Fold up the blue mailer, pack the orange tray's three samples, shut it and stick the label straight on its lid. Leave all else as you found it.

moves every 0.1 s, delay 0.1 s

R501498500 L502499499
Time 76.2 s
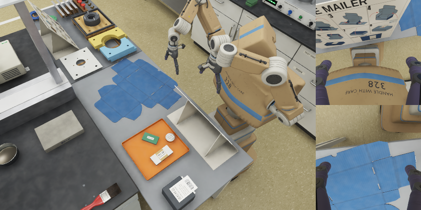C554 R523762520500600500547500412126t500426646i500574647e557670561 L567714444500600500453500588126t500575646i500426647e619664413

hold
hold
R502499499
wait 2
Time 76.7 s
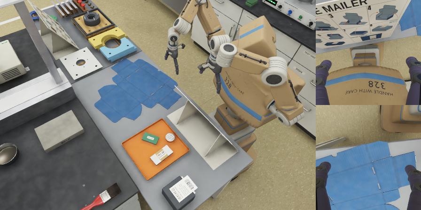C554 R523762520500600500547500412126t500426646i500574647e557670561 L567714444500600500453500588126t500575646i500426647e619664413

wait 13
R501496500 L502497500
R501490500e499493500 L502491500e500493501
R502483500e499485500 L502484500e502484502
R502478499e499480499 L503478500e502480502
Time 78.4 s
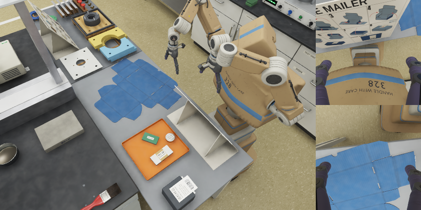C554 R523761520500600500547500412126t500426646i500574647e557669561 L567712444500600500453500588126t500575646i500426647e619662413

R502473499e502478499 L502473499e500480499
R501475500e501479499 L501475499e499481500
R501479500e499481499 L502480499e499482502
R501480499e499481499 L502481500e500481502
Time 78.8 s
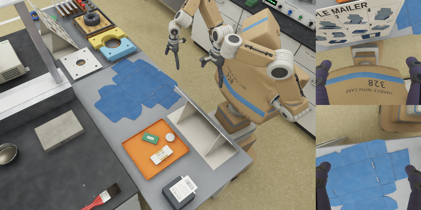C554 R524750520500600500547500412126t500426646i500574647e558660561 L567702444500600500453500588126t500575646i500426647e620653413

R502480499e499481499 L502481499e500482502
R502479500e500481500 L502479499e499482501
R501479500e499481500 L502479499e499482501
R501479499e498481499 L501480499e500481502
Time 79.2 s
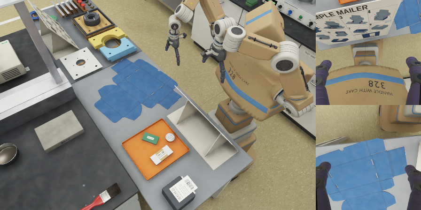C554 R524742520500600500547500412126t500426646i500574647e558651561 L567693444500600500453500588126t500575646i500426647e621644413

R501479499e499481499 L501480499e500481502
R502481500e498481499 L502481500e501481502
R502485500e496483499 L502485500e502480504
Re495490499 Le502487504
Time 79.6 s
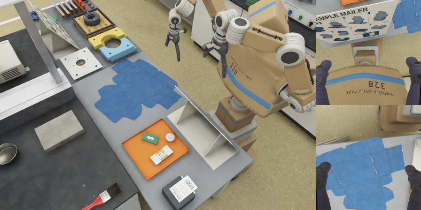C554 R523733520500600500547500412126t500426646i500574647e558642560 L567685444500600500453500588126t500575646i500426647e622635414

L502498499
hold
hold
hold
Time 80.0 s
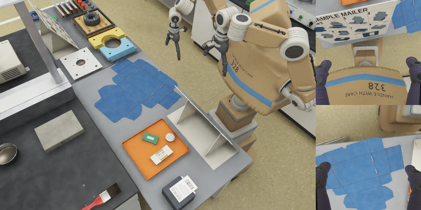C554 R523732520500600500547500412126t500426646i500574647e557640560 L567684444500600500453500588126t500575646i500426647e623631415

hold
B500498501
B499494503
R501498500 B497489506
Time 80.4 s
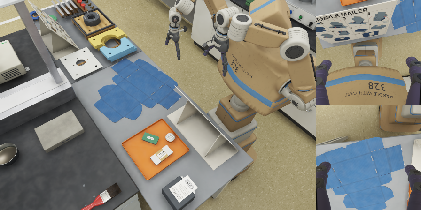C554 R523732520500600500547500412126t500426646i500574647e557640561 L567683444500600500452500588126t500575646i500426647e623631415

B496483508
B495478511
B494474513
B494469515
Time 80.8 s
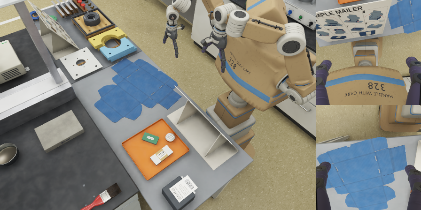C554 R519732526500600500550500413126t500426646i500574647e553640566 L565683451500600500450500587126t500575646i500426647e623631422

B493465518
B492461520
B491456522
B490453523
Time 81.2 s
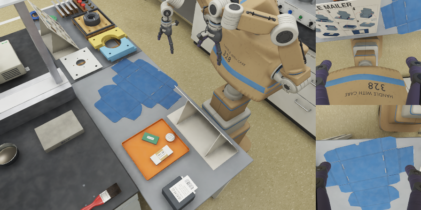C554 R511732534500600500555500416126t500426646i500574647e543640576 L561683462500600500445500584126t500575646i500426647e620631436

B490450525
B490448526
B489446527
B489446527
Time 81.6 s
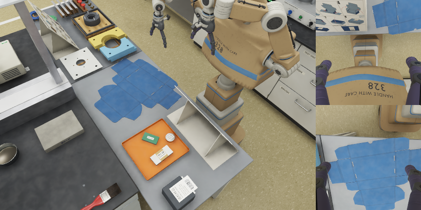C554 R500732547500600500561500421126t500426646i500574647e528640590 L555683479500600500439500579126t500575646i500426647e616631457

B489444528
B489443528
B489443528
B489445528
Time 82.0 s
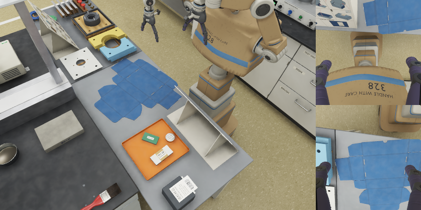C554 R486732559500600500568500426126t500426646i500574647e511640605 L546683496500600500432500573126t500575646i500426647e610631479

B489445528
B489447526
B490449525
B490451525
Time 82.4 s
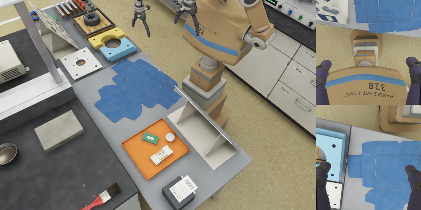C554 R471732569500600500574500432126t500426646i500574647e492640617 L537683512500600500426500568126t500575646i500426647e601631500

B491454523
B492458521
B492462519
B493465518
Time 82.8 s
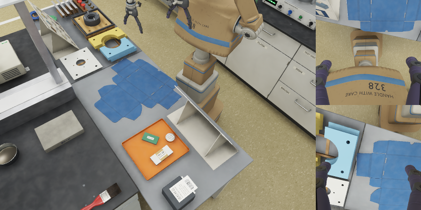C554 R458732577500600500578500438126t500426646i500574647e476640626 L528683524500600500422500562126t500575646i500426647e593631517

B494470515
B494474513
L502499500 B495480510
B497485507
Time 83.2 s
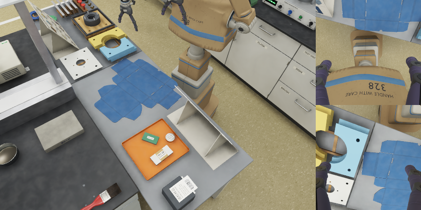C554 R450732582500600500581500441126t500426646i500574647e464640632 L522683532500600500419500559126t500575646i500426647e587631529

B498490505
B499495503
hold
hold
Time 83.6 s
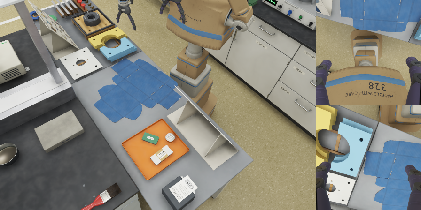C554 R448732583500600500582500442126t500426646i500574647e460640634 L520683534500600500418500558126t500575646i500426647e584631533

hold
hold
hold
R500498502500501500500
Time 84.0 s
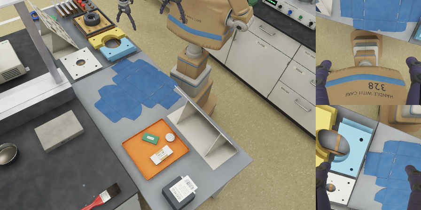C554 R448732583500600500582500442126t500426646i500574647e460640634 L520683534500600500418500558126t500575646i500426647e584631533

R499498504499503500500
R496498507497506499500
R493498511496509498500e499506516
R492499514496512497500e500507519
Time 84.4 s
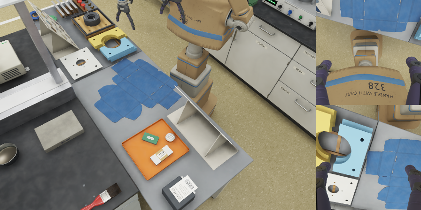C554 R446731585502600497577497437126t500426646i500574647e460641637 L520683534500600500418500558126t500575646i500426647e584631533

R493501516495514496500e500511523
R494504518494516495500e499515527
R495507518493517493500e498520530
R498511517493517491500
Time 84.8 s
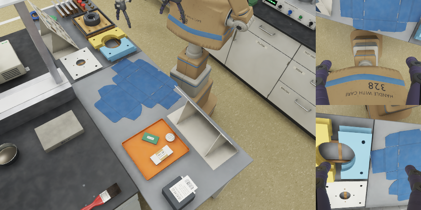C554 R442733592508599487560485422126t500426646i500574647e460646649 L520683534500600500418500558126t500575646i500426647e584631533

R502516514493517489500
R507520510492516487500
R512524503492514485500e492541523
R516526495492512484500e488547515
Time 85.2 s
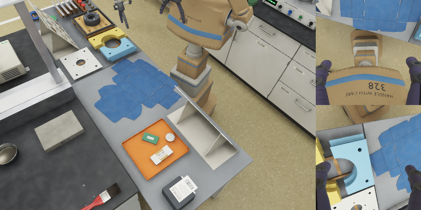C554 R443741597521593471534465413126t500426646i500574647e458659662 L520683534500600500418500558126t500575646i500426647e584631533

R518527486493508484500e484550507
R520526476493504485500e482548498
R521524466493500487500e479549487
R522521459494495490500e477545475
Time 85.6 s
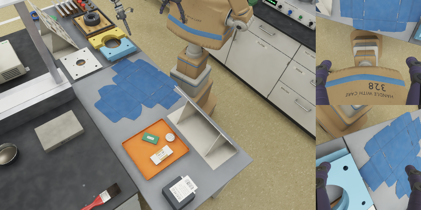C554 R452754588540582458515450415126t500426646i500574647e452681666 L520683534500600500418500558126t500575646i500426647e584631533

R522518454495491494500e476538465
R523515453496489497500e478529458
R521509455498488501500e479514452
R518506459501486505500e482504446
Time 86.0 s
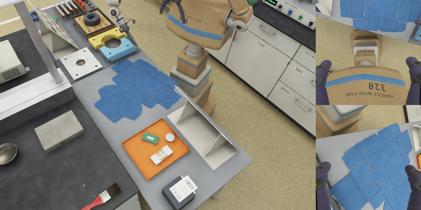C554 R461762568553575460522443421126t500426646i500574647e442698651 L520683534500600500418500558126t500575646i500426647e584631533

R515504463502485508500e485494444
R508502469503487512500e490486448
R501499473504488515500e495479450
R495497478505489517500e499474453
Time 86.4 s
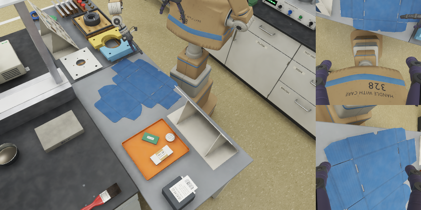C554 R466764553549583474546450426126t500426646i500574647e436696627 L520683534500600500418500558126t500575646i500426647e584631533

R488494482505490519500e504468458
R483490486505492519500e508468463
R480487488505494519500e510468469
R478485490504495518500e512468474
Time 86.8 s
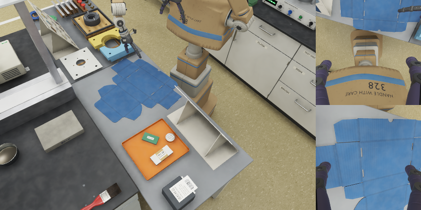C554 R459762545527595487567471431126t500426646i500574647e437683609 L520683534500600500418500558126t500575646i500426647e584632533

R478485493503497517500e512472480
R480485494502498515500e511477484
R484486496502499512500e510482487
R489489498501499509500e508487491
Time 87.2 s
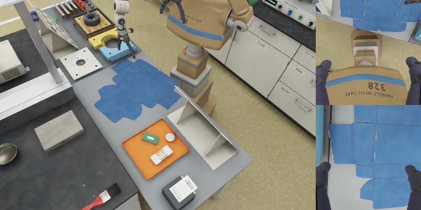C554 R448756542505600491574491434126t500426646i500574647e442670600 L520683534500600500418500558126t500575646i500426647e584631533

R494492499501499505500
hold
R501498500500500501500
hold
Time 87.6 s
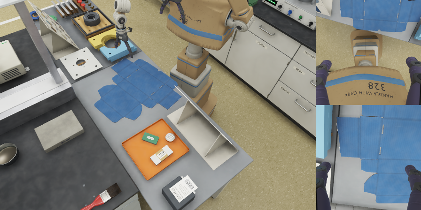C554 R445754542499600493575496435126t500426646i500574647e444666598 L520683534500600500418500558126t500575646i500426647e584631533

hold
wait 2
R503497501
hold
hold
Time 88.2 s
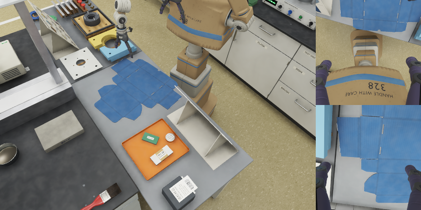C554 R445753542498600492576496435126t500426646i500574647e444666598 L520683534500600500418500558126t500575646i500426647e584631533

Rt500501500i500499500 L502501499501498500500t500499500i500501500
R502502500t500512500i500488500 L501512493507488502500t500488500i500512500
R502505500 L500524486513478503500
R502506500t500510499i500489499 L499529483516473504500t500489500i500511500e511497483
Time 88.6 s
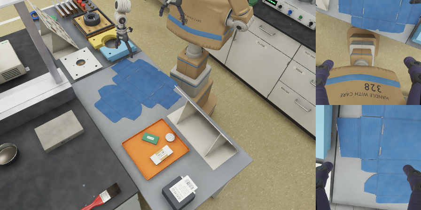C554 R446754542498600492575496435117t500433647i500566647e444667598 L520687532498600507412495547118t500567647i500433647e585631532

R501506500t500507499i500490499 L499530483516472505500t500493500i500511500e514496479
R502506501t500506500i500489500 L499530483515472505500t500494500i500511500e515499473
R502506501t500506500i500488500 L499528484515472504500t500495500i500511500e514502467
R501506501t500506500i500487498 L499529484514471503500t500494500i500511500e512506463
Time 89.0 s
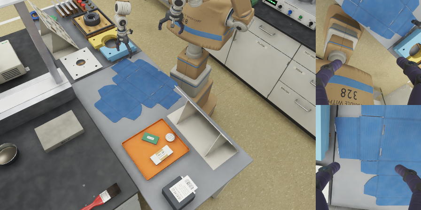C554 R446758542498600493576496435094t500443646i500553647e444668598 L518701525485595528401483504094t500557646i500447647e591630522

R501506501t500507500i500488494 L499530483513471501500t500493499i500511495e511511461
R501507501t500508500i500487488 L499529484512471500500t500492500i500511491e510516461
R501506500t500508499i500488486 L499530485511470498500t500492500i500513485e509520461
R502506500t500508496i500489490 L499530485511470497500t500492496i500511488e508525460
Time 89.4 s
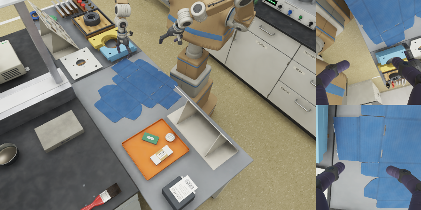C554 R445761542498600493575496434067t500452646i500536638e443670597 L517715518470588537410487458070t500548646i500462641e596634506

R502506501t500508492i500490495 L499530484511470498500t500492493i500511493e508529460
R501506501t500509490i500490499 L499529485510470497500t500492490i500510497e506531464
R501506501t500512488i500495500 L498529485509470496500t500488487i500506499e502530471
R502506500t500510492i500495500 L498529485508470494500t500490491i500506500
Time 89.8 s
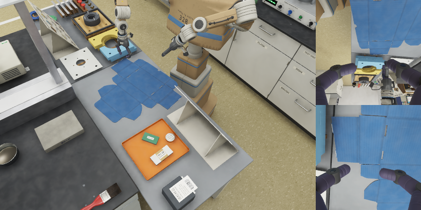C554 R445765542498600493575497434043t500464637i500524631e443672597 L515728510457584534439501421046t500537638i500475631e600646489

R502507500t500508496i500496500 L498531485507469492500t500492495i500505500
R501506501t500505499 L497530485506470491500t500495499
R501506501t500505500 L497531485506470491500t500495500
R501506501t500507500 L497529486505471491500t500495500
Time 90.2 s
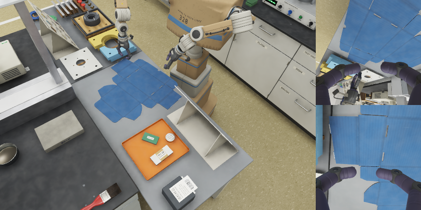C554 R446768542498600493575497435029t500474630i500519631e442674596 L513743503455586523482517403030t500527630i500480631e597655483

R502506501t500505499i500497499 L497531485504470489500t500496499i500502499e477515504
R501506500i500500499 L496532484503470487500t500495498i500506497e470515509
R501506500i500497499 L495532484501471485500t500500499i500502499e465518513
R501506501t500503498i500494497 L495532484499473484500t500497499i500505498
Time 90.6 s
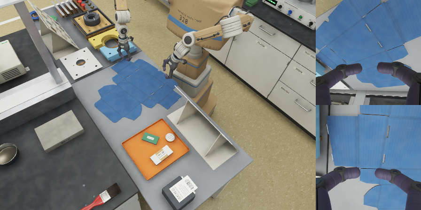C554 R445772542498600492575496435022t500479630i500518630e442676595 L511757495464593510530522407021t500521629i500484629e588662484

R502507501t500501501i500501501 L495533483498473483500t500499501i500497502e460532519
R501506501t500500501 L495533483498473483500e459540523
R501505500 L496531485499475485500i500496502e460543530
L498519492499484490500e473529523
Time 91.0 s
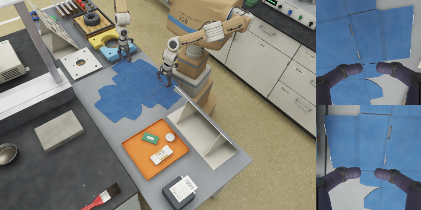C554 R445775542498600492575496434020t500481630i500518630e442678595 L509773487487599499568508427021t500520630i500482630e571675492

R502500501i500501500 Le490512509
R503498501
hold
R501502500 L502502500
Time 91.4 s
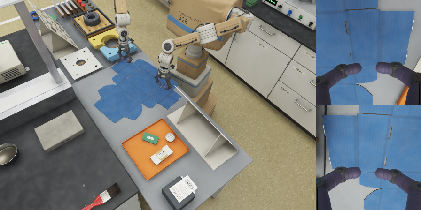C554 R446776542498600492576497435022t500480630i500519631e442679594 L509776486493600497575503434022t500520630i500481631e565683497

R501518501500501500500 L502519500
R502536501 L501536500e493538504
R501544500 L501544500e494548508
R501541499e502533491 L502542500
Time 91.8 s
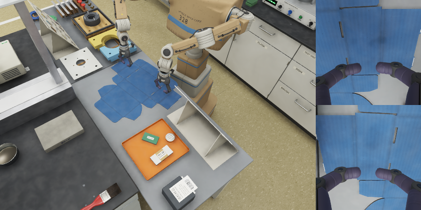C554 R446787542498600493575497434022t500480630i500519631e442685592 L509788486494600497575503434022t500520630i500481631e563691498

R502528501 L502528500
R502514501 L502514502
R501505500 L503505501
R502503500
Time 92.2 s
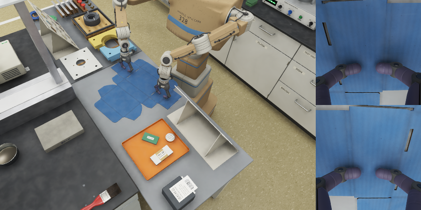C554 R446798542498600493575497434022t500480629i500519630e442694590 L509798485493600497575503434022t500520629i500481630e562703501

R503503499500498500500 L506503503500499500500
R504502497500497500500 L511504505500497500500t500500502
R506502494500496500500t500500502 L516504506501495500500t500501502e512503485
R508502492500494500500t500500503 L520503508501494500500t500502503i500499502e516504481
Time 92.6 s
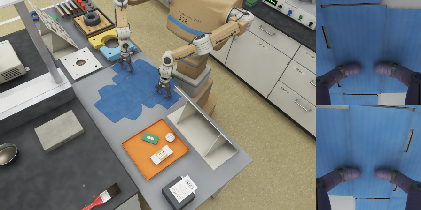C554 R446798541498600493577497436021t500480628i500518630e443695589 L511799486493600496577503436019t500517628i500482629e563702499

R509502490500492499500i500502502 L523503510501493500500t500504504e517502480
R509502489499492499500 L524503510500492500500i500498502
R510502489499492499500t500500503 L524503511500492500500t500505504
R510502490500492500500i500503502 L523503510501493500500t500506505i500498503
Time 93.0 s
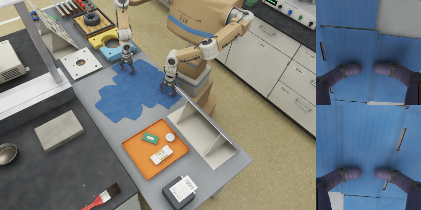C554 R449798537499600492583497445020t500481629i500518630e445694586 L519798490493600495583503445019t500517628i500482630e570702490

R509502491500493500500t500499504 L520503509501493499500
R508503492499494499500 L517503508501494499500t500507505
R506503495499496499500i500503502 L513504506501496500500
R506503496500497499500t500498504 L510504504t500507504i500498502
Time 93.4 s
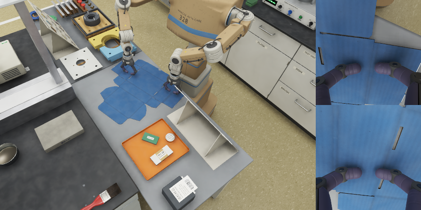C554 R451798533499600492588497453020t500482629i500519630e447695582 L526798493494600495588503453020t500518629i500481630e575702486

Rt500497504 L507504503500499500500
Lt500507505
hold
Rt500496504 Lt500507505
R503502500t500490503i500509501 L504503501t500514505i500491502
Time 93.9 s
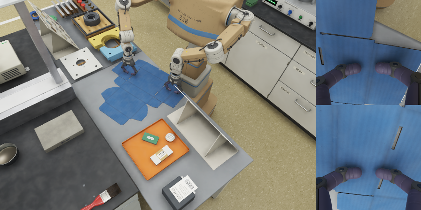C554 R452798533500600493589497454020t500482630i500519631e447695581 L527798494493600495589503454021t500518629i500481631e576702485

R503497500t500478506i500523506 L504498501t500526506i500477506
R501492501t500473507i500525506 L503492500t500531507i500474506
R499486504500503501500t500475506i500520505 L496487497500502499500t500528506i500477505
R497484506500506501500t500483503i500505501 L487485494500505499500i500493501
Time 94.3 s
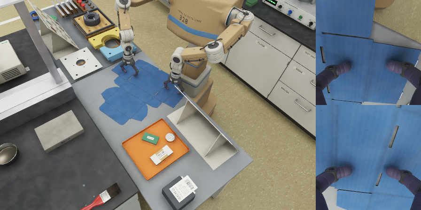C554 R452796533500600493589497454063t500460636i500540637e447694581 L527796493494600495589503454066t500543635i500460636e576701484

R496488507500507501500t500502500i500495499 L480488493499507499500t500497500i500505499
R495493508501508501500t500510499i500492499 L478493492499508499500t500486499i500509499
R496496507501508501500t500511498 L480497492499508499500t500486498i500507499
R497497506501507501500t500506499 L483498493499506500500
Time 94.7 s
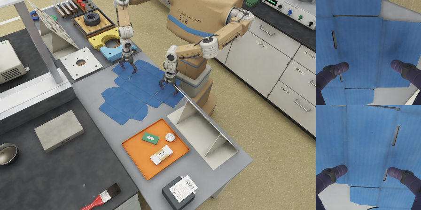C554 R450792536497600493583499444062t500459636i500538636e445691584 L518792490496600495583500444064t500542636i500462636e570699490

R499499504t500502500 L491499496499503500500t500497499
R501500502 L498500499
R502501501 L502502501t500499500
R502502500t500501499 L502502501
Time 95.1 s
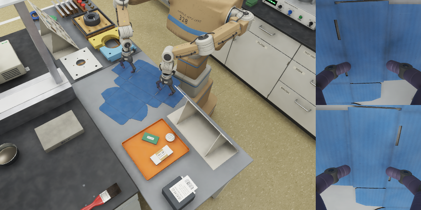C554 R449792537496600494580499440057t500463636i500536636e445691585 L514793488497600494581499441057t500537635i500464636e565699496

R501503500 L502502500
R501503501 L502502500
R501502501 L502502501
L503501501
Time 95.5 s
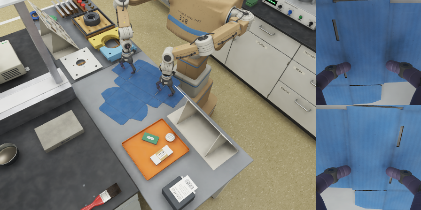C554 R449794537496600494580500441056t500464635i500536636e445692585 L513794488496600494581500441056t500536635i500464636e565700496

R502499499500499501500 L505500502
R504499498500498501500 L507499503500498500500
R505499497500497500500 L511499504500496500500
R506498495500496500500 L514499506500496500500
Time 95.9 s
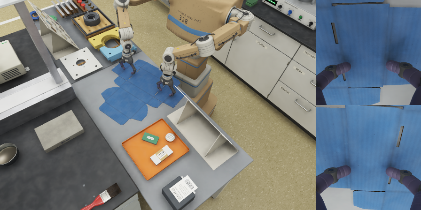C554 R449795536496600494582500442056t500464635i500536636e445692584 L515795489497600494582499442056t500536635i500464636e566701495

R507498494500495500500 L515499507500495501500
R507498494500494500500 L516498507500494501500
R507499494500494500500 L516498507501494500500
R506498494500495500500 L515499507501495499500
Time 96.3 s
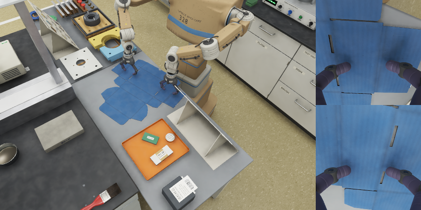C554 R452795533497600494586500449056t500464635i500536636e447693582 L521795492496600494586500449056t500536635i500464636e571700489

R505498495500496500500 L512499506500496499500
R505498496500497500500 L509499505500497500500
L506499502
L503499501e498496501
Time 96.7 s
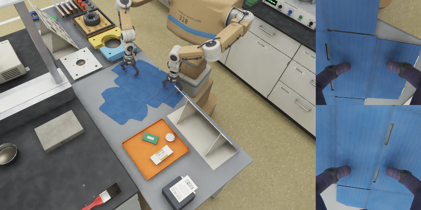C554 R453794531497600494589500454056t500464635i500536636e448693579 L525795494497600494589500454056t500536635i500464636e574701487

Le497497502
hold
hold
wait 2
L502498501
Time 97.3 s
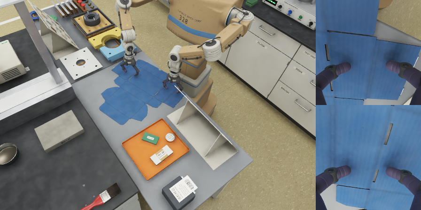C554 R453794531497600494589500454056t500464635i500536636e448693579 L525795494497600494589500454056t500536635i500464636e573700487

L503498501
hold
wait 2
L502498500
Re501500498 L502497501e499502500
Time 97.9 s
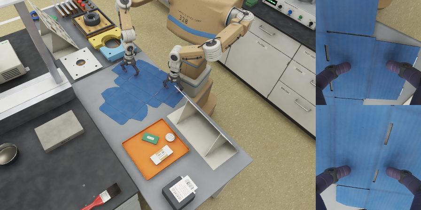C554 R453794531497600494589500454056t500464635i500536636e448693579 L526795494497600494589500454056t500536635i500464636e574700486

Re500502500 Le499504499
Re499505501 Le500506498
Re499506501 L501499500e500506498
R501498501500499501500e499505501 Le499506499
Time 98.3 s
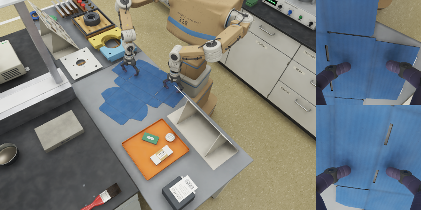C554 R453795531497600494589500454056t500464635i500536636e448693580 L526794494497600494589500454056t500536635i500464636e574701485

Re500505500 L502499500e500506499
R502498500500500500500
hold
hold
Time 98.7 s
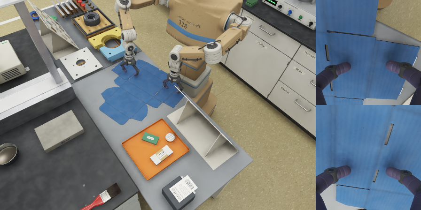C554 R453794531497600494589500454056t500464635i500536636e447695581 L526794494497600494589500454056t500536635i500464636e575703485

hold
hold
R508492518499503498500 L488492487501503502500e496489504
R514485536497506496500 L473486473503506504500e492486508
R516487542496507495500 L467486468503507505500e489495512
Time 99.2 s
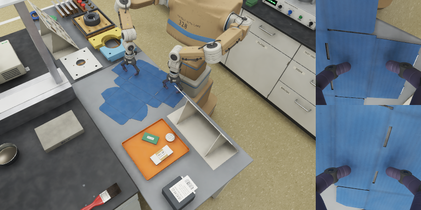C554 R455793534498600494588499453056t500464635i500536636e446694584 L524794492496600495588501453056t500536635i500464636e574701485

R516493540497506494500 L469493469503507505500e483504517
R516500538498506494500 L472502470503507505500
R515506536498506495500 L475509471503506506500e475525531
R512509527498504497500 L480509479501505505500e479525530
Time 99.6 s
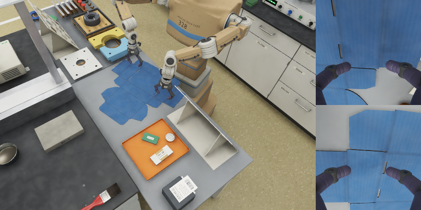C554 R461791552504599488583490445056t500464635i500536636e438694602 L509791478489599501582509444056t500536635i500464636e567702492

R506510511 L491507493499503503500
R502508502 L500508499
R502505500 L503507500
R502502496 L505503504
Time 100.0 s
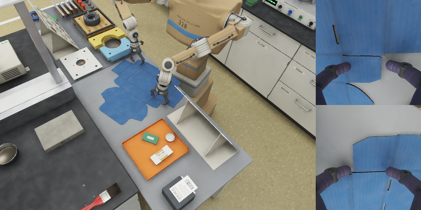C554 R464795558507599486580486442056t500464635i500536636e436697608 L504795472485599503579514440056t500536635i500464636e561709500

R502500490 L508501510
R503499489 L511500510500499500500
R503499494500498500500 L512499507500497500500t500501501
R502499497500496500500t500500501 L514499506500496500500
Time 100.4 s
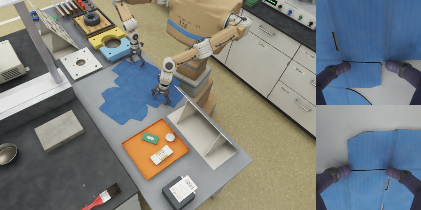C554 R464796555507599486580487442056t500464635i500536636e437698605 L505796475485599502579513441055t500535635i500464636e564707496

R502499497500495499500 L517499506501496500500t500502501
R503499496500495499500 L519499505501495500500
R503499496499494500500t500500501 L519500506500494500500
R503499496499494500500 L518499506500494500500
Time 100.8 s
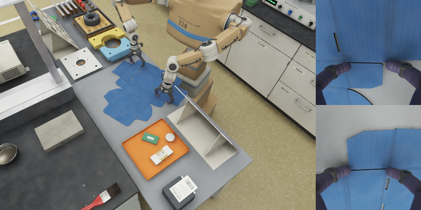C554 R465796554508599487584486447056t500463635i500536636e437698603 L511796477485599501583513446056t500536635i500464636e571704488

R503499496500495500500 L517499506501495500500
R503500497500496500500 L514499505501496500500
R503500498500497500500 L511499504501497500500
R502499499500498500500 L507499502
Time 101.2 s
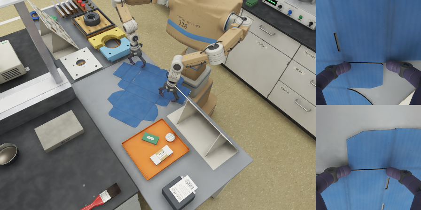C554 R465796552509599488588486454056t500463635i500536636e438698601 L518796479485599500587513452057t500537635i500464636e578703482

L504500501500499500500
hold
hold
R499493504t500504497i500493494 L505493498t500496497i500507495
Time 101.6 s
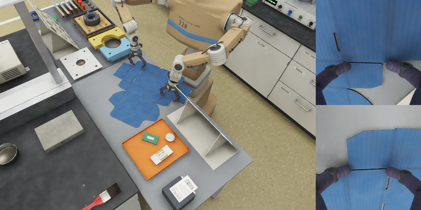C554 R465796552509599488588487455056t500463636i500536636e438698601 L519796479485599500588513454057t500537635i500464636e579703481

R494485503t500512494i500488494e498489508 L508486495t500487495i500512495
R486478487t500511495i500489496e502485497 L506483494t500488495i500512496
R479476468i500491498e506486483 L503484497i500509498
R474481458e510490472 L502487495i500506499
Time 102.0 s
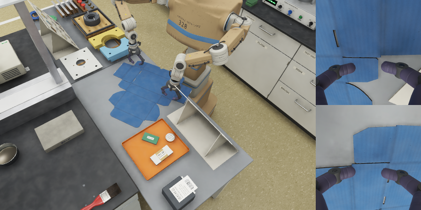C554 R462791550509599487588486455037t500473631i500527631e438694602 L521792478485599500588513454036t500526631i500474631e582700479

R473488455t500502500i500495500e512496467 L502490494t500497500i500505500
R473495455t500505500i500499500e516501462 L501491495t500494499i500501499
R472501455t500508498i500495498 L501492495t500491498i500505497
R471503453t500500499i500498499 L500496493t500501500i500503499
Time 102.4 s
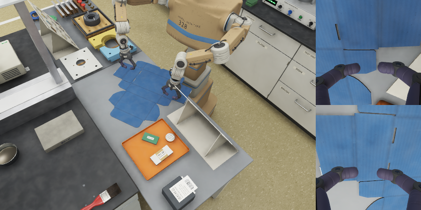C554 R450786531510599488588486455027t500477630i500521631e443691589 L521787475485599500588513454025t500522630i500480631e582697479

R475503458499499501500t500502498i500491497 L500501491t500500499i500508498
R486501474t500500501i500500501 L501501494t500502501i500501501
R497499492t500502500i500497499 Lt500496499i500505499
Rt500500501i500504502 Lt500500501i500496502
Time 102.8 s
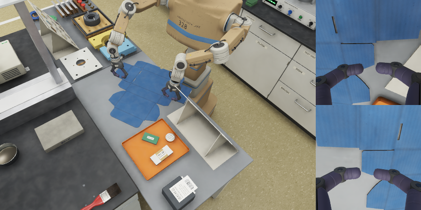C554 R439787513511599488589485456018t500481629i500515629e455697570 L521787472485599500588513454018t500519629i500485629e582697479

hold
hold
hold
R501499502
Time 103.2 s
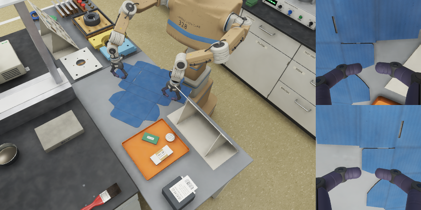C554 R439787513510599488589486456021t500481630i500519630e456698570 L521787472485599500588513454021t500519630i500482630e582697479

hold
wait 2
R502514502 L501514501
R503527502 L501528501
R504526501 L500527501
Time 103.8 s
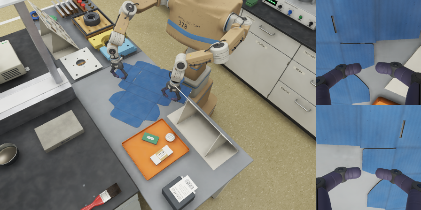C554 R439790513510599488589486456021t500481630i500519630e456699570 L521790472485599500588513454021t500519630i500482630e581699480

R505518500 L499518502
R507509499 L497508504500499501500
R509501498 L495502505
Rt500499501 L496500504
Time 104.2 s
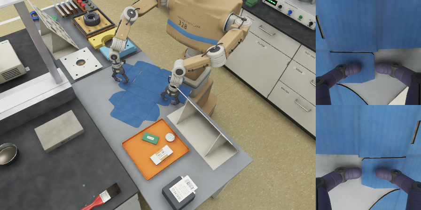C554 R440798512510599488589486456021t500481629i500519630e458706568 L519798472485599500588514455021t500519629i500482630e579705481

R505500500t500500501 Lt500500501
Rt500501501
Rt500502501 Lt500498501
L499500502
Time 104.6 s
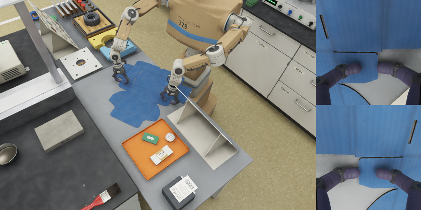C554 R441798512509599488589487456023t500479630i500519630e458706568 L519798473485599500588513455023t500521630i500482630e578705482

R504497501t500503501 L499497502t500497501
R505494501 L499493502
R505490500 L499489502t500496500
R505486500t500504499 L499486503t500495499
R507483500t500505498 L497484504t500494498
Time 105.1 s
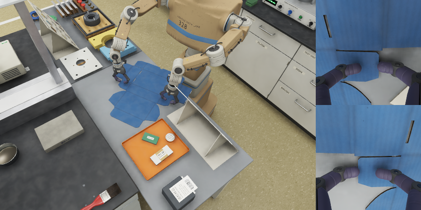C554 R441796512509599488589486456024t500478632i500519630e457704568 L518796473485599500588513455024t500523632i500482630e578704482

R509481498t500506497 L495481505
R512480496t500507497 L491480507t500493497
R516480494t500507496 L488481509t500493496
R521482492498499497500t500508496 L483481511502501503500t500492496
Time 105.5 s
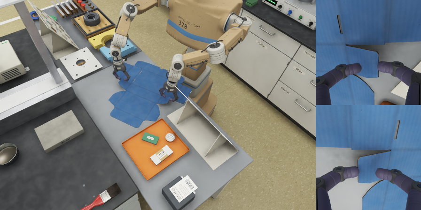C554 R443789511509599488589487456025t500477632i500519630e457699569 L517789474485599500588513455025t500523632i500482630e577700482

R524485491497499494500 L480484513503501506500t500492496
R526493490497499491500t500506499 L478492515504501508500
R526500490496499490500 L478500514505501509500
R526505490495499490500t500498505 L478504515505501510500t500501503
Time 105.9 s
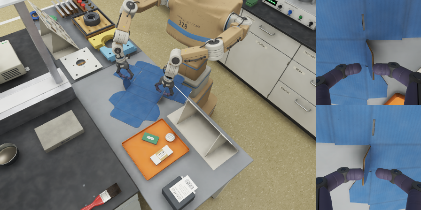C554 R451782507516598484588479457015t500487625i500519630e457696569 L508782478478598503587521455015t500513625i500482630e575697484

R525508491495500490500t500494507 L479508514505501510500t500505506
R524506490495500490500t500494505 L479507513505501511500t500506505
R521505492495499491500t500495503 L482505511504500510500t500505504
R519509494495499492500t500496502 L486508509504500509500t500505503
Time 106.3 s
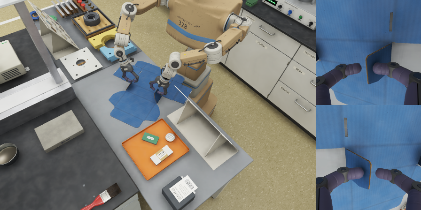C554 R462785502530593478584464460019t500483630i500519630e456701569 L498785483465593511582536456018t500516629i500482630e575703484

R514513495496500494500t500497501 L489513507503501507500
R510518496500500500500 L493519505500500500500
R508520498503500506500t500499500 L496521504497499494500
R504512500 L499512503497500495500t500501500
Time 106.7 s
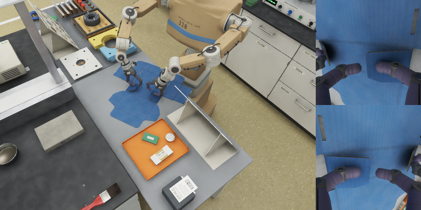C554 R468791499537590475582456462023t500480631i500519630e458707568 L492792486459590514579543457022t500520631i500482630e573710487

R501500502t500500499 L502500501
R493482506500500501500 L510481497
R484462510501501502500 L519461492499499499500
R477456516504501508500 L529456488496499493500e513463487
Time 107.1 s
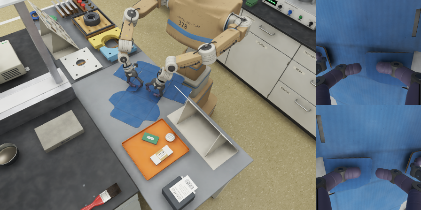C554 R467792499532592477584461461022t500480630i500519630e459706567 L493792486463592512581539456023t500521631i500482630e570709489

R473463522507501513500t500501500 L536463488493499487500t500499499
R470476530507501512500 L543475492494499487500
R469486538506501509500 L550486496496499489500
R470494543504500506500e481488527 L555494498497499493500
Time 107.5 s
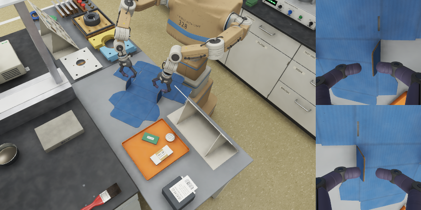C554 R454777508518597483587477457022t500480630i500519630e454692572 L507777481476597504586524455022t500520630i500482630e577694483

R470498545502500504500e479491533 L557499501498500495500
R472503546502500503500 L556503503499500496500
R474508546502500502500 L555507504
R477514544 L552514505500500498500e537506486
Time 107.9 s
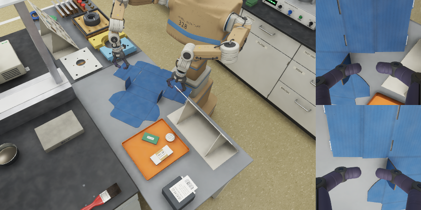C554 R440777527510599487589485456022t500481630i500519630e444688588 L531777481483599500588515455022t500520630i500482630e594693473

R479518542 L549518506
R488512526 L530511505
L511503502
L502500500
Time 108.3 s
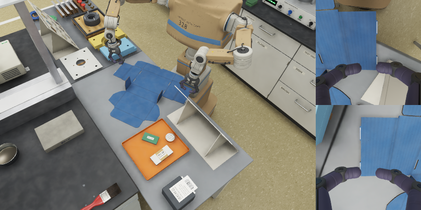C554 R432783543510599487589485456022t500481630i500519630e438692601 L549783484484599500588514455022t500520630i500482630e608696468

hold
R501498501500500501500
hold
R502511500 L501511500
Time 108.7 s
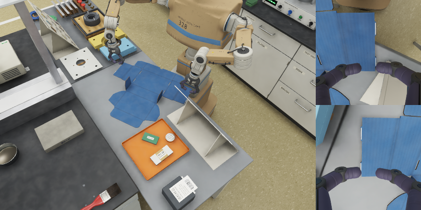C554 R431783543509599488589486456022t500481630i500519630e439692601 L549783483485599500588514455022t500520630i500482630e608696468

R502533500 L500533500
R502540500 L500540501
R503529500 L500530501
R505513499 L498514503
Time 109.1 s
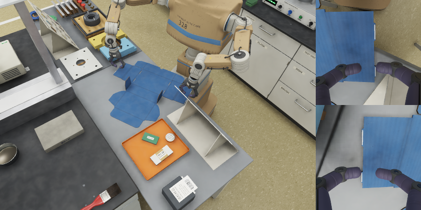C554 R432795543510599488589486456022t500481630i500519630e439699598 L549795483485599500588513455022t500520630i500482630e606704469

R508504498 L496504505
R508501498 L495501505
R506501499
R505501499 L498500502t500498501
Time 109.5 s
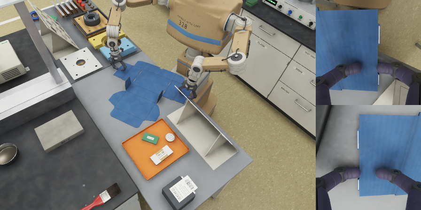C554 R433798542509599488589487456023t500479630i500519630e439701597 L547798484485599500588513455023t500521630i500482630e604706469

L498500502t500497501
R504499500 L498498502t500496501
R504496500t500503500 L499495502
R504492500t500504500e501493498 L499492502t500495499
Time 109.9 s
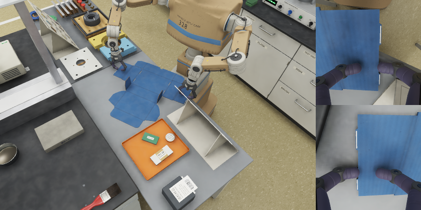C554 R434798542508599488589487456025t500478630i500519630e439701597 L547798484485599500588513455025t500522631i500482630e603706469

R504488499t500505499 L499489502t500494498
R505485499t500506498 L497485503
R507482498t500507497 L495482504t500493497
R510481496t500508497 L492481505
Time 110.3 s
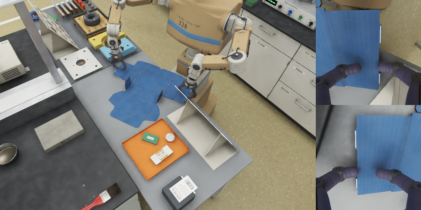C554 R434794542509599488589487456026t500477632i500519630e439697598 L547794485485599500588513455025t500523632i500482630e604704469

R514480493t500509496 L488480507t500492495
R518481492499500498500t500510496 L484480509501501502500t500491495e488488504
R522482490498499495500 L480481511503501505500e492489502
R526488488497499492500t500511496 L478488513504500508500t500490496
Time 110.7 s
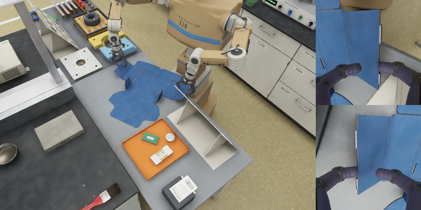C554 R437786540509599487589487456026t500477631i500519630e439693598 L543786486485599500588514454024t500522630i500482630e601698470

R527497487496499491500t500509498 L477497513504500509500
R525503489495499490500t500503502 L478502513505501509500t500498502
R523506491495499490500t500498505 L480506512505501509500t500503505
R515497497498500497500t500493507 L490496510501500503500t500506508
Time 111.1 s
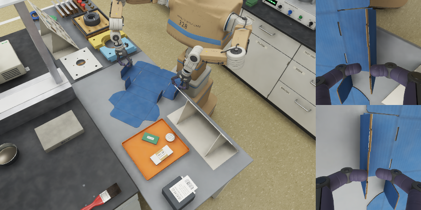C554 R448783535521596482587473458011t500491623i500519630e439694598 L533783491473596506585527455012t500510622i500482630e600699470

R507474505503501507500t500493505 L503474508496499494500t500506506
R507467520506501511500t500494503 L514468516494499490500t500505504e479468511
R513479534505500510500t500496501 L521479529495499490500t500504501e478468514
R517496540503500506500e496493521 L523495537497500493500e482481512
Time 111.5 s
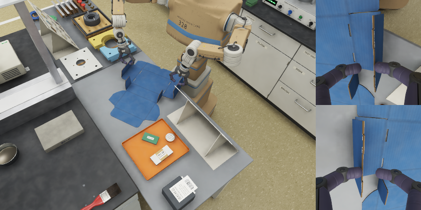C554 R452776537515598484588479457020t500482631i500519630e439689600 L533776496478597503587521455020t500518631i500481630e595693473

R520505541502500503500t500499499 L523505539498500496500t500501499
R520512537t500500499 L520513537t500500499
R519520530 L516521532
R515519521 L512519523
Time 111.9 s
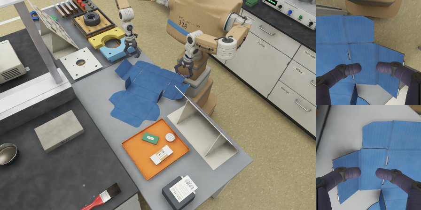C554 R459778555509599487589486456022t500480630i500519630e437689611 L542778512484599499588514455022t500520631i500481630e587690477

R507508509 L506508510
hold
hold
L501499500
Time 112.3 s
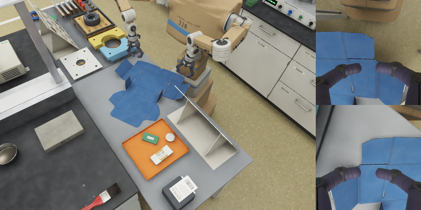C554 R463783560509599487589486456022t500480630i500519630e436692614 L544783518484599500588514455022t500520631i500481630e583694479

hold
hold
R500499500 L501500500
hold
hold
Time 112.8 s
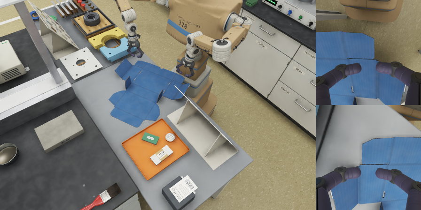C554 R462783560509599487589486457022t500480630i500519630e436692614 L544783518484599500588514454022t500520631i500481630e583694479

R502498500
hold
R501502500 L501502501
R502522501 L501522502
R503540502 L501540503
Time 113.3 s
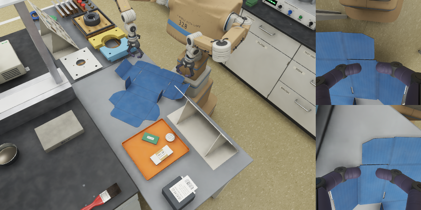C554 R462785560509599487589486457022t500480630i500519630e436692613 L544785518484599500588514455022t500520631i500481630e583695479

R503536502 L500536503
R504521500e501510491 L499521502
R507508498e501502492 L497509503
R508501497500501500500 L496502504
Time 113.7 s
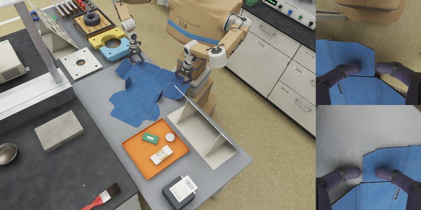C554 R463798560509599488589486457021t500481629i500519630e436700610 L543799519485599500588514455022t500520631i500481630e581706480

R507500498 L496499503
R505500499 L497499502
R504500499 L499498501t500497498
R504499499t500502501 L500497501t500495498
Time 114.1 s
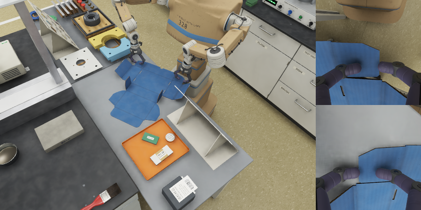C554 R465798559509599488589487456024t500479629i500519630e436700608 L542799520485599500588513454025t500523632i500481630e579707481

R503497500t500503501 L500494501t500494497
R503494500 L500491501
R503490499t500504500 L499489501t500494497e499489500
R504486499t500505499 L499487502t500494497
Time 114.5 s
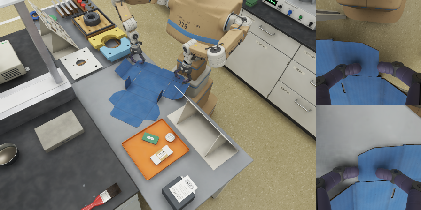C554 R465797559509599488589486456025t500477632i500519630e436700608 L542797520485599500588513454024t500522631i500481630e580706481

R506483498t500506498 L497484503t500493497
R509482497t500507497 L494482504
R512481494t500508496 L491481506t500493497
R515480492 L487480508
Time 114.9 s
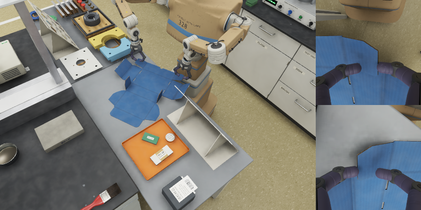C554 R466790559509599488589487456026t500476633i500519630e436696608 L540790521485599500588513454023t500521630i500481630e579700481

R519481490498499497500t500510495 L483481510502500503500t500493497
R523485489497499494500 L481485512504500506500t500493498
R525492488496499492500t500508498 L478492513505501508500t500495500
R526499488495499490500t500503502 L478499513505501509500t500499502
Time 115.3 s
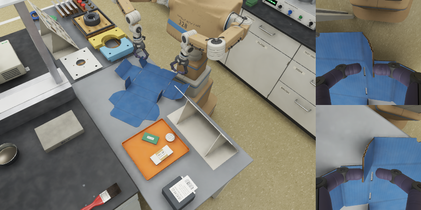C554 R474782555514598485588481457016t500486625i500519630e437692606 L533783525480598503587519455016t500514625i500481630e577696483

R525504489495500490500t500498504 L478504513504500510500t500503505
R523507490495500490500t500494507 L479508513505500510500t500507507
R523506489494499490500t500494504 L479507512505501511500t500506506
R521505490495499491500t500495503e499512499 L482505511505501510500t500505504
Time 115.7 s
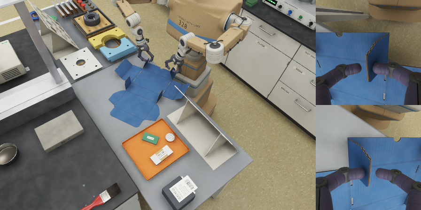C554 R484785550528594479585465459017t500485629i500519630e437697606 L522785530467594510583534456018t500516629i500481630e576701483

R518509492495499492500t500495502e500512500 L486509509504501509500t500504503e505517497
R514513494496500494500 L489513506503500507500t500503501
R510518496500500500500t500497501 L493518504500500500500
R507521498503500506500 L496521504497499494500
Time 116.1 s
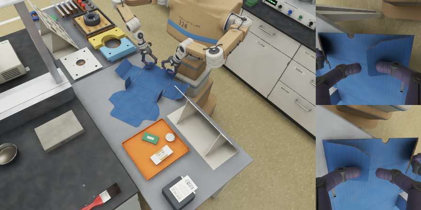C554 R491790546537589474581455462022t500480631i500519630e437702605 L516790533458589514579544457022t500520632i500481630e578709482

R504513499 L499513502t500501499
R501501501501501502500t500499500 L502500500499500499500t500500499
R493485505 L508484497
R484471508500500501500 L514466493499500499500
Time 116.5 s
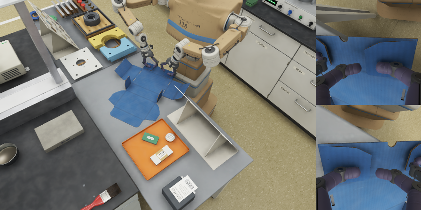C554 R491794546532592477583461461023t500479631i500519630e438705599 L515794534463592512581539456022t500520630i500481630e573711486

R479474509503500508500t500501500 L517458490497499494500
R475486508507501516500 L516459488494499489500
R476496504509502522500t500501499 L507465485492499484500t500499499e484452521
R480501500509503523500t500501499e518481455 L498471484491499481500e478452533
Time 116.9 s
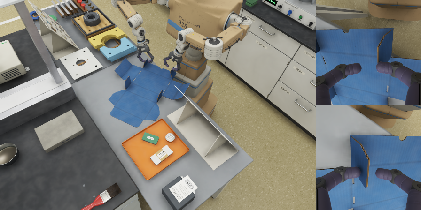C554 R481785550517597482588477458023t500480631i500519630e438696601 L522777529473596506585527455023t500521631i500481630e574697485

R487501499506502516500 L497480490494499487500e484468527
R496500500 Le494491510
L502498500499500499500
hold
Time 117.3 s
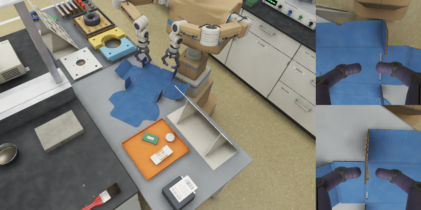C554 R475787550499599489589496455022t500480630i500519630e443691589 L521771525488599499588511454022t500520630i500481630e568684494

hold
Lt500500501
Lt500506506i500493506
Lt500521515i500477515
Lt500539516i500457516
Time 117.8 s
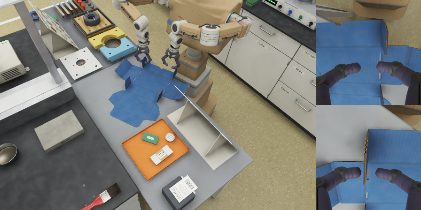C554 R475787550498599489589497455022t500480630i500519630e443691589 L521771525488599499588510454029t500523634i500478634e568683495

Lt500545509i500453509
Lt500529502
Lt500517498i500484498
hold
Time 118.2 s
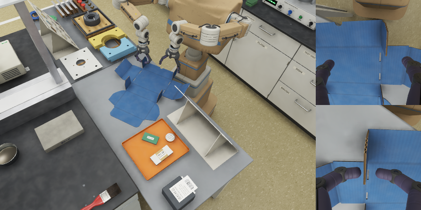C554 R475787550498599489589497455022t500480630i500519630e443691589 L521771525488599499588510454124t500569647i500429647e568683495

hold
Rt500505500i500495500 L499497498502494501500t500496500i500506500e502497499
R500498501 L496495497504488502500t500487500i500512500
Ri500495500 L495494496504486502500i500512500e504498496
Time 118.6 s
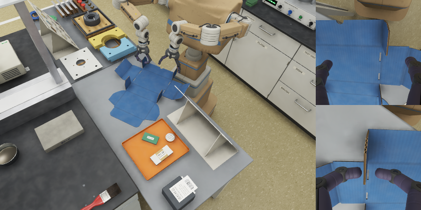C554 R475787550498599489589497455017t500483630i500517631e443691589 L520771524487599500591512460125t500571646i500430647e568683494

Rt500503500i500495500 L496495496504486502500t500490499i500511499e504499496
Ri500495500 L495495496505486502500t500494500i500511500
Rt500503500i500495500 L495494496505486502500t500495500i500511500
Rt500503500i500495500 L496494496504486501500t500495500i500512500
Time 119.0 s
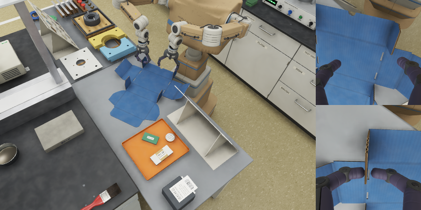C554 R475786550498599489589497455008t500487630i500511631e443691590 L517769523484599503597516482096t500558646i500445647e570683492

Rt500504500i500495500 L496495496504486501500t500494500i500512500
Rt500504500i500495500 L495495496504486502500t500492500i500512500
Rt500504500 L495495496504486502500t500492500i500512500
Rt500504497i500493495 L496495496504486502500t500492500i500512500
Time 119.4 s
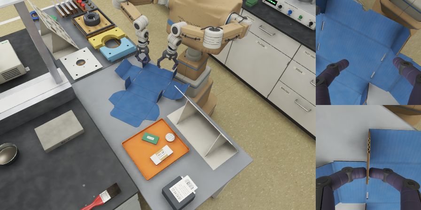C554 R475786550498599489589497455000t500490630i500507631e443691590 L514767521481598506598518504074t500550646i500459647e572684490

Rt500508493i500485488 L496495496505486502500t500492500i500506500
Rt500512490i500479483 L496496496505486502500t500492500i500505500
Ri500480485 L495497496505486502500t500490500i500504500
Rt500512492i500479485 L495498496505487501500t500489500
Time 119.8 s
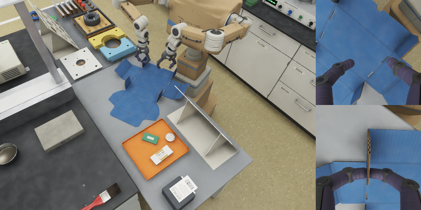C554 R475786550498599489589497455000t500491629i500506630e443691590 L512765519477597508594520527055t500540646i500468647e573686488

L496500496506487501500t500494499i500511498
L496501496506487501500t500496500i500501500
L496501496507487501500t500493499i500508498
L495500496507487501500t500498500i500496500
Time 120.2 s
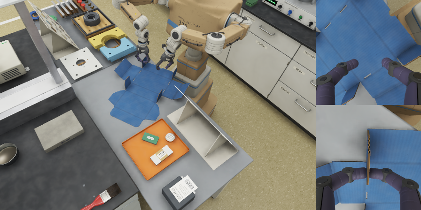C554 R475786550498599489589496455000t500491629i500506630e443691590 L509766517474596512587517547040t500531646i500474646e574689486

L495500495506487501500
L496501496506487501500i500495501
L496501496506487501500
L496501496506486501500
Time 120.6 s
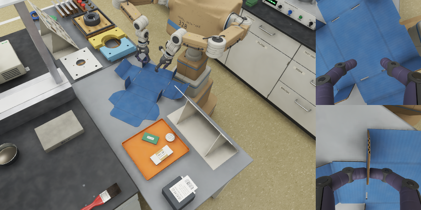C554 R475786550498599489589496455000t500491629i500506630e443691590 L506767515470594516575512565041t500529646i500472646e576693484

L495501496506487501500
L495501496506487501500
L496500496506487502500e502520496
L496501497506487502500e503530497
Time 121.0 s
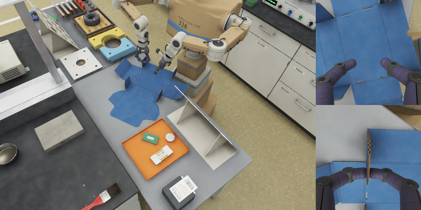C554 R475786550498599489589496455000t500491629i500506630e443691590 L503767513466592518560507580041t500529646i500471646e577697483

L496504496506488501500e500534501
L498510497505491500500e500529502
L499516499503494500500
L500521500
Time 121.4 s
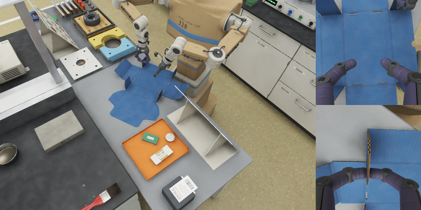C554 R475787550498599489589496455000t500491629i500506630e443691590 L501771511462590520547500588042t500529646i500471646e578710482

L501524500500499501500
L502526500
L502527501
L502527501
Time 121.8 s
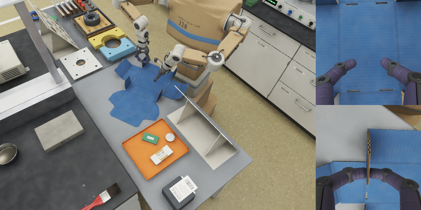C554 R475786550498599489589497455000t500491629i500506630e443691590 L501783511461590520545499589042t500529646i500471646e579717483

L502526501
L502520500
L501513500
L501508500
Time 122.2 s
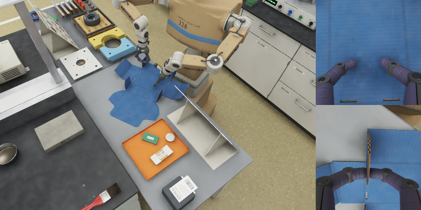C554 R475786550498599489589497455000t500491629i500506630e443691590 L501793511461590520545499589042t500529646i500471646e580724484

L502506500
L502506501
Lt500500501i500499501
Lt500498500i500502500
Lt500495499i500507499
R500498500 Li500508499
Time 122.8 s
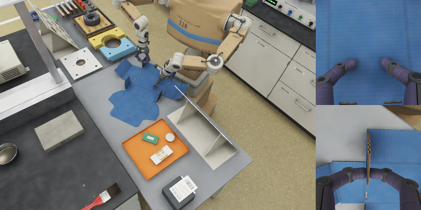C554 R475787550498599489589497455000t500491629i500505630e443691590 L501794511460589520545500589041t500529645i500472645e580725485

R499498497
R497497493
R495498489 Lt500496500i500503500
R494499486 Lt500498501i500500501
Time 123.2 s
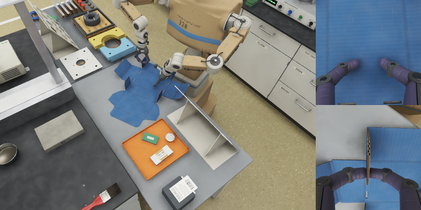C554 R474786548499599489589497455000t500491629i500506630e443691589 L501794512461590521545499589033t500527644i500478644e580725485

R494501485 Lt500501501i500498501
R494503484 L503505500i500497501
R493506483 Lt500504502i500496502
R493510484
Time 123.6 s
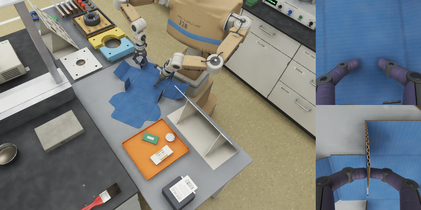C554 R471787542498599490589497455000t500491629i500506630e444692587 L501794511460589520545500589030t500524644i500477645e580725485

R494512487 Li500496502
R496514489 Li500495502
R497516491 Lt500505501
R498516493t500512494i500479483
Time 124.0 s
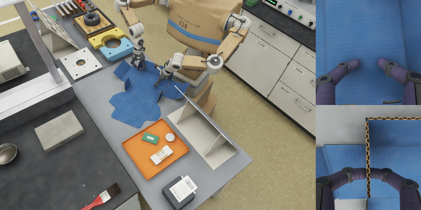C554 R468791536498599489589497455000t500491628i500506631e445694584 L501794511460589521545499589030t500524645i500478645e580725485

R499516496
R500515498
hold
R502504501 Li500494502
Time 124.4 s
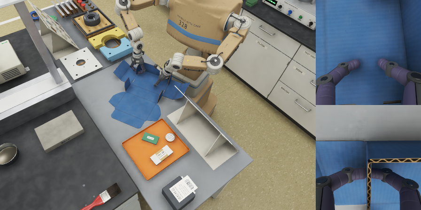C554 R467796534498599489589497455000t500491628i500506630e446698582 L501794511460589520545499589030t500525644i500478645e580725485

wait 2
Rt500509495i500483487
Rt500503498i500494496
Rt500499500i500501500
Rt500497500i500503500
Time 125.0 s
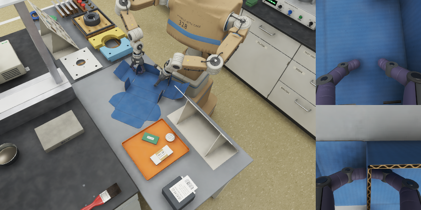C554 R467797534498599489589496455000t500491628i500505630e446699582 L501794511460589520545500589030t500525644i500478645e580725485

Rt500495501i500505501
Rt500489502i500513501
Rt500493501i500511500
hold
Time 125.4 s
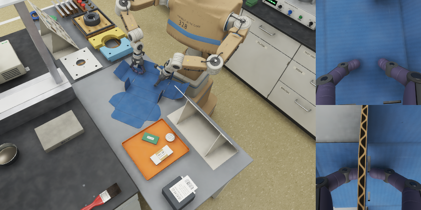C554 R467797534498599489589497455010t500485629i500511631e446699582 L501794511460589520545500589030t500525644i500478645e580725485

hold
hold
R500497498
R492490483t500500501
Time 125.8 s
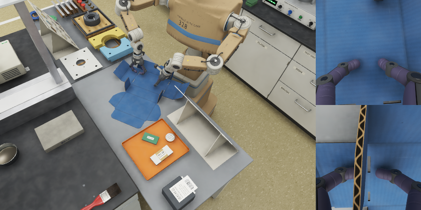C554 R467797534498599489589497455021t500481629i500519630e446699582 L501794511460589520545500589030t500525644i500478645e580725485

R483481466e513489482
R479477460e518486477
R479476461
R483483466
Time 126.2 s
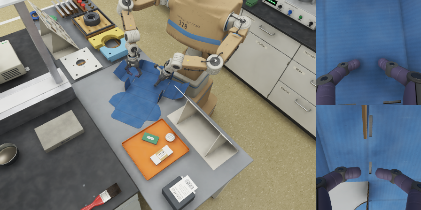C554 R459790519499599489589496455021t500481630i500519630e451695576 L501794511460589520545500589030t500525644i500478645e580725485

R487491473
R493496484
R498498495
hold
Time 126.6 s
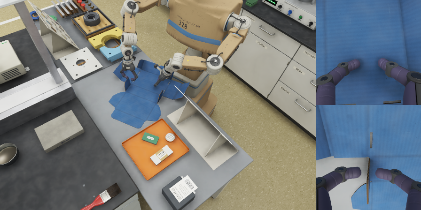C554 R454786509499599490589496455021t500481630i500519630e459695568 L501794511460589520545499589030t500525644i500478645e580725485

hold
Rt500505500i500495500
hold
Rt500505500i500495500
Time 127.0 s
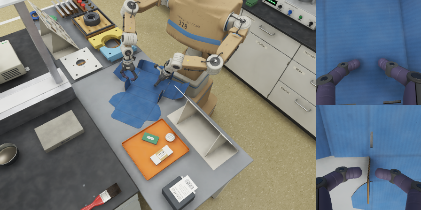C554 R454786509498599489589497455017t500483630i500517631e459695568 L501794511460589520545500589030t500525644i500478645e580725485

Rt500503500i500495500
Rt500503500i500495500
Rt500503500i500495500
Rt500504500i500495500
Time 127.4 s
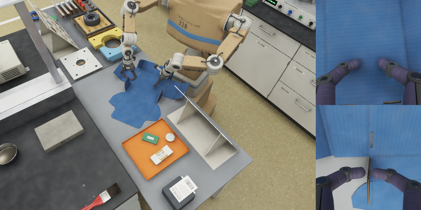C554 R454786509498599489589497455007t500488630i500511631e459695568 L501794511460589520545500589030t500525644i500478645e580725485

Rt500504500i500495500
Rt500504500i500495500
Rt500501498i500496498
Rt500506494i500489492
Rt500511491i500482486
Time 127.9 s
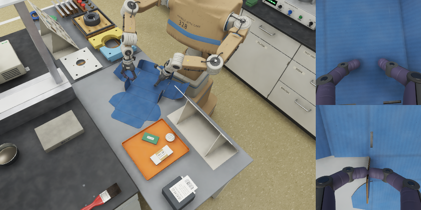C554 R454786509498599489589497455000t500491631i500507631e459695568 L501794511460589520545500589030t500525644i500478645e580725485

R501498500t500513490i500480484
R502498498500498500500t500513491i500479485
R503497497500495500500
R505497503
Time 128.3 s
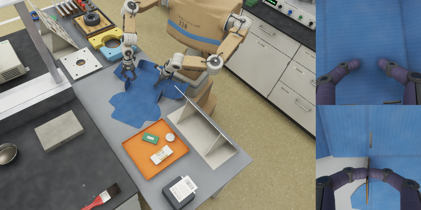C554 R455787509499599489590496456000t500492629i500506630e459695567 L501794511460589520545500589030t500525644i500478645e580725485

R506498510i500479484
R507500515
R509503517
R510506517
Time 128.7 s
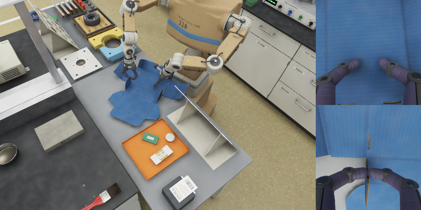C554 R456786512499599489591496459000t500492629i500506631e456694570 L501794511460589521545499589031t500526644i500478645e580725485

R509509517
R508513516
R507516515
R505512510t500511494i500484489
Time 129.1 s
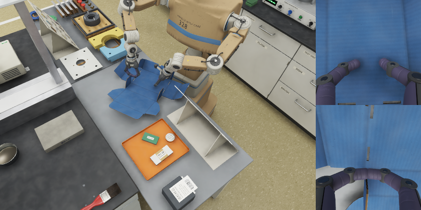C554 R460790518499599489591497459000t500494628i500503629e453695574 L501794512460589521545499589032t500526644i500478645e580725485

R505511508t500512493i500482487
R503511506i500481486
R503510505t500513492
R502505503
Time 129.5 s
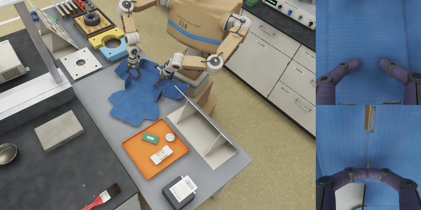C554 R461796522499599489591496459000t500494628i500504630e451699575 L501794512460589521545499589032t500526644i500478645e580725485

hold
Rt500509494i500485489
Rt500505497i500491494
Rt500500499i500497498
Rt500498500i500500499
Ri500500499
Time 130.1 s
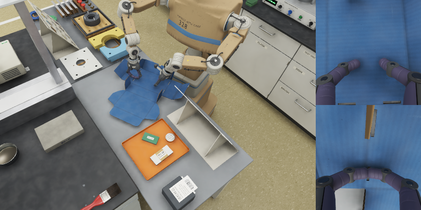C554 R461797522499599489591496459000t500492629i500505630e451700575 L501794511460589521545499589032t500526644i500478645e580725485

R501496500t500496500i500504499
R500492499t500491501i500511500
R496486495500501500500t500487501i500515501
R492480489500503500500
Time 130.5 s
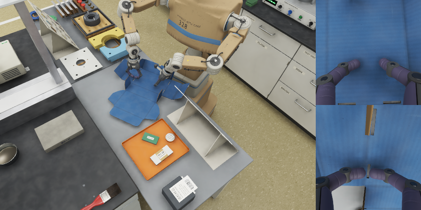C554 R461795522499599489591496459009t500485630i500511630e451699575 L501794512460589521545499589032t500526644i500478645e580725485

R490479484t500496500
R489480480500501501500i500502500
R489486477
R489493477t500501500
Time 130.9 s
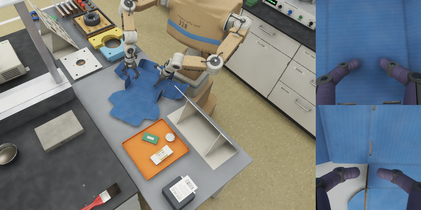C554 R456787514499599489590496456025t500479630i500520631e454695572 L501794511460589521545499589032t500526644i500478645e580725485

R494497486i500499500
hold
Rt500501500
R501499501i500499500
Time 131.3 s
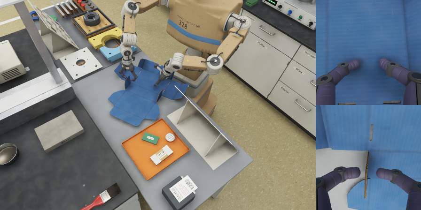C554 R453786509499599489590497456023t500480630i500520631e459696567 L501794511460589521545499589032t500527644i500478645e580725485

Rt500504500i500495500
Rt500504500
Rt500504500i500495500
Rt500503500i500495500
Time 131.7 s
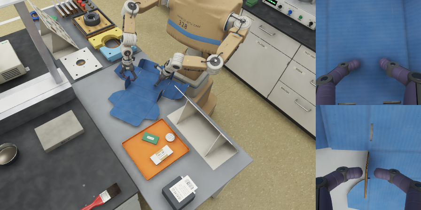C554 R453786509498599489590497456016t500483630i500516631e459696567 L501794511460589521545499589032t500527644i500478645e580725485

Rt500503500i500495500
Rt500503500i500495500
Rt500503500i500495500
Rt500504500i500495500
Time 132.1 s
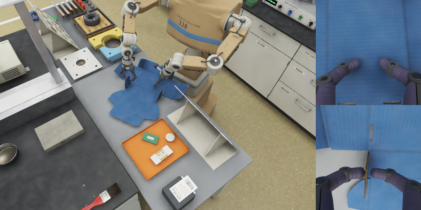C554 R453786509498599489590497456006t500487630i500510631e459696567 L501794511460589521545499589032t500527644i500478645e580725485

Rt500504500i500495500
Rt500504500i500496500
Rt500501498i500496497
Rt500506495i500488491
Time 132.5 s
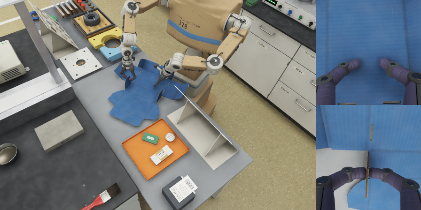C554 R453786509498599489590497456000t500490631i500507632e459696567 L501794511460589521545499589032t500527644i500478645e580725485

Rt500511491i500481485
Rt500513491i500480485
Rt500513491i500480485
hold
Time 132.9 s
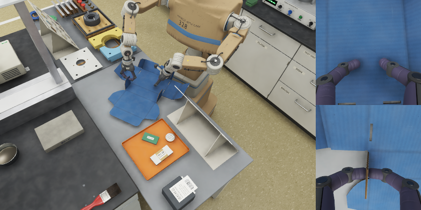C554 R454786508498599489590497456000t500491629i500505630e459696567 L501794511460589521545499589032t500527644i500478645e580725485

Ri500479485
R503498504
R505497507e498495503
R507498510
R508499513
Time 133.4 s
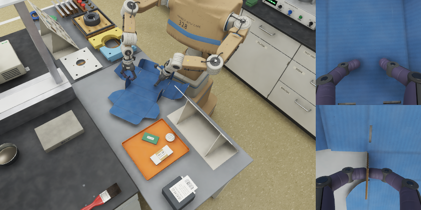C554 R454786509498599489590497456000t500491629i500505630e458695568 L501794511460589521545499589032t500527644i500478645e580725485

R509500515
R509502516501500499500
R510505517501500499500
R510509518
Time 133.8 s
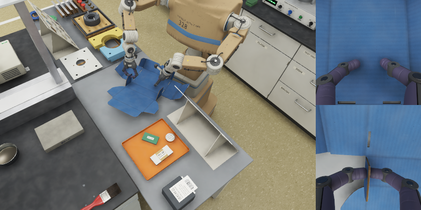C554 R457786514498599488590497456000t500491629i500506631e454693572 L501794512461589521545499589034t500528645i500478645e580725485

R510512517
R509515515t500512493i500478483
R508517513
R507518510
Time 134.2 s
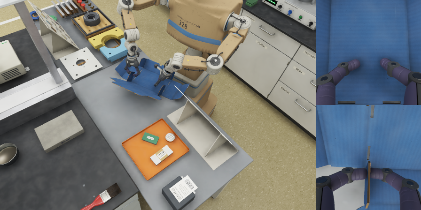C554 R460789521498599488589497455000t500491627i500506631e451695576 L501794512461589521545499589034t500528645i500478645e580725485

R506518507
R504516505
R503510502
R502505500
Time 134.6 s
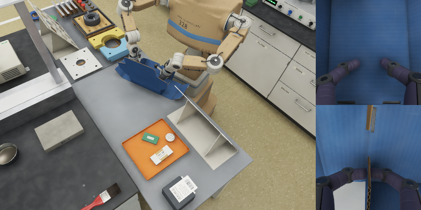C554 R461795524498599489589497455000t500491628i500506630e450698577 L501794512461589521545499589034t500528645i500478645e580725485

hold
Rt500512495i500478483
hold
hold
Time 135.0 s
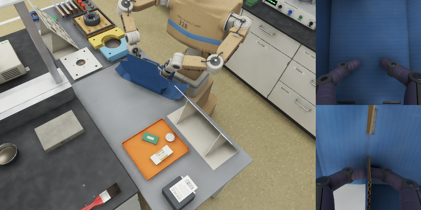C554 R461795524498599489589497455000t500491628i500506631e450699577 L501794512461590521545499589034t500528645i500478645e580725485

R502503499 L501500500499501500500t500502501i500493502
R502504499 L500491501499503500500t500506501i500488502
L502472503t500511501i500484501
R502502501 L505454506t500511500i500487500e498474493
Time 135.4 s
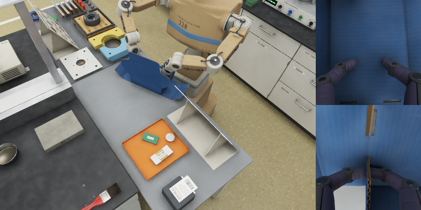C554 R461796524498599489589496456000t500491629i500505630e450699577 L501791512461590522547499588046t500532646i500470647e580724485

L509451506499502501500e503473491
L511454506499504504500e509479489
Ri500478481 L517467505499509509500
L523479505498514515500
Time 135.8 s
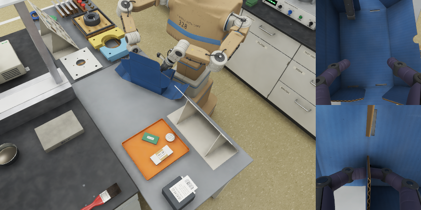C554 R461796524498599489590496456000t500491629i500505630e450699577 L504772514457588522551504586065t500541646i500460646e582714480

L526485505497517519500
L526488505497518520500
L524489506496517521500
L520491506496515522500
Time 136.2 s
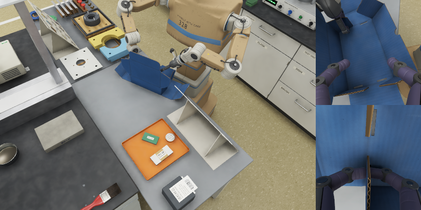C554 R462796524498599489590497456000t500491629i500505630e450699577 L514765516441575530567525570065t500541646i500460646e600720473

L518491505497514524500
L518493506497513525500
L518500511499510526500
L518508516502507526500
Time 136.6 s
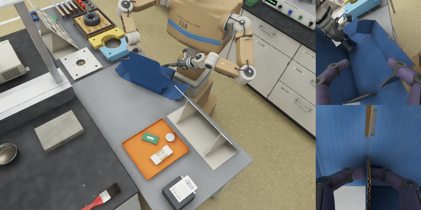C554 R462796524498599489589497456000t500491629i500505630e450699577 L522762519425553540565553554065t500541646i500460646e623731473

L519518522506505526500
L518525523508502525500
L509523509505500516500
L499517494502500507500
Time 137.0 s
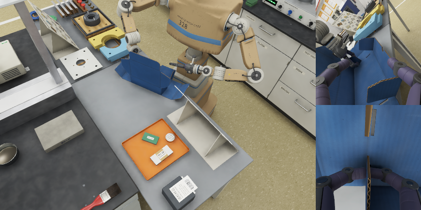C554 R462796524498599489589497455000t500491629i500505630e450699577 L529770528414521547547569556065t500541646i500460646e643746486

L491505485501500502500
L489496482502499499500
L489497479509498494500e488494491
L488501477518497490500e487496492
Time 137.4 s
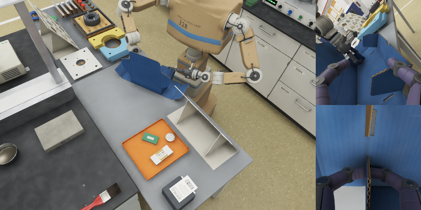C554 R462796524498599489590497456000t500491629i500505630e450699577 L525771521413517547545567559065t500541646i500460646e642748487

L488505476523495488500
L490507479522495487500t500500501
L494505487513497492500
L498503496504498497500
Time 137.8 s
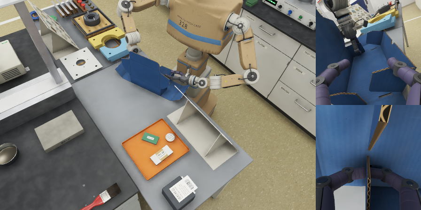C554 R462796524498599489589497455000t500491629i500505630e450699577 L521773511414517547550537578065t500541646i500460646e637748485

L500501500
L501501501499500500500
hold
hold
L497504492504500497500
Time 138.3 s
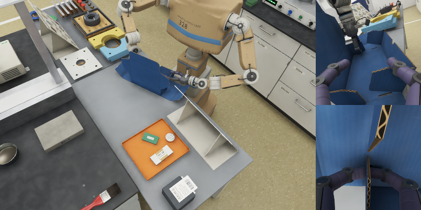C554 R462796524498599489589497455000t500491629i500505630e450699577 L520774510414517547550534579065t500541646i500460646e636748485

L494508483510501494500
L494510482514499492500
L495511487514498491500t500501499
L496512491512497492500
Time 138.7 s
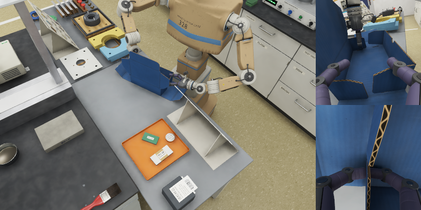C554 R462796524498599489589497456000t500491629i500505630e450699577 L518776504415516550552515584065t500541646i500460646e632748484

L497511493510497493500
L498508496505499496500t500501500
L499504498501500498500
L501503500
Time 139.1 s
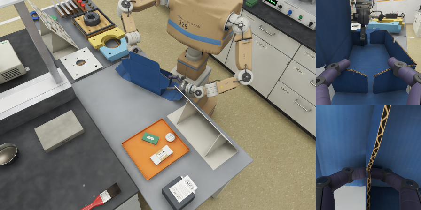C554 R462796524498599489589497455000t500491629i500505630e450699577 L516779501415516550551499586065t500542646i500460646e628749484

Li500498501
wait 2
Rt500506497i500487491 L501504501i500497500
R501500501t500500501i500499500 Lt500499501
R501497501t500498500i500502500
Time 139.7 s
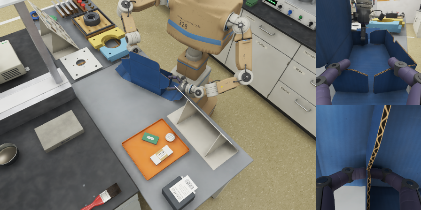C554 R462796524498599489589497455000t500491629i500505630e450699577 L516779500415517550551499586065t500542646i500460647e628748484

R501491501t500496500i500504500 Li500496500
R502478503500502500500t500489500i500513500
R504466506499504499500t500488500i500513499
R504461509498504498500t500495501i500509500e493476515
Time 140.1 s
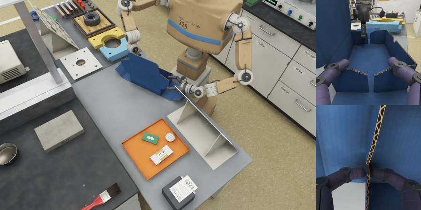C554 R462792525498599489589497454008t500486629i500510631e449696578 L516779500415517550551500586067t500542647i500459647e628748484

R503462512497503497500e492478519
R502462514496501496500t500502500e489482526 Li500499500
R501466514495500495500e489485529
R501479509497499496500 Lt500497500i500504500
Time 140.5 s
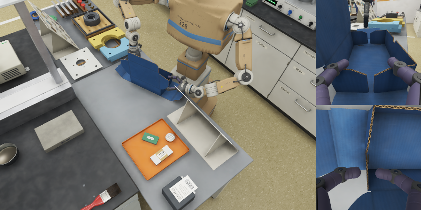C554 R463775529501599484587491451022t500480630i500519630e445687588 L516779500415517550551500586068t500542647i500458647e628748484

R501492504 Lt500494499i500509499
Lt500494499i500509499
Lt500496499
Lt500499500i500501500
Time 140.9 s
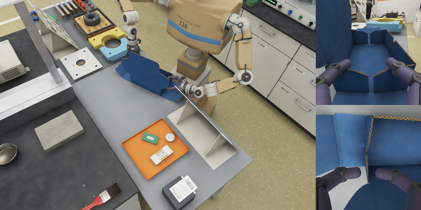C554 R463770531505598481587486452022t500481630i500519630e443684593 L516780500415517550550500586059t500538646i500463646e628749484

L502503502t500501500i500499500
Rt500500501 Lt500502500i500498500
Rt500494506i500506506 Li500498501
Rt500479515i500523515
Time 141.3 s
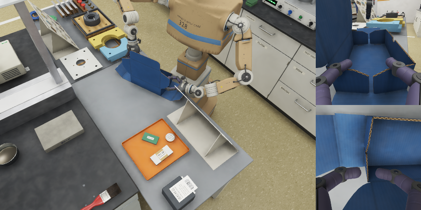C554 R463770531505598481587486452022t500480630i500519631e443684593 L516780500415517550550500586059t500539646i500463646e628749484

Rt500461516i500542516
Rt500455509i500547509
Rt500471502
Rt500483498i500516498
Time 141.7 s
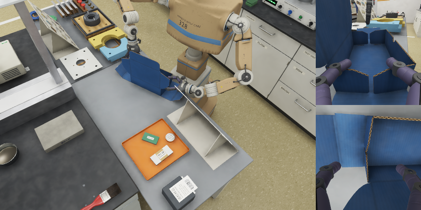C554 R463770531505598481587486452112t500436648i500565648e443684593 L516780500415517550550500586061t500539646i500462647e628749484

hold
Rt500496499
hold
R499498501t500505500i500494500 Li500499500
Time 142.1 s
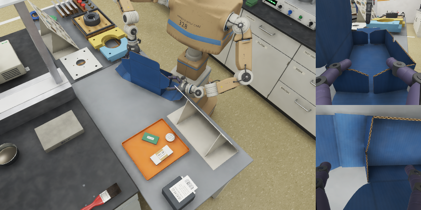C554 R463770531505598481587486452126t500426646i500573647e443684593 L516780500415517550550500586061t500539646i500462647e628749484

R490496503497500497500t500513500i500488500 Lt500501500
R481494506495499494500t500512500i500488500 Li500498500
R476493508494499492500t500510500i500489500
R476493507494499492500t500506500i500489500
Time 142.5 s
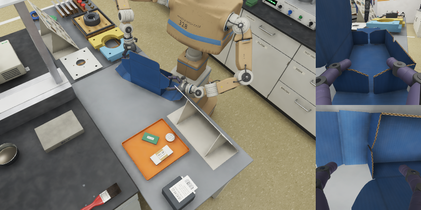C554 R458768533511597477586479454106t500438646i500561647e440685599 L516780500415517550550500586062t500540646i500462647e628749484

R476492506494498492500t500505500i500491500
R477493506494498493500t500505500i500496500
R478496506494499493500t500504500i500501500
R478499507495499493500t500502501i500489500
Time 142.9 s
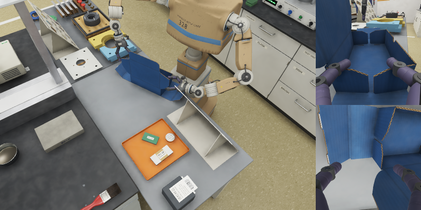C554 R447766535523592469584465458090t500445646i500552647e437688609 L516780500415517550550500586062t500540646i500461647e628749484

R480504507496499494500t500501500i500498500
R482510507496499495500i500498500
R484515507497499495500t500502499i500503499 Li500499500
R489517505497499496500i500502500
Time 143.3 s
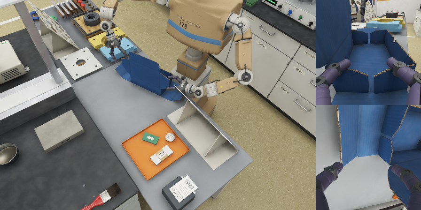C554 R438769538533587463580454462085t500447646i500549647e436692614 L516780500415517550550500586062t500540646i500461647e628749484

R495519502498500498500
R499521502i500501500
R501523501
R503523500
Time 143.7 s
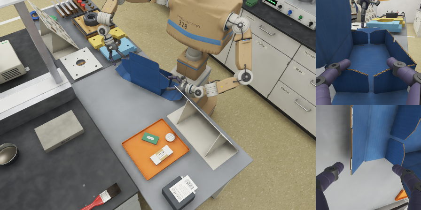C554 R436779539536585462579451464085t500449646i500550647e435698613 L516779501415517550550500586063t500540646i500461646e628749484

R511520498
R521517497e500506498
R527508494e500502498
R529501492
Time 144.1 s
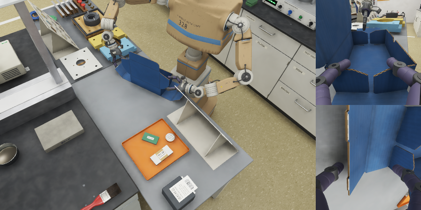C554 R442787537536585462579451463085t500449646i500550647e436702612 L516779500415517550550500586063t500540646i500461646e628748484

R522499493499500499500
R513497495499499497500
R508493497497499495500
R506490498495498492500t500501500
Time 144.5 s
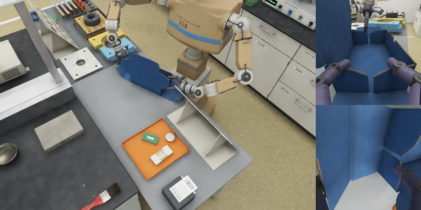C554 R450787534538584461578448465085t500448646i500550647e436703611 L516780500415517550550500586063t500540646i500461646e628748484

R503487500493498489500
R502484501492497487500
R502482500492497487500t500503501
R503481499493498488500t500504501
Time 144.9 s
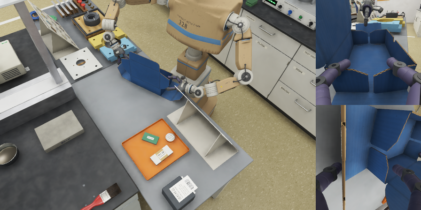C554 R451781534553572455569433473088t500446646i500550647e435705614 L516779501415517550550500586063t500540646i500461646e628748484

R506481498494498490500t500505501
R509480497494498491500t500506500
R511481495495498492500t500507500
R514482493496498493500
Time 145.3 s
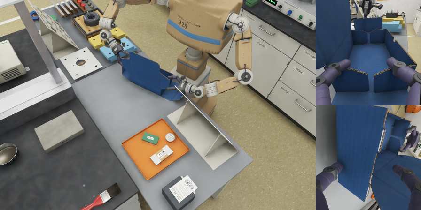C554 R453773533563560451559422481087t500447646i500550647e435706616 L516779501415517550550500586063t500540646i500461646e628748484

R517483491496498493500t500505501
R519485490495498492500
R517490491496499492500
R515494493496499493500t500501500
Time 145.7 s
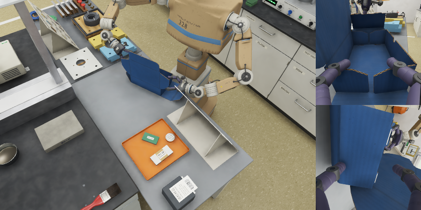C554 R460766529570549449551415488082t500452647i500550647e435707616 L516779501415517550550500586063t500540646i500461646e628748484

R512497495497499495500
R509499497498499496500t500499500
R506499498t500497500
R503499500499500499500
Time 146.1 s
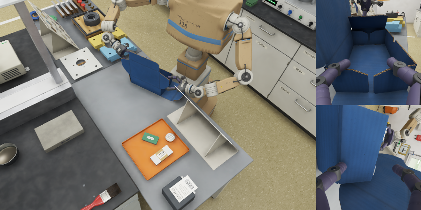C554 R464765527574543448545411492080t500453646i500550647e436710615 L516779500415517550550500586063t500540646i500461646e628748484

Rt500496500
Rt500495499
R501501500t500497500i500494500
R500504501500500499500t500498500i500488500
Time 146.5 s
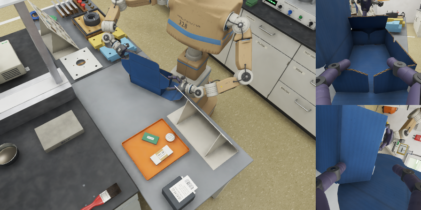C554 R464765527575542448545411492081t500452646i500550647e436711615 L516779500415517550550500586063t500540646i500461646e628748484

R498508501499500498500i500488500
R498510501499500497500i500488500
R498511501499500496500i500488500
R499511502499499497500t500499500i500496500
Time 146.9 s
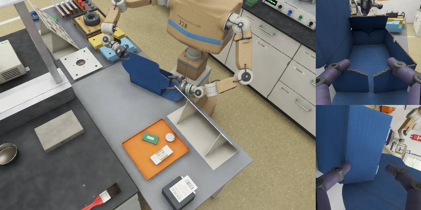C554 R463767527576538448542409494058t500462646i500537647e436713614 L516779501415517550550500586063t500540646i500461646e627748484

R499512502499499498500t500502500i500494499
R500512502i500497499
R501511501
R501509502t500500502i500490499
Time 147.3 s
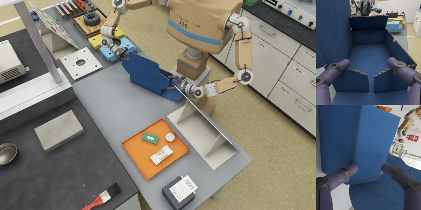C554 R462771527578535448539408497038t500475643i500530646e437716612 L516779500415517550550500586063t500540646i500461646e627748484

R501509502t500499502i500488498
R501508501502501501500t500499502i500487498
R501503500501501502500t500497502i500504502
R502502500503501506500t500495502i500507502
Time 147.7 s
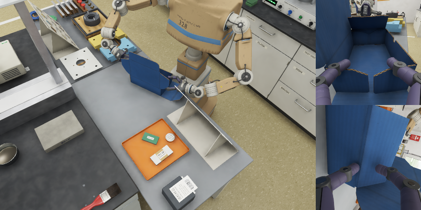C554 R461774528577536448540408495025t500477644i500518644e437717611 L516779500415517550550500586063t500540646i500461646e628748484

R503502498506502511500t500494502i500508502
R505501497510504516500t500496501
R507500497512504520500
R508500497514504523500t500501500e498472492
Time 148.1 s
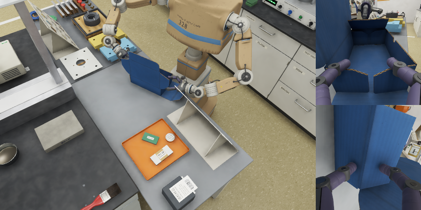C554 R462776527566556450556419484040t500471647i500527647e436712612 L516779501415517550550500586063t500540646i500461646e628748484

R508501496515505524500
R507501496515505525500
R507502496515505526500
R507504496515505525500
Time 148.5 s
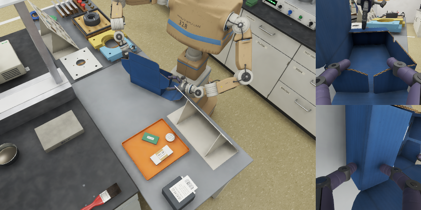C554 R464778525537584461578449464039t500472647i500528647e436701607 L516779500415517550550500586063t500540646i500461646e628748484

R506505496514505524500
R505506497513504522500i500499500
R504508498512504518500
R503509499508503513500
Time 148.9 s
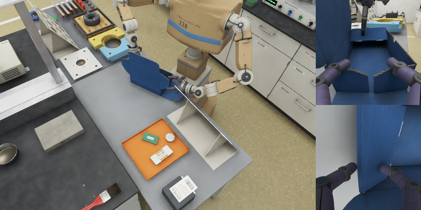C554 R465781524504597478587485452039t500472647i500528647e443694589 L516779500415517550551500586063t500540646i500461646e628748484

R502510499505502509500i500498500
R501511501503501505500
R501510501502500503500e507502490
R501509501 Le499500500
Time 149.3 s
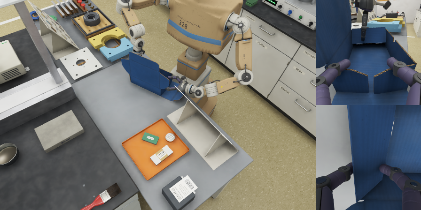C554 R466785524492598485586499450039t500472647i500527647e449694579 L516779500415517550550500586063t500540646i500461646e628748484

R501508501
hold
hold
hold
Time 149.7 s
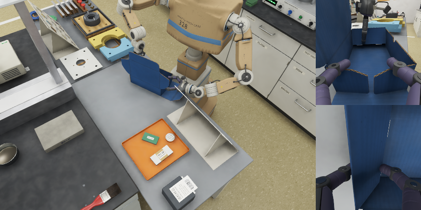C554 R466788524491599485586500450039t500472647i500527647e450695577 L516779500415517550550500586063t500540646i500461646e628748484

R498502503494500503500t500506500i500499500
R497504505488500507500
R496504506485500509500t500506500i500499500
R496504506485500509500t500506500
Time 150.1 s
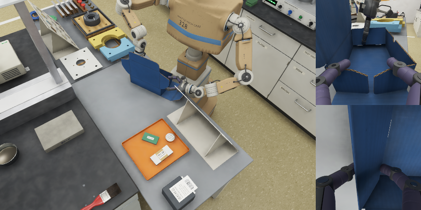C554 R465789525485595474586500450034t500477647i500528647e448696580 L516779500415517550550500586063t500540646i500461646e628748484

R497503506486500508500t500506500i500499500
R497503505488500507500t500506500i500499500
R498503504492501505500t500506500i500499500
R498502503496501503500t500506500i500499500
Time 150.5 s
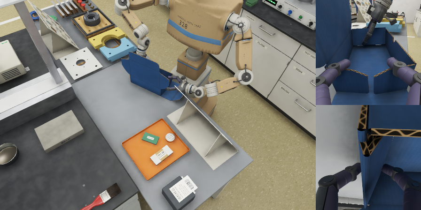C554 R463791526475586456586500450030t500484647i500531647e444700585 L516779500415517550550500586063t500540646i500461646e628748484

Rt500506500i500499500
Rt500506499
Rt500505497i500490498
Rt500513493i500474493
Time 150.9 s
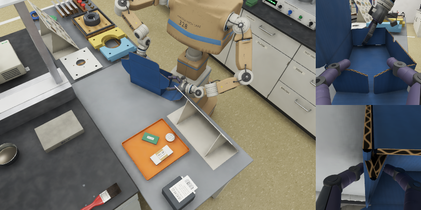C554 R463791526473585454586500449028t500489647i500534647e444701586 L516779500415517550550500586063t500540646i500461646e628748484

Rt500521488i500462486
Rt500522487i500462484
Rt500523487i500465485
Ri500470487
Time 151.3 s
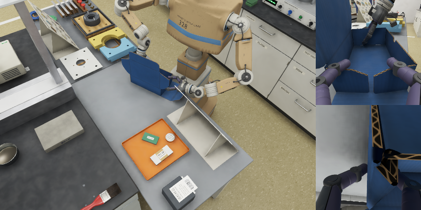C554 R462791527473585455586500449013t500494644i500523645e444701586 L516779500415517550550500586063t500540646i500461646e628748484

Rt500520489
hold
hold
hold
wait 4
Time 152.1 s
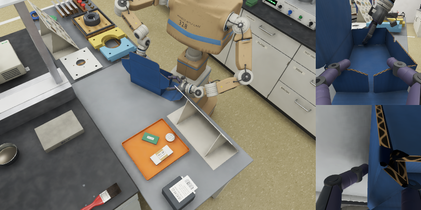C554 R462791527473585455586501449011t500495643i500522645e444701585 L516779500415517550550500586063t500540646i500461646e628748484

hold
R504500500497504508500
R505501501494507515500
R505501500490505513500
R504503500488502509500
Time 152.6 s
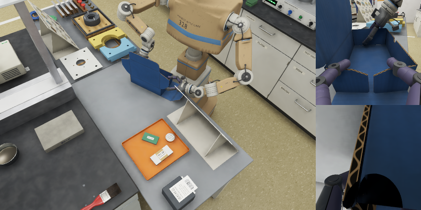C554 R463792527459577452582508444009t500496643i500521645e450704577 L516779500415517550550500586063t500540646i500461646e628748484

R502504501489501508500e518521482
R502506500490500506500e521517482
R502507499492500504500e523509480
R501508499494500504500e525506478
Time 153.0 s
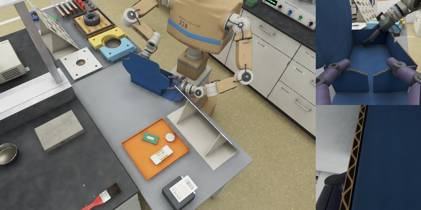C554 R463792527452566442581508442004t500495644i500515643e457710569 L516779500415517550550500586063t500540646i500460646e628748484

R500508499494499503500t500520489i500479490e519507486
R499508499494499502500
hold
hold
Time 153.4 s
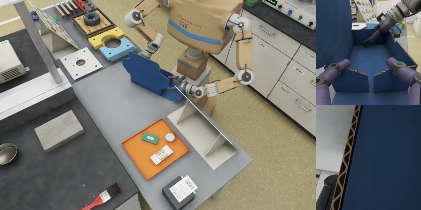C554 R463792527450565442580509441003t500494644i500513643e463707564 L516779500415517550550500586063t500540646i500460646e627748484

R500512500493498503500e521514486
R499513499491498504500e537513477
R498512498491498503500i500481490e527515484
Rt500523487e513519494
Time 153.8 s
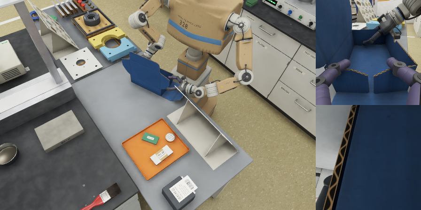C554 R464793526448562441580510440003t500492645i500511643e470706558 L517779500415517550550500586063t500540646i500461646e627748484

R496510499
hold
hold
Rt500518491i500487494
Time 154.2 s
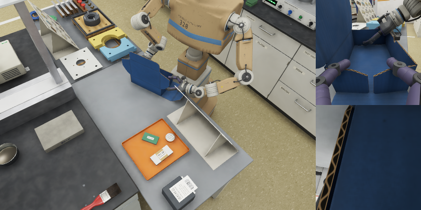C554 R464793526447561441579510439002t500492645i500511642e473707557 L517779500415517550550500586063t500540646i500461646e627748484

Rt500506497i500495498
Rt500501500i500499500
Rt500501500
hold
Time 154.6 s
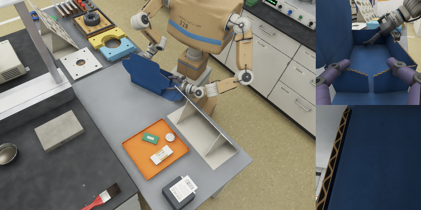C554 R464794526448561441579509440005t500489646i500511642e473707557 L516779500415517550550500586063t500540646i500461646e627748484

hold
Rt500505498
Rt500506498i500499500
R494506500t500502497i500504500
R494504501495498501500
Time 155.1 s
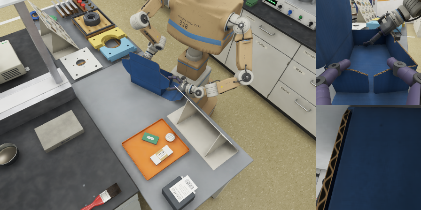C554 R464794526449562441580509441007t500488647i500511642e473706557 L516779500415517550550500586063t500540646i500461646e627748484

R494501502498498499500i500504500
R493499503500499499500
R497496502502499497500t500503498i500501500e485486510
R500493501507499495500e475479517
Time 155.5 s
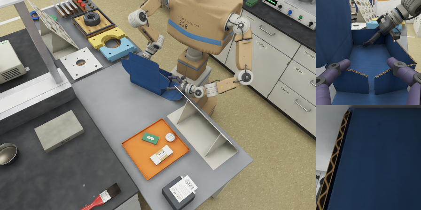C554 R463794526450565442580509441013t500488645i500517643e470703558 L516779500415517550551500586063t500541646i500461646e627748484

R501491500511498492500t500502499i500498500e469474524
R501492499514498490500t500499501i500503503e468479529
R501493499515498490500t500501500i500498501e472488529
R501494499510499493500t500503499i500494499e483495519
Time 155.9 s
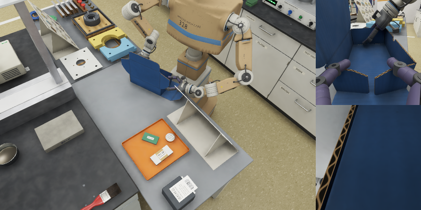C554 R463792527458578454581510443014t500488644i500519644e459694567 L516779500415517550550500586063t500541646i500461646e628749484

R501497500t500503499i500494498
Rt500502500i500497500
Ri500500501
R501499501499499499500t500501500i500501501
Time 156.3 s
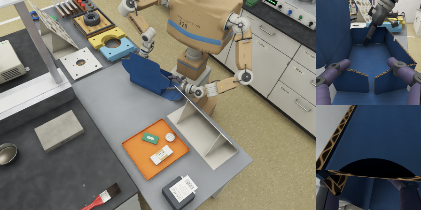C554 R463791526463584461582511444013t500488645i500518644e455693571 L516779500415517550550500586063t500541646i500461646e628748484

R501501499498497497500i500500499e487508513
R500502498497495495500t500499499i500500499e478514524
R499502498497495494500i500501499
R498501497497495495500e483511525
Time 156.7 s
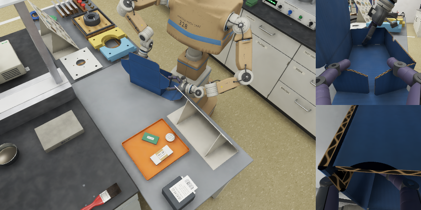C554 R463792526468585458585506448017t500486646i500519645e450696577 L516779500415517550550500586064t500541646i500461646e628748484

R497500497498497497500
R498499498i500499500e494508509
Re496505503
R500499500i500498500
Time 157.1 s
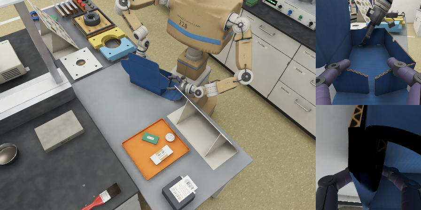C554 R462792524474585454587500451019t500485645i500521645e445699584 L516779500415517550550500586064t500541646i500461646e628748484

hold
Ri500497500
Rt500502500
R500499501t500511496i500485495
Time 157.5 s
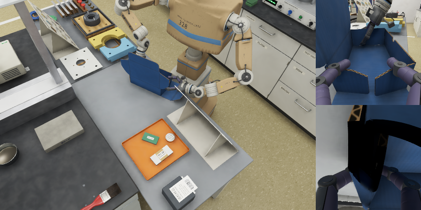C554 R462792524474585454587500451019t500485645i500521645e445699584 L516779500415517550550500586064t500541646i500461646e628748484

R499498502t500519491i500473488
R500498501t500521489i500471486
Rt500520490i500477489
hold
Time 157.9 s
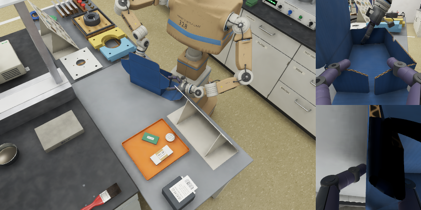C554 R461792524474585454587500451003t500491643i500511642e445699584 L516779500415517550550500586064t500541646i500461646e628748484

hold
hold
R503500501495502505500
R503501501490503511500
R504501501488502511500
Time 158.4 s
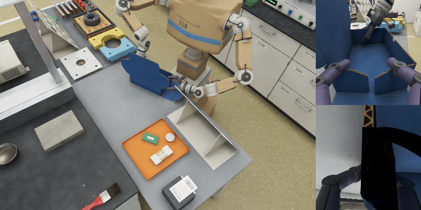C554 R461792525469581451586502450003t500492644i500511643e445700583 L516779500415517550550500586064t500541646i500461646e628748484

R504502501488501508500
R503503501488500506500e498521507
R502503501489500505500
R502505501492500505500i500476487
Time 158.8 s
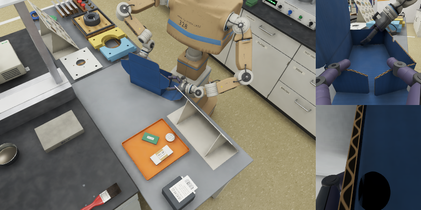C554 R462793524460569439585503448003t500491644i500511643e446708582 L516779500415517550550500586063t500540646i500461646e628748484

R502507501492500505500
R502506501493498507500
R498500501500500500500 L498500501500500500500
R498500500499498501500
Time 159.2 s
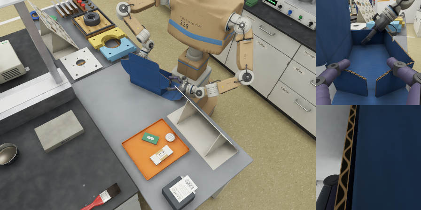C554 R461794526461572443580496440003t500496642i500515644e444711588 L517779500415516550550500586065t500541646i500460646e627748484

hold
hold
hold
L502500502
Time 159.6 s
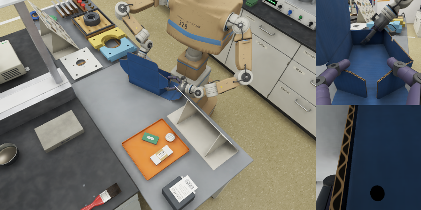C554 R459794525461572443582498442003t500494643i500514644e444710587 L516779500415516550550500586064t500541646i500460647e627749484

Rt500516491i500474487
Rt500508496i500487495
Rt500499500i500501500
Rt500498500i500502500
Rt500497500i500503500
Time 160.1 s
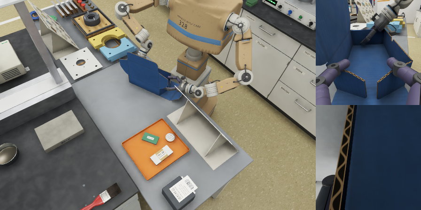C554 R459794525461572442582498443006t500492643i500515644e444709587 L516779500415516550550500586064t500541646i500460647e628748484

R504500501
hold
Ri500498500
R503500501498501501500
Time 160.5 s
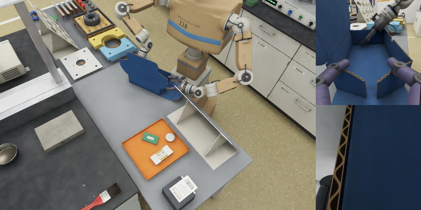C554 R459794525461571441582498443011t500489643i500517644e444709587 L516779500415516550550500586064t500540646i500460647e628748484

hold
hold
R503499501500498500500
R504498501503495499500
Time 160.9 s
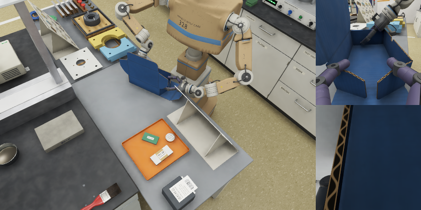C554 R460794525461571441582498443009t500489644i500515644e444710587 L516779500415516550550500586064t500540646i500460647e628748484

R504496501504494498500
R504494500505493498500t500502499
R503493500507495497500
R502493501509498494500
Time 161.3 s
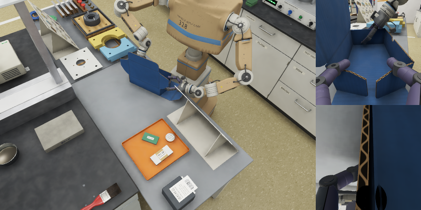C554 R461793525469577444587499451010t500488644i500515644e443705589 L516779500415516550550500586064t500540646i500460647e628748484

R502493501508500495500t500503499
hold
Rt500503499
hold
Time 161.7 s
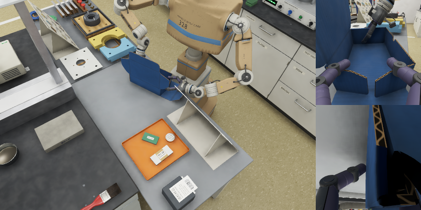C554 R461791526473583451588499452009t500489643i500515644e443701588 L516779500415516550550500586064t500540646i500460646e628748484

hold
hold
R501499501501500500500t500504498i500499500
R500500501502500499500t500490500i500507501
R498500501504500499500t500486501i500508501
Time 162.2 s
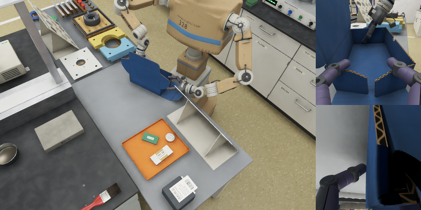C554 R461791526474583451587499452008t500490643i500515644e443701587 L516779500415517550550500586064t500540646i500460646e628748484

R499501501504500498500t500485502i500509502
R501501501504500498500t500493502
hold
hold
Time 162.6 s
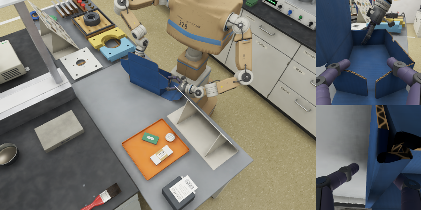C554 R461792526476586456588500452032t500475645i500523646e443700587 L516779500415516550550500586064t500540646i500460646e628748484

Rt500500501i500501500
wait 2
L501493501t500501500i500499500
L501486501498501499500t500505500i500495500
L500480500488504499500t500509500i500491500
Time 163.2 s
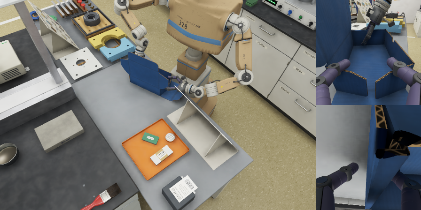C554 R461792526476587457588500452033t500475646i500525646e444700586 L516778500415517550550500586064t500541646i500460646e628748483

R501498501 L500476499478507500500t500509500i500490500
L500474498474509499500
L500475498473509499500
R501499501 L500476499473509499500i500499500
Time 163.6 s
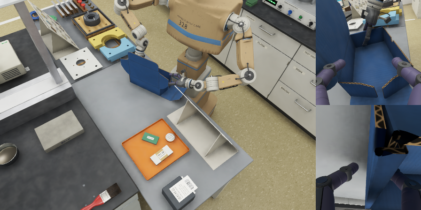C554 R461792526476587457588500452033t500475646i500525646e444700586 L516769499420531550558522579083t500550646i500451647e627739477

L501477498473509498500
L504482497474511498500
L507490497476513498500
L510496495477514497500
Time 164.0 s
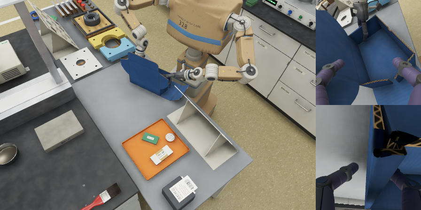C554 R461792526476587457588500452033t500475646i500525646e444700586 L517761498427553544568549555084t500551646i500450647e623726471

L512499494477515497500
L513501495477516497500
L513502495477516497500e489474496
L513502494477516496500e488474497
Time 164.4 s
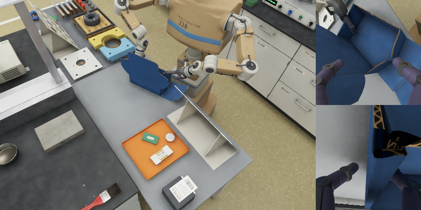C554 R461792526476587457588500452033t500475646i500525646e444700586 L522762495439570538579559518085t500551646i500450647e619716468

L514502495477516496500
L514502495477516497500
L513502495477515497500
L513502495477515497500
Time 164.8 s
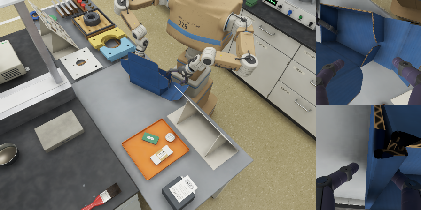C554 R461792526476587457588500452033t500475646i500525646e444700586 L528763492450583524581554478085t500551646i500450647e616706467

L513501496479514497500
L509500498486509498500
L503499500495503499500
hold
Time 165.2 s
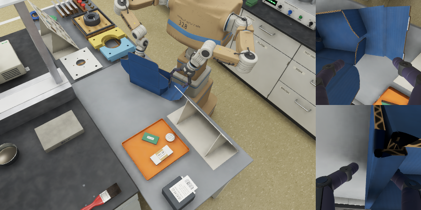C554 R461792526476587457588500452033t500475646i500525646e444700586 L533765489457590507575541448085t500551646i500450647e613701467

hold
R501499500 L501499500
R501499497 L501499498 B498499499
R501498492500499500500 L502499495500499500500 B495498497
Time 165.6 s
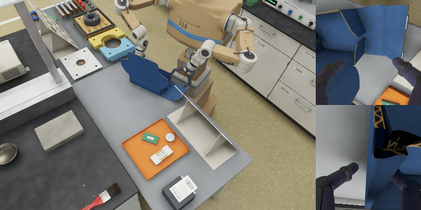C554 R461792526476587457588500452033t500475646i500525646e444700586 L533765489457590507575540448085t500551646i500450647e613701467

R502498488 L504499492500498500500 B493497494
R502498485500498500500 L504498489 B490496492
R502499482500498500500 L504498487500498500500 B488495491
R502498483499498500500 L504498487 B489495491
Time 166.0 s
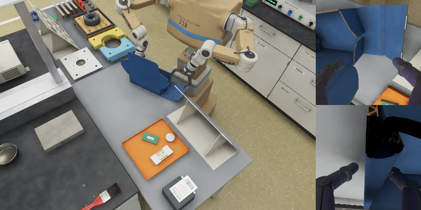C554 R461792525476587457588500452033t500475646i500525646e446700589 L533765488457590507575540448085t500551646i500450647e614701470

R502499483 L504499487500498500500 B489495491
R501499485500499500500 L503500489 B490496492
R501498490500499500500 L503499493 B493497494
R501498494 L502499496500499500500 B496498497
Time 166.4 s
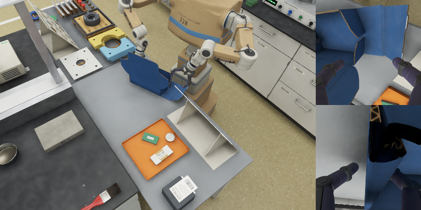C554 R461792526476587457587500451033t500475646i500525646e450701593 L533765489457590507575540448085t500551646i500450647e615701473

R502499498 L502499498 B498499499
R504499497500499500500 L504499498 B499498498
R506498494 L507498497 B500495497
R508498492500499500500 L510498495499499500500 B499492495
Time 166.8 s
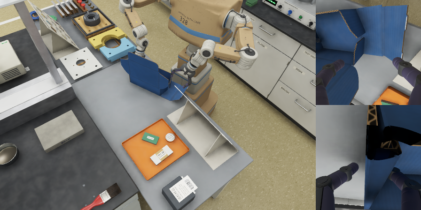C554 R461792525476587457587500451033t500475646i500525646e451701594 L533765489457590507575540448085t500551646i500450647e615702474

R510499490500499500500 L512498492499498500500 B498490493
R512498488499498500500 L514498492500498500500 B498488493
R513498485499498500500e512500485 L515499490 B498487492
R514499484500498500500 L516499488500498500500 B498486491
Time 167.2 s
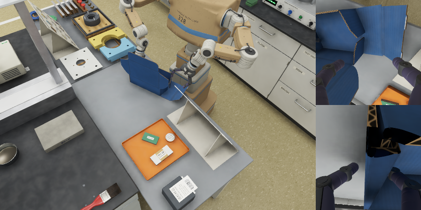C554 R461792525476587457588500452033t500475646i500525646e451702594 L534765489457590507576540448085t500551646i500450647e616702476

R515499484500498500500 L517499488 B498486491
R514499485 L516499489500498500500 B498486491
R513498486499499500500 L515498490 B498487491
R511498488500498500500 L513498492500499499500 B498489493
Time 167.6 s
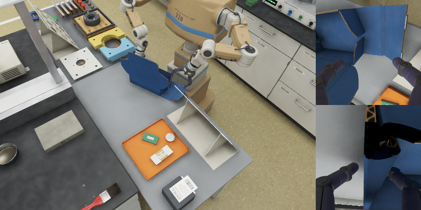C554 R461792525476587457587500451033t500475646i500525646e453703595 L533765488457590507575540448085t500551646i500450647e616702480

R510498489 L511499493500499499500 B498490494
R507499492 L508499495 B499493495
R505499496499499500500 L505498497 B499495497
L503498499
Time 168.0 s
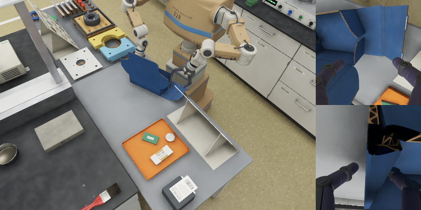C554 R461792525476587457587500451033t500475646i500525646e454703596 L533765489457590507575540448085t500551646i500450647e616702482

hold
hold
L500499501500499500500
hold
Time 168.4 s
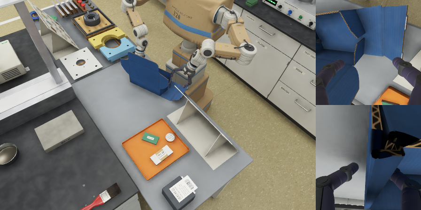C554 R461792526476587456588500452033t500475646i500525646e454704597 L533765489457590508575540448085t500551646i500450647e616702483

hold
Rt500505500i500496500 L502507506496499492500e481493499
Ri500495500e501501499 L505516510491497485500e463484499
Rt500506500e501503499 L505520512489496482500e453480502
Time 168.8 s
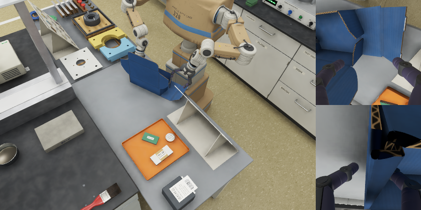C554 R461792526476587456588500452032t500476646i500524646e454703597 L534766489461592505578535448085t500551646i500450647e613701482

Rt500506500i500495500 L505521512489496481500e446481507
Rt500506500i500495500 L504523512489497481500e441485512
Rt500506500i500495500 L502524512489497483500e441487517
Rt500506500i500495500 L494517513492498489500e451491518
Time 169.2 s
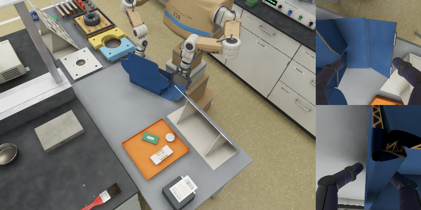C554 R461792526476587456588500452018t500484646i500518646e453704597 L536777494489599489586504449085t500551646i500450647e591693485

Rt500506500i500495500 L486510514496499495500e461494518
Rt500506500i500495500 L481504515499499498500e470493516
Rt500501500i500498500 L484500513500500500500e479493513
Rt500509495i500487494 L501493498502501504500e512492495
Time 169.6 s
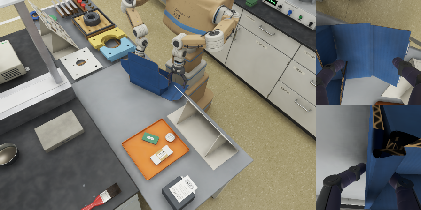C554 R461792526476587456588500452007t500490647i500514647e453704597 L531783499500598481587491452084t500551646i500450647e573689492

Rt500518490i500475486 L519487484505502509500e546493479
Rt500524486i500466479 L525484479508503514500
Ri500467480 L521483481511504517500
L516483484512504518500
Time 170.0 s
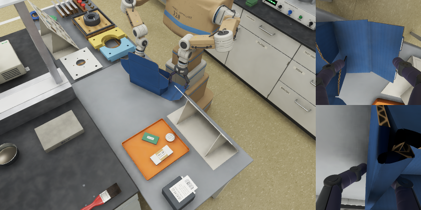C554 R461792526476587456588500452003t500492645i500512646e453704597 L535779494487598488586505449084t500551646i500450647e590686486

L513485487512504519500
L511488491512504520500
L509490493511503519500
L505493497506502512500
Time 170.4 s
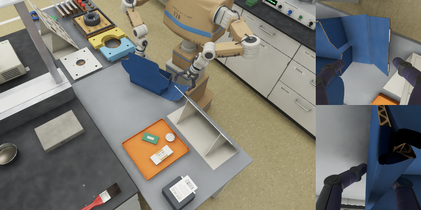C554 R461792526476587456588500452003t500492645i500512646e453704597 L541772489459591507576538448084t500551646i500450647e622692484

L502497500502501504500
hold
hold
hold
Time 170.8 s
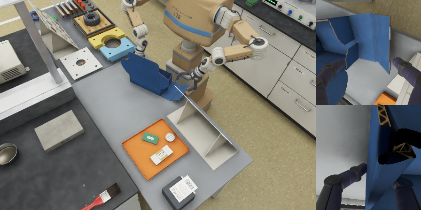C554 R461792526476587456588500452003t500492645i500512646e453704597 L542771488450585513571549449084t500551646i500450647e630695486

hold
L500498502
R500498502 L499498503
hold
hold
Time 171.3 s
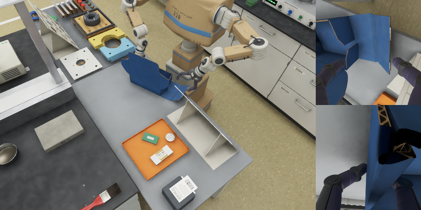C554 R461792526476587456588500452003t500492645i500512646e453704597 L542771488450586513571549449084t500551646i500450647e630695486

hold
L501522502
L500544503
L490540502e481516495
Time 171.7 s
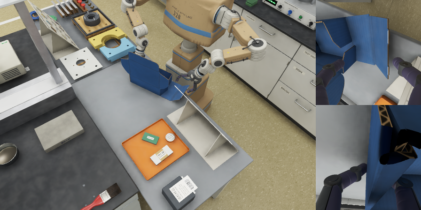C554 R461792526476587456588500452003t500492645i500512646e453704597 L542778488450586513571549449084t500551646i500450647e629697485

L478523501e471507494
L470510502
L470502505
L478498506500500501500
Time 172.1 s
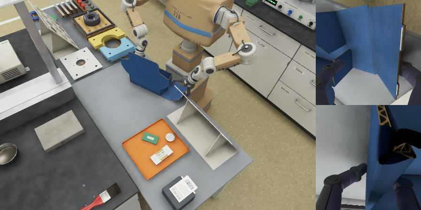C554 R461792526476587456588500452003t500492645i500512646e453704597 L532787488450586513571549449084t500551646i500450647e618702483

L487496506501500503500
L494493506503500506500
L497490505504501508500
L498487503506503511500
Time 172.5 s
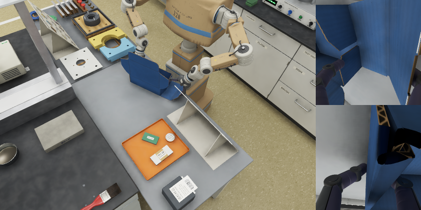C554 R461792526476587456588500452003t500492645i500512646e453704597 L527786490445582516568555451086t500552646i500450647e615703483

L499484502508503513500t500498501
L499482502508503513500
L499481503507503513500t500496501
L496480504505502511500t500495501
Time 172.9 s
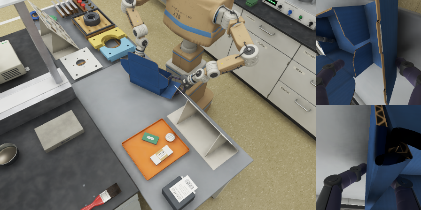C554 R461792526476587457588500452003t500492645i500511646e453704597 L526779491432569527554571455089t500555646i500450647e623705484

L494480506505502509500t500494501
L491480507505502508500t500493501
L489482508504501507500
L485484511504501507500t500495500
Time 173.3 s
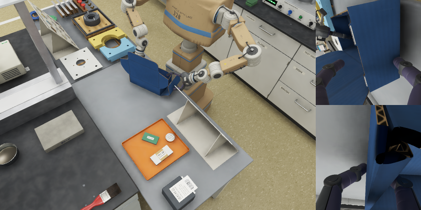C554 R461792526476587457588500452003t500492645i500511646e453704597 L523771493425558533543580459085t500552647i500450647e626706485

L482485513505502508500
L484490511505502508500
L487494509504501507500
L491496508503501505500
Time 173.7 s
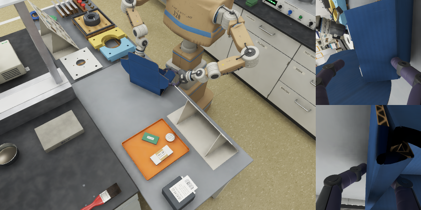C554 R461792526476587456588500452003t500492645i500511646e453704597 L516765497420547538534587463082t500548646i500450647e624708484

L493498506502501504500t500501500
L496499504501500503500
Lt500502499
Lt500503499
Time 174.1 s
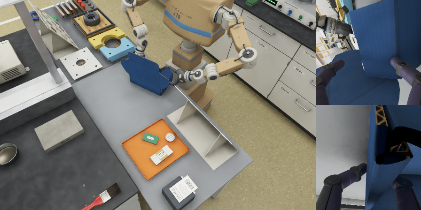C554 R461792526476587456588500452003t500492645i500511646e453704597 L514765499418542539529589465081t500548646i500450647e623711484

Lt500504499
Lt500504500
Lt500496500i500506500
L500503500501500501500t500489501i500512500
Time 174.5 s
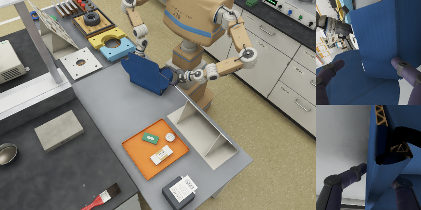C554 R461792526476587456588500452003t500492645i500511646e453704597 L514765499418542539529589465082t500548645i500450647e623711484

L501507499501501502500i500512500e494503499
L501507499502501503500t500492500i500512500
L502507500502500503500t500489500i500512500
L502508500502500503500t500499500i500502500
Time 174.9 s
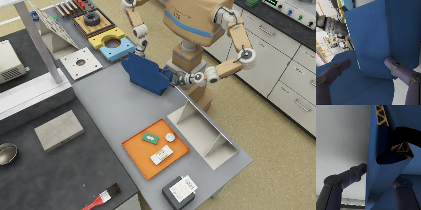C554 R461792526476587456588500452003t500492645i500511646e453704597 L514768497417539541526591467055t500535646i500464647e622712484

L502508500501501503500t500493499i500511498
L501508501t500486496i500524493
L500508501t500480493i500535487
L500506501t500484495i500526490
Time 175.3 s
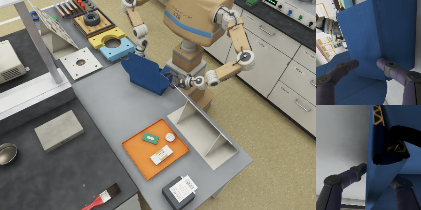C554 R461792526476587456588500452003t500492645i500511646e453704597 L515772497417536542523592468021t500520643i500482643e622715485

L500504501t500513505i500485506
L500503501500499499500t500520508
L500503501499499497500t500520506
L499505502496499493500t500520506
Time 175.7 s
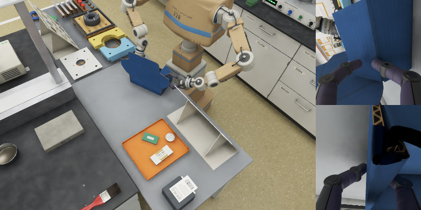C554 R461792526476587456588500452003t500492645i500511646e453704597 L515773497417536542524592468019t500514642i500478646e621717485

L497506503494498489500t500521505
L495506504491496484500t500525506
L493507505488496479500t500528507
L492508506487496475500t500532507
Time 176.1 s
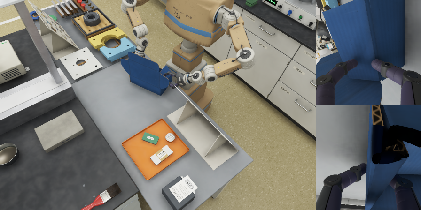C554 R461792526476587457588500452003t500492645i500511646e453704597 L514774497423555534541582460024t500513641i500473647e619711484

L492509507486495474500t500535507
L492512507485495473500t500538507e444472502
L492515506484495473500t500540507e433472509
L493518505485495474500t500542507e431478516
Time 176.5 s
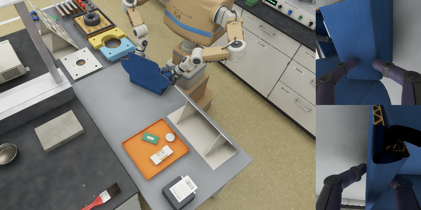C554 R461792526476587457588500452003t500492645i500511646e453704597 L512774498448584515569552449026t500516640i500473647e603698483

L495521504485495475500t500542507
L497524503487495477500t500543507
R500499500 L500499500500500500500
L503498498t500541507
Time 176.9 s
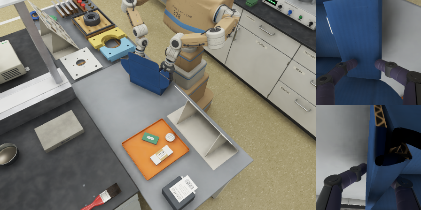C554 R461792526477587456588499452003t500492645i500512646e454704597 L509774500476597495583518448034t500524643i500473647e575687492

Lt500524501
Lt500499501
Lt500487502
Lt500480503
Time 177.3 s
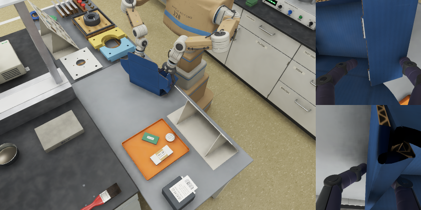C554 R461792526476587457588500452003t500492645i500511646e453704597 L510774498470595499581525447073t500563647i500473647e581688489

Lt500475502
Lt500472500
Lt500470498
Lt500470496
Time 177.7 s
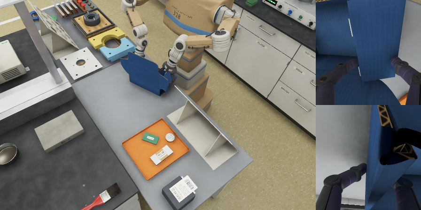C554 R461792526476587456588500452003t500492645i500511646e453704597 L511773498470595498581524447056t500545648i500473647e581687489

Lt500495498i500509498
Lt500494498i500528492
Lt500487496i500543484
Lt500478496i500542483
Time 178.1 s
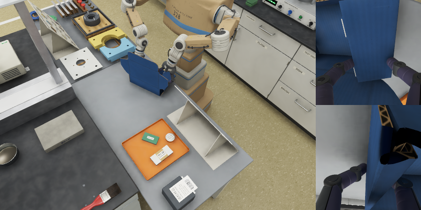C554 R461792526476587456588500452003t500492645i500511646e453704597 L510773498470595498581524447055t500543646i500472646e581687489

Li500536485
Li500520491
Lt500489498i500511499
Lt500497501i500504504
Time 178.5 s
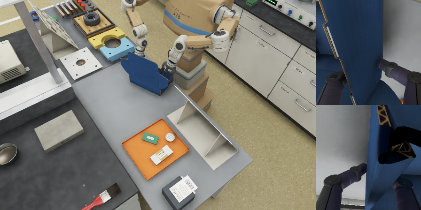C554 R461792526476587457588500452003t500492645i500511646e453704597 L510774498469595499581525447005t500522642i500500637e581687489

Lt500503502i500500504
Lt500508503i500498502
Lt500505502i500498501
L502499501500500501500t500498499i500499500
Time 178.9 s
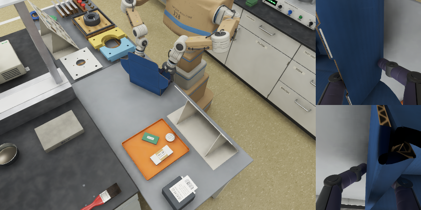C554 R461792526476587456588500452003t500492645i500511646e453704597 L510774498469595500581526447010t500526644i500499642e582688489

L503498500t500495498
R501499501 L503498499500500501500t500498498i500498499
L502499500500500501500t500501499i500496500
L501499501t500518502i500470503
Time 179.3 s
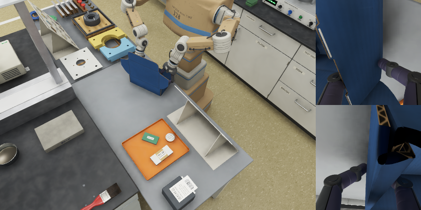C554 R461792526476587456588500452003t500492645i500511646e453704597 L511774498468595499581527447011t500525643i500497642e583688488

L500498502t500531502i500459505
L500498502500500501500t500542500i500460504
Lt500534497i500475501
L500499501t500522496
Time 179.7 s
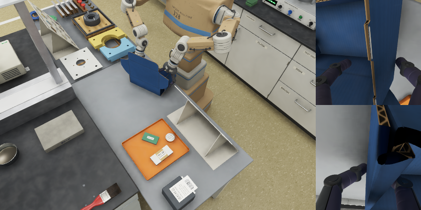C554 R461792526476587456588500452003t500492645i500511646e453704597 L511774498467594499580528447089t500563645i500458647e584688488

L499498502t500497501i500495499
Lt500487503
Lt500485504
L499498502t500488502
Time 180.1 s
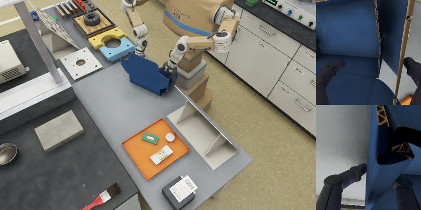C554 R461792526476587456588500452003t500492645i500511646e453704597 L511774498467594499580528447100t500566645i500450646e583688488

L498498503t500491501
L498499503501500501500
L498499503
L499497503502501503500
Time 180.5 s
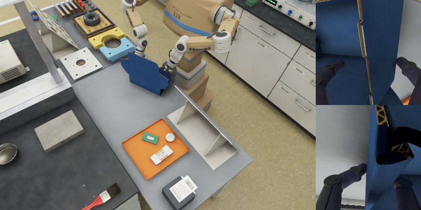C554 R461792526476587456588500452003t500492645i500511646e453704597 L510774499466594500580529447091t500557646i500450646e583688488

L499496503503501505500
L500496502503501506500t500500501
L500496502503501507500
L500496502504502507500t500501500
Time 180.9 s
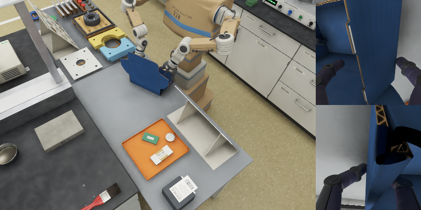C554 R461792526476587456588500452003t500492645i500511646e453704597 L509773499460591504577536447091t500557646i500450646e587690486

L500495502504502506500
L500495502504501507500
L501495502504501508500e516506496
L502494501505502508500t500499500
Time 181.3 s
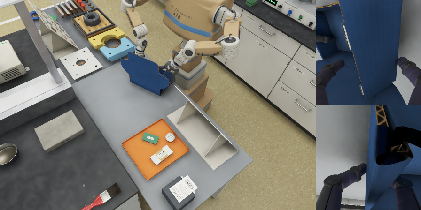C554 R461792526476587456588500452003t500492645i500511646e453704597 L509771500451586510572547449093t500559646i500450646e594693484

L502494501506502509500
L501494501505502509500t500499500
L502494501505502509500t500501500
L503495501506502510500
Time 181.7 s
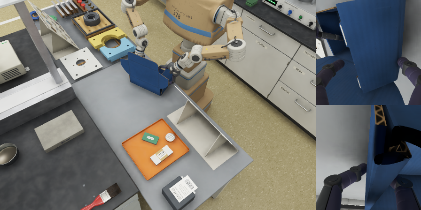C554 R461792526476587456588500452003t500492645i500511646e453704597 L509769500440578518563560451093t500559646i500450646e603696483

L503496501506502510500
L504496500507503511500
L504496499507503512500t500500501
L505496499507502512500
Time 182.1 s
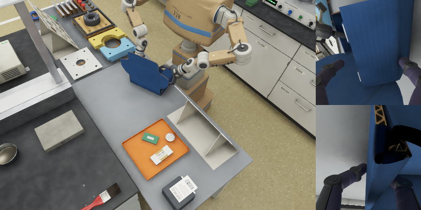C554 R461792526476587456588500452003t500492645i500511646e453704597 L510767500430566528551573455095t500562646i500450646e612702482

L505496499506502511500
L504497499506502510500
L504497499506502510500
L504498499505502510500t500498500
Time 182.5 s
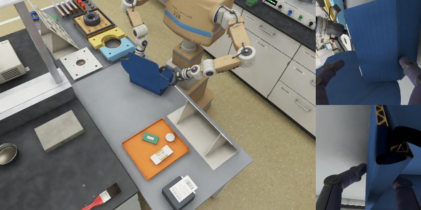C554 R461792526476587456588500452003t500492645i500511646e453704597 L512766499422551535537584461097t500563646i500450646e619707483

L503498500505502509500
L502498500503501506500t500498500
hold
hold
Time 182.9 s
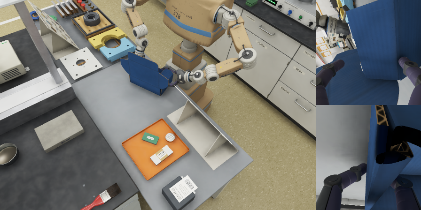C554 R461792526476587456588500452003t500492645i500511646e453704597 L513765498417540540527590465096t500562646i500450646e622712484

hold
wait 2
L499498502501500500500
L498498502
Lt500498500
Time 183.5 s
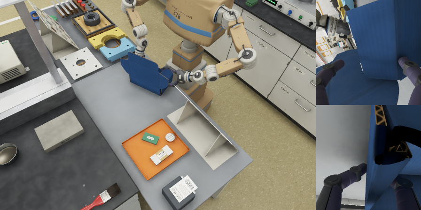C554 R461792526476587456588500452003t500492645i500511646e453704597 L513765498417540540527590466095t500562646i500450646e622712484

hold
hold
Lt500485500i500512500
Lt500484500
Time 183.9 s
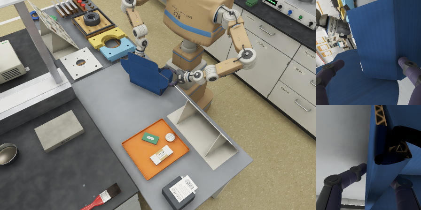C554 R461792526476587456588500452003t500492645i500511646e453704597 L513765498418540540527590466094t500560646i500450646e622712484

Li500512500
Lt500493500i500512500
Lt500495500i500512500
Lt500493500i500505500
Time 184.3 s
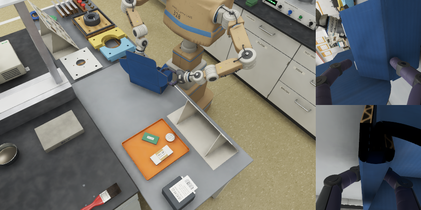C554 R461792526476587456588500452003t500492645i500511645e453704597 L513765498417540540527590466064t500546646i500466647e622712484

Lt500491500i500505500
Lt500488500i500503500
Lt500488500
Lt500498499i500504499
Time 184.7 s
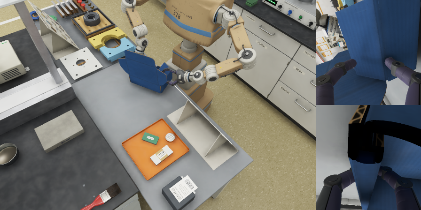C554 R461792526476587456588500452003t500492645i500511645e453704597 L513765498417540540527590466047t500535646i500472647e622712484

Lt500491498i500516496
Lt500484495i500526491
Lt500482495i500524491
Lt500501502i500487504
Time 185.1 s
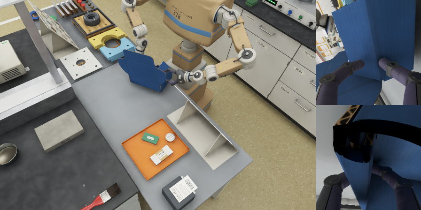C554 R461792526476587456588500452003t500492646i500511645e453704597 L513765498417540540527590466015t500522643i500491641e622712484

Lt500509505
L500499502t500512505
Lt500508502
Lt500506501
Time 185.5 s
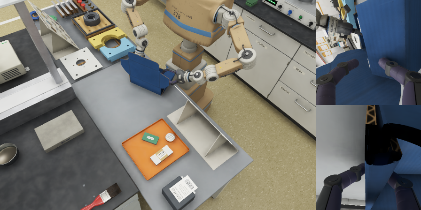C554 R461792526476587456588500452003t500492645i500511645e453704597 L513765498417540540527590466036t500527647i500475647e622712484

Li500499500
hold
hold
Lt500501500
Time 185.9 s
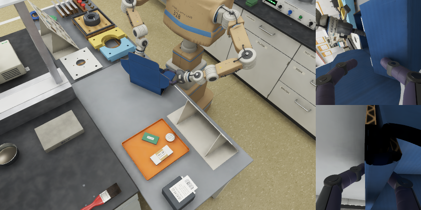C554 R461792526476587456588500452003t500492645i500511645e453704597 L513765498417540540527590466040t500530647i500473647e622712484

L501499501t500507500i500494500
L503498497498500497500t500521499i500482500
L507497494496499495500t500530498i500478500
L511498492496499494500t500529497
L515501492497499494500t500521496
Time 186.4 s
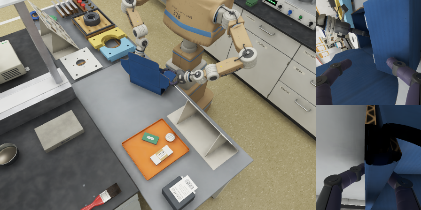C554 R461792526476587456588500452003t500492645i500511645e453704597 L514765497419544538531588464070t500545646i500459647e623710484

L517503492497499494500e506490500
L517505492496499495500t500505499
L514508493496499495500t500499501i500499500
L512510495497499494500t500492503
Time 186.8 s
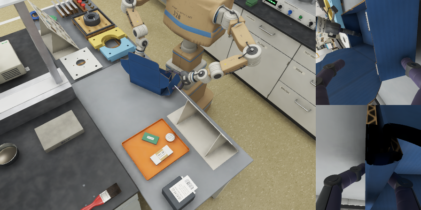C554 R461793526476587456588500452003t500492645i500511645e453704597 L522767492422553534539583460098t500565643i500450647e627706485

L508512497497499494500t500488503
L503514500496499494500t500489502
L499515503496499494500
L495514505496499494500
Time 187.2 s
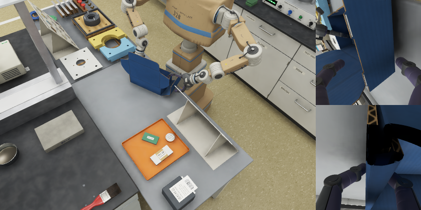C554 R461792526476587456588500452003t500492645i500511645e453704597 L525773490427561530547577457088t500554646i500450647e627706485

L492511507497499496500
L490506508
L489498508500500500500
L489492509501500502500
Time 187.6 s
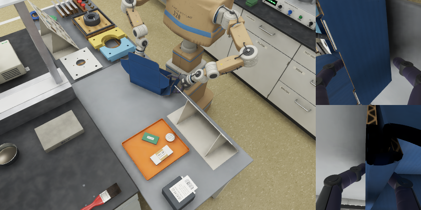C554 R461792526476587456588500452003t500492645i500511645e453704597 L522779492430566527551573454085t500552646i500450647e622707484

L491487508503501505500
L492485507504502508500
L493486505505502509500t500499500
L493487505506502509500
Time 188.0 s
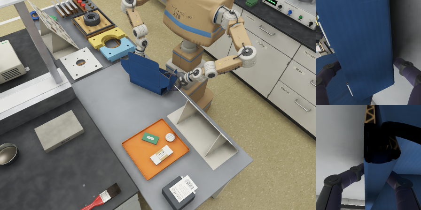C554 R461792526476587456588500452003t500492645i500511645e453704597 L518774495426560531546578457085t500552646i500450647e621708484

L493490506505502509500
L493493506505501509500
L494495506504501507500
L496496504503501506500t500498500
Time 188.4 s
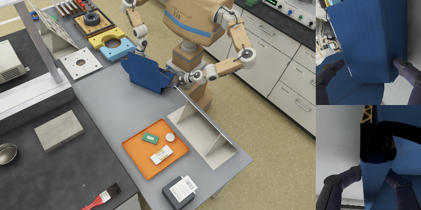C554 R461792526476587456588500452003t500492645i500511645e453704597 L515770497420547537534586462085t500552646i500450647e622711484

L497497503503501505500
L498498503502501503500
hold
hold
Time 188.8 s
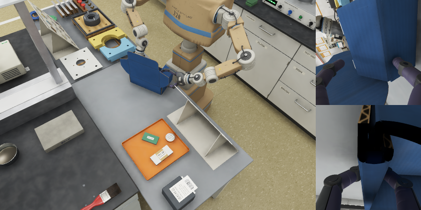C554 R461792526476587456588500452003t500492645i500511645e453704597 L513769498418541540528590465085t500551646i500450647e621714485

L503504503500498501500t500494500i500505500
L505508504500497501500t500488500i500511500e502503501
L504508502i500511500
L503506501501500501500t500492500i500511500
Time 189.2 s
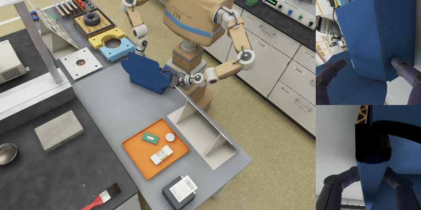C554 R461792526476587456588500452003t500492645i500511645e453704597 L514771498417540538527590466075t500546646i500454647e622715485

L502505501501500502500t500495500i500512500
L501503500501500502500t500489500i500512500
L501501500t500489500i500505500
L501502501t500497500
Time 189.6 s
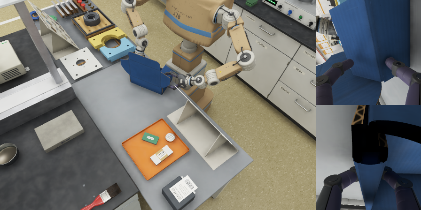C554 R461792526476587456588500452003t500492645i500511645e453704597 L515774498416538539526591467052t500537646i500468647e622716485

L500502500t500495499i500512497
L500501500t500489497i500522494
L500500501t500483495i500527491
L500500501499500499500t500500501i500493502
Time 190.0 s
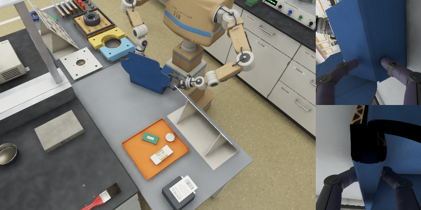C554 R461792526476587456588500452003t500492645i500511645e453704597 L516776497416537539525591468031t500528645i500480645e622717485

L500501501498500497500t500506503i500483505
L499501502497499496500t500509504
L499500503497499495500t500506502i500492502
L499499502497499495500i500498500
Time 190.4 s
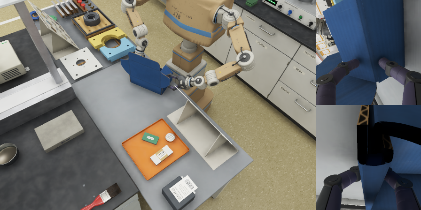C554 R461792526476587456588500452003t500492645i500511645e453704597 L516777497417541537529589465036t500527646i500475647e622716485

hold
hold
L499498501500500499500t500499500
Lt500499499i500501500
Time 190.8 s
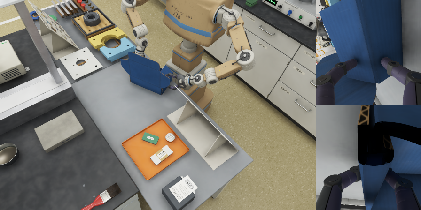C554 R461792526476587456588500452003t500492645i500511645e453704597 L515777497419546536533587464042t500531647i500472647e621715485

Lt500498499
L499499503499499499500
L497499506495497491500t500497499
L495498509490496482500
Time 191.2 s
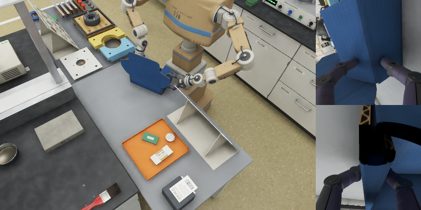C554 R461792526476587456588500452003t500492645i500511645e453704597 L515777497419547535535586463041t500530646i500473647e621714485

Ri500469482 L493498509487495477500
L492499507486495474500t500498500
Re501500499 L492500505485495473500e441466500
L493501504485495473500t500499500e433465508
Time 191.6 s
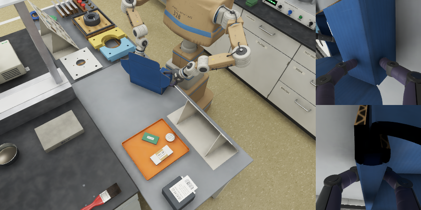C554 R461792526476587456588500452003t500492645i500511645e453704597 L513778500436574520561565454038t500528646i500473647e609704482

L493503504485494474500e428470517
L494504504486494475500
L495506503488495478500
L496506502489496481500
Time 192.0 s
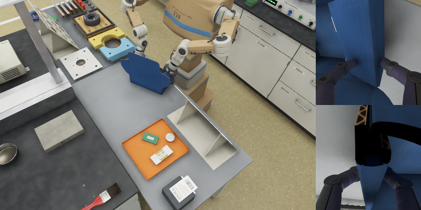C554 R461793526476587456588500452003t500492645i500511645e453704597 L511780500468595498583527450038t500528646i500473647e581692488

L498508502492497486500i500501500
L499509502495498491500
L500510502497499495500
L500510502498500497500t500498500
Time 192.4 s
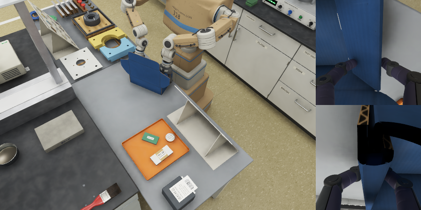C554 R461793526476587456588500452003t500492645i500511645e454704597 L510783500489598486588503452039t500528646i500473647e564691498

L501509502
L501508501i500502500
hold
L500501501t500497500
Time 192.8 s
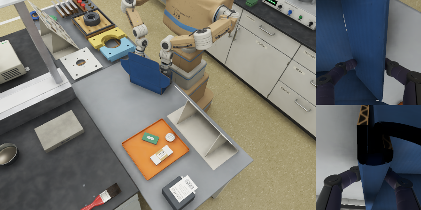C554 R461792526476587456588500452003t500492645i500511645e453704597 L510787500492598485588500452039t500528646i500473647e562693500

hold
hold
Rt500518490i500475487 L504502501494499503500t500493498i500507498
Rt500506498i500491497 L507505502488499506500t500485495i500520493
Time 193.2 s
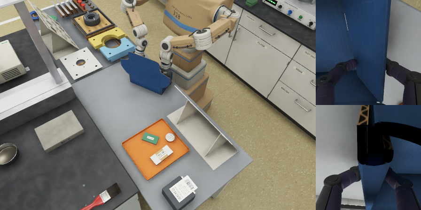C554 R461792526476587456588500452003t500492645i500511645e453704597 L510788500491598483588500452038t500528647i500474647e561694500

Rt500499500i500501500 L508505502485499508500t500477492i500532487
Rt500497500i500503500 L507504502485500509500t500477491i500531486
Rt500496499i500505499 L506503501486500508500t500479491i500525489
Rt500483499i500516500 L505502501488500507500t500480492i500524489e489504508
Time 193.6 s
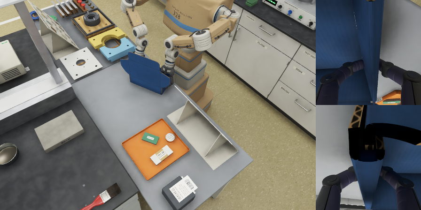C554 R461792526476587456588500452009t500488646i500514646e453704597 L512790500480591462588500453012t500516643i500487642e561695500

Rt500483500 L504502501492500504500t500483493i500525488
Rt500489500i500508501 L503501501496500502500i500526487
Rt500498500 L502501501t500484494i500527487
hold
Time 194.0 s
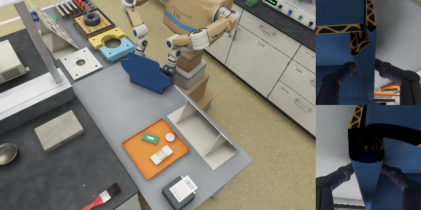C554 R461792526476587456588500452038t500472646i500527646e453704597 L513790500475585453588500453008t500513642i500488643e558696503

hold
hold
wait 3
R501499500
hold
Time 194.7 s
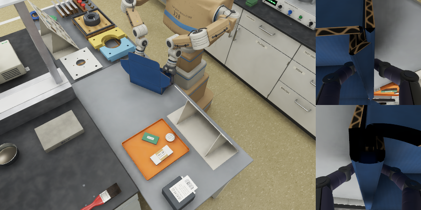C554 R461792526476587456588500452036t500473646i500526646e453704597 L513790500476585453588500453007t500513643i500489644e558696503

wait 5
Lt500492497i500514494
Lt500501500i500501500
Lt500502500i500498500
Lt500502500i500498500
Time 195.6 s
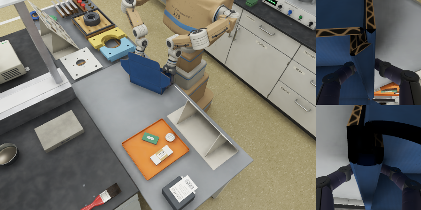C554 R461793526476587456588500452036t500473646i500526646e454704597 L513790500475585453588500453010t500514644i500488644e558696503

hold
hold
L502499501499500501500
L501500501498500501500i500502499
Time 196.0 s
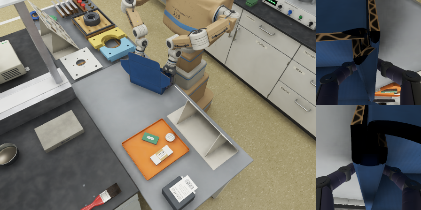C554 R461793526476587456588500452036t500473646i500526646e454704597 L513791500475585453588500453015t500516644i500485645e558697503

L501500501498499501500
L501500501498499501500t500499499i500503499
L501500501
L501500501
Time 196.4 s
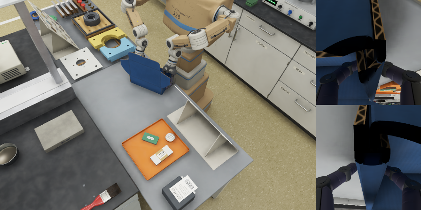C554 R461793526476587456588500452036t500473646i500526646e454704597 L513791500474583451589500454015t500516643i500485644e556697504

Li500503499
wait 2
Lt500498500i500507498
Lt500489496i500519492
Lt500481492i500529485
Li500526486
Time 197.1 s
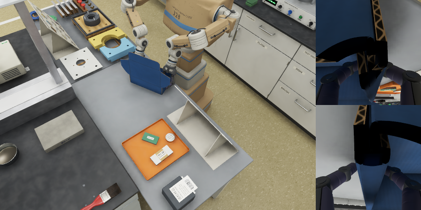C554 R461793526476587456588500452036t500473646i500526646e454704597 L513791500475583451589500454011t500515643i500488644e556698504

Lt500482492i500526486
hold
Li500526486
Lt500483492i500527485
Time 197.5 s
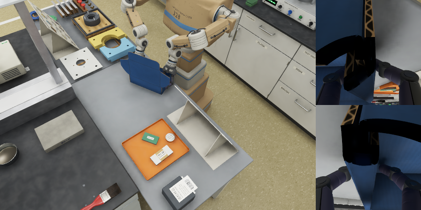C554 R461793526476587456588500452036t500473646i500526646e454704597 L513792500475583451589500454005t500512643i500490643e556698504

hold
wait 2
L502498500
L503498499
hold
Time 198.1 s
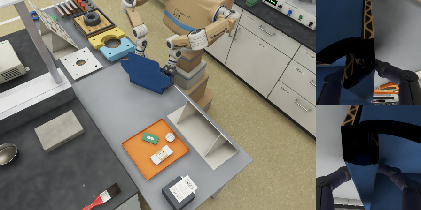C554 R461793526476587456588500452036t500473646i500526646e454704597 L513791500475583451589500454004t500511643i500491644e556698504

L501499501
hold
hold
hold
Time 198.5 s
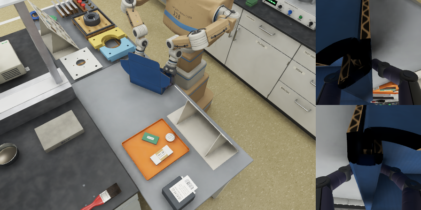C554 R461793526476587456588500452036t500473646i500526646e454704597 L514792499475583451589500454003t500511643i500491644e557698504

L501500502495499501500
L502502503490498503500e482508520
L502502503489498504500e480507523
L502504503491499504500
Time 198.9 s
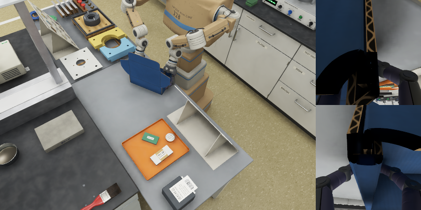C554 R461793526476587456588500452036t500473646i500526646e454704597 L514792499474579444589498455003t500511643i500491644e553699508

L502505503492500504500e487512518
L502505503493500504500e488511518
L502505503494500503500
R501498500 L502505503496500502500
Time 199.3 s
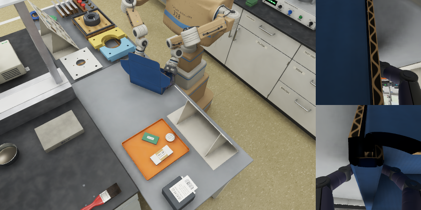C554 R461793526476587456588500452036t500473646i500526646e454704597 L514792500469569435590498456003t500511643i500492643e547703516

L502505503497500502500t500483492i500527485
hold
hold
hold
L502507502495499503500e492511514
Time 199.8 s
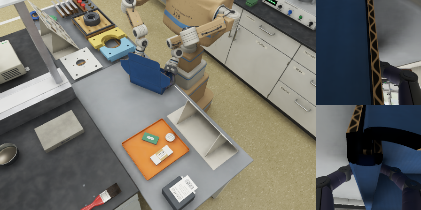C554 R461793526476587456588500452036t500473646i500526646e454704597 L514792500469568434589498455003t500511643i500492644e546703517

L502507502494499503500e490512520
L502507502494500503500e492513515
Le493515515
L502508501
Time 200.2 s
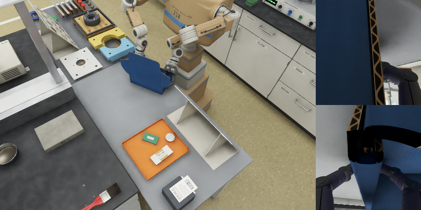C554 R461792526476587456588500452036t500473646i500526646e454704597 L514792500468567433589498455003t500512643i500492644e545702519

hold
hold
Lt500491496i500514493
Lt500501500i500501500
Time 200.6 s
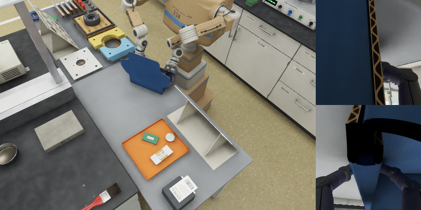C554 R461793526476587456588500452036t500473646i500526646e454704597 L514792500468567433589498455003t500512643i500492644e545702520

Lt500502500i500498500
Lt500502500i500498500
hold
hold
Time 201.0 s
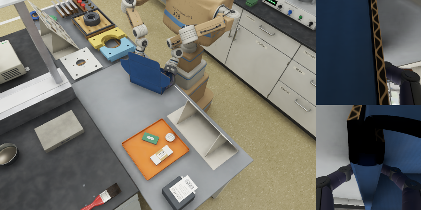C554 R461793526476587456588500452036t500473646i500526646e454704597 L513792500468567433589498455009t500515644i500490644e545702520

hold
Lt500499500
hold
hold
L503505501496499502500t500510501i500488501
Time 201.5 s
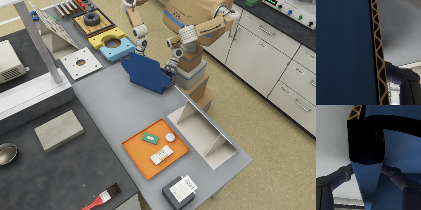C554 R461792526476587456588500452036t500473646i500526646e454704597 L513792500468567433589498455009t500515644i500490644e544702520

L503505501497499502500t500515502i500486502
L503504500497500501500t500512502
L503502501499500500500t500504501i500493501
L502500500502500499500
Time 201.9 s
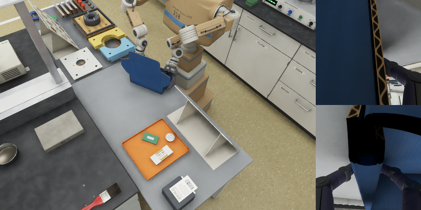C554 R461793526476587456588500452036t500473646i500526646e454704597 L514793500469568434590498456033t500527646i500478646e545702519

L501498499505500497500
L500495499508500496500t500499500
L500493499511500495500
L501493500512500494500
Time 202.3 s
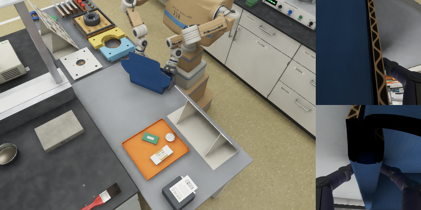C554 R461792526476587456588500452036t500473646i500526646e454704597 L514792500473576441590497456036t500527646i500475646e548697514

L500493500511500495500i500499500
L500495500507500497500
hold
L501498501
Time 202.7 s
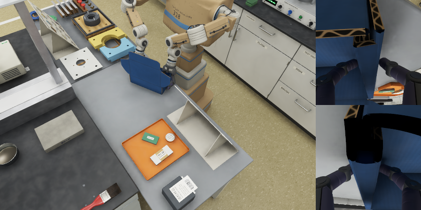C554 R461792526476587456588500452036t500473646i500526646e454704597 L514791500479586453589497455036t500527646i500474646e554692507

hold
L501499501499500500500t500494500i500505500
L501500501495500502500t500498500i500502500
L501501501491500504500t500490497i500514496
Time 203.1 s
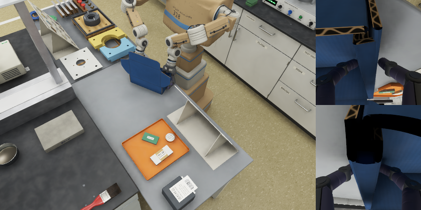C554 R461792526476587456588500452036t500473646i500526646e454704597 L514790500479585452589497455031t500524646i500476646e554692507

L501502502490499505500t500495500i500504500
L501503503490499505500t500497501i500503501
L502503502490500505500t500499501i500500502
L502503501491500505500t500497501i500503501
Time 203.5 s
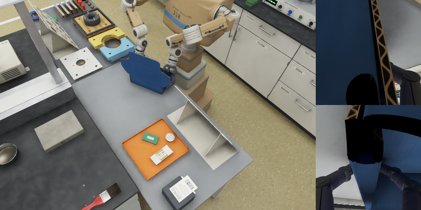C554 R461792526476587456588500452036t500473646i500526646e454704597 L514792500474575440590497457020t500518646i500482646e549697513

L501503501493500504500t500493498i500510497
L500503500494500503500t500485494i500521491
L501503500495500502500t500501500i500500501
L501505500496500502500i500494503
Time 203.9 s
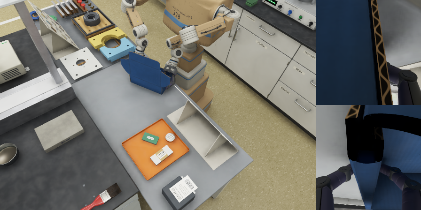C554 R461792526476587456588500452036t500473646i500526646e454704597 L514793500470568433590497457005t500512644i500491644e545702519

L501507499495500503500t500504502i500493503
L501508499494500503500i500496501
Lt500500501i500499500
Lt500499500i500501500
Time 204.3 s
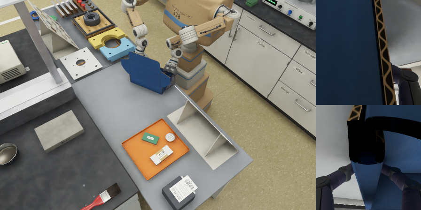C554 R461792526476587456588500452036t500473646i500526646e454704597 L513793500469566432590497456016t500517646i500484647e545703520

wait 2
L503508498
hold
L503509497
L503510497494499503500
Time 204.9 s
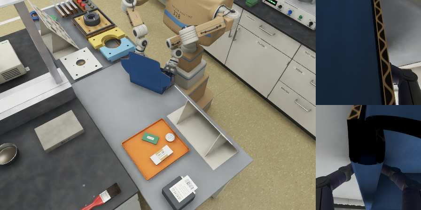C554 R461792526476587456588500452036t500473646i500526646e454704597 L513793500469567433590498456014t500516646i500485647e545703519

hold
hold
hold
L502508498t500511500i500489500
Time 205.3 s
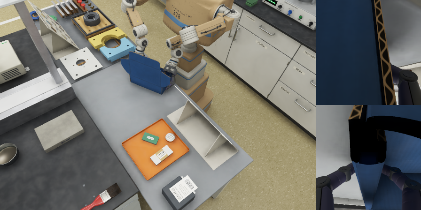C554 R461792526476587456588500452036t500473646i500526646e454704597 L513793500469567433590498456014t500516646i500485647e545703519

L502506499495499502500
L503503499497499501500
L503500500498499500500
L503498500501500499500
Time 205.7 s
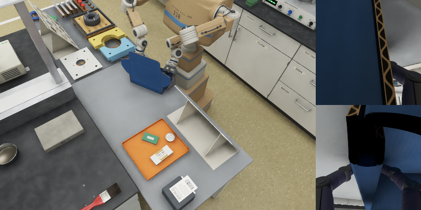C554 R461793526476587456588500452036t500473646i500526646e454704597 L513793500470569434590498456034t500526647i500476647e545703518

L502495500505500497500
L501493500509500495500
L500493500511500495500
L500493500512500494500
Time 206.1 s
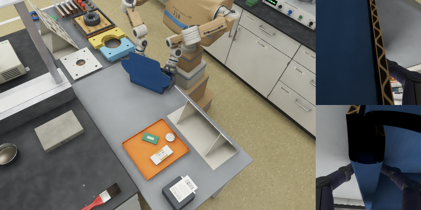C554 R461792526476587456588500452036t500473646i500526646e454704597 L514792500474576440590497456036t500527646i500474647e549698513

L501494500511500494500
L501496500507500497500
L500497501
hold
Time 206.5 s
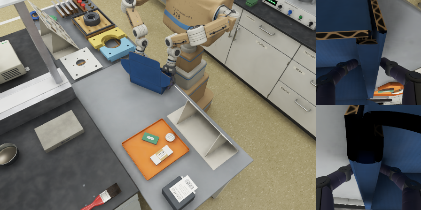C554 R461792526476587456588500452036t500473646i500526646e454704597 L514790500480585452590496456036t500527646i500474647e554693507

hold
R501475501 L501481500t500505500i500495500e503484500
R501451501 L501462500t500517500i500483500
R500444502500499500500 L502455501t500521500i500479500
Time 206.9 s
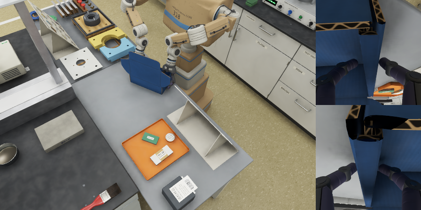C554 R461788525476587456588499452036t500473646i500526646e453701597 L514787500480586452590497456038t500528647i500473647e555690507

R498447504499497500500 L502456501e511465502
R492459509497490499500 L505460499502500499500e514462504
R486472515494482498500 L511463498504499498500
R481480520491477498500 L521468496506497497500
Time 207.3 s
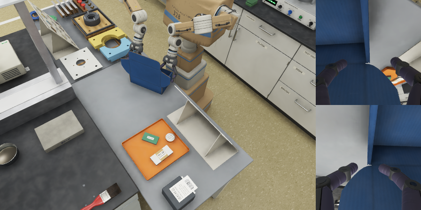C554 R460767527480586452591498458036t500473646i500526646e448688605 L515769500480586453590497456078t500548647i500454647e560674508

R479485523489474498500 L529474492509496497500
R479488524489473497500 L534478490511495496500
R478490525489473497500 L537481488511495496500
R475494529489472497500 L538483484509496496500
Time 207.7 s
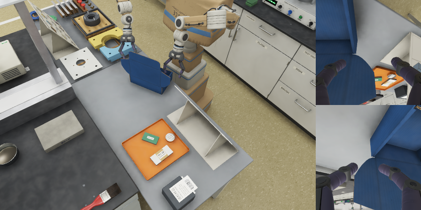C554 R451760536504578437600491495036t500473646i500526646e434691631 L526757497485592464592499460079t500548647i500453647e576665501

R473498533489472497500e496510538 L537486482508497497500e543496487
R471500535489472497500 L537489480508497497500e543498489
R471500535489473498500 L537490479507497497500
R471500536489473497500 L538490478507497497500
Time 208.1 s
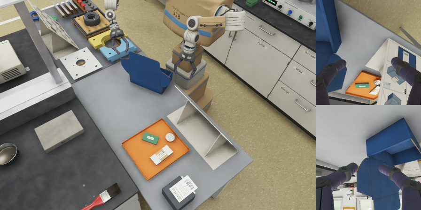C554 R440759550535566434592490538036t500473646i500526646e432695650 L542751490491596475594500465079t500548647i500453647e597662494

R472500535490473497500 L537489478507497497500
R473500532490474498500 L535490479506497497500
R475499530490476498500 L533491481505497497500e524497503
R485499520494483499500 L522493488503498498500e513493505
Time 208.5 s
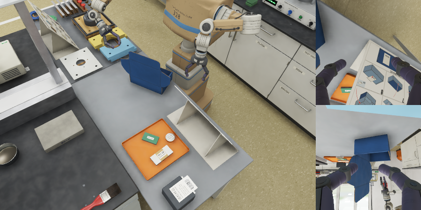C554 R427759565562554443569497572036t500473646i500526646e432698643 L558746481495599485595500469079t500548647i500453647e614665492

R497499508 L509496496e502496503
Le496498501
R502499501
hold
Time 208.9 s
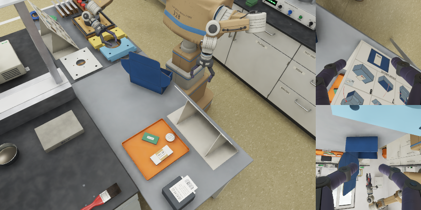C554 R423759570571551450557500582036t500473646i500526646e433702635 L564745477496599488595500470079t500548647i500453647e618663494

R502496501e501502498 L501497500e497503496
R502490501e501496500 L501490500e498504493
R502483501500500500500e501490500 L501484501e498500492
R502477501e501485499 L501478501e497494493
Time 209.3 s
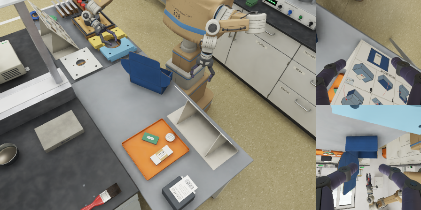C554 R423757570571551451557500582036t500473646i500526646e433700635 L564743477497599488595500470079t500548647i500453647e619664493

R502475501e501482499 L501475501e497487497
R502477501e501484498 L501478501e497483499
R502479501e501485497 L501480501e497482500
R502481501e501486496 L501481500e497482500
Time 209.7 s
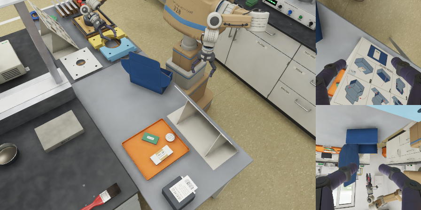C554 R423747570571551451557500582036t500473646i500526646e433691636 L564734478497599488595500470079t500548647i500453647e619659491

R502482500e501487496 L501482500e497482500
R502481500e501487497 L501481501e497482500
R502480501e501486497 L501481501e498483499
R502479502e501485497 L501481501e498481499
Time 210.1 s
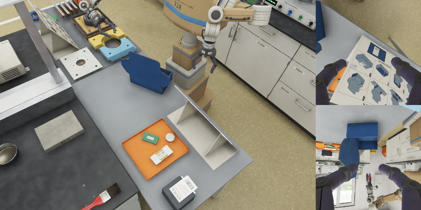C554 R423740570571550451557500582036t500473646i500526646e433684637 L564726477497599488595499470079t500548647i500453647e618651491

R502479501e501485496 L501480501e497480500
R502480501e501485496 L501480501e497481500
R502481501e501486496 L501481501e498482499
R502479501e501485496 L501480501e498481499
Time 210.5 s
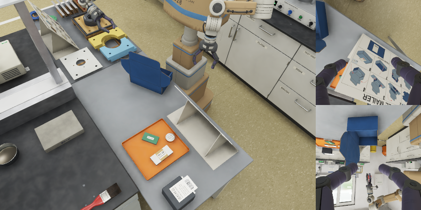C554 R423731570571550451557500582036t500473646i500526646e433676637 L564717477497599488595499470079t500548647i500453647e618642491

R502481501e501486496 L501481501e498481499
R502486501e502490495 L501486501e497484499
R502493501 Le497492499
L501498500
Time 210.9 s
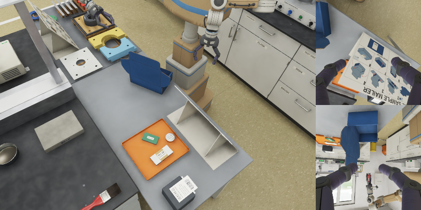C554 R423724570571550451557500582036t500473646i500526646e434669636 L564710478497599488595500470079t500548647i500453647e618634491

hold
hold
hold
hold
B501502495
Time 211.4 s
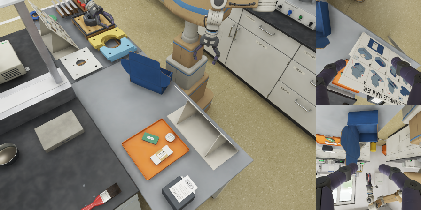C554 R423724570571550451557500582036t500473646i500526646e434668636 L564710477497599488595499470079t500548647i500453647e618633491

B503507484
B506512472
B508516461
B511521449
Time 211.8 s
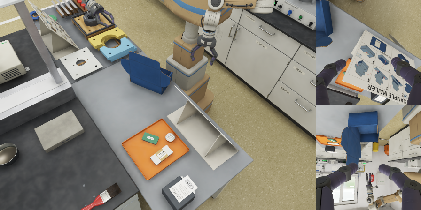C554 R423724574568550447561500579036t500473646i500526646e436668639 L559710475496599488594499466079t500548647i500453647e614633486

B513525441
B515528433
B516529429
B516531426
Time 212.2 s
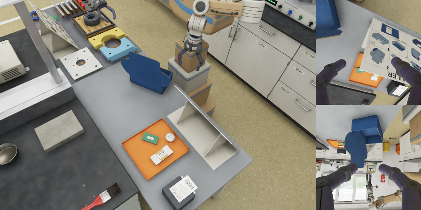C554 R423724587558550436574500567036t500473646i500526646e448669649 L539710465494599489586499450079t500548647i500453647e595633467

B516530426
B516530427
R502498500 B515528433
L502498501 B514526438
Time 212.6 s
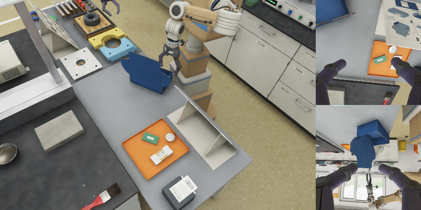C554 R426724604542550425587500549036t500473646i500526646e464668659 L512710459492599491573499432079t500548647i500453647e567633448

B512522447
B509517458
B506513470
B503508482
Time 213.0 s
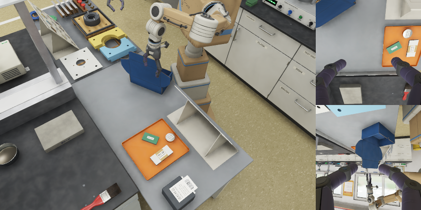C554 R431723616529551419594500534036t500473646i500526646e478668664 L492710458491599492561500421079t500548647i500453647e545633439

hold
hold
hold
hold
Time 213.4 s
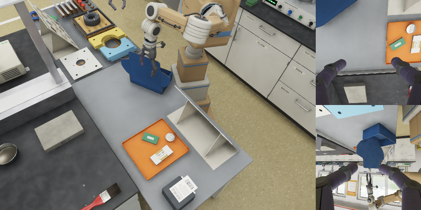C554 R432723618527550418595500531036t500473646i500526646e481668665 L489709459490599492558500419079t500548647i500453647e541633437

hold
hold
hold
hold
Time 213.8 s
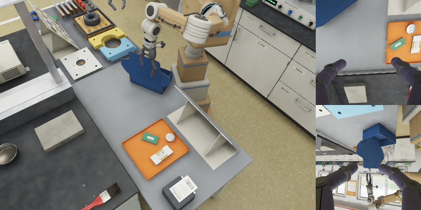C554 R432724618527550418595500531036t500473646i500526646e481668664 L489710459490599492558499419079t500548647i500453647e540633437

L505510479500499501500e509501495
L508522457500498501500e520505487
L510525449500498501500e520514484
L510525449499498502500e517520484
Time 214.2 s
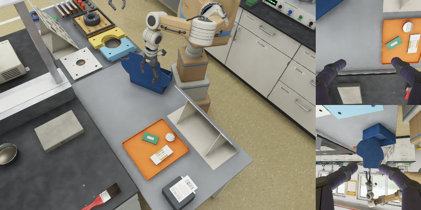C554 R432724618527550418595500531036t500473646i500526646e481668665 L491716447490599492560500420079t500548647i500453647e545634434

L509525451498498502500e515524485
L510526451498497502500
L513527453
L515528453499499501500
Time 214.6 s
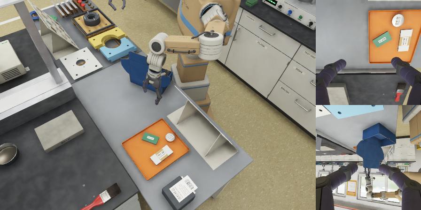C554 R432724618527550418595500531036t500473646i500526646e481668665 L494728426488599491563501422079t500548647i500453647e554644427

L517528454498499501500e514525491
L518528455e513528492
L519529455498499501500e509524495
L519529455498499502500e505521497
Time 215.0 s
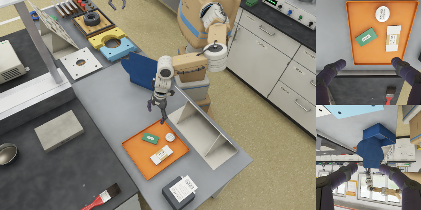C554 R432723618527551418595500531036t500473646i500526646e481668664 L502741405488599490563500423079t500548647i500453647e560656423

L518529456e501517498
Re499502497 L517531460e494517500
L513538467498499501500
L507543477498499502500
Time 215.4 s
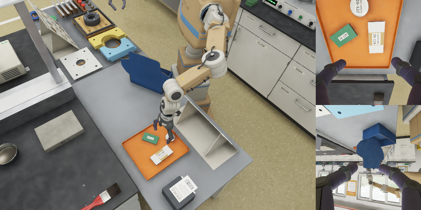C554 R433724618527551418595500531036t500473646i500526646e481668665 L509756387486598489564501423079t500549647i500453647e561664423

L503549484498500502500
L501549490498500502500
L501531496
L501510500
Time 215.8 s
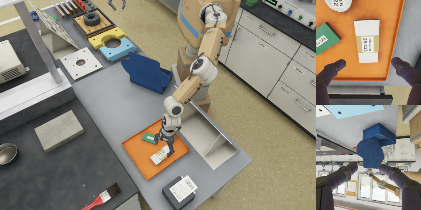C554 R432723618527551418595500531036t500473646i500526646e480668665 L510776380485598488564500423079t500549647i500453647e552675425

hold
hold
hold
hold
L500498502
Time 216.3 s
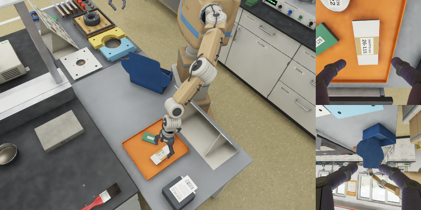C554 R432723618527551418595500531036t500473646i500526646e480668665 L510777380484598487564500424079t500549647i500453647e552677426

hold
hold
hold
L500519501
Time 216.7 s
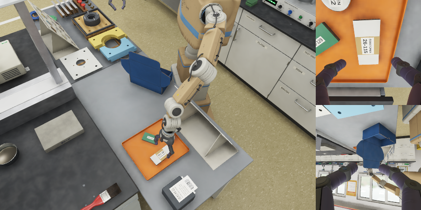C554 R432723618527551418595500531036t500473646i500526646e480668665 L510777380484598487564500423079t500549647i500453647e552677426

L499537501
L499534502
L501522502e486530518
L502513502
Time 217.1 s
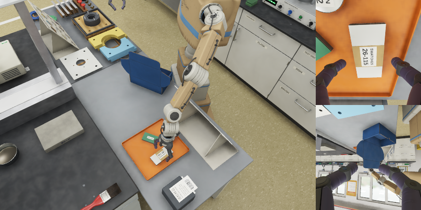C554 R432724618527551418595500531036t500473646i500526646e480668664 L509790380484598487564500423079t500549647i500453647e546688430

L501506503
L501502502
hold
Li500499500
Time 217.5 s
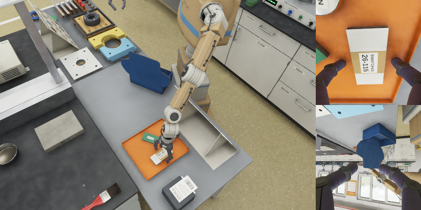C554 R432723618527551418595500531036t500473646i500526646e480668664 L509793380484598487564501423079t500549647i500453647e543695435

hold
Lt500494500i500505500
Lt500488500i500512500
hold
Lt500491500i500512500
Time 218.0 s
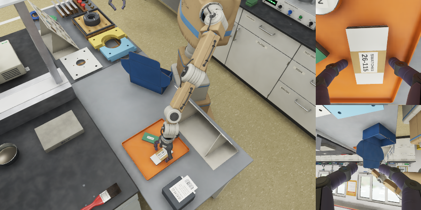C554 R432723618527550418595500531036t500473646i500526646e480668664 L509793380484598487564500423066t500541647i500459647e543695435

Lt500488500i500512500
Lt500488500i500512500
Lt500499499i500501499
Lt500494498i500511498
Lt500488496i500520495
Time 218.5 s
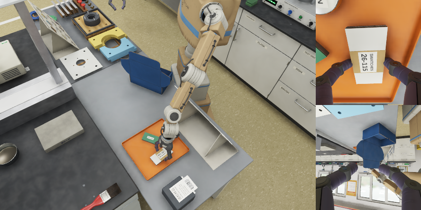C554 R432723618527550418595500531036t500473646i500526646e480668664 L509793380484598487564500424052t500534647i500466647e543695435

Lt500483496i500524494
L502498502t500484496
L502493501t500484496i500525493
L502484501
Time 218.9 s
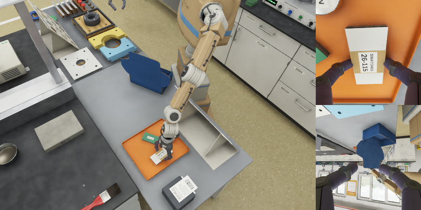C554 R432723618527550418595500531036t500473646i500526646e480668664 L509793380484598487564500423050t500534646i500467646e543694434

L502466501
L501449503
L502442507
L503443510501500499500
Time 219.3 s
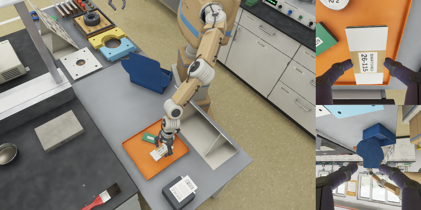C554 R432723618527550418595500531036t500473646i500526646e480668664 L509777380484598486564500424050t500534646i500467646e550680427

L501446513502500498500
L498449519
L492456529502500498500
L488463538
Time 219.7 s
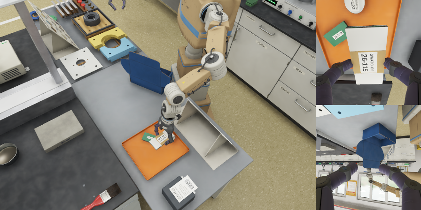C554 R432723618527550418595500531036t500473646i500526646e480668664 L508755387485598487564500424050t500534646i500467646e561666423

L485466543
L484468546501499498500
L484469546502499498500
L484469545e482482505
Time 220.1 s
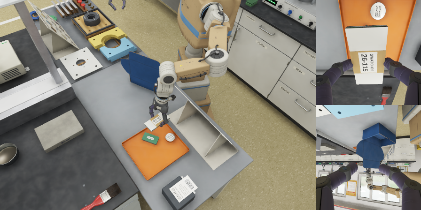C554 R432723618527550418595500531036t500473646i500526646e480668664 L501741405487598488565499424050t500534646i500467646e562662423

L484469546502500499500e477474508
L485470547502500498500e476472510
L488472549e475470513
L492475551501499499500e478471514
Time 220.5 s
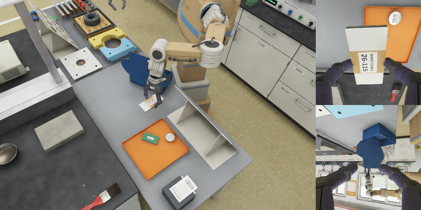C554 R432723618527551418595500531036t500473646i500526646e480668664 L494729425488599490565500424050t500534646i500467646e555652425

L495478552e479471516
L497481554502499499500e478472518
L498482554e477471522
L498482554e477474524
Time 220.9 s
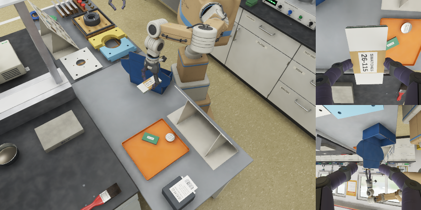C554 R432723618527550418595500531036t500473646i500526646e480668664 L491720448489599490566500425050t500534646i500467646e547640431

L499481555e476476527
L500483554501499499500e477474531
L502488555502498499500e476477533
L504493555502497498500e475485532
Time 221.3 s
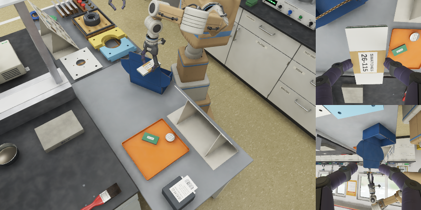C554 R432723618527550418595500531036t500473646i500526646e480668664 L490713471489599490566500425050t500534646i500467646e537628443

L506497555502496498500e474490533
L507499556503496498500e475493535
L508499556503496498500e476495537
L508500555502495499500e477497539
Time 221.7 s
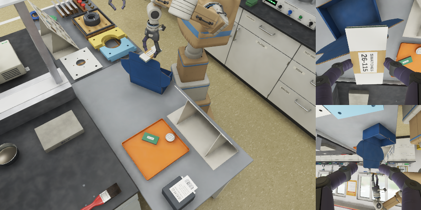C554 R432724618527550418595500531036t500473646i500526646e480668664 L492712496492599491571500429050t500534646i500467646e527622458

L507502554502495499500e478500541
L505507551502495498500e479505540
L499521540502493499500
L494535529502492500500
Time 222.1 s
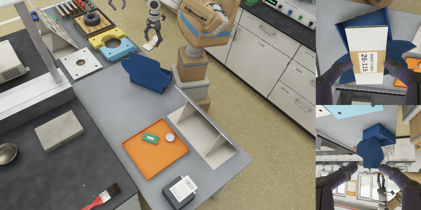C554 R432724618527550418595500531036t500473646i500526646e480668664 L493715519494600492576499435050t500534646i500467646e517621476

L491544520501492501500
L490549513499491501500
L492551507498491502500
L493552501497493503500
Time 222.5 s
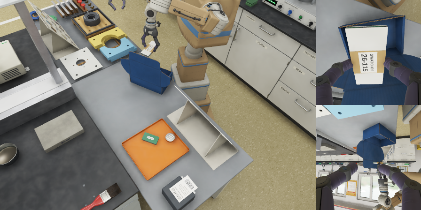C554 R432724618527550418595500531036t500473646i500526646e480668664 L489735527495599490584499446050t500534646i500467646e506635488

L493554498496493504500
L493553496497494504500
L494553492497496503500e493555507
L495548489496498503500e496554503
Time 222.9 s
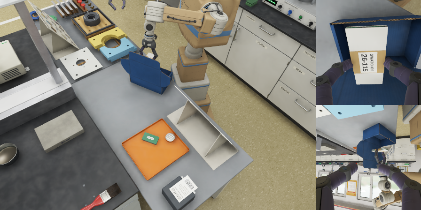C554 R432724618527550418595500531036t500473646i500526646e481668665 L485760527493598484589499455050t500534646i500467646e500654497

L498530491e500529502
Le500511501
hold
hold
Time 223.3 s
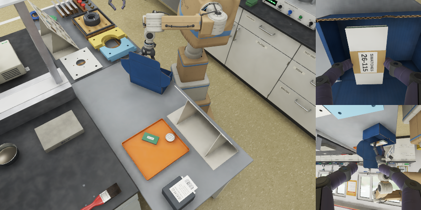C554 R432724618527550418595500531036t500473646i500526646e481668665 L484770525491598481590500456050t500534646i500467646e499668497

hold
L501499498
L502499497
L502500496
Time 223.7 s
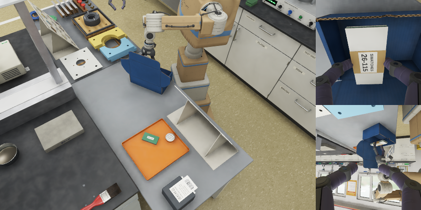C554 R432724618527550418595500531036t500473646i500526646e480668664 L484770524491598481590500456050t500534646i500467646e499668497

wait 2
L502498499
hold
L501500499
L499509495e501511496
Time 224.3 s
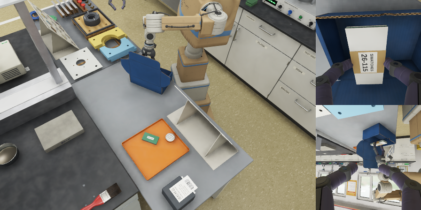C554 R432724618527550418595500531036t500473646i500526646e480668664 L484771523491598481590500456050t500534646i500467646e499668496

L497521491e502523494
L498533492e504532498
L500539496e506537504
L501534500e507531505
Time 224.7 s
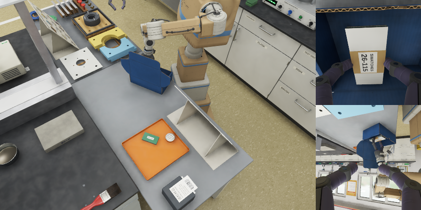C554 R432724618527550418595500531036t500473646i500526646e480668664 L483783521492598481590499456050t500534646i500467646e500677495

L502525500e507524504
L502516499e506518501
R503498498 L501509499
L501504500
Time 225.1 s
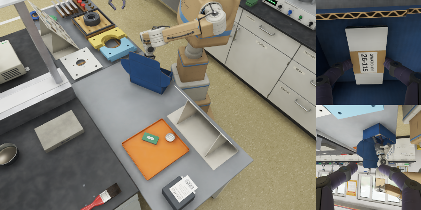C554 R432724618527550418595500531036t500473646i500526646e480668664 L483793521491598481590499456050t500534646i500467646e503689496

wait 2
Lt500491498i500514497
L502501499t500499500i500501500
Lt500502500i500498500
L502500499t500504500i500496500
L502499499t500508500i500492500
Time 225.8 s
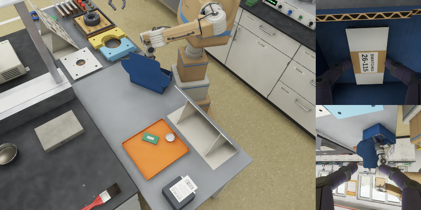C554 R432724618527550418595500531036t500473646i500526646e480668664 L482794521491598481590500456053t500536646i500466646e504690496

L502493500t500508500i500490501
L502473501t500507500i500490501
L502453501t500501500i500496500
L504445504i500501500e491460495
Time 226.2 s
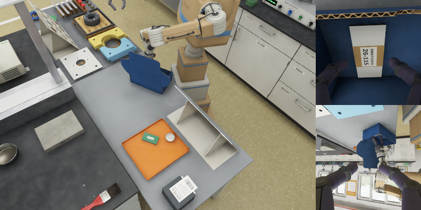C554 R432724618527550418595500531036t500473646i500526646e480668664 L483786521491598482590500455071t500544646i500457646e503687495

L506444507501500499500i500502500e492455502
L507443509502501498500t500499500e495450501
L508445508503501498500e500449500
L510444505503503497500e503448495
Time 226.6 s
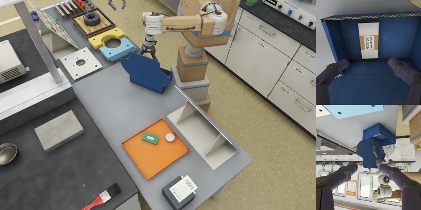C554 R432724618527550418595500531036t500473646i500526646e480668664 L484762525491598484589501454069t500543646i500458646e499667492

L510443501503506496500e508446491
L510444499504507496500e512451488
L511444497503508497500e515457483
L512444492503508498500e518460480
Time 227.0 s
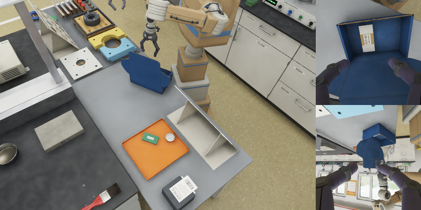C554 R432724618527550418595500531036t500473646i500526646e480668664 L488738526493599491585501447068t500543646i500458646e503645488

L513448485501509498500e524456479
L513454476500509498500e526462477
L511460469500509499500e526473470
L505475459499509499500e522487466
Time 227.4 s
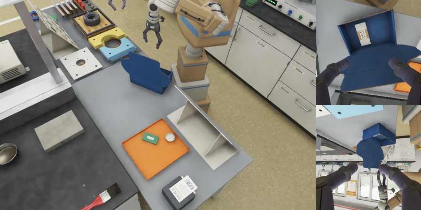C554 R432724618527550418595500531036t500473646i500526646e480668664 L493717519493600494577501436068t500543646i500458646e513627478

L500488449498509500500e521497461
L497496445498508501500e521503460
L496498444498508501500e524501464
L496499444498508501500e526499469
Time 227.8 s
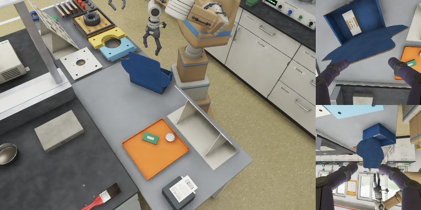C554 R432724618527550418595500531036t500473646i500526646e480668664 L492712497491599493567501426068t500543646i500458646e524624460

L497499445498507501500e525503471
L498501445498509501500e524509471
L499505445499511501500e523514471
L501510446499513501500e522521471
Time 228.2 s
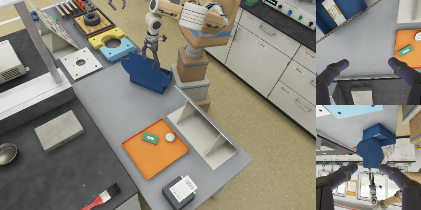C554 R432724618527550418595500531036t500473646i500526646e480668664 L490713472489599493556501417068t500543646i500458646e536626446

L503514446499515501500
L505516445499517501500
L505516446498516501500
L505516446498516501500
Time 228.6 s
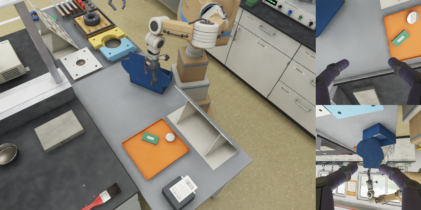C554 R432724618527550418595500531036t500473646i500526646e480668664 L491720448487599496535501406068t500543646i500458646e548636433

L504517449499516501500
L503523453499517501500e509525489
L503530458498517502500e503529491
L502538462498517502500e500530493
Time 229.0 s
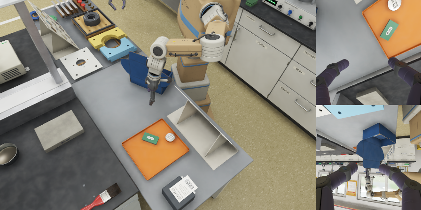C554 R432723618527550418595500531036t500473646i500526646e480668664 L493730427485599500511502401068t500543646i500458646e555646427

L501543467499518503500e498530495
L501546469499518503500e493528498
L502546471499517503500e489527500
L501548478499514503500e485527502
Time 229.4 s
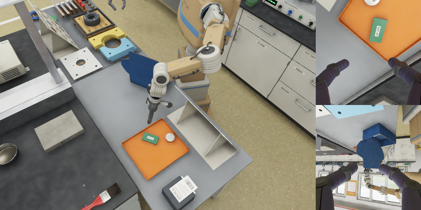C554 R432724618527551418595500531036t500473646i500526646e480668664 L493749412483599504484501401068t500543646i500458646e555659424

L500551484499511503500
L500551488500509503500
L500549492500508503500
L500530497
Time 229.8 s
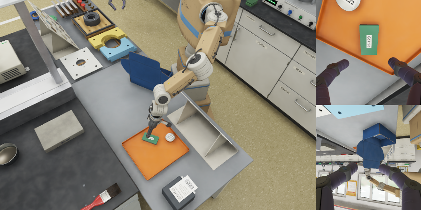C554 R432723618527551418595500531036t500473646i500526646e480668664 L494772404482598508467501405068t500543646i500458646e547671426

L500510501
hold
hold
hold
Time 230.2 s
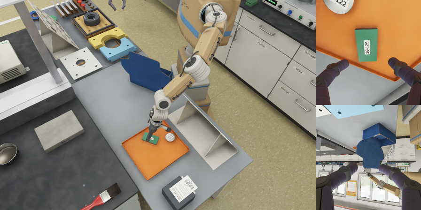C554 R432723618527551418595500531036t500473646i500526646e480668664 L494778404481598507465500406068t500543646i500458646e545676428

hold
L500498502
L500498504
hold
hold
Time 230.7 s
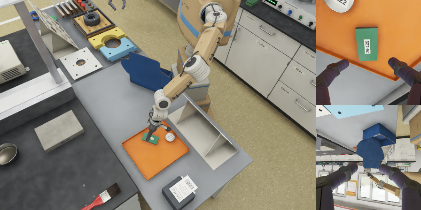C554 R432723618527550418595500531036t500473646i500526646e480668664 L493778405480598507465500406068t500543646i500458646e545676428

L501498501
hold
L501500501
L500517502
L498535502
L499534501
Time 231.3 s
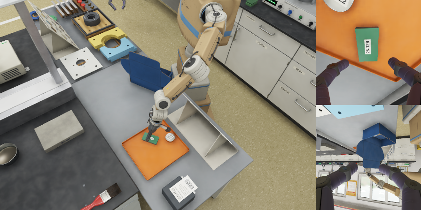C554 R432723618527551418595500531036t500473646i500526646e480668664 L493781405480598508465500406068t500543646i500458646e543678429

L501523501
L502513501
L501507501
L501502501
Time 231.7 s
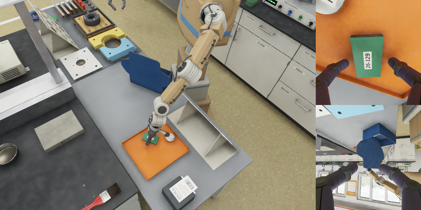C554 R432724618527551418595500531036t500473646i500526646e480668664 L493793405481598508465501406068t500543646i500458646e538689435

hold
L501499501
hold
Lt500495500i500505500
Lt500488500i500512500
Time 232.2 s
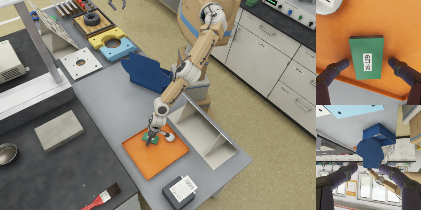C554 R432723618527550418595500531036t500473646i500526646e480668664 L492793405480598508465500406068t500543646i500458646e538690435

Lt500488500
Lt500488500i500512500
Lt500488500i500512500
Lt500498500i500504500
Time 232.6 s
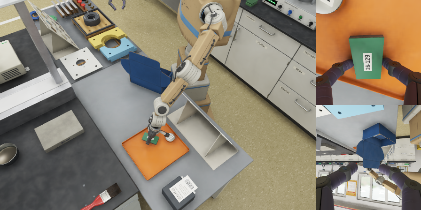C554 R432724618527550418595500531036t500473646i500526646e480668664 L492793405480598507465500406046t500530646i500467647e538690435

Lt500494498i500513497
Lt500488496i500522494
L502499501t500485495i500523493
L502494501t500483495i500524493
L502486501
L501468502
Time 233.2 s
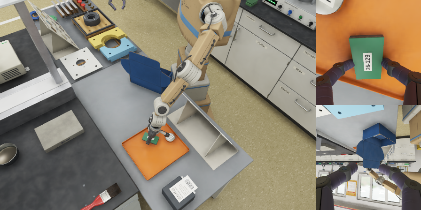C554 R432724618527550418595500531036t500473646i500526646e480668664 L493793405481598507465500406044t500530646i500469646e538689435

L501450502
L502442505500497499500
L502440509500494498500
L501442512500492498500
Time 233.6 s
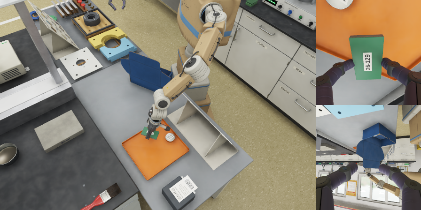C554 R432723618527550418595500531036t500473646i500526646e480668664 L492775405480598506467499405044t500530646i500469646e546674427

L501445515501491498500e511472495
L501446522501487497500
L501448528501484497500
L502450532500483497500
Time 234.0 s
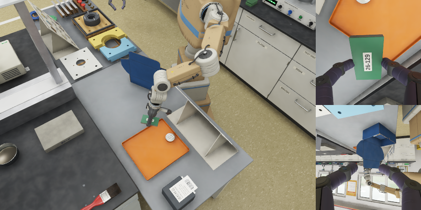C554 R432723618527550418595500531036t500473646i500526646e480668664 L492751412482598503482500402044t500530646i500469646e554662424

L502451533500482497500
L501455536501482498500e492474506
L499462541501483498500e487469509
L499469548501482498500e482469512
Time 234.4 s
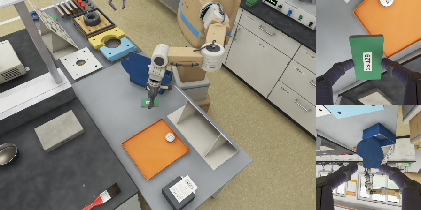C554 R432723618527550418595500531036t500473646i500526646e480668664 L492731426484599498508500400044t500530646i500469646e556654424

L499477552501483498500e478470515
L498480555501483499500e475468519
L498481554501483499500e473470522
L499481555501483499500e471470527
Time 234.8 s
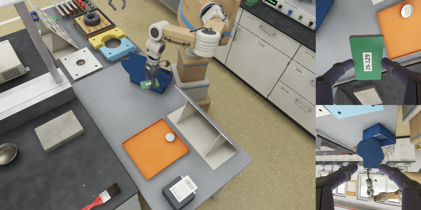C554 R432724618527550418595500531036t500473646i500526646e480668664 L491720448486599494534499406044t500530646i500469646e548641430

L499483555502484499500e472471532
L500486557502485499500e471475534
L503490556502488499500e472483533
L505494556502490499500e472488534
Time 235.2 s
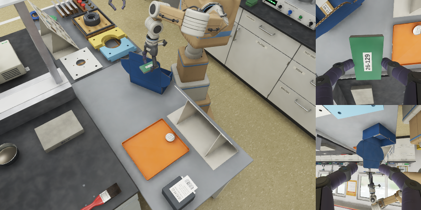C554 R432724618527550418595500531036t500473646i500526646e480668664 L490713472488599492556500417044t500530646i500469646e537628443

L507498557502491498500e472491536
L508499557502492498500e473494538
L508499558503492498500e474496541
L507501555503492498500e477498541
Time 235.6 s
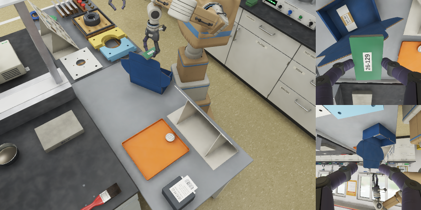C554 R432724618527550418595500531036t500473646i500526646e480668664 L492712496491599491567500426044t500530646i500469646e525623459

L505505552502492499500
L500518543502492499500
L495532533502491500500
L491542522501491501500
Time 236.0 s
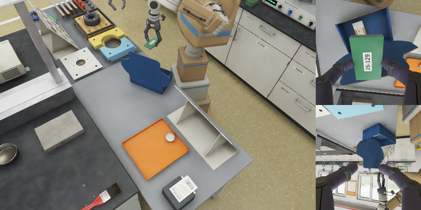C554 R432724618527550418595500531036t500473646i500526646e480668664 L493716519495600492576499435044t500530646i500469646e514625478

L490549516499491501500
L491552508498491502500
L493555502497492503500
L493555498497493504500
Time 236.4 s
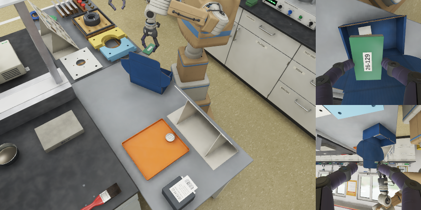C554 R432724618527550418595500531036t500473646i500526646e480668664 L488737527495599490585499447044t500530646i500469646e504640489

L493554497497494504500
L493555493496496504500e493551512
L494550489496498503500e497553504
L498532491498499502500e499536500
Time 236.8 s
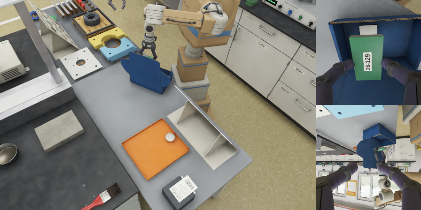C554 R432724618527550418595500531036t500473646i500526646e480668664 L484762526492598483589499455044t500530646i500469646e500660497

L500510495
L501500497
hold
hold
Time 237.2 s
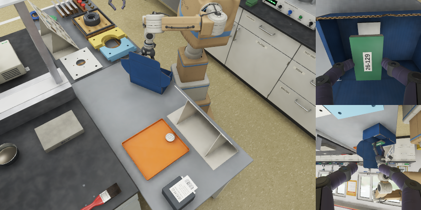C554 R432724618527550418595500531036t500473646i500526646e481668665 L483770524491598482590500456044t500530646i500469646e499669496

hold
hold
L503499497
hold
hold
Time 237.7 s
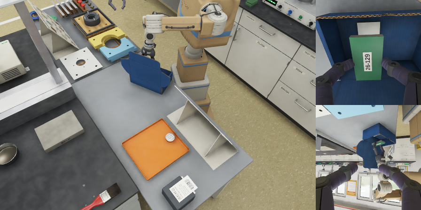C554 R432724618527550418595500531036t500473646i500526646e481668665 L484771524491598482590500456044t500530646i500469646e499669496

L501500499
L499505496
L497512492
L499526494e503527498
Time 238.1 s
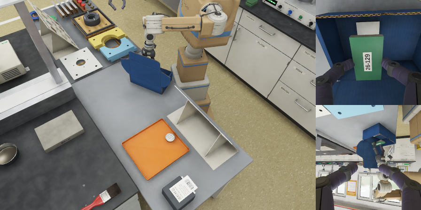C554 R432724618527550418595500531036t500473646i500526646e481668665 L483772523491598482590500456044t500530646i500469646e499670495

L501536497e505536503
L502534498e506533506
L501524500e506526503
L502515500
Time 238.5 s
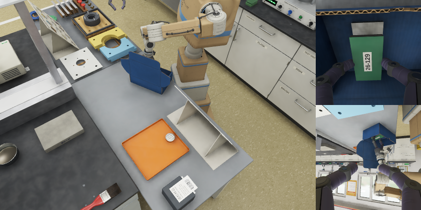C554 R432724618527550418595500531036t500473646i500526646e480668664 L483786521491598481590499456044t500530646i500469646e501682496

L502508499
L501503499
hold
hold
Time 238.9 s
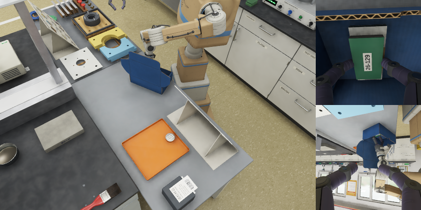C554 R432724618527550418595500531036t500473646i500526646e481668665 L483791521491598481590500456044t500530646i500469646e503687496

L501500499t500492498i500512497
Lt500501500i500501500
Lt500502500i500498500
L502499499t500504500i500496500
L502498499t500511500i500490500
L502493500t500514500i500486500
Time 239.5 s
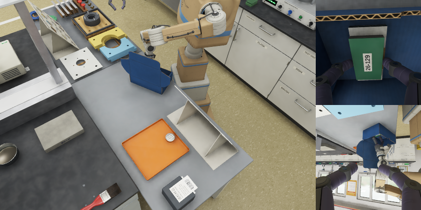C554 R432724618527550418595500531036t500473646i500526646e480668664 L483791521491598482590500456051t500533646i500466646e503687496

L502474501t500510500i500491500
L503454501t500504500i500496500
L504445505e493462496
L506446508501500499500e494458502
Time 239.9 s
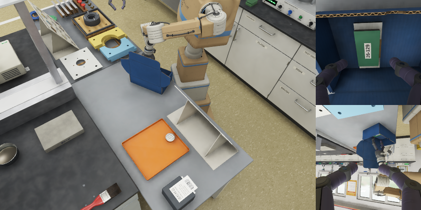C554 R432724618527550418595500531036t500473646i500526646e480668664 L483777522490598482590501456073t500545646i500455646e501681493

L507445509502501498500e496451501
L508446507503503497500e501446500
L509445504503505497500e505445495
L510445500504506497500e509452488
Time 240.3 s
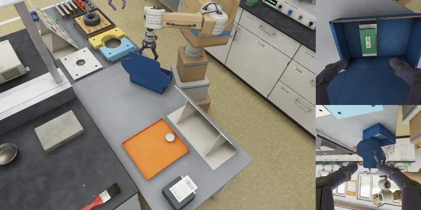C554 R432724618527550418595500531036t500473646i500526646e480668664 L486754526492599486588501452073t500545646i500455646e500659492

L510446498504507497500e512456485
L510445496503507497500e516455485
L512446491502508497500e519459482
L513449484501509498500e522465477
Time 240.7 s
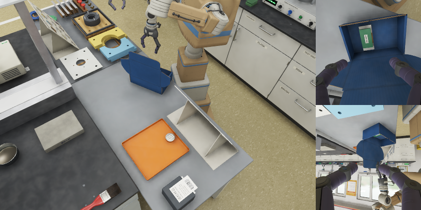C554 R432724618527550418595500531036t500473646i500526646e480668664 L490731525493599492583501444073t500545646i500455646e505638486

L512457476500509499500e522472473
L509464468499509499500e525473472
L504477459499508499500e526480470
L499490452499506500500e523492466
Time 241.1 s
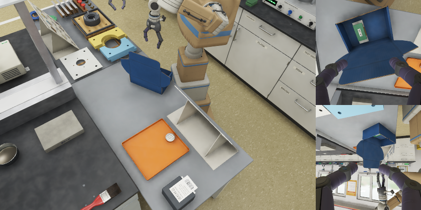C554 R432724618527550418595500531036t500473646i500526646e480668664 L493713514493600493574501433073t500545646i500455646e516624473

L497496447499505501500
L496498445498506501500
L496499445498506501500
L496499447498505501500
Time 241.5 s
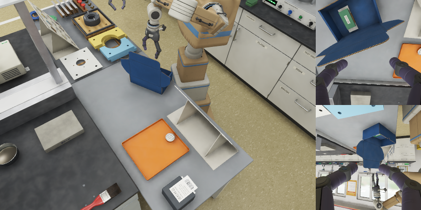C554 R432724618527550418595500531036t500473646i500526646e480668664 L491712491491599493568501426073t500545646i500455646e527623456

L498501447498506501500e521509473
L499505447499507501500e522510475
L501509447499507500500
L503513446499507499500
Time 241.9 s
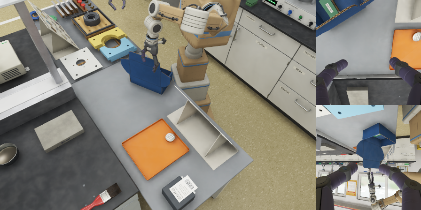C554 R432724618527550418595500531036t500473646i500526646e480668664 L490714467490599493560501420073t500545646i500455646e538628443

L504515447500507499500
L504515448500507499500
L504516447500508499500
L505516450499508499500
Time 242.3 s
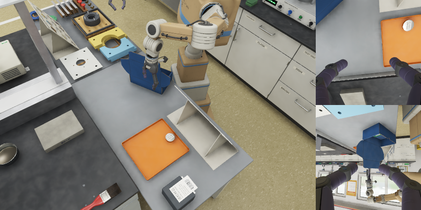C554 R432724618527550418595500531036t500473646i500526646e480668664 L492721444491600496551501414073t500545646i500455646e547637433

L509519453499507500500
L513523458499507500500e511522489
L520528464499507500500e513525489
L526533469499506500500e517528489
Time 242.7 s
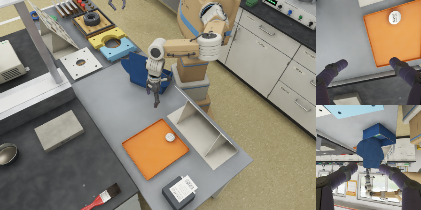C554 R432724618527550418595500531036t500473646i500526646e480668664 L496731424492600497540501408073t500545646i500455646e553645427

L529535471499506500500e519531490
L529534473499507500500e520528492
L528535474499507500500e518524494
L527537476499506500500e513521496
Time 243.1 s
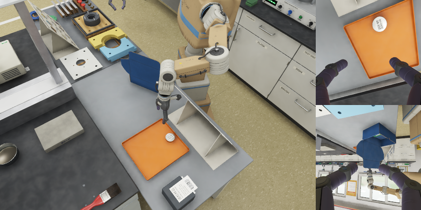C554 R432723618527551418595500531036t500473646i500526646e480668664 L509747412493600498531501405073t500545646i500455646e562658423

L524541484499505501500e509519499
L519545492500504501500e502516500
L516547498500504501500e496516501
L513545502499503501500e494516502
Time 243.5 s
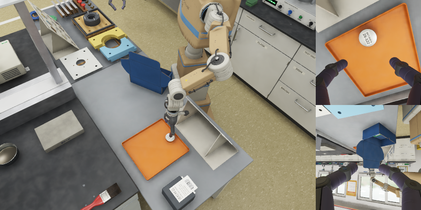C554 R432723618527551418595500531036t500473646i500526646e480668664 L518767405493600499523501403073t500545646i500455646e567667422

L508528503499502501500
hold
hold
hold
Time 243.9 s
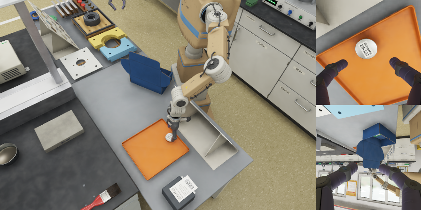C554 R432723618527551418595500531036t500473646i500526646e480668664 L521777405492600498521500402073t500545646i500455646e566671422

hold
hold
L500498502
L500498503
hold
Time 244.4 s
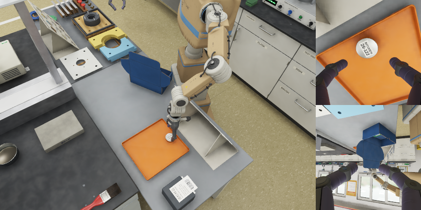C554 R432723618527551418595500531036t500473646i500526646e480668664 L521777406492600498521500402073t500545646i500455646e566671422

hold
L501519502
L502538502
L501534501
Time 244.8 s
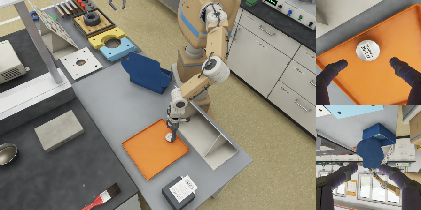C554 R433723618527551418595500531036t500473646i500526646e480668664 L521783406492600498521500402073t500545646i500455646e564673423

L501522501500500501500
L501512502
L501507501
hold
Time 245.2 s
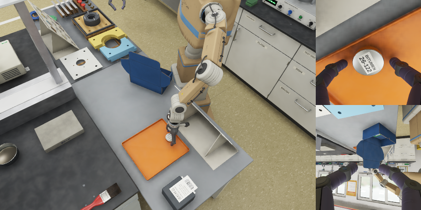C554 R432723618527551418595500531036t500473646i500526646e480668664 L521793406492600499521501402073t500545646i500455646e558679424

L501500501
hold
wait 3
L502498500
Li500500501
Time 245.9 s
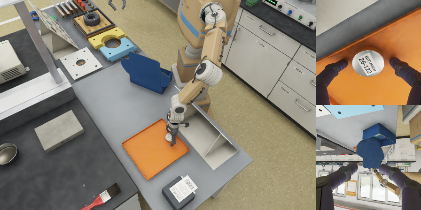C554 R432723618527551418595500531036t500473646i500526646e480668664 L521794406492600499521500402073t500545646i500455646e558680425

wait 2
L501499501
Lt500494500i500505500
Lt500488500i500511499
Lt500488500i500511500
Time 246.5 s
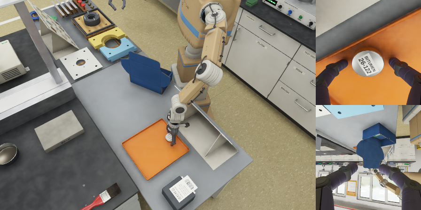C554 R432723618527550418595500531036t500473646i500526646e480668664 L521793406491600499521501402069t500542646i500457647e558679425

Lt500488500i500512500
Lt500488500i500512500
Lt500498499i500504499
Lt500494498i500514497
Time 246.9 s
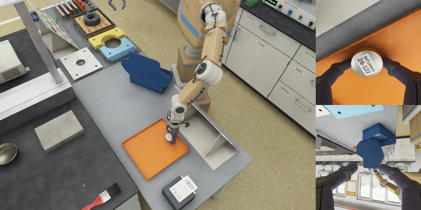C554 R432723618527550418595500531036t500473646i500526646e480668664 L521793406492600499521500402050t500531647i500465647e558679425

Lt500488496i500523494
L501498501t500485496i500524494
L501493501t500483496i500524494
L500484501
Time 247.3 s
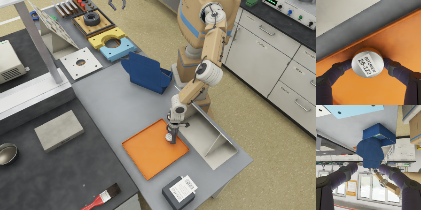C554 R432723618527551418595500531036t500473646i500526646e480668664 L521793406492600499521500402047t500531646i500467646e558679425

L500467501
L499451500
L496445500500499500500
L492446501500497499500
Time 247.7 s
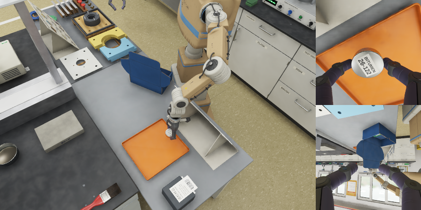C554 R432723618527550418595500531036t500473646i500526646e480668664 L520777406491600498521500402047t500531646i500467646e565673422

L488447502501496499500
L484449505501496499500
L479453513500495499500
Re498502498 L476457522500494499500e479485502
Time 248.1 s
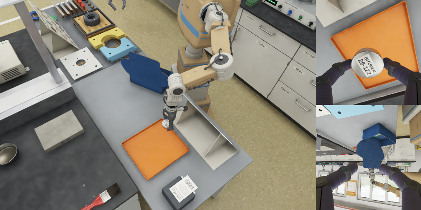C554 R432723618527551418595500531036t500473646i500526646e480668664 L514755407491600498527500404047t500531646i500467646e569667422

L474461527500494499500e475484503
L472461529500493500500e471480506
L471461531501493500500e470473508
L473463530501494500500e469471511
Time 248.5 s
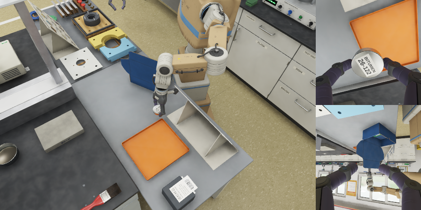C554 R432723618527550418595500531036t500473646i500526646e480668664 L502738419492600497536500407047t500531646i500467646e561660423

L477465534500493500500e473468513
L484470540500493500500e478469514
L491476546500493501500e482473514
L496480551499492501500e483474515
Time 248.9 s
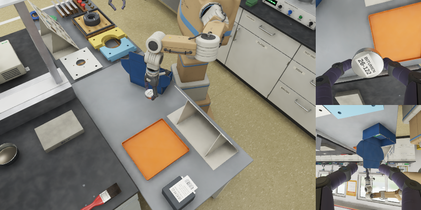C554 R432724618527550418595500531036t500473646i500526646e480668664 L492725435491600495546500411047t500531646i500467646e551647428

L499482551500492501500e482478516
L498482553500493502500e480476520
L499482554500493501500e478476523
L500483553501492501500e477478526
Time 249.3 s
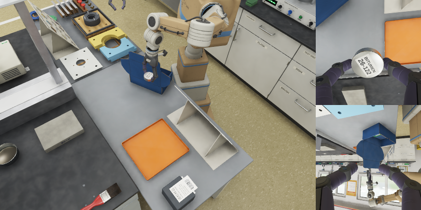C554 R432723618527550418595500531036t500473646i500526646e480668664 L491717457490599492556499417047t500531646i500467646e544635435

L502487552501493501500e479477529
L506491553502494500500e479479531
L511495554502494499500e478485531
L514498554502494499500e478490530
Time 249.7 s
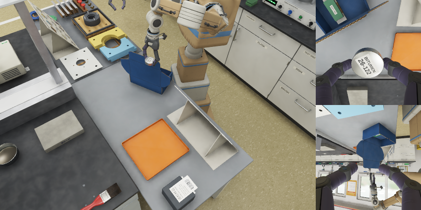C554 R432724618527550418595500531036t500473646i500526646e480668664 L492712480490599491565499424047t500531646i500467646e535625447

L516499553503494498500e479493531
L516500553503494498500e479494533
L515502551503494499500e479497535
L514507548503494499500e478503534
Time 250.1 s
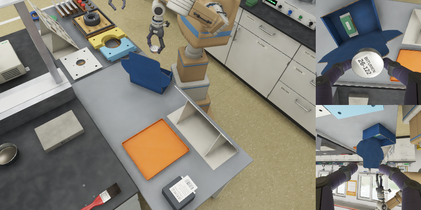C554 R432724618527550418595500531036t500473646i500526646e480668664 L498712503493599491572499431047t500531646i500467646e525620462

L513520538503492499500e474516529
L510534526502491499500
L507545515502491499500
L505551508501491500500
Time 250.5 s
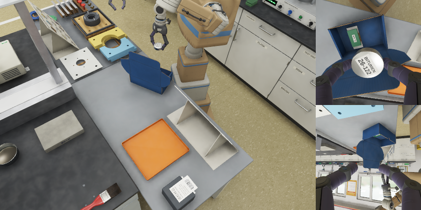C554 R432724618527550418595500531036t500473646i500526646e480668664 L502724518495600492580499440047t500531646i500467646e515625476

L502552501501492501500
L500552497502492501500e483541505
L499552496502493500500
L499554495501494500500
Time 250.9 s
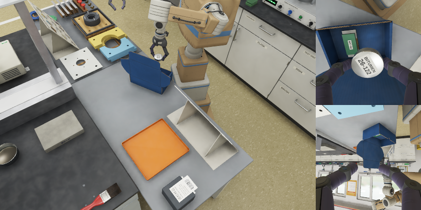C554 R432724618527550418595500531036t500473646i500526646e480668664 L502747519497600493587499451047t500531646i500467646e504642481

L499553494500496501500e492556497
Re499504496 L499548494500498502500e497558491
L500531495e501540493
L501510496
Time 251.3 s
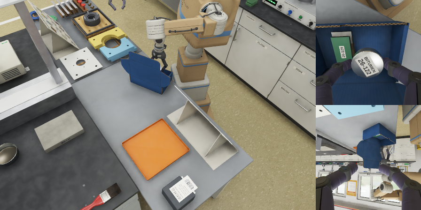C554 R432723618527550418595500531036t500473646i500526646e481668665 L502769517497600492590499456047t500531646i500467646e501665481

L501500498500500501500
hold
L501500499500502500500
L502505498500511500500
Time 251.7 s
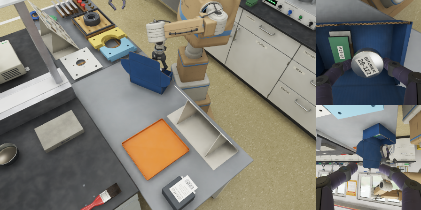C554 R432724618527550418595500531036t500473646i500526646e480668664 L502771517496600492590500455047t500531646i500467646e501669480

L503510498500520500500
L503512498500524501500
L503515498500524501500
L503526498500514500500
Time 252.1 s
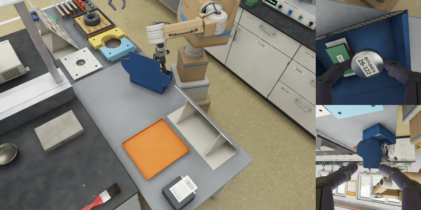C554 R432724618527550418595500531036t500473646i500526646e480668664 L502776517494600494573500431047t500531646i500467646e501671480

L501536499e506535498
L501535499e507534498
L502525499501500501500e507526498
L502515499e506518497
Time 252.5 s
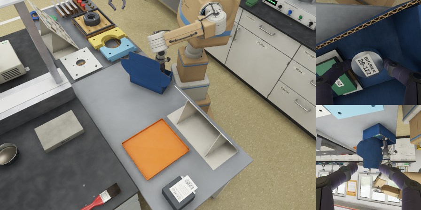C554 R432724618527550418595500531036t500473646i500526646e481668665 L502790516494600494567500425047t500531646i500467646e503684480

L502508499e505512497
L501503499500500500500e503507498
Le501502500
hold
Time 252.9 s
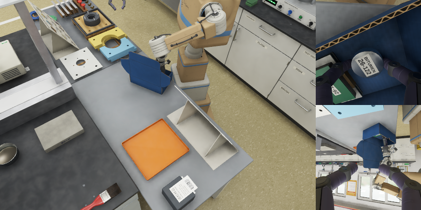C554 R432724618527550418595500531036t500473646i500526646e481668665 L502794516494600494566500425047t500531646i500467646e505689478

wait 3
L501499499
L501499498
hold
L502499499
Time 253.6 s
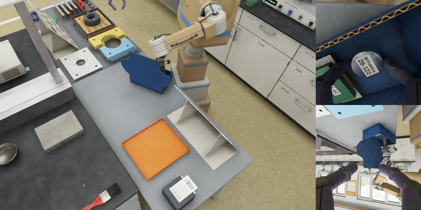C554 R432724618527550418595500531036t500473646i500526646e480668664 L502794516494600494566500425047t500531646i500467646e506689478

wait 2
L501500499t500492498i500512498
Lt500499500i500501500
Lt500502500i500498500
L501499500t500504500i500496500
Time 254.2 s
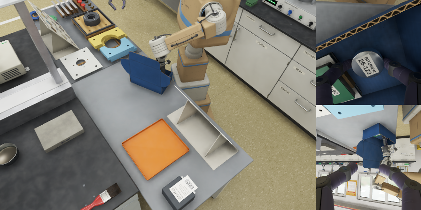C554 R432724618527550418595500531036t500473646i500526646e480668664 L503794516493600494566500425049t500532646i500467646e506690478

L501498500t500509500i500492500
L501493499t500509500i500492500
L501475499t500505500i500496500
L501457499t500501500
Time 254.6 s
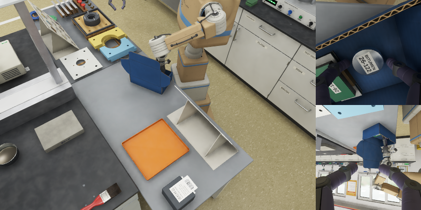C554 R432724618527550418595500531036t500473646i500526646e480668664 L503791516494600494566500425065t500541646i500459646e505689478

L501450500500501500500i500501500e492464496
L501451501500503500500t500499500
L500456503499510502500
L499461505499516503500
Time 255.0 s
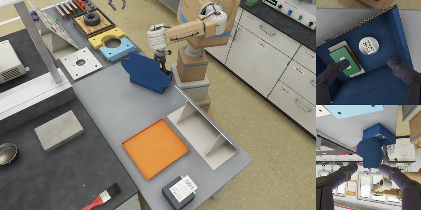C554 R432724618527550418595500531036t500473646i500526646e481668665 L502770516492600495563501422065t500541646i500459646e503675475

L498465507499521504500
L497467507500525505500e500466504
L498471507500526505500e501464504
L498474505499526505500e503471500
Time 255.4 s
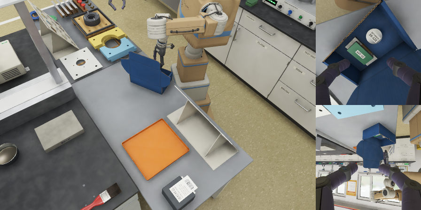C554 R432724618527550418595500531036t500473646i500526646e481668665 L500756520484599499533504406065t500541646i500460646e502661477

L497479503500526505500e505483493
L497482502500526505500
L496482501500526506500
L497484501500526505500
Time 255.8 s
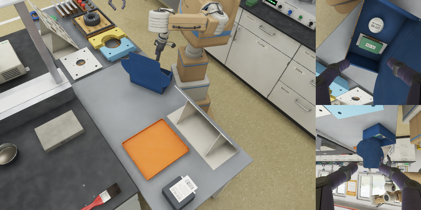C554 R432724618527550418595500531036t500473646i500526646e480668664 L498747522477597506493504400065t500541646i500460646e504651475

L497484501500526505500
L497483501500526506500
L497483501500526506500
L497484501500524505500
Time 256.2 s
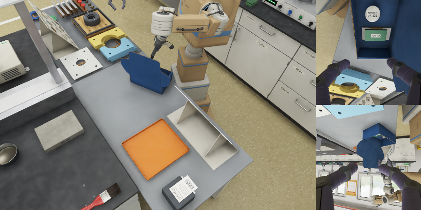C554 R432724618527550418595500531036t500473646i500526646e480668664 L496740523473595516455502411065t500541646i500460646e507648467

L499490500500515503500
hold
L501499500
L501499500500500500500
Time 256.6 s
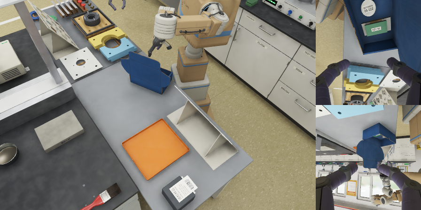C554 R432724618527550418595500531036t500473646i500526646e480668664 L495737523473594521439500420065t500541646i500460646e510647461

hold
hold
B499499506
B497497516
B496495526
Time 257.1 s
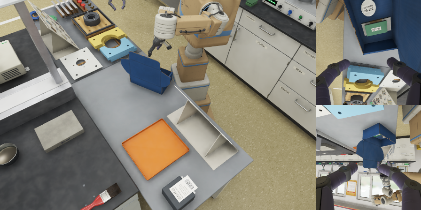C554 R432724617527550418595500532036t500473646i500526646e480668664 L496737523473594520440500420065t500541646i500460646e511647461

B494493537
B493491548
B492489556
B490488563
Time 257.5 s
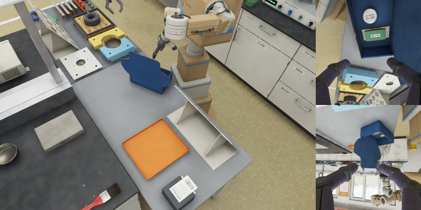C554 R429724606536550422591500542036t500473646i500526646e471668658 L503737519471594517449500414065t500541646i500460646e525647459

B489486570
B489485572
B488485577
B488485578
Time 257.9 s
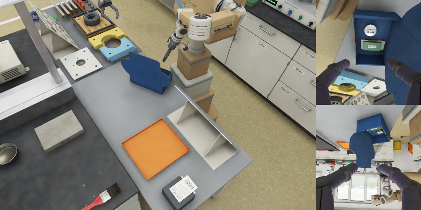C554 R426724584552550431580500560036t500473646i500526646e457668643 L516737514468594511468500405065t500541646i500460646e550647460

B489485576
B489486572
B489487569
B490487564
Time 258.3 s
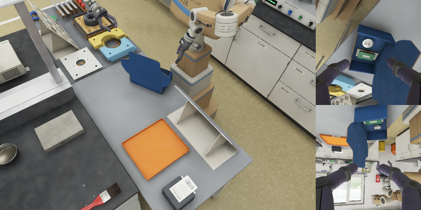C554 R429724559566550445564500577036t500473646i500526646e445668623 L533737512466594503491500400065t500541646i500460646e578647467

B492488557
B493491548
B494493538
B495495528
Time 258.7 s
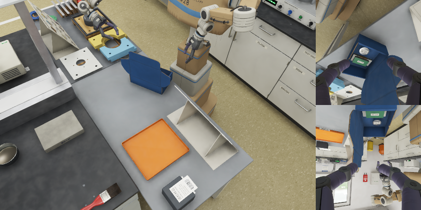C554 R435724541575550457550500587036t500473646i500526646e439668607 L545737513466594497508500400065t500541646i500460646e598647477

B497497517
L502499501
hold
hold
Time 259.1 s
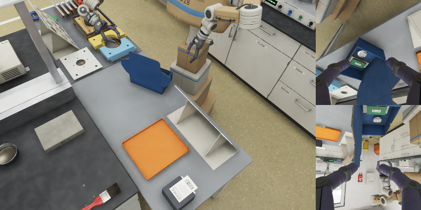C554 R437723535577550462545500590036t500473646i500526646e438668602 L549737514466594495514500401065t500541646i500460646e604647480

hold
hold
R503499501 L502500501
R503505501e501510497 L501505501e503521496
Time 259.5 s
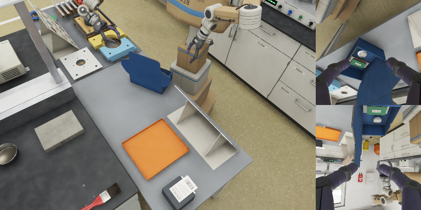C554 R437724535577550461545500589036t500473646i500526646e438668602 L549737514466594495514500401065t500541646i500460646e604647480

R503513501e501519498 L501514500e504540493
R502519501e501525497 L502521500e503546494
R502522501e502528496 L502523500e502547496
R503519501e501525496 L501520501e501539497
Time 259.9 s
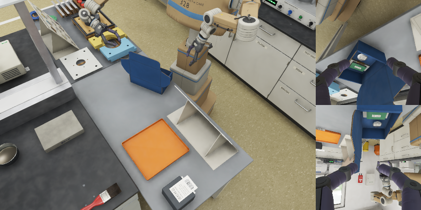C554 R437731535577550462545500589036t500473646i500526646e438674602 L549744514467594496514500401065t500541646i500460646e605661478

R503514501e501519497 L501514501e500529499
R502511501e500517498 L501512501e500527499
R502509501e499516499 L502510501e501528499
Re500510499 Le501519499
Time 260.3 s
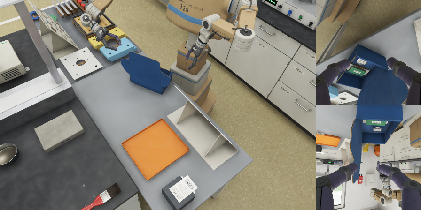C554 R437739535577550461545500589036t500473646i500526646e438683602 L549751514466594495514500401065t500541646i500460646e605676478

hold
hold
hold
hold
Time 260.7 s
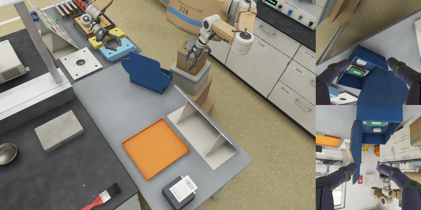C554 R437739535577550461545500589036t500473646i500526646e438684603 L549752514466594495514500401065t500541646i500460646e605680478

R510492487490499498500i500499500 L490505500501508505500t500492500i500508500e514509496
R517486472480498496500t500505499i500492498 L479511498502517511500t500488500i500512500e527525496
R521485467477498495500t500503500i500497500 L476513496502520513500t500488500i500512500
R522486468479498495500t500505499i500492498 L477513496502520514500t500490500i500512500
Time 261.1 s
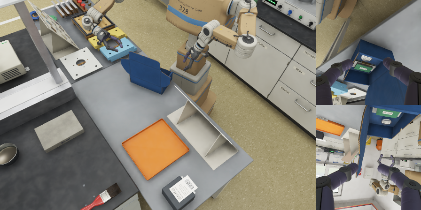C554 R442735527580539455543515589030t500476645i500522646e439688601 L543755513458591503498503400048t500532646i500468646e610685477

R526488471483499497500t500499501i500502501 L475512496502520515500t500494499i500509499
R532492476489500498500t500499501 L476512497502519514500t500496500i500503500
R535495480 L476513498502518513500t500493498i500509497
R533497484498500499500 L476517498502516513500t500486496i500519494
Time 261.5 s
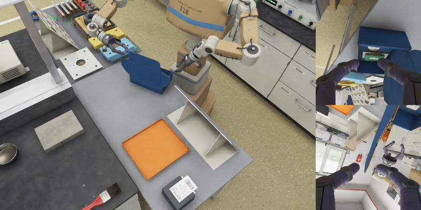C554 R453731514583525450542532585029t500476646i500522646e441693598 L531761512445581521468503405031t500524646i500476646e620698477

R521499491 L479525501501510509500t500498500i500504500
R509499498 L483531505500505505500t500506502i500493503
L490523505i500489504
R501498502 L497515503
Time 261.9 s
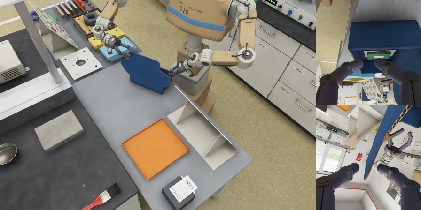C554 R460731511583524449542532585030t500476646i500523646e441692598 L522772513441575530455501411023t500521645i500481646e618708481

L501509501
L502507500
L501504500
hold
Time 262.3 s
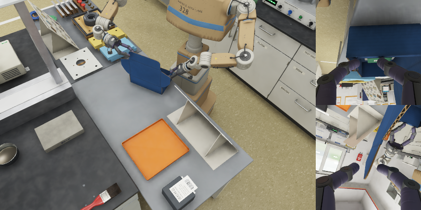C554 R460731511583524449542532585030t500476646i500523646e441692598 L522776513440574530455500410029t500523646i500477646e617711482

hold
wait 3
R502498500
hold
Lt500501501
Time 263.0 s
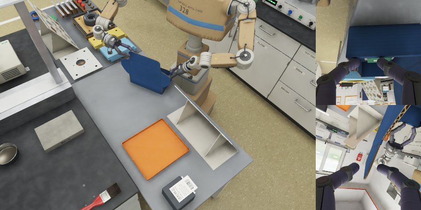C554 R460731511583524449542532585030t500476646i500523646e441692597 L522776513440574530456500410029t500523646i500477646e617711482

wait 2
Rt500505500i500495500 Lt500502501
hold
Rt500505500
Rt500505500i500495500
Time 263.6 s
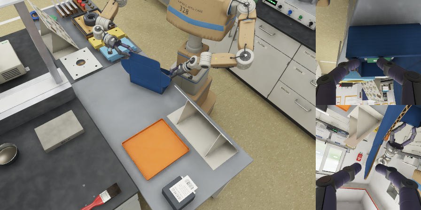C554 R460731511583524449542532585022t500480646i500519646e441692597 L522776513439574530456500410029t500523646i500477647e617711482

Rt500505500i500495500 Lt500503500
Rt500505500i500495500
Rt500505500i500495500
Rt500505500i500495500
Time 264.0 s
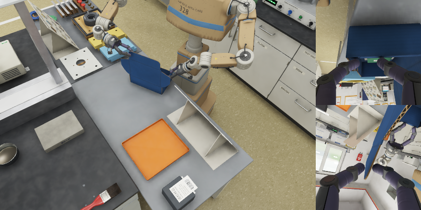C554 R460731511583524449542532585011t500486646i500514647e441692597 L522776513439574530456500410030t500523646i500477646e617711482

Rt500505500i500495500
Rt500505500i500495500 Lt500502501i500499501
Rt500505500i500495500
Rt500505498i500493497 Lt500503501
Rt500513493i500480489
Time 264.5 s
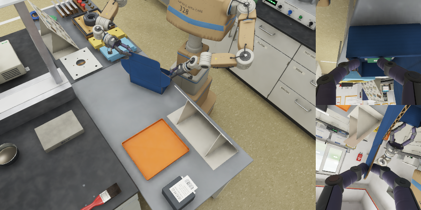C554 R460731511583524449542532585001t500492647i500510647e441692597 L522776513440574530456500410030t500523646i500477646e617711482

Rt500521487i500469480 Lt500503501
R503499502495500503500t500523486i500467478
R503499503487500507500t500523486i500466478
R503500505482500509500i500467479
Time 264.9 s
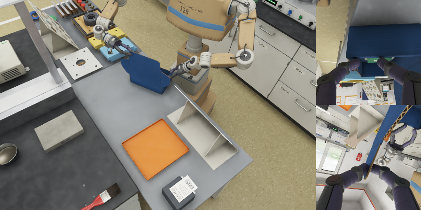C554 R461731511582524448541538583000t500494645i500508646e440692598 L522776513440574530455500410030t500523646i500477646e617711482

R504501507482500509500
R505501508483500509500
R504502507484501509500
R504503507483501509500
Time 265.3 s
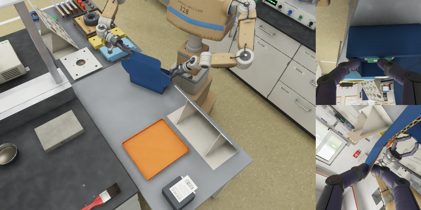C554 R462731514579520442534564569000t500493646i500508646e438692604 L522776513440574530456500410030t500523646i500477646e617711482

R504505507482500509500 Li500498501
R504506507481500509500 Lt500503501
R504507507481500510500
R504508507482500510500
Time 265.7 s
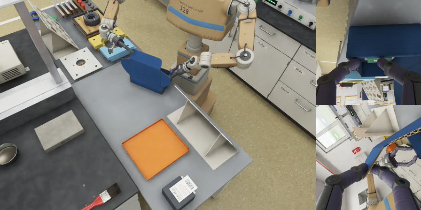C554 R463733516577514437525584548000t500493646i500507646e437693608 L522776513439574530456500410030t500523646i500477646e617711482

R504508506482501510500
R504509505481501509500 Lt500503502
R503509505481500509500
R503509505481500510500
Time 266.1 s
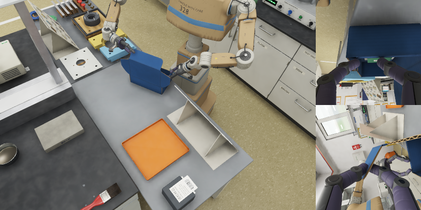C554 R464736518575506434512597523000t500493646i500507646e438698610 L522776513439574530456500410029t500523646i500477647e617711482

R503509504482500510500 Li500498501
R503509504482500510500 Lt500504501
R503509504481500510500
R502510503480500510500
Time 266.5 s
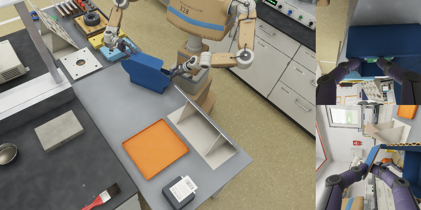C554 R465739520575499434497600495000t500493646i500507646e440706609 L522776513439574530456500410029t500523647i500477647e617711482

R502513501479500510500 Lt500505501
R501516500484500508500 Lt500505500
R501516500492501504500
R501511500i500469480
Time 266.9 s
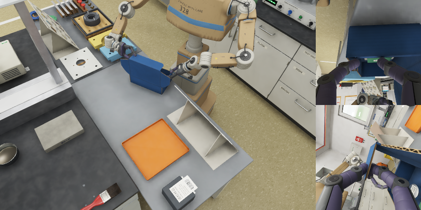C554 R465744520576491435485594469000t500493646i500506646e448719605 L522776513439574530456500410031t500524646i500477647e617711482

R501506500
Lt500501500
R501501501 Li500498500
hold
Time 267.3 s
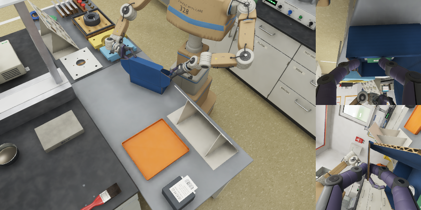C554 R465746520575490435484594468000t500493646i500506646e451722604 L522776513440574530456500410032t500526646i500477647e617711482

Lt500500501
Lt500498500i500504500
R502496503t500513494i500484492 Lt500495499i500509498
R504490507t500499500i500499500 Lt500492497i500514496
R505486507505499498500t500498500i500502500 Lt500493498i500510497
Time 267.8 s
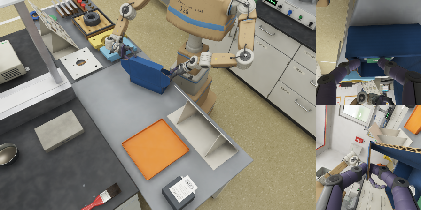C554 R465745520575491435484594469000t500493646i500507646e450722605 L522776513439574529456499410027t500524646i500480646e617711482

R504486504511499494500t500496500i500504500 Lt500501501i500494502
R503488502515500492500t500491500i500511500
R502489501516500492500t500485499i500515500 Lt500504502
R501490500517500492500t500485499 Li500494501
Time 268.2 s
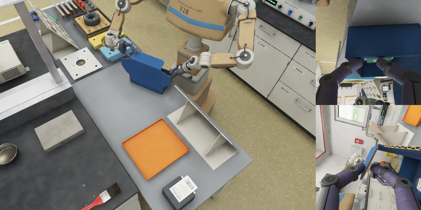C554 R466741522575495434493599485013t500484646i500513646e443712608 L522776513439574529456499410024t500522645i500482646e617711482

R500491499517500492500t500492499 L502502501i500494501
R500491499516500492500t500499500 Lt500504501i500494501
R500491499516500492500t500503501i500501501 Li500494501
R491492503514499493500 L503496500t500504502
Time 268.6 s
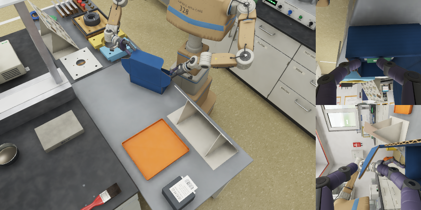C554 R466737521574502433506599510032t500474646i500523646e439702610 L522776513439574529456499410027t500522646i500479646e617711482

R475495512511499495500t500502500 L505485498i500495502
R468496516512500495500 L506476494t500501501i500499501
R473496514517500492500 L510477490t500498499i500502500
R479496511521500489500 L514479486i500503499
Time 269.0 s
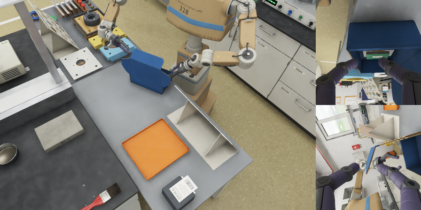C554 R454736525575509435515594530030t500476646i500523647e438700614 L524770511440574529456500410035t500526647i500474647e619708481

R482495509523500488500 L517481482
R484496508524500489500 L518483480
R485498507525501490500 L515483479
R487500503525504493500 L512484479501499500500
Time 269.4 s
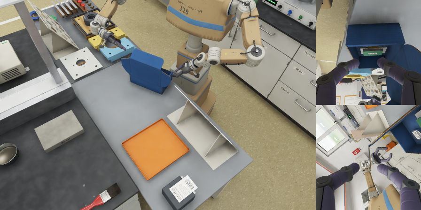C554 R446736529577518439531573561030t500477646i500523647e437699614 L530762503440574529456500410031t500524646i500477647e626702478

R491504499524507497500 L507485478501497501500
R494508496525509500500 L502485477501496501500
R495510495525509502500 L497485477500495502500
R495510494525510503500 L494485475500494502500e498491498
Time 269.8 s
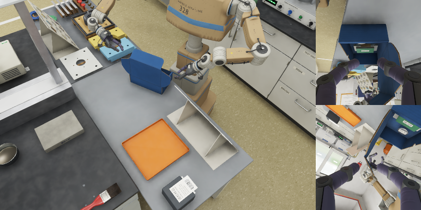C554 R441739528572537441542544579030t500477646i500523647e436690613 L532755493437573527460500408031t500524646i500477647e631698477

R495510494525510503500 L493486476501494502500e496491498
R495510494526510503500 L492488479501494502500
R496510493525510503500 L490492484500495501500
R503513491521509503500 L487498490500496501500
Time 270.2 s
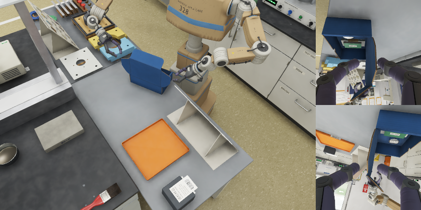C554 R438745526562560450554514583030t500477646i500523647e437679606 L528750482433571523468500405031t500524646i500477647e630694477

R515518488514505502500 L484505499
R520518488509503502500e507508481 L482509506e488504502
R520515491 L484511508499499500500e482508502
R515509496 L489509507e486510503
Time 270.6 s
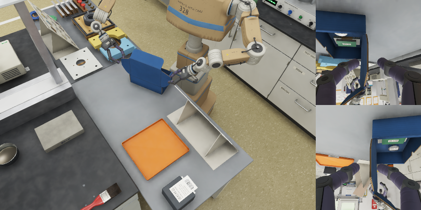C554 R443753520557570458560500580030t500477646i500523647e440677597 L521753482432570521471500404031t500524646i500477647e623695477

R507502498 L495503504e493505502
L500500502e497500500
hold
hold
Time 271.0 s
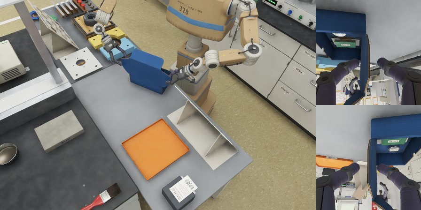C554 R446755519557571458560500580030t500477646i500523647e440678596 L518755483432571520471500404031t500524646i500477647e620698477

Rt500504500i500494499 Lt500494500i500505500
hold
Rt500504500i500494500 Lt500494500i500505500
Rt500504500i500495500 Lt500494500i500505500
Rt500504500i500496500 Lt500494500i500505500
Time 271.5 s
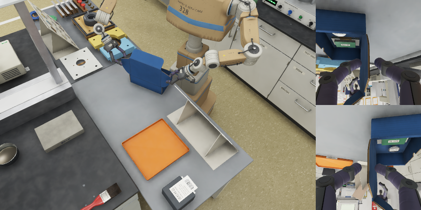C554 R446755519556571458560500580021t500480646i500518646e440678596 L518755483432571520471500404021t500518646i500481647e620697477

Rt500504500i500495500 Lt500494500i500505500
Rt500505500i500495500 Lt500494500i500505500
Rt500505500i500495500 Lt500494500i500505500
Rt500505500i500495500 Lt500494500i500505500
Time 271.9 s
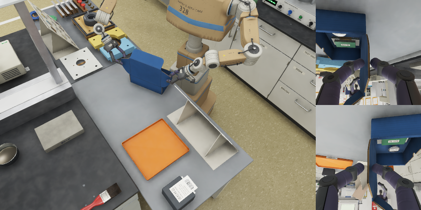C554 R446755519556571458560500580011t500485646i500513647e440678596 L518755483432571520471500404008t500511646i500486647e620697477

Rt500505500i500495500 Li500505500
Rt500505500i500495500 Lt500499500i500502500
Rt500505500i500501500 Lt500493497i500510496
Rt500503498i500494497 Lt500487493i500518491
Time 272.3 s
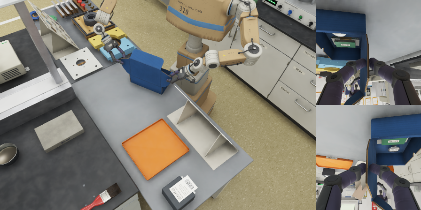C554 R446755519556571458560500580001t500491646i500509647e440678596 L519755483432571520471500404001t500507647i500490647e620697477

Rt500509495i500484492 Lt500482490i500525486
R502499501t500513492i500474486
Rt500515492i500474486 Lt500483491
R503499505500507500500 L502498505500493500500
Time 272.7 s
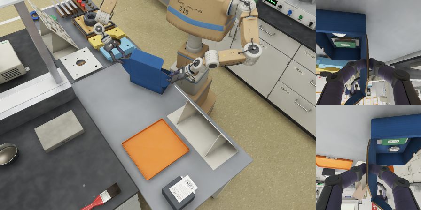C554 R446755519557571458560500580000t500493645i500507646e440679596 L518755483432571520471500404000t500505646i500491646e620697477

R507499510500518500500i500476487e487500535 L504499511500482500500
R512499515500526500500 L505499518500474500500
R515499515500529500500 L504499521500471500500
R517498512500528500500 L500498521500472501500
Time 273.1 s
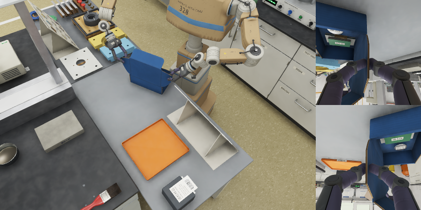C554 R448756523545571446576500564000t500493645i500507646e436678610 L520756487430571504494500400000t500505646i500491646e624700478

R519498508500522500500 L496498520500477501500
R522498505499517499500 L493498520500482501500
R522498502499511499500 L491498519500488501500
R522498500500508500500 L489498517500491500500
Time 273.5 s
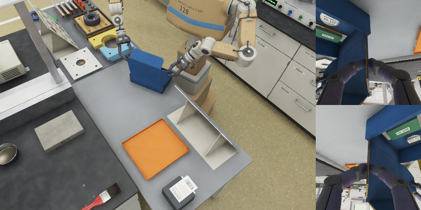C554 R454755527523571434594500534000t500492645i500506646e434680624 L519755494432571480529500404000t500505646i500492646e615704480

R521499497500507500500 L488498514500492500500
R519499495499505499500 L488499511500494500500
R515499495499504499500 L490499509500495500500
R514502500500502500500 L495502511500497500500
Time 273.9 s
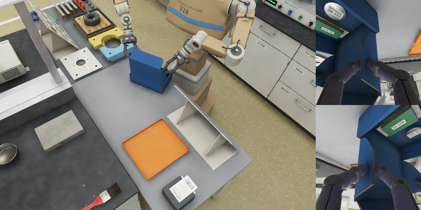C554 R461755526515571431598500522000t500493645i500507647e434681623 L514755499435571472540500409000t500504645i500490647e601705483

R514507508 L502507516t500484492i500527485
R515513515499499500500 L507513520499501501500
R515517516498498499500i500474484 L508517521499501502500
R513518513496497498500 L506518519499502503500e510511501
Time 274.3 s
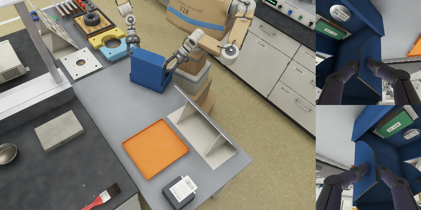C554 R465758530512570430598501517000t500493645i500508648e434683624 L515758505436570468544500410000t500504645i500489648e597708486

R511519511494497498500 L504518517498502505500t500486493i500529483e511498494
R509517508493498498500 L504516515498502507500e501477490
R508517506492498498500 L504516513498502507500e477457493
R507516506493497498500 L505515508498502506500
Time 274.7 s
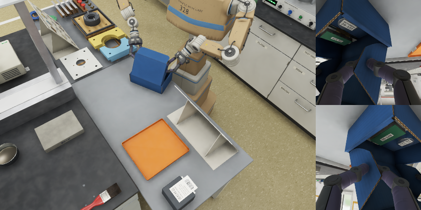C554 R468766535513564425598501518000t500493644i500509648e435690631 L517766511431563465544499410000t500505645i500488648e599708485

R504514506495496498500t500513494i500472483 L506513503499504504500e455456512
R502512506497496499500 L506511500499504503500e473477512
R503507503 L504505499500503501500
hold
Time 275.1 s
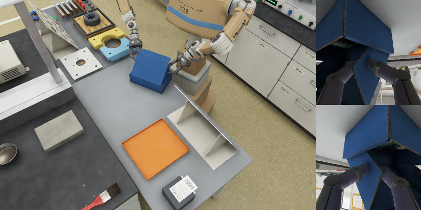C554 R468771538516558420598500520000t500493644i500508648e436696633 L519772513426557465543500410000t500504645i500489648e583693488

hold
L501500500
Rt500512495i500474484
Rt500506498i500487494
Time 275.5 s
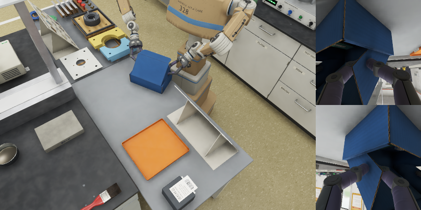C554 R468772538516558420598500520000t500493644i500508648e436696633 L520772513426557465542500409000t500504645i500489648e583692488

R505500500t500499500i500501500 Lt500487494i500529482
Rt500498500i500502500
R503500501t500496500i500504500
Rt500487501i500513499
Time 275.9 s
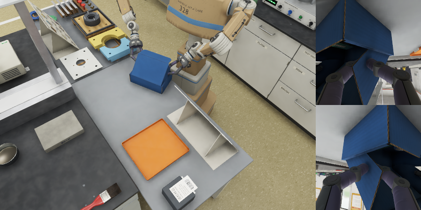C554 R468772538517558420598500521002t500492644i500510648e436696633 L520772512426557465542500409000t500504645i500489648e583692489

R503499501t500473501i500524498
R504499503t500462500i500531499 L501500501500501500500
R504499507t500461500i500535499
R497498517t500476500i500528500
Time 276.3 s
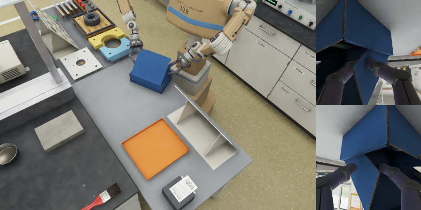C554 R469772539517558420598500521049t500465646i500531647e436696634 L519772512426557465542500409000t500504645i500489648e583692489

R486496530500499499500t500489500 Lt500488495i500530482
R477493529500494496500i500508499
R471489516500487492500
R470485506500481489500
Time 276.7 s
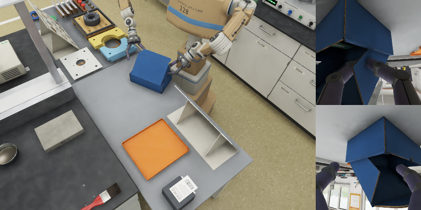C554 R464771549522557421597498525100t500441646i500558647e437692645 L519772513426557465542500409000t500504645i500489648e582692489

R473483499501478486500
R483482490502477484500
R494482482502475484500
R502483477501475484500 Li500530481
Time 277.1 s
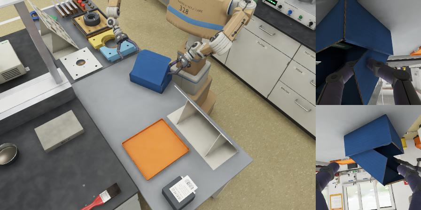C554 R453765550555550434582479553102t500441646i500559646e435690638 L519772513426557465542500409000t500504645i500489648e583692489

R506484474501475484500
R514487475500478486500
R523490476500483489500
R535496479499488493500
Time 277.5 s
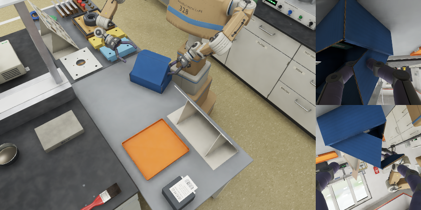C554 R455758540585534460552462577102t500441646i500559646e438697609 L519772512426557466542500409000t500504645i500489648e582692489

R546503482
R538504488
R518501495 Lt500489495i500531480
hold
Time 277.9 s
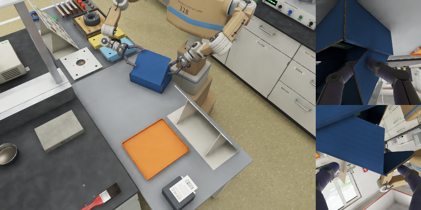C554 R471759533591528469541460582102t500441646i500559646e442700600 L519772513426557465542500409000t500504645i500489648e582692489

hold
R503500504 L502499501t500492497i500523487
R504502507499501501500 Lt500498499i500507497
R503503507497501501500 L502499501t500501500i500499500
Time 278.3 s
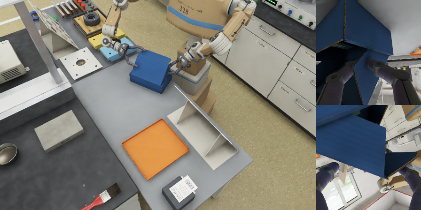C554 R472759533591528469541460582102t500441646i500559646e441700601 L519772513426557465542500409000t500504645i500489648e582692489

R503503506497501502500 Lt500504500i500497500
R503502504498500502500 L502499502t500507500i500495499
Ri500499500 L503499503t500519500i500486498e505506498
R502500501 L504499507t500518500i500489498e512520497
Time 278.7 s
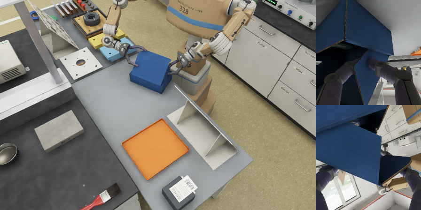C554 R473761535590529467543464583103t500440646i500560646e440700604 L520772513425557466541500409006t500508645i500486648e582692489

L506499508t500510500i500494499e518534498
Ri500499501 L512498506500500501500i500499500e524546501
L517498503t500499501e521546507
R502499501500500500500 L519499501e515537510
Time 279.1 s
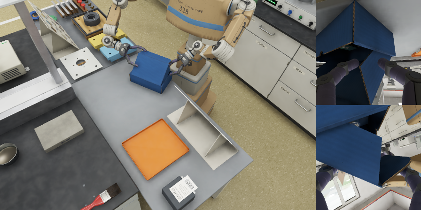C554 R473761535590529467543464583103t500440646i500559646e440700604 L522772516426558467541500409032t500524645i500476646e590705488

L520500502i500501500e537548511
Rt500501501 L523499498e561551510
L525498492e555534507
Ri500498500 L517498495e530515504
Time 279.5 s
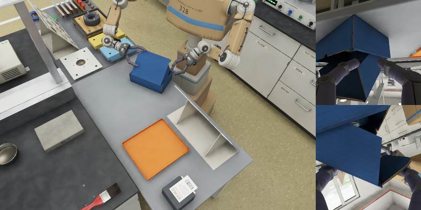C554 R473761535590529467542465583103t500440646i500560647e440701604 L530772517426558467541501409030t500523646i500477646e606725493

Rt500503500i500496500 L506498499e510504502
Rt500507501i500491501
Ri500491501
Ri500493501
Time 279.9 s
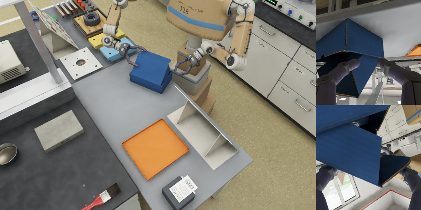C554 R473761535590529466543465583100t500441646i500558647e440701604 L534772515425557466541500409030t500523646i500477646e614728494

Rt500504500i500497500
Rt500503500i500499500
Rt500502500i500500499 L503498502
Rt500501500i500501500
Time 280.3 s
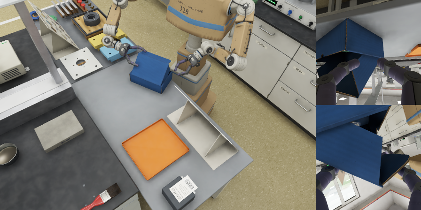C554 R473761535590529466543465583096t500443646i500555647e440701604 L534772515425557466541500409030t500523646i500477646e614729494

Rt500502500i500499500
Ri500499500
Ri500499500
R502500501499500501500t500507500i500493500 L501495500500503499500e506489489
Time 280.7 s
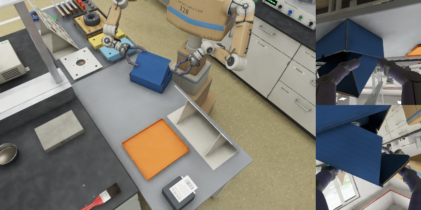C554 R473761535590529466543465583096t500443646i500556647e440701604 L534772515425557466541500409030t500523646i500477646e614729494

R502502501496500502500t500513500i500483500 L502491498499509498500e515467472
R502503501494500503500t500520500i500473499 L504489496499513497500e521447462
R501504501494500503500t500519500i500473499 L506489496500515496500e521437464
R501504501495500503500t500519498i500474497 L508490496501515495500e518439472
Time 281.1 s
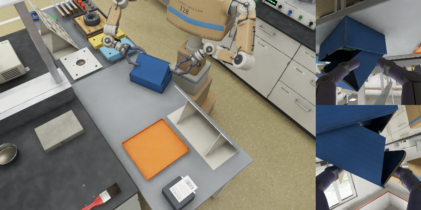C554 R473762535589530465544472586075t500453646i500544647e440701605 L534768513423559476528498404030t500523646i500477646e619718485

R501503501495500503500t500518498i500476496 L509491495501515494500e515445480
R502503502496500503500t500518497 L507491494501515494500e512454487
R501504503496501502500i500483497 L503490493501515494500e507461492
R501504502496501502500t500512499i500489498 L498489492500515494500e502466494
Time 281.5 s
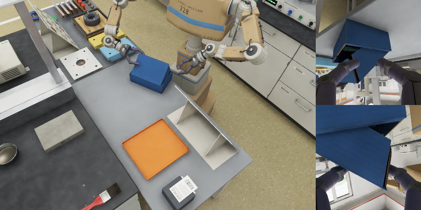C554 R473764535587531462545481588059t500460646i500535647e440701606 L536764511424564492507497400030t500523646i500477646e626697477

R501503502496500502500t500508500i500493499 L492488490500516494500e498472496
R500503502497500502500t500505500i500496499 L487486487500515494500e493474497
R500503501497500502500t500503500i500498500 L484485487500514495500e487475498
R500503501497500502500t500502500i500498500 L481485487500515495500
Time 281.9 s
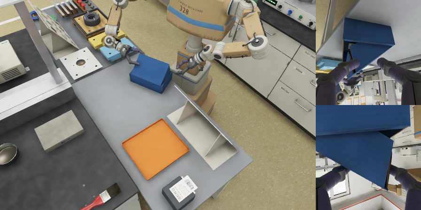C554 R473766535586530460545489588060t500462646i500539647e440702607 L532759506429570509485497401030t500523646i500477646e626685475

R500503500497500502500t500501500i500497500 L480486487500515495500
R500502499496501502500 L481486488500513495500
R501502500496501503500t500500499i500495500 L481487490500512496500
R501502500496500503500i500495500 L480489496500510497500
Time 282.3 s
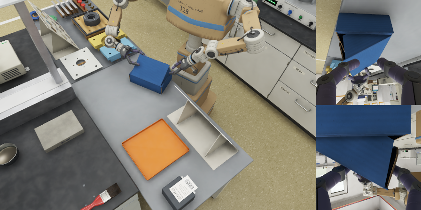C554 R473767535585531458546495589064t500462646i500543647e440703608 L523754501438575523464499407030t500523646i500477646e617676475

R501502500496500502500t500501500 L480493503500507498500
R500502499496500502500i500495500 L479497509500504499500
R501501499496500503500i500496500 L479500513
R501501499496501503500t500501500 L479501515500501500500
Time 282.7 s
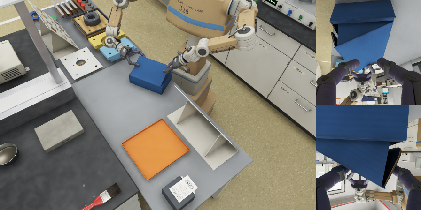C554 R472768535585531457545502589066t500460646i500543647e440704608 L514752503443576529455500411030t500523646i500477646e606674477

R501501500495501502500 L478502516
R501502500495500503500 L482504516e478503508
R502504501494500504500 L488506514
R503504502493500504500 L493507512
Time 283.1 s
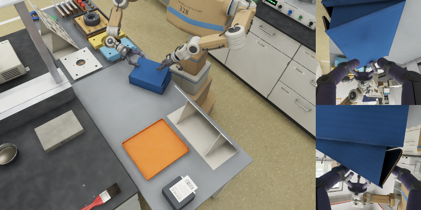C554 R472770535583531454545510589066t500461646i500543647e440705609 L504754509443577530454501411030t500523646i500477646e596675481

R503504502493500504500 L494506512
R502506502493501504500 L494507512
R502506502492501504500 L493507512
R502505502492500504500 L493508512
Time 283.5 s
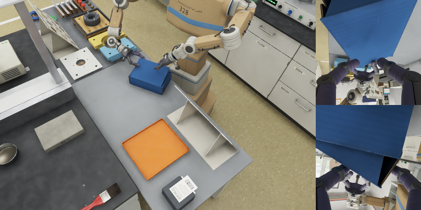C554 R473773535581531451545521587065t500461646i500543647e440707611 L501758514443576530454501411030t500523646i500477646e591678483

R502505502494500503500 L494507511
R502503501496500502500 L496505509
L499502505
hold
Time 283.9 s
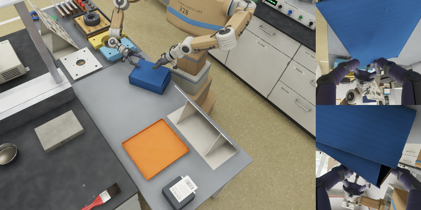C554 R473775536581529449543530585065t500461646i500543647e441709612 L498761519443576530454501411030t500523646i500477646e587681485

hold
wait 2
L501499499
L501499498
hold
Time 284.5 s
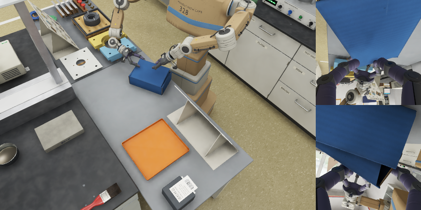C554 R473775536581529449544530585065t500461646i500543647e441709612 L498761518443576530454500411030t500523646i500477646e587681485

hold
hold
L523498494500498501500t500508500i500492500
L544499488501496503500
L550504485501496503500e547502481
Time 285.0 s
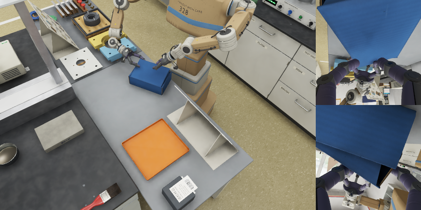C554 R473775536581529449544530585065t500461646i500542647e441709612 L501761517442576529456500410033t500525646i500476646e591681483

L545511485501498501500e538506488
R501497500500497500500 L532523489501499500500e525515494
R501495499502495499500 L518532494e510522499
R501492499505497498500 L507525497
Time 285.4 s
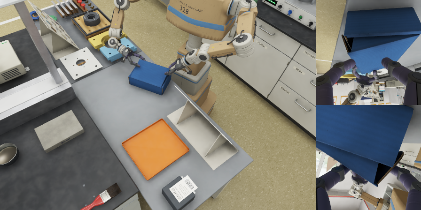C554 R473774536581530450542529586064t500461646i500542647e442709610 L520767511439574527459500409045t500531646i500469646e608684477

R500489498507499497500 L502513500
R500487498509499496500 L500507502
R500487497510500496500 L500506502
R499488496510500496500t500494500i500504500 L500505501
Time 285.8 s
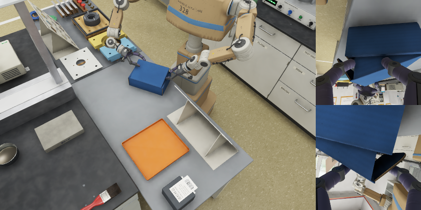C554 R473771535584530456540518590063t500461646i500541647e441706608 L521775511439574527459500409046t500531646i500469646e608690477

R499489496509500496500 L500503501
R499489496508500496500 L501503501t500501500
R499491496508500496500t500498500
R500494497506499497500 Lt500502500
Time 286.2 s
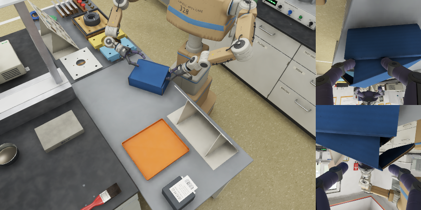C554 R472766533586531460541503591071t500456646i500544647e441703605 L521776510438574527460500409045t500530646i500469646e608691478

R500495498504499499500
L501502501t500502501
R501498500500500500500
Li500499501
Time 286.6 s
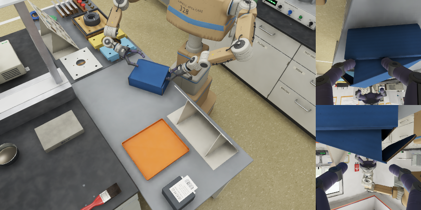C554 R471765532587531463541495591072t500455646i500544647e441703603 L521776510438574527459500409045t500531645i500469646e608691478

hold
R499499501 Lt500503501
R487503504498498501500
R475507507495496502500
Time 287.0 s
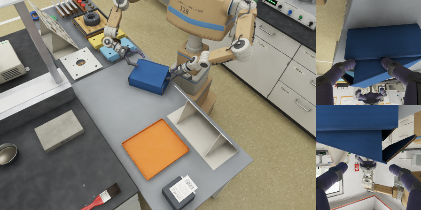C554 R471765532587531463541496591072t500455646i500544647e442703602 L521776510438574527459500409045t500531646i500469647e608691478

R480509509488497505500 Lt500503501
R490510511480498508500
R499510511476499510500
R506509509475500510500
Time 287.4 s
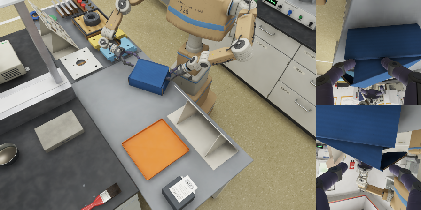C554 R462769535587531461536515592073t500455646i500545647e444709601 L521776510438574527459500409045t500531646i500469647e608691478

R511507508475501510500 Lt500504501
R514505505477501509500
R517502501485500505500 Li500498500
R518499496
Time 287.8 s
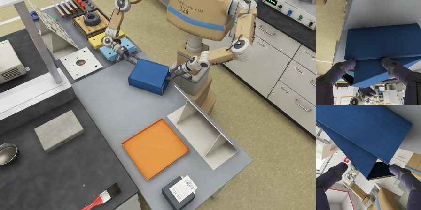C554 R466773538583527450531552579073t500455646i500545647e443711610 L521776511438574527459500409045t500531646i500470647e608691478

R511495492506500498500
R501492490516500494500
R496488489520500492500
R496486489520500492500
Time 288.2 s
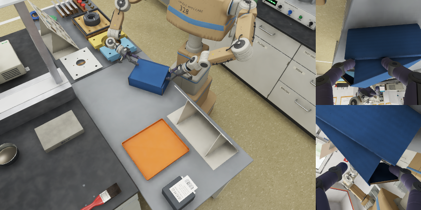C554 R470772535583527452532547582073t500455646i500545647e443710608 L521776510438574527459499409046t500531646i500469646e608691478

R496485490520500493500
R497485490519500493500 Li500499501
R498487492516500494500 Lt500505502
R499488493513500495500
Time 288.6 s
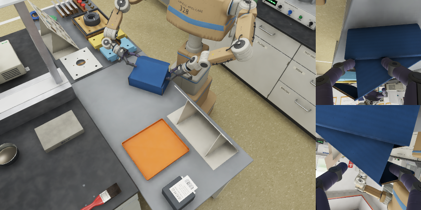C554 R468767531587530461536516592073t500455646i500545647e444706601 L521776510438574527459499409046t500531646i500469646e608691478

R499490495510500496500 Lt500505501
R499494498506500498500 Li500499500
R496497504496500502500
R492499510488500505500
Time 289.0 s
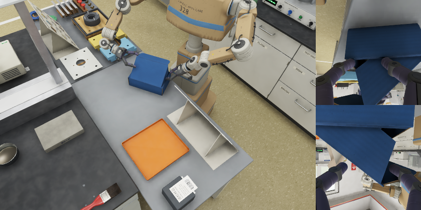C554 R467763528589531465537499593073t500455646i500545647e445705596 L521776511438574527459499409046t500531646i500469647e608691478

R488500513489500505500
R487498513493500503500
R492494512500500500500
R499490512506500497500
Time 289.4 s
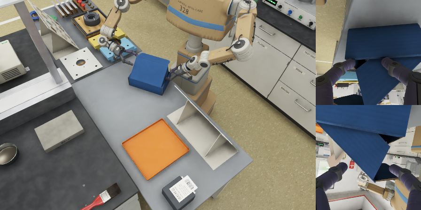C554 R462763533587531461536515592073t500455646i500545647e443705601 L521776511438574527459499409046t500532646i500469647e608691478

R504488510511500495500
R507488508513500495500
R506492505509499497500
Lt500505501
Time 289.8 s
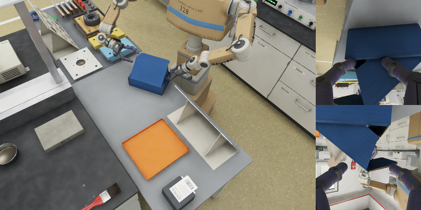C554 R462759537588531465537499593073t500455646i500545647e440700604 L521776511438574527459499409046t500531646i500469647e608691478

hold
hold
R509496495506500497500
R517494490512500495500
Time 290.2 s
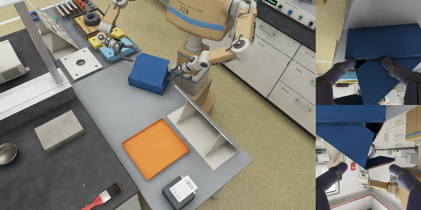C554 R463759537589531467536496593073t500455646i500545647e440700603 L521776511438574527459499409046t500531646i500469647e608691478

R519498489509500497500
R518502491505500499500
R512504494501500500500 Li500500499
R505505496498500501500
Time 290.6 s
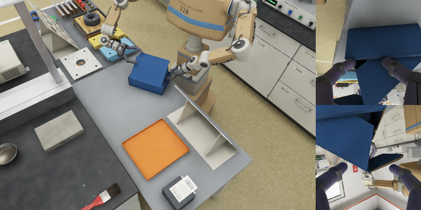C554 R470759533590531471536482592073t500455646i500545647e442699599 L521776511438574527459499409046t500531646i500469647e608691478

R500506498496500502500
R499506497495500502500 Li500500501
R499506497495501502500i500499500 Li500500501
R500506496495501502500
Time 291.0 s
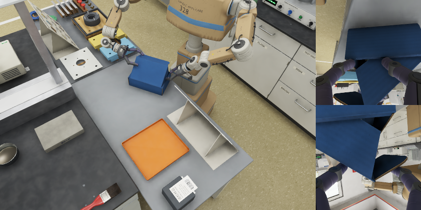C554 R470761531590531469536487593074t500455646i500546647e443702597 L521776511438574527459499409046t500532646i500469646e608691478

R499506495496500502500
R499506495i500497500
R499505495i500495499
R499505495
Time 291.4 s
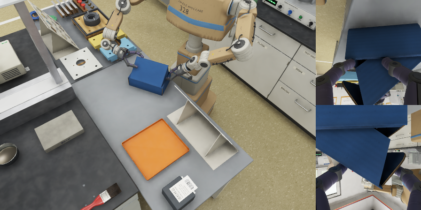C554 R470765529589531468536493593076t500455646i500548647e446706595 L521776511438574527459499409046t500532646i500469647e608691478

R500504496i500494500
R500504496
Ri500493500 Lt500502501
Ri500491500
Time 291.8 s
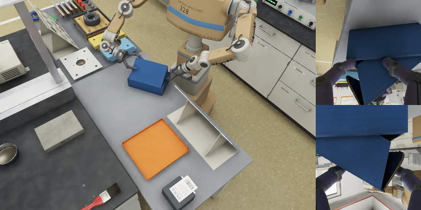C554 R469767527589531468536493593076t500455646i500548646e450710591 L521776511438574527459499409048t500533646i500469647e608691478

Lt500502500
Ri500490500 Lt500502500
Ri500489500 Lt500501500
hold
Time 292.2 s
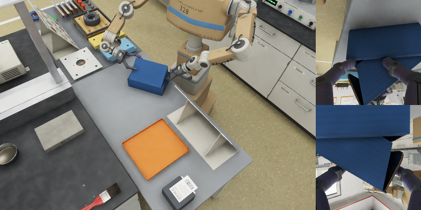C554 R469767527589531468536493593076t500455646i500548646e450710591 L520776511438574527459499409048t500533646i500469647e608691478

R502499500500500500500t500499500i500489500
R502499500499500500500i500489500
R502500500499501501500i500489500 Lt500500501
R502500500499501501500
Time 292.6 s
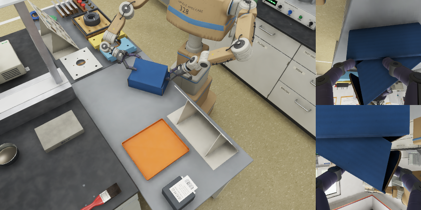C554 R468767526589531467536494593074t500454646i500545646e451711590 L520776510438574527459499409048t500533646i500469647e608691478

R502500500498500501500t500501500
R502500499498500501500
R502500499498501501500 Lt500499500
Rt500501501
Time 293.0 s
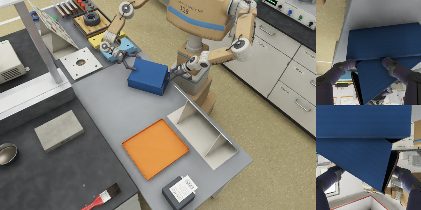C554 R468768526589531467536497593073t500454646i500544646e451711591 L520776510438574527460499409047t500533646i500469647e608691478

R502499500499500500500i500492501
hold
Rt500501500
Ri500493500 Lt500499500
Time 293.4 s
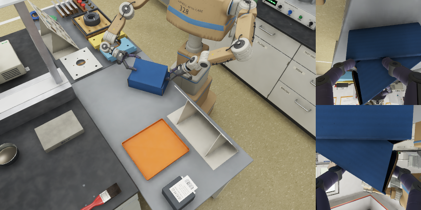C554 R468768526589531466536499593072t500455647i500544647e451712591 L520776510438574526460499409047t500532646i500469647e608691478

hold
hold
R502499499499501501500t500501499
R502500499
R502501499498500501500i500494499
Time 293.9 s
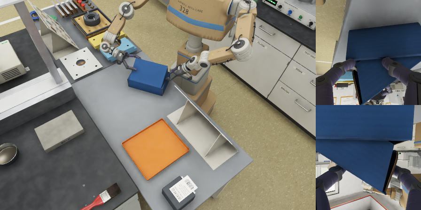C554 R468768526589531465536500593071t500456646i500544647e451711591 L520776510438574526460499409047t500532646i500469647e608691478

R502502499496500501500 Lt500498500
R503503500496501502500
R503503501497501502500
R502501501498500501500t500499500
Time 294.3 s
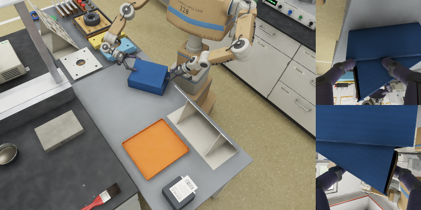C554 R468770526588531464536505593072t500456646i500544646e452713591 L520776510438574527460499409047t500532646i500469647e608691478

hold
hold
Ri500494500
R502499501499501500500t500500501
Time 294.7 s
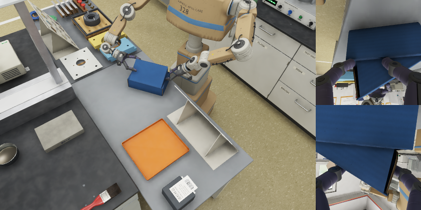C554 R468770526588530464536506593073t500455646i500544646e452714591 L520776510438574527460499409047t500532646i500469647e608691478

R502501501497501501500 Lt500498500
R503503501496500502500
R503504502495500502500
R503504502494500502500 Lt500497500
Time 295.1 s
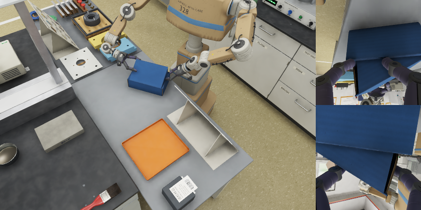C554 R468772526588530463536511593073t500455646i500545646e452714592 L520776510438574526460499409047t500532646i500469647e608691478

R503504502493501502500
R503504503494501502500i500494501
R503502505496500502500
R504499506
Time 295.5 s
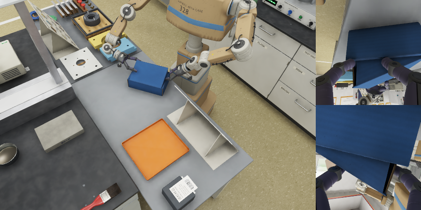C554 R469774527587529460536520591074t500454647i500544647e452716594 L520776510438574526460499409046t500531646i500469647e608691478

R504496507t500502499 L503499502
R504495508t500503499 L503493501
R501492509 L501478497501499499500
R497488509t500503500i500503500 L498465493500497499500t500501500
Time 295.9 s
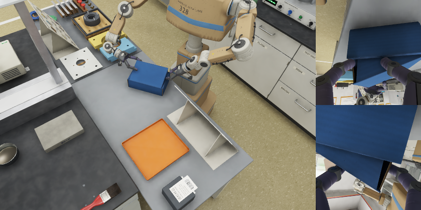C554 R469773530587529459536521591068t500454646i500539647e448714598 L521774510439574527460500408044t500529646i500469647e608690477

R490483510t500501500i500505499 L487466491499494498500t500502500
R487482510 L481475492499494498500
R493490506t500499500 L489488497
R499496502 L498496500
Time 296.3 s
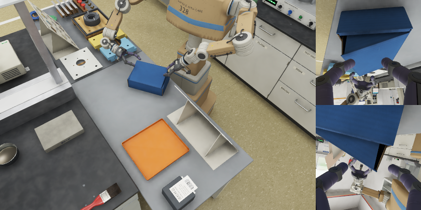C554 R464767533586529459536521591071t500456646i500543647e444709602 L515762506439576522467500406046t500531646i500469647e606682477

Ri500501500
hold
R502498501
hold
hold
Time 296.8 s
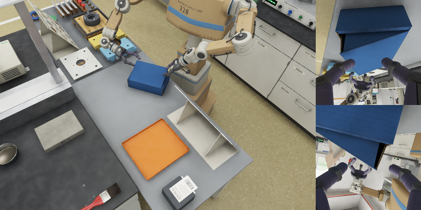C554 R464767533587529459536521591072t500455646i500544646e444708603 L515762506439576522467500406046t500531646i500469647e606681477

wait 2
R500496502 L499497500500499500500
R497493503 L494496500
R488485507 L481498504500499499500
R479477511 L467501511500498499500
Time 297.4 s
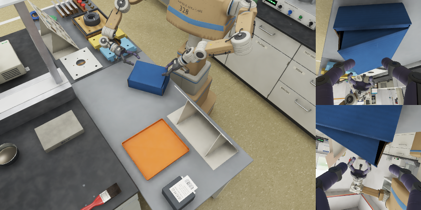C554 R463766534587529459536521591072t500455646i500544646e443708603 L512761506439576521468500405046t500531646i500469647e604681478

R477475511 L459504516
R483478508 L461506517
R492486504 L476503511
L494500504
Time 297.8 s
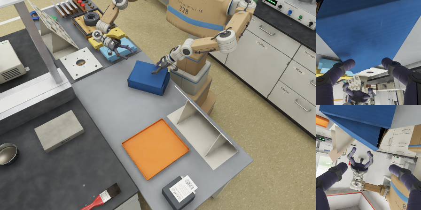C554 R453757538586529459536521591072t500455646i500544646e440703606 L495764512439577521469501405046t500531646i500469647e588684484

hold
R503497501
hold
hold
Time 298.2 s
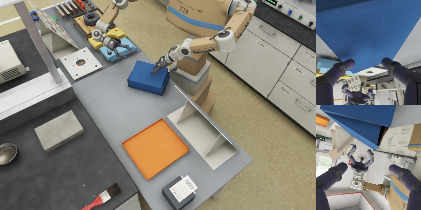C554 R453756538587529459536521591072t500455646i500544646e440702606 L495763512439577520469500405046t500531646i500469647e587685485

hold
hold
R503498501
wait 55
L502503502
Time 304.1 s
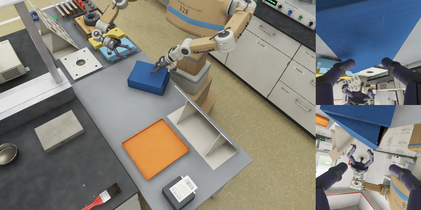C554 R453756538587529459536521591072t500455646i500544646e440702606 L495764512439577520469500405046t500531646i500469647e587685485

L503508503
L503510504
L503510504
L503511504
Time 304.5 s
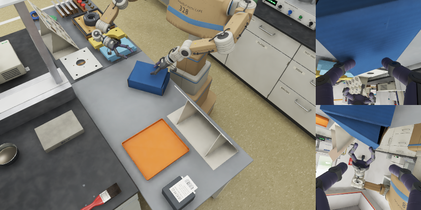C554 R453756538587529459536521591072t500455646i500544646e440702606 L495767514439576520469501405045t500531646i500470647e586687486

L503512504e497507503
L503512504i500499500e497506503
L503511503
L503511502
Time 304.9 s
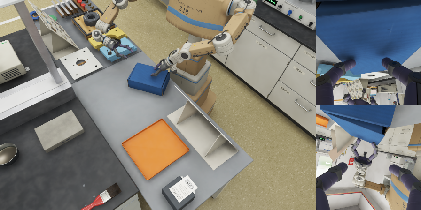C554 R453756538587529459536521591072t500455646i500544646e440702606 L496773515439576520469501405045t500531646i500470646e586690486

L502510501i500498500
L502508501
L502506501
L502505501
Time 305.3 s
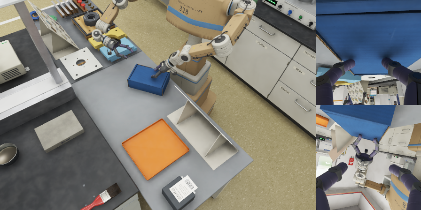C554 R453756538587529459536521591072t500455646i500544646e440702606 L496776515439576520469500405046t500531646i500469646e585693487

hold
Li500501500
L502504501501501499500t500501501
hold
hold
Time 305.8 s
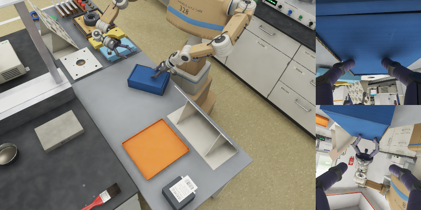C554 R453756538587529459536521591072t500455646i500544646e440703606 L496777515438576519469499405045t500531645i500469646e585694487

hold
Lt500502501
hold
hold
hold
hold
hold
Lt500503502
hold
hold
hold
Lt500503501
hold
hold
Lt500504501
hold
hold
hold
hold
Lt500504501
hold
hold
hold
hold
hold
hold
hold
hold
hold
Lt500504501
hold
hold
hold
hold
hold
hold
hold
hold
hold
hold
hold
Lt500504502
hold
hold
hold
hold
hold
Lt500505501
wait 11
Lt500504500
hold
hold
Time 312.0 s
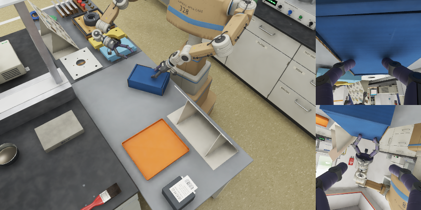C554 R453756538587529459536521591072t500455646i500544646e440703606 L496776515438576519469499405046t500532646i500469646e585694487

L502504500501500499500t500504501
hold
Lt500504502
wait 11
Lt500504502
hold
hold
hold
Lt500504501
hold
hold
hold
hold
hold
Lt500504501
hold
hold
hold
hold
hold
hold
hold
Lt500504500
hold
hold
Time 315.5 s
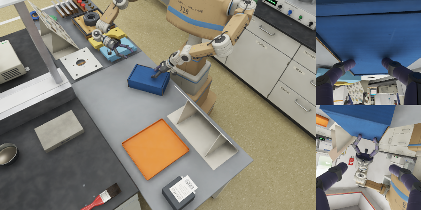C554 R453756538587529459536521591072t500455646i500544646e440703606 L496777515438576519469498405046t500531645i500469646e585694487

hold
hold
Lt500503502
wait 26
R499494497503501504500t500509500i500491500 L502497501
R496490494507503507500t500512500i500488500 L502488501
R495489493508503508500t500512500i500488500 L502469499502500500500t500501501
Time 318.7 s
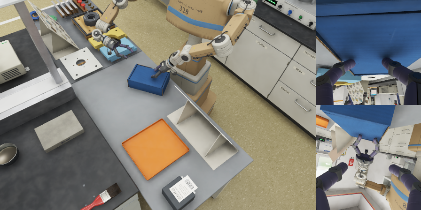C554 R453756537586532459536520591069t500457646i500543646e440701606 L496776515438576519469499405047t500533647i500469646e585693487

R495489493508503508500t500512500i500488500 L505453497503498500500t500498499
R495489494508503508500t500507500i500492500 L514452491508494501500e522472486
R495489494508504509500t500506499i500490498 L522457484512490502500t500498499
R495489493508504509500t500504500i500496500 L527461478516487502500
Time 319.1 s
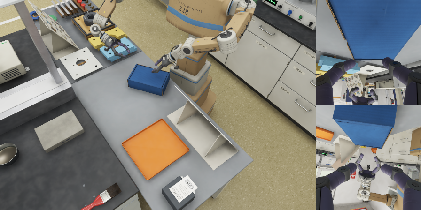C554 R449752534579546460538513591039t500472646i500528647e437689605 L498760513437575521473504404047t500532646i500469646e591683483

R495490493508503508500t500506499i500492498 L531464475519485502500
R494490492508503508500t500514496i500481494 L533464473520483503500
R494490492508503509500t500502500i500496500 L534464473520483503500
R494489493508503509500t500496502i500505503 L533464473520484503500
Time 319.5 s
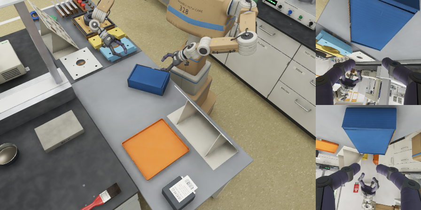C554 R446749531571560462542507590020t500481644i500518644e438679602 L511744503429567524495529404046t500532646i500469646e613679476

R495489494508504508500i500510504 L532465474519484503500e549495501
R494490493508504508500 L533464474519483503500e550494504
R495491493508503508500 L533465474520484503500e546497508
R498493496505502505500 L532465474520484503500e543498510
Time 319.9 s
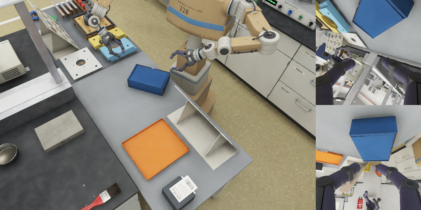C554 R442745527560573467547502588028t500477646i500522647e441670597 L525728491420556522516555418046t500532646i500469646e637677476

L532466474519484503500e541498512
L532468475519484503500e536498515
R500499502 L532470475520483503500
L532480475520483503500
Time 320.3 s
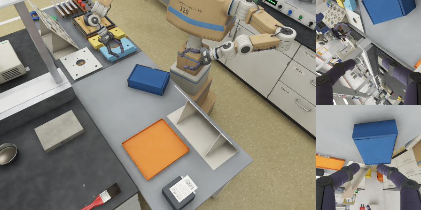C554 R441744526556577469548500588029t500477646i500522647e442668595 L539714479413546516531577445046t500532646i500469646e656676483

R501499501 L534490472520483503500
L535495472520482503500
L535497473521482503500
L535498473521482504500
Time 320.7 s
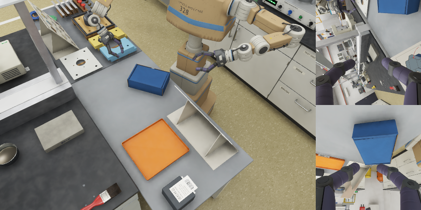C554 R441744526557577469548500588029t500477646i500522647e442668595 L554708467408539505537591480046t500532646i500469646e669679491

L534498472521482503500
L534498472521481503500
L533498473520482503500
L534497473520482503500
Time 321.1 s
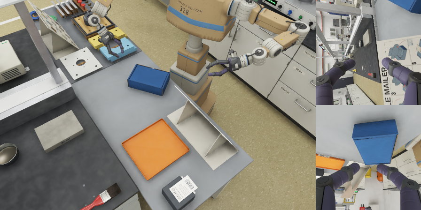C554 R441744526556577469548500588029t500477646i500522647e442668595 L569707454407535490532592521046t500532646i500469646e678681499

L531497476519483503500
L519498485512489502500
L506498496
hold
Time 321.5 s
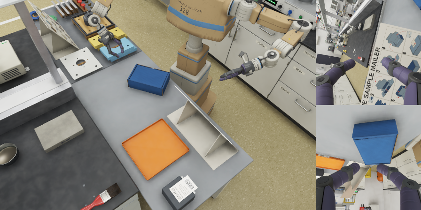C554 R441744526556577469548500588029t500477646i500522647e442668595 L582707443409535478520584550046t500532646i500469646e682681504

hold
hold
hold
R500499502 L499498503
R499499502 L498498504
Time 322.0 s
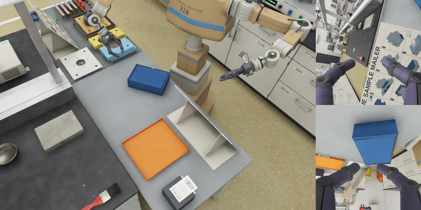C554 R441744526556577469548500588029t500477646i500522647e442668595 L582707443409535478520584550046t500532646i500469646e682681504

hold
R500499502
hold
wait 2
B501505497
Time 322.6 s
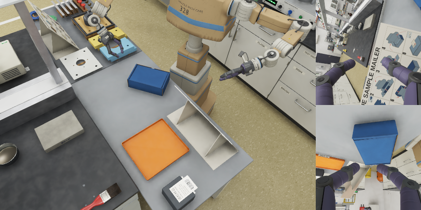C554 R441744526556577469548500588029t500477646i500522647e442668595 L581707443409535478520584550046t500532646i500469646e682681504

B503512492
B505520487
B506528483
B508535478
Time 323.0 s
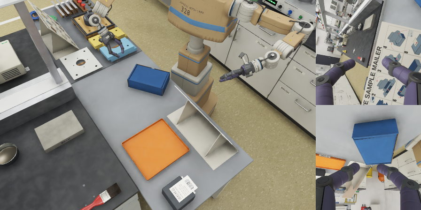C554 R442744526556576468550500587029t500477646i500522647e446668594 L581706440408535480521584550046t500532646i500469646e683681498

B510542473
B512548469
B513552467
B514559463
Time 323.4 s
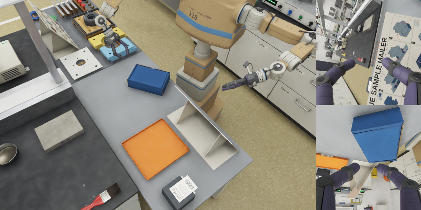C554 R450744522553576463557500582029t500477646i500522647e458668590 L582707425407535487525584548046t500532646i500469646e688681475

B515561461
B517565458
B517566458
B517567457
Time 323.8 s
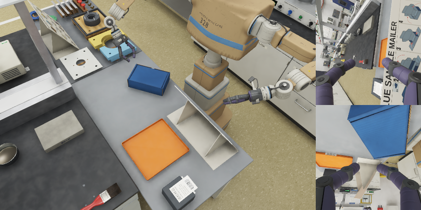C554 R461744515548577457566500575029t500477646i500522647e477668582 L580707404406535499531584545046t500532646i500469646e691681441

B517567457
B517566458
B516563460
B515561461
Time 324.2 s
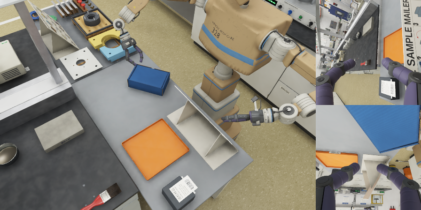C554 R472744506542577451576500565029t500477646i500522647e497668571 L575707380407535511536584540046t500532646i500469646e690681402

B514559463
B513553467
R501499502 B512547470
B510540474
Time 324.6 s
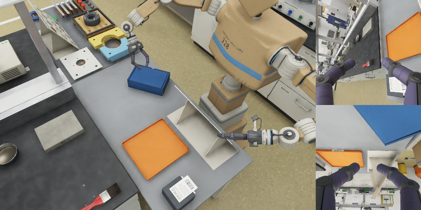C554 R480744498536577447583500556029t500477646i500522647e512668559 L568707360409535522541584536046t500532646i500469646e685681370

B508535478
B506528482
B505519487
B503511493
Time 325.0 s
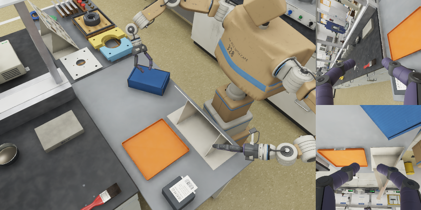C554 R484744492533577445586500551029t500477646i500522647e521668552 L563707349411535528543584533046t500532646i500469646e680681350

hold
hold
hold
hold
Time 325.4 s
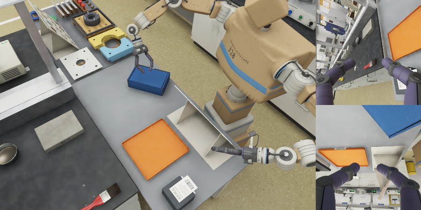C554 R485744492532576444587500549029t500477646i500522647e522668550 L561707348411535529544584532046t500532646i500469646e679681347

hold
hold
hold
L501522502
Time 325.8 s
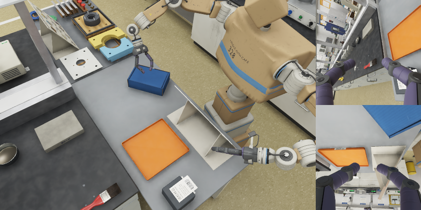C554 R485744491532577444587500550029t500477646i500522647e522668550 L561707347411535529543584532046t500532646i500469646e679681347

L500546503
L500554502
L500554502
L501555502
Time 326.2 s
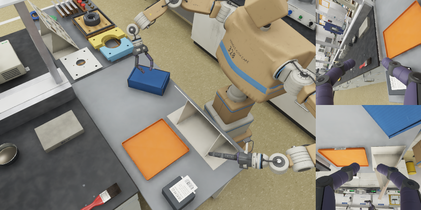C554 R485744492532577444587500549029t500477646i500522647e522668550 L561723348411535529544584532046t500532646i500469646e677683346

L501554503500500500500
L500553502
L500551501
L500536501
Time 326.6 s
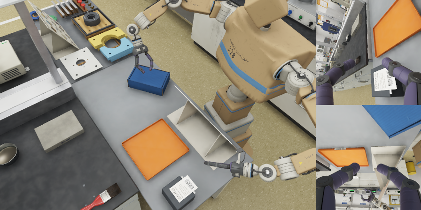C554 R485744492532577444587500549029t500477646i500522647e522668550 L561748348411535530544584532046t500532646i500469646e668689344

L501519501
L501506501
L501500501
hold
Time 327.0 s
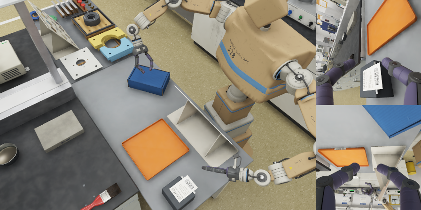C554 R485744491532577444587500550029t500477646i500522647e522668550 L561759348411535530544584532046t500532646i500469646e663694344

hold
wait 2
L500498500
hold
hold
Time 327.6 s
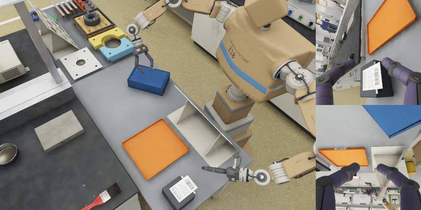C554 R485744492532577444587500550029t500477646i500522647e522668550 L561759348411535529544584532046t500532646i500469646e663694344

hold
L494521496493499509500t500488500i500511500e477524503
L488543493486499519500t500493499i500509499
L486540494487500519500t500495500i500507500
L487526494491499513500t500496500i500504500
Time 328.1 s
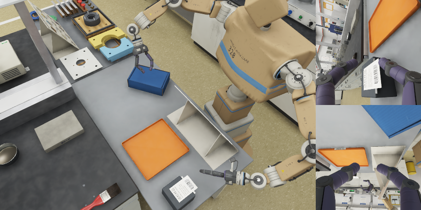C554 R485744492532577444587500549029t500477646i500522647e522668550 L557768346407526526532592523032t500524646i500476646e654705346

L485518492492499511500t500496499i500505499e476552533
L484517491492499510500t500486495i500519493e470553543
L487512489t500496499i500505499e467536537
L488505489t500491498i500512496
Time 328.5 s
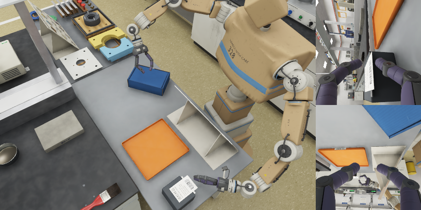C554 R485744492532577444587500549029t500477646i500522647e522668550 L550777342404512525515598510017t500518644i500484644e642729360

L488501490500498500500t500506503i500491504
L491499494
L496498497
hold
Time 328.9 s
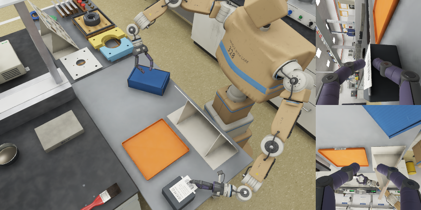C554 R485744492532577444587500550029t500477646i500522647e522668550 L545779337403511523514599510016t500517645i500485645e632733367

L501498501
hold
hold
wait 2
L502497502
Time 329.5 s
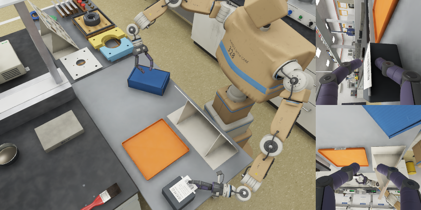C554 R485744492532577444587500550029t500477646i500522647e522668550 L545779337403511523514598510022t500520646i500481646e631733367

hold
hold
hold
Lt500495500i500505500
hold
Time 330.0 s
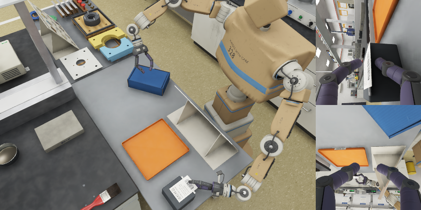C554 R485744492532577444587500550029t500477646i500522647e522668550 L545779337403511523514598510022t500520646i500481646e632733367

Lt500495500i500505500
Lt500495500i500505500
Lt500495500i500505500
Lt500495500i500505500
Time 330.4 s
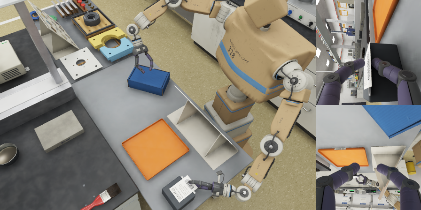C554 R485744492532577444587500550029t500477646i500522647e522668550 L545779337403511523514598510009t500513646i500487647e632733367

Lt500495500i500505500
Lt500495500i500505500
L503497502t500496500i500505500
L506496504t500494497i500510495e503501501
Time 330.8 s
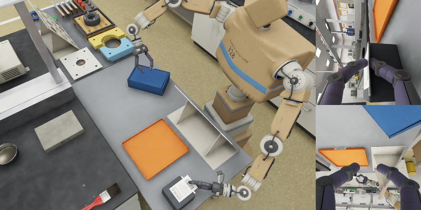C554 R485744492532577444587500550029t500477646i500522647e522668550 L545779337403511523514598510000t500507646i500492647e632733367

L511494509500500499500t500486492i500523487e512499495
L517491516501501498500t500478486i500533477e527487479
L525487522503501498500t500478486e535468463
L533483523503500498500t500478487i500532479e534455460
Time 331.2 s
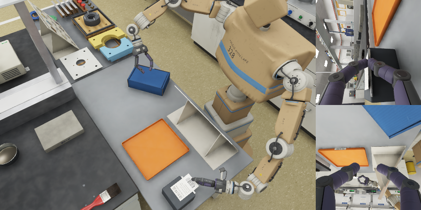C554 R485744492532576444587500550029t500477646i500522647e522668550 L550777342404514524517598511000t500505645i500495646e638730363

L534478520503500498500e529455469
L527467511502501498500
L519456501501501498500
L510448495
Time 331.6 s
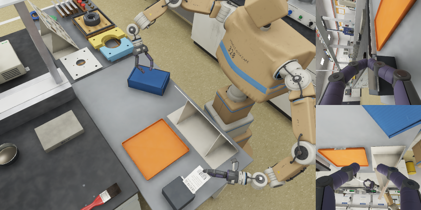C554 R485744492532576444587500550029t500477646i500522647e522668550 L562766347404516522520597515000t500505645i500495646e653710348

L504445492501502500500
L500443491
L499443493
L499442498
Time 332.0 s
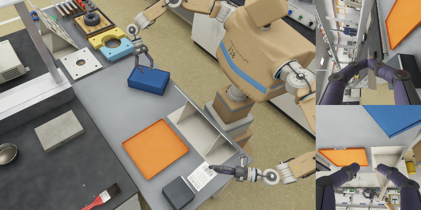C554 R485744491532577444587500550029t500477646i500522647e522668550 L563743343404516523520597516000t500505645i500495646e666692344

L499443503
L499444506
L499444506
L499444506
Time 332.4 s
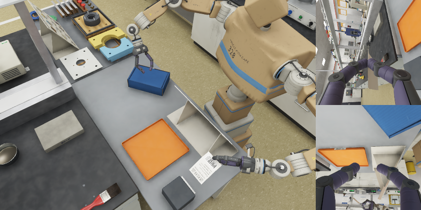C554 R485744492532577444587500550029t500477646i500522647e522668550 L563719344404516523520597516000t500505645i500495646e679684347

L500447506
L501468504
L501488502
L500497501
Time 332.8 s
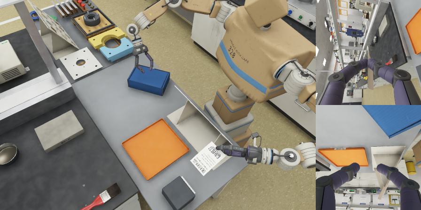C554 R485744492532577444587500550029t500477646i500522647e522668550 L563701346404516524521597516000t500505645i500495646e684681349

hold
hold
hold
hold
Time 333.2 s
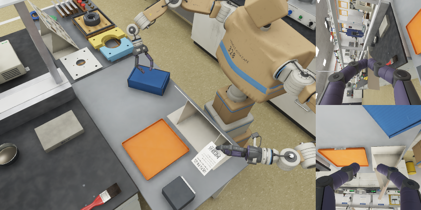C554 R485744491532577444587500550029t500477646i500522647e522668550 L562701346404516524520597516000t500505645i500495646e684681349

L500500501
hold
hold
hold
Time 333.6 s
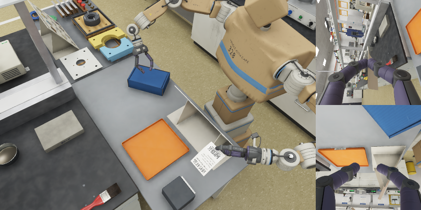C554 R485744492532577444587500550029t500477646i500522647e522668550 L562702346404516524521597516000t500505645i500495646e684681349

L501498502
B499497502
B497492507
B495485512
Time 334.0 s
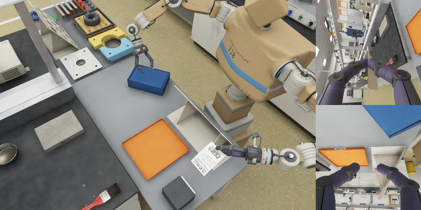C554 R485744491532577444587500550029t500477646i500522647e522668550 L563702346404516523520597516000t500505645i500495646e684681350

B493479516
B490473521
B488468526
B487463530
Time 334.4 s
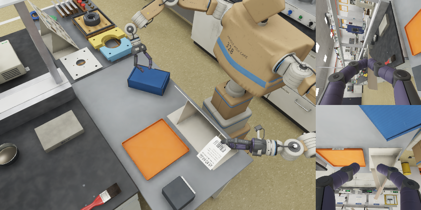C554 R483744495535577446584500555029t500477646i500522647e518668554 L569702354403516518519597517000t500505645i500495646e690681362

B486457534
B484453537
B483450540
B483447542
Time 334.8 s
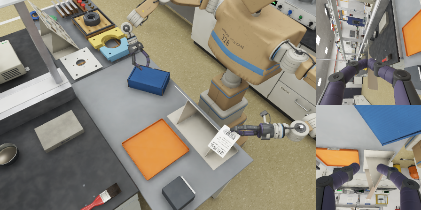C554 R480744499541577450577500564029t500477646i500522647e508668562 L581702369402516507518597519000t500505645i500495646e699681389

B482443545
B481441547
B480440548
B480440548
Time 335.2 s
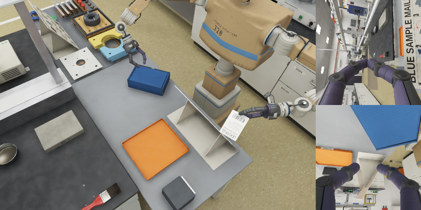C554 R475744505548576457568500574029t500477646i500522647e494668570 L593702390402516493515597521000t500505645i500495646e707681425

B479437549
B480439548
B481441547
B481441547
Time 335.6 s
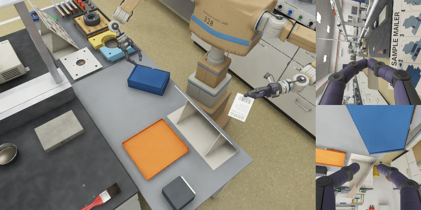C554 R469744510553576464556500583029t500477646i500522647e479668578 L603701414404516479511597523000t500505645i500495646e711681465

B481443545
B483449541
B484450539
B485456535
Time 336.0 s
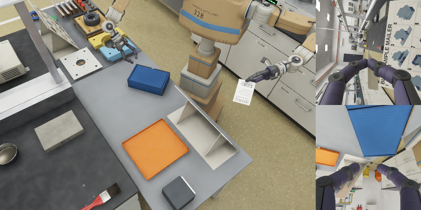C554 R463744514558576472544500590029t500477646i500522647e463668582 L609701437407516466508597524000t500505645i500495646e708681503

B486459532
B488465527
B490470524
B491475520
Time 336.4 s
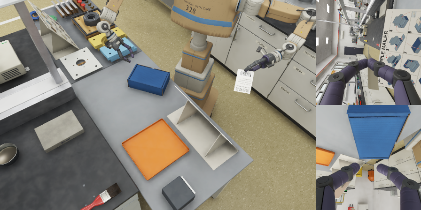C554 R459744516560576477536500593029t500477646i500522647e452668584 L610701453411516458506597525000t500505645i500495646e703681530

B493481515
B496488510
B498494505
hold
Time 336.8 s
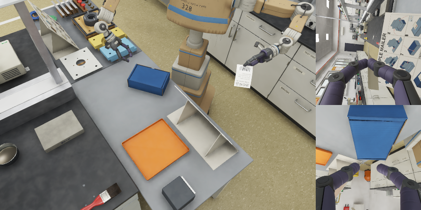C554 R456744517561576480532500595029t500477646i500522647e446668584 L611701460413516454505597525000t500505645i500495646e700681543

hold
hold
hold
hold
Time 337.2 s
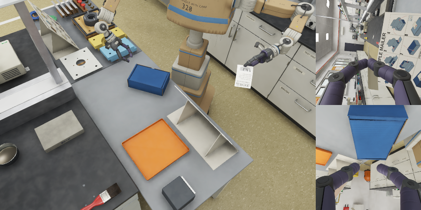C554 R457744517561577480532500595029t500477646i500522647e445668585 L611702460413516454505597526000t500505645i500495646e700681543

hold
hold
R500505502 L480505512500501500500
R501512502 L460512523
R500515502 L454513527501501500500
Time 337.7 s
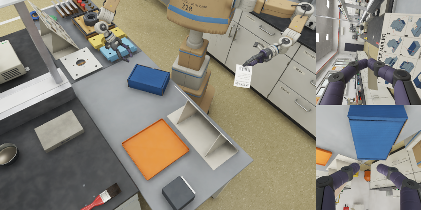C554 R457745517561577480532500595029t500477646i500522647e445669585 L608703461412516455505597526000t500505645i500495646e699681542

R500515502 L454514528
R501514501 L454514528501502500500
R501513501 L454513527
R501514502e503516495 L455514526500501499500
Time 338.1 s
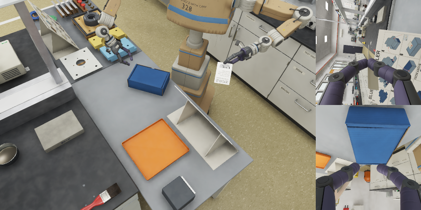C554 R457752517561576480532500595029t500477646i500522647e446674583 L587710473412517456505596527000t500505645i500495646e695683534

R500514502e503517494 L455514527500502499500
R501514502e504516494 L455514527
R501513502e504514494 L455514527501501500500e462517466
R501507502e503509496 L455514527501501500500e457519468
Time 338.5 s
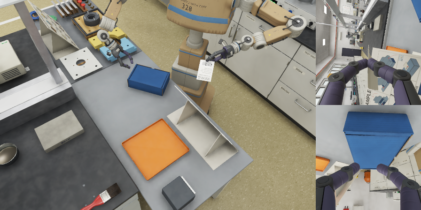C554 R457759517561576480532500595029t500477646i500522647e446680582 L567717484411518458507596527000t500505645i500495646e684689520

L455514527501501500500
L455515527501502500500
L456513526
L455514527500501500500e446529489
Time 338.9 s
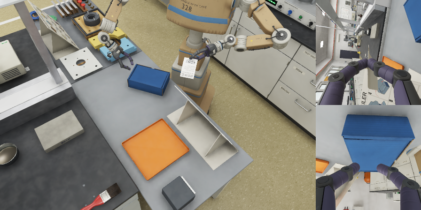C554 R457761517561576480532500595029t500477646i500522647e447682581 L547724495410519461508595529000t500505645i500495646e665699508

L455514527500501500500e446526494
L455514527501501500500
L455514527501501500500
L457514526500501500500e450520509
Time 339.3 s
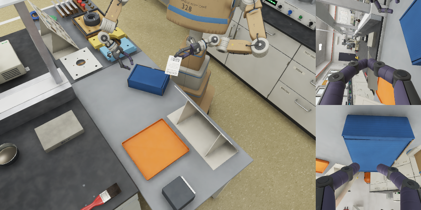C554 R457761517561577480532500595029t500477646i500522647e447681581 L526730506409520463509595530000t500505645i500495646e641712506

L456515526500502500500e450516512
L456514525e453513515
L457515525501501500500e456512519
L463520520501501499500e465511520
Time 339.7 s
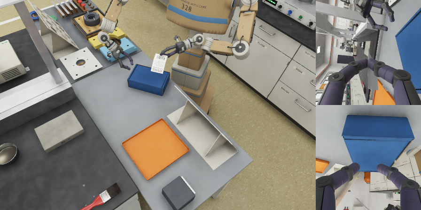C554 R457761517561576480532500595029t500477646i500522647e447681581 L505737517409520465509595530000t500505645i500494646e618720511

R502498501 L471527513e474512520
L483537501500501500500e485513517
L493544492e494514515
L498538491e497512513
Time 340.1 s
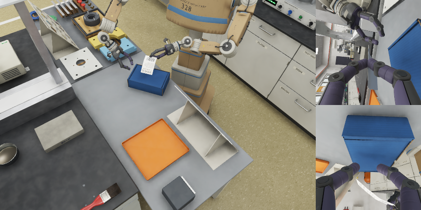C554 R457761517561576480532500595029t500477646i500522647e447681581 L491750523408521466510595530000t500505645i500494646e606726520

L501527494e498508509
L502513497
hold
hold
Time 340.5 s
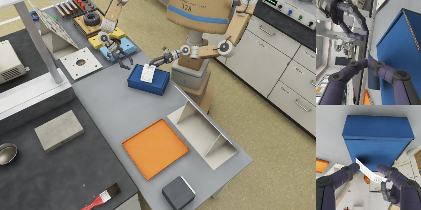C554 R457761517561576480532500595029t500477646i500522647e447681581 L490762520408521466510595530000t500505645i500494646e605730524

hold
hold
L502498500
R503498501 L503498499
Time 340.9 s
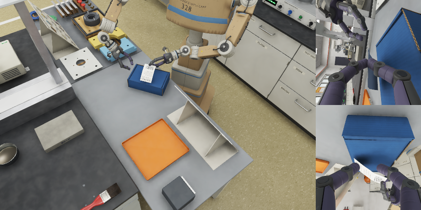C554 R457761517561576480532500595029t500477646i500522647e447681581 L490763520408521466511595530000t500505645i500494646e605730524

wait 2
R502498501
hold
R504498500
R516500496 L501498504501499502500
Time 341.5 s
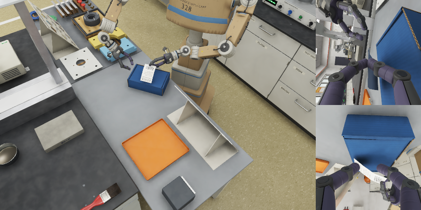C554 R457761517561576480532500595029t500477646i500522647e447681581 L491762520408521466511595530000t500505645i500494646e606730524

R530504490 L501499507502498504500
R536507488 L502503506
R536510489 L502506503500499501500
R535514490 L502507501
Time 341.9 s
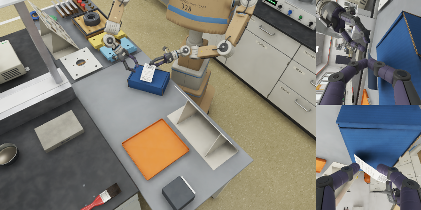C554 R467764513561576480531500595029t500477646i500522647e448682579 L491763521408519465507594532000t500505645i500494646e605732527

R532516491 L502508501
R521510494 L501507503503500499500
R510502499i500506502 L501507504507500498500
R504498502i500508502 L502507505509500497500
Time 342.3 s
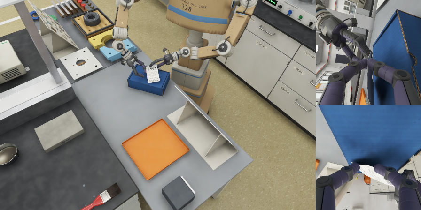C554 R479770509561577480532500595024t500477646i500517645e452686575 L491767522408519465507594534000t500505645i500494646e605734529

Ri500509502 L502507505510501496500
Ri500509502 L501505504510501496500
Ri500508501 L501502502509500497500e500495494
L501500501506500499500
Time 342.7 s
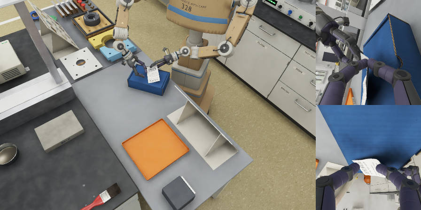C554 R480770509561577480532500595028t500477646i500522647e452686575 L492771524410529468512588547000t500505645i500494646e607734528

hold
R501498501i500501500
Ri500497500
hold
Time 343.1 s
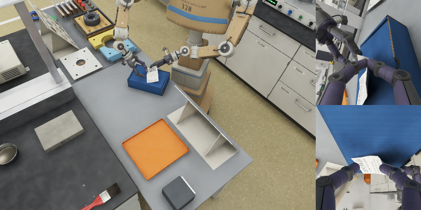C554 R480770509561576480532500595034t500477646i500527647e452686575 L491771524410531470512585551000t500505645i500494646e607733527

Ri500497500
R501498501 L501497500499500500500
R499497501 L502495499497500500500
R498497501 L502493498495500501500
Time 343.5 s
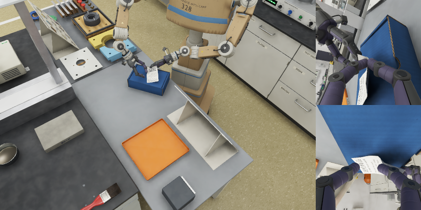C554 R480770509561576480532500595030t500477646i500524647e452686575 L491771524410531470512585551000t500505645i500494646e607733527

R497497501 L502493496493500503500
R496496501 L501493495492500503500
R496496500 L501493495492500503500
R497496500 L502493495492500503500
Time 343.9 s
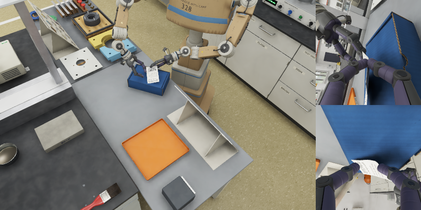C554 R478769509561576480532500595030t500477646i500523647e452686575 L492768522409526467510590542000t500505645i500494646e606733527

R498497501 L502494495492500503500
R499497501 L502495496494500503500
hold
hold
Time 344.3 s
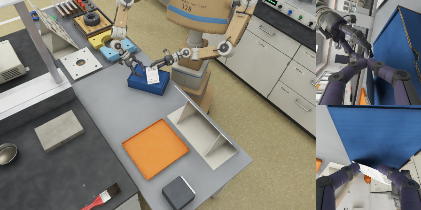C554 R476769508561576480532500595030t500477646i500523647e452686575 L492766520408518465507594532000t500505645i500494646e606733527

hold
hold
L501499501
hold
L501499501
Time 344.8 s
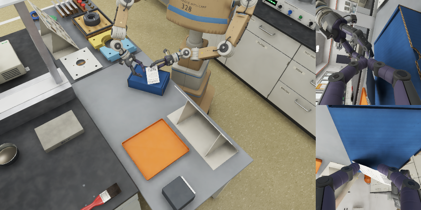C554 R476769508561576480532500595030t500477646i500523647e452686575 L492766520408518465506595532000t500505645i500494646e606733528

hold
hold
R493497504 L502495501
R484495508 L502492501
R480491511 L501490501
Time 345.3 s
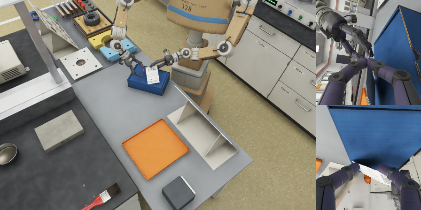C554 R475768509561577480532500595030t500477646i500523647e452686576 L492766520408518465506595532000t500505645i500494646e606733527

R477488513 L501489501500501500500
R476487513 L501492500500504502500
R478488512 L501496501501508504500e504493490
R488492508 L501499501501511504500e504492490
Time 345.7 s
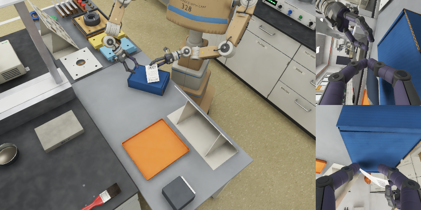C554 R464765514561576479532500595030t500477646i500523647e448683579 L492762520407517467506595532000t500505645i500494646e607732525

R497495503 L501499501501511505500
L502499501502511505500
L501498501502511505500
L500498501501511505500
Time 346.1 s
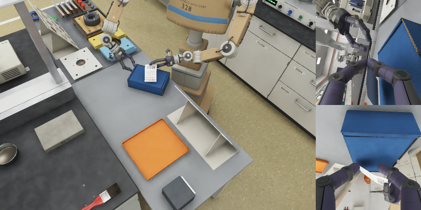C554 R460763515561576480532500595030t500477646i500523647e448682580 L491762521402511483505594533000t500505645i500494646e609730522

L500499501501511505500
L501499501501511505500
L501498501501510504500
L501498501
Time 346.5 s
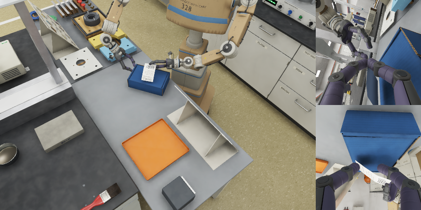C554 R460763515561576480532500595030t500477646i500523647e448682580 L491762521400504499503594534000t500505645i500494646e609729522

L501498501500502501500
hold
hold
L502502501
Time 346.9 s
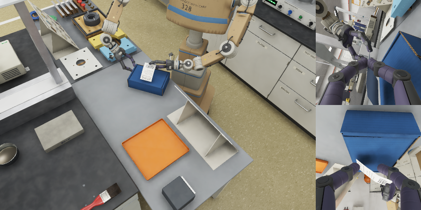C554 R460763515561576480532500595030t500477646i500523647e448682580 L491762521400502505503594535000t500505645i500494646e608729522

L502505501501499501500
L501505500502499500500
R503499501 L501504500504500499500
R507499499 L502503502509500497500
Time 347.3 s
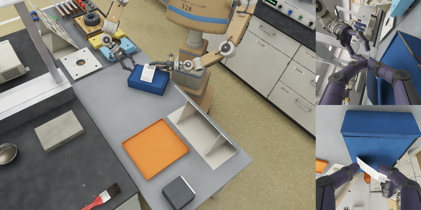C554 R460763515561576480532500595030t500477646i500523647e448682580 L491764521400501504503593536000t500505645i500494646e607731524

R513499497 L503503504513500495500
R519501495 L503502503515500495500
R523503493 L502502502517500495500e500496496
R525505493 L501503501516500494500
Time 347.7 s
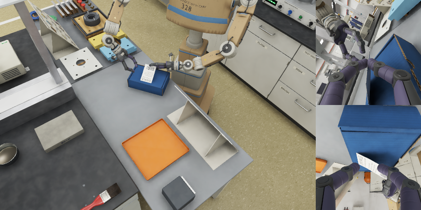C554 R465764513561576480532500595030t500477646i500523647e448682579 L491766522400506505508585552000t500505645i500494646e609731523

R525505493 L501503501514500495500
R523506494 L502501500509500497500
R520506495
R512503498 L501498501
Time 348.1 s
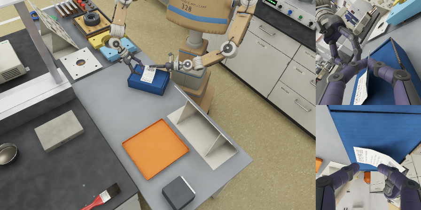C554 R475767510561576480531500595030t500477646i500523647e451684577 L491768522401512507513572568000t500505645i500494646e609730522

hold
hold
hold
R505502500 L501500500505500499500
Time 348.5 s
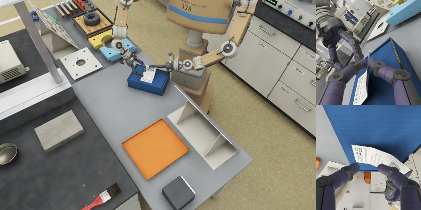C554 R478768509561576480532500595030t500477646i500523647e451685576 L491768523401512507514572568000t500505645i500494646e609730522

R509505500 L501502499511500497500
R509507500 L501503499512500496500
R507507501 L501502499510500496500
R505507501 L501502499509500497500
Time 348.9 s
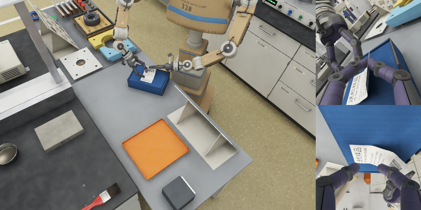C554 R480771509561576480532500595030t500477646i500523647e452686575 L491770522401515508516562577000t500505645i500494646e609730522

R504507501 L501502499507500498500
R503507502 L502503500505500498500
R503506502 L502502500503500499500
R502505502
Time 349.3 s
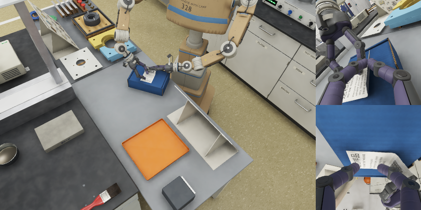C554 R481774509561576480532500595030t500477646i500523647e453689575 L491772522402518510518552583000t500505645i500494646e608730522

R502503501
R501503502
R501504502 L501498500
Rt500498501
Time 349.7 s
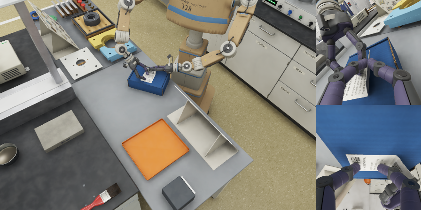C554 R481776509561576479531501595029t500478646i500523647e454690575 L491772522402518510518551584000t500505645i500494646e608730523

hold
Rt500497501
Ri500499499
Rt500496501 Lt500484491i500525485
Lt500494497i500509496
Lt500501500i500499500
Rt500495502 Lt500503500i500497500
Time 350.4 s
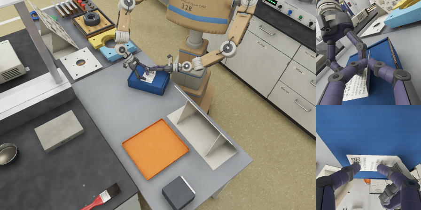C554 R482776508561576479531501595027t500478645i500522646e454691575 L491772521402518510518551584000t500505645i500494646e608730523

Lt500505500i500495500
Rt500494502 Lt500514500i500486500
Lt500516501i500488501
Lt500515501
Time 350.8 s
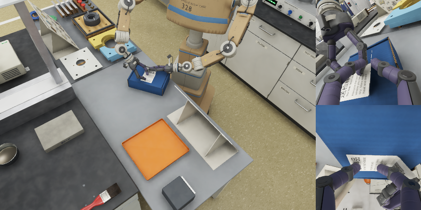C554 R482776509561576479531501595028t500478645i500522646e454691575 L491772521402518510518552584013t500514645i500485646e608730523

Rt500493502 Lt500511501i500497500
hold
Rt500493503
Rt500492503 L500496502t500503501
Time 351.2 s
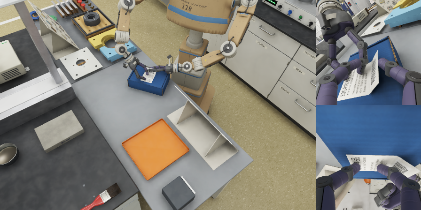C554 R482776509561576479531501595028t500478645i500522646e454691575 L491772521402518510518552584028t500525645i500480646e608730522

L500495500t500502501
L500495498t500501501
L500495497t500500501
Rt500492502 L500495496t500499501
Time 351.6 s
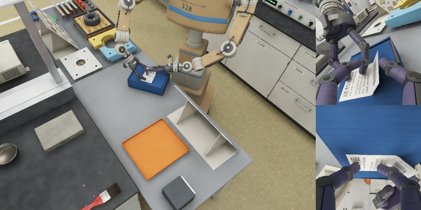C554 R481776509561576479531501595028t500478646i500522646e454691575 L491771520402518510518552584029t500525646i500480646e608729522

L500495496t500498501
Rt500491502 Lt500497501
Lt500497500
hold
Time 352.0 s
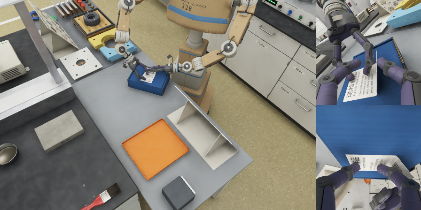C554 R481776509561576479531501595029t500477646i500522646e454691575 L491770519402518511518552584026t500522647i500480646e608728521

Lt500498499
hold
L502499502
L504499505
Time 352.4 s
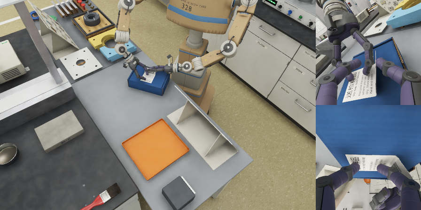C554 R481776509561576479531501595029t500477646i500522646e454691575 L490770519402518510518552584024t500521646i500480646e608728521

L504500507
L504500509
L505499511
L506499513e505500498
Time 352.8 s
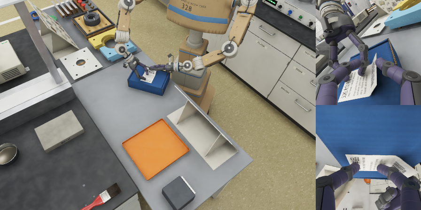C554 R481776509561576479531501595029t500477646i500522646e454691575 L492770522402518511518551584024t500520646i500480646e609729521

Rt500491502 L509497514
L511494513
L508495509
hold
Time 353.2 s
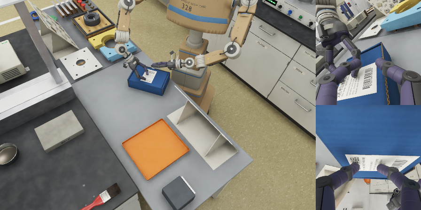C554 R482776509561576479531501595029t500477646i500522646e454691575 L495769528402518510518552584024t500520646i500480646e613730520

hold
Rt500491503
R501502502t500484502i500507500 L505497500t500507500i500494500
R501497502t500474501i500515501 L521487499t500518500i500482500
R501492501t500472500 L539476496t500522500i500478500
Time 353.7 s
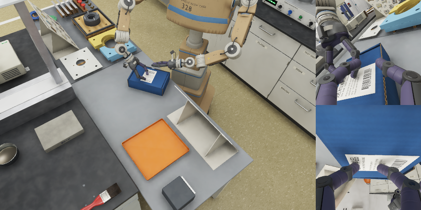C554 R482776509561576479531501595031t500476646i500524646e453691575 L496769528402518510518551584026t500522646i500479646e615730520

R503489501t500483498i500509500 L548471491
R504488502t500504499 L549470487e547477481
R509490503499500501500t500512500 L547470485e545473484
R516494505 L546472483e545474489
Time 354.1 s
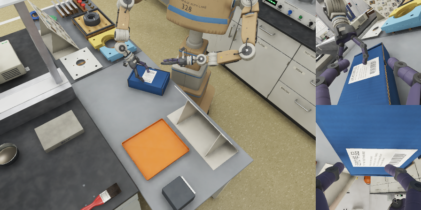C554 R482773509561576480532500595069t500451646i500537647e452688575 L514758524402518510518551584068t500543646i500458646e635723511

R519497505499500500500t500506500 L546473482e546473493
R519499505498500500500 L543474484
R516501504 L527483490
R511504503 L508494498
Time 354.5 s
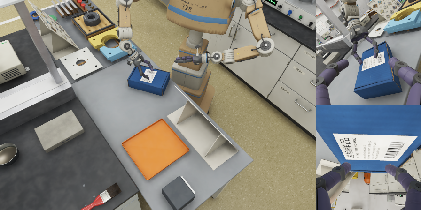C554 R489772510560577478532502595059t500462646i500537647e450686577 L534747516402518510518552584070t500543646i500457646e655711508

R505508503
R501509502 L500499501
R501508502
R501507501
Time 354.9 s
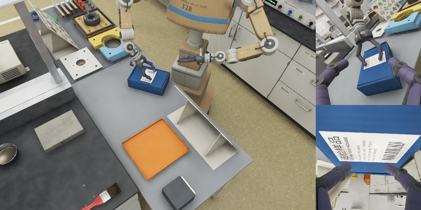C554 R492775511561576478532503595058t500462646i500537647e451688577 L536746516402518510518551584070t500543646i500457646e657710509

R500503501499500501500
hold
R499497502i500499501
R497492503
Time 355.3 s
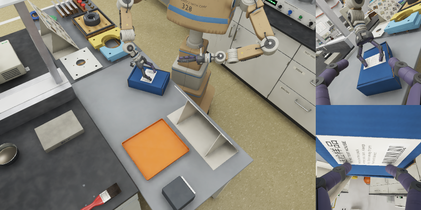C554 R492776511560576477532503595058t500463646i500538646e451689577 L536746516402518510518551584070t500543646i500457646e657710509

R490492505 L500498501
R483496507
R487504506
R495508503
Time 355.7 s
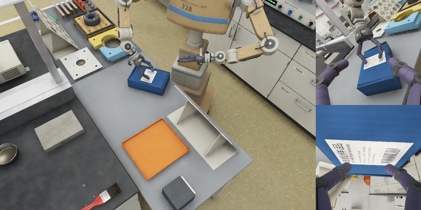C554 R488774513560577477532504595058t500462646i500537647e449687579 L536746516402518510518551584070t500543646i500457646e657710509

R500506502
R500502501
R499497501
R497493502
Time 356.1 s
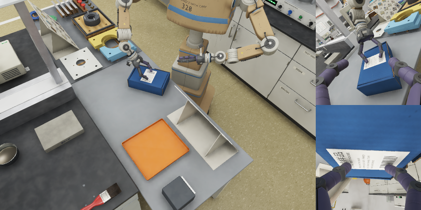C554 R486776513560576478531503595058t500462646i500537647e449689579 L536745516402518510518551584070t500543646i500457646e657710509

R489492505
R483496507
R488503506
R495508503
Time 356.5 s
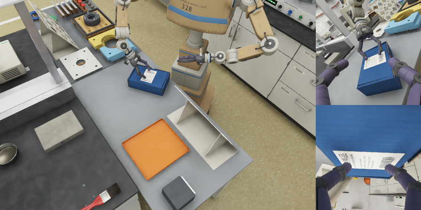C554 R482774514560577477532504595058t500462646i500537647e447687581 L536745516402518510518551584070t500543646i500457646e657710509

R499506502
hold
hold
hold
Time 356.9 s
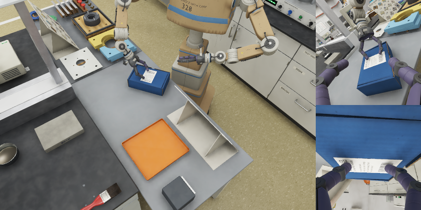C554 R480776515561576477531503595058t500462646i500537647e448689581 L536745516402518510518551584070t500543646i500457646e657710509

hold
hold
L499499501
hold
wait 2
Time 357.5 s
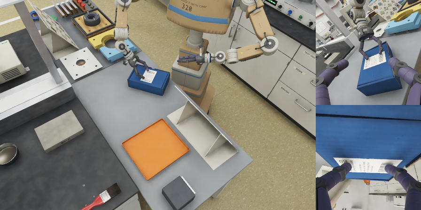C554 R480776515561576478531503595058t500462646i500537647e448689581 L536746516402518510518551584070t500543646i500457646e656710509

R500496501i500501500
R498487502
R490474504
R481466509i500499500
R474464511i500499500
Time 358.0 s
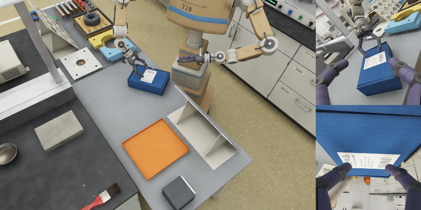C554 R478771515560577477532504595058t500462646i500538647e446685583 L536746516402518510518551584070t500543646i500457646e657710509

R470468512
R466471512
R465472513
R466472513
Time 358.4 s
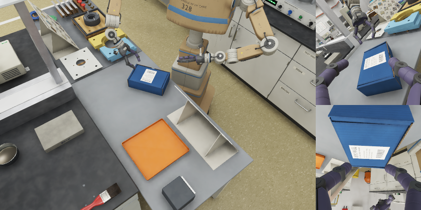C554 R465757520560577477532504595058t500462646i500537647e442676589 L536746516402518510518551584070t500543646i500457646e657710509

R469474512
R482484508
R495494503
hold
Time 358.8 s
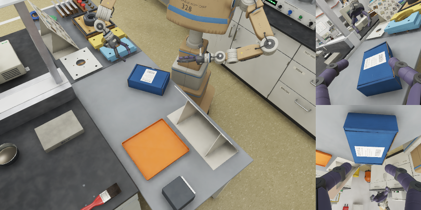C554 R452747525560577477532504595058t500462646i500537647e441670592 L536746516402518510518551584070t500543646i500457646e657710509

hold
hold
hold
hold
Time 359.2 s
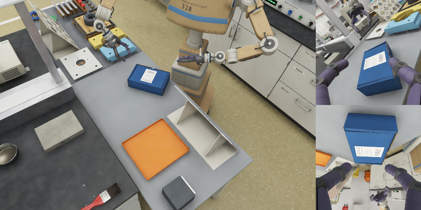C554 R451747524560577477532504595058t500462646i500537647e441670591 L536746516402518510518551584070t500543646i500457646e657710509

R501499501
hold
hold
hold
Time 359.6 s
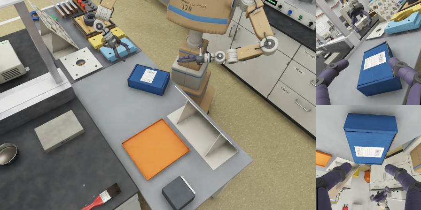C554 R451747524560577477532504595058t500462646i500537647e441670591 L536746516402518510518551584070t500543646i500457646e657710509

hold
hold
hold
hold
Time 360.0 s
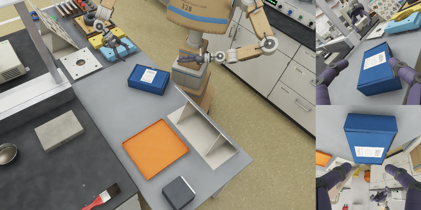C554 R451748524560577477532504595058t500462646i500537647e441670591 L536746516402518510518551584070t500543646i500457646e657710509

done
